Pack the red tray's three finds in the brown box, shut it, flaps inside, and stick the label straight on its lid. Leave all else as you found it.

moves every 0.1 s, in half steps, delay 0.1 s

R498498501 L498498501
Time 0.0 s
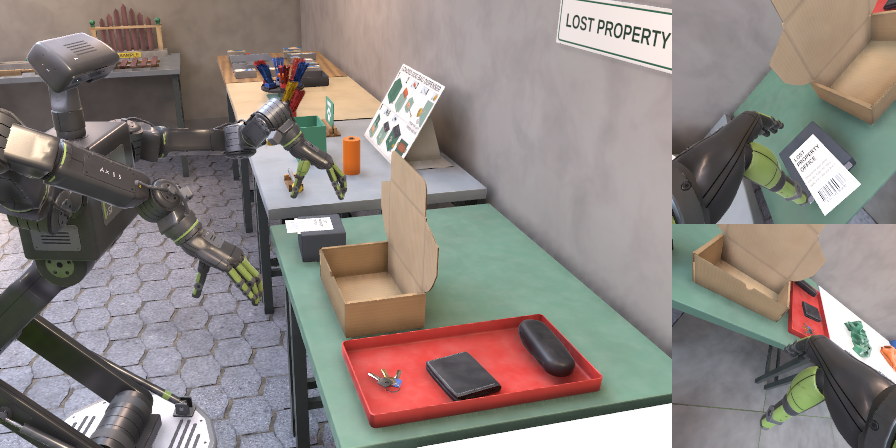C524 R443654524500600500600500492096t515488623i521606624m504606625r487607622l472604602e363567489 L483646630500600500400500508096t515512623i521394624m504394625r487393622l472396602e427630695

R498494501 L498494501
R499484502e500486500 L499484502e500486500
R499470502e502470499 L499470502e498472501
R498456501e500458500 L499456502e500460500
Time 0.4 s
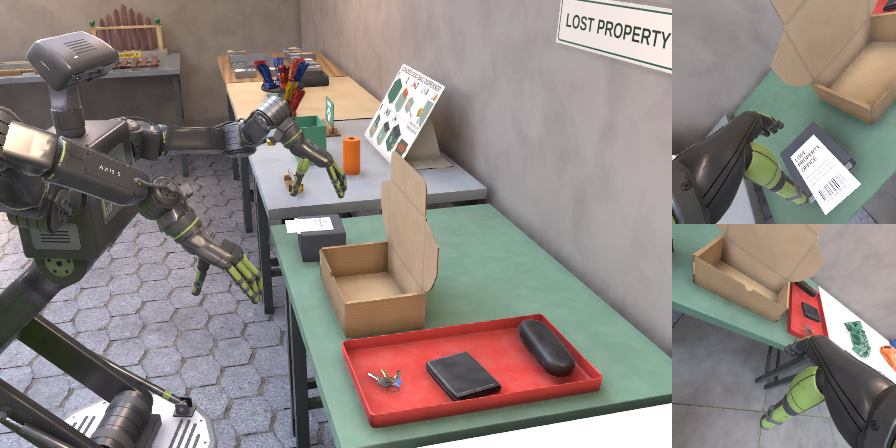C524 R443652524500600501600500492096t515488623i521606624m504606625r487607622l472604602e363566489 L483644630500600500400500508096t515512623i521394624m504394625r487393622l472396602e427629695

R498448501e497454503 L498448501e501454498
R498448501e497454503 L498448501e501454498
R499450502e499456502 L498452501e500456500
R498454501e500458500 L498456501e500458500
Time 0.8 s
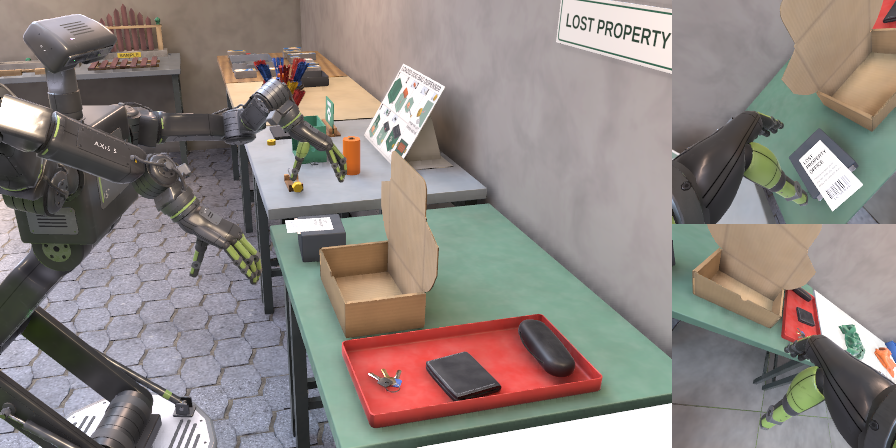C524 R443640524500600501600500492096t515488623i521606624m504606625r487607622l472604602e362554489 L483632630500600500400500508096t515512623i521394624m504394625r487393622l472396602e427617694

R498458501e502458499 L498458501e500460500
R498460501e504460499 L496458501e498460501
R499456502e502458499 L496456501e500458500
R499454502e500458500 L499456502e500458500
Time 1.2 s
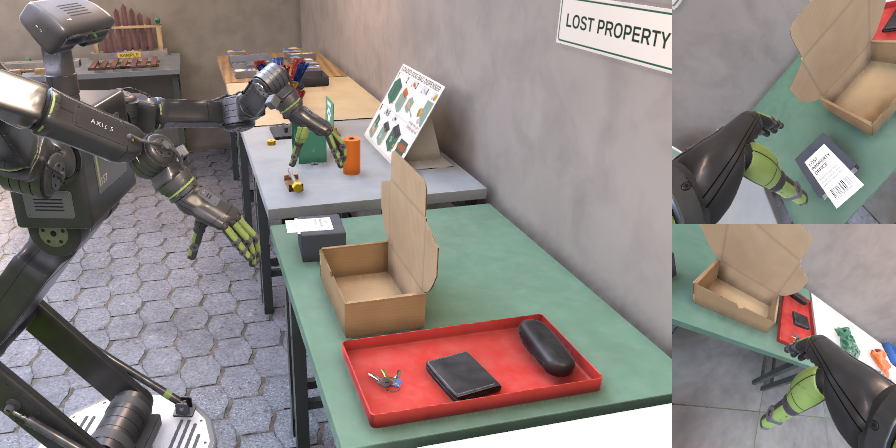C524 R443632524500600501600500492096t515488623i521606624m504606625r487607622l472604602e362547489 L483625630500600500400500508096t515512623i521394624m504394625r487393622l472396602e427611694

R496456501e500458500 L499458502e500460500
R496458501e502458499 L499458502e500460500
R498460501e504460499 L498460501e498460501
R498468501e510464497 L498468501e499464502
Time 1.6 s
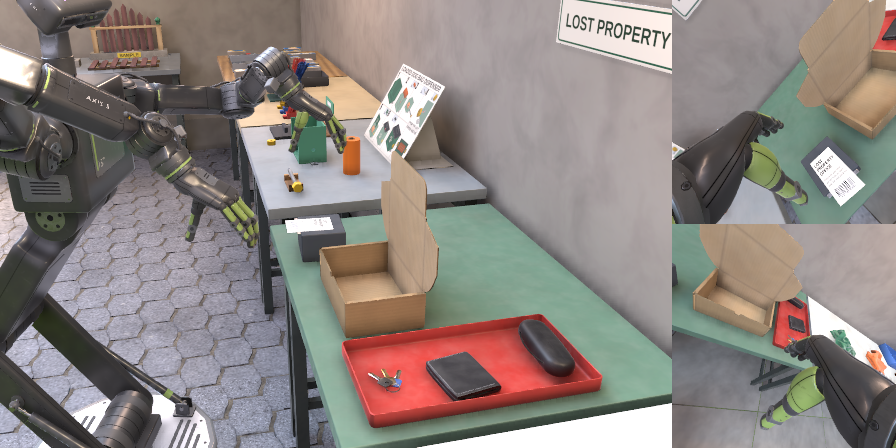C524 R443623524500600500600500492096t515488623i521606624m504606625r487607622l472604602e362538489 L483615630500600500400500508096t515512623i521394624m504394625r487393622l472396602e427601694

R498482501e510478497 L496482501e499478502
hold
R497498503
hold
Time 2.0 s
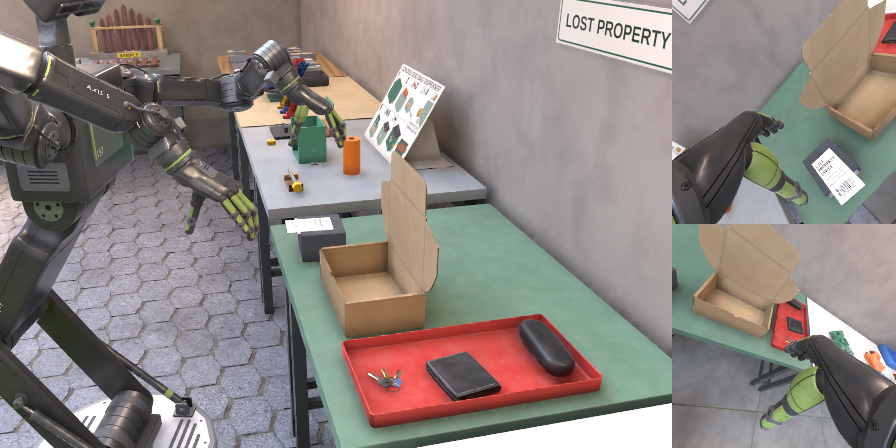C524 R443620524500600501600500492096t515488623i521606624m504606625r487607622l472604602e363533488 L483613630500600500400500508096t515512623i521394624m504394625r487393622l472396602e427596695

hold
hold
R498496499
R499496490
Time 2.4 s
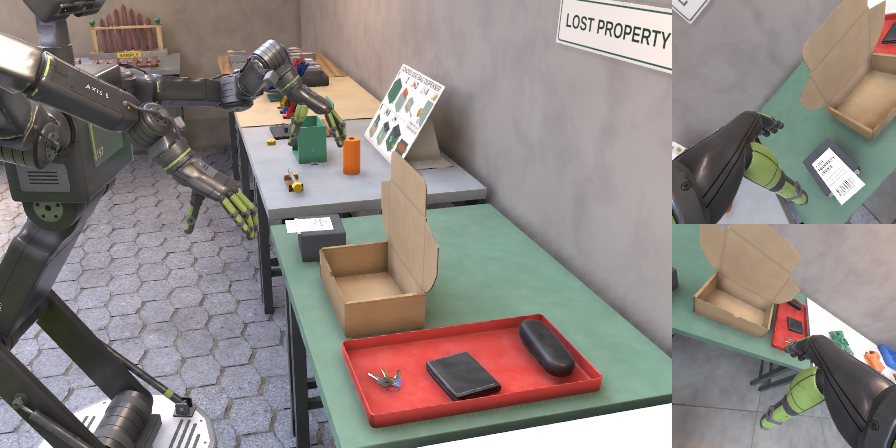C524 R443620524500600500600500492096t515488623i521606624m504606625r487607622l472604602e363533489 L483613630500600500400500508096t515512623i521394624m504394625r487393622l472396602e427597695

R497498476498500499500e485514485
R494500458497500497500e474528474
R490504444497498497500e463540465
R488510435498498499500e457552460 L498496501
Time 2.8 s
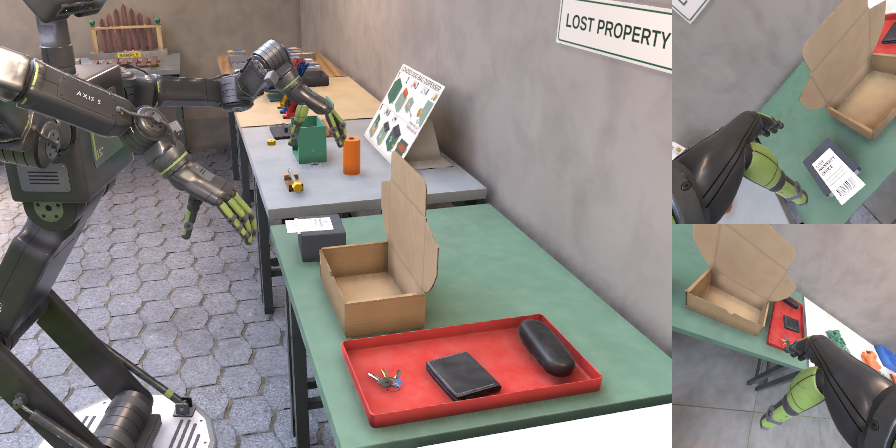C524 R443620517501600499600498492096t515488623i521606624m504606625r487607622l472604602e359536485 L483613630500600500400500508096t515512623i521394624m504394625r487393622l472396602e427597695

R483522434496494501500e456564456
R481536439497490503500e458578456
R479550450499484504500e463592458
R482564468501478504500e473602462
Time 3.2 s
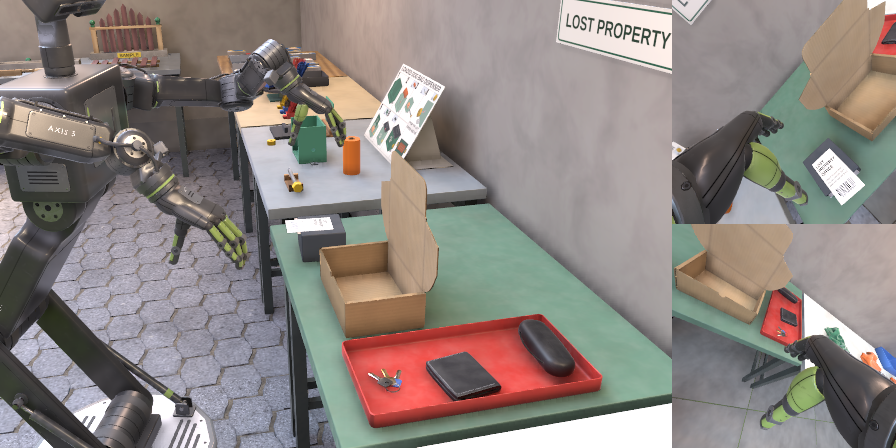C524 R439626503501600498600499498096t515488623i521606624m504606625r487607622l472604602e349550476 L483612630500600500400500508096t515512623i521394624m504394625r487393622l472396602e427596695

R487572489501472504500e489608470
R493576512501466504500e502612477
R499576532501462504500e512610484
R503570547502458501500
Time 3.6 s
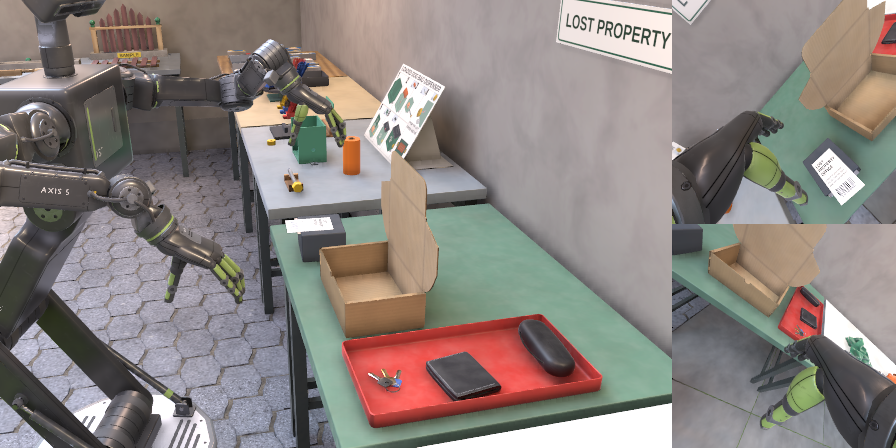C524 R437643501498600500598502520096t515488623i521606624m504606625r487607622l472604602e346573469 L483613630500600500400500508096t515512623i521394624m504394625r487393622l472396602e427596695

R506564559502456499500e533590499
R509554562501458498500e535580505
R513540559499464496500e535562507
R508530550499470496500e531544508
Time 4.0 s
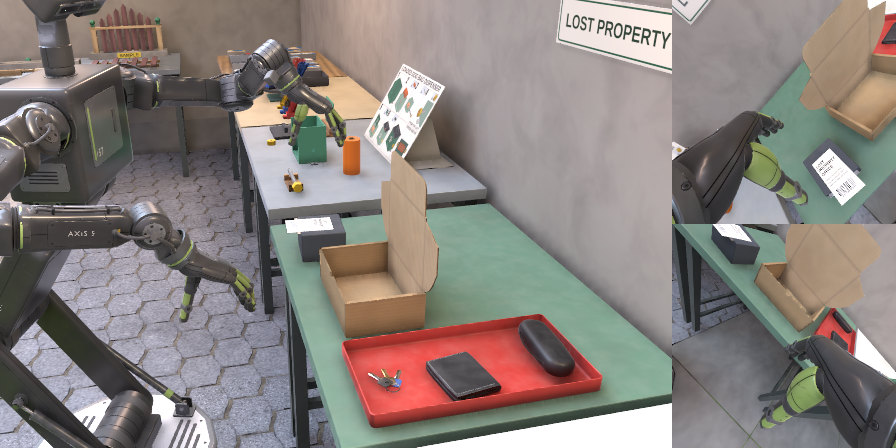C524 R439656513498600501587501549096t515488623i521606624m504606625r487607622l472604602e352592469 L483612630500600500400500508096t515512623i521394624m504394625r487393622l472396602e427596695

R507518538499478496500e523530506
R502510522499488498500
R499502511
hold
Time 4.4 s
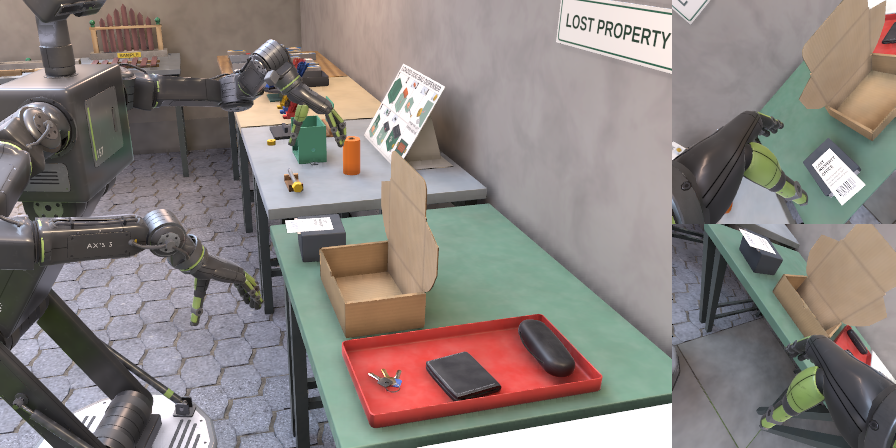C524 R441661519500600500580500560096t515488623i521606624m504606625r487607622l472604602e357600470 L483613630500600500400500508096t515512623i521394624m504394625r487393622l472396602e427596695

hold
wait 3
R497494503
hold
hold
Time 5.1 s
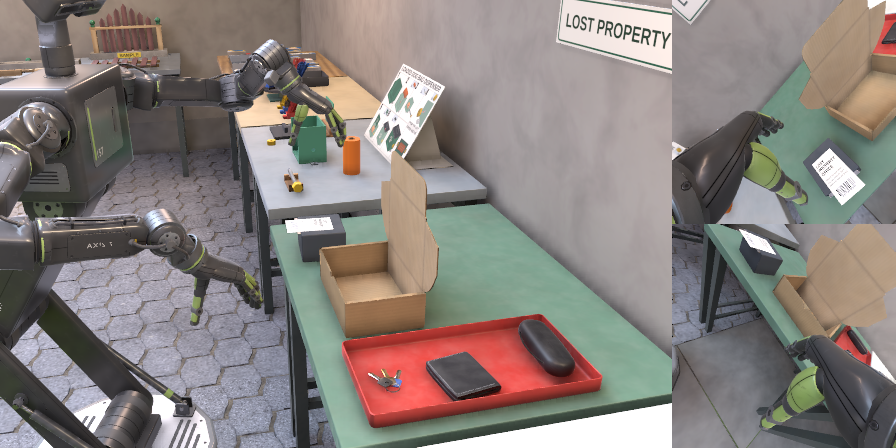C524 R441660519500600500580500560096t515488623i521606624m504606625r487607622l472604602e357599470 L483613630500600500400500508096t515512623i521394624m504394625r487393622l472396602e427596695

hold
B501498501
B505492506
B511483512
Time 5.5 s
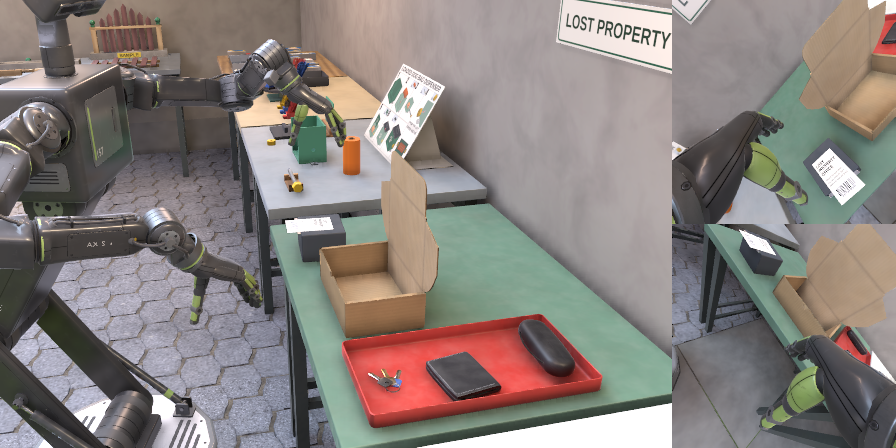C524 R441660519500600499579500561096t515488623i521606624m504606625r487607622l472604602e358599469 L483612631500600500400500507096t515512623i521394624m504394625r487393622l472396602e427596694

B517473518
B523465524
B527459529
B531453532
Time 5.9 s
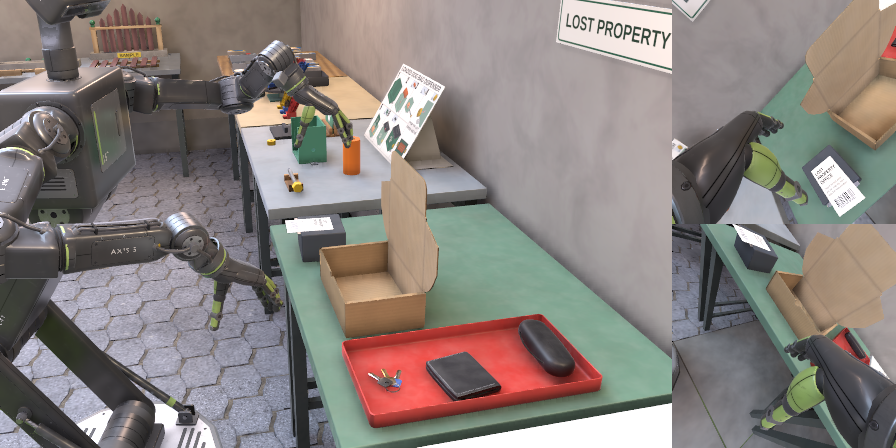C524 R453660513500600500576500565096t515488623i521606624m504606625r487607622l472604602e370600460 L489612626500600500400500502096t515512623i521394624m504394625r487393622l472396602e428596688

B534448535
B537446538
B538445540
B538444540
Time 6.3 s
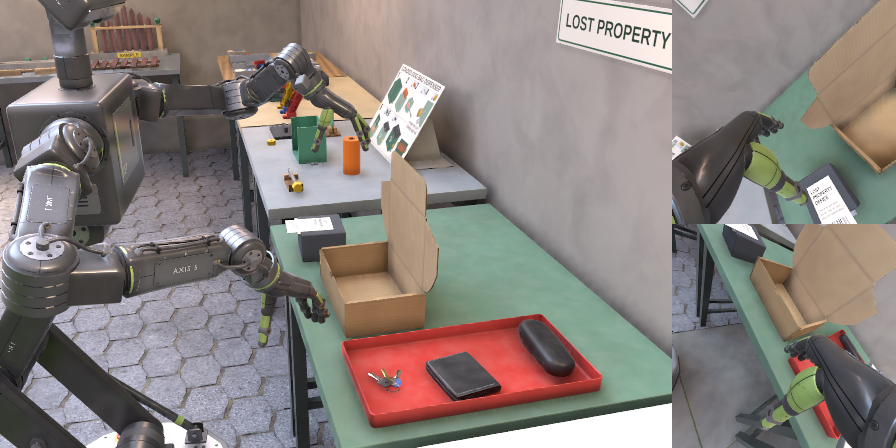C524 R480660500500600500567500574096t515488623i521606624m504606625r487607622l472604602e407600436 L501612617500600500401500489096t515512623i521394624m504394625r487393622l472396602e433596670

B536445538
B534448536
B531453533
B528458529
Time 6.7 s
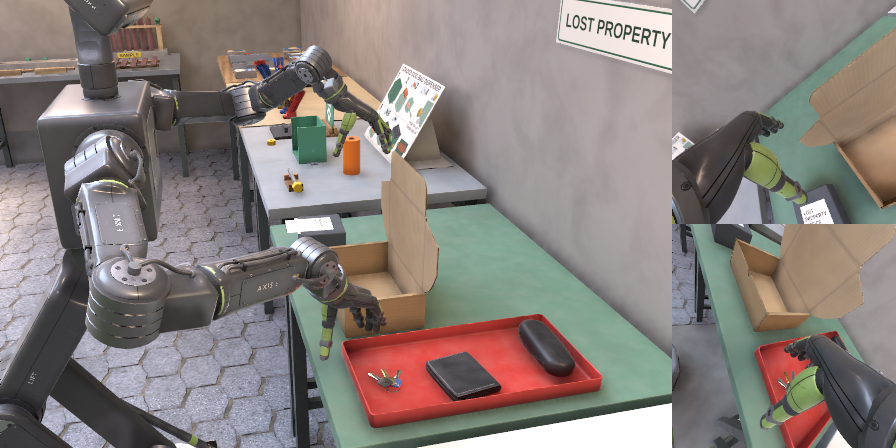C524 R504660492500600500559500581096t515488623i521606624m504606625r487607622l472604602e438599421 L513612610500600500402500478096t515512623i521394624m504394625r487393622l472396602e439596656

B523465525
B518472520
B512481513
B507490507
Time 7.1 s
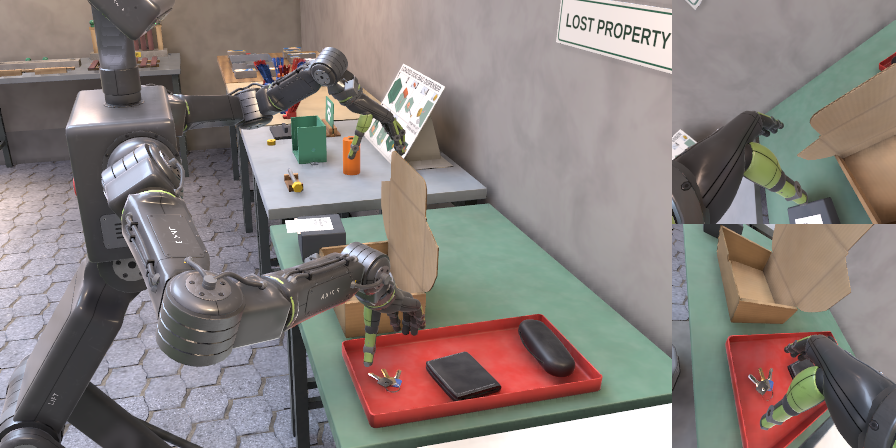C524 R517660489500600500554500584096t515488623i521606624m504606625r487607622l472604602e454599415 L519613608500600500404500473096t515512623i521394624m504394625r487393622l472396602e442596650

hold
hold
hold
hold
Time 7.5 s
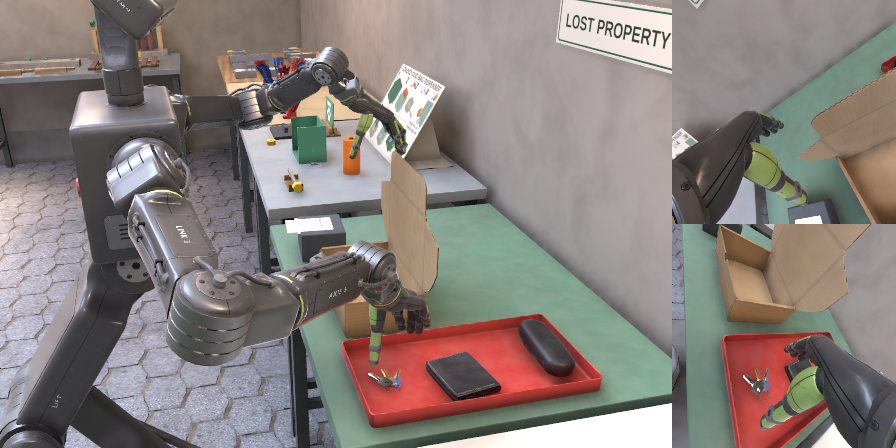C524 R518660490500600500553500585096t515488623i521606624m504606625r487607622l472604602e458599413 L519612609500600500404500472096t515512623i521394624m504394625r487393622l472396602e443596649

hold
hold
hold
R496496502
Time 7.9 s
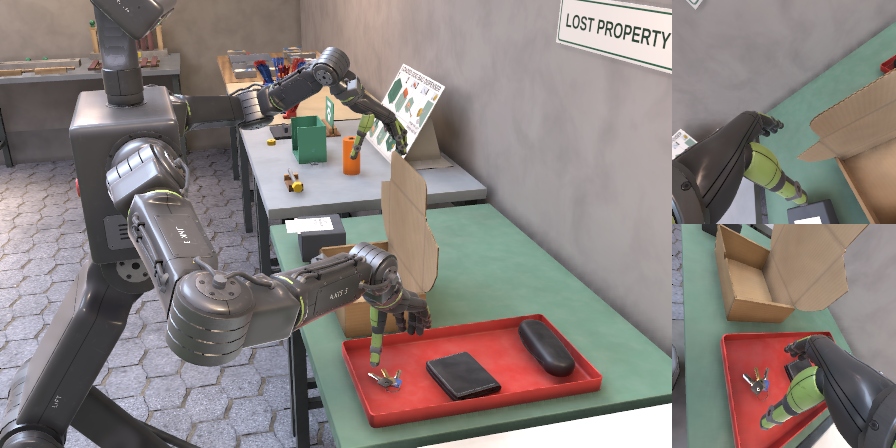C524 R519660489500600500553500585096t515488623i521606624m504606625r487607622l472604602e458599413 L520613608500600500404500472096t515512623i521394624m504394625r487393622l472396602e444596648

hold
hold
Rm500499500
Ri498500500m500485500r500492501l500499501
Ri496500500m500453485r500462496l502480507
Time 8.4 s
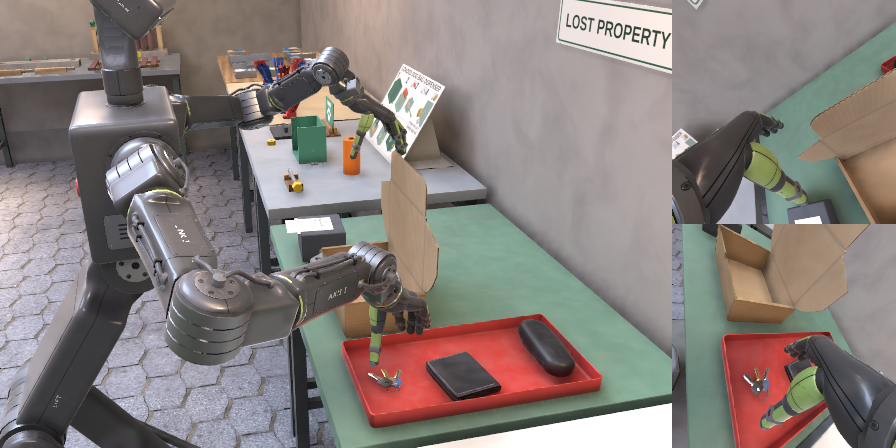C524 R519660489500600500553500585096t515488623i521606624m504606625r487607622l472604602e458599413 L519612608500600500404500472096t515512623i521394624m504394625r487393622l472396602e444596648

Ri495500500m501446465r502438471l505448498
Rm502460454r502448450l507439471
Ri498500500m502484466r503476452l505461452
Rl502488465
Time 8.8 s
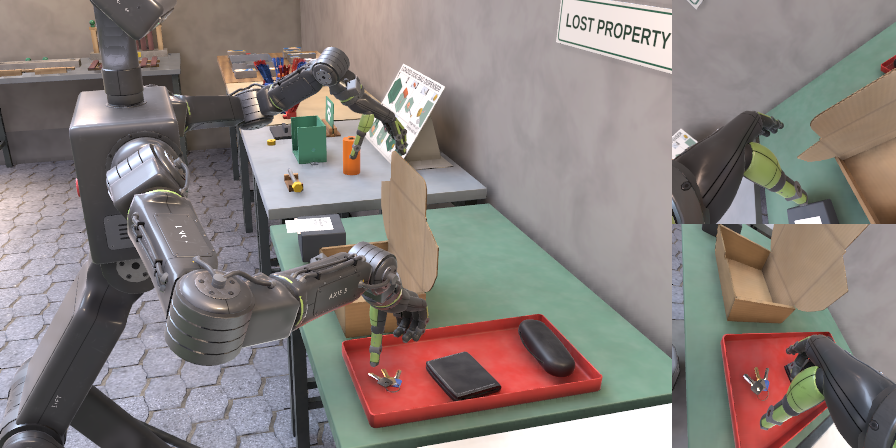C524 R519660489500600500553500585072t515488623i516604624m505546584r490540582l478542587e458599413 L519612608500600500404500472096t515512623i521394624m504394625r487393622l472396602e444596648

Rm501499495l500500484
Rl500501495
R498518504t500511501i500489501m500500499
R495556508500498500500
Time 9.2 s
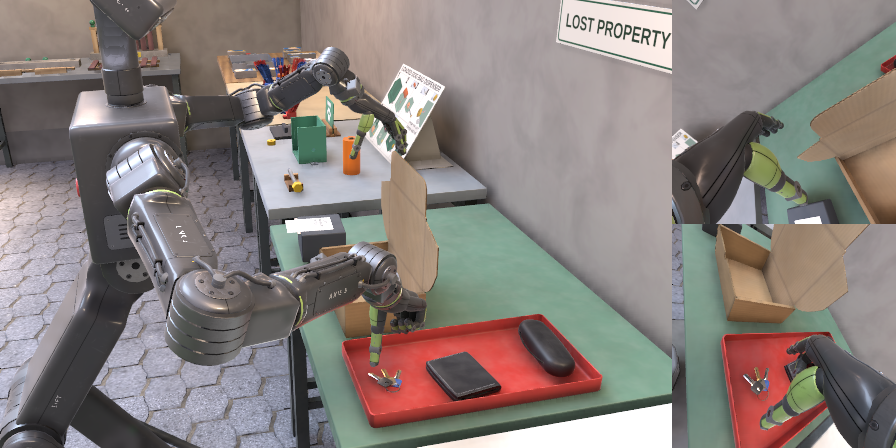C524 R519660489500600500553500585072t515488623i515606624m507544575r490540567l478538561e458599413 L519612608500600500404500472096t515512623i521394624m504394625r487393622l472396602e444596648

R493564507t500513500i500487499
R495532506t500510496i500487488
Rt500512490i500485483
Rt501512484i501490486
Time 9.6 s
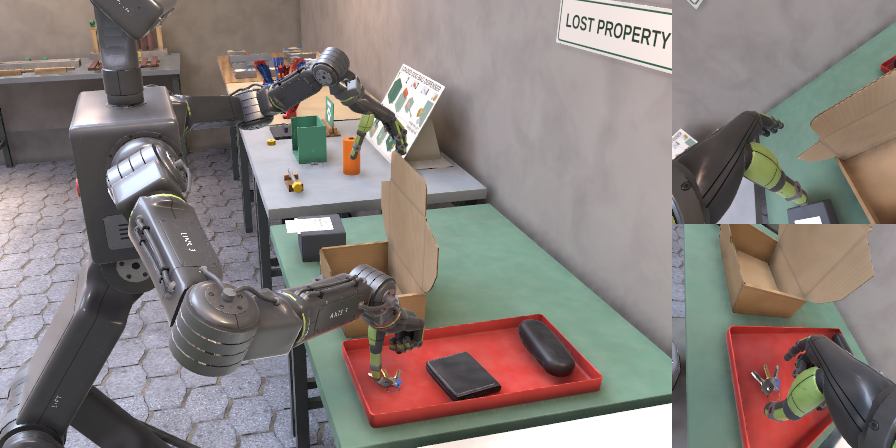C524 R518670490500600500553500585046t515504623i515586622m506544574r490540566l478539560e459604415 L519613608500600500404500472096t515512623i521394624m504394625r487393622l472396602e444596648

Rt500506489i500497493
R498498500t500504492i500499498
Rt499502498i500499499r500500499l501500499
Rt500500499i500500501
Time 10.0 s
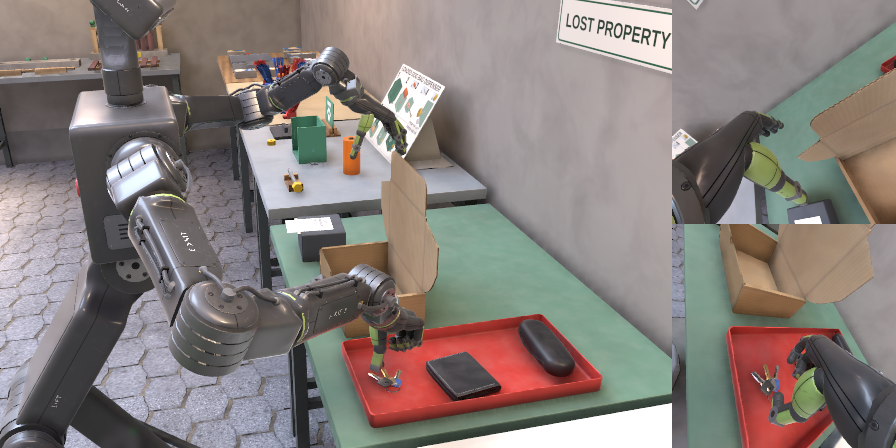C524 R518670490500600500553500585030t516515609i516577607m506544574r490540566l478539560e458604415 L519612608500600500404500472096t515512623i521394624m504394625r487393622l472396602e444596648

Rt500502500i500498500
Rt501506499i501494499m500500497r500501498l500500498
R498500502t500501499i500501500m499500500r500500501l500500501
R496508502500502500500m500500501r500500501l500500501
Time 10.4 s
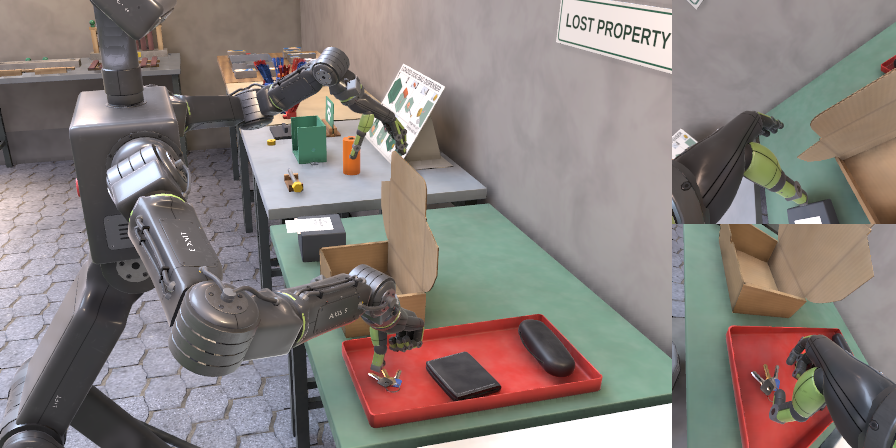C524 R518670490500600500553500585024t516519607i517573607m506544573r490540565l479539559e458604415 L519612608500600500404500472096t515512623i521394624m504394625r487393622l472396602e444596648

R494528499500506500500
R492546497500510500500t500499500i500501500
R494548497
R496540500502502498500
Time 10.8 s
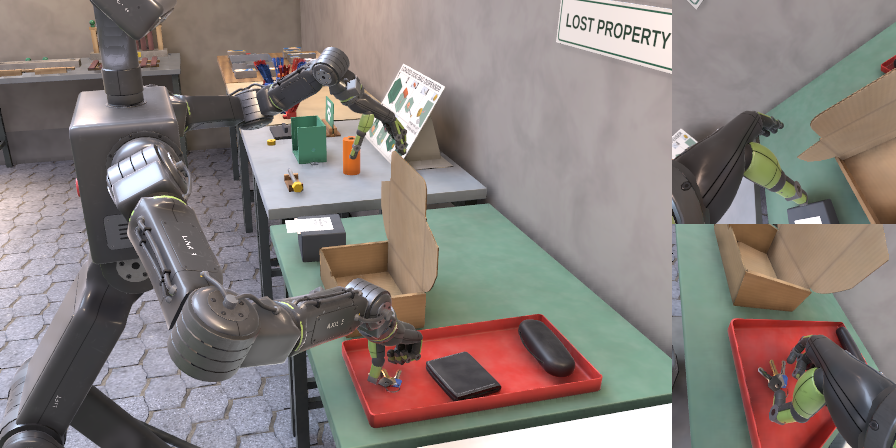C524 R518679490500600500557500582028t516517607i516577608m506544574r490540566l479539560e458608416 L519612608500600500404500472096t515512623i521394624m504394625r487393622l472396602e444596648

R496532500
R496526502
R498514502
hold
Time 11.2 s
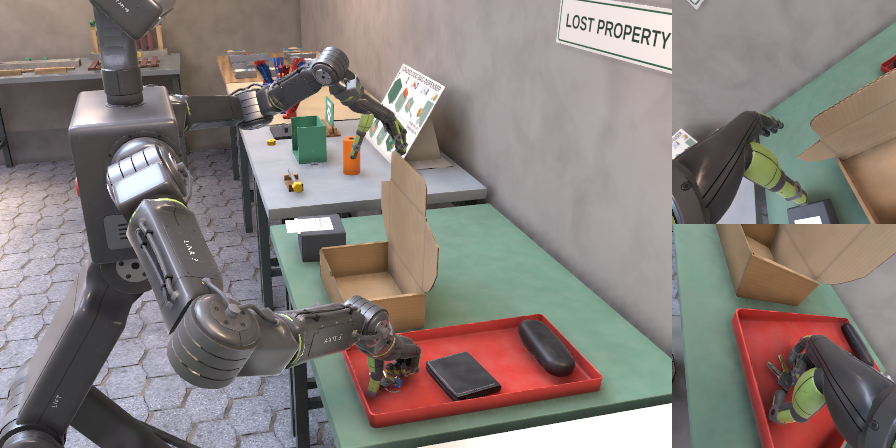C524 R518683490501600501557499582028t516518606i516577607m506544574r490540566l479539560e458610417 L519612608500600500404500472096t515512623i521394624m504394625r487393622l472396602e444596648

hold
Rt501500500i500498501
Rt501505500i500496501
Ri500495501
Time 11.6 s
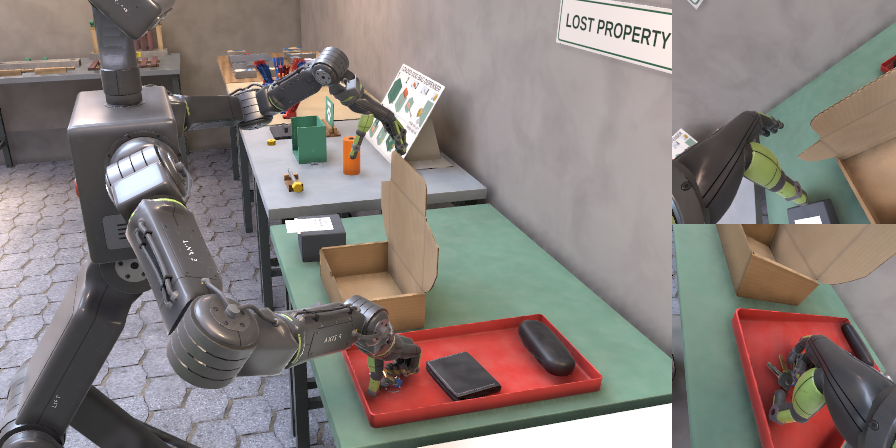C524 R518683490501600501557499582027t516518606i516576607m506544574r490540566l479539560e458610417 L519612608500600500404500472096t515512623i521394624m504394625r487393622l472396602e444596648

Ri501495501
Rt500499501i500496501
Ri500496501
R494510497498500502500t500498501i500496501
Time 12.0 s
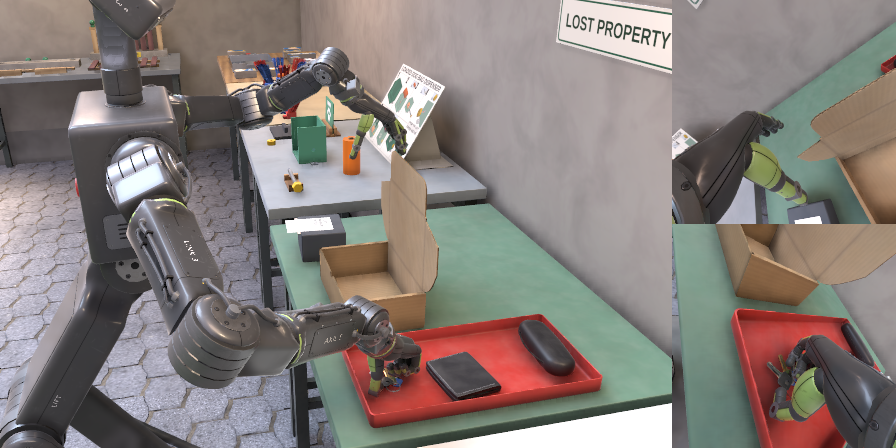C524 R518683490501600501557499582022t516520606i517570607m506544574r490540566l479539560e458610417 L519613608500600500404500472096t515512623i521394624m504394625r487393622l472396602e444596648

Ri500496501
Ri500496501
Ri500498501
Rt500502500i500499500m500500499l500500499
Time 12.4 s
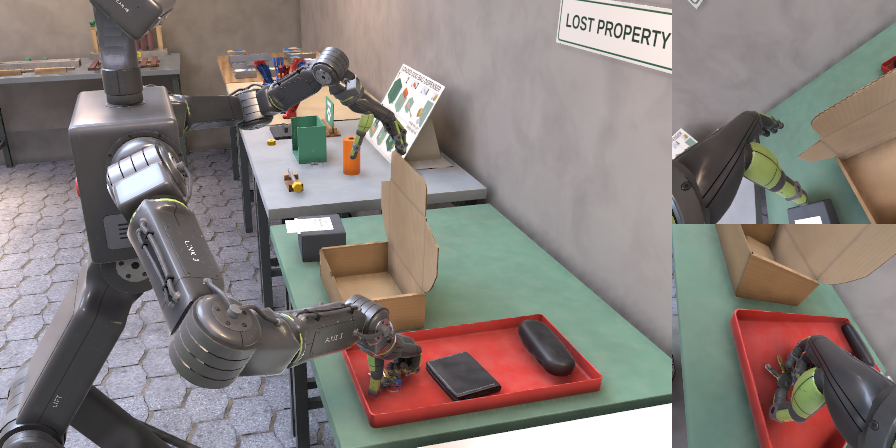C524 R518683490501600500557499582020t516520606i517566607m506544574r490540566l479539560e458610417 L519612608500600500404500472096t515512623i521394624m504394625r487393622l472396602e444596648

Rt500505499i500497499m500500497r500500498l500500498
Rt501506499i501495498r500500497l501500497
R494502497i501495499m500500497r500500497
R494490499i501493499m500500497r500500497l501500497
R495472506500502500500m500500497r500500497
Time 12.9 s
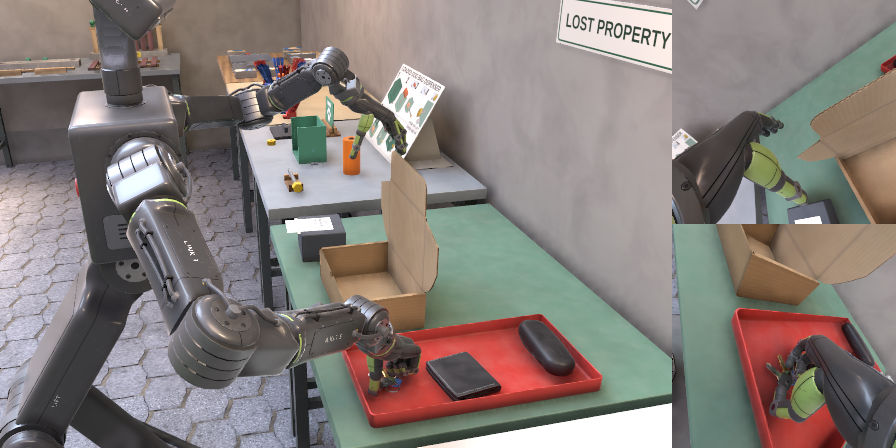C524 R518683490500600500557500582018t517523606i517568607m506544571r491540563l479539557e458610417 L519612608500600500404500472096t515512623i521394624m504394625r487393622l472396602e444596648

R497454514t499503499i501492497m500500497r500500497l500500498
R495438534500506500500t499501499i501494497m500500497r500500497l500500498
R493430558502510500500t499500499i501495498m500500497r499501498l500501498
R491432580502514500500l500501499
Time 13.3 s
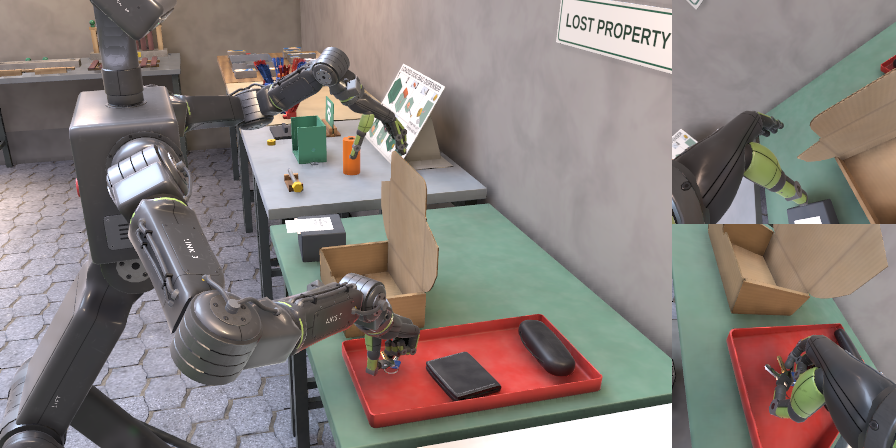C524 R517673495500600500560500580017t517523607i517567608m506544567r491540559l479539554e458608416 L519612608500600500404500472096t515512623i521394624m504394625r487393622l472396602e444596648

R492442594502516500500t499501499r499502500l500501500
R491454602504518500500m500500501
R491462606504518502500
R491466606504520502500e556558591
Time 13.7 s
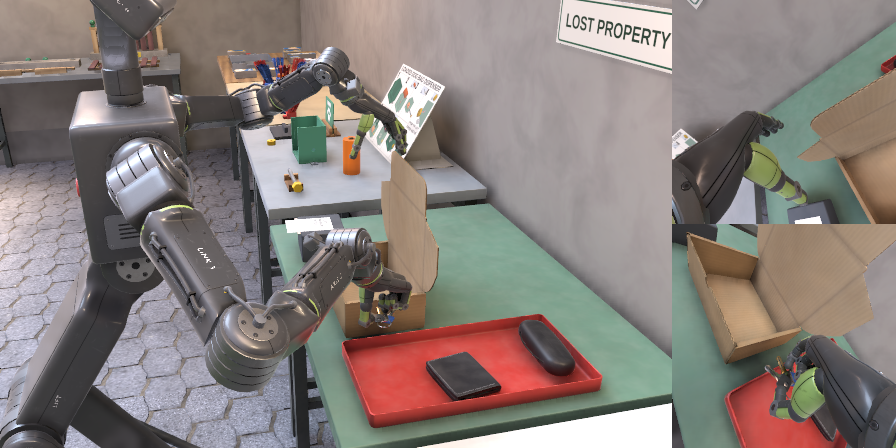C524 R515663515499600503569498572017t517523606i518566608m506544566r490541559l479541553e466618425 L519612608500600500404500472096t515512623i521394624m504394625r487393622l472396602e444596648

R491470608504522500500e555552601
R489476607502524500500
R489478607502524502500
R491478610500522500500
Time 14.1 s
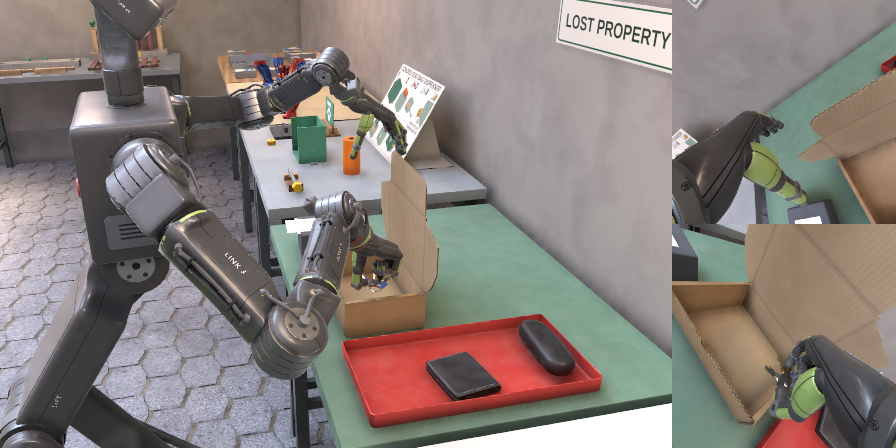C524 R514657538498600505580499560018t517523606i518566608m506544566r490542559l479541553e477630447 L519613608500600500404500472096t515512623i521394624m504394625r487393622l472396602e444596648

R491480610498522498500
R489482609498522498500
R489484609496520498500e519494632
R489492601494518497500e512486621
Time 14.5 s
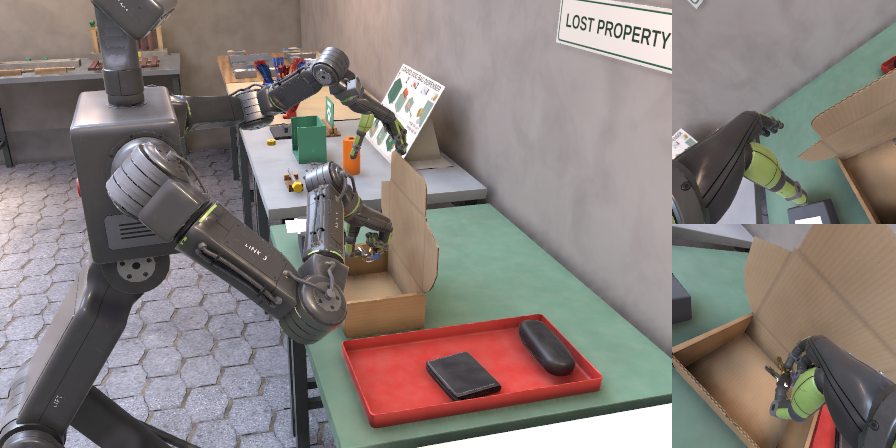C524 R512654562499600504589499546018t517523606i518566608m506544566r490542559l479541553e484635475 L519613608500600500404500472096t515512623i521394624m504394625r487393622l472396602e444596648

R490502593494516497500t499502499
R491506561496510498500i501495498m500500499
R494500524500504498500r500501499
Rt500502499
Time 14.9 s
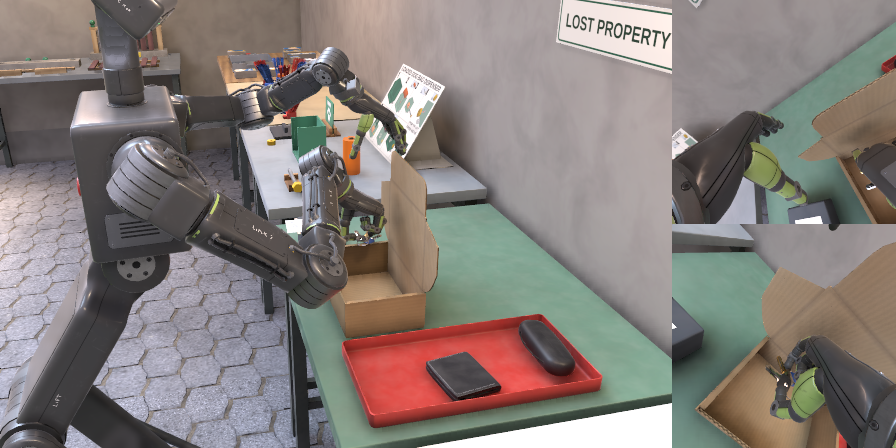C524 R511655579500600499593500537017t516523606i518566608m506544566r490542559l479541553e485633498 L519613609500600500404500472096t515512623i521394624m504394625r487393622l472396602e443596648

hold
Rm500500501
hold
hold
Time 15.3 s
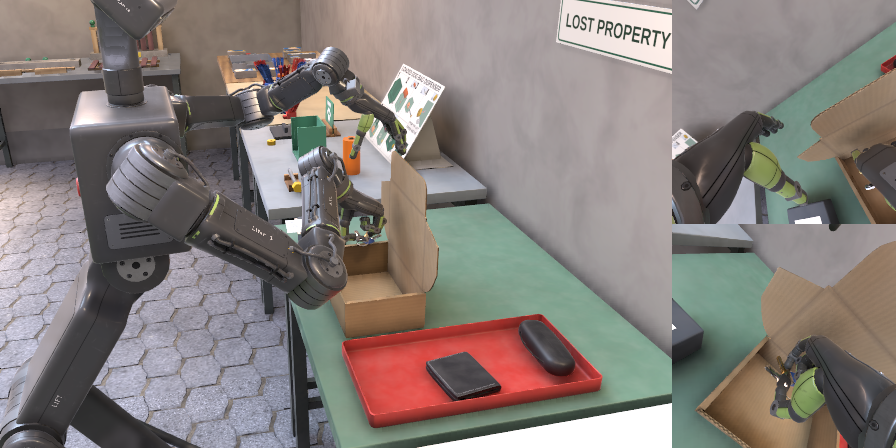C524 R511655579500600500593500537017t516523607i518566608m506544566r490542558l479541553e485633498 L519612608500600500404500472096t515512623i521394624m504394625r487393622l472396602e444596648

R500500498
R500500496
hold
hold
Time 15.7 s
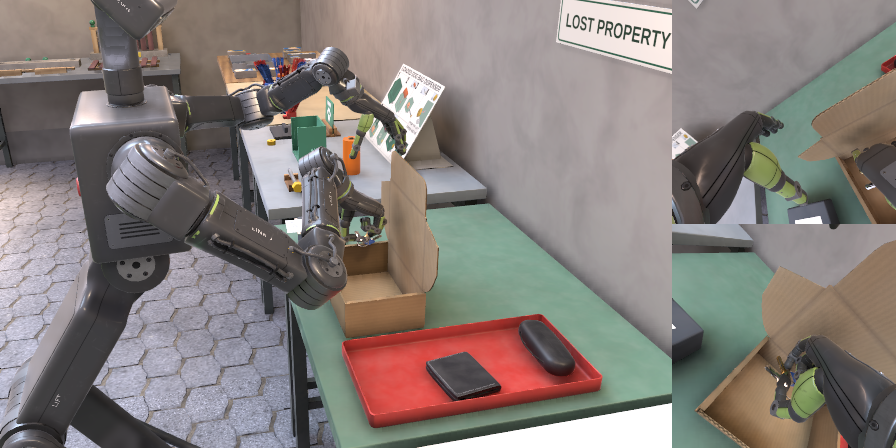C524 R511655579500600500593500537017t516523607i518566608m506544566r490542558l479541553e485633498 L519613609500600500404500472096t515512623i521394624m504394625r487393622l472396602e443596648

hold
R497524494
R493550491500502500500
R495566492
R496568496
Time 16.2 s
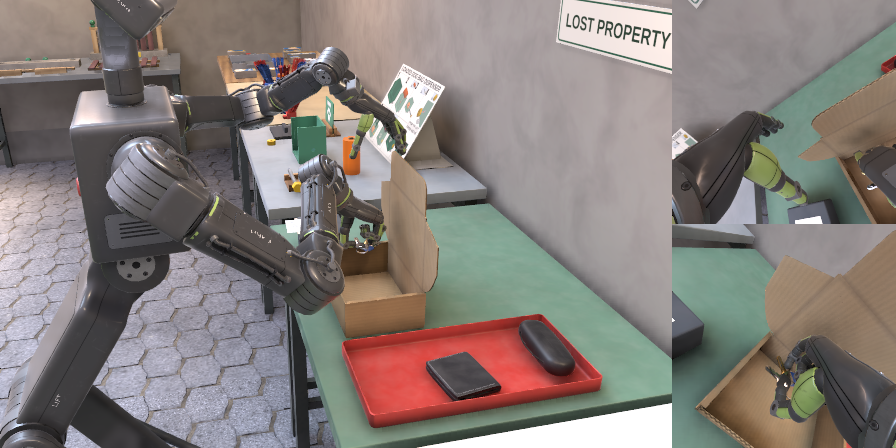C524 R510661578500600500593500536017t516523607i518566608m506544566r490542558l479541553e483635496 L519613609500600500404500472096t515512623i521394624m504394625r487393622l472396602e443596648

R498568498
R498566500
R498552498e491510493
R498540498
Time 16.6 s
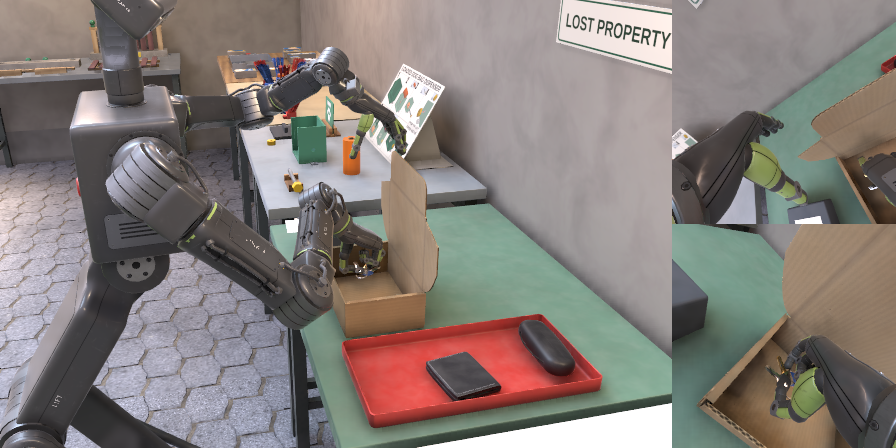C524 R510676578500600500593500536017t516523607i518566608m506544566r490542558l479541553e479641494 L519613609500600500404500472096t515512623i521394624m504394625r487393622l472396602e443596648

R500530498
R498528498
R498514498
hold
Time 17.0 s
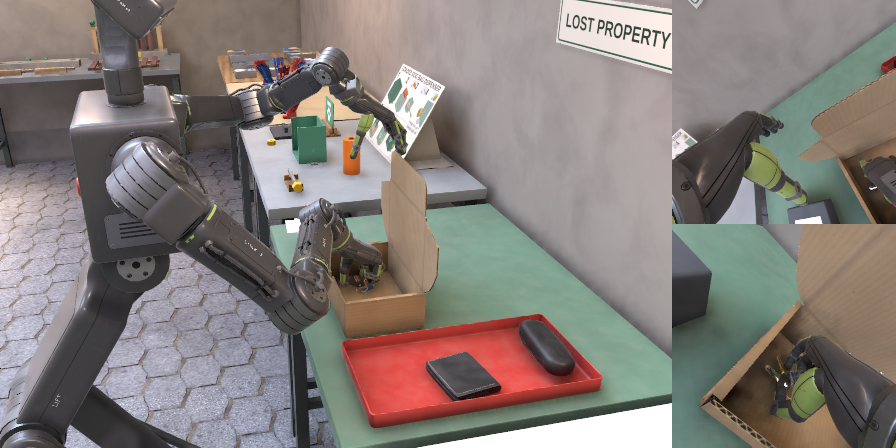C524 R510684578500600500593500536017t516523607i518566608m506544566r490542558l479541553e477642493 L519613609500600500404500472096t515512623i521394624m504394625r487393622l472396602e443596648

R498500498r500499501
hold
Ri500496499
Rt500501500i500499500r500501500
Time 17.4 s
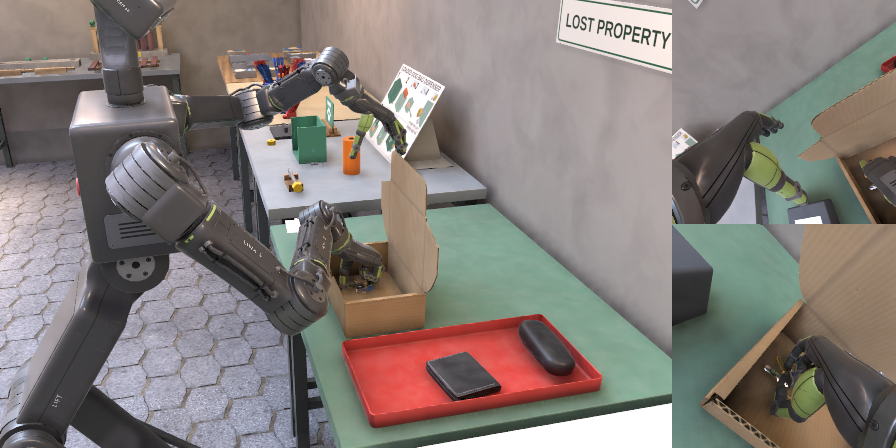C524 R510684578500600500593500536017t516523606i518566608m506544566r490541559l479541553e477642493 L519613609500600500404500472096t515512623i521394624m504394625r487393622l472396602e443596648

Rt500499500i500501500r500501499
Rt500496500i500503499
Rt499494501i500505500
Rt498488508i498519509m500500504r500499503l500500502
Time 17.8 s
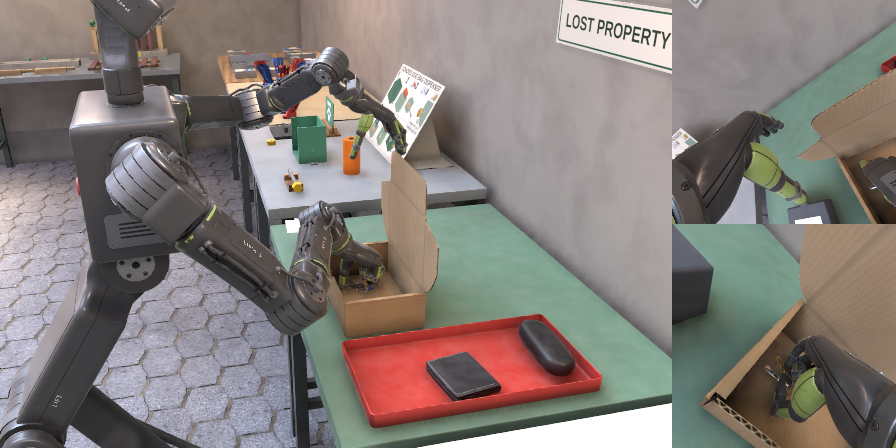C524 R510685578500600500593500536019t516522606i518568608m506544566r490542559l479541553e477643493 L519613609500600500404500472096t515512623i521394624m504394625r487393622l472396602e443596648

Rt498489510i498514509m500500506r500498503l500500503
Rt499490509i498511507m500500506r500498504l500500503
Rt499491505i499510504r500498503
Rt499490504i499507503m500500502r500500502l500500502
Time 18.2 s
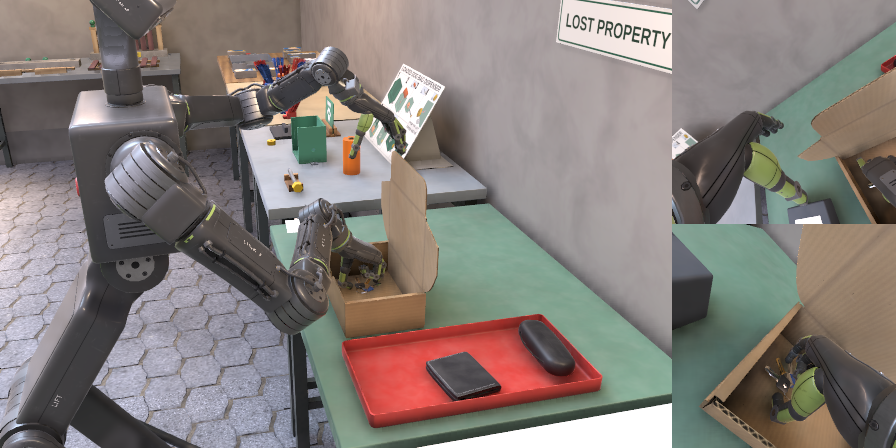C524 R510683578501600501593499536034t514515615i515584617m506544573r490540563l478540556e477642494 L519612609500600500404500472096t515512623i521394624m504394625r487393622l472396602e443596648

Rt499489503i500503501r500500502
Rt499488502
R495516492t500487501r500500502l500499501
R495514492t500487501i500498500l501499502
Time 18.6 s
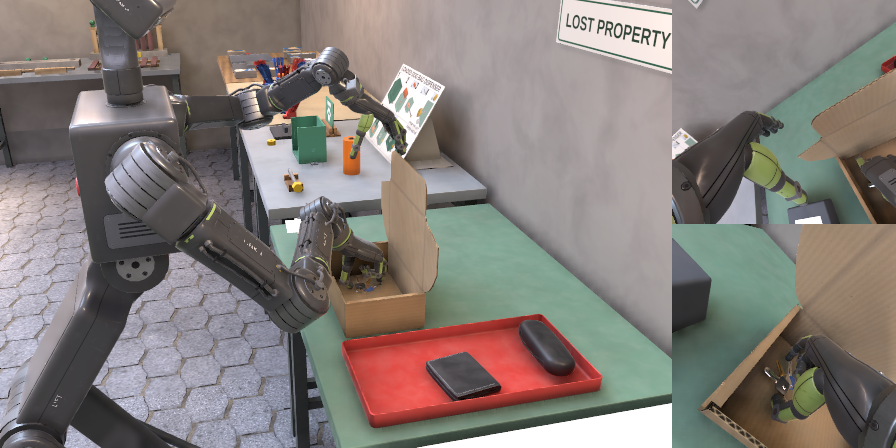C524 R511682579500600501593500536036t513514616i515588619m506544574r490540565l478540558e477642494 L519613609500600500404500472096t515512623i521394624m504394625r487393622l472396602e444596648

R493510491t501486501l501499501
R493504491t502488500i500498499
R495492494
R496466496
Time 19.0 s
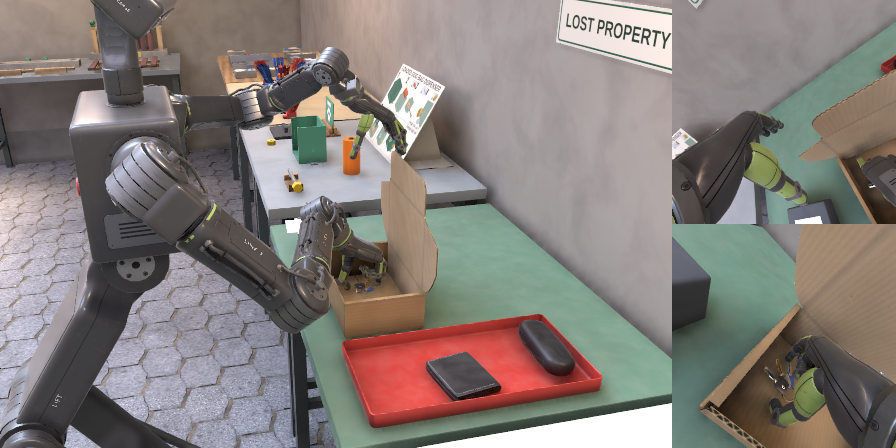C524 R510682578499600500593500536044t514506617i515586618m506544574r490540566l479539559e478642494 L519613609500600500404500472096t515512623i521394624m504394625r487393622l472396602e444596648

R498434498t501502500
R500414496t500506500
R501410488t500507501e530470503
R506422458500498496500e528474472
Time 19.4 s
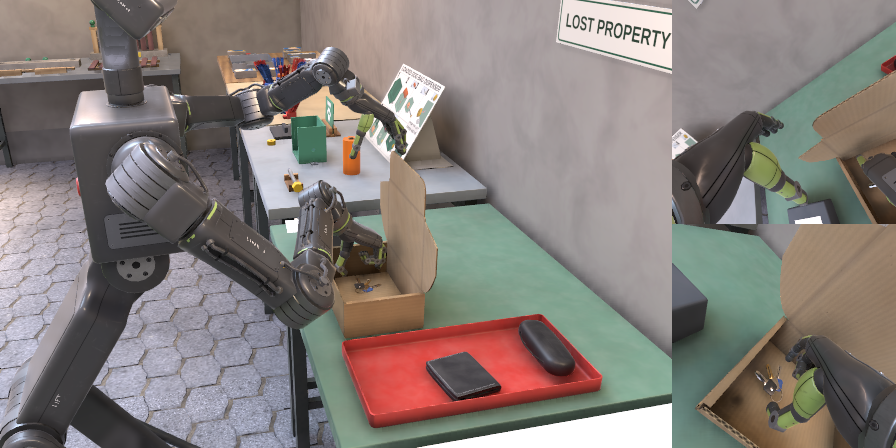C524 R510668577500600500593500536044t516505616i515585617m506544574r490540566l479539559e482637494 L519612609500600500404500472096t515512623i521394624m504394625r487393622l472396602e443596648

R512444427501496492500e520486435
R518468405503496490500e508494408
R519486397503496490500
R519496397501496490500
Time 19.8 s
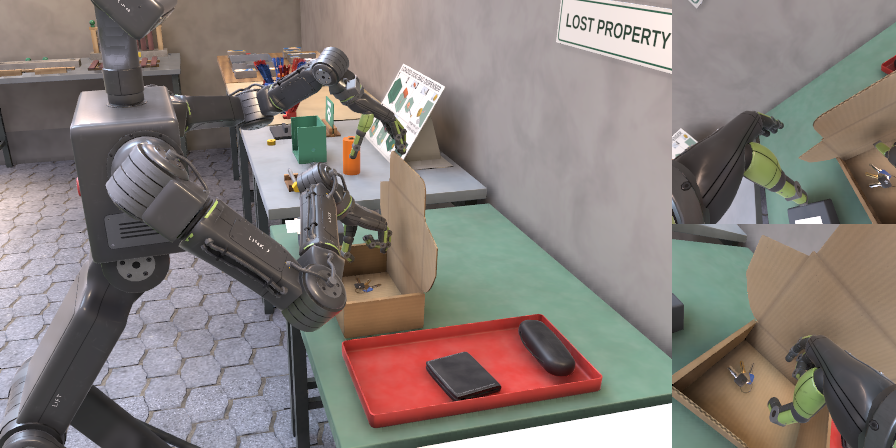C524 R513658565505600501592494538041t516508617i515585617m506544574r490540566l479539559e484636482 L519613609500600500404500472096t515512623i521394624m504394625r487393622l472396602e444596648

R521500399501496490500
R521504399501498490500
R523506398501498492500
R525508398499498492500e469464395
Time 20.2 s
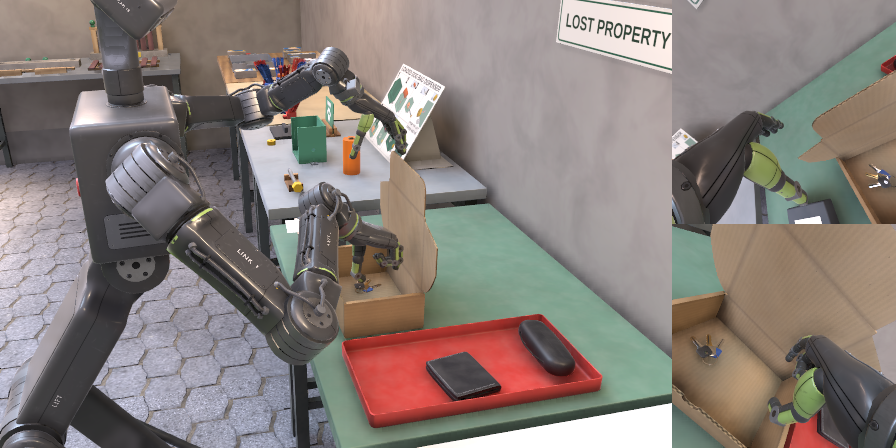C524 R518658540514599503591486540041t516508617i515585617m506544574r490540566l479539559e478633452 L519613608500600500404500472096t515512623i521394624m504394625r487393622l472396602e443596648

R527508400497500492500e468458403
R532508404495502494500e469456417
R540506407494504497500
R552504414494506503500
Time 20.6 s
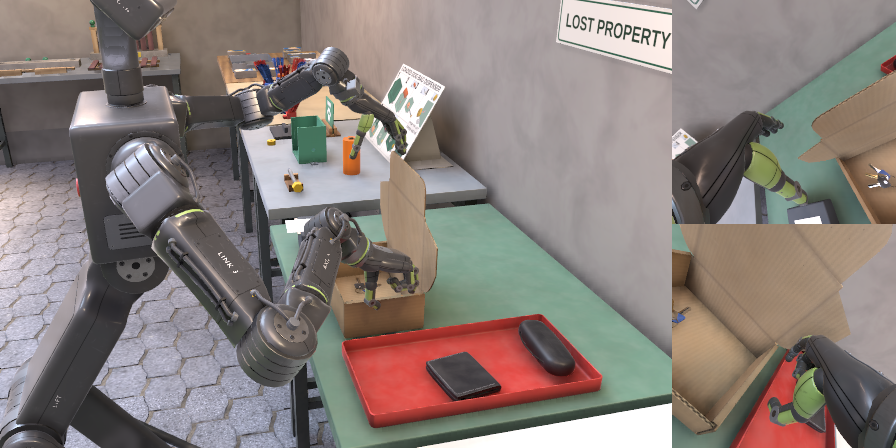C524 R524659521519598501590482541041t516508617i515585617m506544574r490540566l479539559e473626437 L519612608500600500404500472096t515512623i521394624m504394625r487393622l472396602e443596648

R563504419493506509500
R575502426497506516500
R578502430500506520500
R576510438504504520500
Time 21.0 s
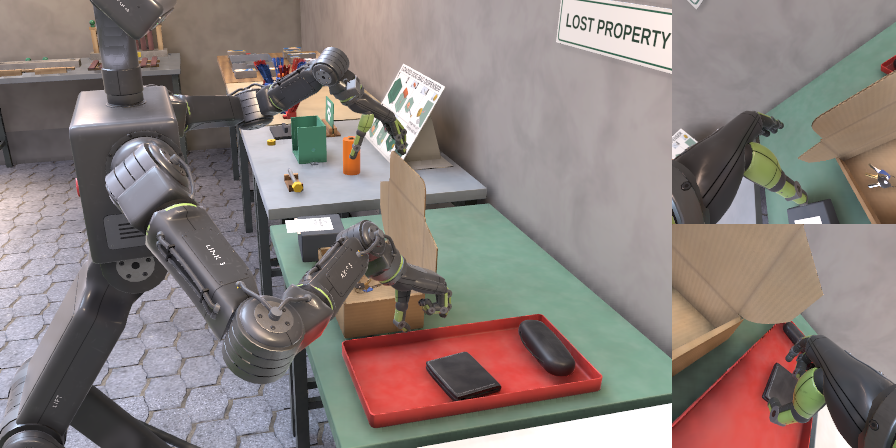C524 R537661503512599497592490537041t516508617i515585617m506544574r490540566l479539559e471617429 L519612608500600500404500472096t515512623i521394624m504394625r487393622l472396602e443596648

R565518447505502516500
R539512469503502510500
R511502491
hold
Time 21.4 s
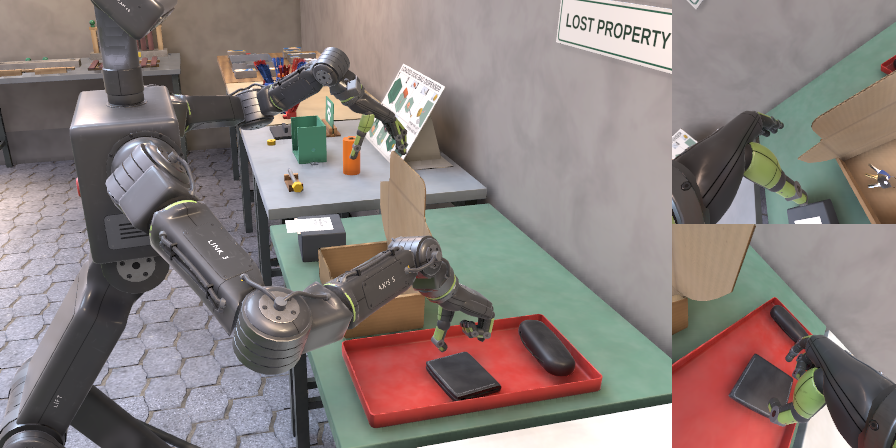C524 R551663492500600500594500535041t516508617i515585617m506544574r490540566l479539559e474615430 L519613608500600500404500472096t515512623i521394624m504394625r487393622l472396602e443596648

hold
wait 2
R496498502
hold
hold
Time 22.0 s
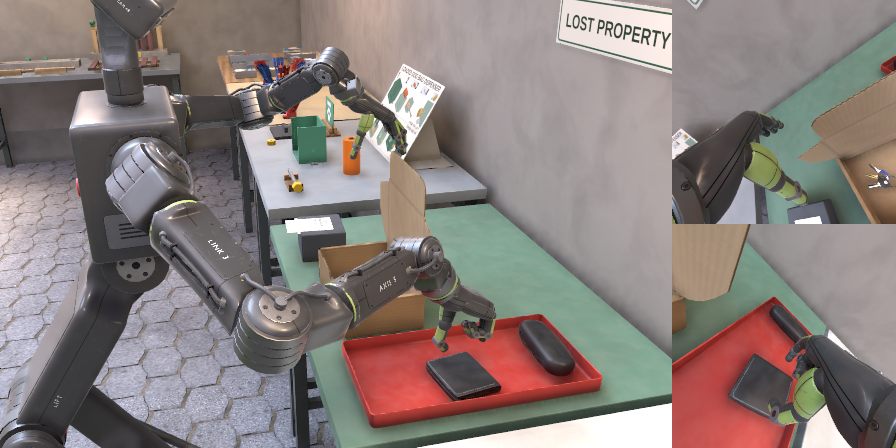C524 R551663492500600500594500535041t516508617i515585617m506544574r490540566l479539559e474615430 L519612608500600500404500472096t515512623i521394624m504394625r487393622l472396602e443596648

R498498502
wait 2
Rt500495502i500507501m499501505r500500501
Rt500481503i501522499m498510522r499500512l500499505
Rt500466496i504532494m497544539r497523541l499506529
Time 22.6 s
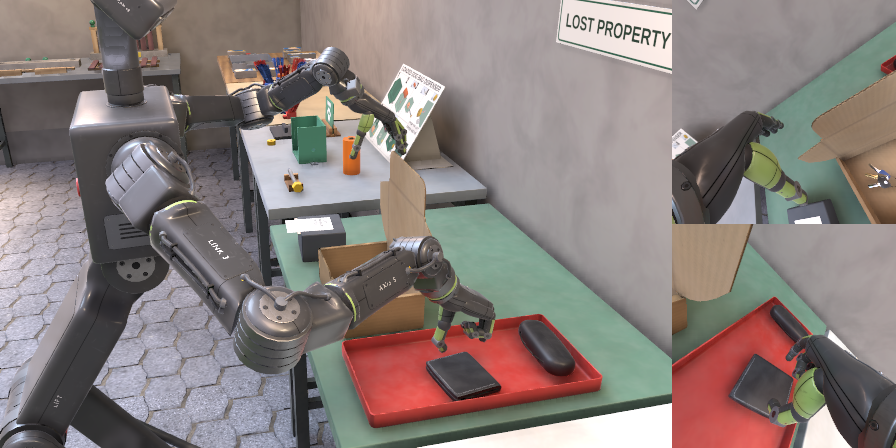C524 R551663492500600500594500535054t516501620i515595618m506546583r490539570l479539561e474615430 L519612608500600500404500472096t515512623i521394624m504394625r487393622l472396602e443596648

Rt500464489i506532490m498577529r496567545l494540545
Rt500476488i505523491m498573508r498582524l489578524
Rm502544493r500565496l488576493
Rt499496495l495544477
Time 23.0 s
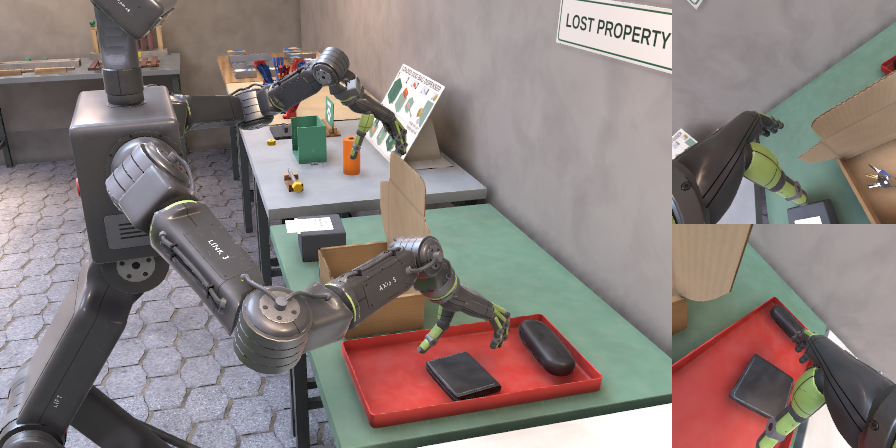C524 R551663492500600500594500535096t516466609i521628608m503623612r487612614l470599604e474615430 L519612608500600500404500472096t515512623i521394624m504394625r487393622l472396602e443596648

Rr501511493l501514486
Rt500503503i500491506m500493505r500495505l505493506
Rt500512510i500485511m500487510r500489509l504492509
Ri500486510m500488510r500488509l502492508
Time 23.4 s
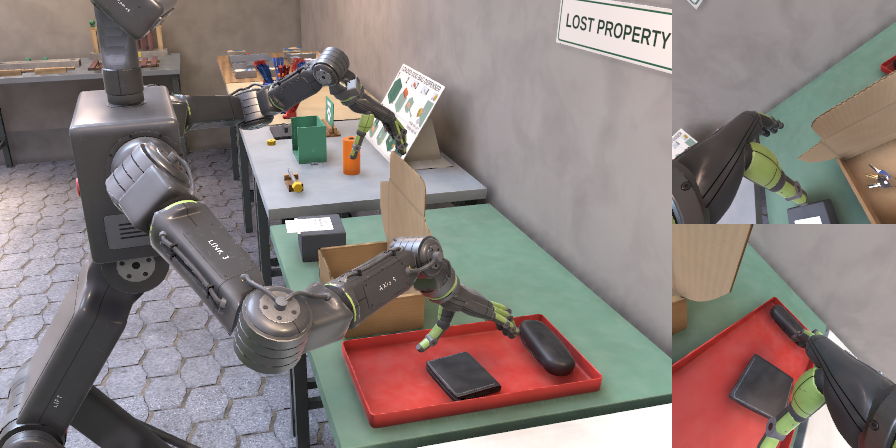C524 R551663492500600500594500535096t515466609i521625611m504626612r487626609l471619590e474615430 L519612608500600500404500472096t515512623i521394624m504394625r487393622l472396602e443596648

Rt500510507i500489508m500488509r500489508l501492507
Rt500506503i500495503m500494503r500496503l500496503
Rt500505502i500496502m500495502r500496503l500496503
Rt500504502m500498501
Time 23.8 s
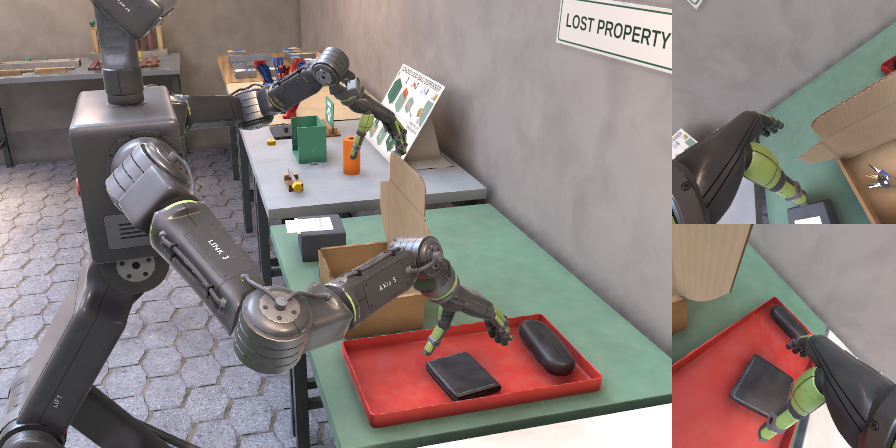C524 R551663492500600500594500535096t515479618i521612621m504613621r488614618l472610598e474615430 L519612608500600500404500472096t515512623i521394624m504394625r487393622l472396602e443596648

Rt500501501i500498501m500499501
Rt500501500i500495502m500497501
Rt500499500i500501500m500499500
Rt500502501i500502499
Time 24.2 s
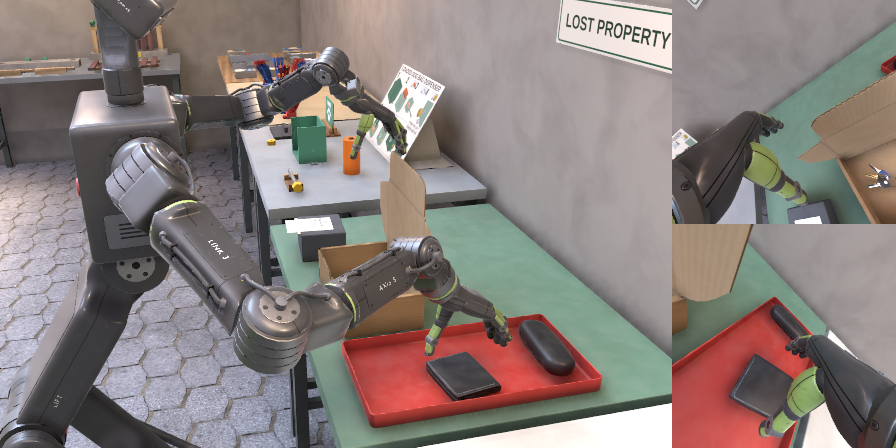C524 R551663492500600500594500535096t515481619i521608622m504610623r488612619l472609599e474615430 L519612608500600500404500472096t515512623i521394624m504394625r487393622l472396602e443596648

R498498500m500501500
hold
R498500500
hold
hold
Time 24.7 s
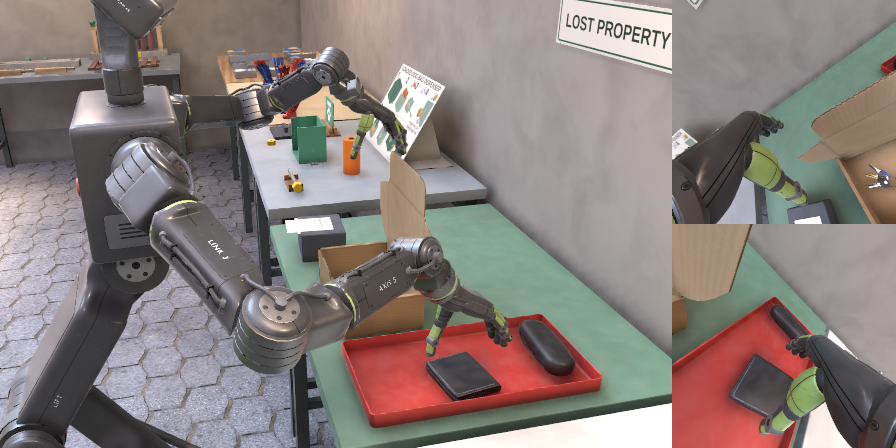C524 R551664492500600500594500535096t515483620i521611621m504611623r488612619l472609599e474615430 L519612608500600500404500472096t515512623i521394624m504394625r487393622l472396602e443596648

R498498502
hold
R498500502
hold
R498504500
R498524498
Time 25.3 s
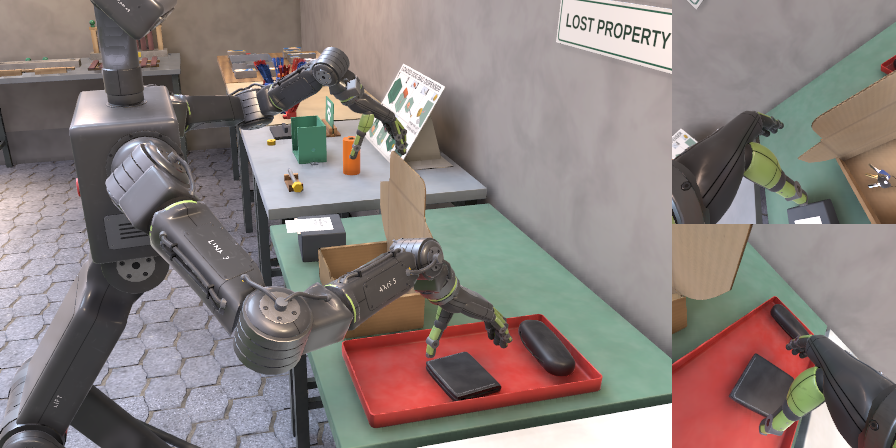C524 R551664492500600500594500535096t515483620i521611621m504611623r488612619l472609599e474615430 L519612608500600500404500472096t515512623i521394624m504394625r487393622l472396602e443596648

R500546496
R500550496500502500500
R498544498
R498538500
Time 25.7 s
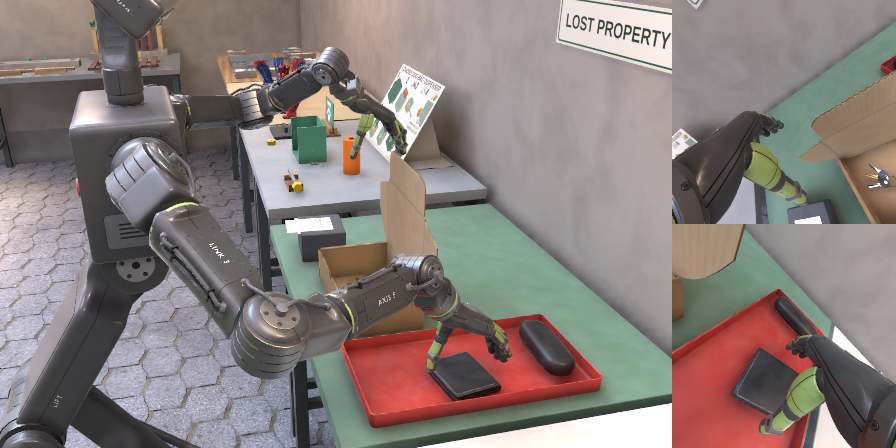C524 R551674491500600500594500534096t515483620i521611621m504611623r488612619l472609599e473619431 L519612608500600500404500472096t515512623i521394624m504394625r487393622l472396602e443596648

R498532502
R498518502
hold
hold
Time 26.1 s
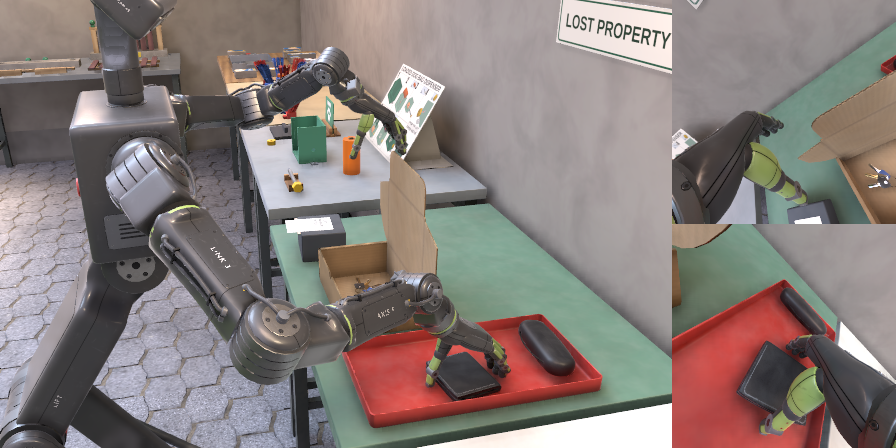C524 R551679491500600500594500534096t515483620i521611621m504611623r488612619l472609599e472621432 L519612608500600500404500472096t515512623i521394624m504394625r487393622l472396602e443596648

Rt500505503i500496503m500495503r500494502l500495503
hold
R496500500500500500500t500505502i500494503m500495502r500495502l500496503
Rt500505502i500493502m500493501r500497501l500498502
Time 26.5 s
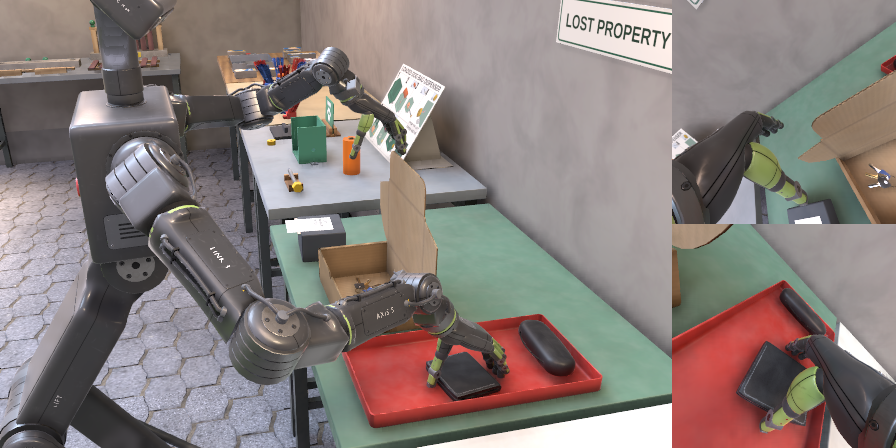C524 R551679491501600500594499534096t515486622i521609623m504610624r488608621l472605601e472621432 L519612608500600500404500472096t515512623i521394624m504394625r487393622l472396602e443596648

Rr500494500
Ri500497501r500495500l500497502
Rt500505501i500494500m500496501r500495500l500497502 L498498500
Rt500502501r500495500l500497502
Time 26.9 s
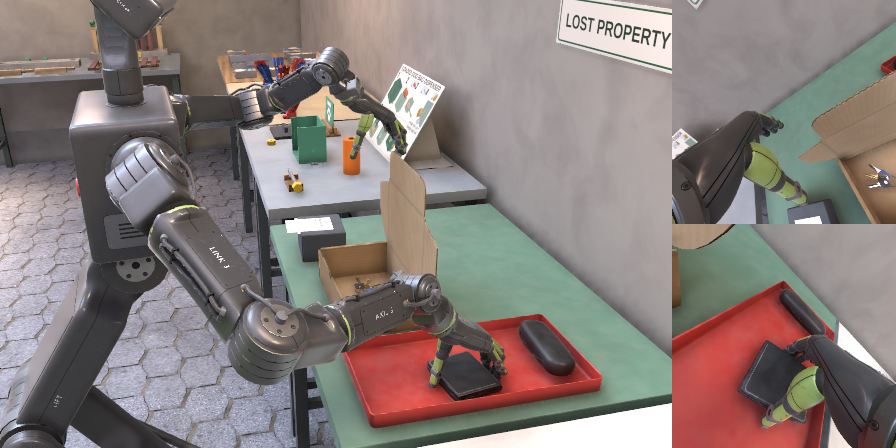C524 R551679491501600500594499534096t515490624i521602625m504607624r488601621l472603603e472621432 L519612608500600500404500472096t515512623i521394624m504394625r487393622l472396602e443596648

Rt500503501i500501500r500495500l501497502
Rt500504501i500499500m500501500r500499500
Rt500512502i500494501m500499500
Rt500521503i499489501m500496501r500499501
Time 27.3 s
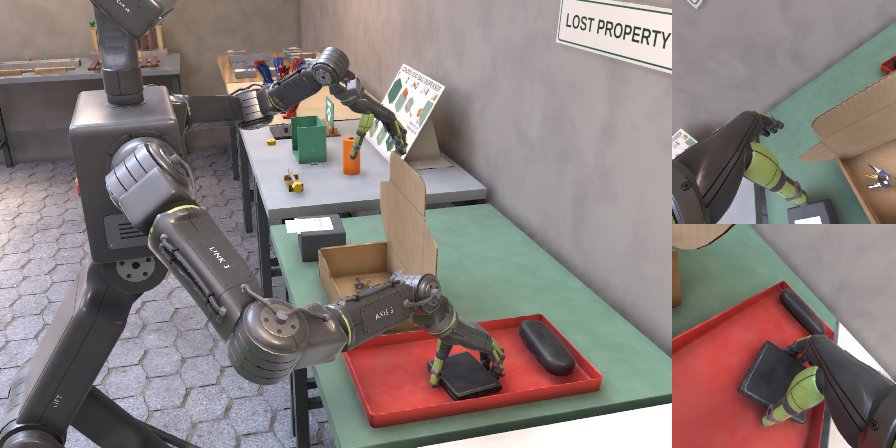C524 R551679491501600500594499534096t515491624i521600626m504607624r488598621l472598605e472621432 L519612608500600500404500472096t515512623i521394624m504394625r487393622l472396602e444596648

Rt501525503i499487502m500494501r500496501
Rt501522502m500493501r500495501
Rt501522501i500485501m500493501l500499501
hold
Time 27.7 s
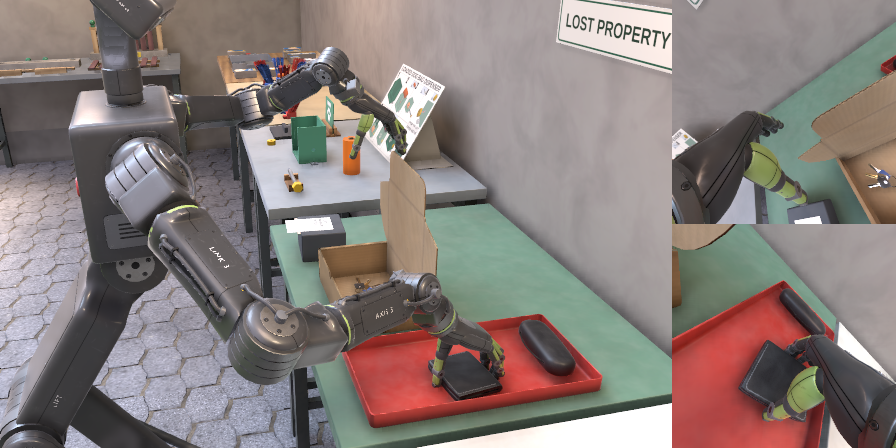C524 R551679491501600500594499534090t515497625i521598625m504604625r487598622l473598605e472621432 L519612608500600500404500472096t515512623i521394624m504394625r487393622l472396602e444596648

Rm500496501
hold
hold
hold
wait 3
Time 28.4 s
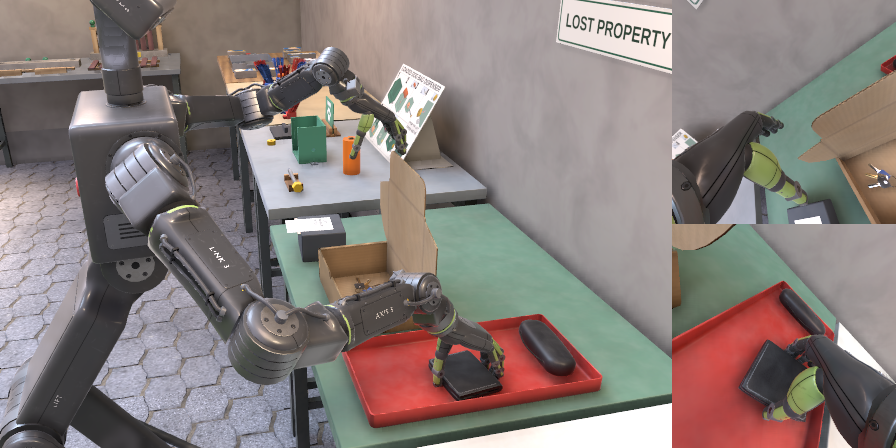C524 R551679491501600500594499534087t515497625i521597625m504603625r487598622l473596607e472621432 L519612608500600500404500472096t515512623i521394624m504394625r487393622l472396602e444596648

hold
R494488501
R490464505500500500500
R479438514503500494500t499519502m500499501e498476482
R453424530501498490500
R432428546501498488500
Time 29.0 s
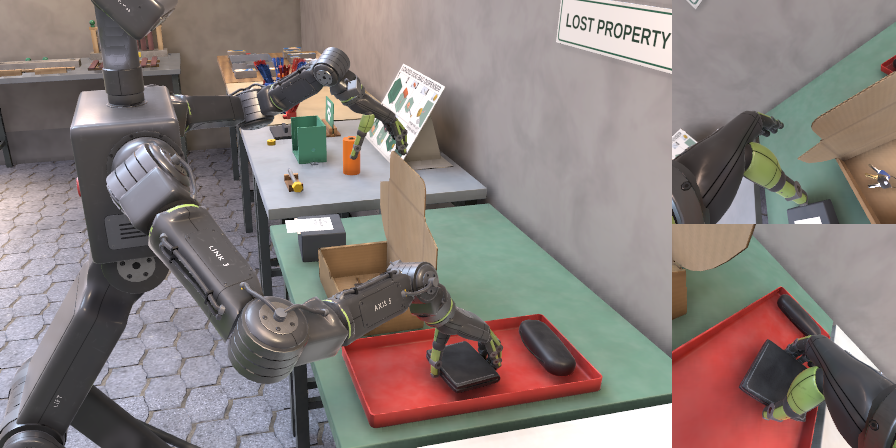C524 R548671493503600501594497534086t515498625i521597625m504600626r487598622l473596607e471617428 L520613608500600500404500472096t515512623i521394624m504394625r487393622l472396602e444596648

R421442557501498488500
R418454567501498490500
R421462575501498494500
R429466582500498502500
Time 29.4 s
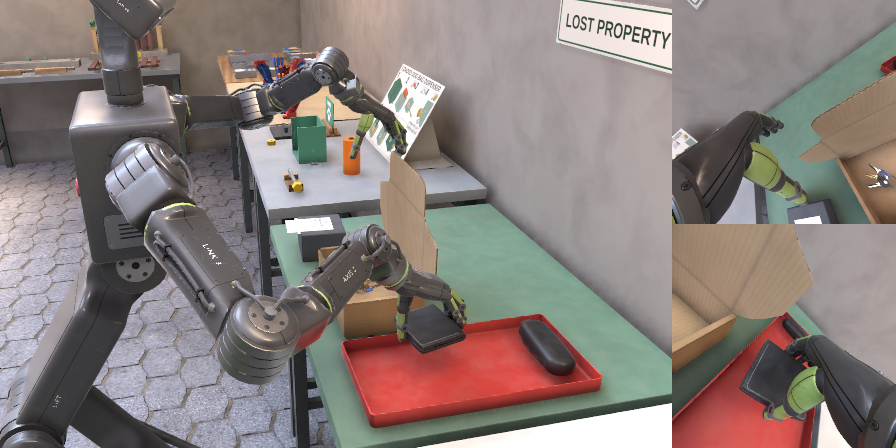C524 R534660504511599501593490535086t515497625i521597625m504600626r487598622l473596607e470617428 L519612608500600500404500472096t515512623i521394624m504394625r487393622l472396602e444596648

R438466589497500508500e546532568
R446470596497500512500
R455474601497498514500
R465480603497494512500
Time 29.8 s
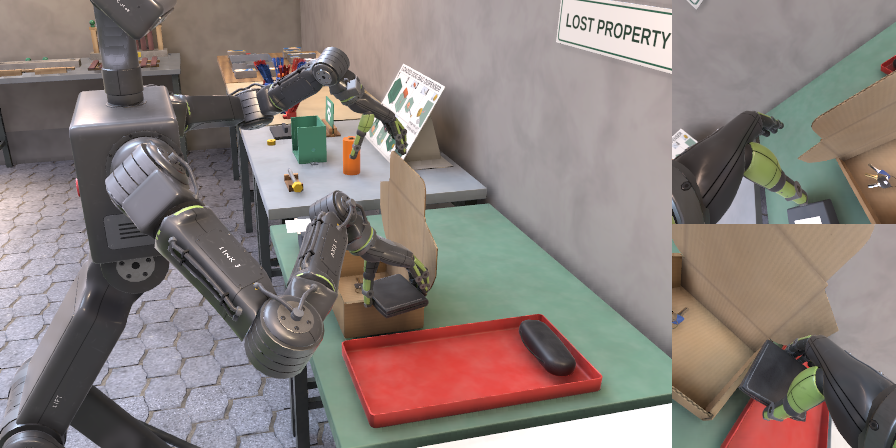C524 R520654523507600500593494536086t515497625i521597625m504600626r487598622l473596607e478624442 L519612608500600500404500472096t515512623i521394624m504394625r487393622l472396602e444596648

R471488606499492508500
R477502602502490504500
R484518593502488500500e515514578
R490522567502490498500e508508551
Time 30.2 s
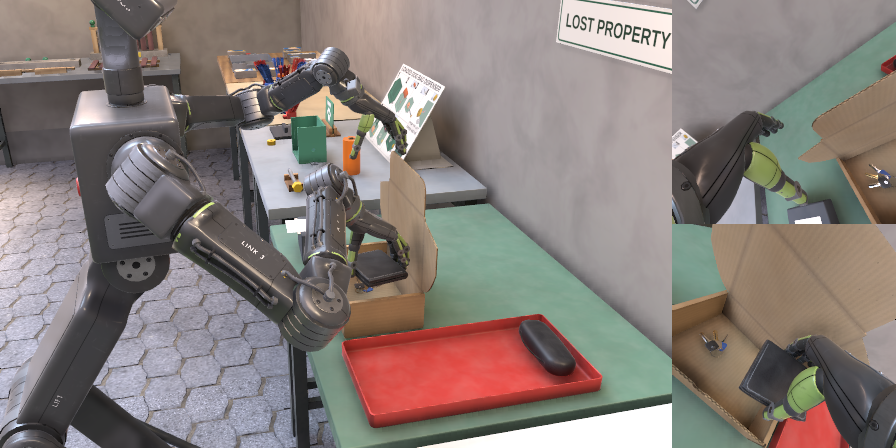C524 R514652546500600499591501541086t515498625i521597625m504600626r487598622l473596607e486630464 L519613608500600500404500472096t515512623i521394624m504394625r487393622l472396602e444596648

R495510530
R498500504t500519501i500484502
hold
hold
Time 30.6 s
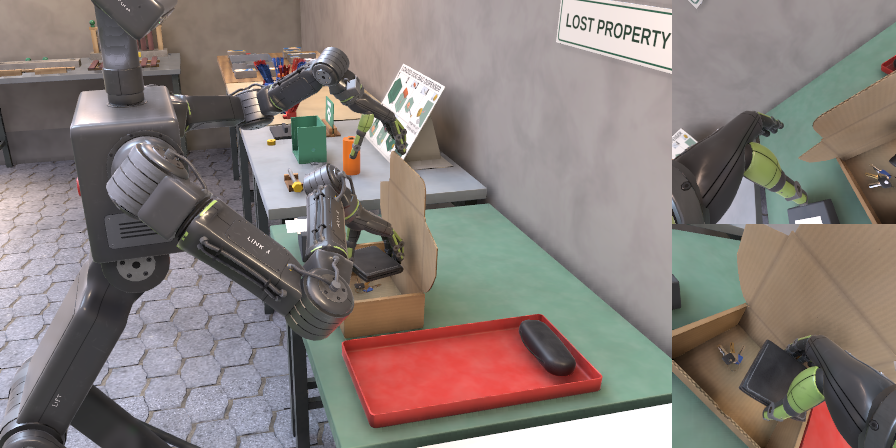C524 R513655555500600499589500545086t515498625i521597625m504600626r487598622l473596607e487631471 L519613608500600500404500472096t515512623i521394624m504394625r487393622l472396602e444596648

hold
hold
R500498496
hold
hold
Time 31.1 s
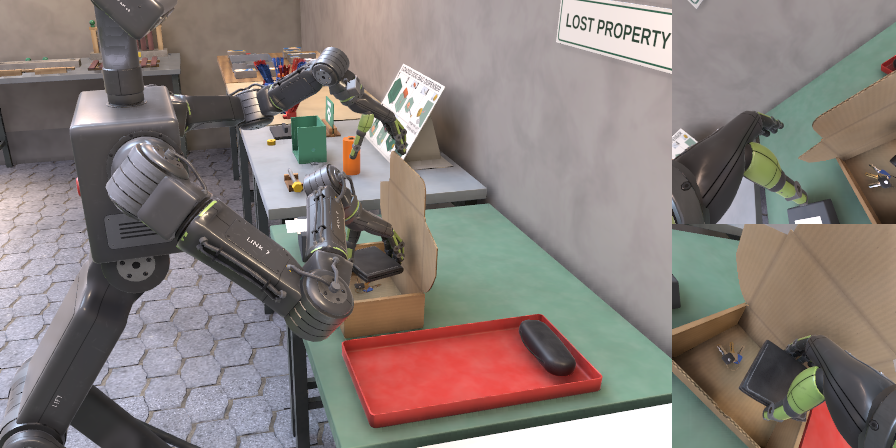C524 R513656554500600500590500545086t515498625i522597625m504600626r488598622l473596607e487631471 L519613608500600500404500472096t515512623i521394624m504394625r487393622l472396602e443596648

hold
R498526496
R499556494
R498572496
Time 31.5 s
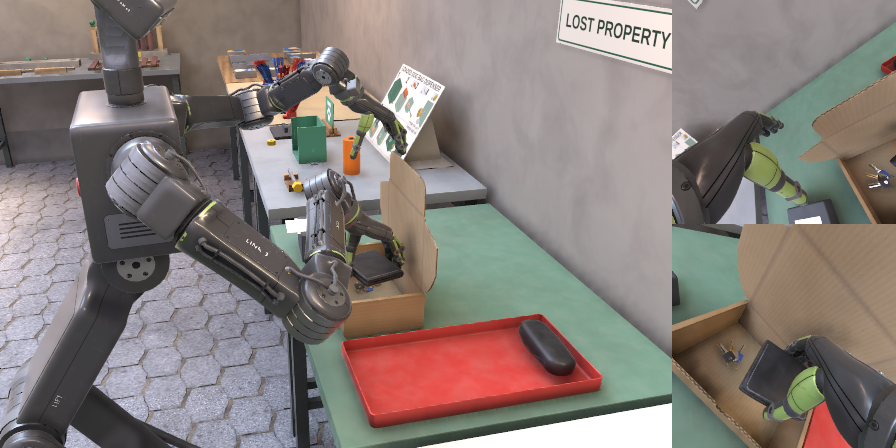C524 R513660554500600500590500545086t515497625i522597625m504600626r488598622l473596607e486631470 L519613608500600500404500472096t515512623i521394624m504394625r487393622l472396602e444596648

R498570498502500500500
R498560500
R498546500
R498536500
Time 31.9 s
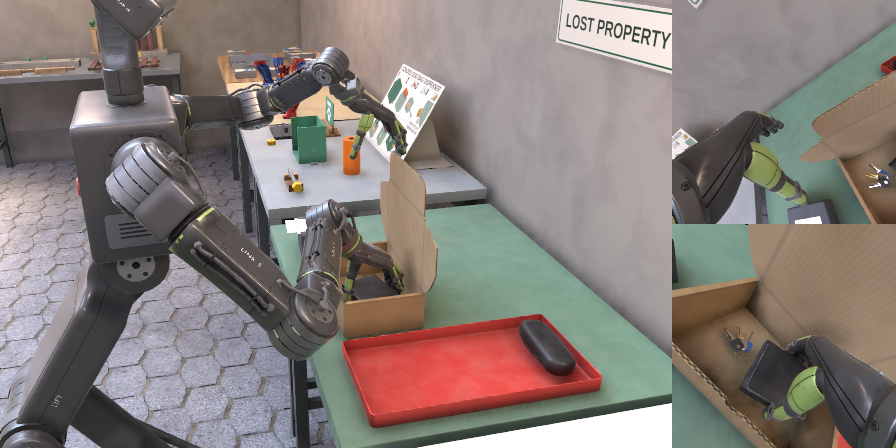C524 R513675554500600500590500544086t515497625i522597625m504600626r488598622l473596607e480638468 L519613608500600500404500472096t515512623i521394624m504394625r487393622l472396602e444596648

R498530500
R498516500
hold
hold
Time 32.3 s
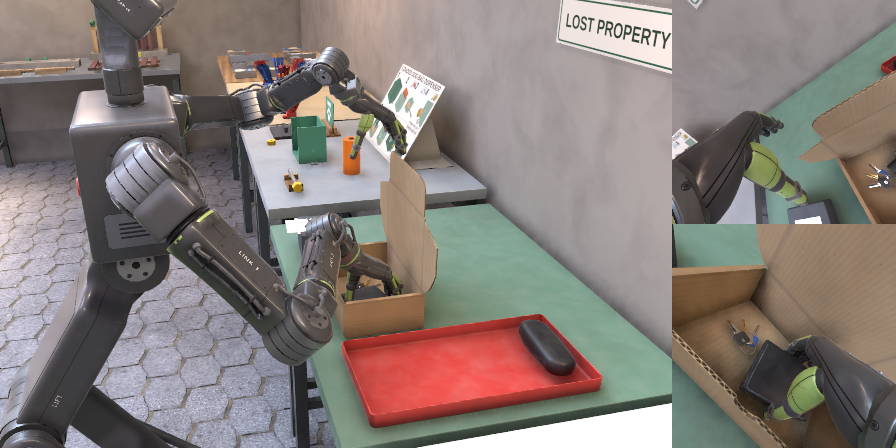C524 R513680554500600500590500544086t515497625i522597625m504600626r488598622l473596607e479639467 L519613608500600500404500472096t515512623i521394624m504394625r487393622l472396602e444596648

hold
Rt500509501i499492501r500498500l500501500
Rt500501500i500499500r500500501l500501500
Rt500498500i500502500m500502500r500502500l500502499
Rt500497500i500503500m500505499r500504500l500503499
Rt500497500i500501501m500503500r500504500l500504498
Ri500502500m500499500
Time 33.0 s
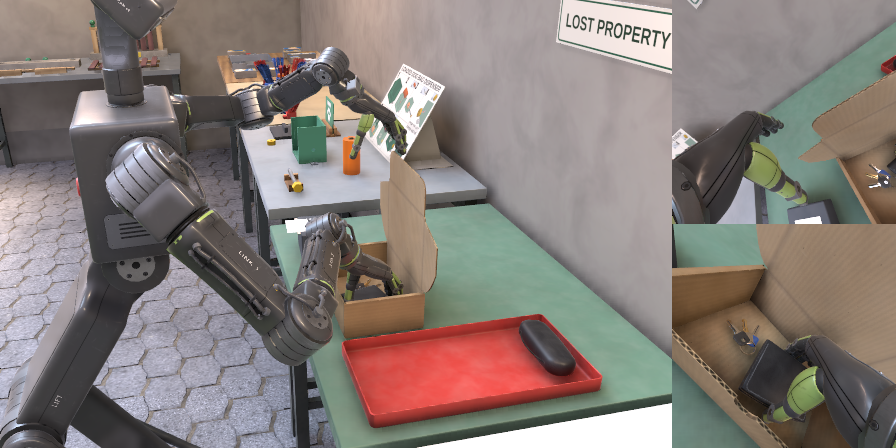C524 R513680554500600500590500544093t515494624i521600625m504602626r487601622l473597606e479639467 L519613608500600500404500472096t515512623i521394624m504394625r487393622l472396602e444596648

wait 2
Ri500502500r500501500l500501500
Rt500499500m500502500l500504498
R498480498t500498500
R498450498m500502499l499502499e520480502
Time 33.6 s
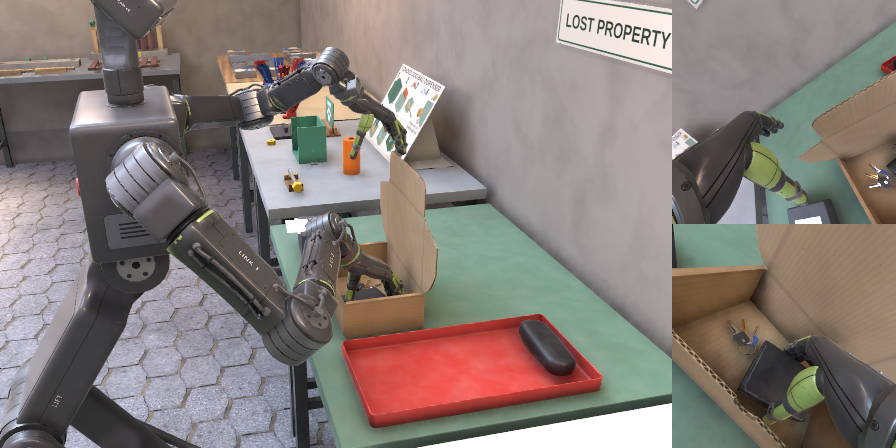C524 R513680554500600500590500544096t515491624i521604625m504602626r487604622l473601604e479639467 L519613608500600500404500472096t515512623i521394624m504394625r487393622l472396602e444596648

R500424496
R499410494m500501499
R497402484498502498500m500501500
R497402468499502494500
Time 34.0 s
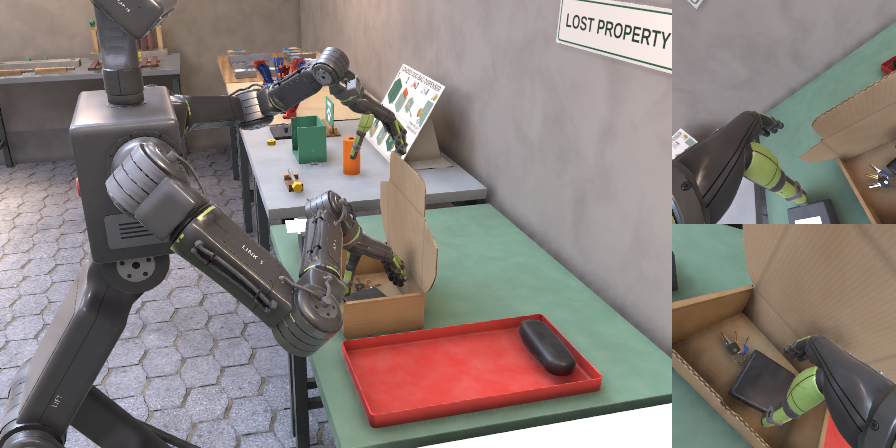C524 R513666553500600501590500545096t515490623i521604625m504604625r487604622l472603603e483634468 L519613608500600500404500472096t515512623i521394624m504394625r487393622l472396602e444596648

R496408451497502492500
R499414438497502490500e517458461
R504418432495502488500e516454453
R508422428495502488500
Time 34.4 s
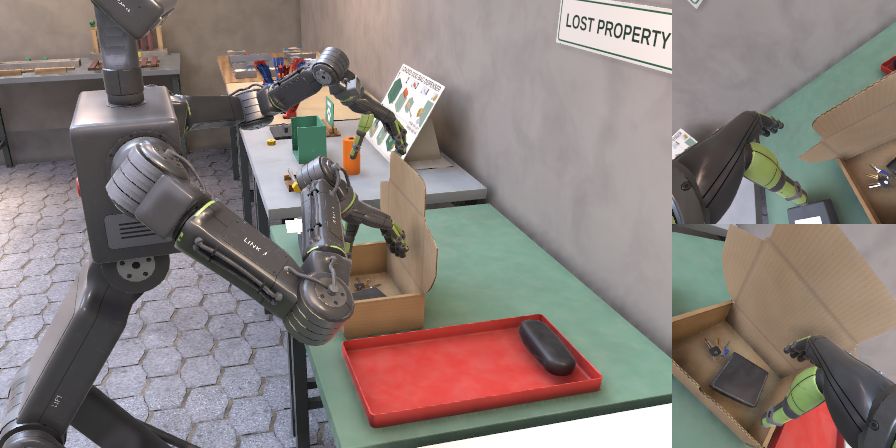C524 R513646544507600499590495543096t515490623i521604625m504605625r487604622l472603603e487627463 L519613608500600500404500472096t515512623i521394624m504394625r487393622l472396602e444596648

R517428425495502490500
R527436424493500491500
R544444430491500493500
R565456439490502495500
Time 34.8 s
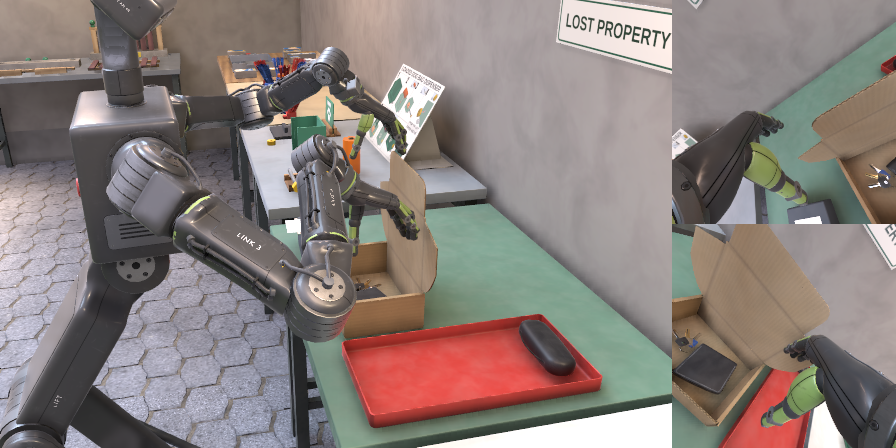C524 R518629526516599494589488543096t515490623i521604625m504604625r487604622l472603603e488615448 L519612608500600500404500472096t515512623i521394624m504394625r487393622l472396602e444596648

R582474453492504499500
R593490466494504503500
R600506479494506505500
R602518487495506506500
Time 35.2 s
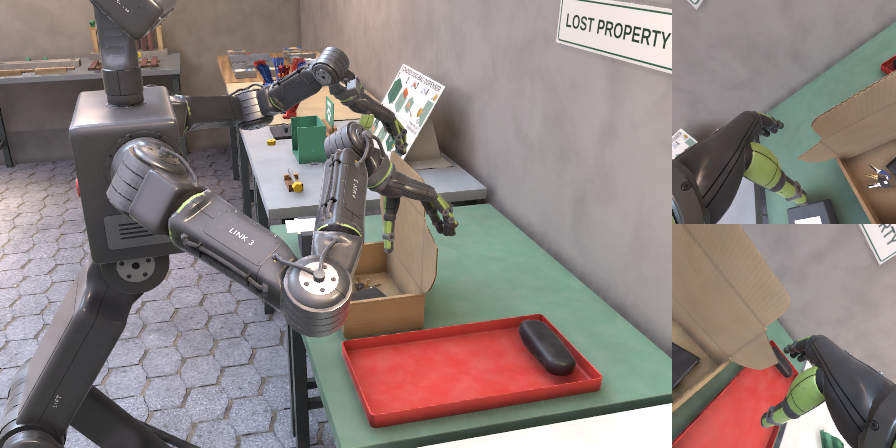C524 R537624516514598488591492541096t515490623i521604625m504605625r487604622l472603603e489611446 L519613608500600500404500472096t515512623i521394624m504394625r487393622l472396602e444596648

R599530491497506506500
R595538494499508508500
R591544496501512506500
R589552494503514506500
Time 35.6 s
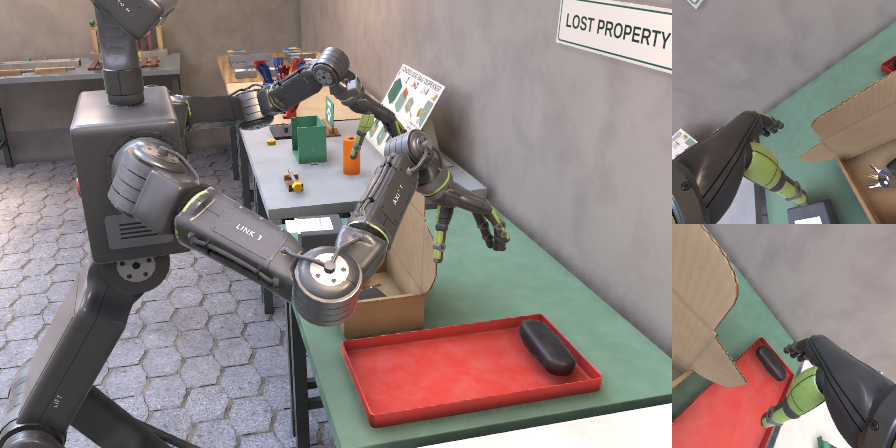C524 R556630514508599487593498537096t515490623i521604625m504605625r487604622l472603603e491611452 L519613608500600500404500472096t515512623i521394624m504394625r487393622l472396602e444596648

R585558491506514505500
R581562491508514503500e514502543
R577568489510516503500
R573570486510518501500
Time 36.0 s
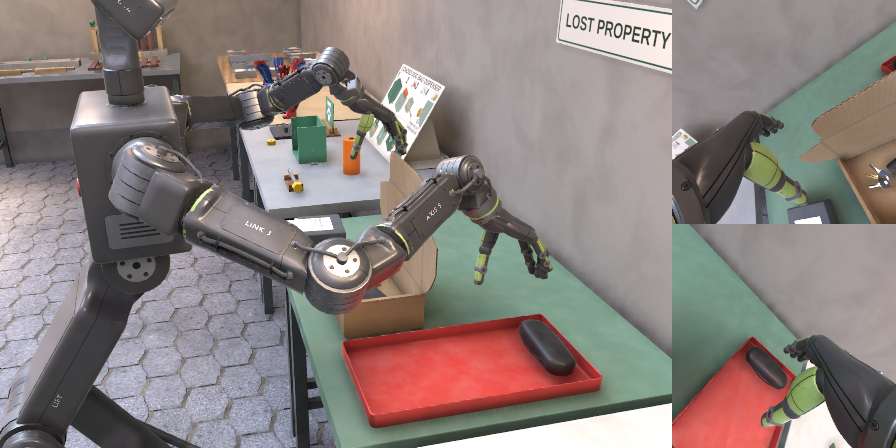C524 R575642512501600491596501527096t515490623i521604625m504605625r487604622l472603603e495612461 L519613608500600500404500472096t515512623i521394624m504394625r487393622l472396602e444596648

R565576488510518499500
R555576489510516499500
R537560493508512499500
R516528499
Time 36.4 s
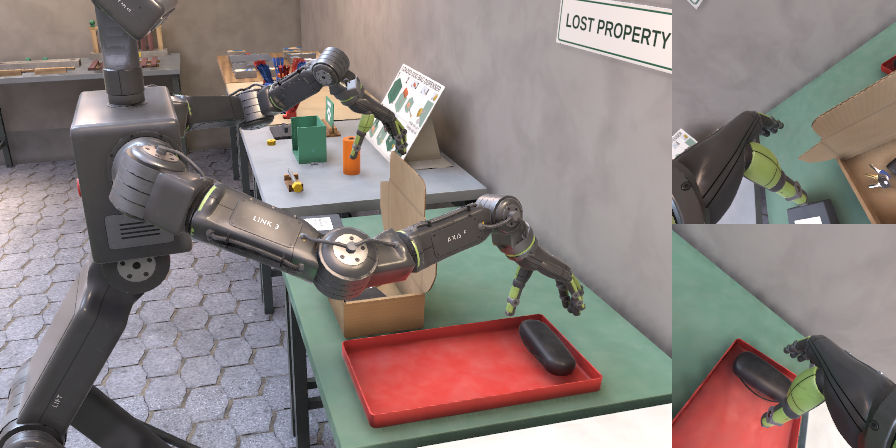C524 R590659509499600499599501514096t515490623i521604625m504605625r487604622l472603603e497612473 L519613608500600500404500472096t515512623i521394624m504394625r487393622l472396602e443596648

hold
R496498500
hold
hold
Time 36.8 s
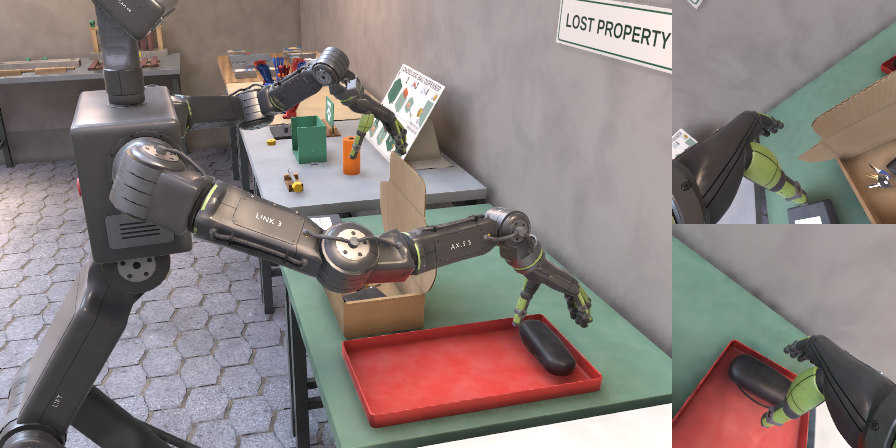C524 R592662508499600500599500512096t515490623i521604625m504604625r487604622l472603603e498613476 L519612608500600500404500472096t515512623i521394624m504394625r487393622l472396602e443596648

R496498502
R494498503
hold
hold
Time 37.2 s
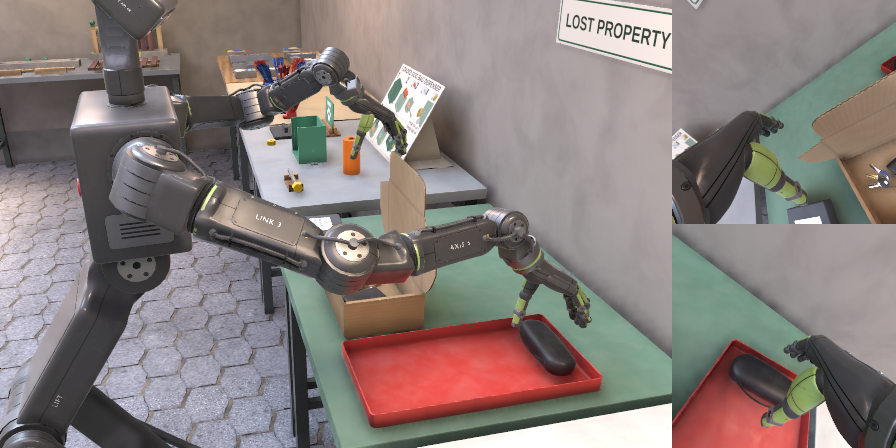C524 R592663509500600500599500512096t515490623i521604625m504604625r487604622l472603603e497613475 L519613608500600500404500472096t515512623i521394624m504394625r487393622l472396602e443596648

hold
Rt500508501i500487501m500488500r500490499l501491504
hold
R498498500t500507501m500489500r500490499l500493503
Rt500505500m500496500r500495500l500497502
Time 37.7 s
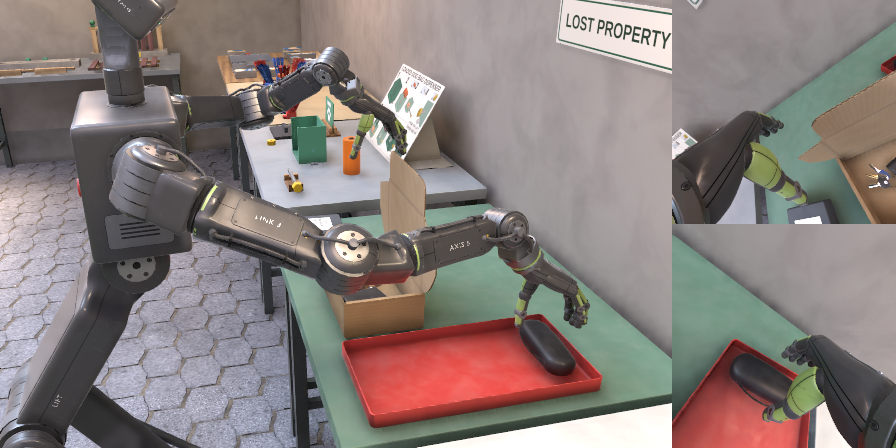C524 R592663509500600500599500512080t515497624i521591626m504594625r487595621l473595607e497613475 L519613608500600500404500472096t515512623i521394624m504394625r487393622l472396602e443596648

Rt500504500
Rt500504500
Rt500504501i500498500m500498500
Rt501500500i500502500m499500500
Rt501507500i499498500m500498500
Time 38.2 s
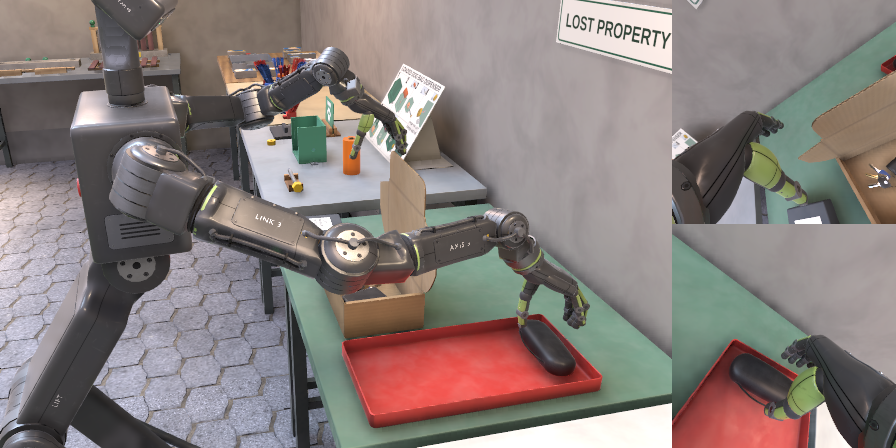C524 R592663509500600500599500512072t515503625i521590626m504590625r488591621l472593608e497613476 L519612608500600500404500472096t515512623i521394624m504394625r487393622l472396602e443596648

R496498500t501514500i499494500m500496500
Rt501520499i500490500m500495499
Rt499493500i500503500m500502500
R496498500
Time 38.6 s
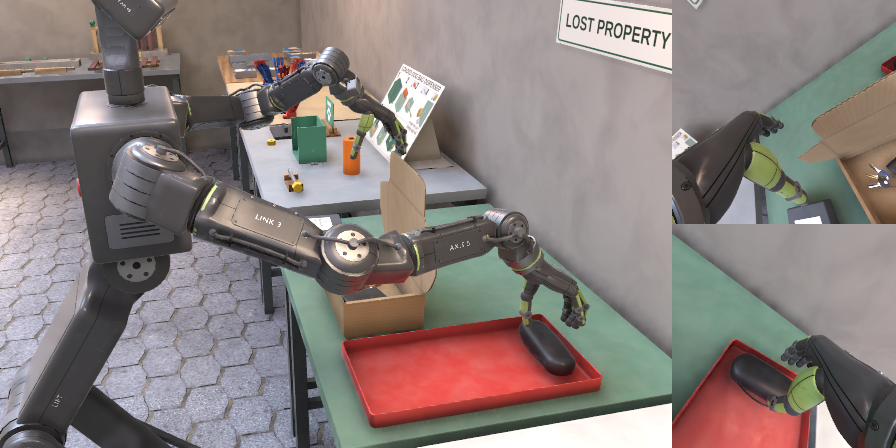C524 R592663509500600500599500512054t516516625i521585626m504587625r488591621l472593608e497613476 L519613608500600500404500472096t515512623i521394624m504394625r487393622l472396602e443596648

R496500500i500506499
R496510500t500495499
R494526501500500498500
R494534503
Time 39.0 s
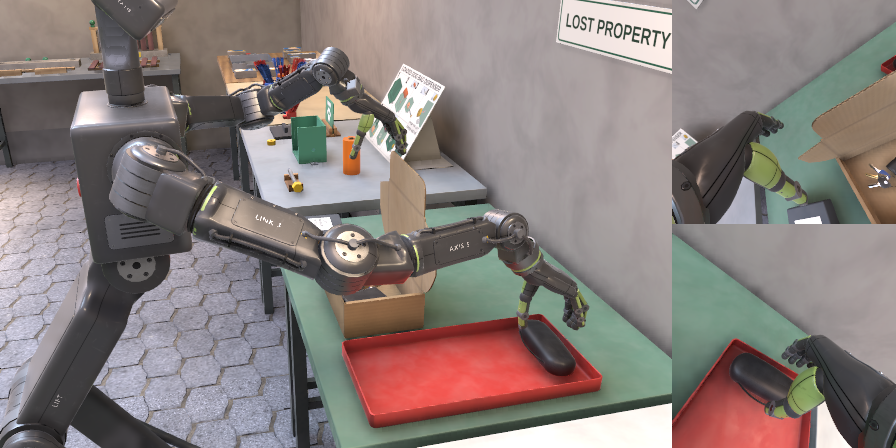C524 R592664509500600500599500512072t515503625i521590625m504590625r488591621l472593608e497613476 L519612608500600500404500472096t515512623i521394624m504394625r487393622l472396602e443596648

R494530501
R496520500
R494510497
R492502499
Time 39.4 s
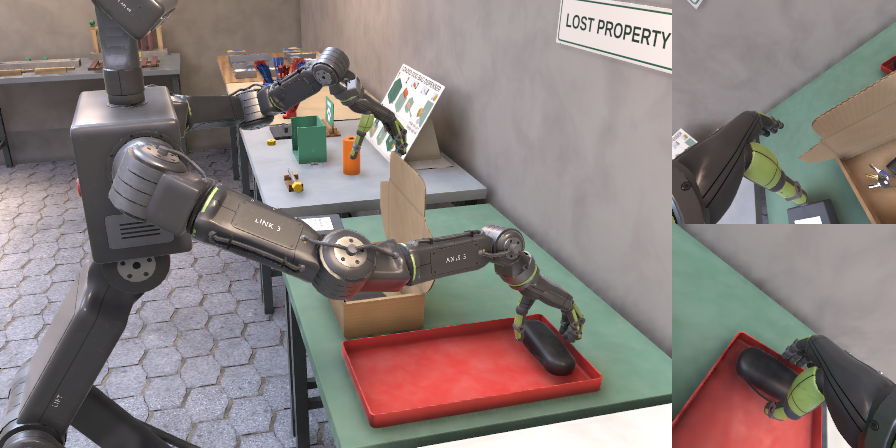C524 R591671509500600500599500512073t515503624i521591625m504590625r488591621l472593608e496616477 L519613608500600500404500472096t515512623i521394624m504394625r487393622l472396602e443596648

R486500497
R482500498
R480500498
R486500499
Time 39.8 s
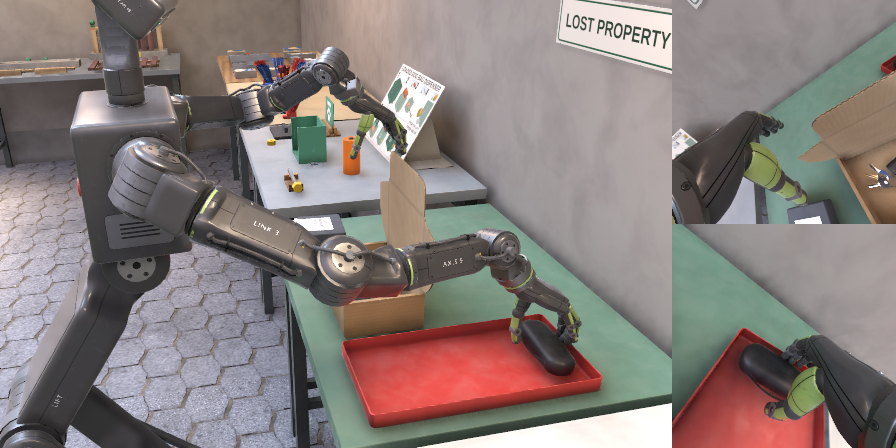C524 R589672509501600500599499512073t515503624i521591625m504591625r488591621l472593608e495618474 L519612608500600500404500472096t515512623i521394624m504394625r487393622l472396602e443596648

R494502499
R502508500
R506516501
R504520500
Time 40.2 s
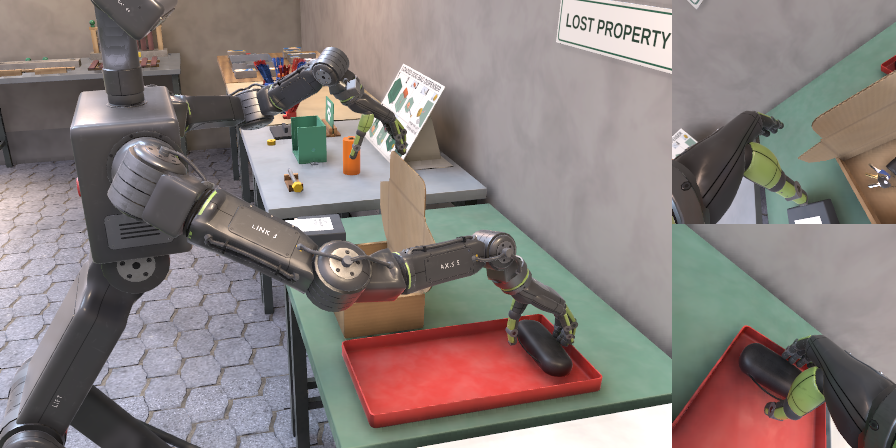C524 R589673509501600500599499512073t515503624i521591625m504591625r488591621l472593608e495619475 L519612608500600500404500472096t515512623i521394624m504394625r487393622l472396602e443596648

R500522500i500499501
R498518500
hold
hold
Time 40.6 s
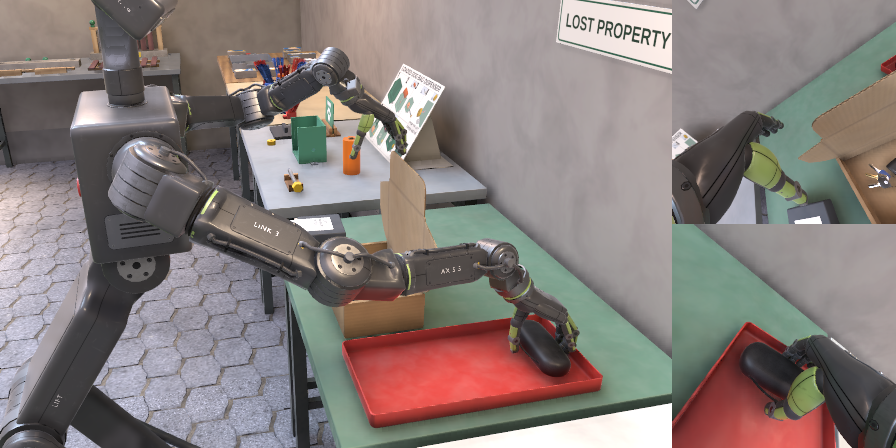C524 R589677509501600500599499512072t515503624i521591626m504590625r488591621l472593608e495619477 L519612608500600500404500472096t515512623i521394624m504394625r487393622l472396602e444596648

hold
Rm500501500
Rt500505500i500498499m500495500r500495500l500492501
hold
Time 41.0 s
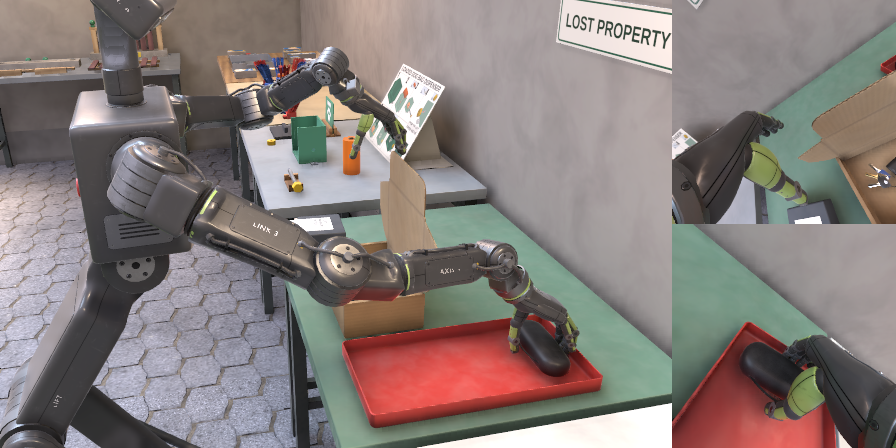C524 R589677509501600500599499512072t515503624i521590626m504589625r488591621l472593608e495619477 L519612608500600500404500472096t515512623i521394624m504394625r487393622l472396602e444596648

Rt500505500i500497500m500495500r500495500l500493501
Rt500499500i500494500m500501500r500495500l500494500
R496496500r500499500
Rt500503500i500501500m500499500l500501500
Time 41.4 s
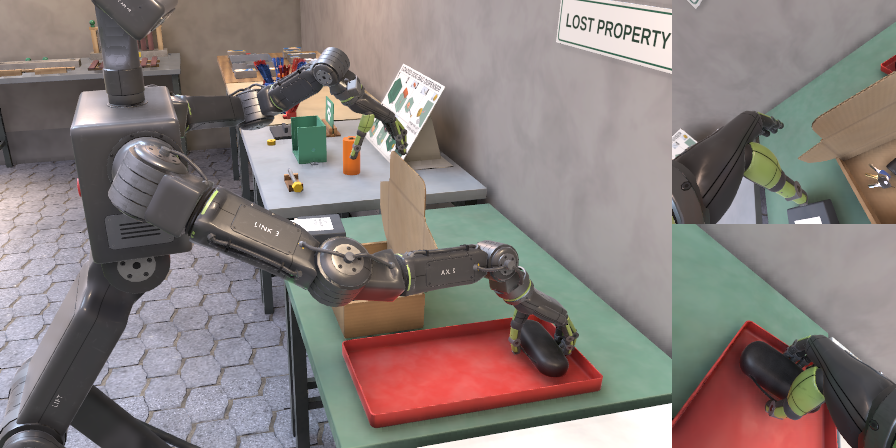C524 R589678509501600500599499512066t515505624i521586625m504586625r487586621l473583609e495619477 L519613608500600500404500472096t515512623i521394624m504394625r487393622l472396602e444596648

Rt500513500i500499500m500497500
Rt501521499i500494500m500494499r500498500
Rt501524498i500488500m500493499r500496500
Rt500518499i500488500m500493499r500495500
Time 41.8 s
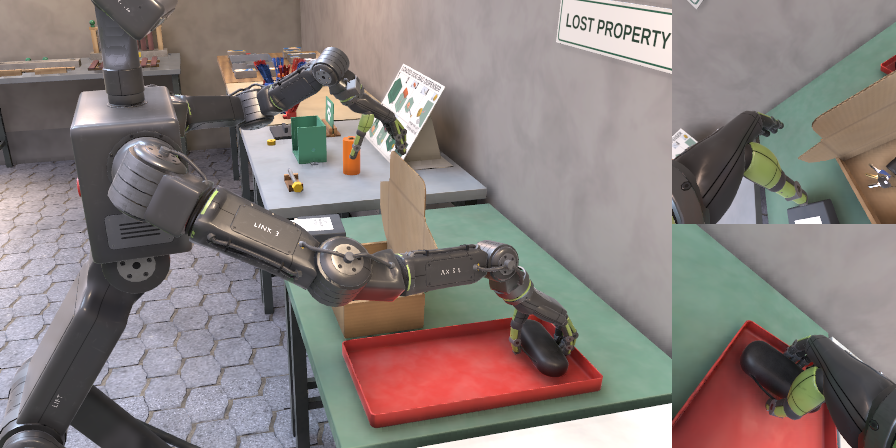C524 R589678509500600500599500512061t516510624i521586625m504586625r487586621l472583609e495619477 L519612608500600500404500472096t515512623i521394624m504394625r487393622l472396602e443596648

Rt500517498i500484499m500489499r500494500l500496500
hold
Rr501494500
Rt499517498r501494499
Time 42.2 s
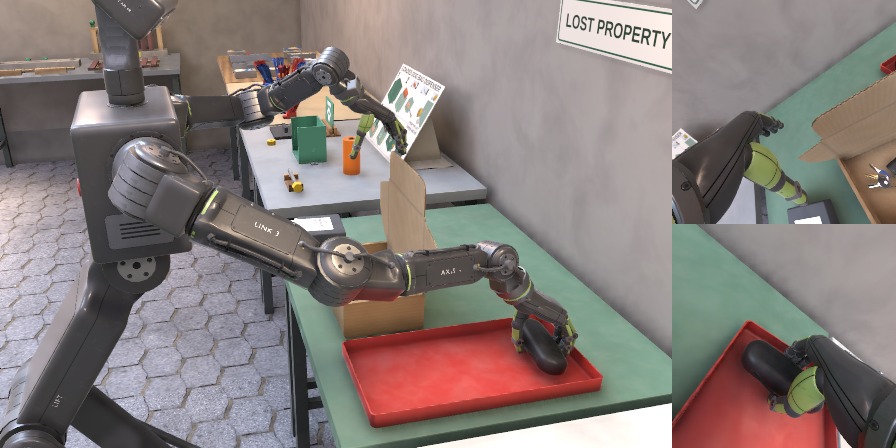C524 R589678509500600500599500512054t516514624i521584626m504583626r487584622l472580609e495619477 L519612608500600500404500472096t515512623i521394624m504394625r487393622l472396602e443596648

hold
hold
R492484499500498500500
R482462496
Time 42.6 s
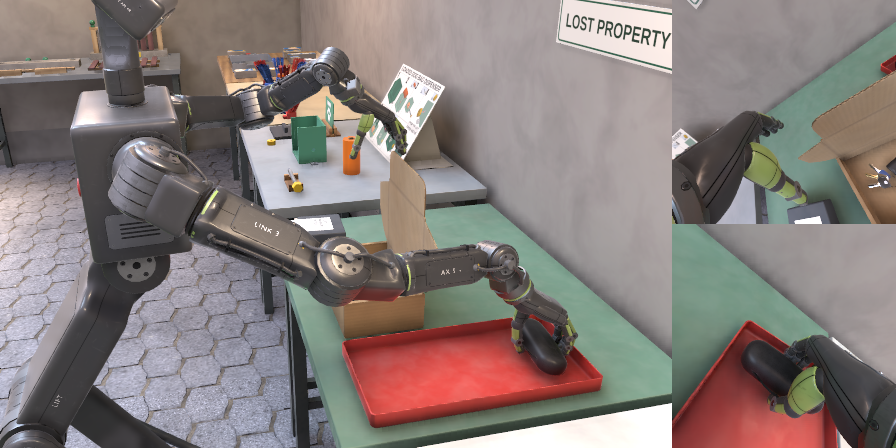C524 R589678509500600500599500512054t516514624i521583626m504583626r488583622l472580609e495619477 L519613608500600500404500472096t515512623i521394624m504394625r487393622l472396602e443596648

R463446489502496502500
R437440483502490504500e479504416
R414448476502488504500e470504403
R400458475502486504500
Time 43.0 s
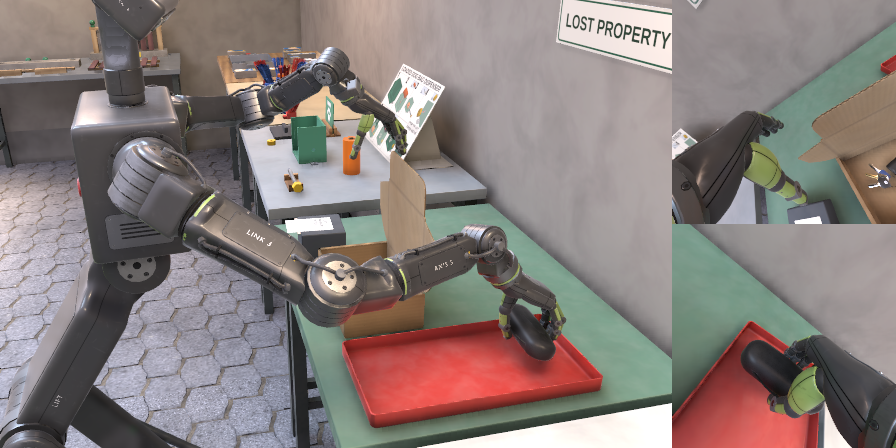C524 R580667506499600500598501517054t516514624i521583626m504583626r488583621l472580609e492620465 L519613608500600500404500472096t515512623i521394624m504394625r487393622l472396602e443596648

R394466477503486506500
R391472481503488506500
R391478487503490506500
R388482492504492504500
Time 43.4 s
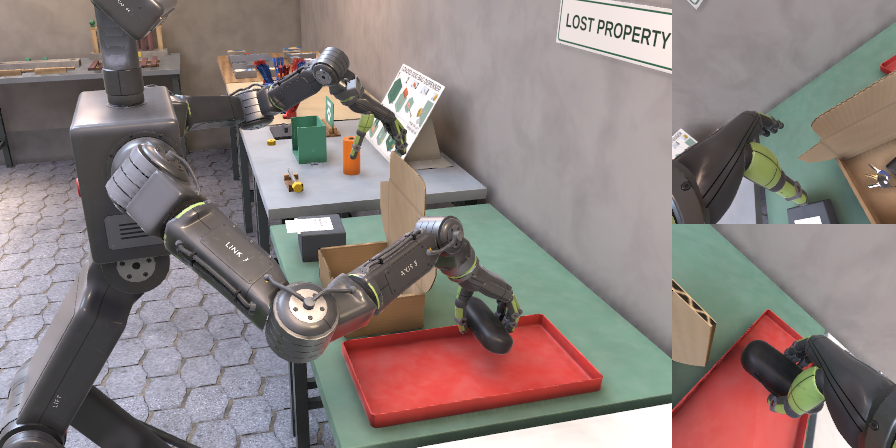C524 R557660502497600502596503526054t516514624i521583626m504583626r488583621l472580609e482621444 L519612608500600500404500472096t515512623i521394624m504394625r487393622l472396602e443596648

R389482502506496505500
R392482519506504503500
R402480542508512499500
R420482569508520497500t498517498m501491498l501500500e506526525
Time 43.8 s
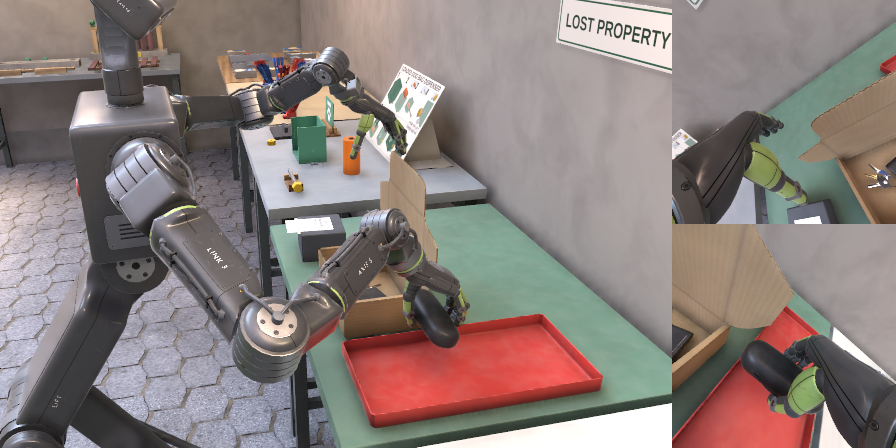C524 R534657504496600505596503527054t516514624i521583626m504583626r488583621l472580609e473620432 L519612608500600500404500472096t515512623i521394624m504394625r487393622l472396602e444596648

R438484591506522497500e527542563
R457484605505518494500e540548592
R464486609501510494500e543544604
R467486608496500496500e541532610
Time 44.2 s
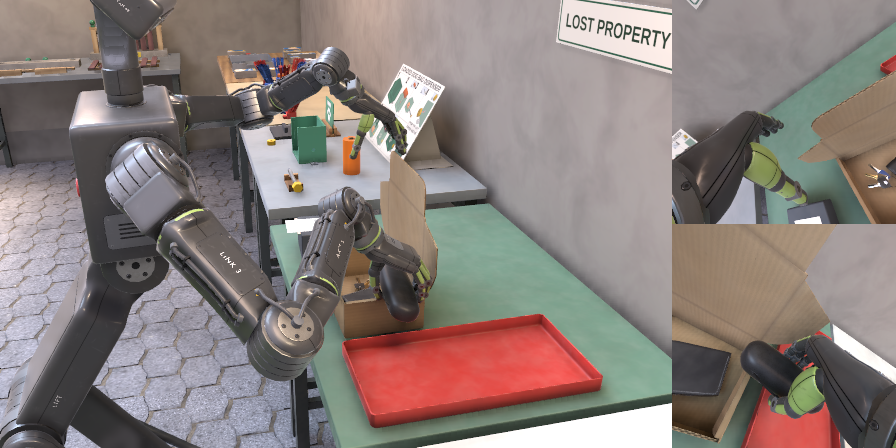C524 R523654524500600509599498513054t515514624i521583626m504583625r488583621l473581609e476628443 L519613608500600500404500472096t515512623i521394624m504394625r487393622l472396602e444596648

R467486608494492497500e537518608
R465488605494482499500e531508603
R463498601492476501500e524504592
R466512589490474499500e515502578
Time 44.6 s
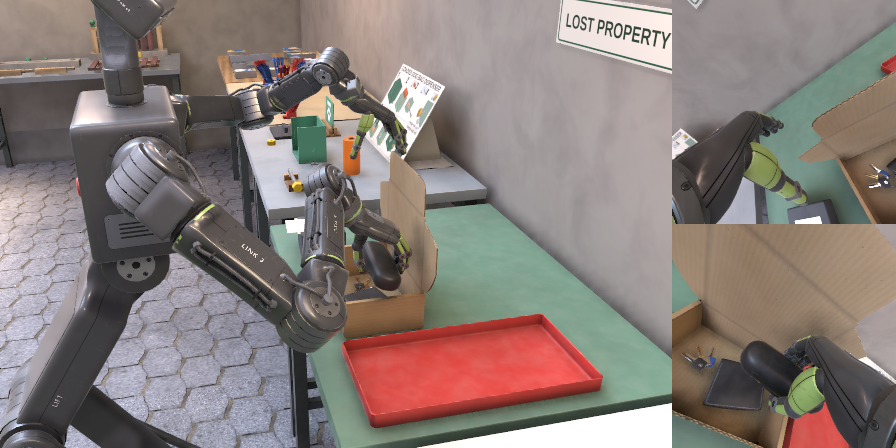C524 R515653550500600504597499524054t515514624i521583626m504583625r488583621l473581609e485633471 L519613608500600500404500472096t515512623i521394624m504394625r487393622l472396602e444596648

R474518564492478499500
R485510529
R495500506t501518498l499499500
hold
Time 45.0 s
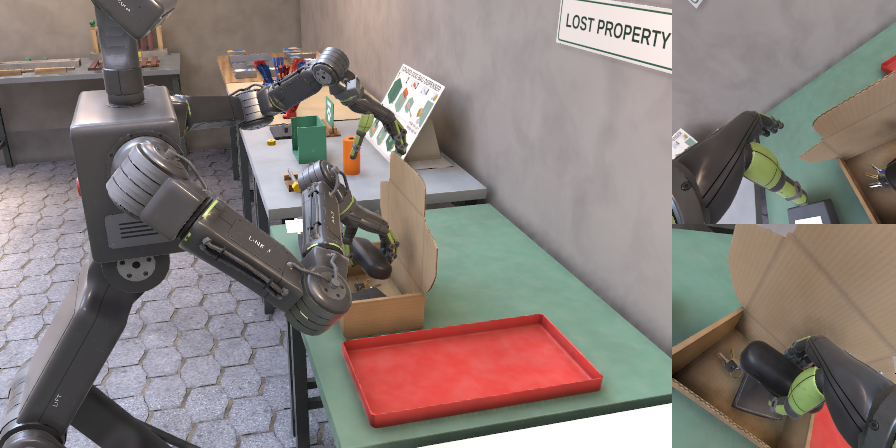C524 R512656558500600500594500533054t515514624i521583626m504583625r488583621l473580609e486633478 L519613609500600500404500472096t515512623i521394624m504394625r487393622l472396602e444596648

hold
hold
R498498498
R500498496
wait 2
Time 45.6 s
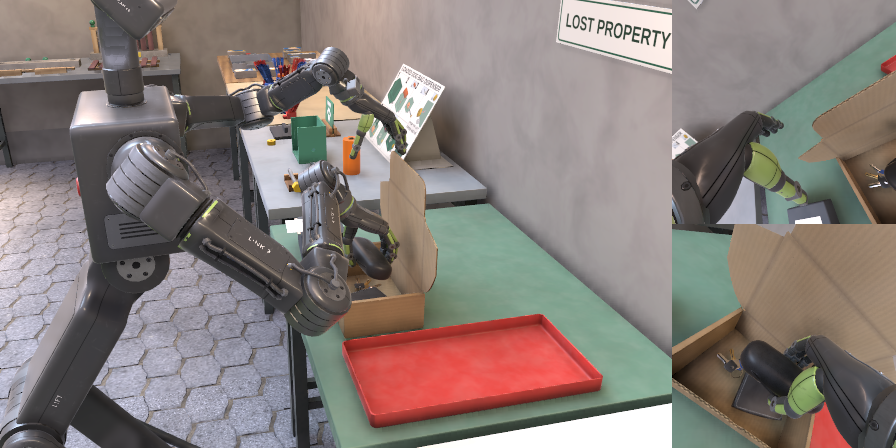C524 R512656558500600500594500533054t516514624i521583626m504583625r488583621l472580609e486633478 L519613608500600500404500472096t515512623i521394624m504394625r487393622l472396602e444596648

hold
R498530496
R501560494
R501568494
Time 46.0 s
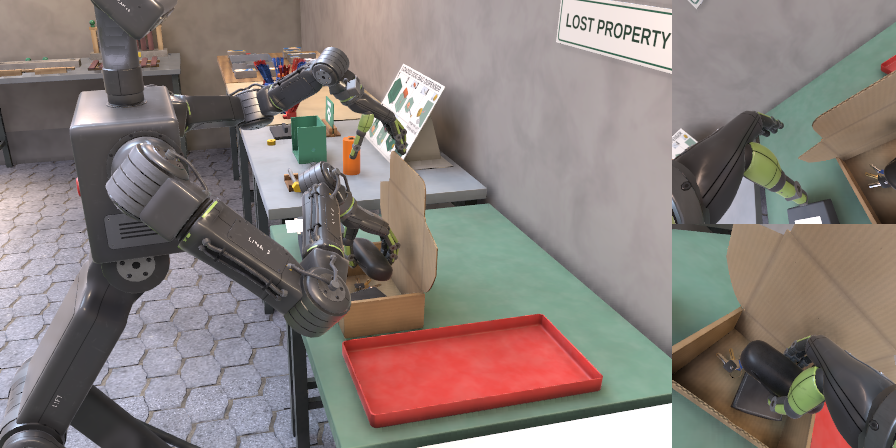C524 R512658558500600500594500533054t516514624i521583626m504583625r488583621l472580609e485634477 L519613608500600500404500472096t515512623i521394624m504394625r487393622l472396602e444596648

R498558496l501498500
R496546498
R498534500
R498518500
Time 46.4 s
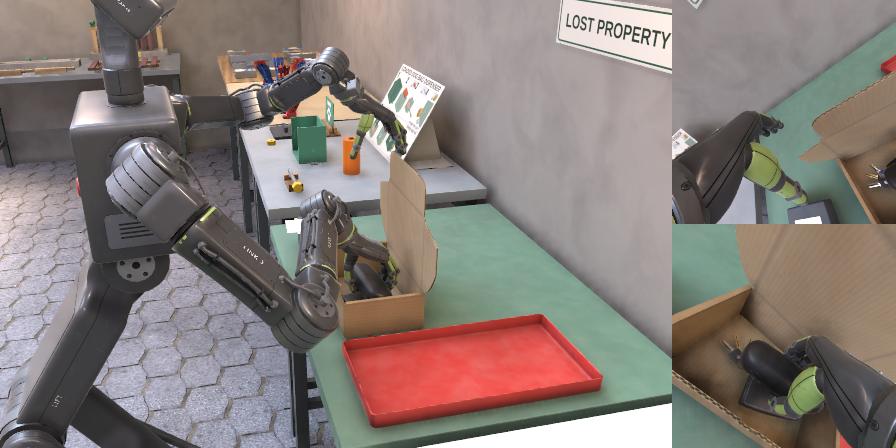C524 R512672557500600500594500533054t516514624i521583626m504583625r488583621l473580609e481639474 L519613608500600500404500472096t515512623i521394624m504394625r487393622l472396602e444596648

hold
hold
hold
Rt499509499i500493499m500496499r500497500l500499500 L494506505491492489500t500489501i500511501m500512500r500512500l500509504
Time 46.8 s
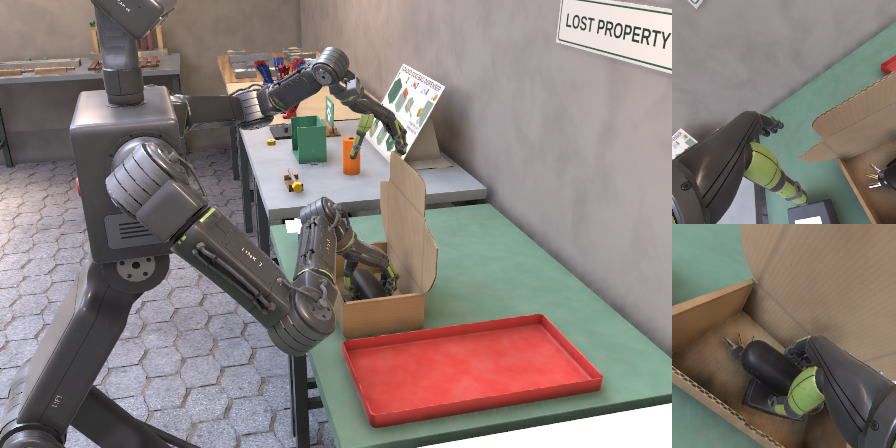C524 R512674557500600500594500533054t516514624i521583626m504583625r488583621l473580609e480640474 L519613608500600500404500472096t515512623i521394624m504394625r487393622l472396602e444596648

Rt500499500i500499500m500499500r500499500l501500500 L489514513482484480500
Rt500498500i500502500m500502500r500502500l500502500 L485518517478480478500t500487501i500513500m500512500r500511500l500506503
Rt500497500i500504500m500504500r500504500l500505500 L486518517478480476500t500494500i500503500m500501500r500506500l500504502
Rt500492501i500510500m500510500r500510500l499513499 L489518515478482476500t500487501i500506501m500504500r500507500l501506503
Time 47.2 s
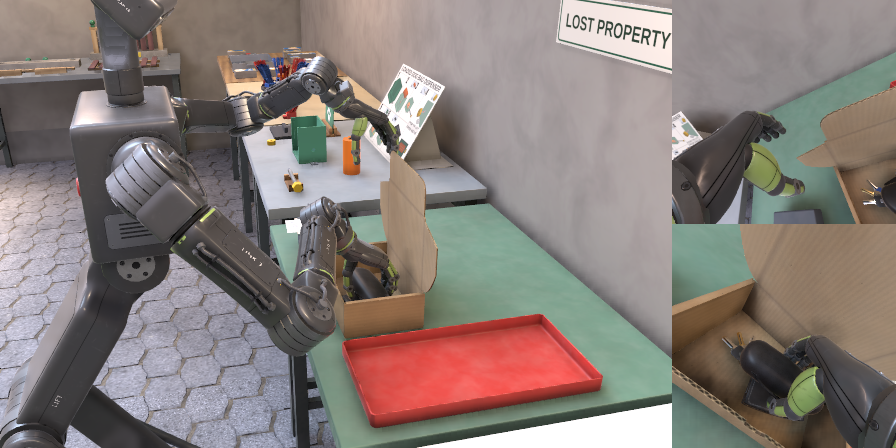C524 R512674557500600500594500533060t516510624i521585626m504585626r488585622l473581609e480639474 L518616611514598488408508461076t515499625i521408625m504407625r488406622l472404606e437602652

R500494498t500490501i500510500m500510500r500510500 L489520515478482476500t500496500i500505500m500505500r500504500l501507502
R500474498i500504500m500505500r500505500e514486503 L487520513478480476500t500498500i500503500m500505500r500504500
R500448498t499498500i500499500m500500499l500502499 L487520513478480478500i500502499m500504500
R500428498m500498500r500499500 L487518513478482478500t500485499i500506500m500504500
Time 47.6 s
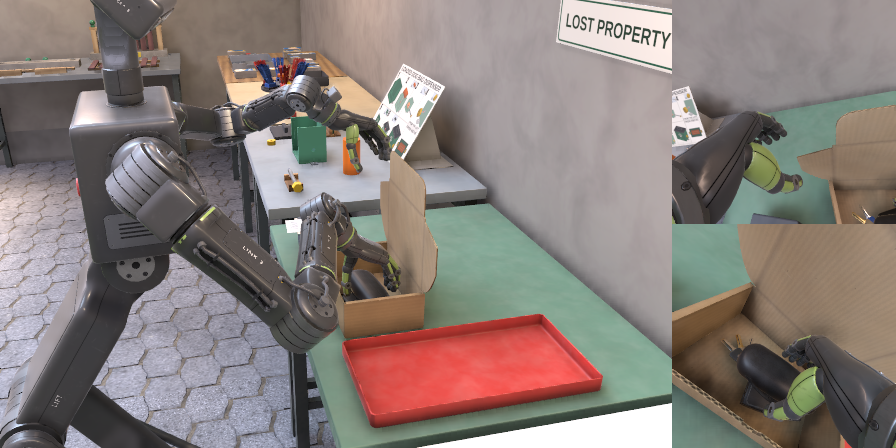C524 R512669557500600500594500533078t515500624i521593626m504593625r488594622l472592608e482637474 L516621614536590474419517444066t515493625i521413626m504412625r488413622l473412609e422611657

R498420498500500498500t500501500r500499500 L489520515478482476500t500500499i500501500m500502500
R498420502503502486500t500501500 L489520513478480476500
R499426506508504475500 L487520513478480476500
R501428506511504467500 L487520511478482476500t500503500
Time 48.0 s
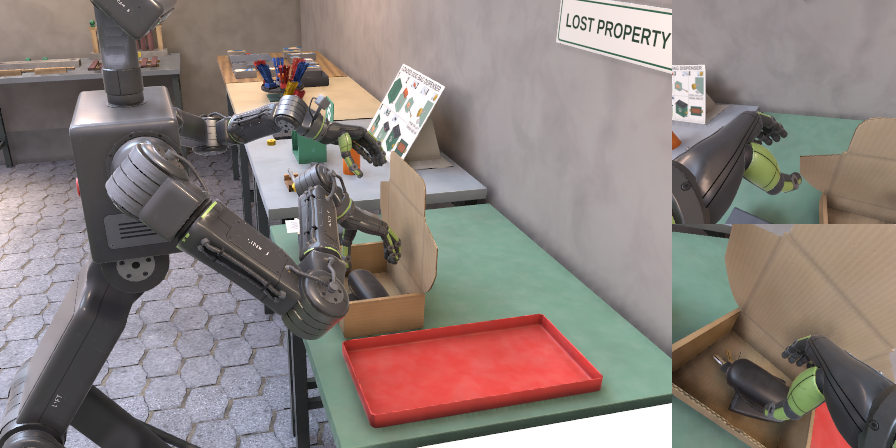C524 R513652558510599503594489532076t515501624i521593626m504592626r488593622l473591608e486633477 L514625618555576467431519430063t515492624i521414626m504414625r488413622l473412609e411618658

R502428504509504467500e515480509 L489522511478482478500
R500426504509504467500e517478512 L489522511478480478500
R500426504511504467500e517478514 L489520511480480476500
R500424502511504467500 L489520511478480476500
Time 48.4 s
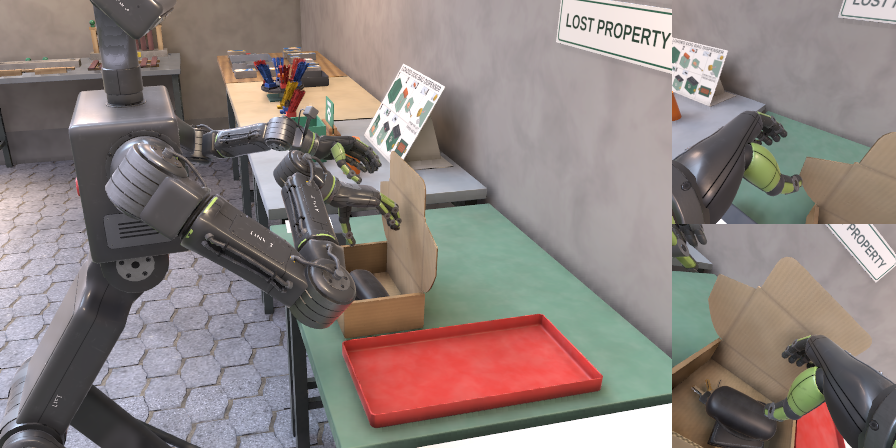C524 R514639560532594508590467528076t515501624i521593626m504592626r488593622l473591608e488630479 L513629620570562464443518420064t515493624i521414626m504414625r488413622l473412609e404623657

R502422500509504467500 L489520511478480476500e468538477
R504424496509504467500 L489522509478480476500
R506428497509502467500 L491522509478482476500
R510436495509504467500 L491522509478482478500
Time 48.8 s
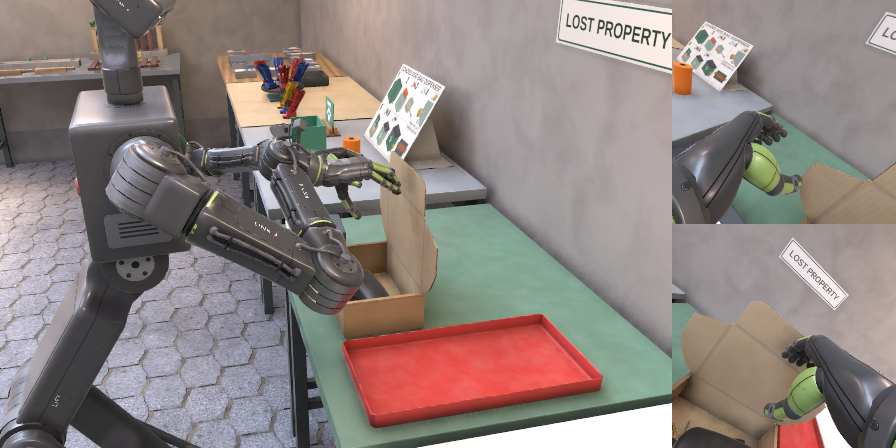C524 R516620560557581514578441522076t515501624i521593626m504592626r488593622l473591608e492624482 L511633624586540467460511409064t515493624i521414626m504414625r488413622l473412609e394634650

R514446497509504467500 L491520509478480478500
R522466502511504467500e507488493 L489522509478480476500
R529486509511504467500e503494490 L491520509480482478500
R533500511511506467500e499504492 L494512505487488487500
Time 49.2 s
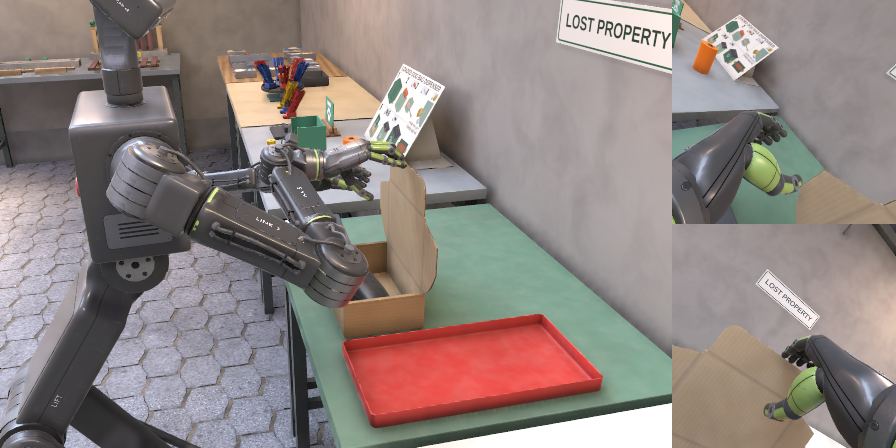C524 R522612561576563516561422515076t515501624i521593626m504592626r488593622l473591608e494622480 L510638626595520475474501403064t515493624i521414626m504414625r488413622l473412609e389645639

R531506513511504469500
R519506508506502480500
hold
hold
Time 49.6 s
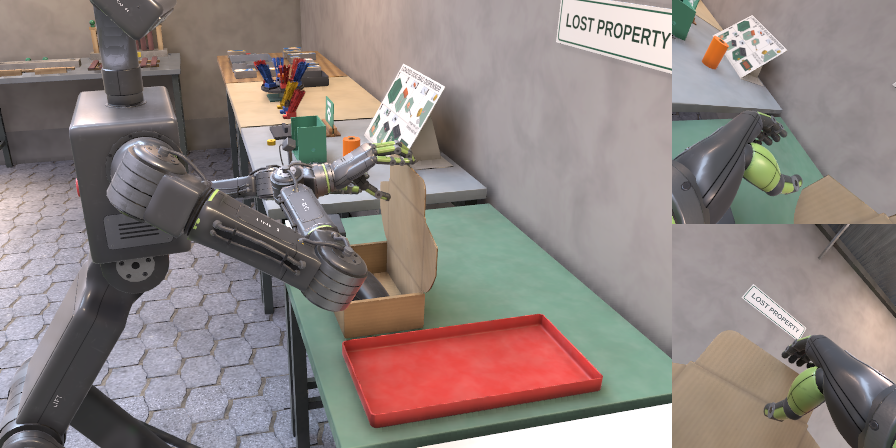C524 R527612563585550517549413510076t515501624i521593626m504592626r488593622l473591608e493623480 L510638627596518477477500403064t515493624i521414626m504414625r488413622l473412609e388647637

hold
hold
hold
L498494496
R498498496 L499494494
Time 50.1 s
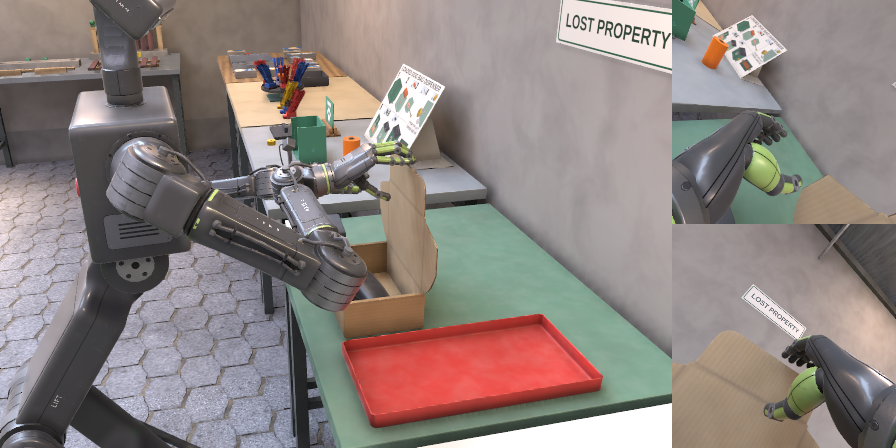C524 R527612563585550517549414510076t515501624i521593626m504592626r488593622l473591608e493623480 L509638627596518477476500403064t515493624i521414626m504414625r488413622l473412609e388647638

R498498496
hold
hold
R524502504t500505500i500496500m500495500r500495500l500497501
R545508508500498498500
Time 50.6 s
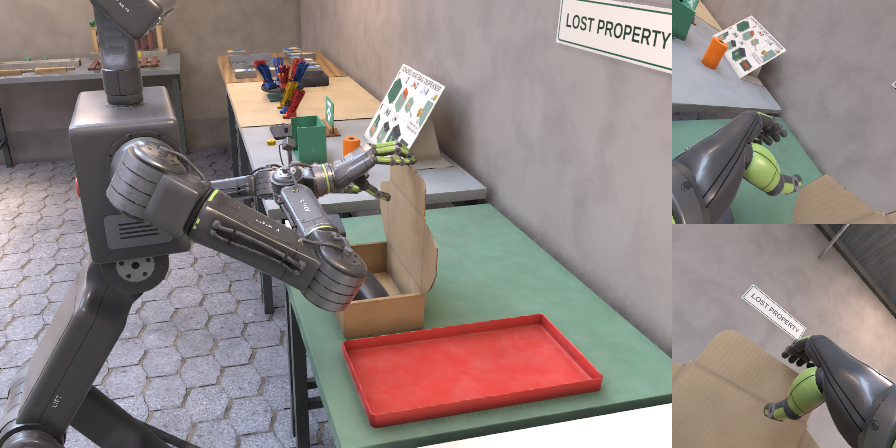C524 R527612563585550517549414510076t515501624i521593626m504592626r488593622l473591608e493623480 L509638626596518477476500403064t515493624i521414626m504414625r488413622l473412609e389647637

R540514507503498490500t500505500m500495500r500495500
R522520504504498482500t500501500i500501500m500500499
R504520500506498474500t500506500i500498500m500498500e495508494
R494516497509498469500t500514500i500493500m500496500
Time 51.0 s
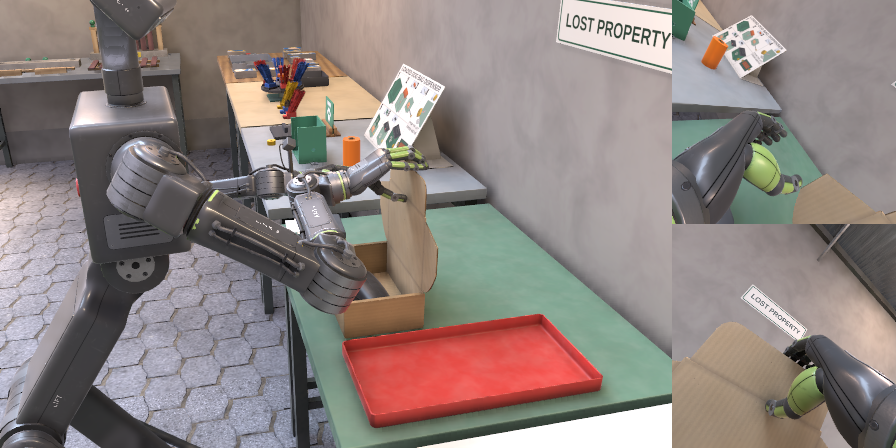C524 R535615565588544518543410509067t515506624i521589626m504587625r488587622l473587610e493624478 L510638627596518477476500403064t515493624i521414626m504414625r488413622l473412609e389647637

R492512497509500467500t501515499i500492500l499502499
R492510497507500466500t501515499i500492500m500495500r500496500
R492512497507500466500i500492500m500495500r500491500
R492514497509500469500t500506499m500495499r500491500
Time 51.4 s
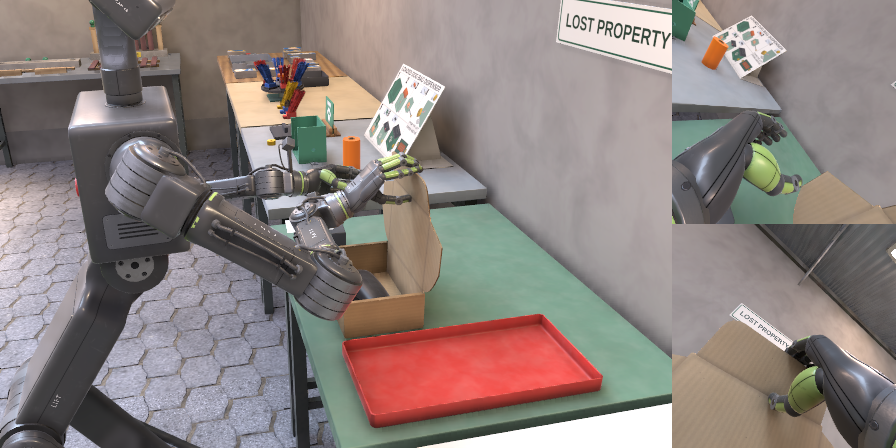C524 R534617565596521520521402505052t515517624i521585626m504583625r488586622l473589609e491626478 L509638626596518477476500403064t515493624i521414626m504414625r488413622l473412609e389647637

R488520497506500478500t500501500i500494500m500498500r500496500l499501500
R482526494t500499500i500496500r500499500
R482534494500500502500t500497500m500501500
R482540494499500510500t500489501i500497500m500505500r500502500l500493501e492512499
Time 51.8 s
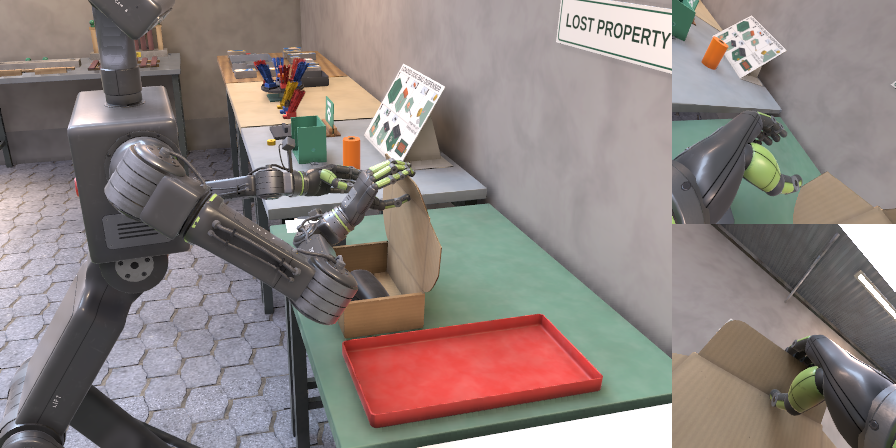C524 R532618564598504521504400501048t515520624i521587625m504579625r488583622l472592608e489629479 L509637626596518477476500403064t515493624i521414626m504414625r488413622l473412609e389647637

R481542492497500516500t500488501i500498500m500508500r500504500l500495501
R482530494496500518500t500491500m500506500r500505500
R490518495i500498500r500503500l500498501
R496506496r500500499
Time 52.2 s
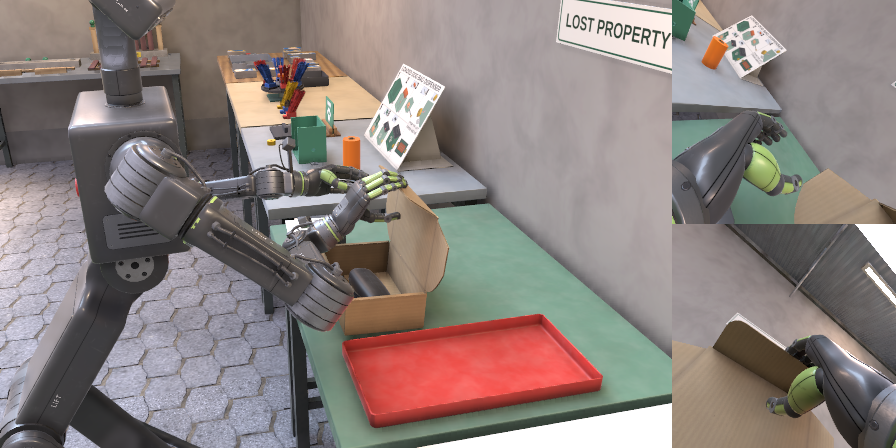C524 R528625564597513521513401503064t515508625i521588625m504587625r487587622l472591608e487631478 L509638626596518477476500403064t515493624i521414626m504414625r488413622l473412609e389647637

Ri499497500m500499500r500499500l500496501
R500498498500500500500i499496500l500494502
Rl500494502
Ri500497501l500494502
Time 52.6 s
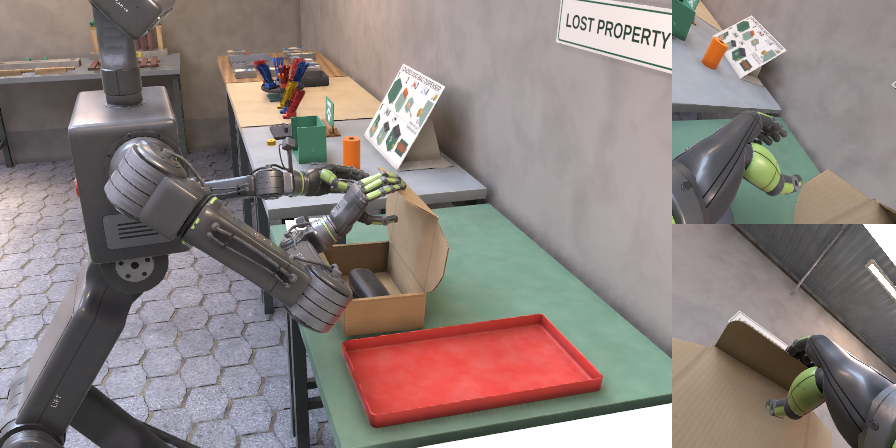C524 R527626563597514521514401503064t515507624i521587625m504586625r487587622l472591608e487632478 L509638627596518477476500403064t515493624i521414626m504414625r488413622l473412609e389647637

Ri500497501
hold
hold
R490516495499500514500l501496501
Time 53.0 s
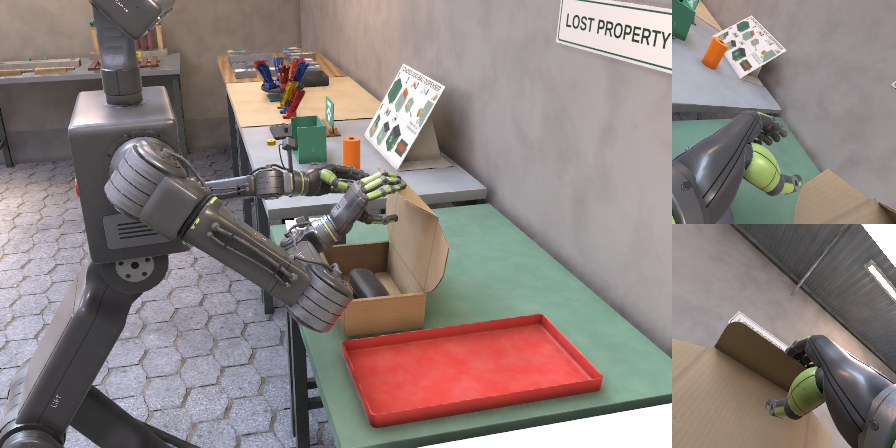C524 R527625563597514521513401504064t515507624i521586626m504586625r487587622l472589609e487631478 L509638626596518477476500403064t515493624i521414626m504414625r488413622l473412609e389647637

R483530492496500526500i501498500
R483534490495502534500
R485530493493502538500
R487526493493500538500m500499500l500498500e496504496
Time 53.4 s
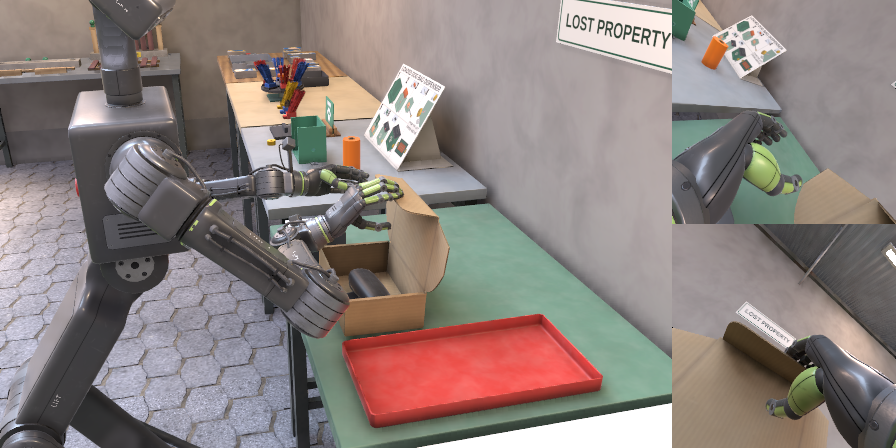C524 R524630563594528520528404506065t515507624i521587626m504587625r487587622l473587610e485634477 L509638626596518477476500403064t515493624i521414626m504414625r488413622l473412609e389647637

R490528495491500537500l500502499e500500496
R502532498491500539500i499496500l499503499
R510536501491500537500m500497500l499503499
R508526499494500526500i499496500m500495500l500502500
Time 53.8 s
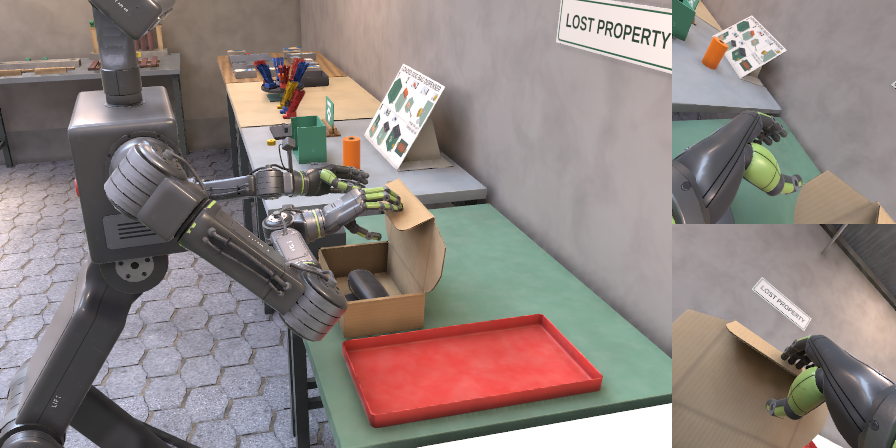C524 R522637562583553518552415511066t515507624i521587626m504590625r487587622l473587609e485634476 L509638626596518477476500403064t515493624i521414626m504414625r488413622l473412609e389647637

R502512498i500496500m500493500l500501500
Rm500493500
Ri500499500
Rm500494500
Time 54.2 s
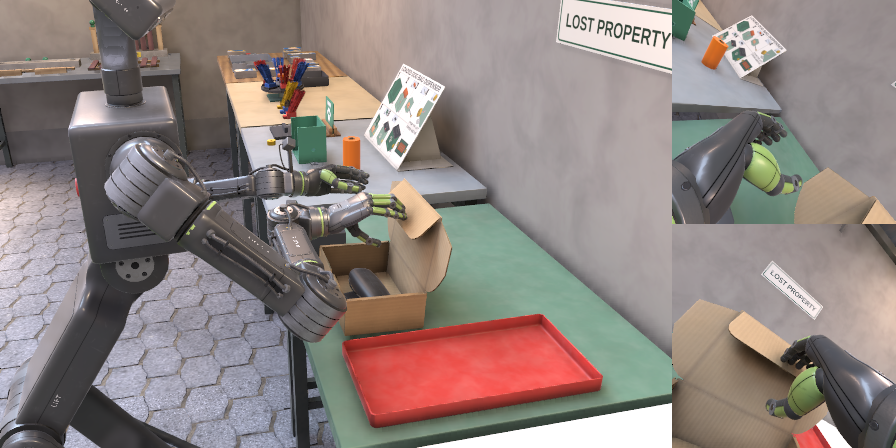C524 R523640562577561517560421512063t515507624i521583626m504588625r487587622l473589609e485635476 L509638627596518477476500403064t515493624i521414626m504414625r488413622l473412609e389647637

R492492495i500502500
R483472492i500503500
R479454492e510488505
R481446492500500500500m500499500e513482509
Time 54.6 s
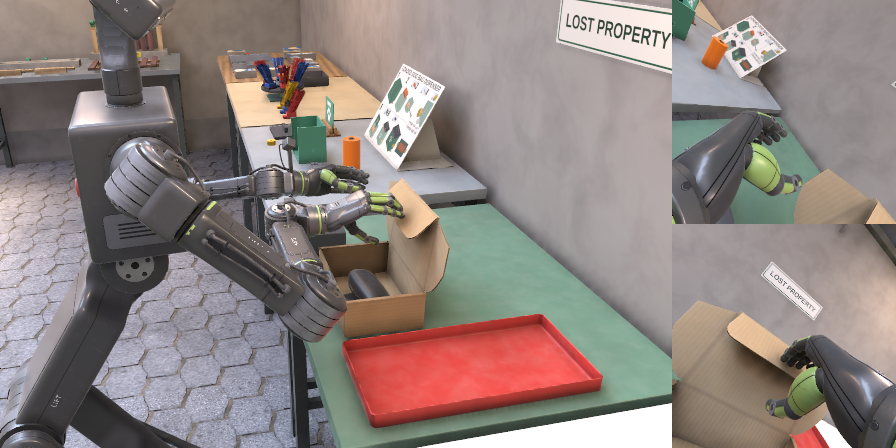C524 R520636562577562517561421513062t515507624i521585626m504583625r487587622l473589609e486634477 L510638627596518477476500403064t515493624i521414626m504414625r488413622l473412609e389647637

R485446491500500496500m500501500e513484507
R487448489503500494500e512488503
R474460480m500502500
R453478468m500503500e483520492
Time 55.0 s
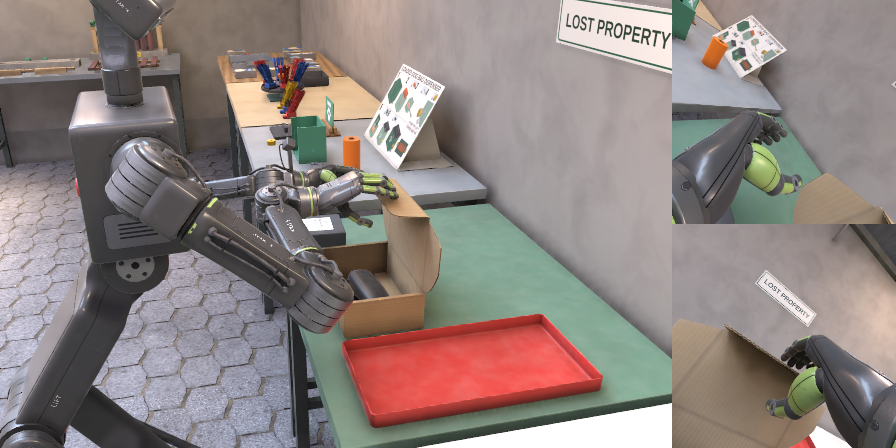C524 R518626561578560517559420512062t515507624i521586626m504583625r487587622l473589609e488631477 L510638627596518477476500403064t515493624i521414626m504414625r488413622l473412609e389647637

R451492468508504503500e465544491
R468496475522506506500e454552498
R485496485531508509500e452550502
R491498487533510509500e449548506
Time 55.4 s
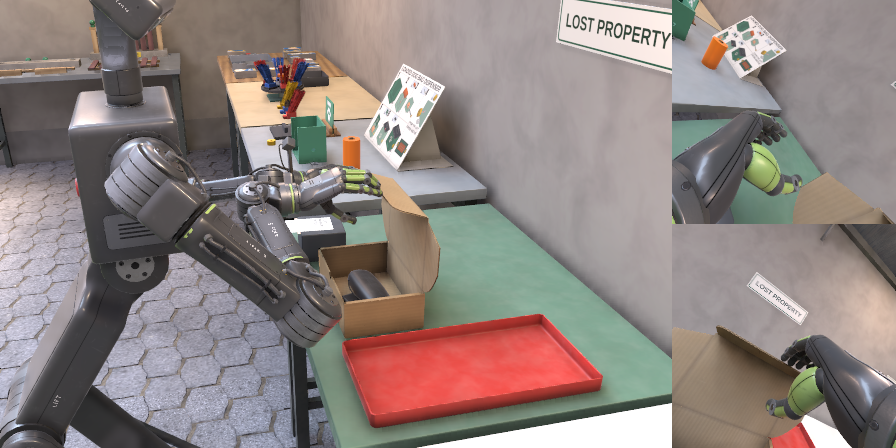C524 R509624555578560520560420505064t515507624i521586626m504586625r487587622l473589609e481638476 L509637626596518477476500403064t515493624i521414626m504414625r488413622l473412609e389647637

R491498487535510509500e447546509
R489498487535510509500e445544509
R489500485533510511500e449536508
R491504483533510511500e453530504
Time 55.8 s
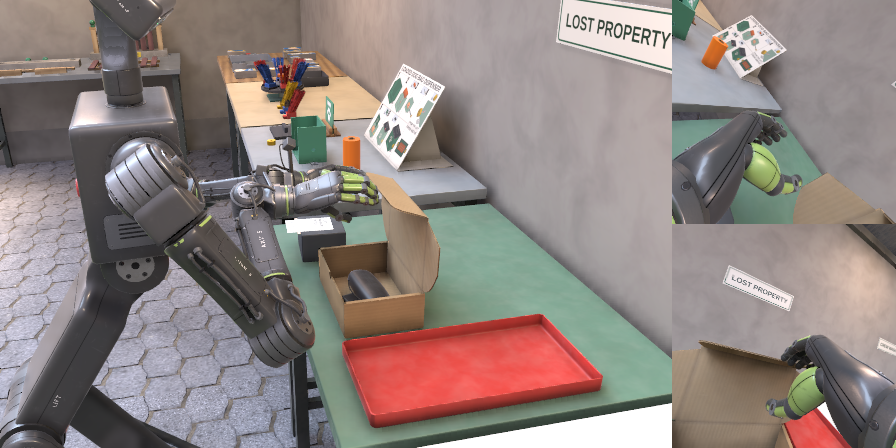C524 R507624553575559530565427481064t515507624i521586626m504586625r487587622l473589609e470649478 L510638627596518477476500403064t515493624i521414626m504414625r488413622l473412609e389647637

R494508481533510509500e448532498
R496510480535508509500e448530494
R498514476535508509500
R502520472533508509500
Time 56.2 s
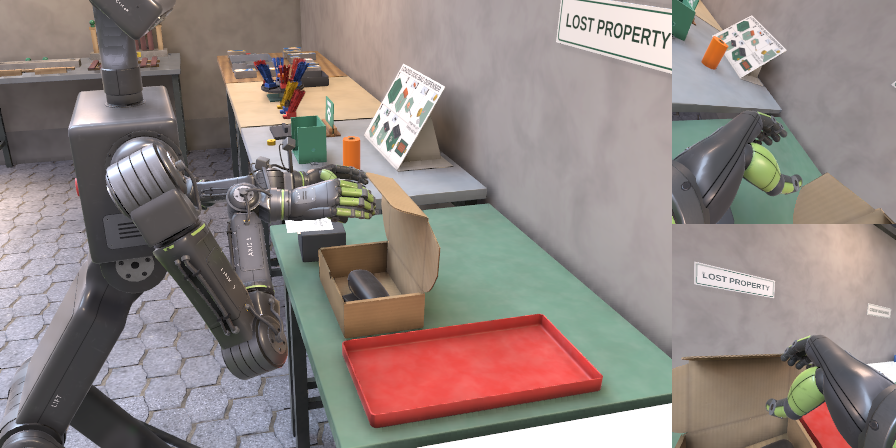C524 R506626550573555541569442457064t515507624i521586626m504586625r487587622l473589609e457656477 L509638627596518477476500403064t515493624i521414626m504414625r488413622l473412609e389647637

R509524469534508507500
R513526465536508507500
R519530462536508507500
R526532460536508507500e478496450
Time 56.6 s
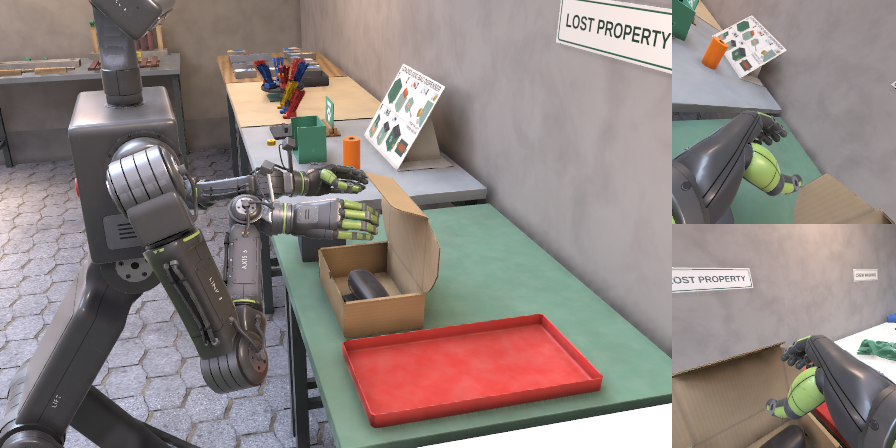C524 R507630545573549549568456441064t515507624i521586626m504586625r487587622l473589609e452657471 L509638626596518477476500403064t515493624i521414626m504414625r488413622l473412609e389647637

R532530457534508505500e485490446 L501498484
R542526453534508503500e487488447 L503498460
R552522450536506501500e490488449 L505496442
R563516449536506501500e498486456 L505496438
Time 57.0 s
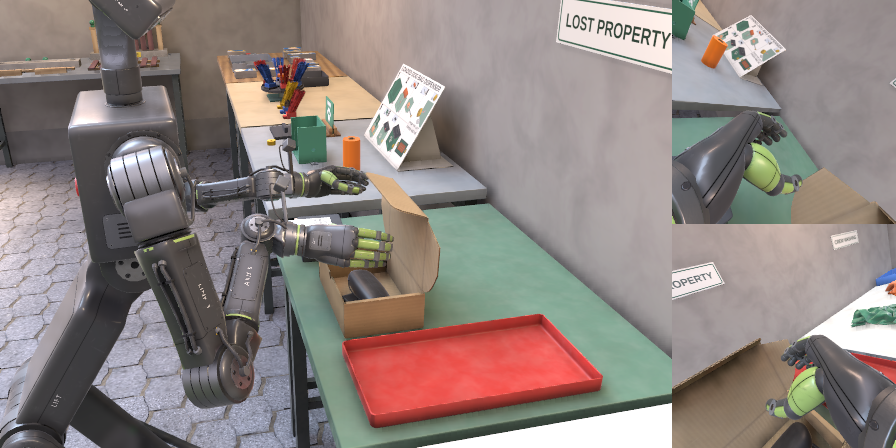C524 R516637535574536557565479427064t515507624i521586626m504586625r487587622l473589609e448655457 L510637621596518477476500403064t515493624i521414626m504414625r488413622l473412609e391650633

R569508448536508499500e503484464 L507496438500498500500
R571502450534510499500e506484472 L507496440500498498500
R553500462526506500500 L504498452
R526498482514504499500
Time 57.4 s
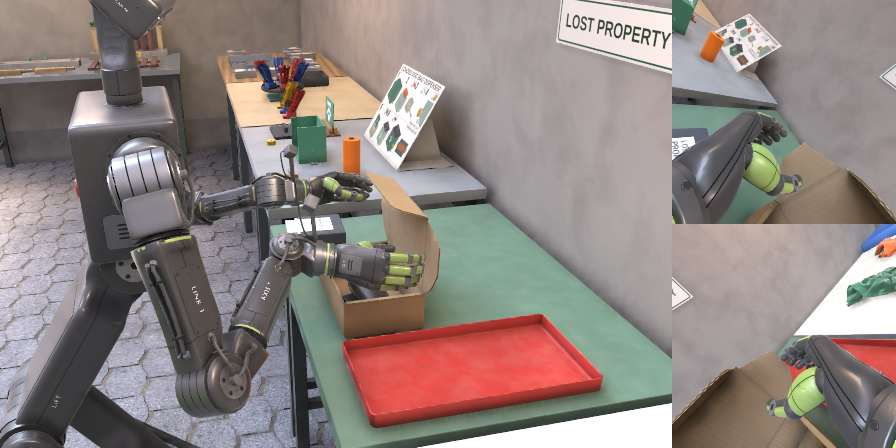C524 R531638524578520559561498421064t515507624i521586626m504586625r487587622l473589609e449652450 L512637608596517478478500403064t515493624i521414626m504414625r488413622l473412609e396655624

L498498496
hold
hold
hold
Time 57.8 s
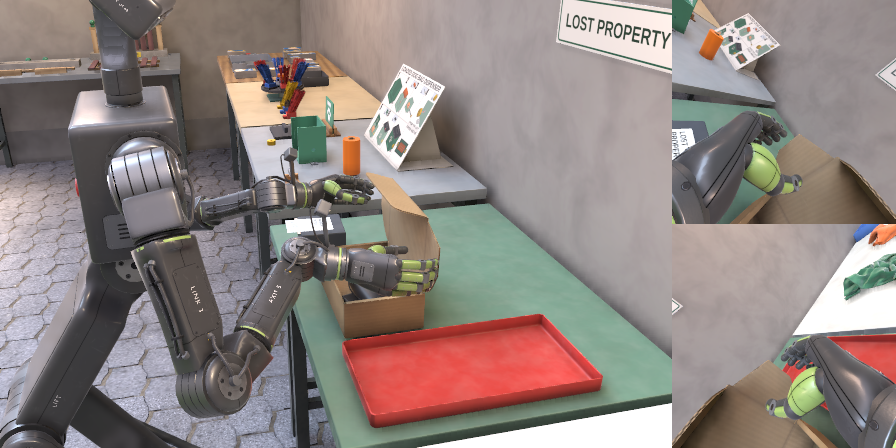C524 R533638522579517559560501420064t515507624i521586626m504586625r487587622l473589609e448652451 L512637607596517478478500403064t515493624i521414626m504414625r488413622l473412609e396655624

R498498500
R498498502 L498500502
R498498504
hold
hold
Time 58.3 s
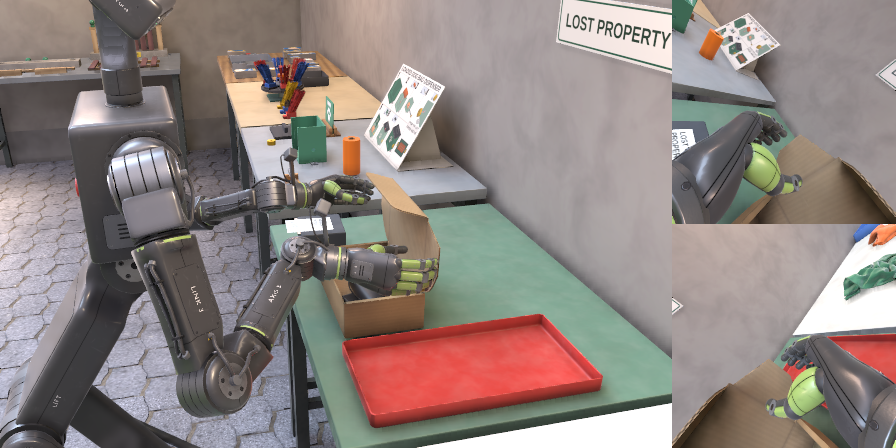C524 R533638523579517559560501420064t515507624i521586626m504586625r487587622l473589609e448652451 L512637607596517478477500403064t515493624i521414626m504414625r488413622l473412609e396655624

hold
R519496510498498500500 L524498502
R540494520498500500500 L550500502
R540494528500506498500 L560500501500498500500e555500487
R526496528500514498500 L552500497500494502500e554502481
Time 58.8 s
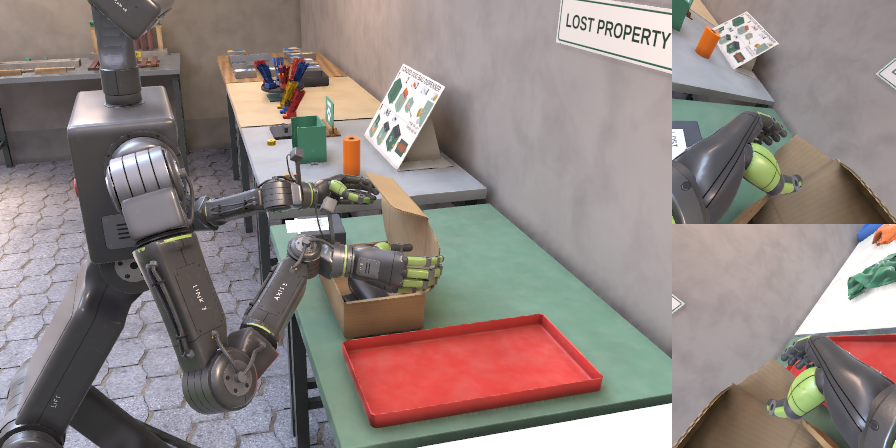C524 R537638525579518559560500420064t515507624i521586626m504586625r487587622l473589609e451653454 L517637608596517478477500403064t515493624i521414626m504414625r488413622l473412609e401655623

R506496527500522500500 L531500487500482500500e546512454
R488494521500528500500 L508498475500472500500
R479494514500528500500e500514566 L492496473500468500500
R477494510500524500500 L488496479502468500500
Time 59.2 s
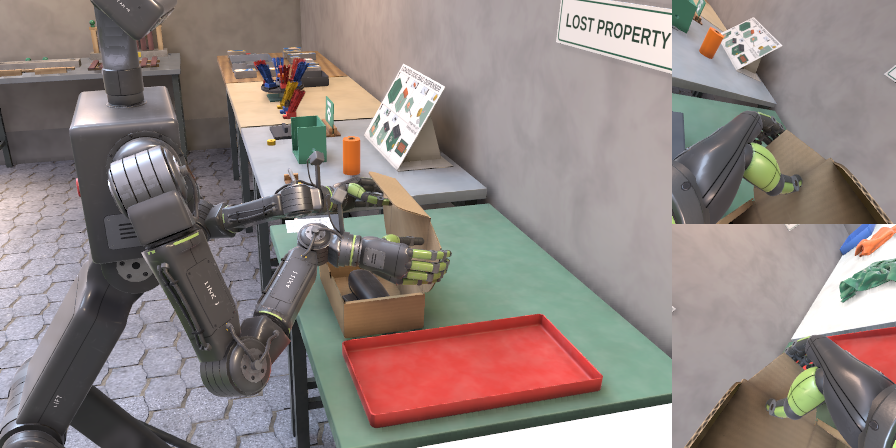C524 R540638530587518547547500412064t515507624i521587625m504586625r487587622l473589609e454656469 L525638606598518489489500401064t515493624i521414626m504414625r488413622l473412609e411658614

R475496508500514500500 L483498483500480500500
R471496510500502498500 L480498478
R467498515500492498500i501497500r500496500 L474498474500506500500r500503500
R464498521500484500500i501495500 L473498468500514500500i500504500r500505500
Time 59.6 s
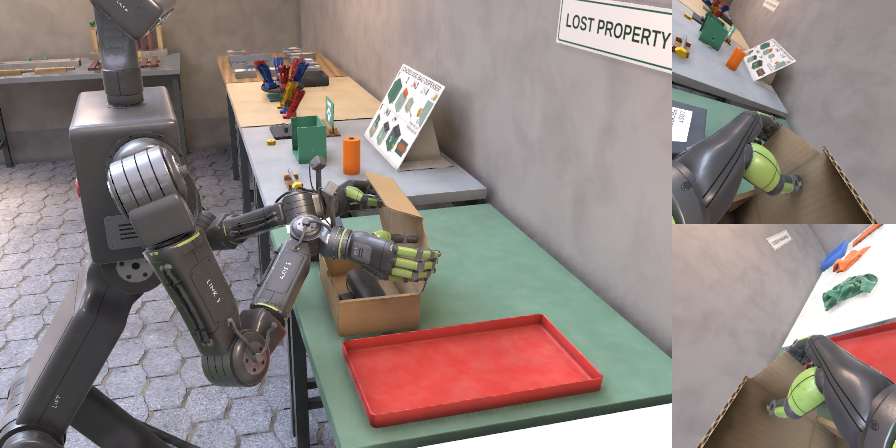C524 R536637531592518536537499407066t515507624i521590625m504586625r487591622l472589609e452658476 L522638603598518505505500400066t515493624i521410625m504414625r487409622l473412609e413660604

R464496525502478500500i501492500r501493500 L475498464500520500500i500506500r500507500e474502518
R466498523502474500500r501493500 L477500464500524500500i500507501r500506500e474498526
R468500517500470500500i500493501 L479500468498530500500i500507501r500504500e466496539
R469500515500466500500 L478500472498534500500e464492549
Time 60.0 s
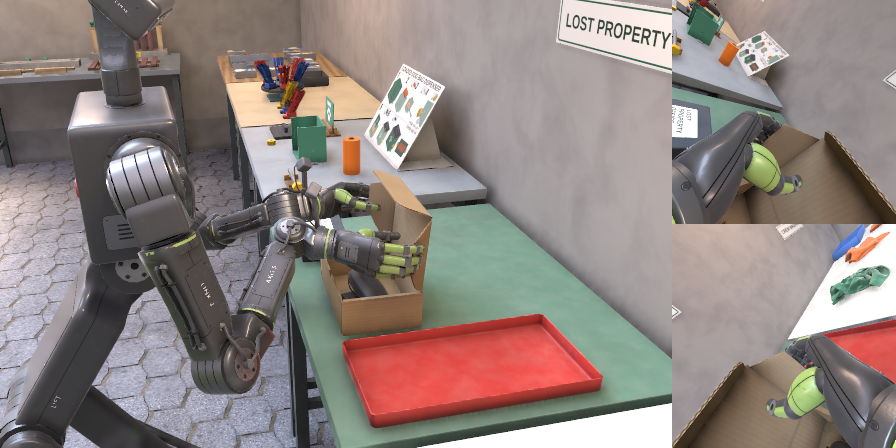C524 R529637535586517548549500413064t515507624i522587625m504586625r488586622l472589609e449659471 L516637596598518493493501400065t515493624i521412625m504414625r487413621l473412609e407660607

R471500514500464500500 L478498476500536500500e465486557
R475498512500464500500i499497500 L480498476500538500500e469480562
R477498512500464500500i499497500r500499499 L484498479500538500500r500501500e476476564
R481498512500464500500r499502500 L488498481500536500500r500498500e482472565
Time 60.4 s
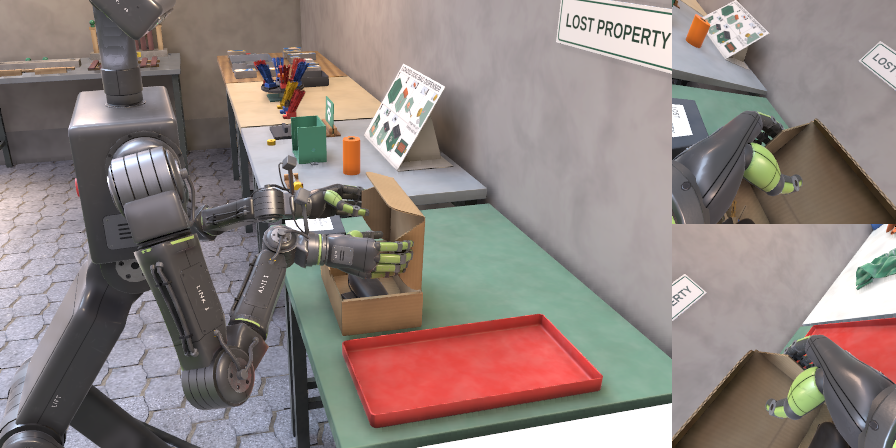C524 R523637539571518568569500428064t515507624i521585626m504586625r488584622l472589609e448655458 L512638590593518468467500405064t515493624i521413626m504413625r487416621l473411609e400658618

R485500513500464500500i500497500 L491496483500536500500r500497500e488466565
R489500511500468500500r500503500 L493496483500534500500e493466560
R491498507498480500500 L495498490500522500500i500505499e497478538
R496498504r500501500 Le499492514
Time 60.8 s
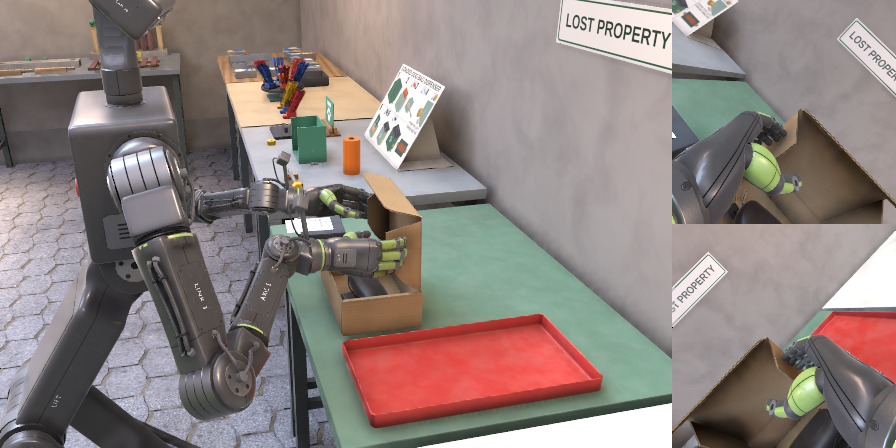C524 R518637542550518585586500449064t515507624i521587625m504586625r487586621l472589609e452648445 L510637585580518443442500418064t515493624i521414626m504414625r487413621l473411609e397650633

R498498502500498500500
Li500502500
Ri500495500
R500500482t500511500i500488500m500489500r500489500l500489500 L492498517t500488501i500507501m500511500r500511500l500512501
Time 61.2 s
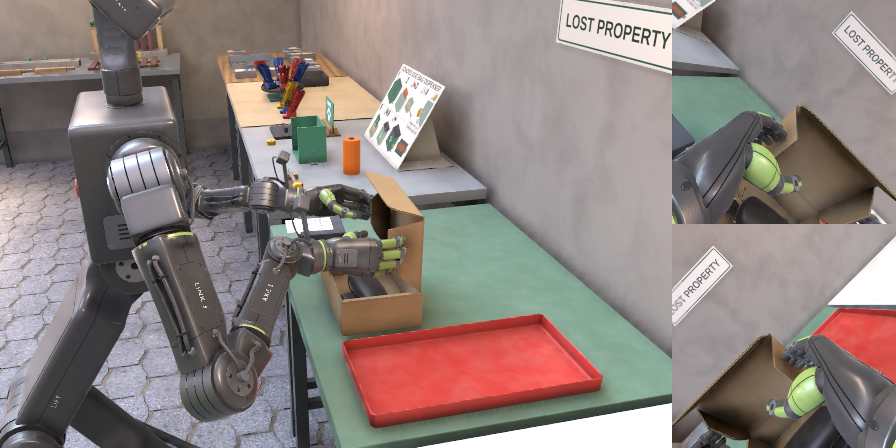C524 R518637542549518585587500450064t515507624i521587625m504586625r487587621l472589609e452648445 L509637585580518442441500419063t515493624i521416625m504414625r487413621l473411609e397650633

R499502444500504500500t500513500m500488500r500488500l500488500 L479498556500502500500i500506501m500512500r500512500
R505502418498500500500t500502500i501500500m500500499r500494500l500495499e456464428 L475498584500508500500t500490500i500505500m500506500r500506500l500505500e449436576
R519498423494486499500t500504500i500499500m500502500r500498500l500499500e465448421 L482494589504518500500t500497500i500501500m500504500r500504500l500502500
R531494442492474499500t501508499i500495499m500498500r500498500l500498500e490434427 L497490578506526503500t500499499i500503500r500502500
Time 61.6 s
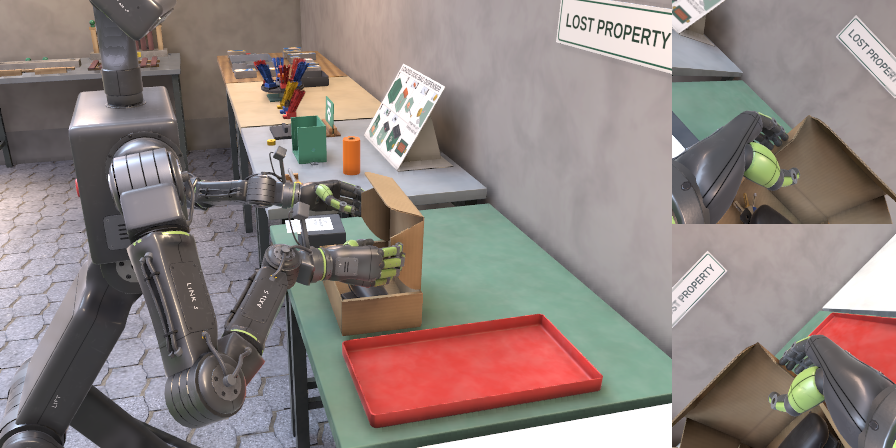C524 R519637532549518585587500450046t515517624i521578626m504577625r487577622l473578609e447643436 L506638595578518440439500421044t515482625i521422626m504424626r487423622l473422610e390643642

R537490463492468499500t501510499r500497500e519426439 L515488556506532503500t501489498i500508499m500505499l500502500
R540490477490466501500t500501500i500496500m500495500e538420453 L527486538508534505500t500497500i500501500m500501500
R539490485490466501500t500503500i500498500m500499500e547418464 L531486531508534505500t499502500i500501500
R535490489492470501500t499497500i500500501m500499500 L530484529508532505500
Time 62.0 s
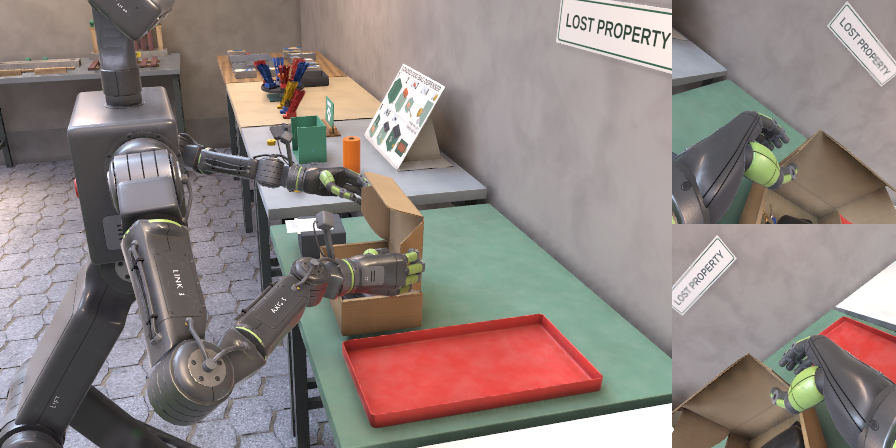C524 R525636524529524593596498471036t516523624i521574625m504575625r487574622l473576609e449628422 L508636606562523425423502436032t516475624i521427625m504428625r487425622l473423610e390623658

R527492490492474501500t499497500m500499500 L522488524508526503500m500499500
R521490492492476501500 L518486520506522503500t500501500
R519490492494478501500 L517488515506520503500
R519492494494482501500 L517488515506518503500
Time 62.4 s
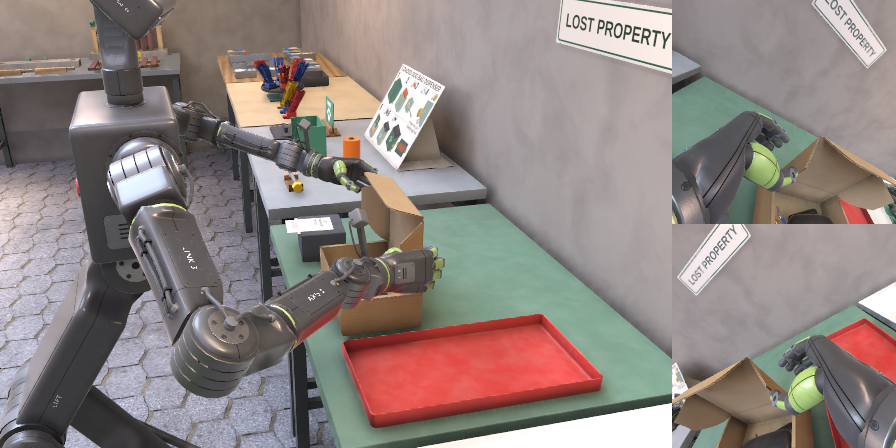C524 R532633522507529595600498493039t515520624i521574626m504574625r487574622l473576609e460610418 L514633612543528414410502456039t515480624i521427625m504426625r487425622l473424610e402603665

R516494495494484499500 L515492511504518502500e540452503
R514494495494484499500 L515492511504516502500e536456501
R514494495496482500500 L515492511506516503500
R517492493496482500500 L513492509506518503500
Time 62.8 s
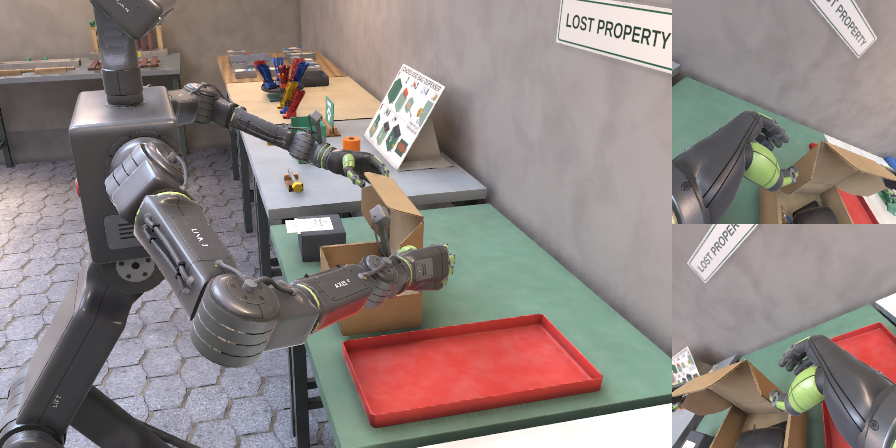C524 R535633521497532595600498504039t515520624i521574626m504574625r487574622l473576609e465602418 L517632614533531411406502466039t515480624i521427625m504426625r487425622l473424610e408595666

R517492493494482501500e535448515 L515490509504520502500
R516492495492482501500e535446517 L515492509504520502500
R518492498492478501500 L517492508506522503500
R520494502492472503500 L520492506508528505500
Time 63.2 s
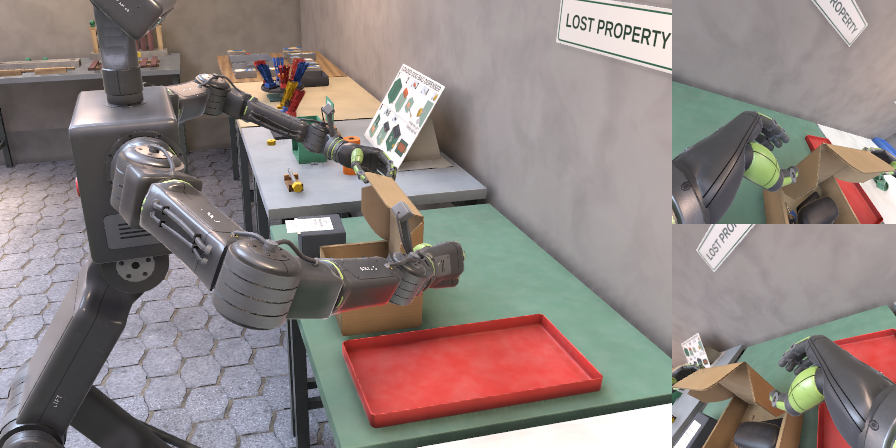C524 R539631519484535592599499517039t515520624i521574626m504574625r487574622l473576609e472592421 L520631616519534408402501480039t515480624i521427625m504426625r487425622l473424610e416590664

R517494508490468503500 L522490500507534507500
R515496511490468505500 L521492492507534507500
R511498517490468505500 L517494485507534507500
R508496521490468505500 L514496483507534509500
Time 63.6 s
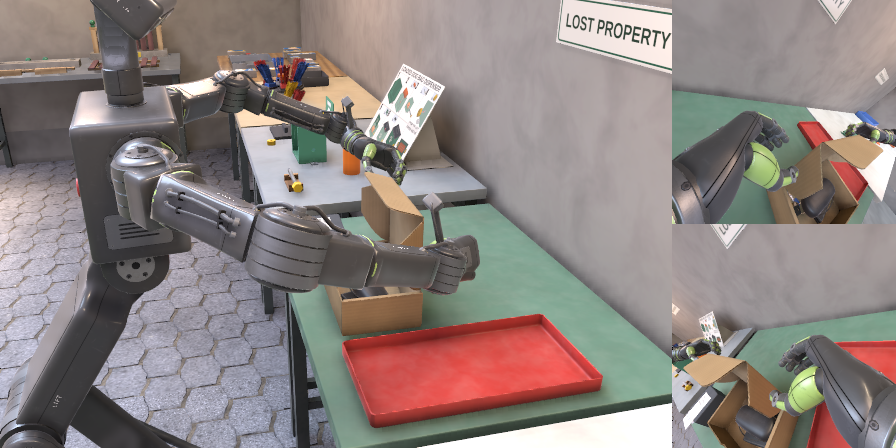C524 R542630521463539584592503539039t515520624i521574626m504574625r487574622l473576609e481585429 L524630617496540408400497503039t515480624i521427625m504426625r487425622l473424610e430587659

R506496523490468505500 L512496479507534509500
R504496522490468505500 L514496477507534509500
R501498516492476503500 L508496483505524506500
R499496508496488502500 L501496492502512502500
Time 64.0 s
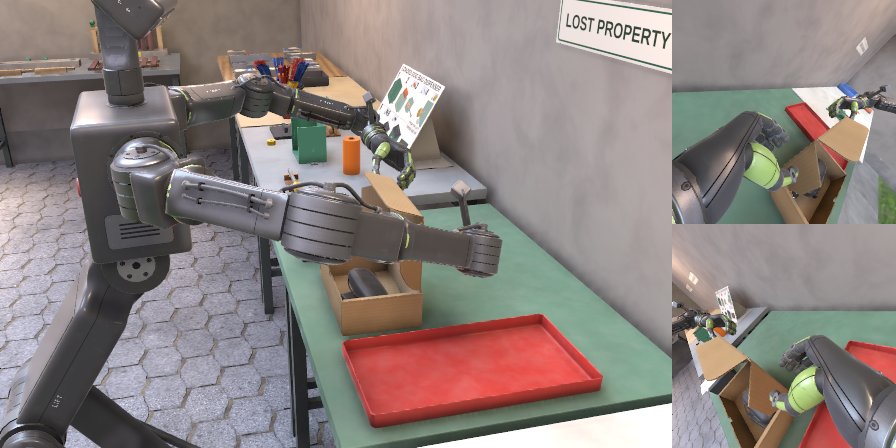C524 R543630526441544568578511561039t515520624i521574626m504574625r487574622l473576609e492582443 L527630612468544416405489530039t515480624i521427625m504426625r487425622l473424610e449589644

R496496502
hold
hold
hold
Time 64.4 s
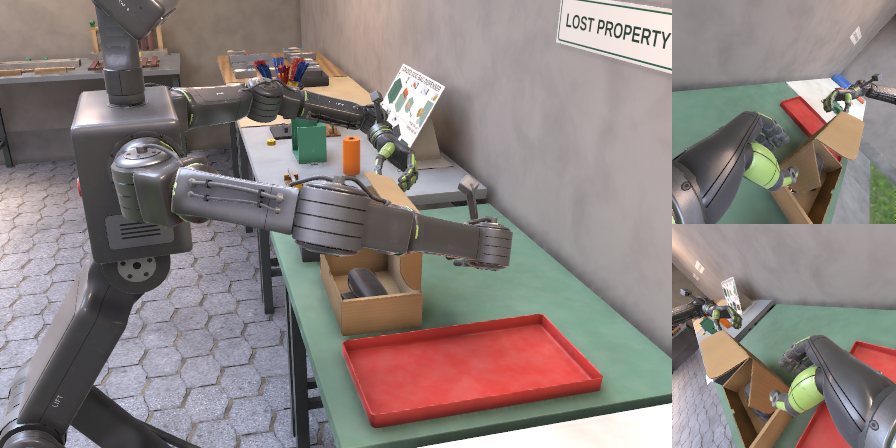C524 R543630526439544566576512563039t515520624i521574626m504574625r487574622l473576609e493582444 L526630612465544417406488533039t515480624i521427625m504426625r487425622l473424610e450589643

R490494521 L496500476
R480490540502502500500 L492502453
R476486548 L488500449
R476488544500502498500 L488500453
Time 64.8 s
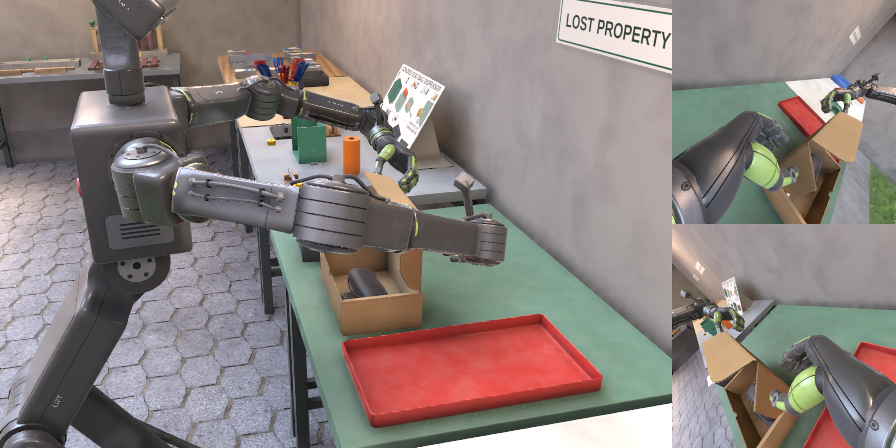C524 R542629530439543566577512563039t515520624i521574626m504574625r487574622l473576609e493582445 L526630607465544417406488533039t515480624i521427625m504426625r487425622l473424610e448588645

R479494538 L489500459
R481500532 L493500465
R481500529 L493502469
R480502526500500496500t501501500 L489504469500498496500
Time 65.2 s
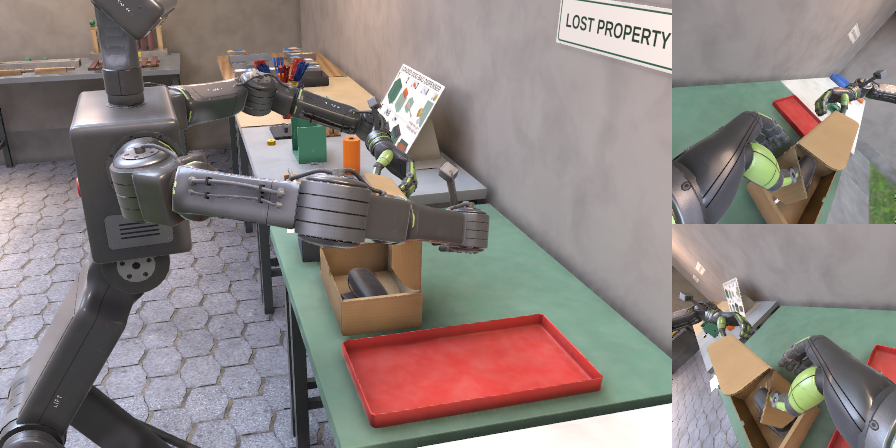C524 R538628538440544567577512562040t514519624i521574626m504574625r487574622l473576609e494581446 L525631598465544417406488533040t515481624i521427625m504426625r487425622l473424610e446586647

R471504516503500486500t502502501 L476506476503498486500
R459506505506500476500 L463508483504500476500
R454510498506500472500 L457510488505500470500t501498500
R452514498507500468500t502503500 L455514490507500468500
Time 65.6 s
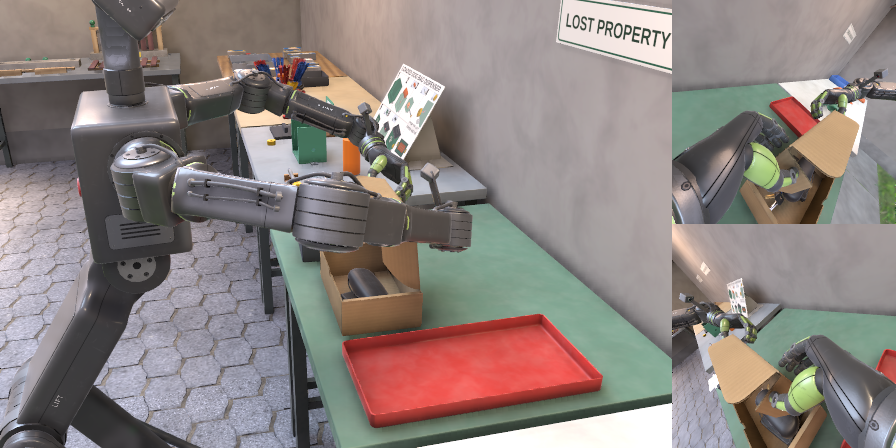C524 R532630542444548567578503563040t515518625i521574626m504574625r487574622l473576609e492581443 L521632593470548418405497532040t514481624i521427625m504426625r487425622l473424610e441586652

R452516496507500466500 L453518492507500468500
R452520494507500464500t501503500 L453520490507500466500
R452522496507500464500 L455524492507500464500
R456524496509500465500i500500499 L459528492505500464500i500501500
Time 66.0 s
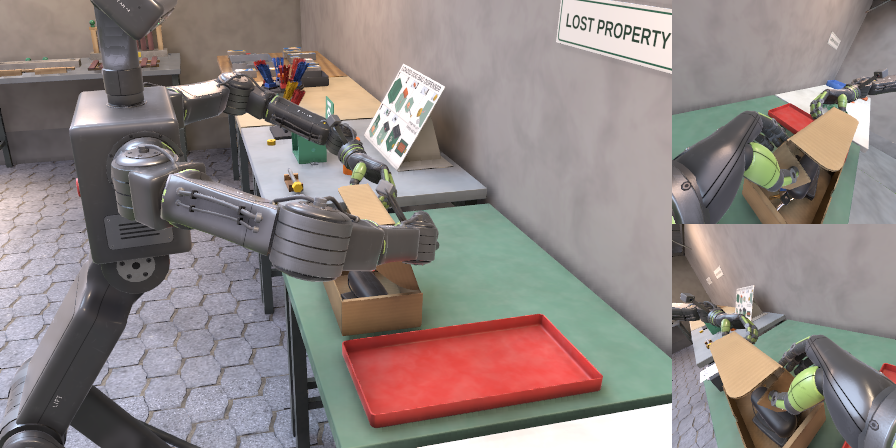C524 R522635540459559570576479562039t516520625i521574626m504574625r487574622l473576609e484589432 L510637591485559421408521533040t515481624i521426625m504426625r487425622l473424610e427591660

R458528496509498465500 L460532493505500464500t500498500
R460532497507500464500t500502499 L462534493507500464500
R464534497507500464500 L464536493507502466500
R470532497509500467500 L468536495505502468500
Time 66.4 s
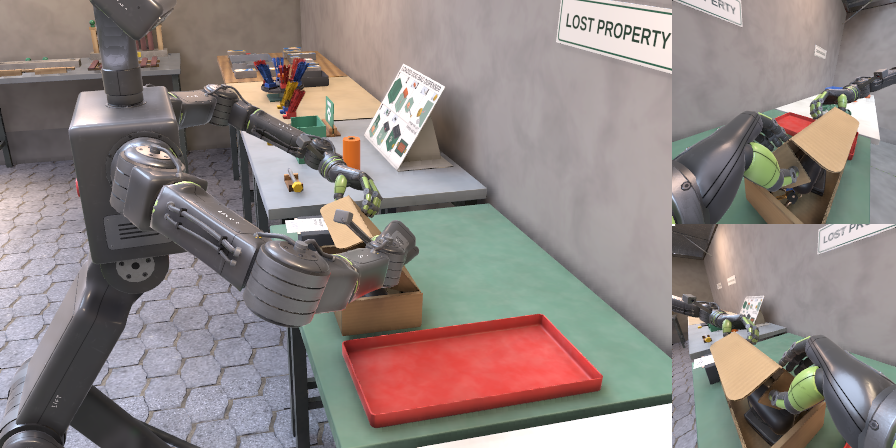C524 R515641539474564572568459561039t515520625i521574625m504574625r487574622l473576609e478599428 L504643590500564423415541534040t515481624i521425625m504426625r487425622l473424610e419598662

R482520498506500480500i500499500 L480524496504500480500i500502500
L492512497
Rt501503500 Li500503500m500502500
R498500502500500500500
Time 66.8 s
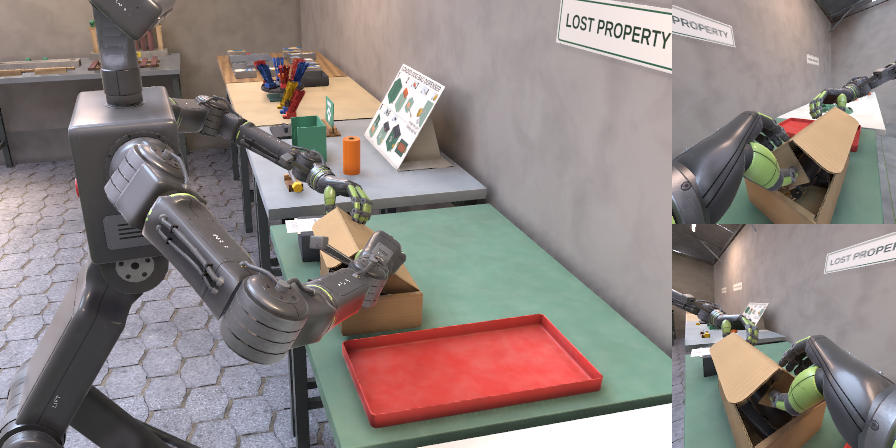C524 R512645539484565574561447559040t515519624i521573625m504574625r487574622l473576609e472608425 L500647590510566425423553536041t515480624i521425626m504425626r487425622l473424610e413604663

Rt501504500
Li500503499m499502499
hold
R503494488t501494500i500509500m500509500r500509500l500509500 L500502502t501498500i500504499m500502499
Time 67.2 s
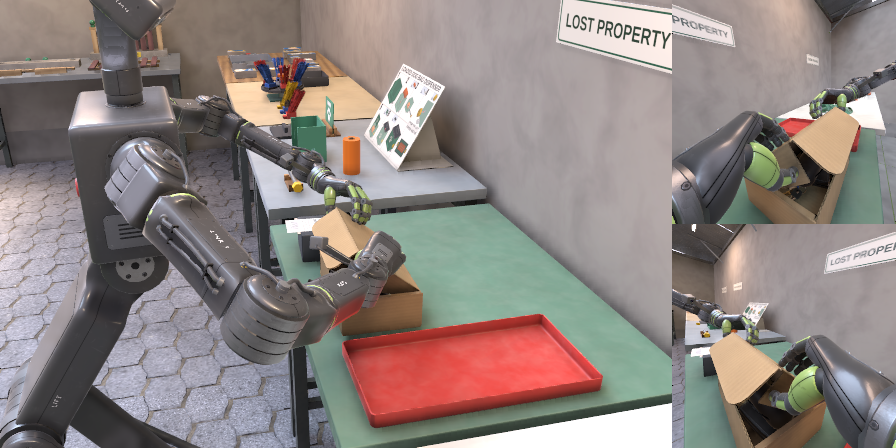C524 R511646539484565574561447560039t515519624i521573625m504574625r487574622l473576609e472608425 L500648590510566425423553536040t515481624i521425626m504425625r487425622l473424610e413604663

R509486465t501493500 L499502508i499504500
R500476450504506502500t501493499l500506500 L499500512
R474464452509518509500t500495499 Lm500503500
R457462466509526513500t499498500
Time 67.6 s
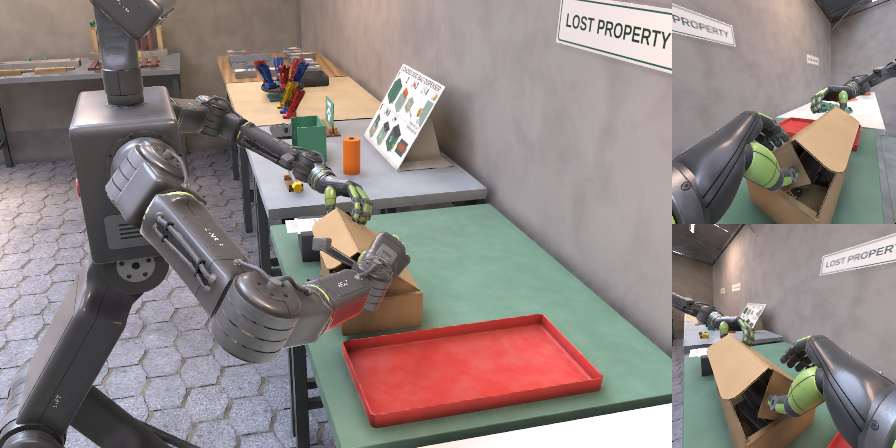C524 R513643533485564575562447558054t516513624i521582625m504582625r487583622l473585609e469605421 L500648591510566425423552536040t515481625i521426625m504426625r487425622l473424610e413604663

R457468488503526510500 Lm500502500
R464474503499524508500 Lt500497500
R472482520494524505500t500501500e472542500
R478488542484524501500e496566524
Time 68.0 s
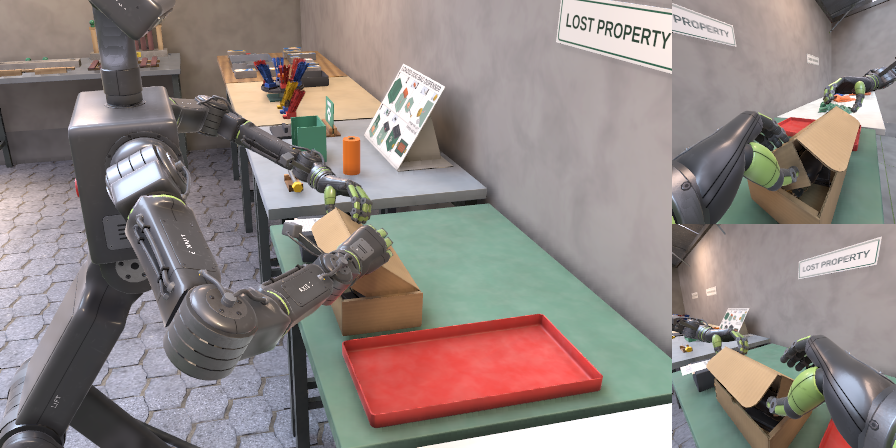C524 R504636529496562579576451542057t515511624i521582625m504583625r487583622l473585609e455609415 L500648591510566425423552536039t515480625i521426625m504427625r487425622l473424610e413604663

R483490559478526500500e522586550 Lm500501500
R487490563476528498500
R488494565474528498500
R488494567474526500500 Li500502500
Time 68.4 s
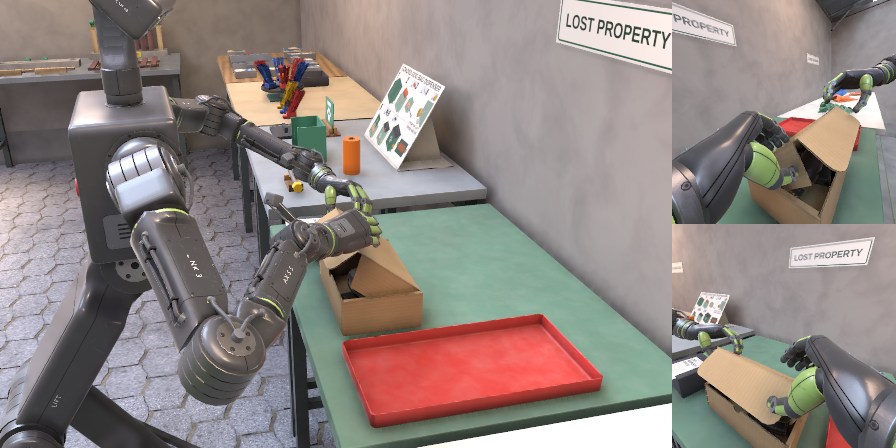C524 R501635542510574567584458534056t515511624i521582625m504583625r487583622l473585609e462629431 L500648591509566425422552536038t515480625i521427625m504427625r487425622l473424610e414604663

R488498571472526500500e565578652 Lt500498500
R489504577472526500500e562558670
R496512570475520508500
R504520545480510522500 Lt500499499i500502499
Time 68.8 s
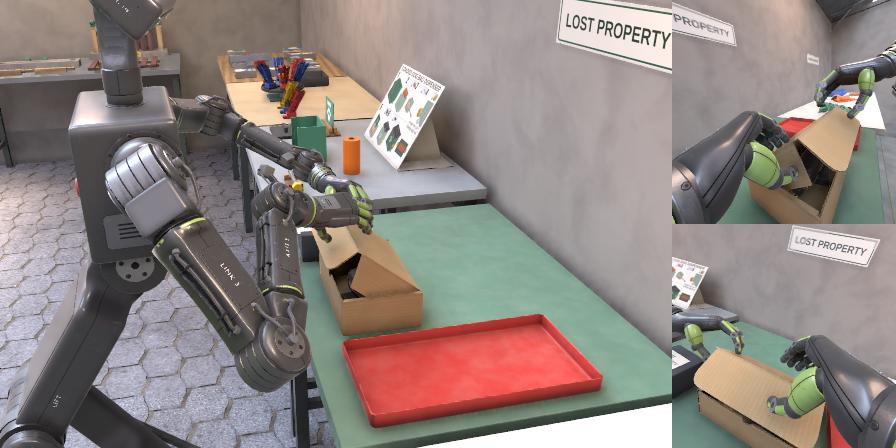C524 R499636555519584551589463527056t515511624i521582625m504583625r487583622l473585609e472641456 L500648591509566425423552536038t515480625i521426626m504426625r487425622l473424610e413604663

R508520519488502521500 L499494510m500501500
R504512502497500508500 L503484532
R496504498502500496500 L527478534504502504500
R494504497503500492500 L565480514509504517500t500501500i500499500m500499500
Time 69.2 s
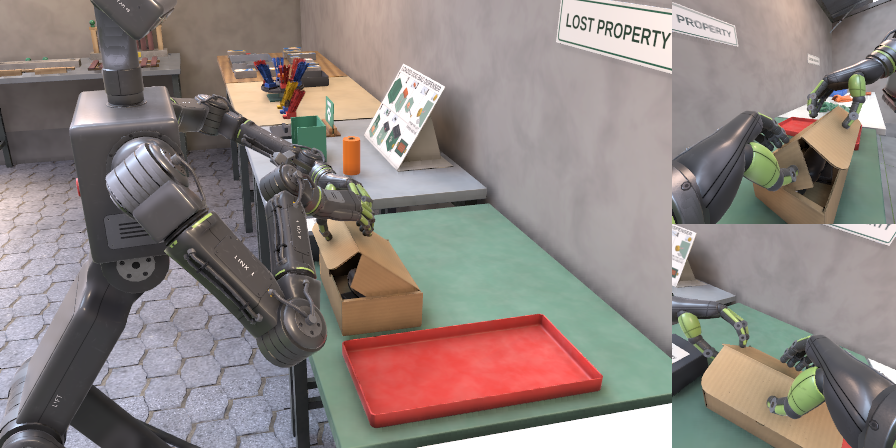C524 R500640561511590542594476526056t515511624i521582625m504583625r487583622l473585609e476642469 L501647595509566425422552536036t515479624i521428625m504427625r487425622l473424610e413603663

R498506498503500492500 L591486490514506525500i500498501
R500506496503500494500 L600490477518504524500
R496504496503500492500 L593496464520500520500
R494504495503500492500 L583504451519494516500
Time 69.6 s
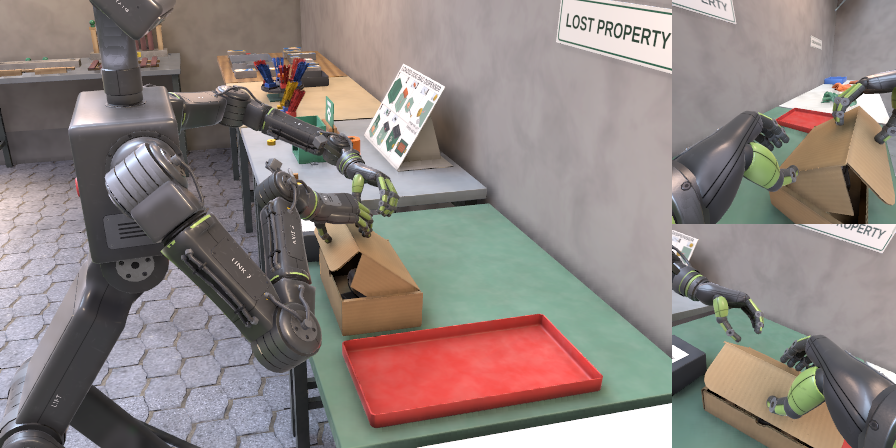C524 R500641561516589543592471526056t516511624i521582625m504583625r487583622l473585609e474643467 L518645595496572431417536542038t515479624i521426626m504426625r487425622l473424610e432596657

R492504497503500492500 L569518442515488511500
R494502497503500492500 L558532435507484511500
R496502498503500492500 L550544432501480510500
R496504498503500492500t499500500 L542552429497478512500
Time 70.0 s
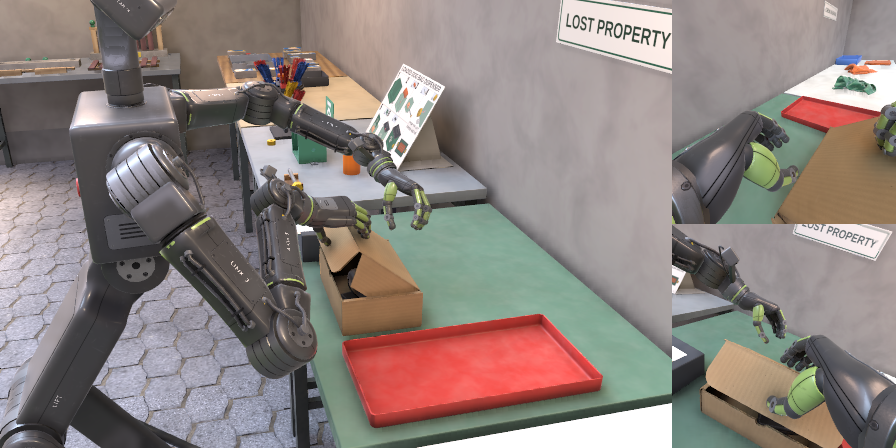C524 R499642561521587545590465525056t516511624i521582625m504583625r487583622l473585609e472645465 L535650582493578438410522538038t515479624i521426626m504426625r487425622l473424610e451593641

R496506500503500492500 L538554431493478511500
R496504500503500492500t498500500 L534554437491478511500
R496504500503500492500t498500501 L520548452493484509500
R494504499503500492500 L498538474
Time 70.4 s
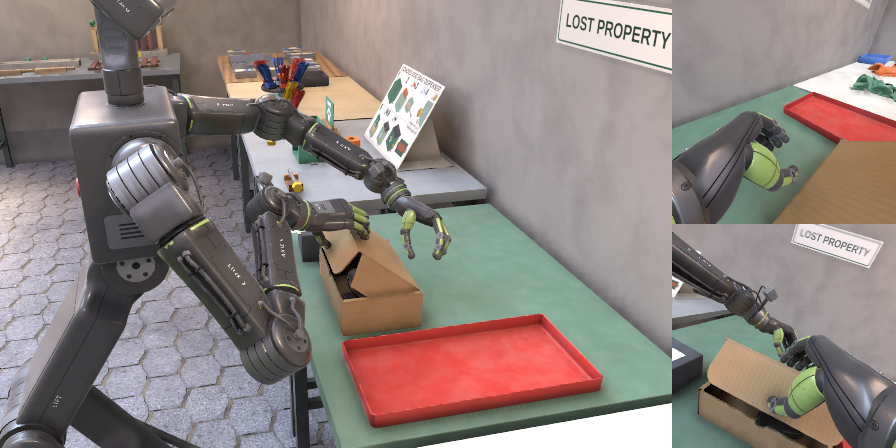C524 R499644561526585546588460524056t515511624i521582625m504583625r487583622l473585609e470646464 L543660569495575434404515524038t515479624i521426626m504426625r487425622l473424610e457599632

R496504500501500494500 L487524493
R496502500500500496500m500499500 L488510501500498500500
Rt500503499i500497500l500495500
Rt501506499i500496500m500498500r500499500
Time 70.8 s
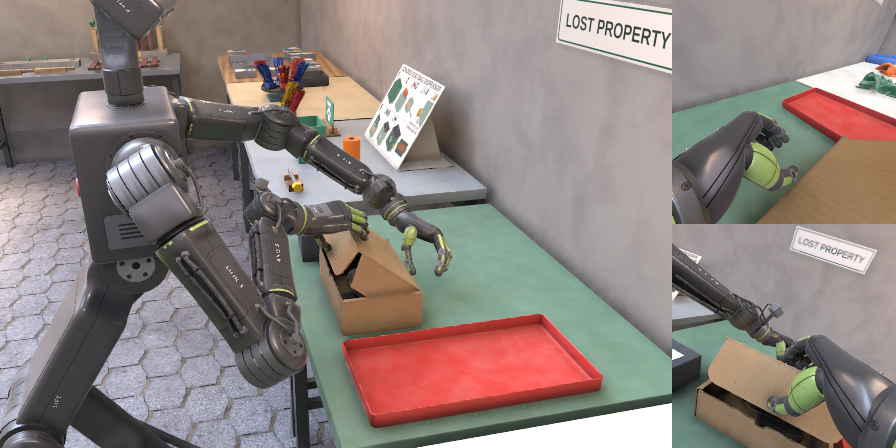C524 R499644561529583547587456524057t514511625i521582625m504583625r487584622l473585609e469646462 L542666566496574433403514521038t515479624i521426626m504426625r487425622l473424610e458603630

Rt501506499i500496500m500497500l500495500
R502504500t501506500i500495500m500496500l500497500
R508514499500498500500t500506500i500495500m500496500l500497500
R514520499500498502500i500495500m500496500r500499500l500497500
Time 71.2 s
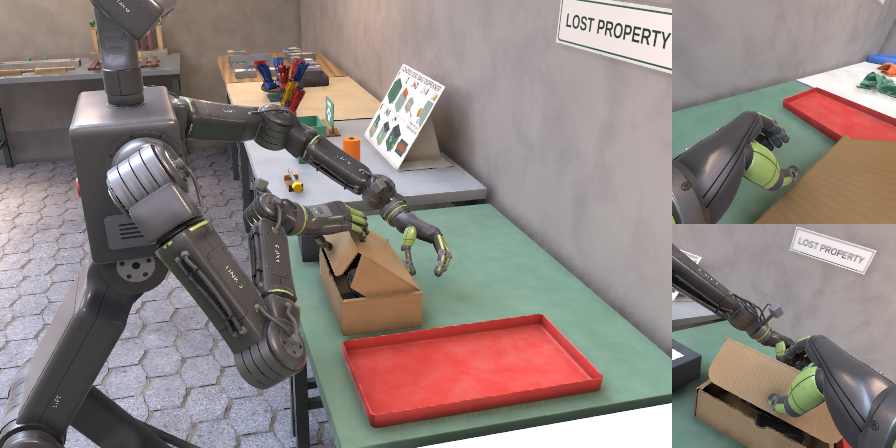C524 R499645561529583547586456524049t515515624i521578625m504581625r487583622l473578609e468646461 L542666566496574433403513520038t515479624i521426626m504426625r487425622l473424610e458603630

R522518502497500508500l500497500
R522518502497500508500t499502500i500498500
R518518504t499501499i500500501
R508520501500500498500m500499500
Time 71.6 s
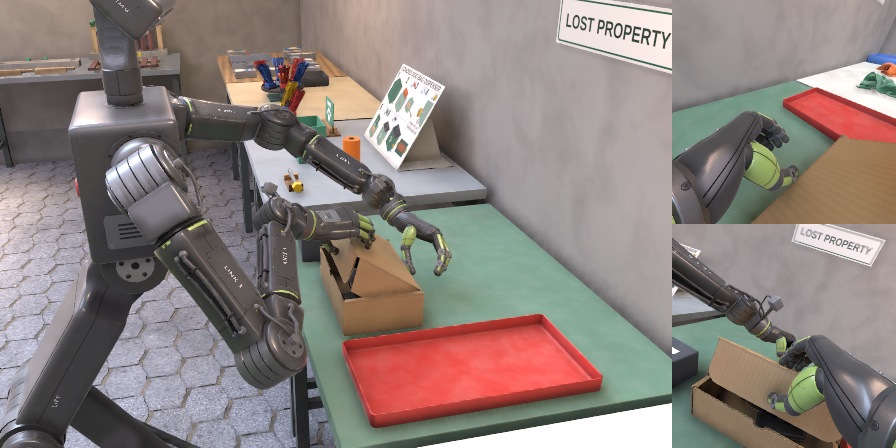C524 R502648561526584547588459525047t516516625i521576625m504579625r487582622l473575609e469645461 L542666566496574433403514520038t515479624i521426626m504426625r487425622l473424610e458603630

R500520498503500492500t499501500e489504489
R494522497503500488500t499501500i500500499e483506486
R492522497503500488500e479508488
R490522497503502488500t498501500e475510490 Lt500501501
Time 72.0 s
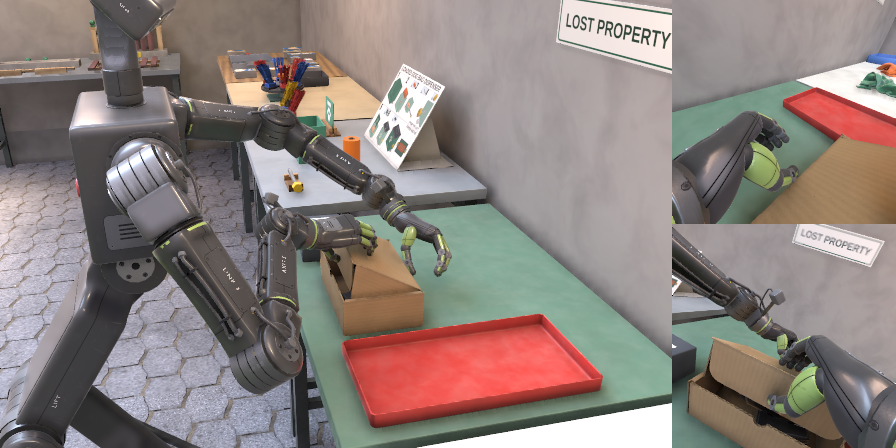C524 R503653561530582548585454525049t516514624i521576625m504579625r487582622l473575609e466647458 L542666566496574433403514520038t515479624i521426626m504426625r487425622l473424610e458603630

R490522499503502488500m499500500
R492518499503500492500m500499500l500501500
hold
hold
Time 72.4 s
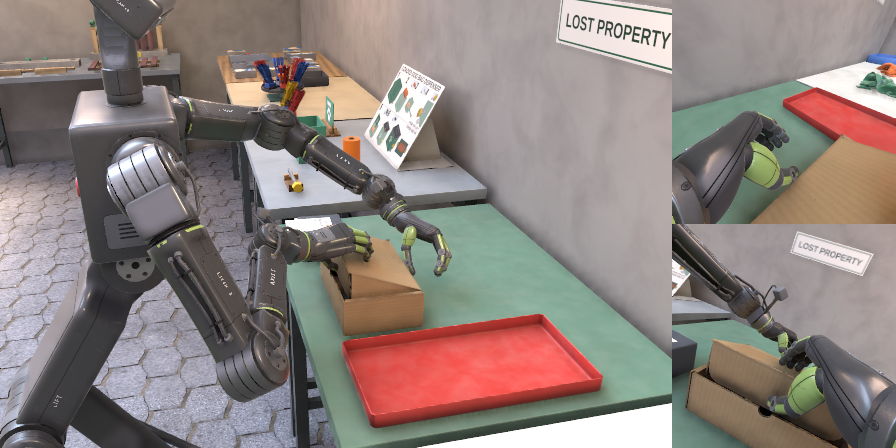C524 R502656561536579549582448524051t516512624i521577625m504580625r487582622l473576609e462648456 L542666566496574433403513520039t515480625i521426626m504426625r487425622l473424610e458603630

R498502500500500500500
hold
hold
R498498498497500514500t499502500m500499500l500501500 Lt500502500i500497500m500497500r500498500l500498500
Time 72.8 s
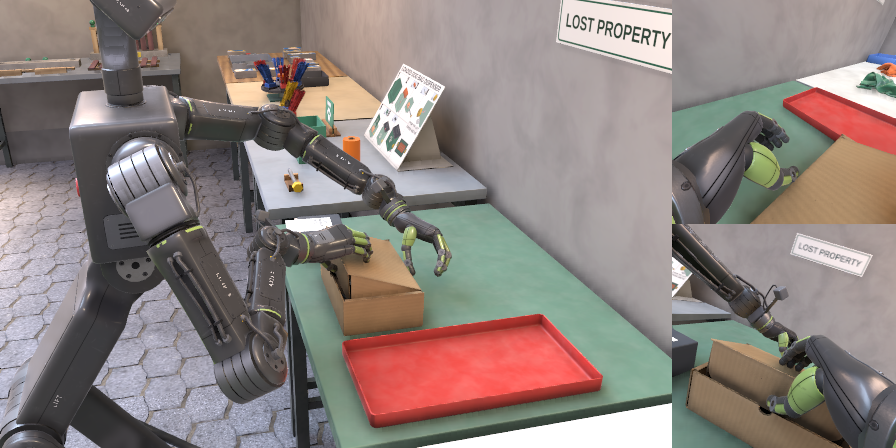C524 R501657561536579550582447524051t516512624i521577625m504581625r487582622l473576609e462648456 L542666566496574433403513520039t515480625i521426626m504426625r487425622l473424610e458603630

R494494497492500527500t500501500l500501500 L500494500
R494490497489498533500t500499500i500501500m500501500r500501500l500501500 L504476500m500498500
R492494497489498533500t500497500i500504500m500502500r500503500l500503500 L501458506500500498500
R488504497492500527500t500495500i500507500m500503500r500504500l500506500 L473454530507496489500
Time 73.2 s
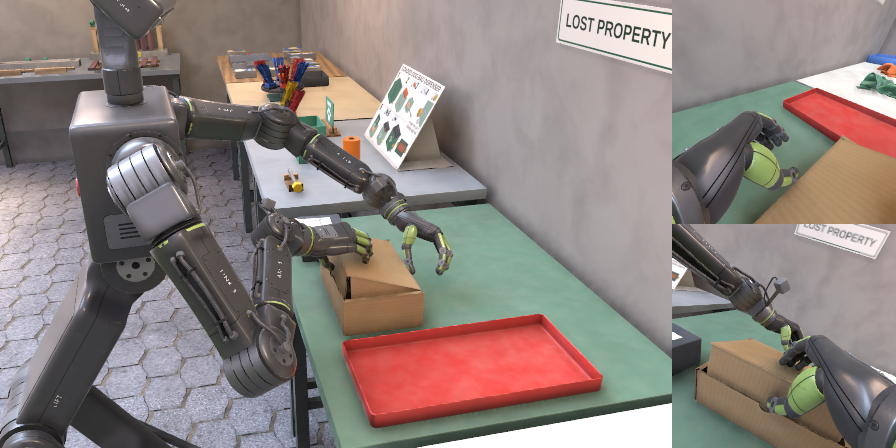C524 R500656560523586546589462526054t516511625i521577625m505583626r487584622l473577609e466647458 L543665566496574433403513520043t515482625i521423626m504423625r487424622l473422610e458601630

R486518499492500521500t500493500i500511501m499507500r500508500l500513499 L439458553512490477500
R488526499495500514500t500496500i500508500m499506499 L418460567515486469500
R490528499r500505500e497500494 L414460569515486469500
R492530499500500502500 L416462567515488469500
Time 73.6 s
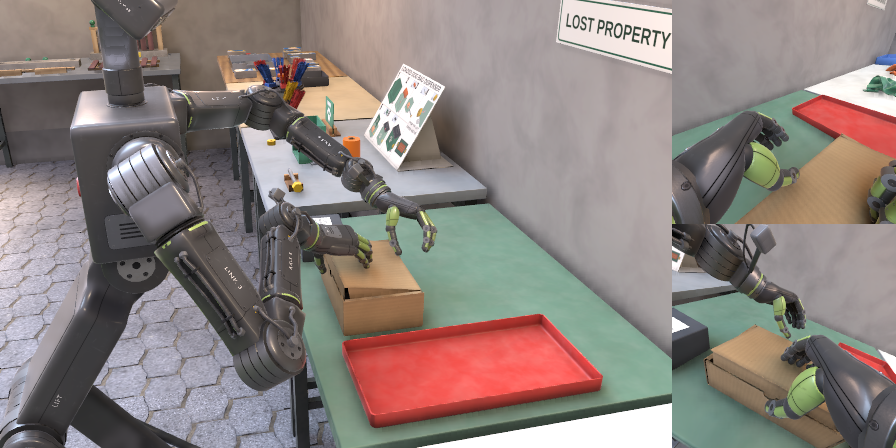C524 R498660560509591541594479528070t515505625i521588625m504591625r488594621l473591608e468646460 L531655578515579440405529514044t515482625i521423626m504423625r487423622l473422610e441592651

R496530500i500501500m500498500 L416466565513488469500
R498520500r500498500 L414472565511486469500
R498506498r499497501 L410478565511484469500
R501474492498496504500m500497500r499496501 L406488562513482471500e367534531
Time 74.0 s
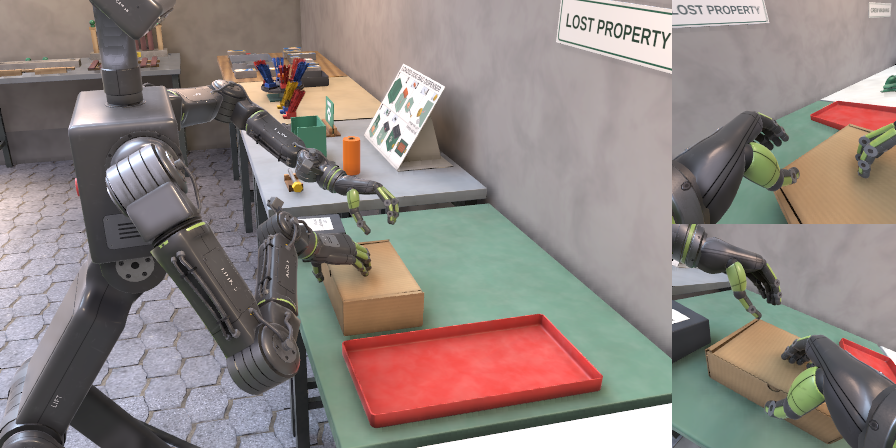C524 R497663559509591541594478528071t515504625i521589625m504592625r488596621l473591608e466647459 L516648592537578450412547509044t515482625i521423626m504423625r487423622l473422610e421595662

R505436484498492504500r498495501 L404494560513480471500e374518519
R514428475494482499500r500495500 L403500554512480475500
R519450468490470497500r500497500 L400508548512478479500
R521470464488466499500 L398516539513476485500
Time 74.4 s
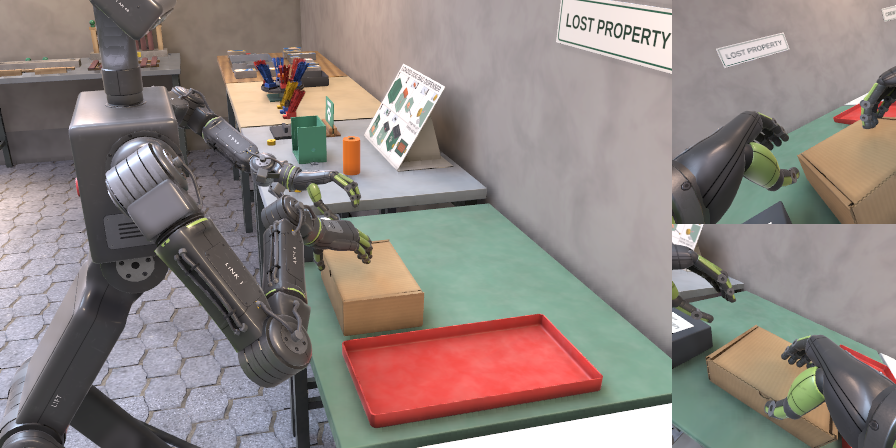C524 R498654557505592539592480535070t515504625i521589625m504589625r487591622l473591608e472641457 L496647606560572464424565502044t515482625i521423626m504423625r487423622l473422610e394599667

R523480464488466499500 L399526535517472491500
R523482466488466499500 L399534531518470496500
R521482468490466499500 L399538529520470500500
R521482466490466499500 L401540526520470504500
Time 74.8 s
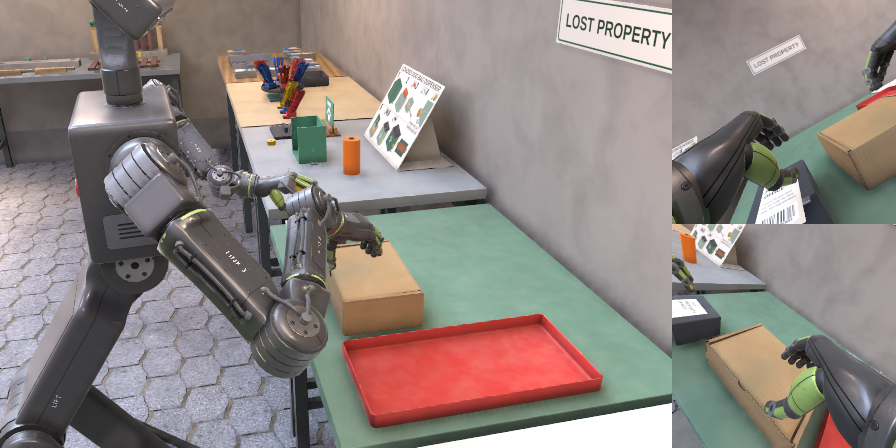C524 R503648548497595530577483561070t515504625i521589625m504589625r487590622l473591608e479626444 L473652617572569490430572494044t515482625i521423626m504423625r487423622l473422610e377593666

R521484466488466499500 L412538522520472506500
R521484468488466499500 L443524513512482503500
R521484468488466499500 L478512504
R521484466488466499500
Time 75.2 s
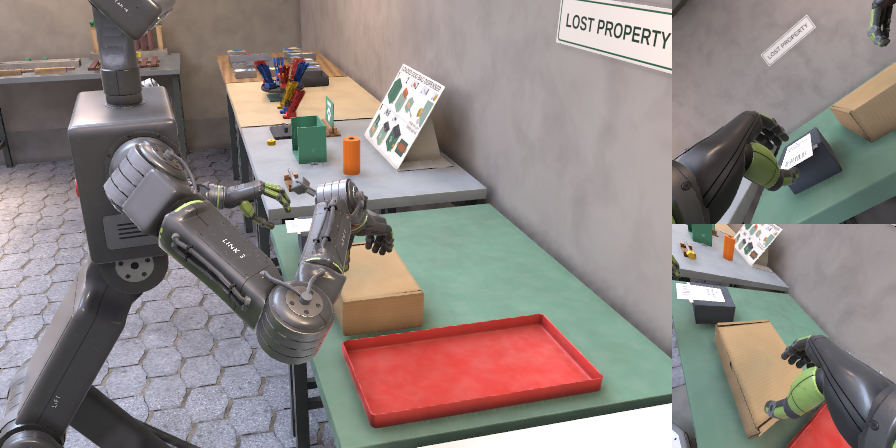C524 R507645542492597522562488578070t515504625i521589625m504589625r487589622l473591608e481618440 L458657622571570509431571490044t515482625i521423626m504423625r487423622l473422610e375594665

R521484468488466499500
R521484468488466499500
R519482468488466499500
R519482468488466499500
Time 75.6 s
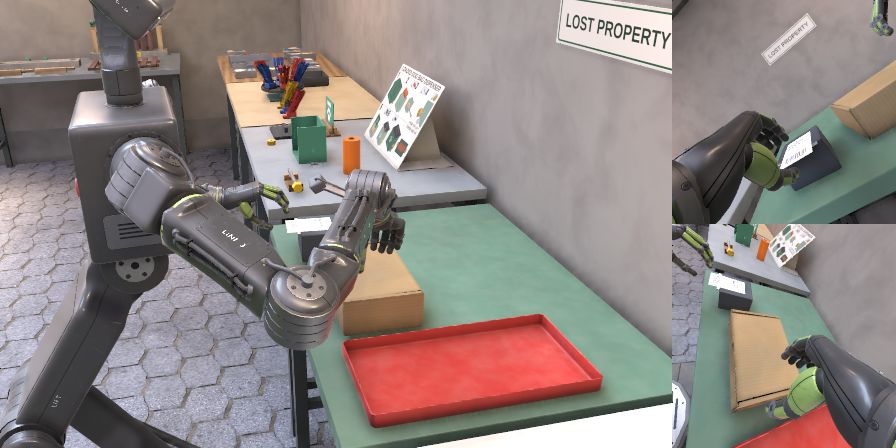C524 R512641535488599511540494591070t515504625i521589625m504589625r487589622l473591608e483611439 L458658622570570509430571490044t515482625i521423626m504423625r487423622l473422610e375594665

R519482468488466499500 L498498500502500500500
R519482468488466497500
R521482468486466497500
R521482468486466499500
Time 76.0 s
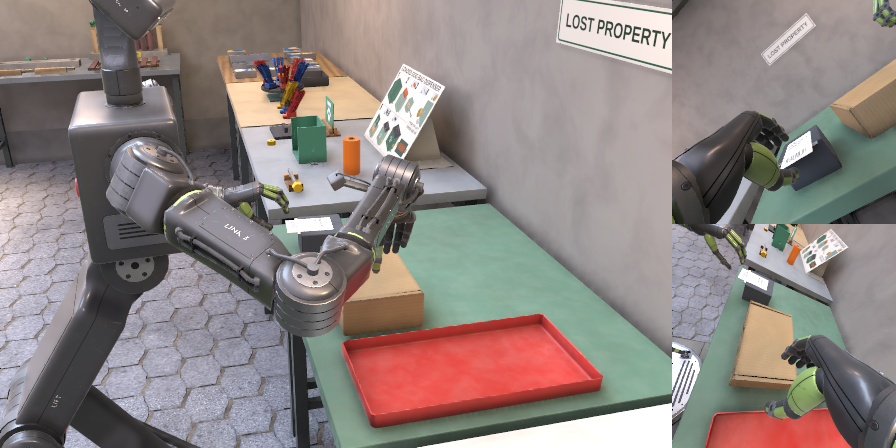C524 R516637528488599500516502599070t515504625i521589625m504589625r487589622l473591608e486608440 L458658622570570510430571490044t515482625i521423626m504423625r487423622l473422610e375594665

R519482468488466499500
R519482468488466499500
R517482467488466499500
R510488479492478499500
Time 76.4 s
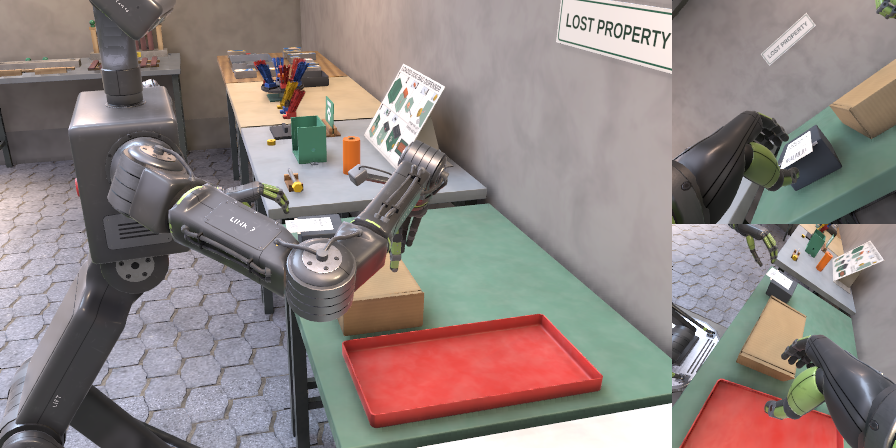C524 R521634520490599488490511599070t515504625i521589625m504589625r487589622l473591608e490604445 L458658622570570510430571490044t515482625i521423626m504423625r487423622l473422610e375594665

hold
hold
hold
L498498498
hold
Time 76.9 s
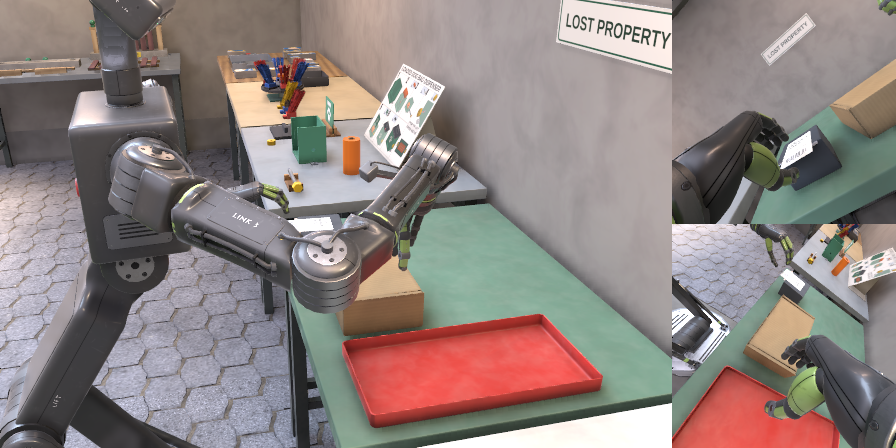C524 R522633518492598484481514597070t515504625i521589625m504589625r487589622l473591608e491603446 L458658622570570510430571490044t515482625i521423626m504423625r487423622l473422610e375594665

L498500496
hold
hold
hold
L510512501
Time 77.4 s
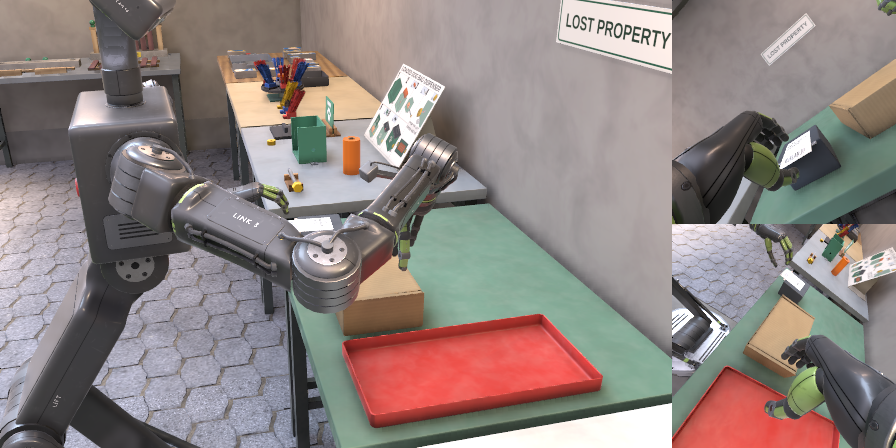C524 R522633518492598484481514597070t515504625i521589625m504589625r487589622l473591608e491603447 L458658622570570510430571490044t515482625i521423626m504423625r487423622l473422610e375594665

L522526502500500502500
R500500498 L528522502
L526510504
R498498498 L526502502
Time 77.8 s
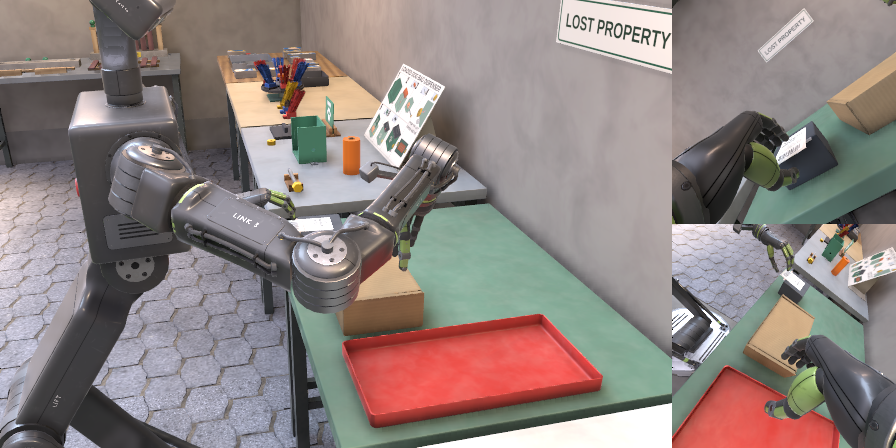C524 R523633518492598484481514597070t515504625i521589625m504589625r487589622l473591608e491603447 L462663622570571510430570490044t515482625i521423626m504423625r487423622l473422610e378598665

L522500502
L512498501
hold
hold
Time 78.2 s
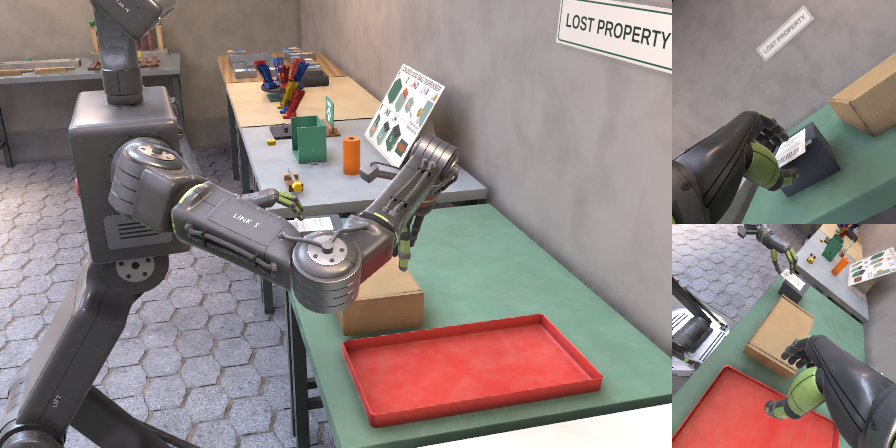C524 R522633518492598484481514597070t515504625i521589625m504589625r487589622l473591608e491603446 L466663623570571510430570490044t515482625i521423626m504423625r487423622l473422610e380600666

hold
L500498498t500493500i500506500m500505500r500505500l500503500
hold
Lt500494500i500506500m500505500r500505500l500503500
Lt500494500i500506500m500505500r500505500l500504500
Lt500495500i500506500m500505500r500505500l500504500
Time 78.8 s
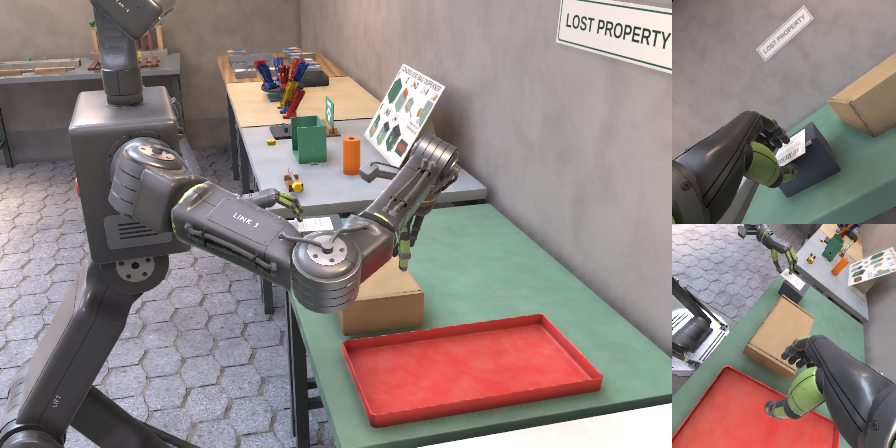C524 R522633518492598484481514597070t515504625i521589625m504589625r487589622l473591608e491603446 L467663623570571510430570490032t515476625i521429626m504428625r487428622l473425610e380600666

Lt500494500i500507500m500505500r500505500l500504500
Lt500495500i500507500m500505500r500505500l500504500
Lt500494500i500507500m500505500r500505500l500505500
Lt500494500i500507500m500506500r500505500l500505500
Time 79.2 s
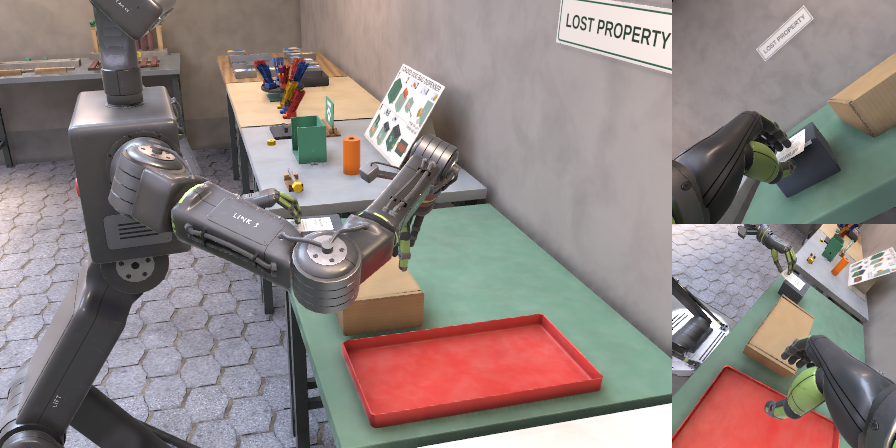C524 R522633518492598484481514597070t515504625i521589625m504589625r487589622l473591608e491603446 L467663623570571510430570490018t515469625i521438626m504435626r487435622l472430610e380600666

Lt500494500i500507500m500506500r500505500l500506500
Lt500494499i500507499m500506499r500505500l500506500
Lt500494499m500506499r500505500l500506500
Lt500499499i500502499m500505500r500505500l500506500
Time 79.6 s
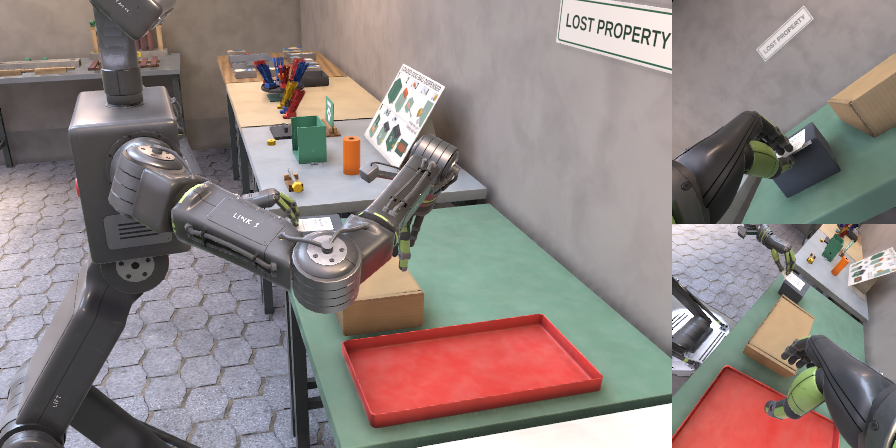C524 R522633518492598484481514597070t515504625i521589625m504589625r487589622l473591608e491603446 L467663623570571510430570490003t515462625i521445626m504443625r487442622l472438610e380600666

Lm500504500r500505500l500506500
Lt500494498i500506498m500500499r500507500l500508500
Lt501488496i499508497m500500498
Lt501483494i499509497m500502498r500503499
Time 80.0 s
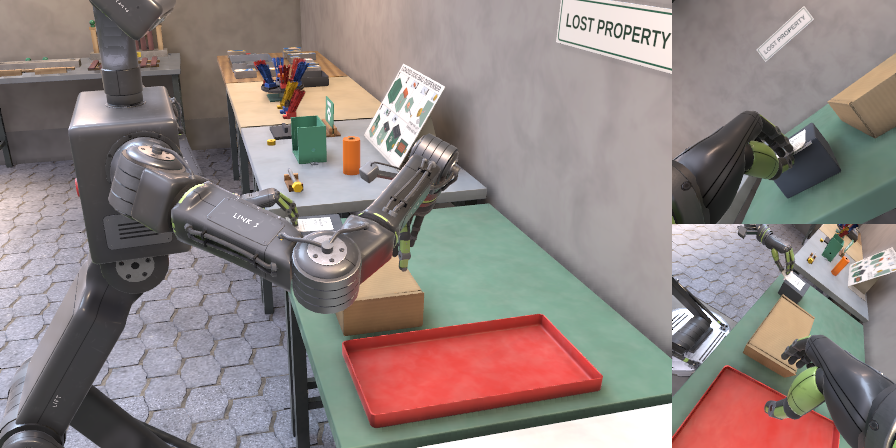C524 R522633518492598484481514597070t515504625i521589625m504589625r487589622l473591608e491603446 L467663623570571510430571490002t515462624i521446626m504445626r487448622l472445610e380600666

Lt502485495i499509497r501505498
L494498499t502487496i499510497
L488492499t502488496
L480482496498500500500r501506497
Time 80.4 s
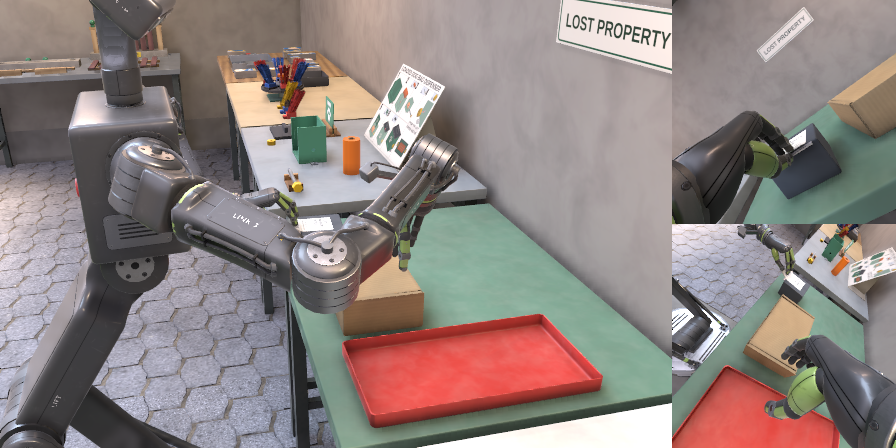C524 R522633518492598484481514597070t515504625i521589625m504589625r487589622l473591608e491603446 L467662623570571510430571491000t515459624i521446626m504445624r487448623l472449610e380600666

L472472494i500510496
L488462499
L517454508t501490496m500502499r501501499
L545452514
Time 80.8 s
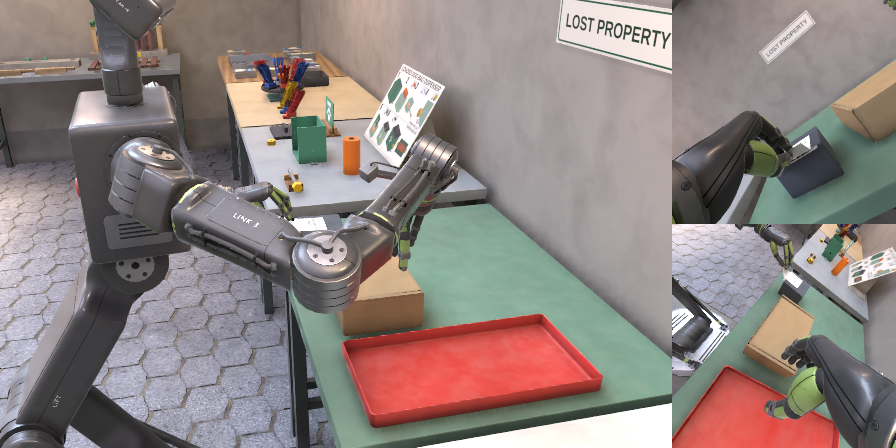C524 R522633518492598484481514597070t515504625i521589625m504589625r487589622l473591608e491603446 L463657623570571509430571490000t516457623i521447626m504446624r488453620l472449610e376595666

L565456520
L572458522t500491497r500499501
L572456522
L572456522
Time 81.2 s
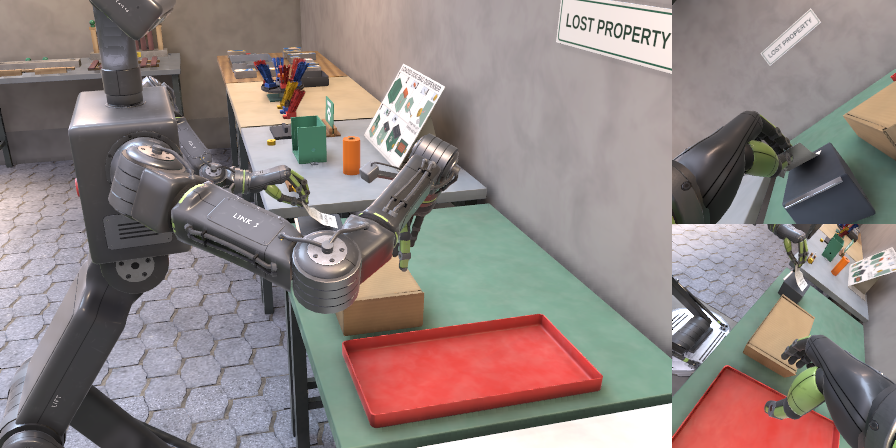C524 R523633518492598484481514597070t515504625i521589625m504589625r487589622l473591608e491603447 L478647627570571509430570490000t516458623i522447626m504445624r488451621l472449610e378593666

L573456520
L574460502e550512504
L574466474502500500500
L567476448504500500500
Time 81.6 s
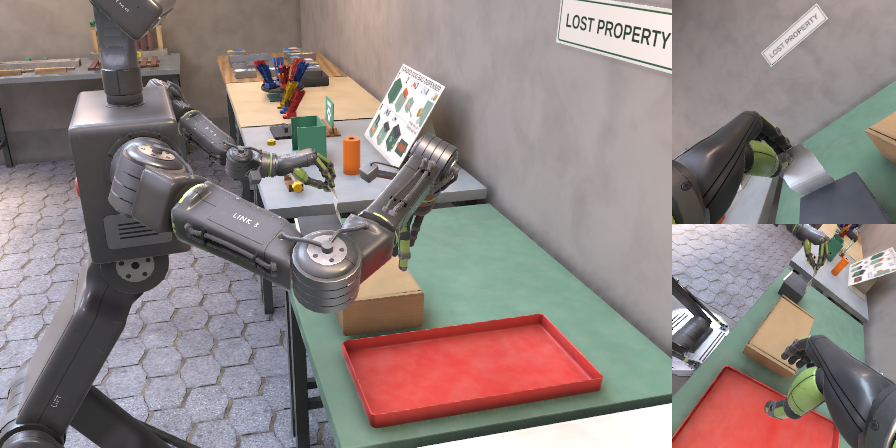C524 R522633518492598484481514597070t515504625i521589625m504589625r487589622l473591608e491603446 L494638630570571509430571490000t515458624i522447626m504445624r488451621l472449610e388596667

L555490424504500500500
L544494409506500499500e600544483
L535496403m501504498e603544473
L525496400504500500500e599542464
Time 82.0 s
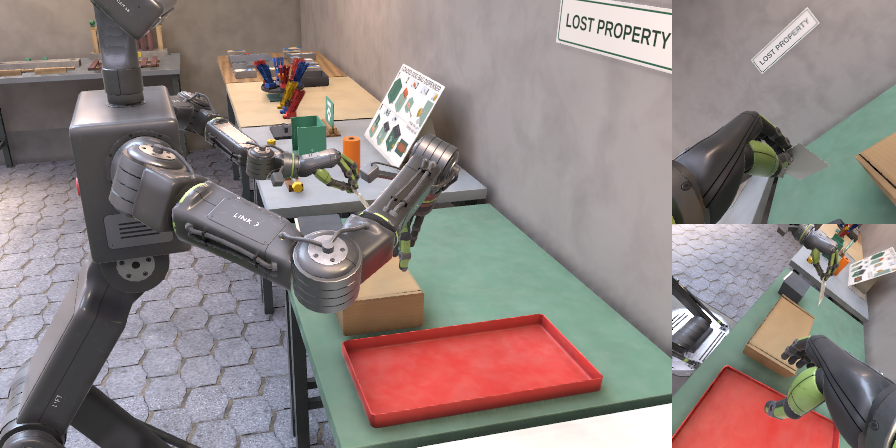C524 R523633518492598484481514597070t515504625i521589625m504589625r487589622l473591608e491603446 L505637616570571511430571492000t515458624i522447626m504445624r488451621l472449610e404603665

L517496399506500501500e594540460
L511494399506500501500e593540448
L507496400504500500500e588540439
L503496398504500500500e584540431
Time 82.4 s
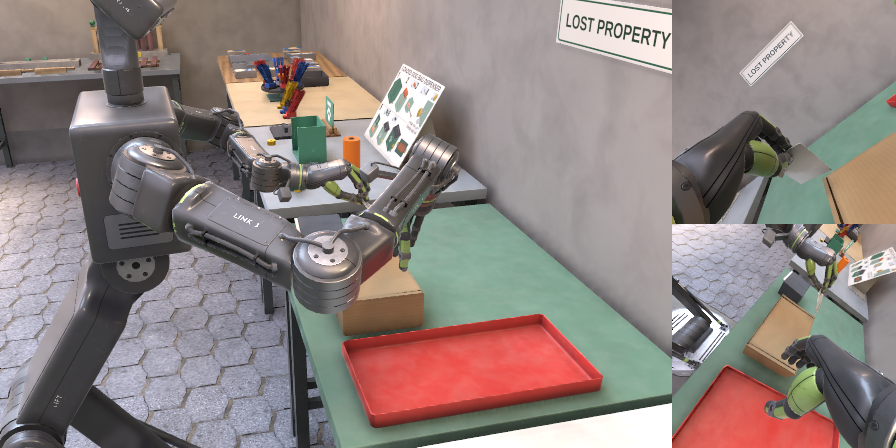C524 R523633518492598484481514597070t515504625i521589625m504589625r487589622l473591608e491603446 L510636594570570514429571495000t515458624i522447626m504445624r488451621l472449610e425612656

L501496398504500500500e581536423
L499496398504500500500e576534416
L499496398504502500500e568530412
L497496421504502500500e551518426
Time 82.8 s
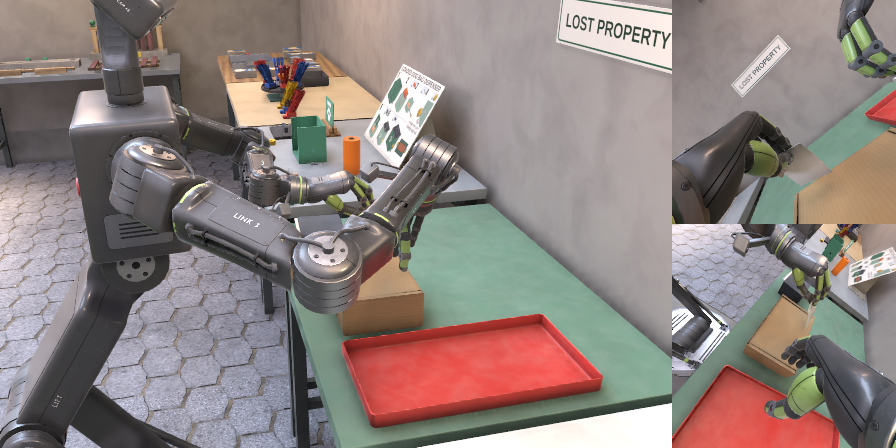C524 R523633518492598484481514597070t515504625i521589625m504589625r487589622l473591608e491603446 L510635572569570516429570497000t515458624i522447626m504445624r488451621l472449610e442620640

L497496464502500500500
hold
hold
hold
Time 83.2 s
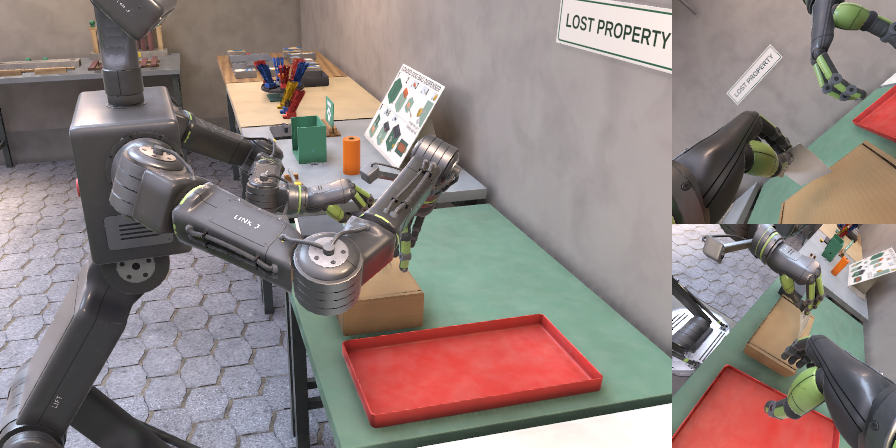C524 R523633517492598484481514597070t515504625i521589625m504589625r487589622l473591608e491603446 L510635562569570517429570498000t515458624i522447626m504445624r488451621l472449610e449622630

hold
L498498502
Lt501491497m500505498
L498498504
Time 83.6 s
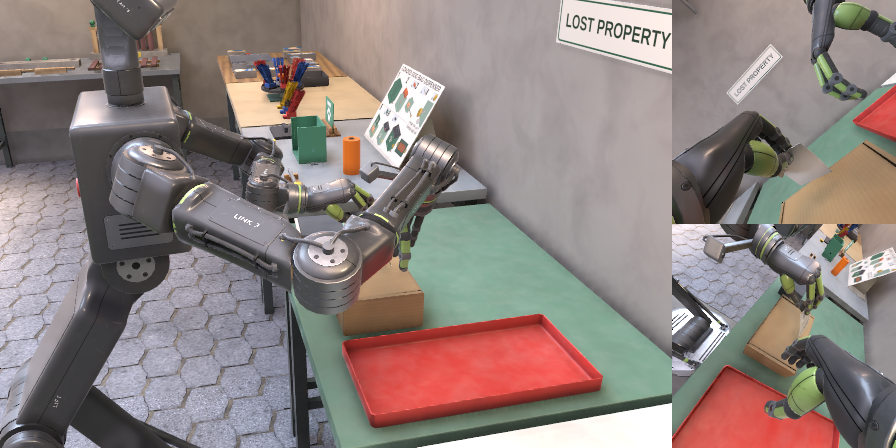C524 R523633517492598484481514597070t515504625i521589625m504589625r487589622l473591608e491603446 L510635562569570517429570498000t515458624i522447626m504445624r488451621l472449610e449622630

hold
hold
hold
L502510504488494497500
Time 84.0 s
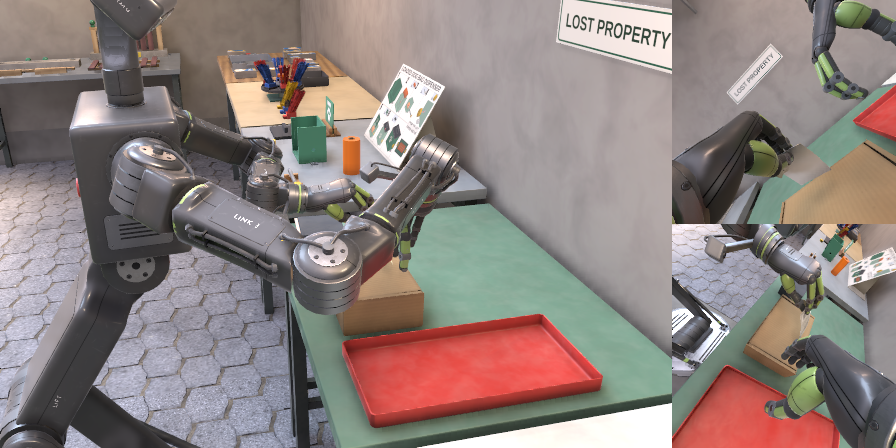C524 R523633517492598484481514597070t515504625i521589625m504589625r487589622l473591608e491603446 L511635562569570517429570498000t516458624i522447626m504446624r488451621l472449610e448622631

L507524509480490496500
L501526506486492497500
R497500508 L492522501
R501518536 L480524498498500498500
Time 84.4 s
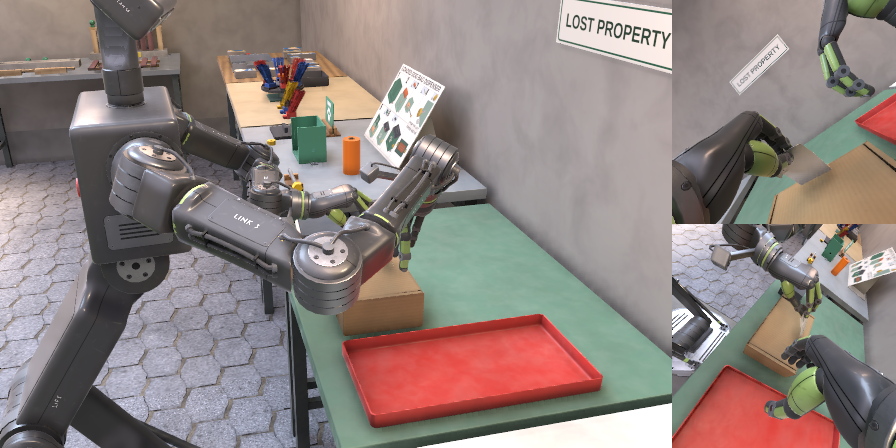C524 R523633517492598484481514597070t515504625i521589625m504589625r487589622l473591608e491603446 L512639563569571514430571488000t516458624i522447626m504446624r488451621l472449610e446626630

R504538569 L474530498
R507548587500500498500 L472532498500500496500m500504497e488516497
R505548587 L472532498501500494500e490514495
R501546582500498498500 L476530496501500492500
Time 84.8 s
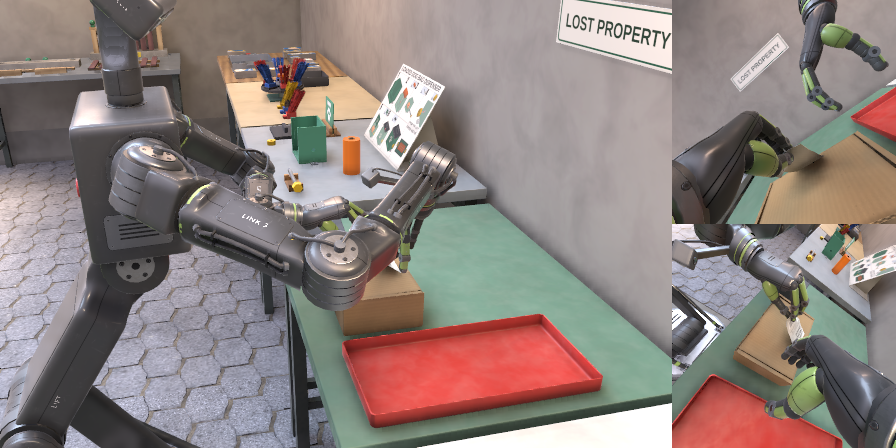C524 R524640530492598484481514597070t515504625i521589625m504589625r487589622l473591608e495607456 L507645562571569514432572488000t516458624i522448626m504447624r488451621l472449610e443630629

R495540580e513514563 L478530496503500492500
R487534577e509512559 L482528496503500494500
R482530569e505512553 L486526499501500494500
R481530557 L492516499
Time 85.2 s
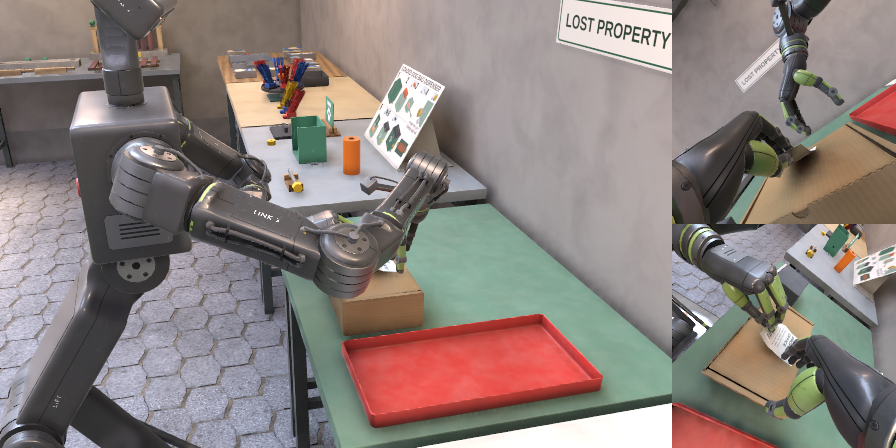C524 R524649547492598484480514597070t515504625i521589625m504589625r487589622l473591608e498610470 L503652562574566514435576489000t516458624i522448626m504447623r488451621l472449610e441634628

R484530545
R490530525
R493526509
R496514502
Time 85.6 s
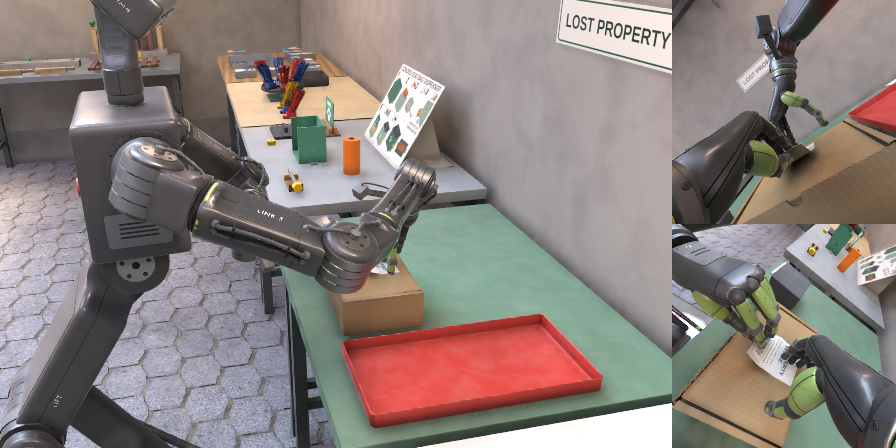C524 R521657557492598484480514597070t515504625i521589625m504589625r487589622l473591608e497614477 L502654562575564514437577489000t516458624i522448626m504447623r488451621l472449610e440635628

hold
Rm500501501
hold
Ri499502501 Lt501492498i499506498m500503499l500501500
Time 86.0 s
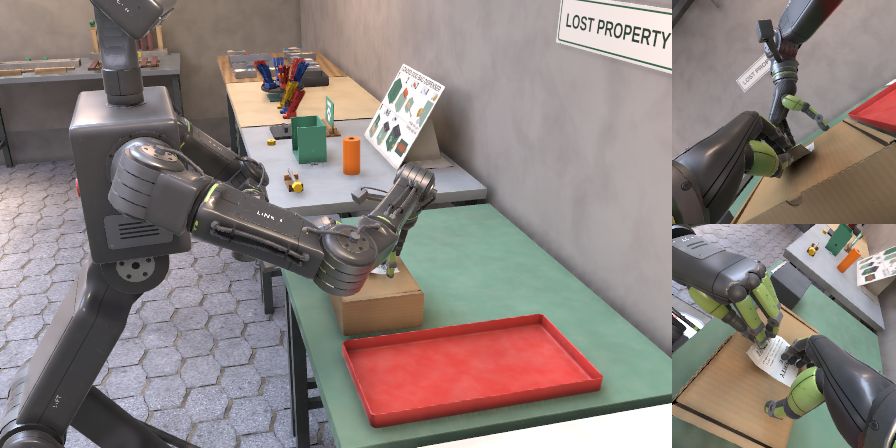C524 R521658557492599485480513597069t515504625i521588625m504588625r487589622l473591608e497614477 L502655562575564514437577489000t516458624i522448626m504447623r488451621l472449610e440635628

R498508496i499503501 Lt500497499i500502499m500501499l500501500
R498510496m500502500 Lt500501500i500499500m500499500r500499500l500499500
Ri500504499 Lt500503500i500497500m500497500r500496500l500496500
Lt500505500i500494500m500495500r500494500l501494500
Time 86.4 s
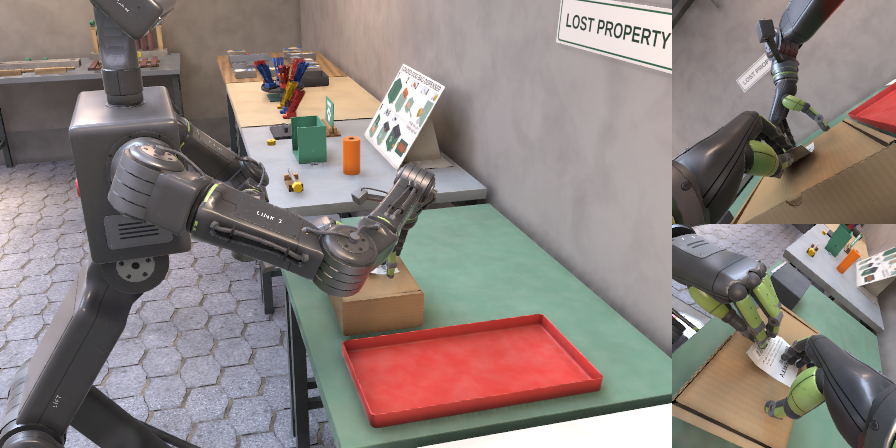C524 R521658557492599486480513597069t515505625i521588626m504588625r487589622l473591608e497614477 L502654562575564514437577489000t515460624i522447626m504446623r488450621l472449610e440635628

Rm499502501 Lt500513500i500487500m500489501r500486501l500486500
Lt500514500m500491502r500490500l500489500
Rm499503501 L496498500500500504500t500512499m500494502r500490500l499490500
L494496499499500508500t499507499l500494500
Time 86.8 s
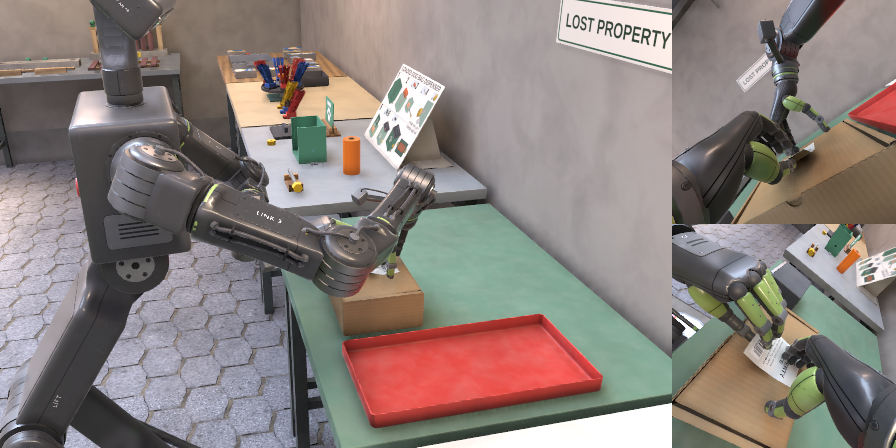C524 R521658558493599486480512597070t515505625i521590625m504588625r487589622l473591608e497614477 L502654562575564514437577489020t516472625i522436626m504436624r488439621l472437610e440635628

L490494499497500508500i499500500m500499500r499496500
Ri501500500 L488494497497500510500m500499500
Ri500498501m499504502 L488496497499500510500t500501500
L486496497499500510500t500499500
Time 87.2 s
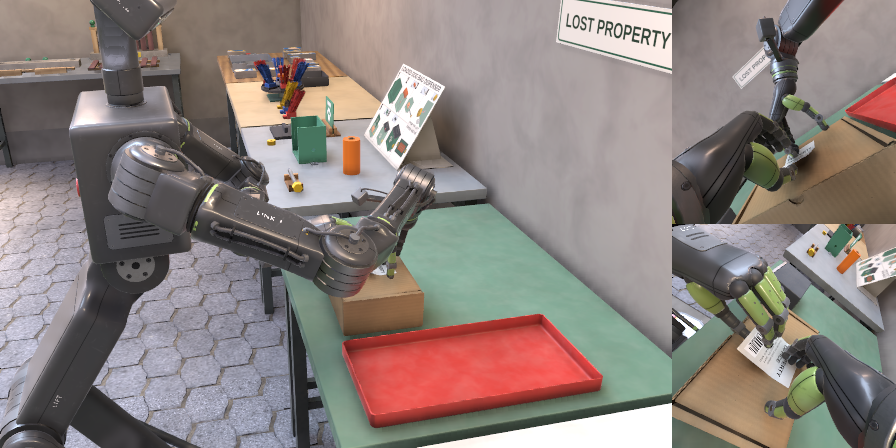C524 R521658558493599486480512597070t515505625i521591625m504588625r487589622l473591608e497615477 L501654561571569513432573488028t515477624i521434626m504434625r487433621l472431610e440634628

Ri500499500 L486494497497500510500t500498500
L486494497497500508500t500497501
Rm499505502 L492498499t500496501
Rm499505501 L496498502500500502500
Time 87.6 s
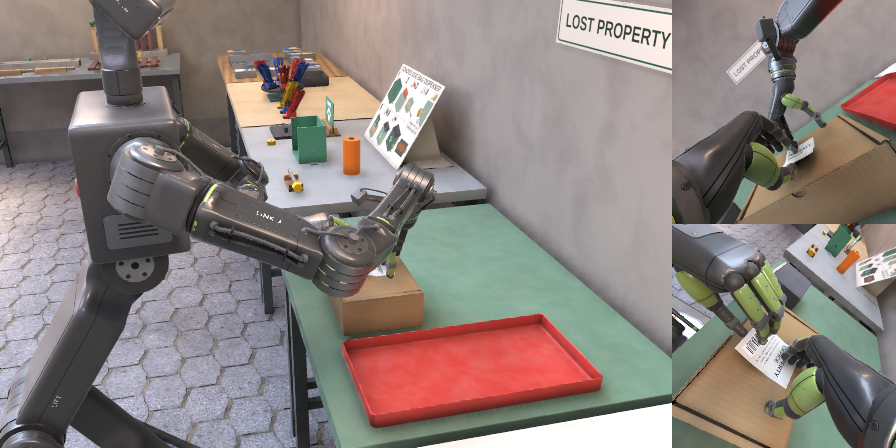C524 R521658557493599486480512597069t515505625i521589625m504588625r487589622l473591608e497614477 L498654561567574512428568487027t515476624i521434626m504434625r487433621l472431610e439635628

hold
L500498500
L496496502
L481486514
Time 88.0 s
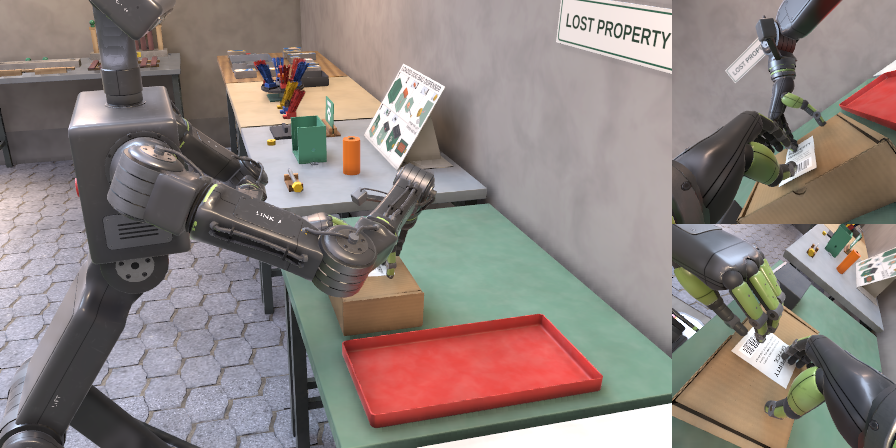C524 R521658557493599486480512597070t515505625i521590625m504589625r487589622l473591608e497615477 L498654561566574512427567487024t515473625i521434626m504434625r487433621l472431610e439635628

L467476531e487486531
Rm499505501 L467474557e473472556
R498504498 L479478580e455460578
R492492497 L494484592500504500500e442446589
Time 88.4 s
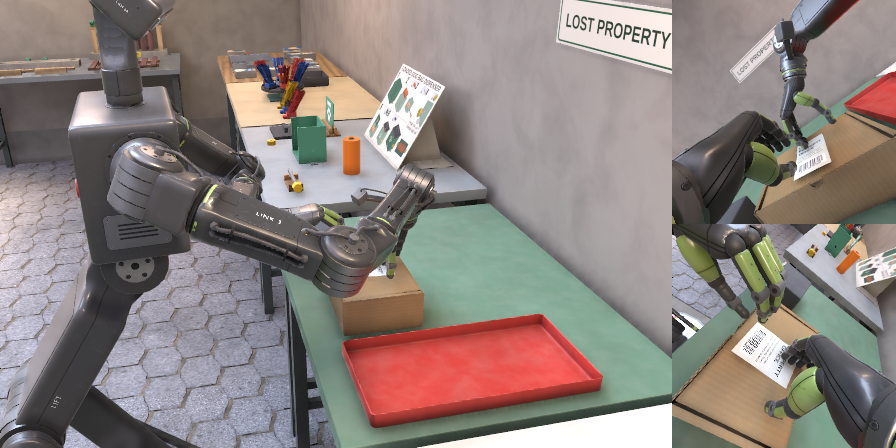C524 R521658557493599486480512597070t515505625i521590625m504589625r487589622l473591608e497615477 L493650567566574512427567487024t515473625i521434626m504434625r487433621l472431610e436632635

R482478494 L508490593500506500500e434436589
R461478491 L514494594500508500500e429430580
R439488487m500497499 L516496592498508500500e426430570
R433502484500500500500m501496499 L518496590498510502500e423432558
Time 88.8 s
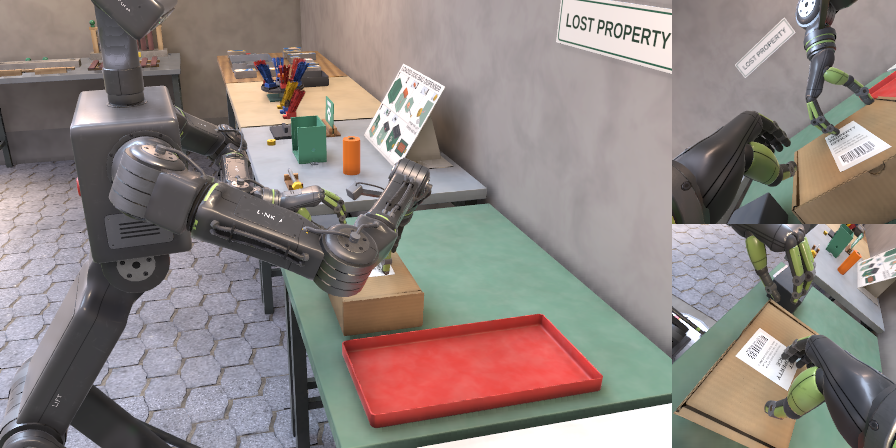C524 R517655557493599484480514597072t515505625i521590625m503594626r487589622l473591608e497614475 L494648588566574510426567490024t515473625i521434626m504434625r487433621l472431610e422619654

R443506487 L520490590500510502500e424432548
R467514491 L522486592500512504500e427434536
R486520495 L524482590499512506500e433438528
R496514498 L524480588499514508500
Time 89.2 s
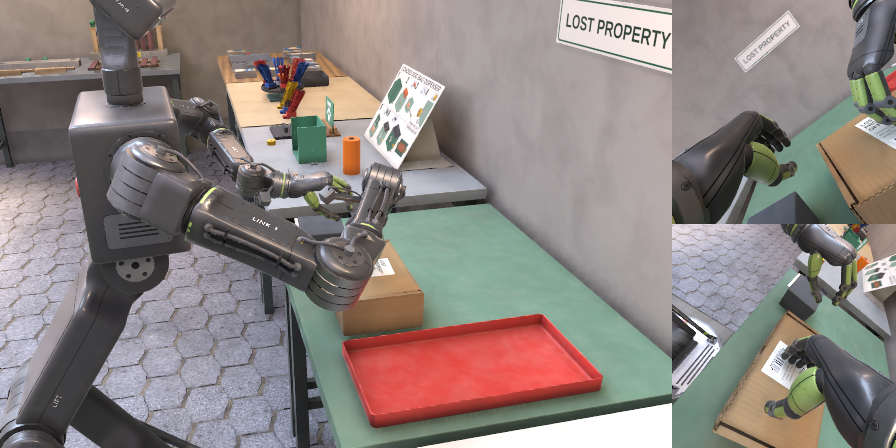C524 R505658554493598484480514597070t515505625i521590625m504590625r487589622l473591608e495617469 L499646610565576503424565496024t515473625i521434626m504434625r487433621l472431610e402601666

L521480582499514506500
L510486551500508504500
hold
hold
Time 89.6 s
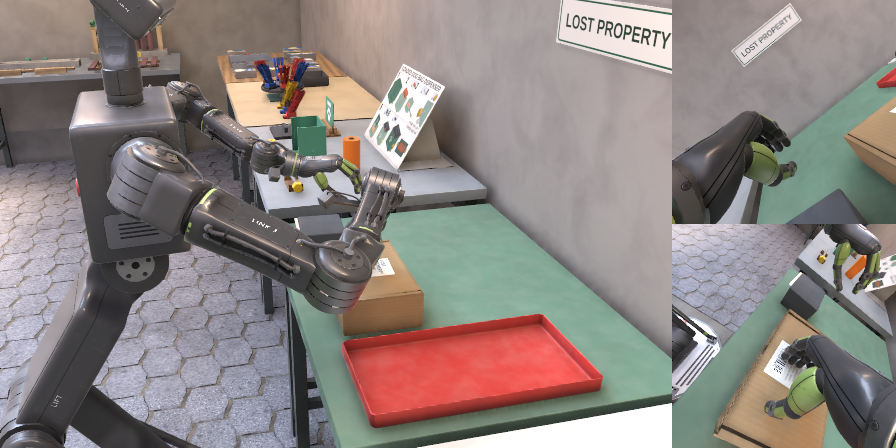C524 R505659555493599485480514597070t515505625i521590625m504589625r487589622l473591608e494617469 L503643624562579498421562502024t515473625i521434626m504434625r487433621l472431610e395595667

Rm500501501 L501498494
hold
hold
L500498496
L501498494
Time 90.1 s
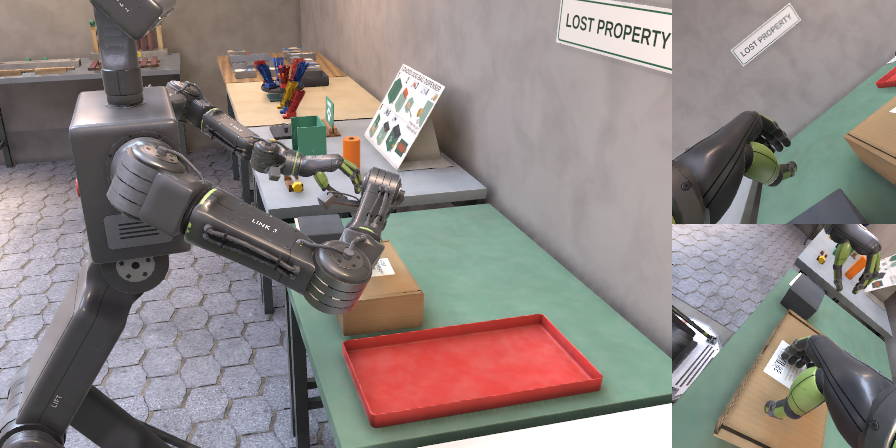C524 R505658555493599485480513597070t515505625i521590625m504589625r487589622l473591608e494617469 L503643624562579498421562502024t515473625i521434626m504434625r487433621l472431610e395595667

Rm499502501
hold
hold
R501466494m500502501 Lt500511500i500489500m500488500r500489500l500489500
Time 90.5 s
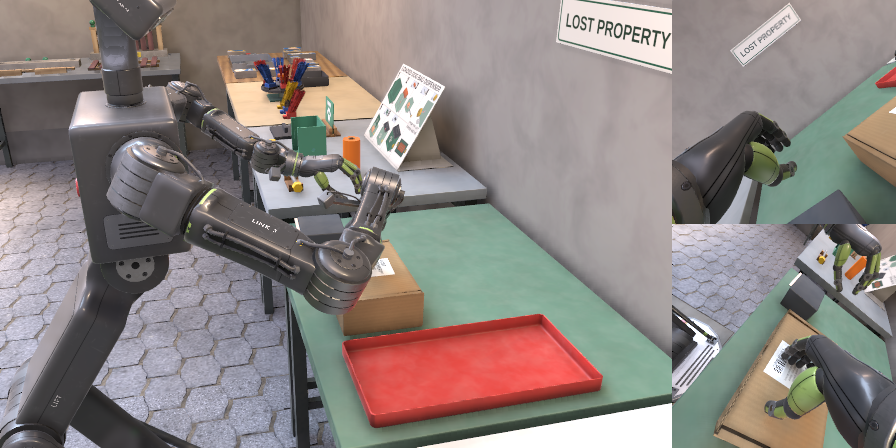C524 R505658554493599485480513597070t515505625i521590625m504589625r487589622l473591608e494617469 L503643623562579498421562502024t515473625i521434626m504434625r487433621l472431610e396595667

R505432486 Lt500523500i500477500m500478500r500479501l499478499
R513422465 Ll500480499
R521434438m500499499 Lm500488500r500488500
R529444422
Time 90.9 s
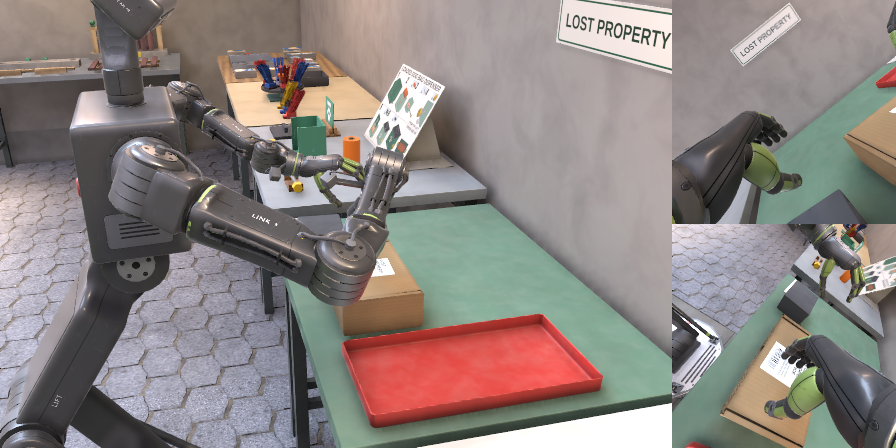C524 R507646550493599484480514597071t515505625i521590625m504591626r487589622l473591608e496613467 L503644624562579498421562502065t515493625i521413626m504413625r487413622l472409609e396595667

R531448416
R533452415
R533452415
R531452414498502502500e486468451
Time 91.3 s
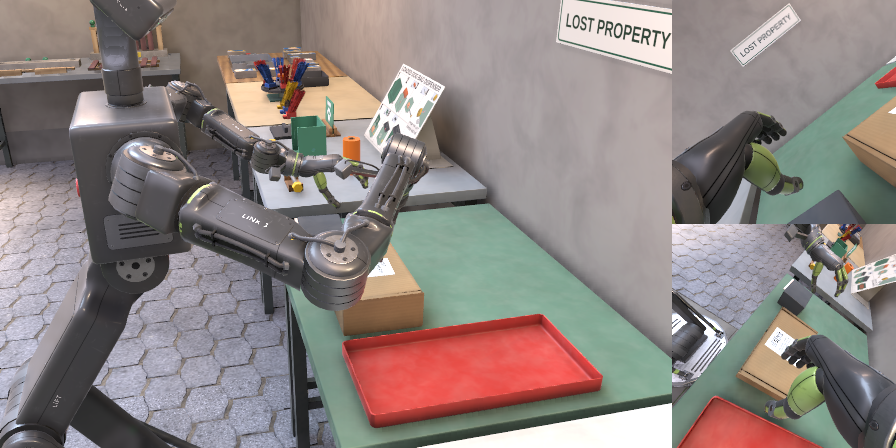C524 R514635532493599485480514597070t515505625i521590625m504589625r487589622l473591608e494607454 L503643623562579498421562502070t515496625i521411626m504410626r487410622l472410609e395595667

R529456422e488470459
R518472451e492480475
R504490482e499494494
R498498498
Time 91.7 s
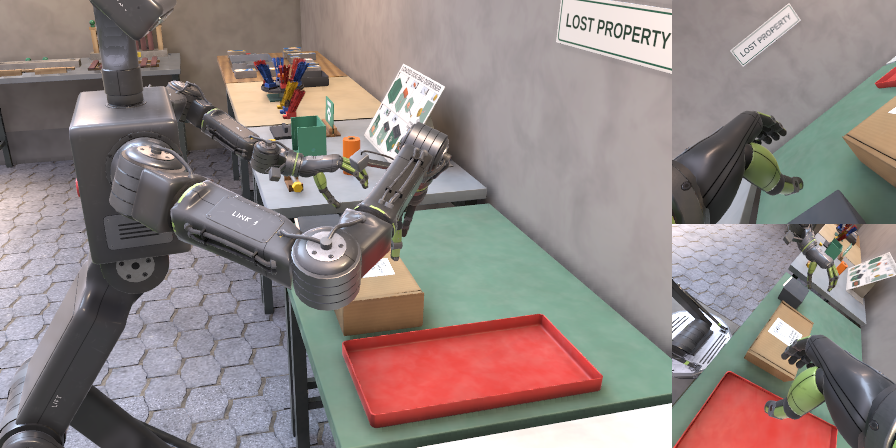C524 R519628518493599485481514597070t515505625i521590625m504589625r487589622l473591608e491601445 L503643623562579499421562502070t515496625i521411626m504410626r487410622l472410609e395595667

hold
hold
hold
hold
L496496500
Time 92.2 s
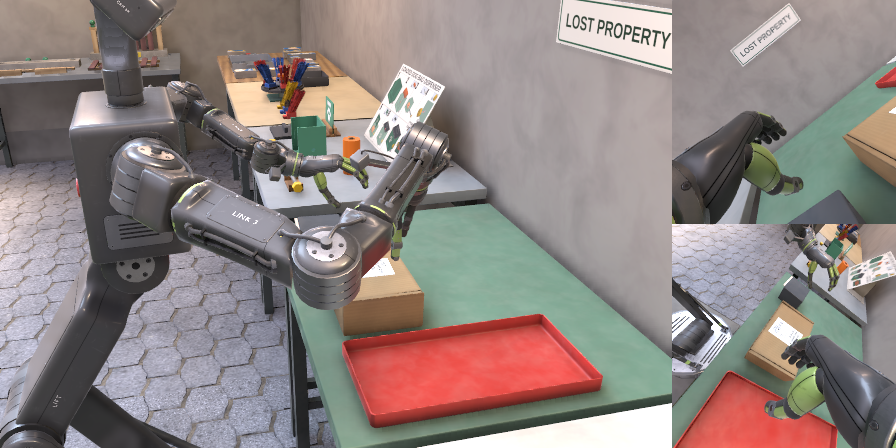C524 R519628519493598484480514597070t515505625i521590625m504589625r487589622l473591608e491601446 L503643623562579498421562502070t515496625i521411626m504410626r487410622l472410609e395595667

hold
hold
hold
hold
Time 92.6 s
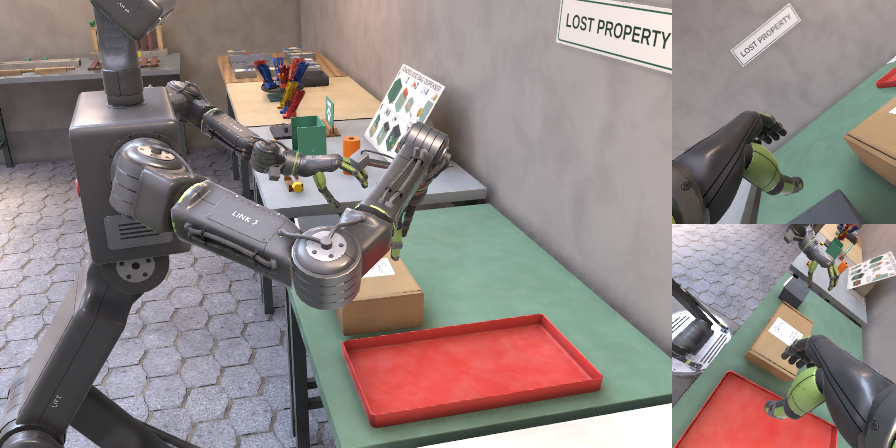C524 R519628519493598484480514597070t515505625i521590625m504589625r487589622l473591608e491601446 L503643624562579498421562502070t515496625i521411626m504410626r487410622l472410609e395595667

hold
hold
hold
hold
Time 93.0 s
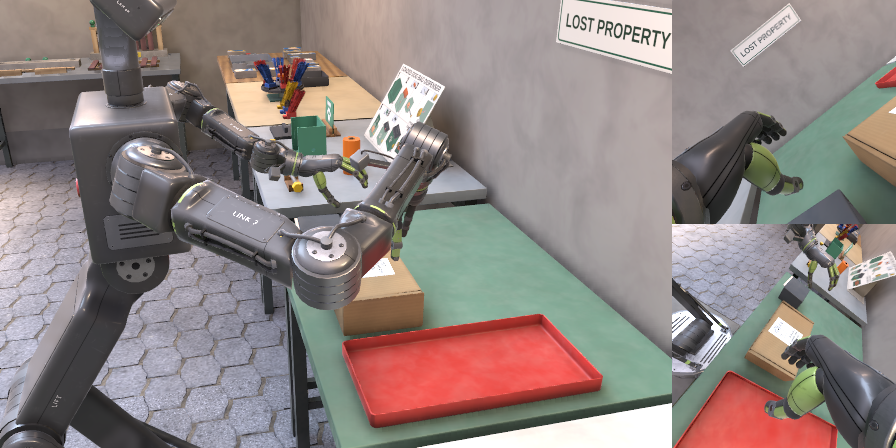C524 R519628519493598484480514597070t515505625i521590625m504589625r487589622l473591608e491601446 L503643624562579498421562502070t515496625i521411626m504410626r487410622l472410609e395595667

hold
hold
hold
hold
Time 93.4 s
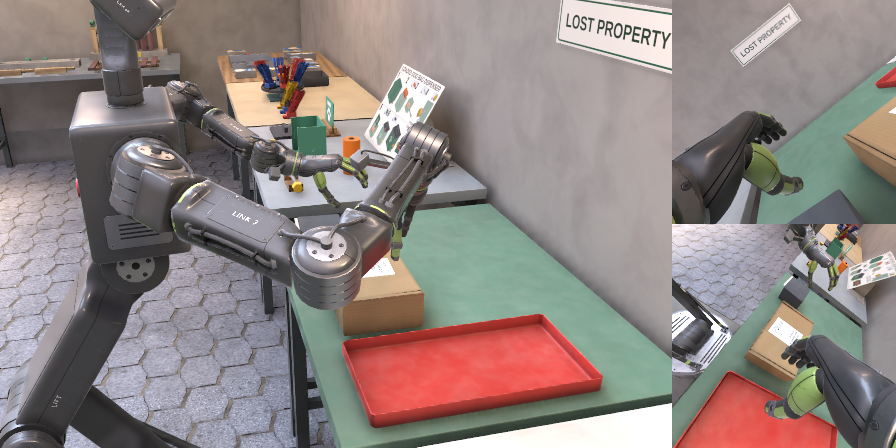C524 R519628519493598484480514597070t515505625i521590625m504589625r487589622l473591608e491601446 L503643624562579498421562502070t515496625i521411626m504410626r487410622l472410609e395595667

done
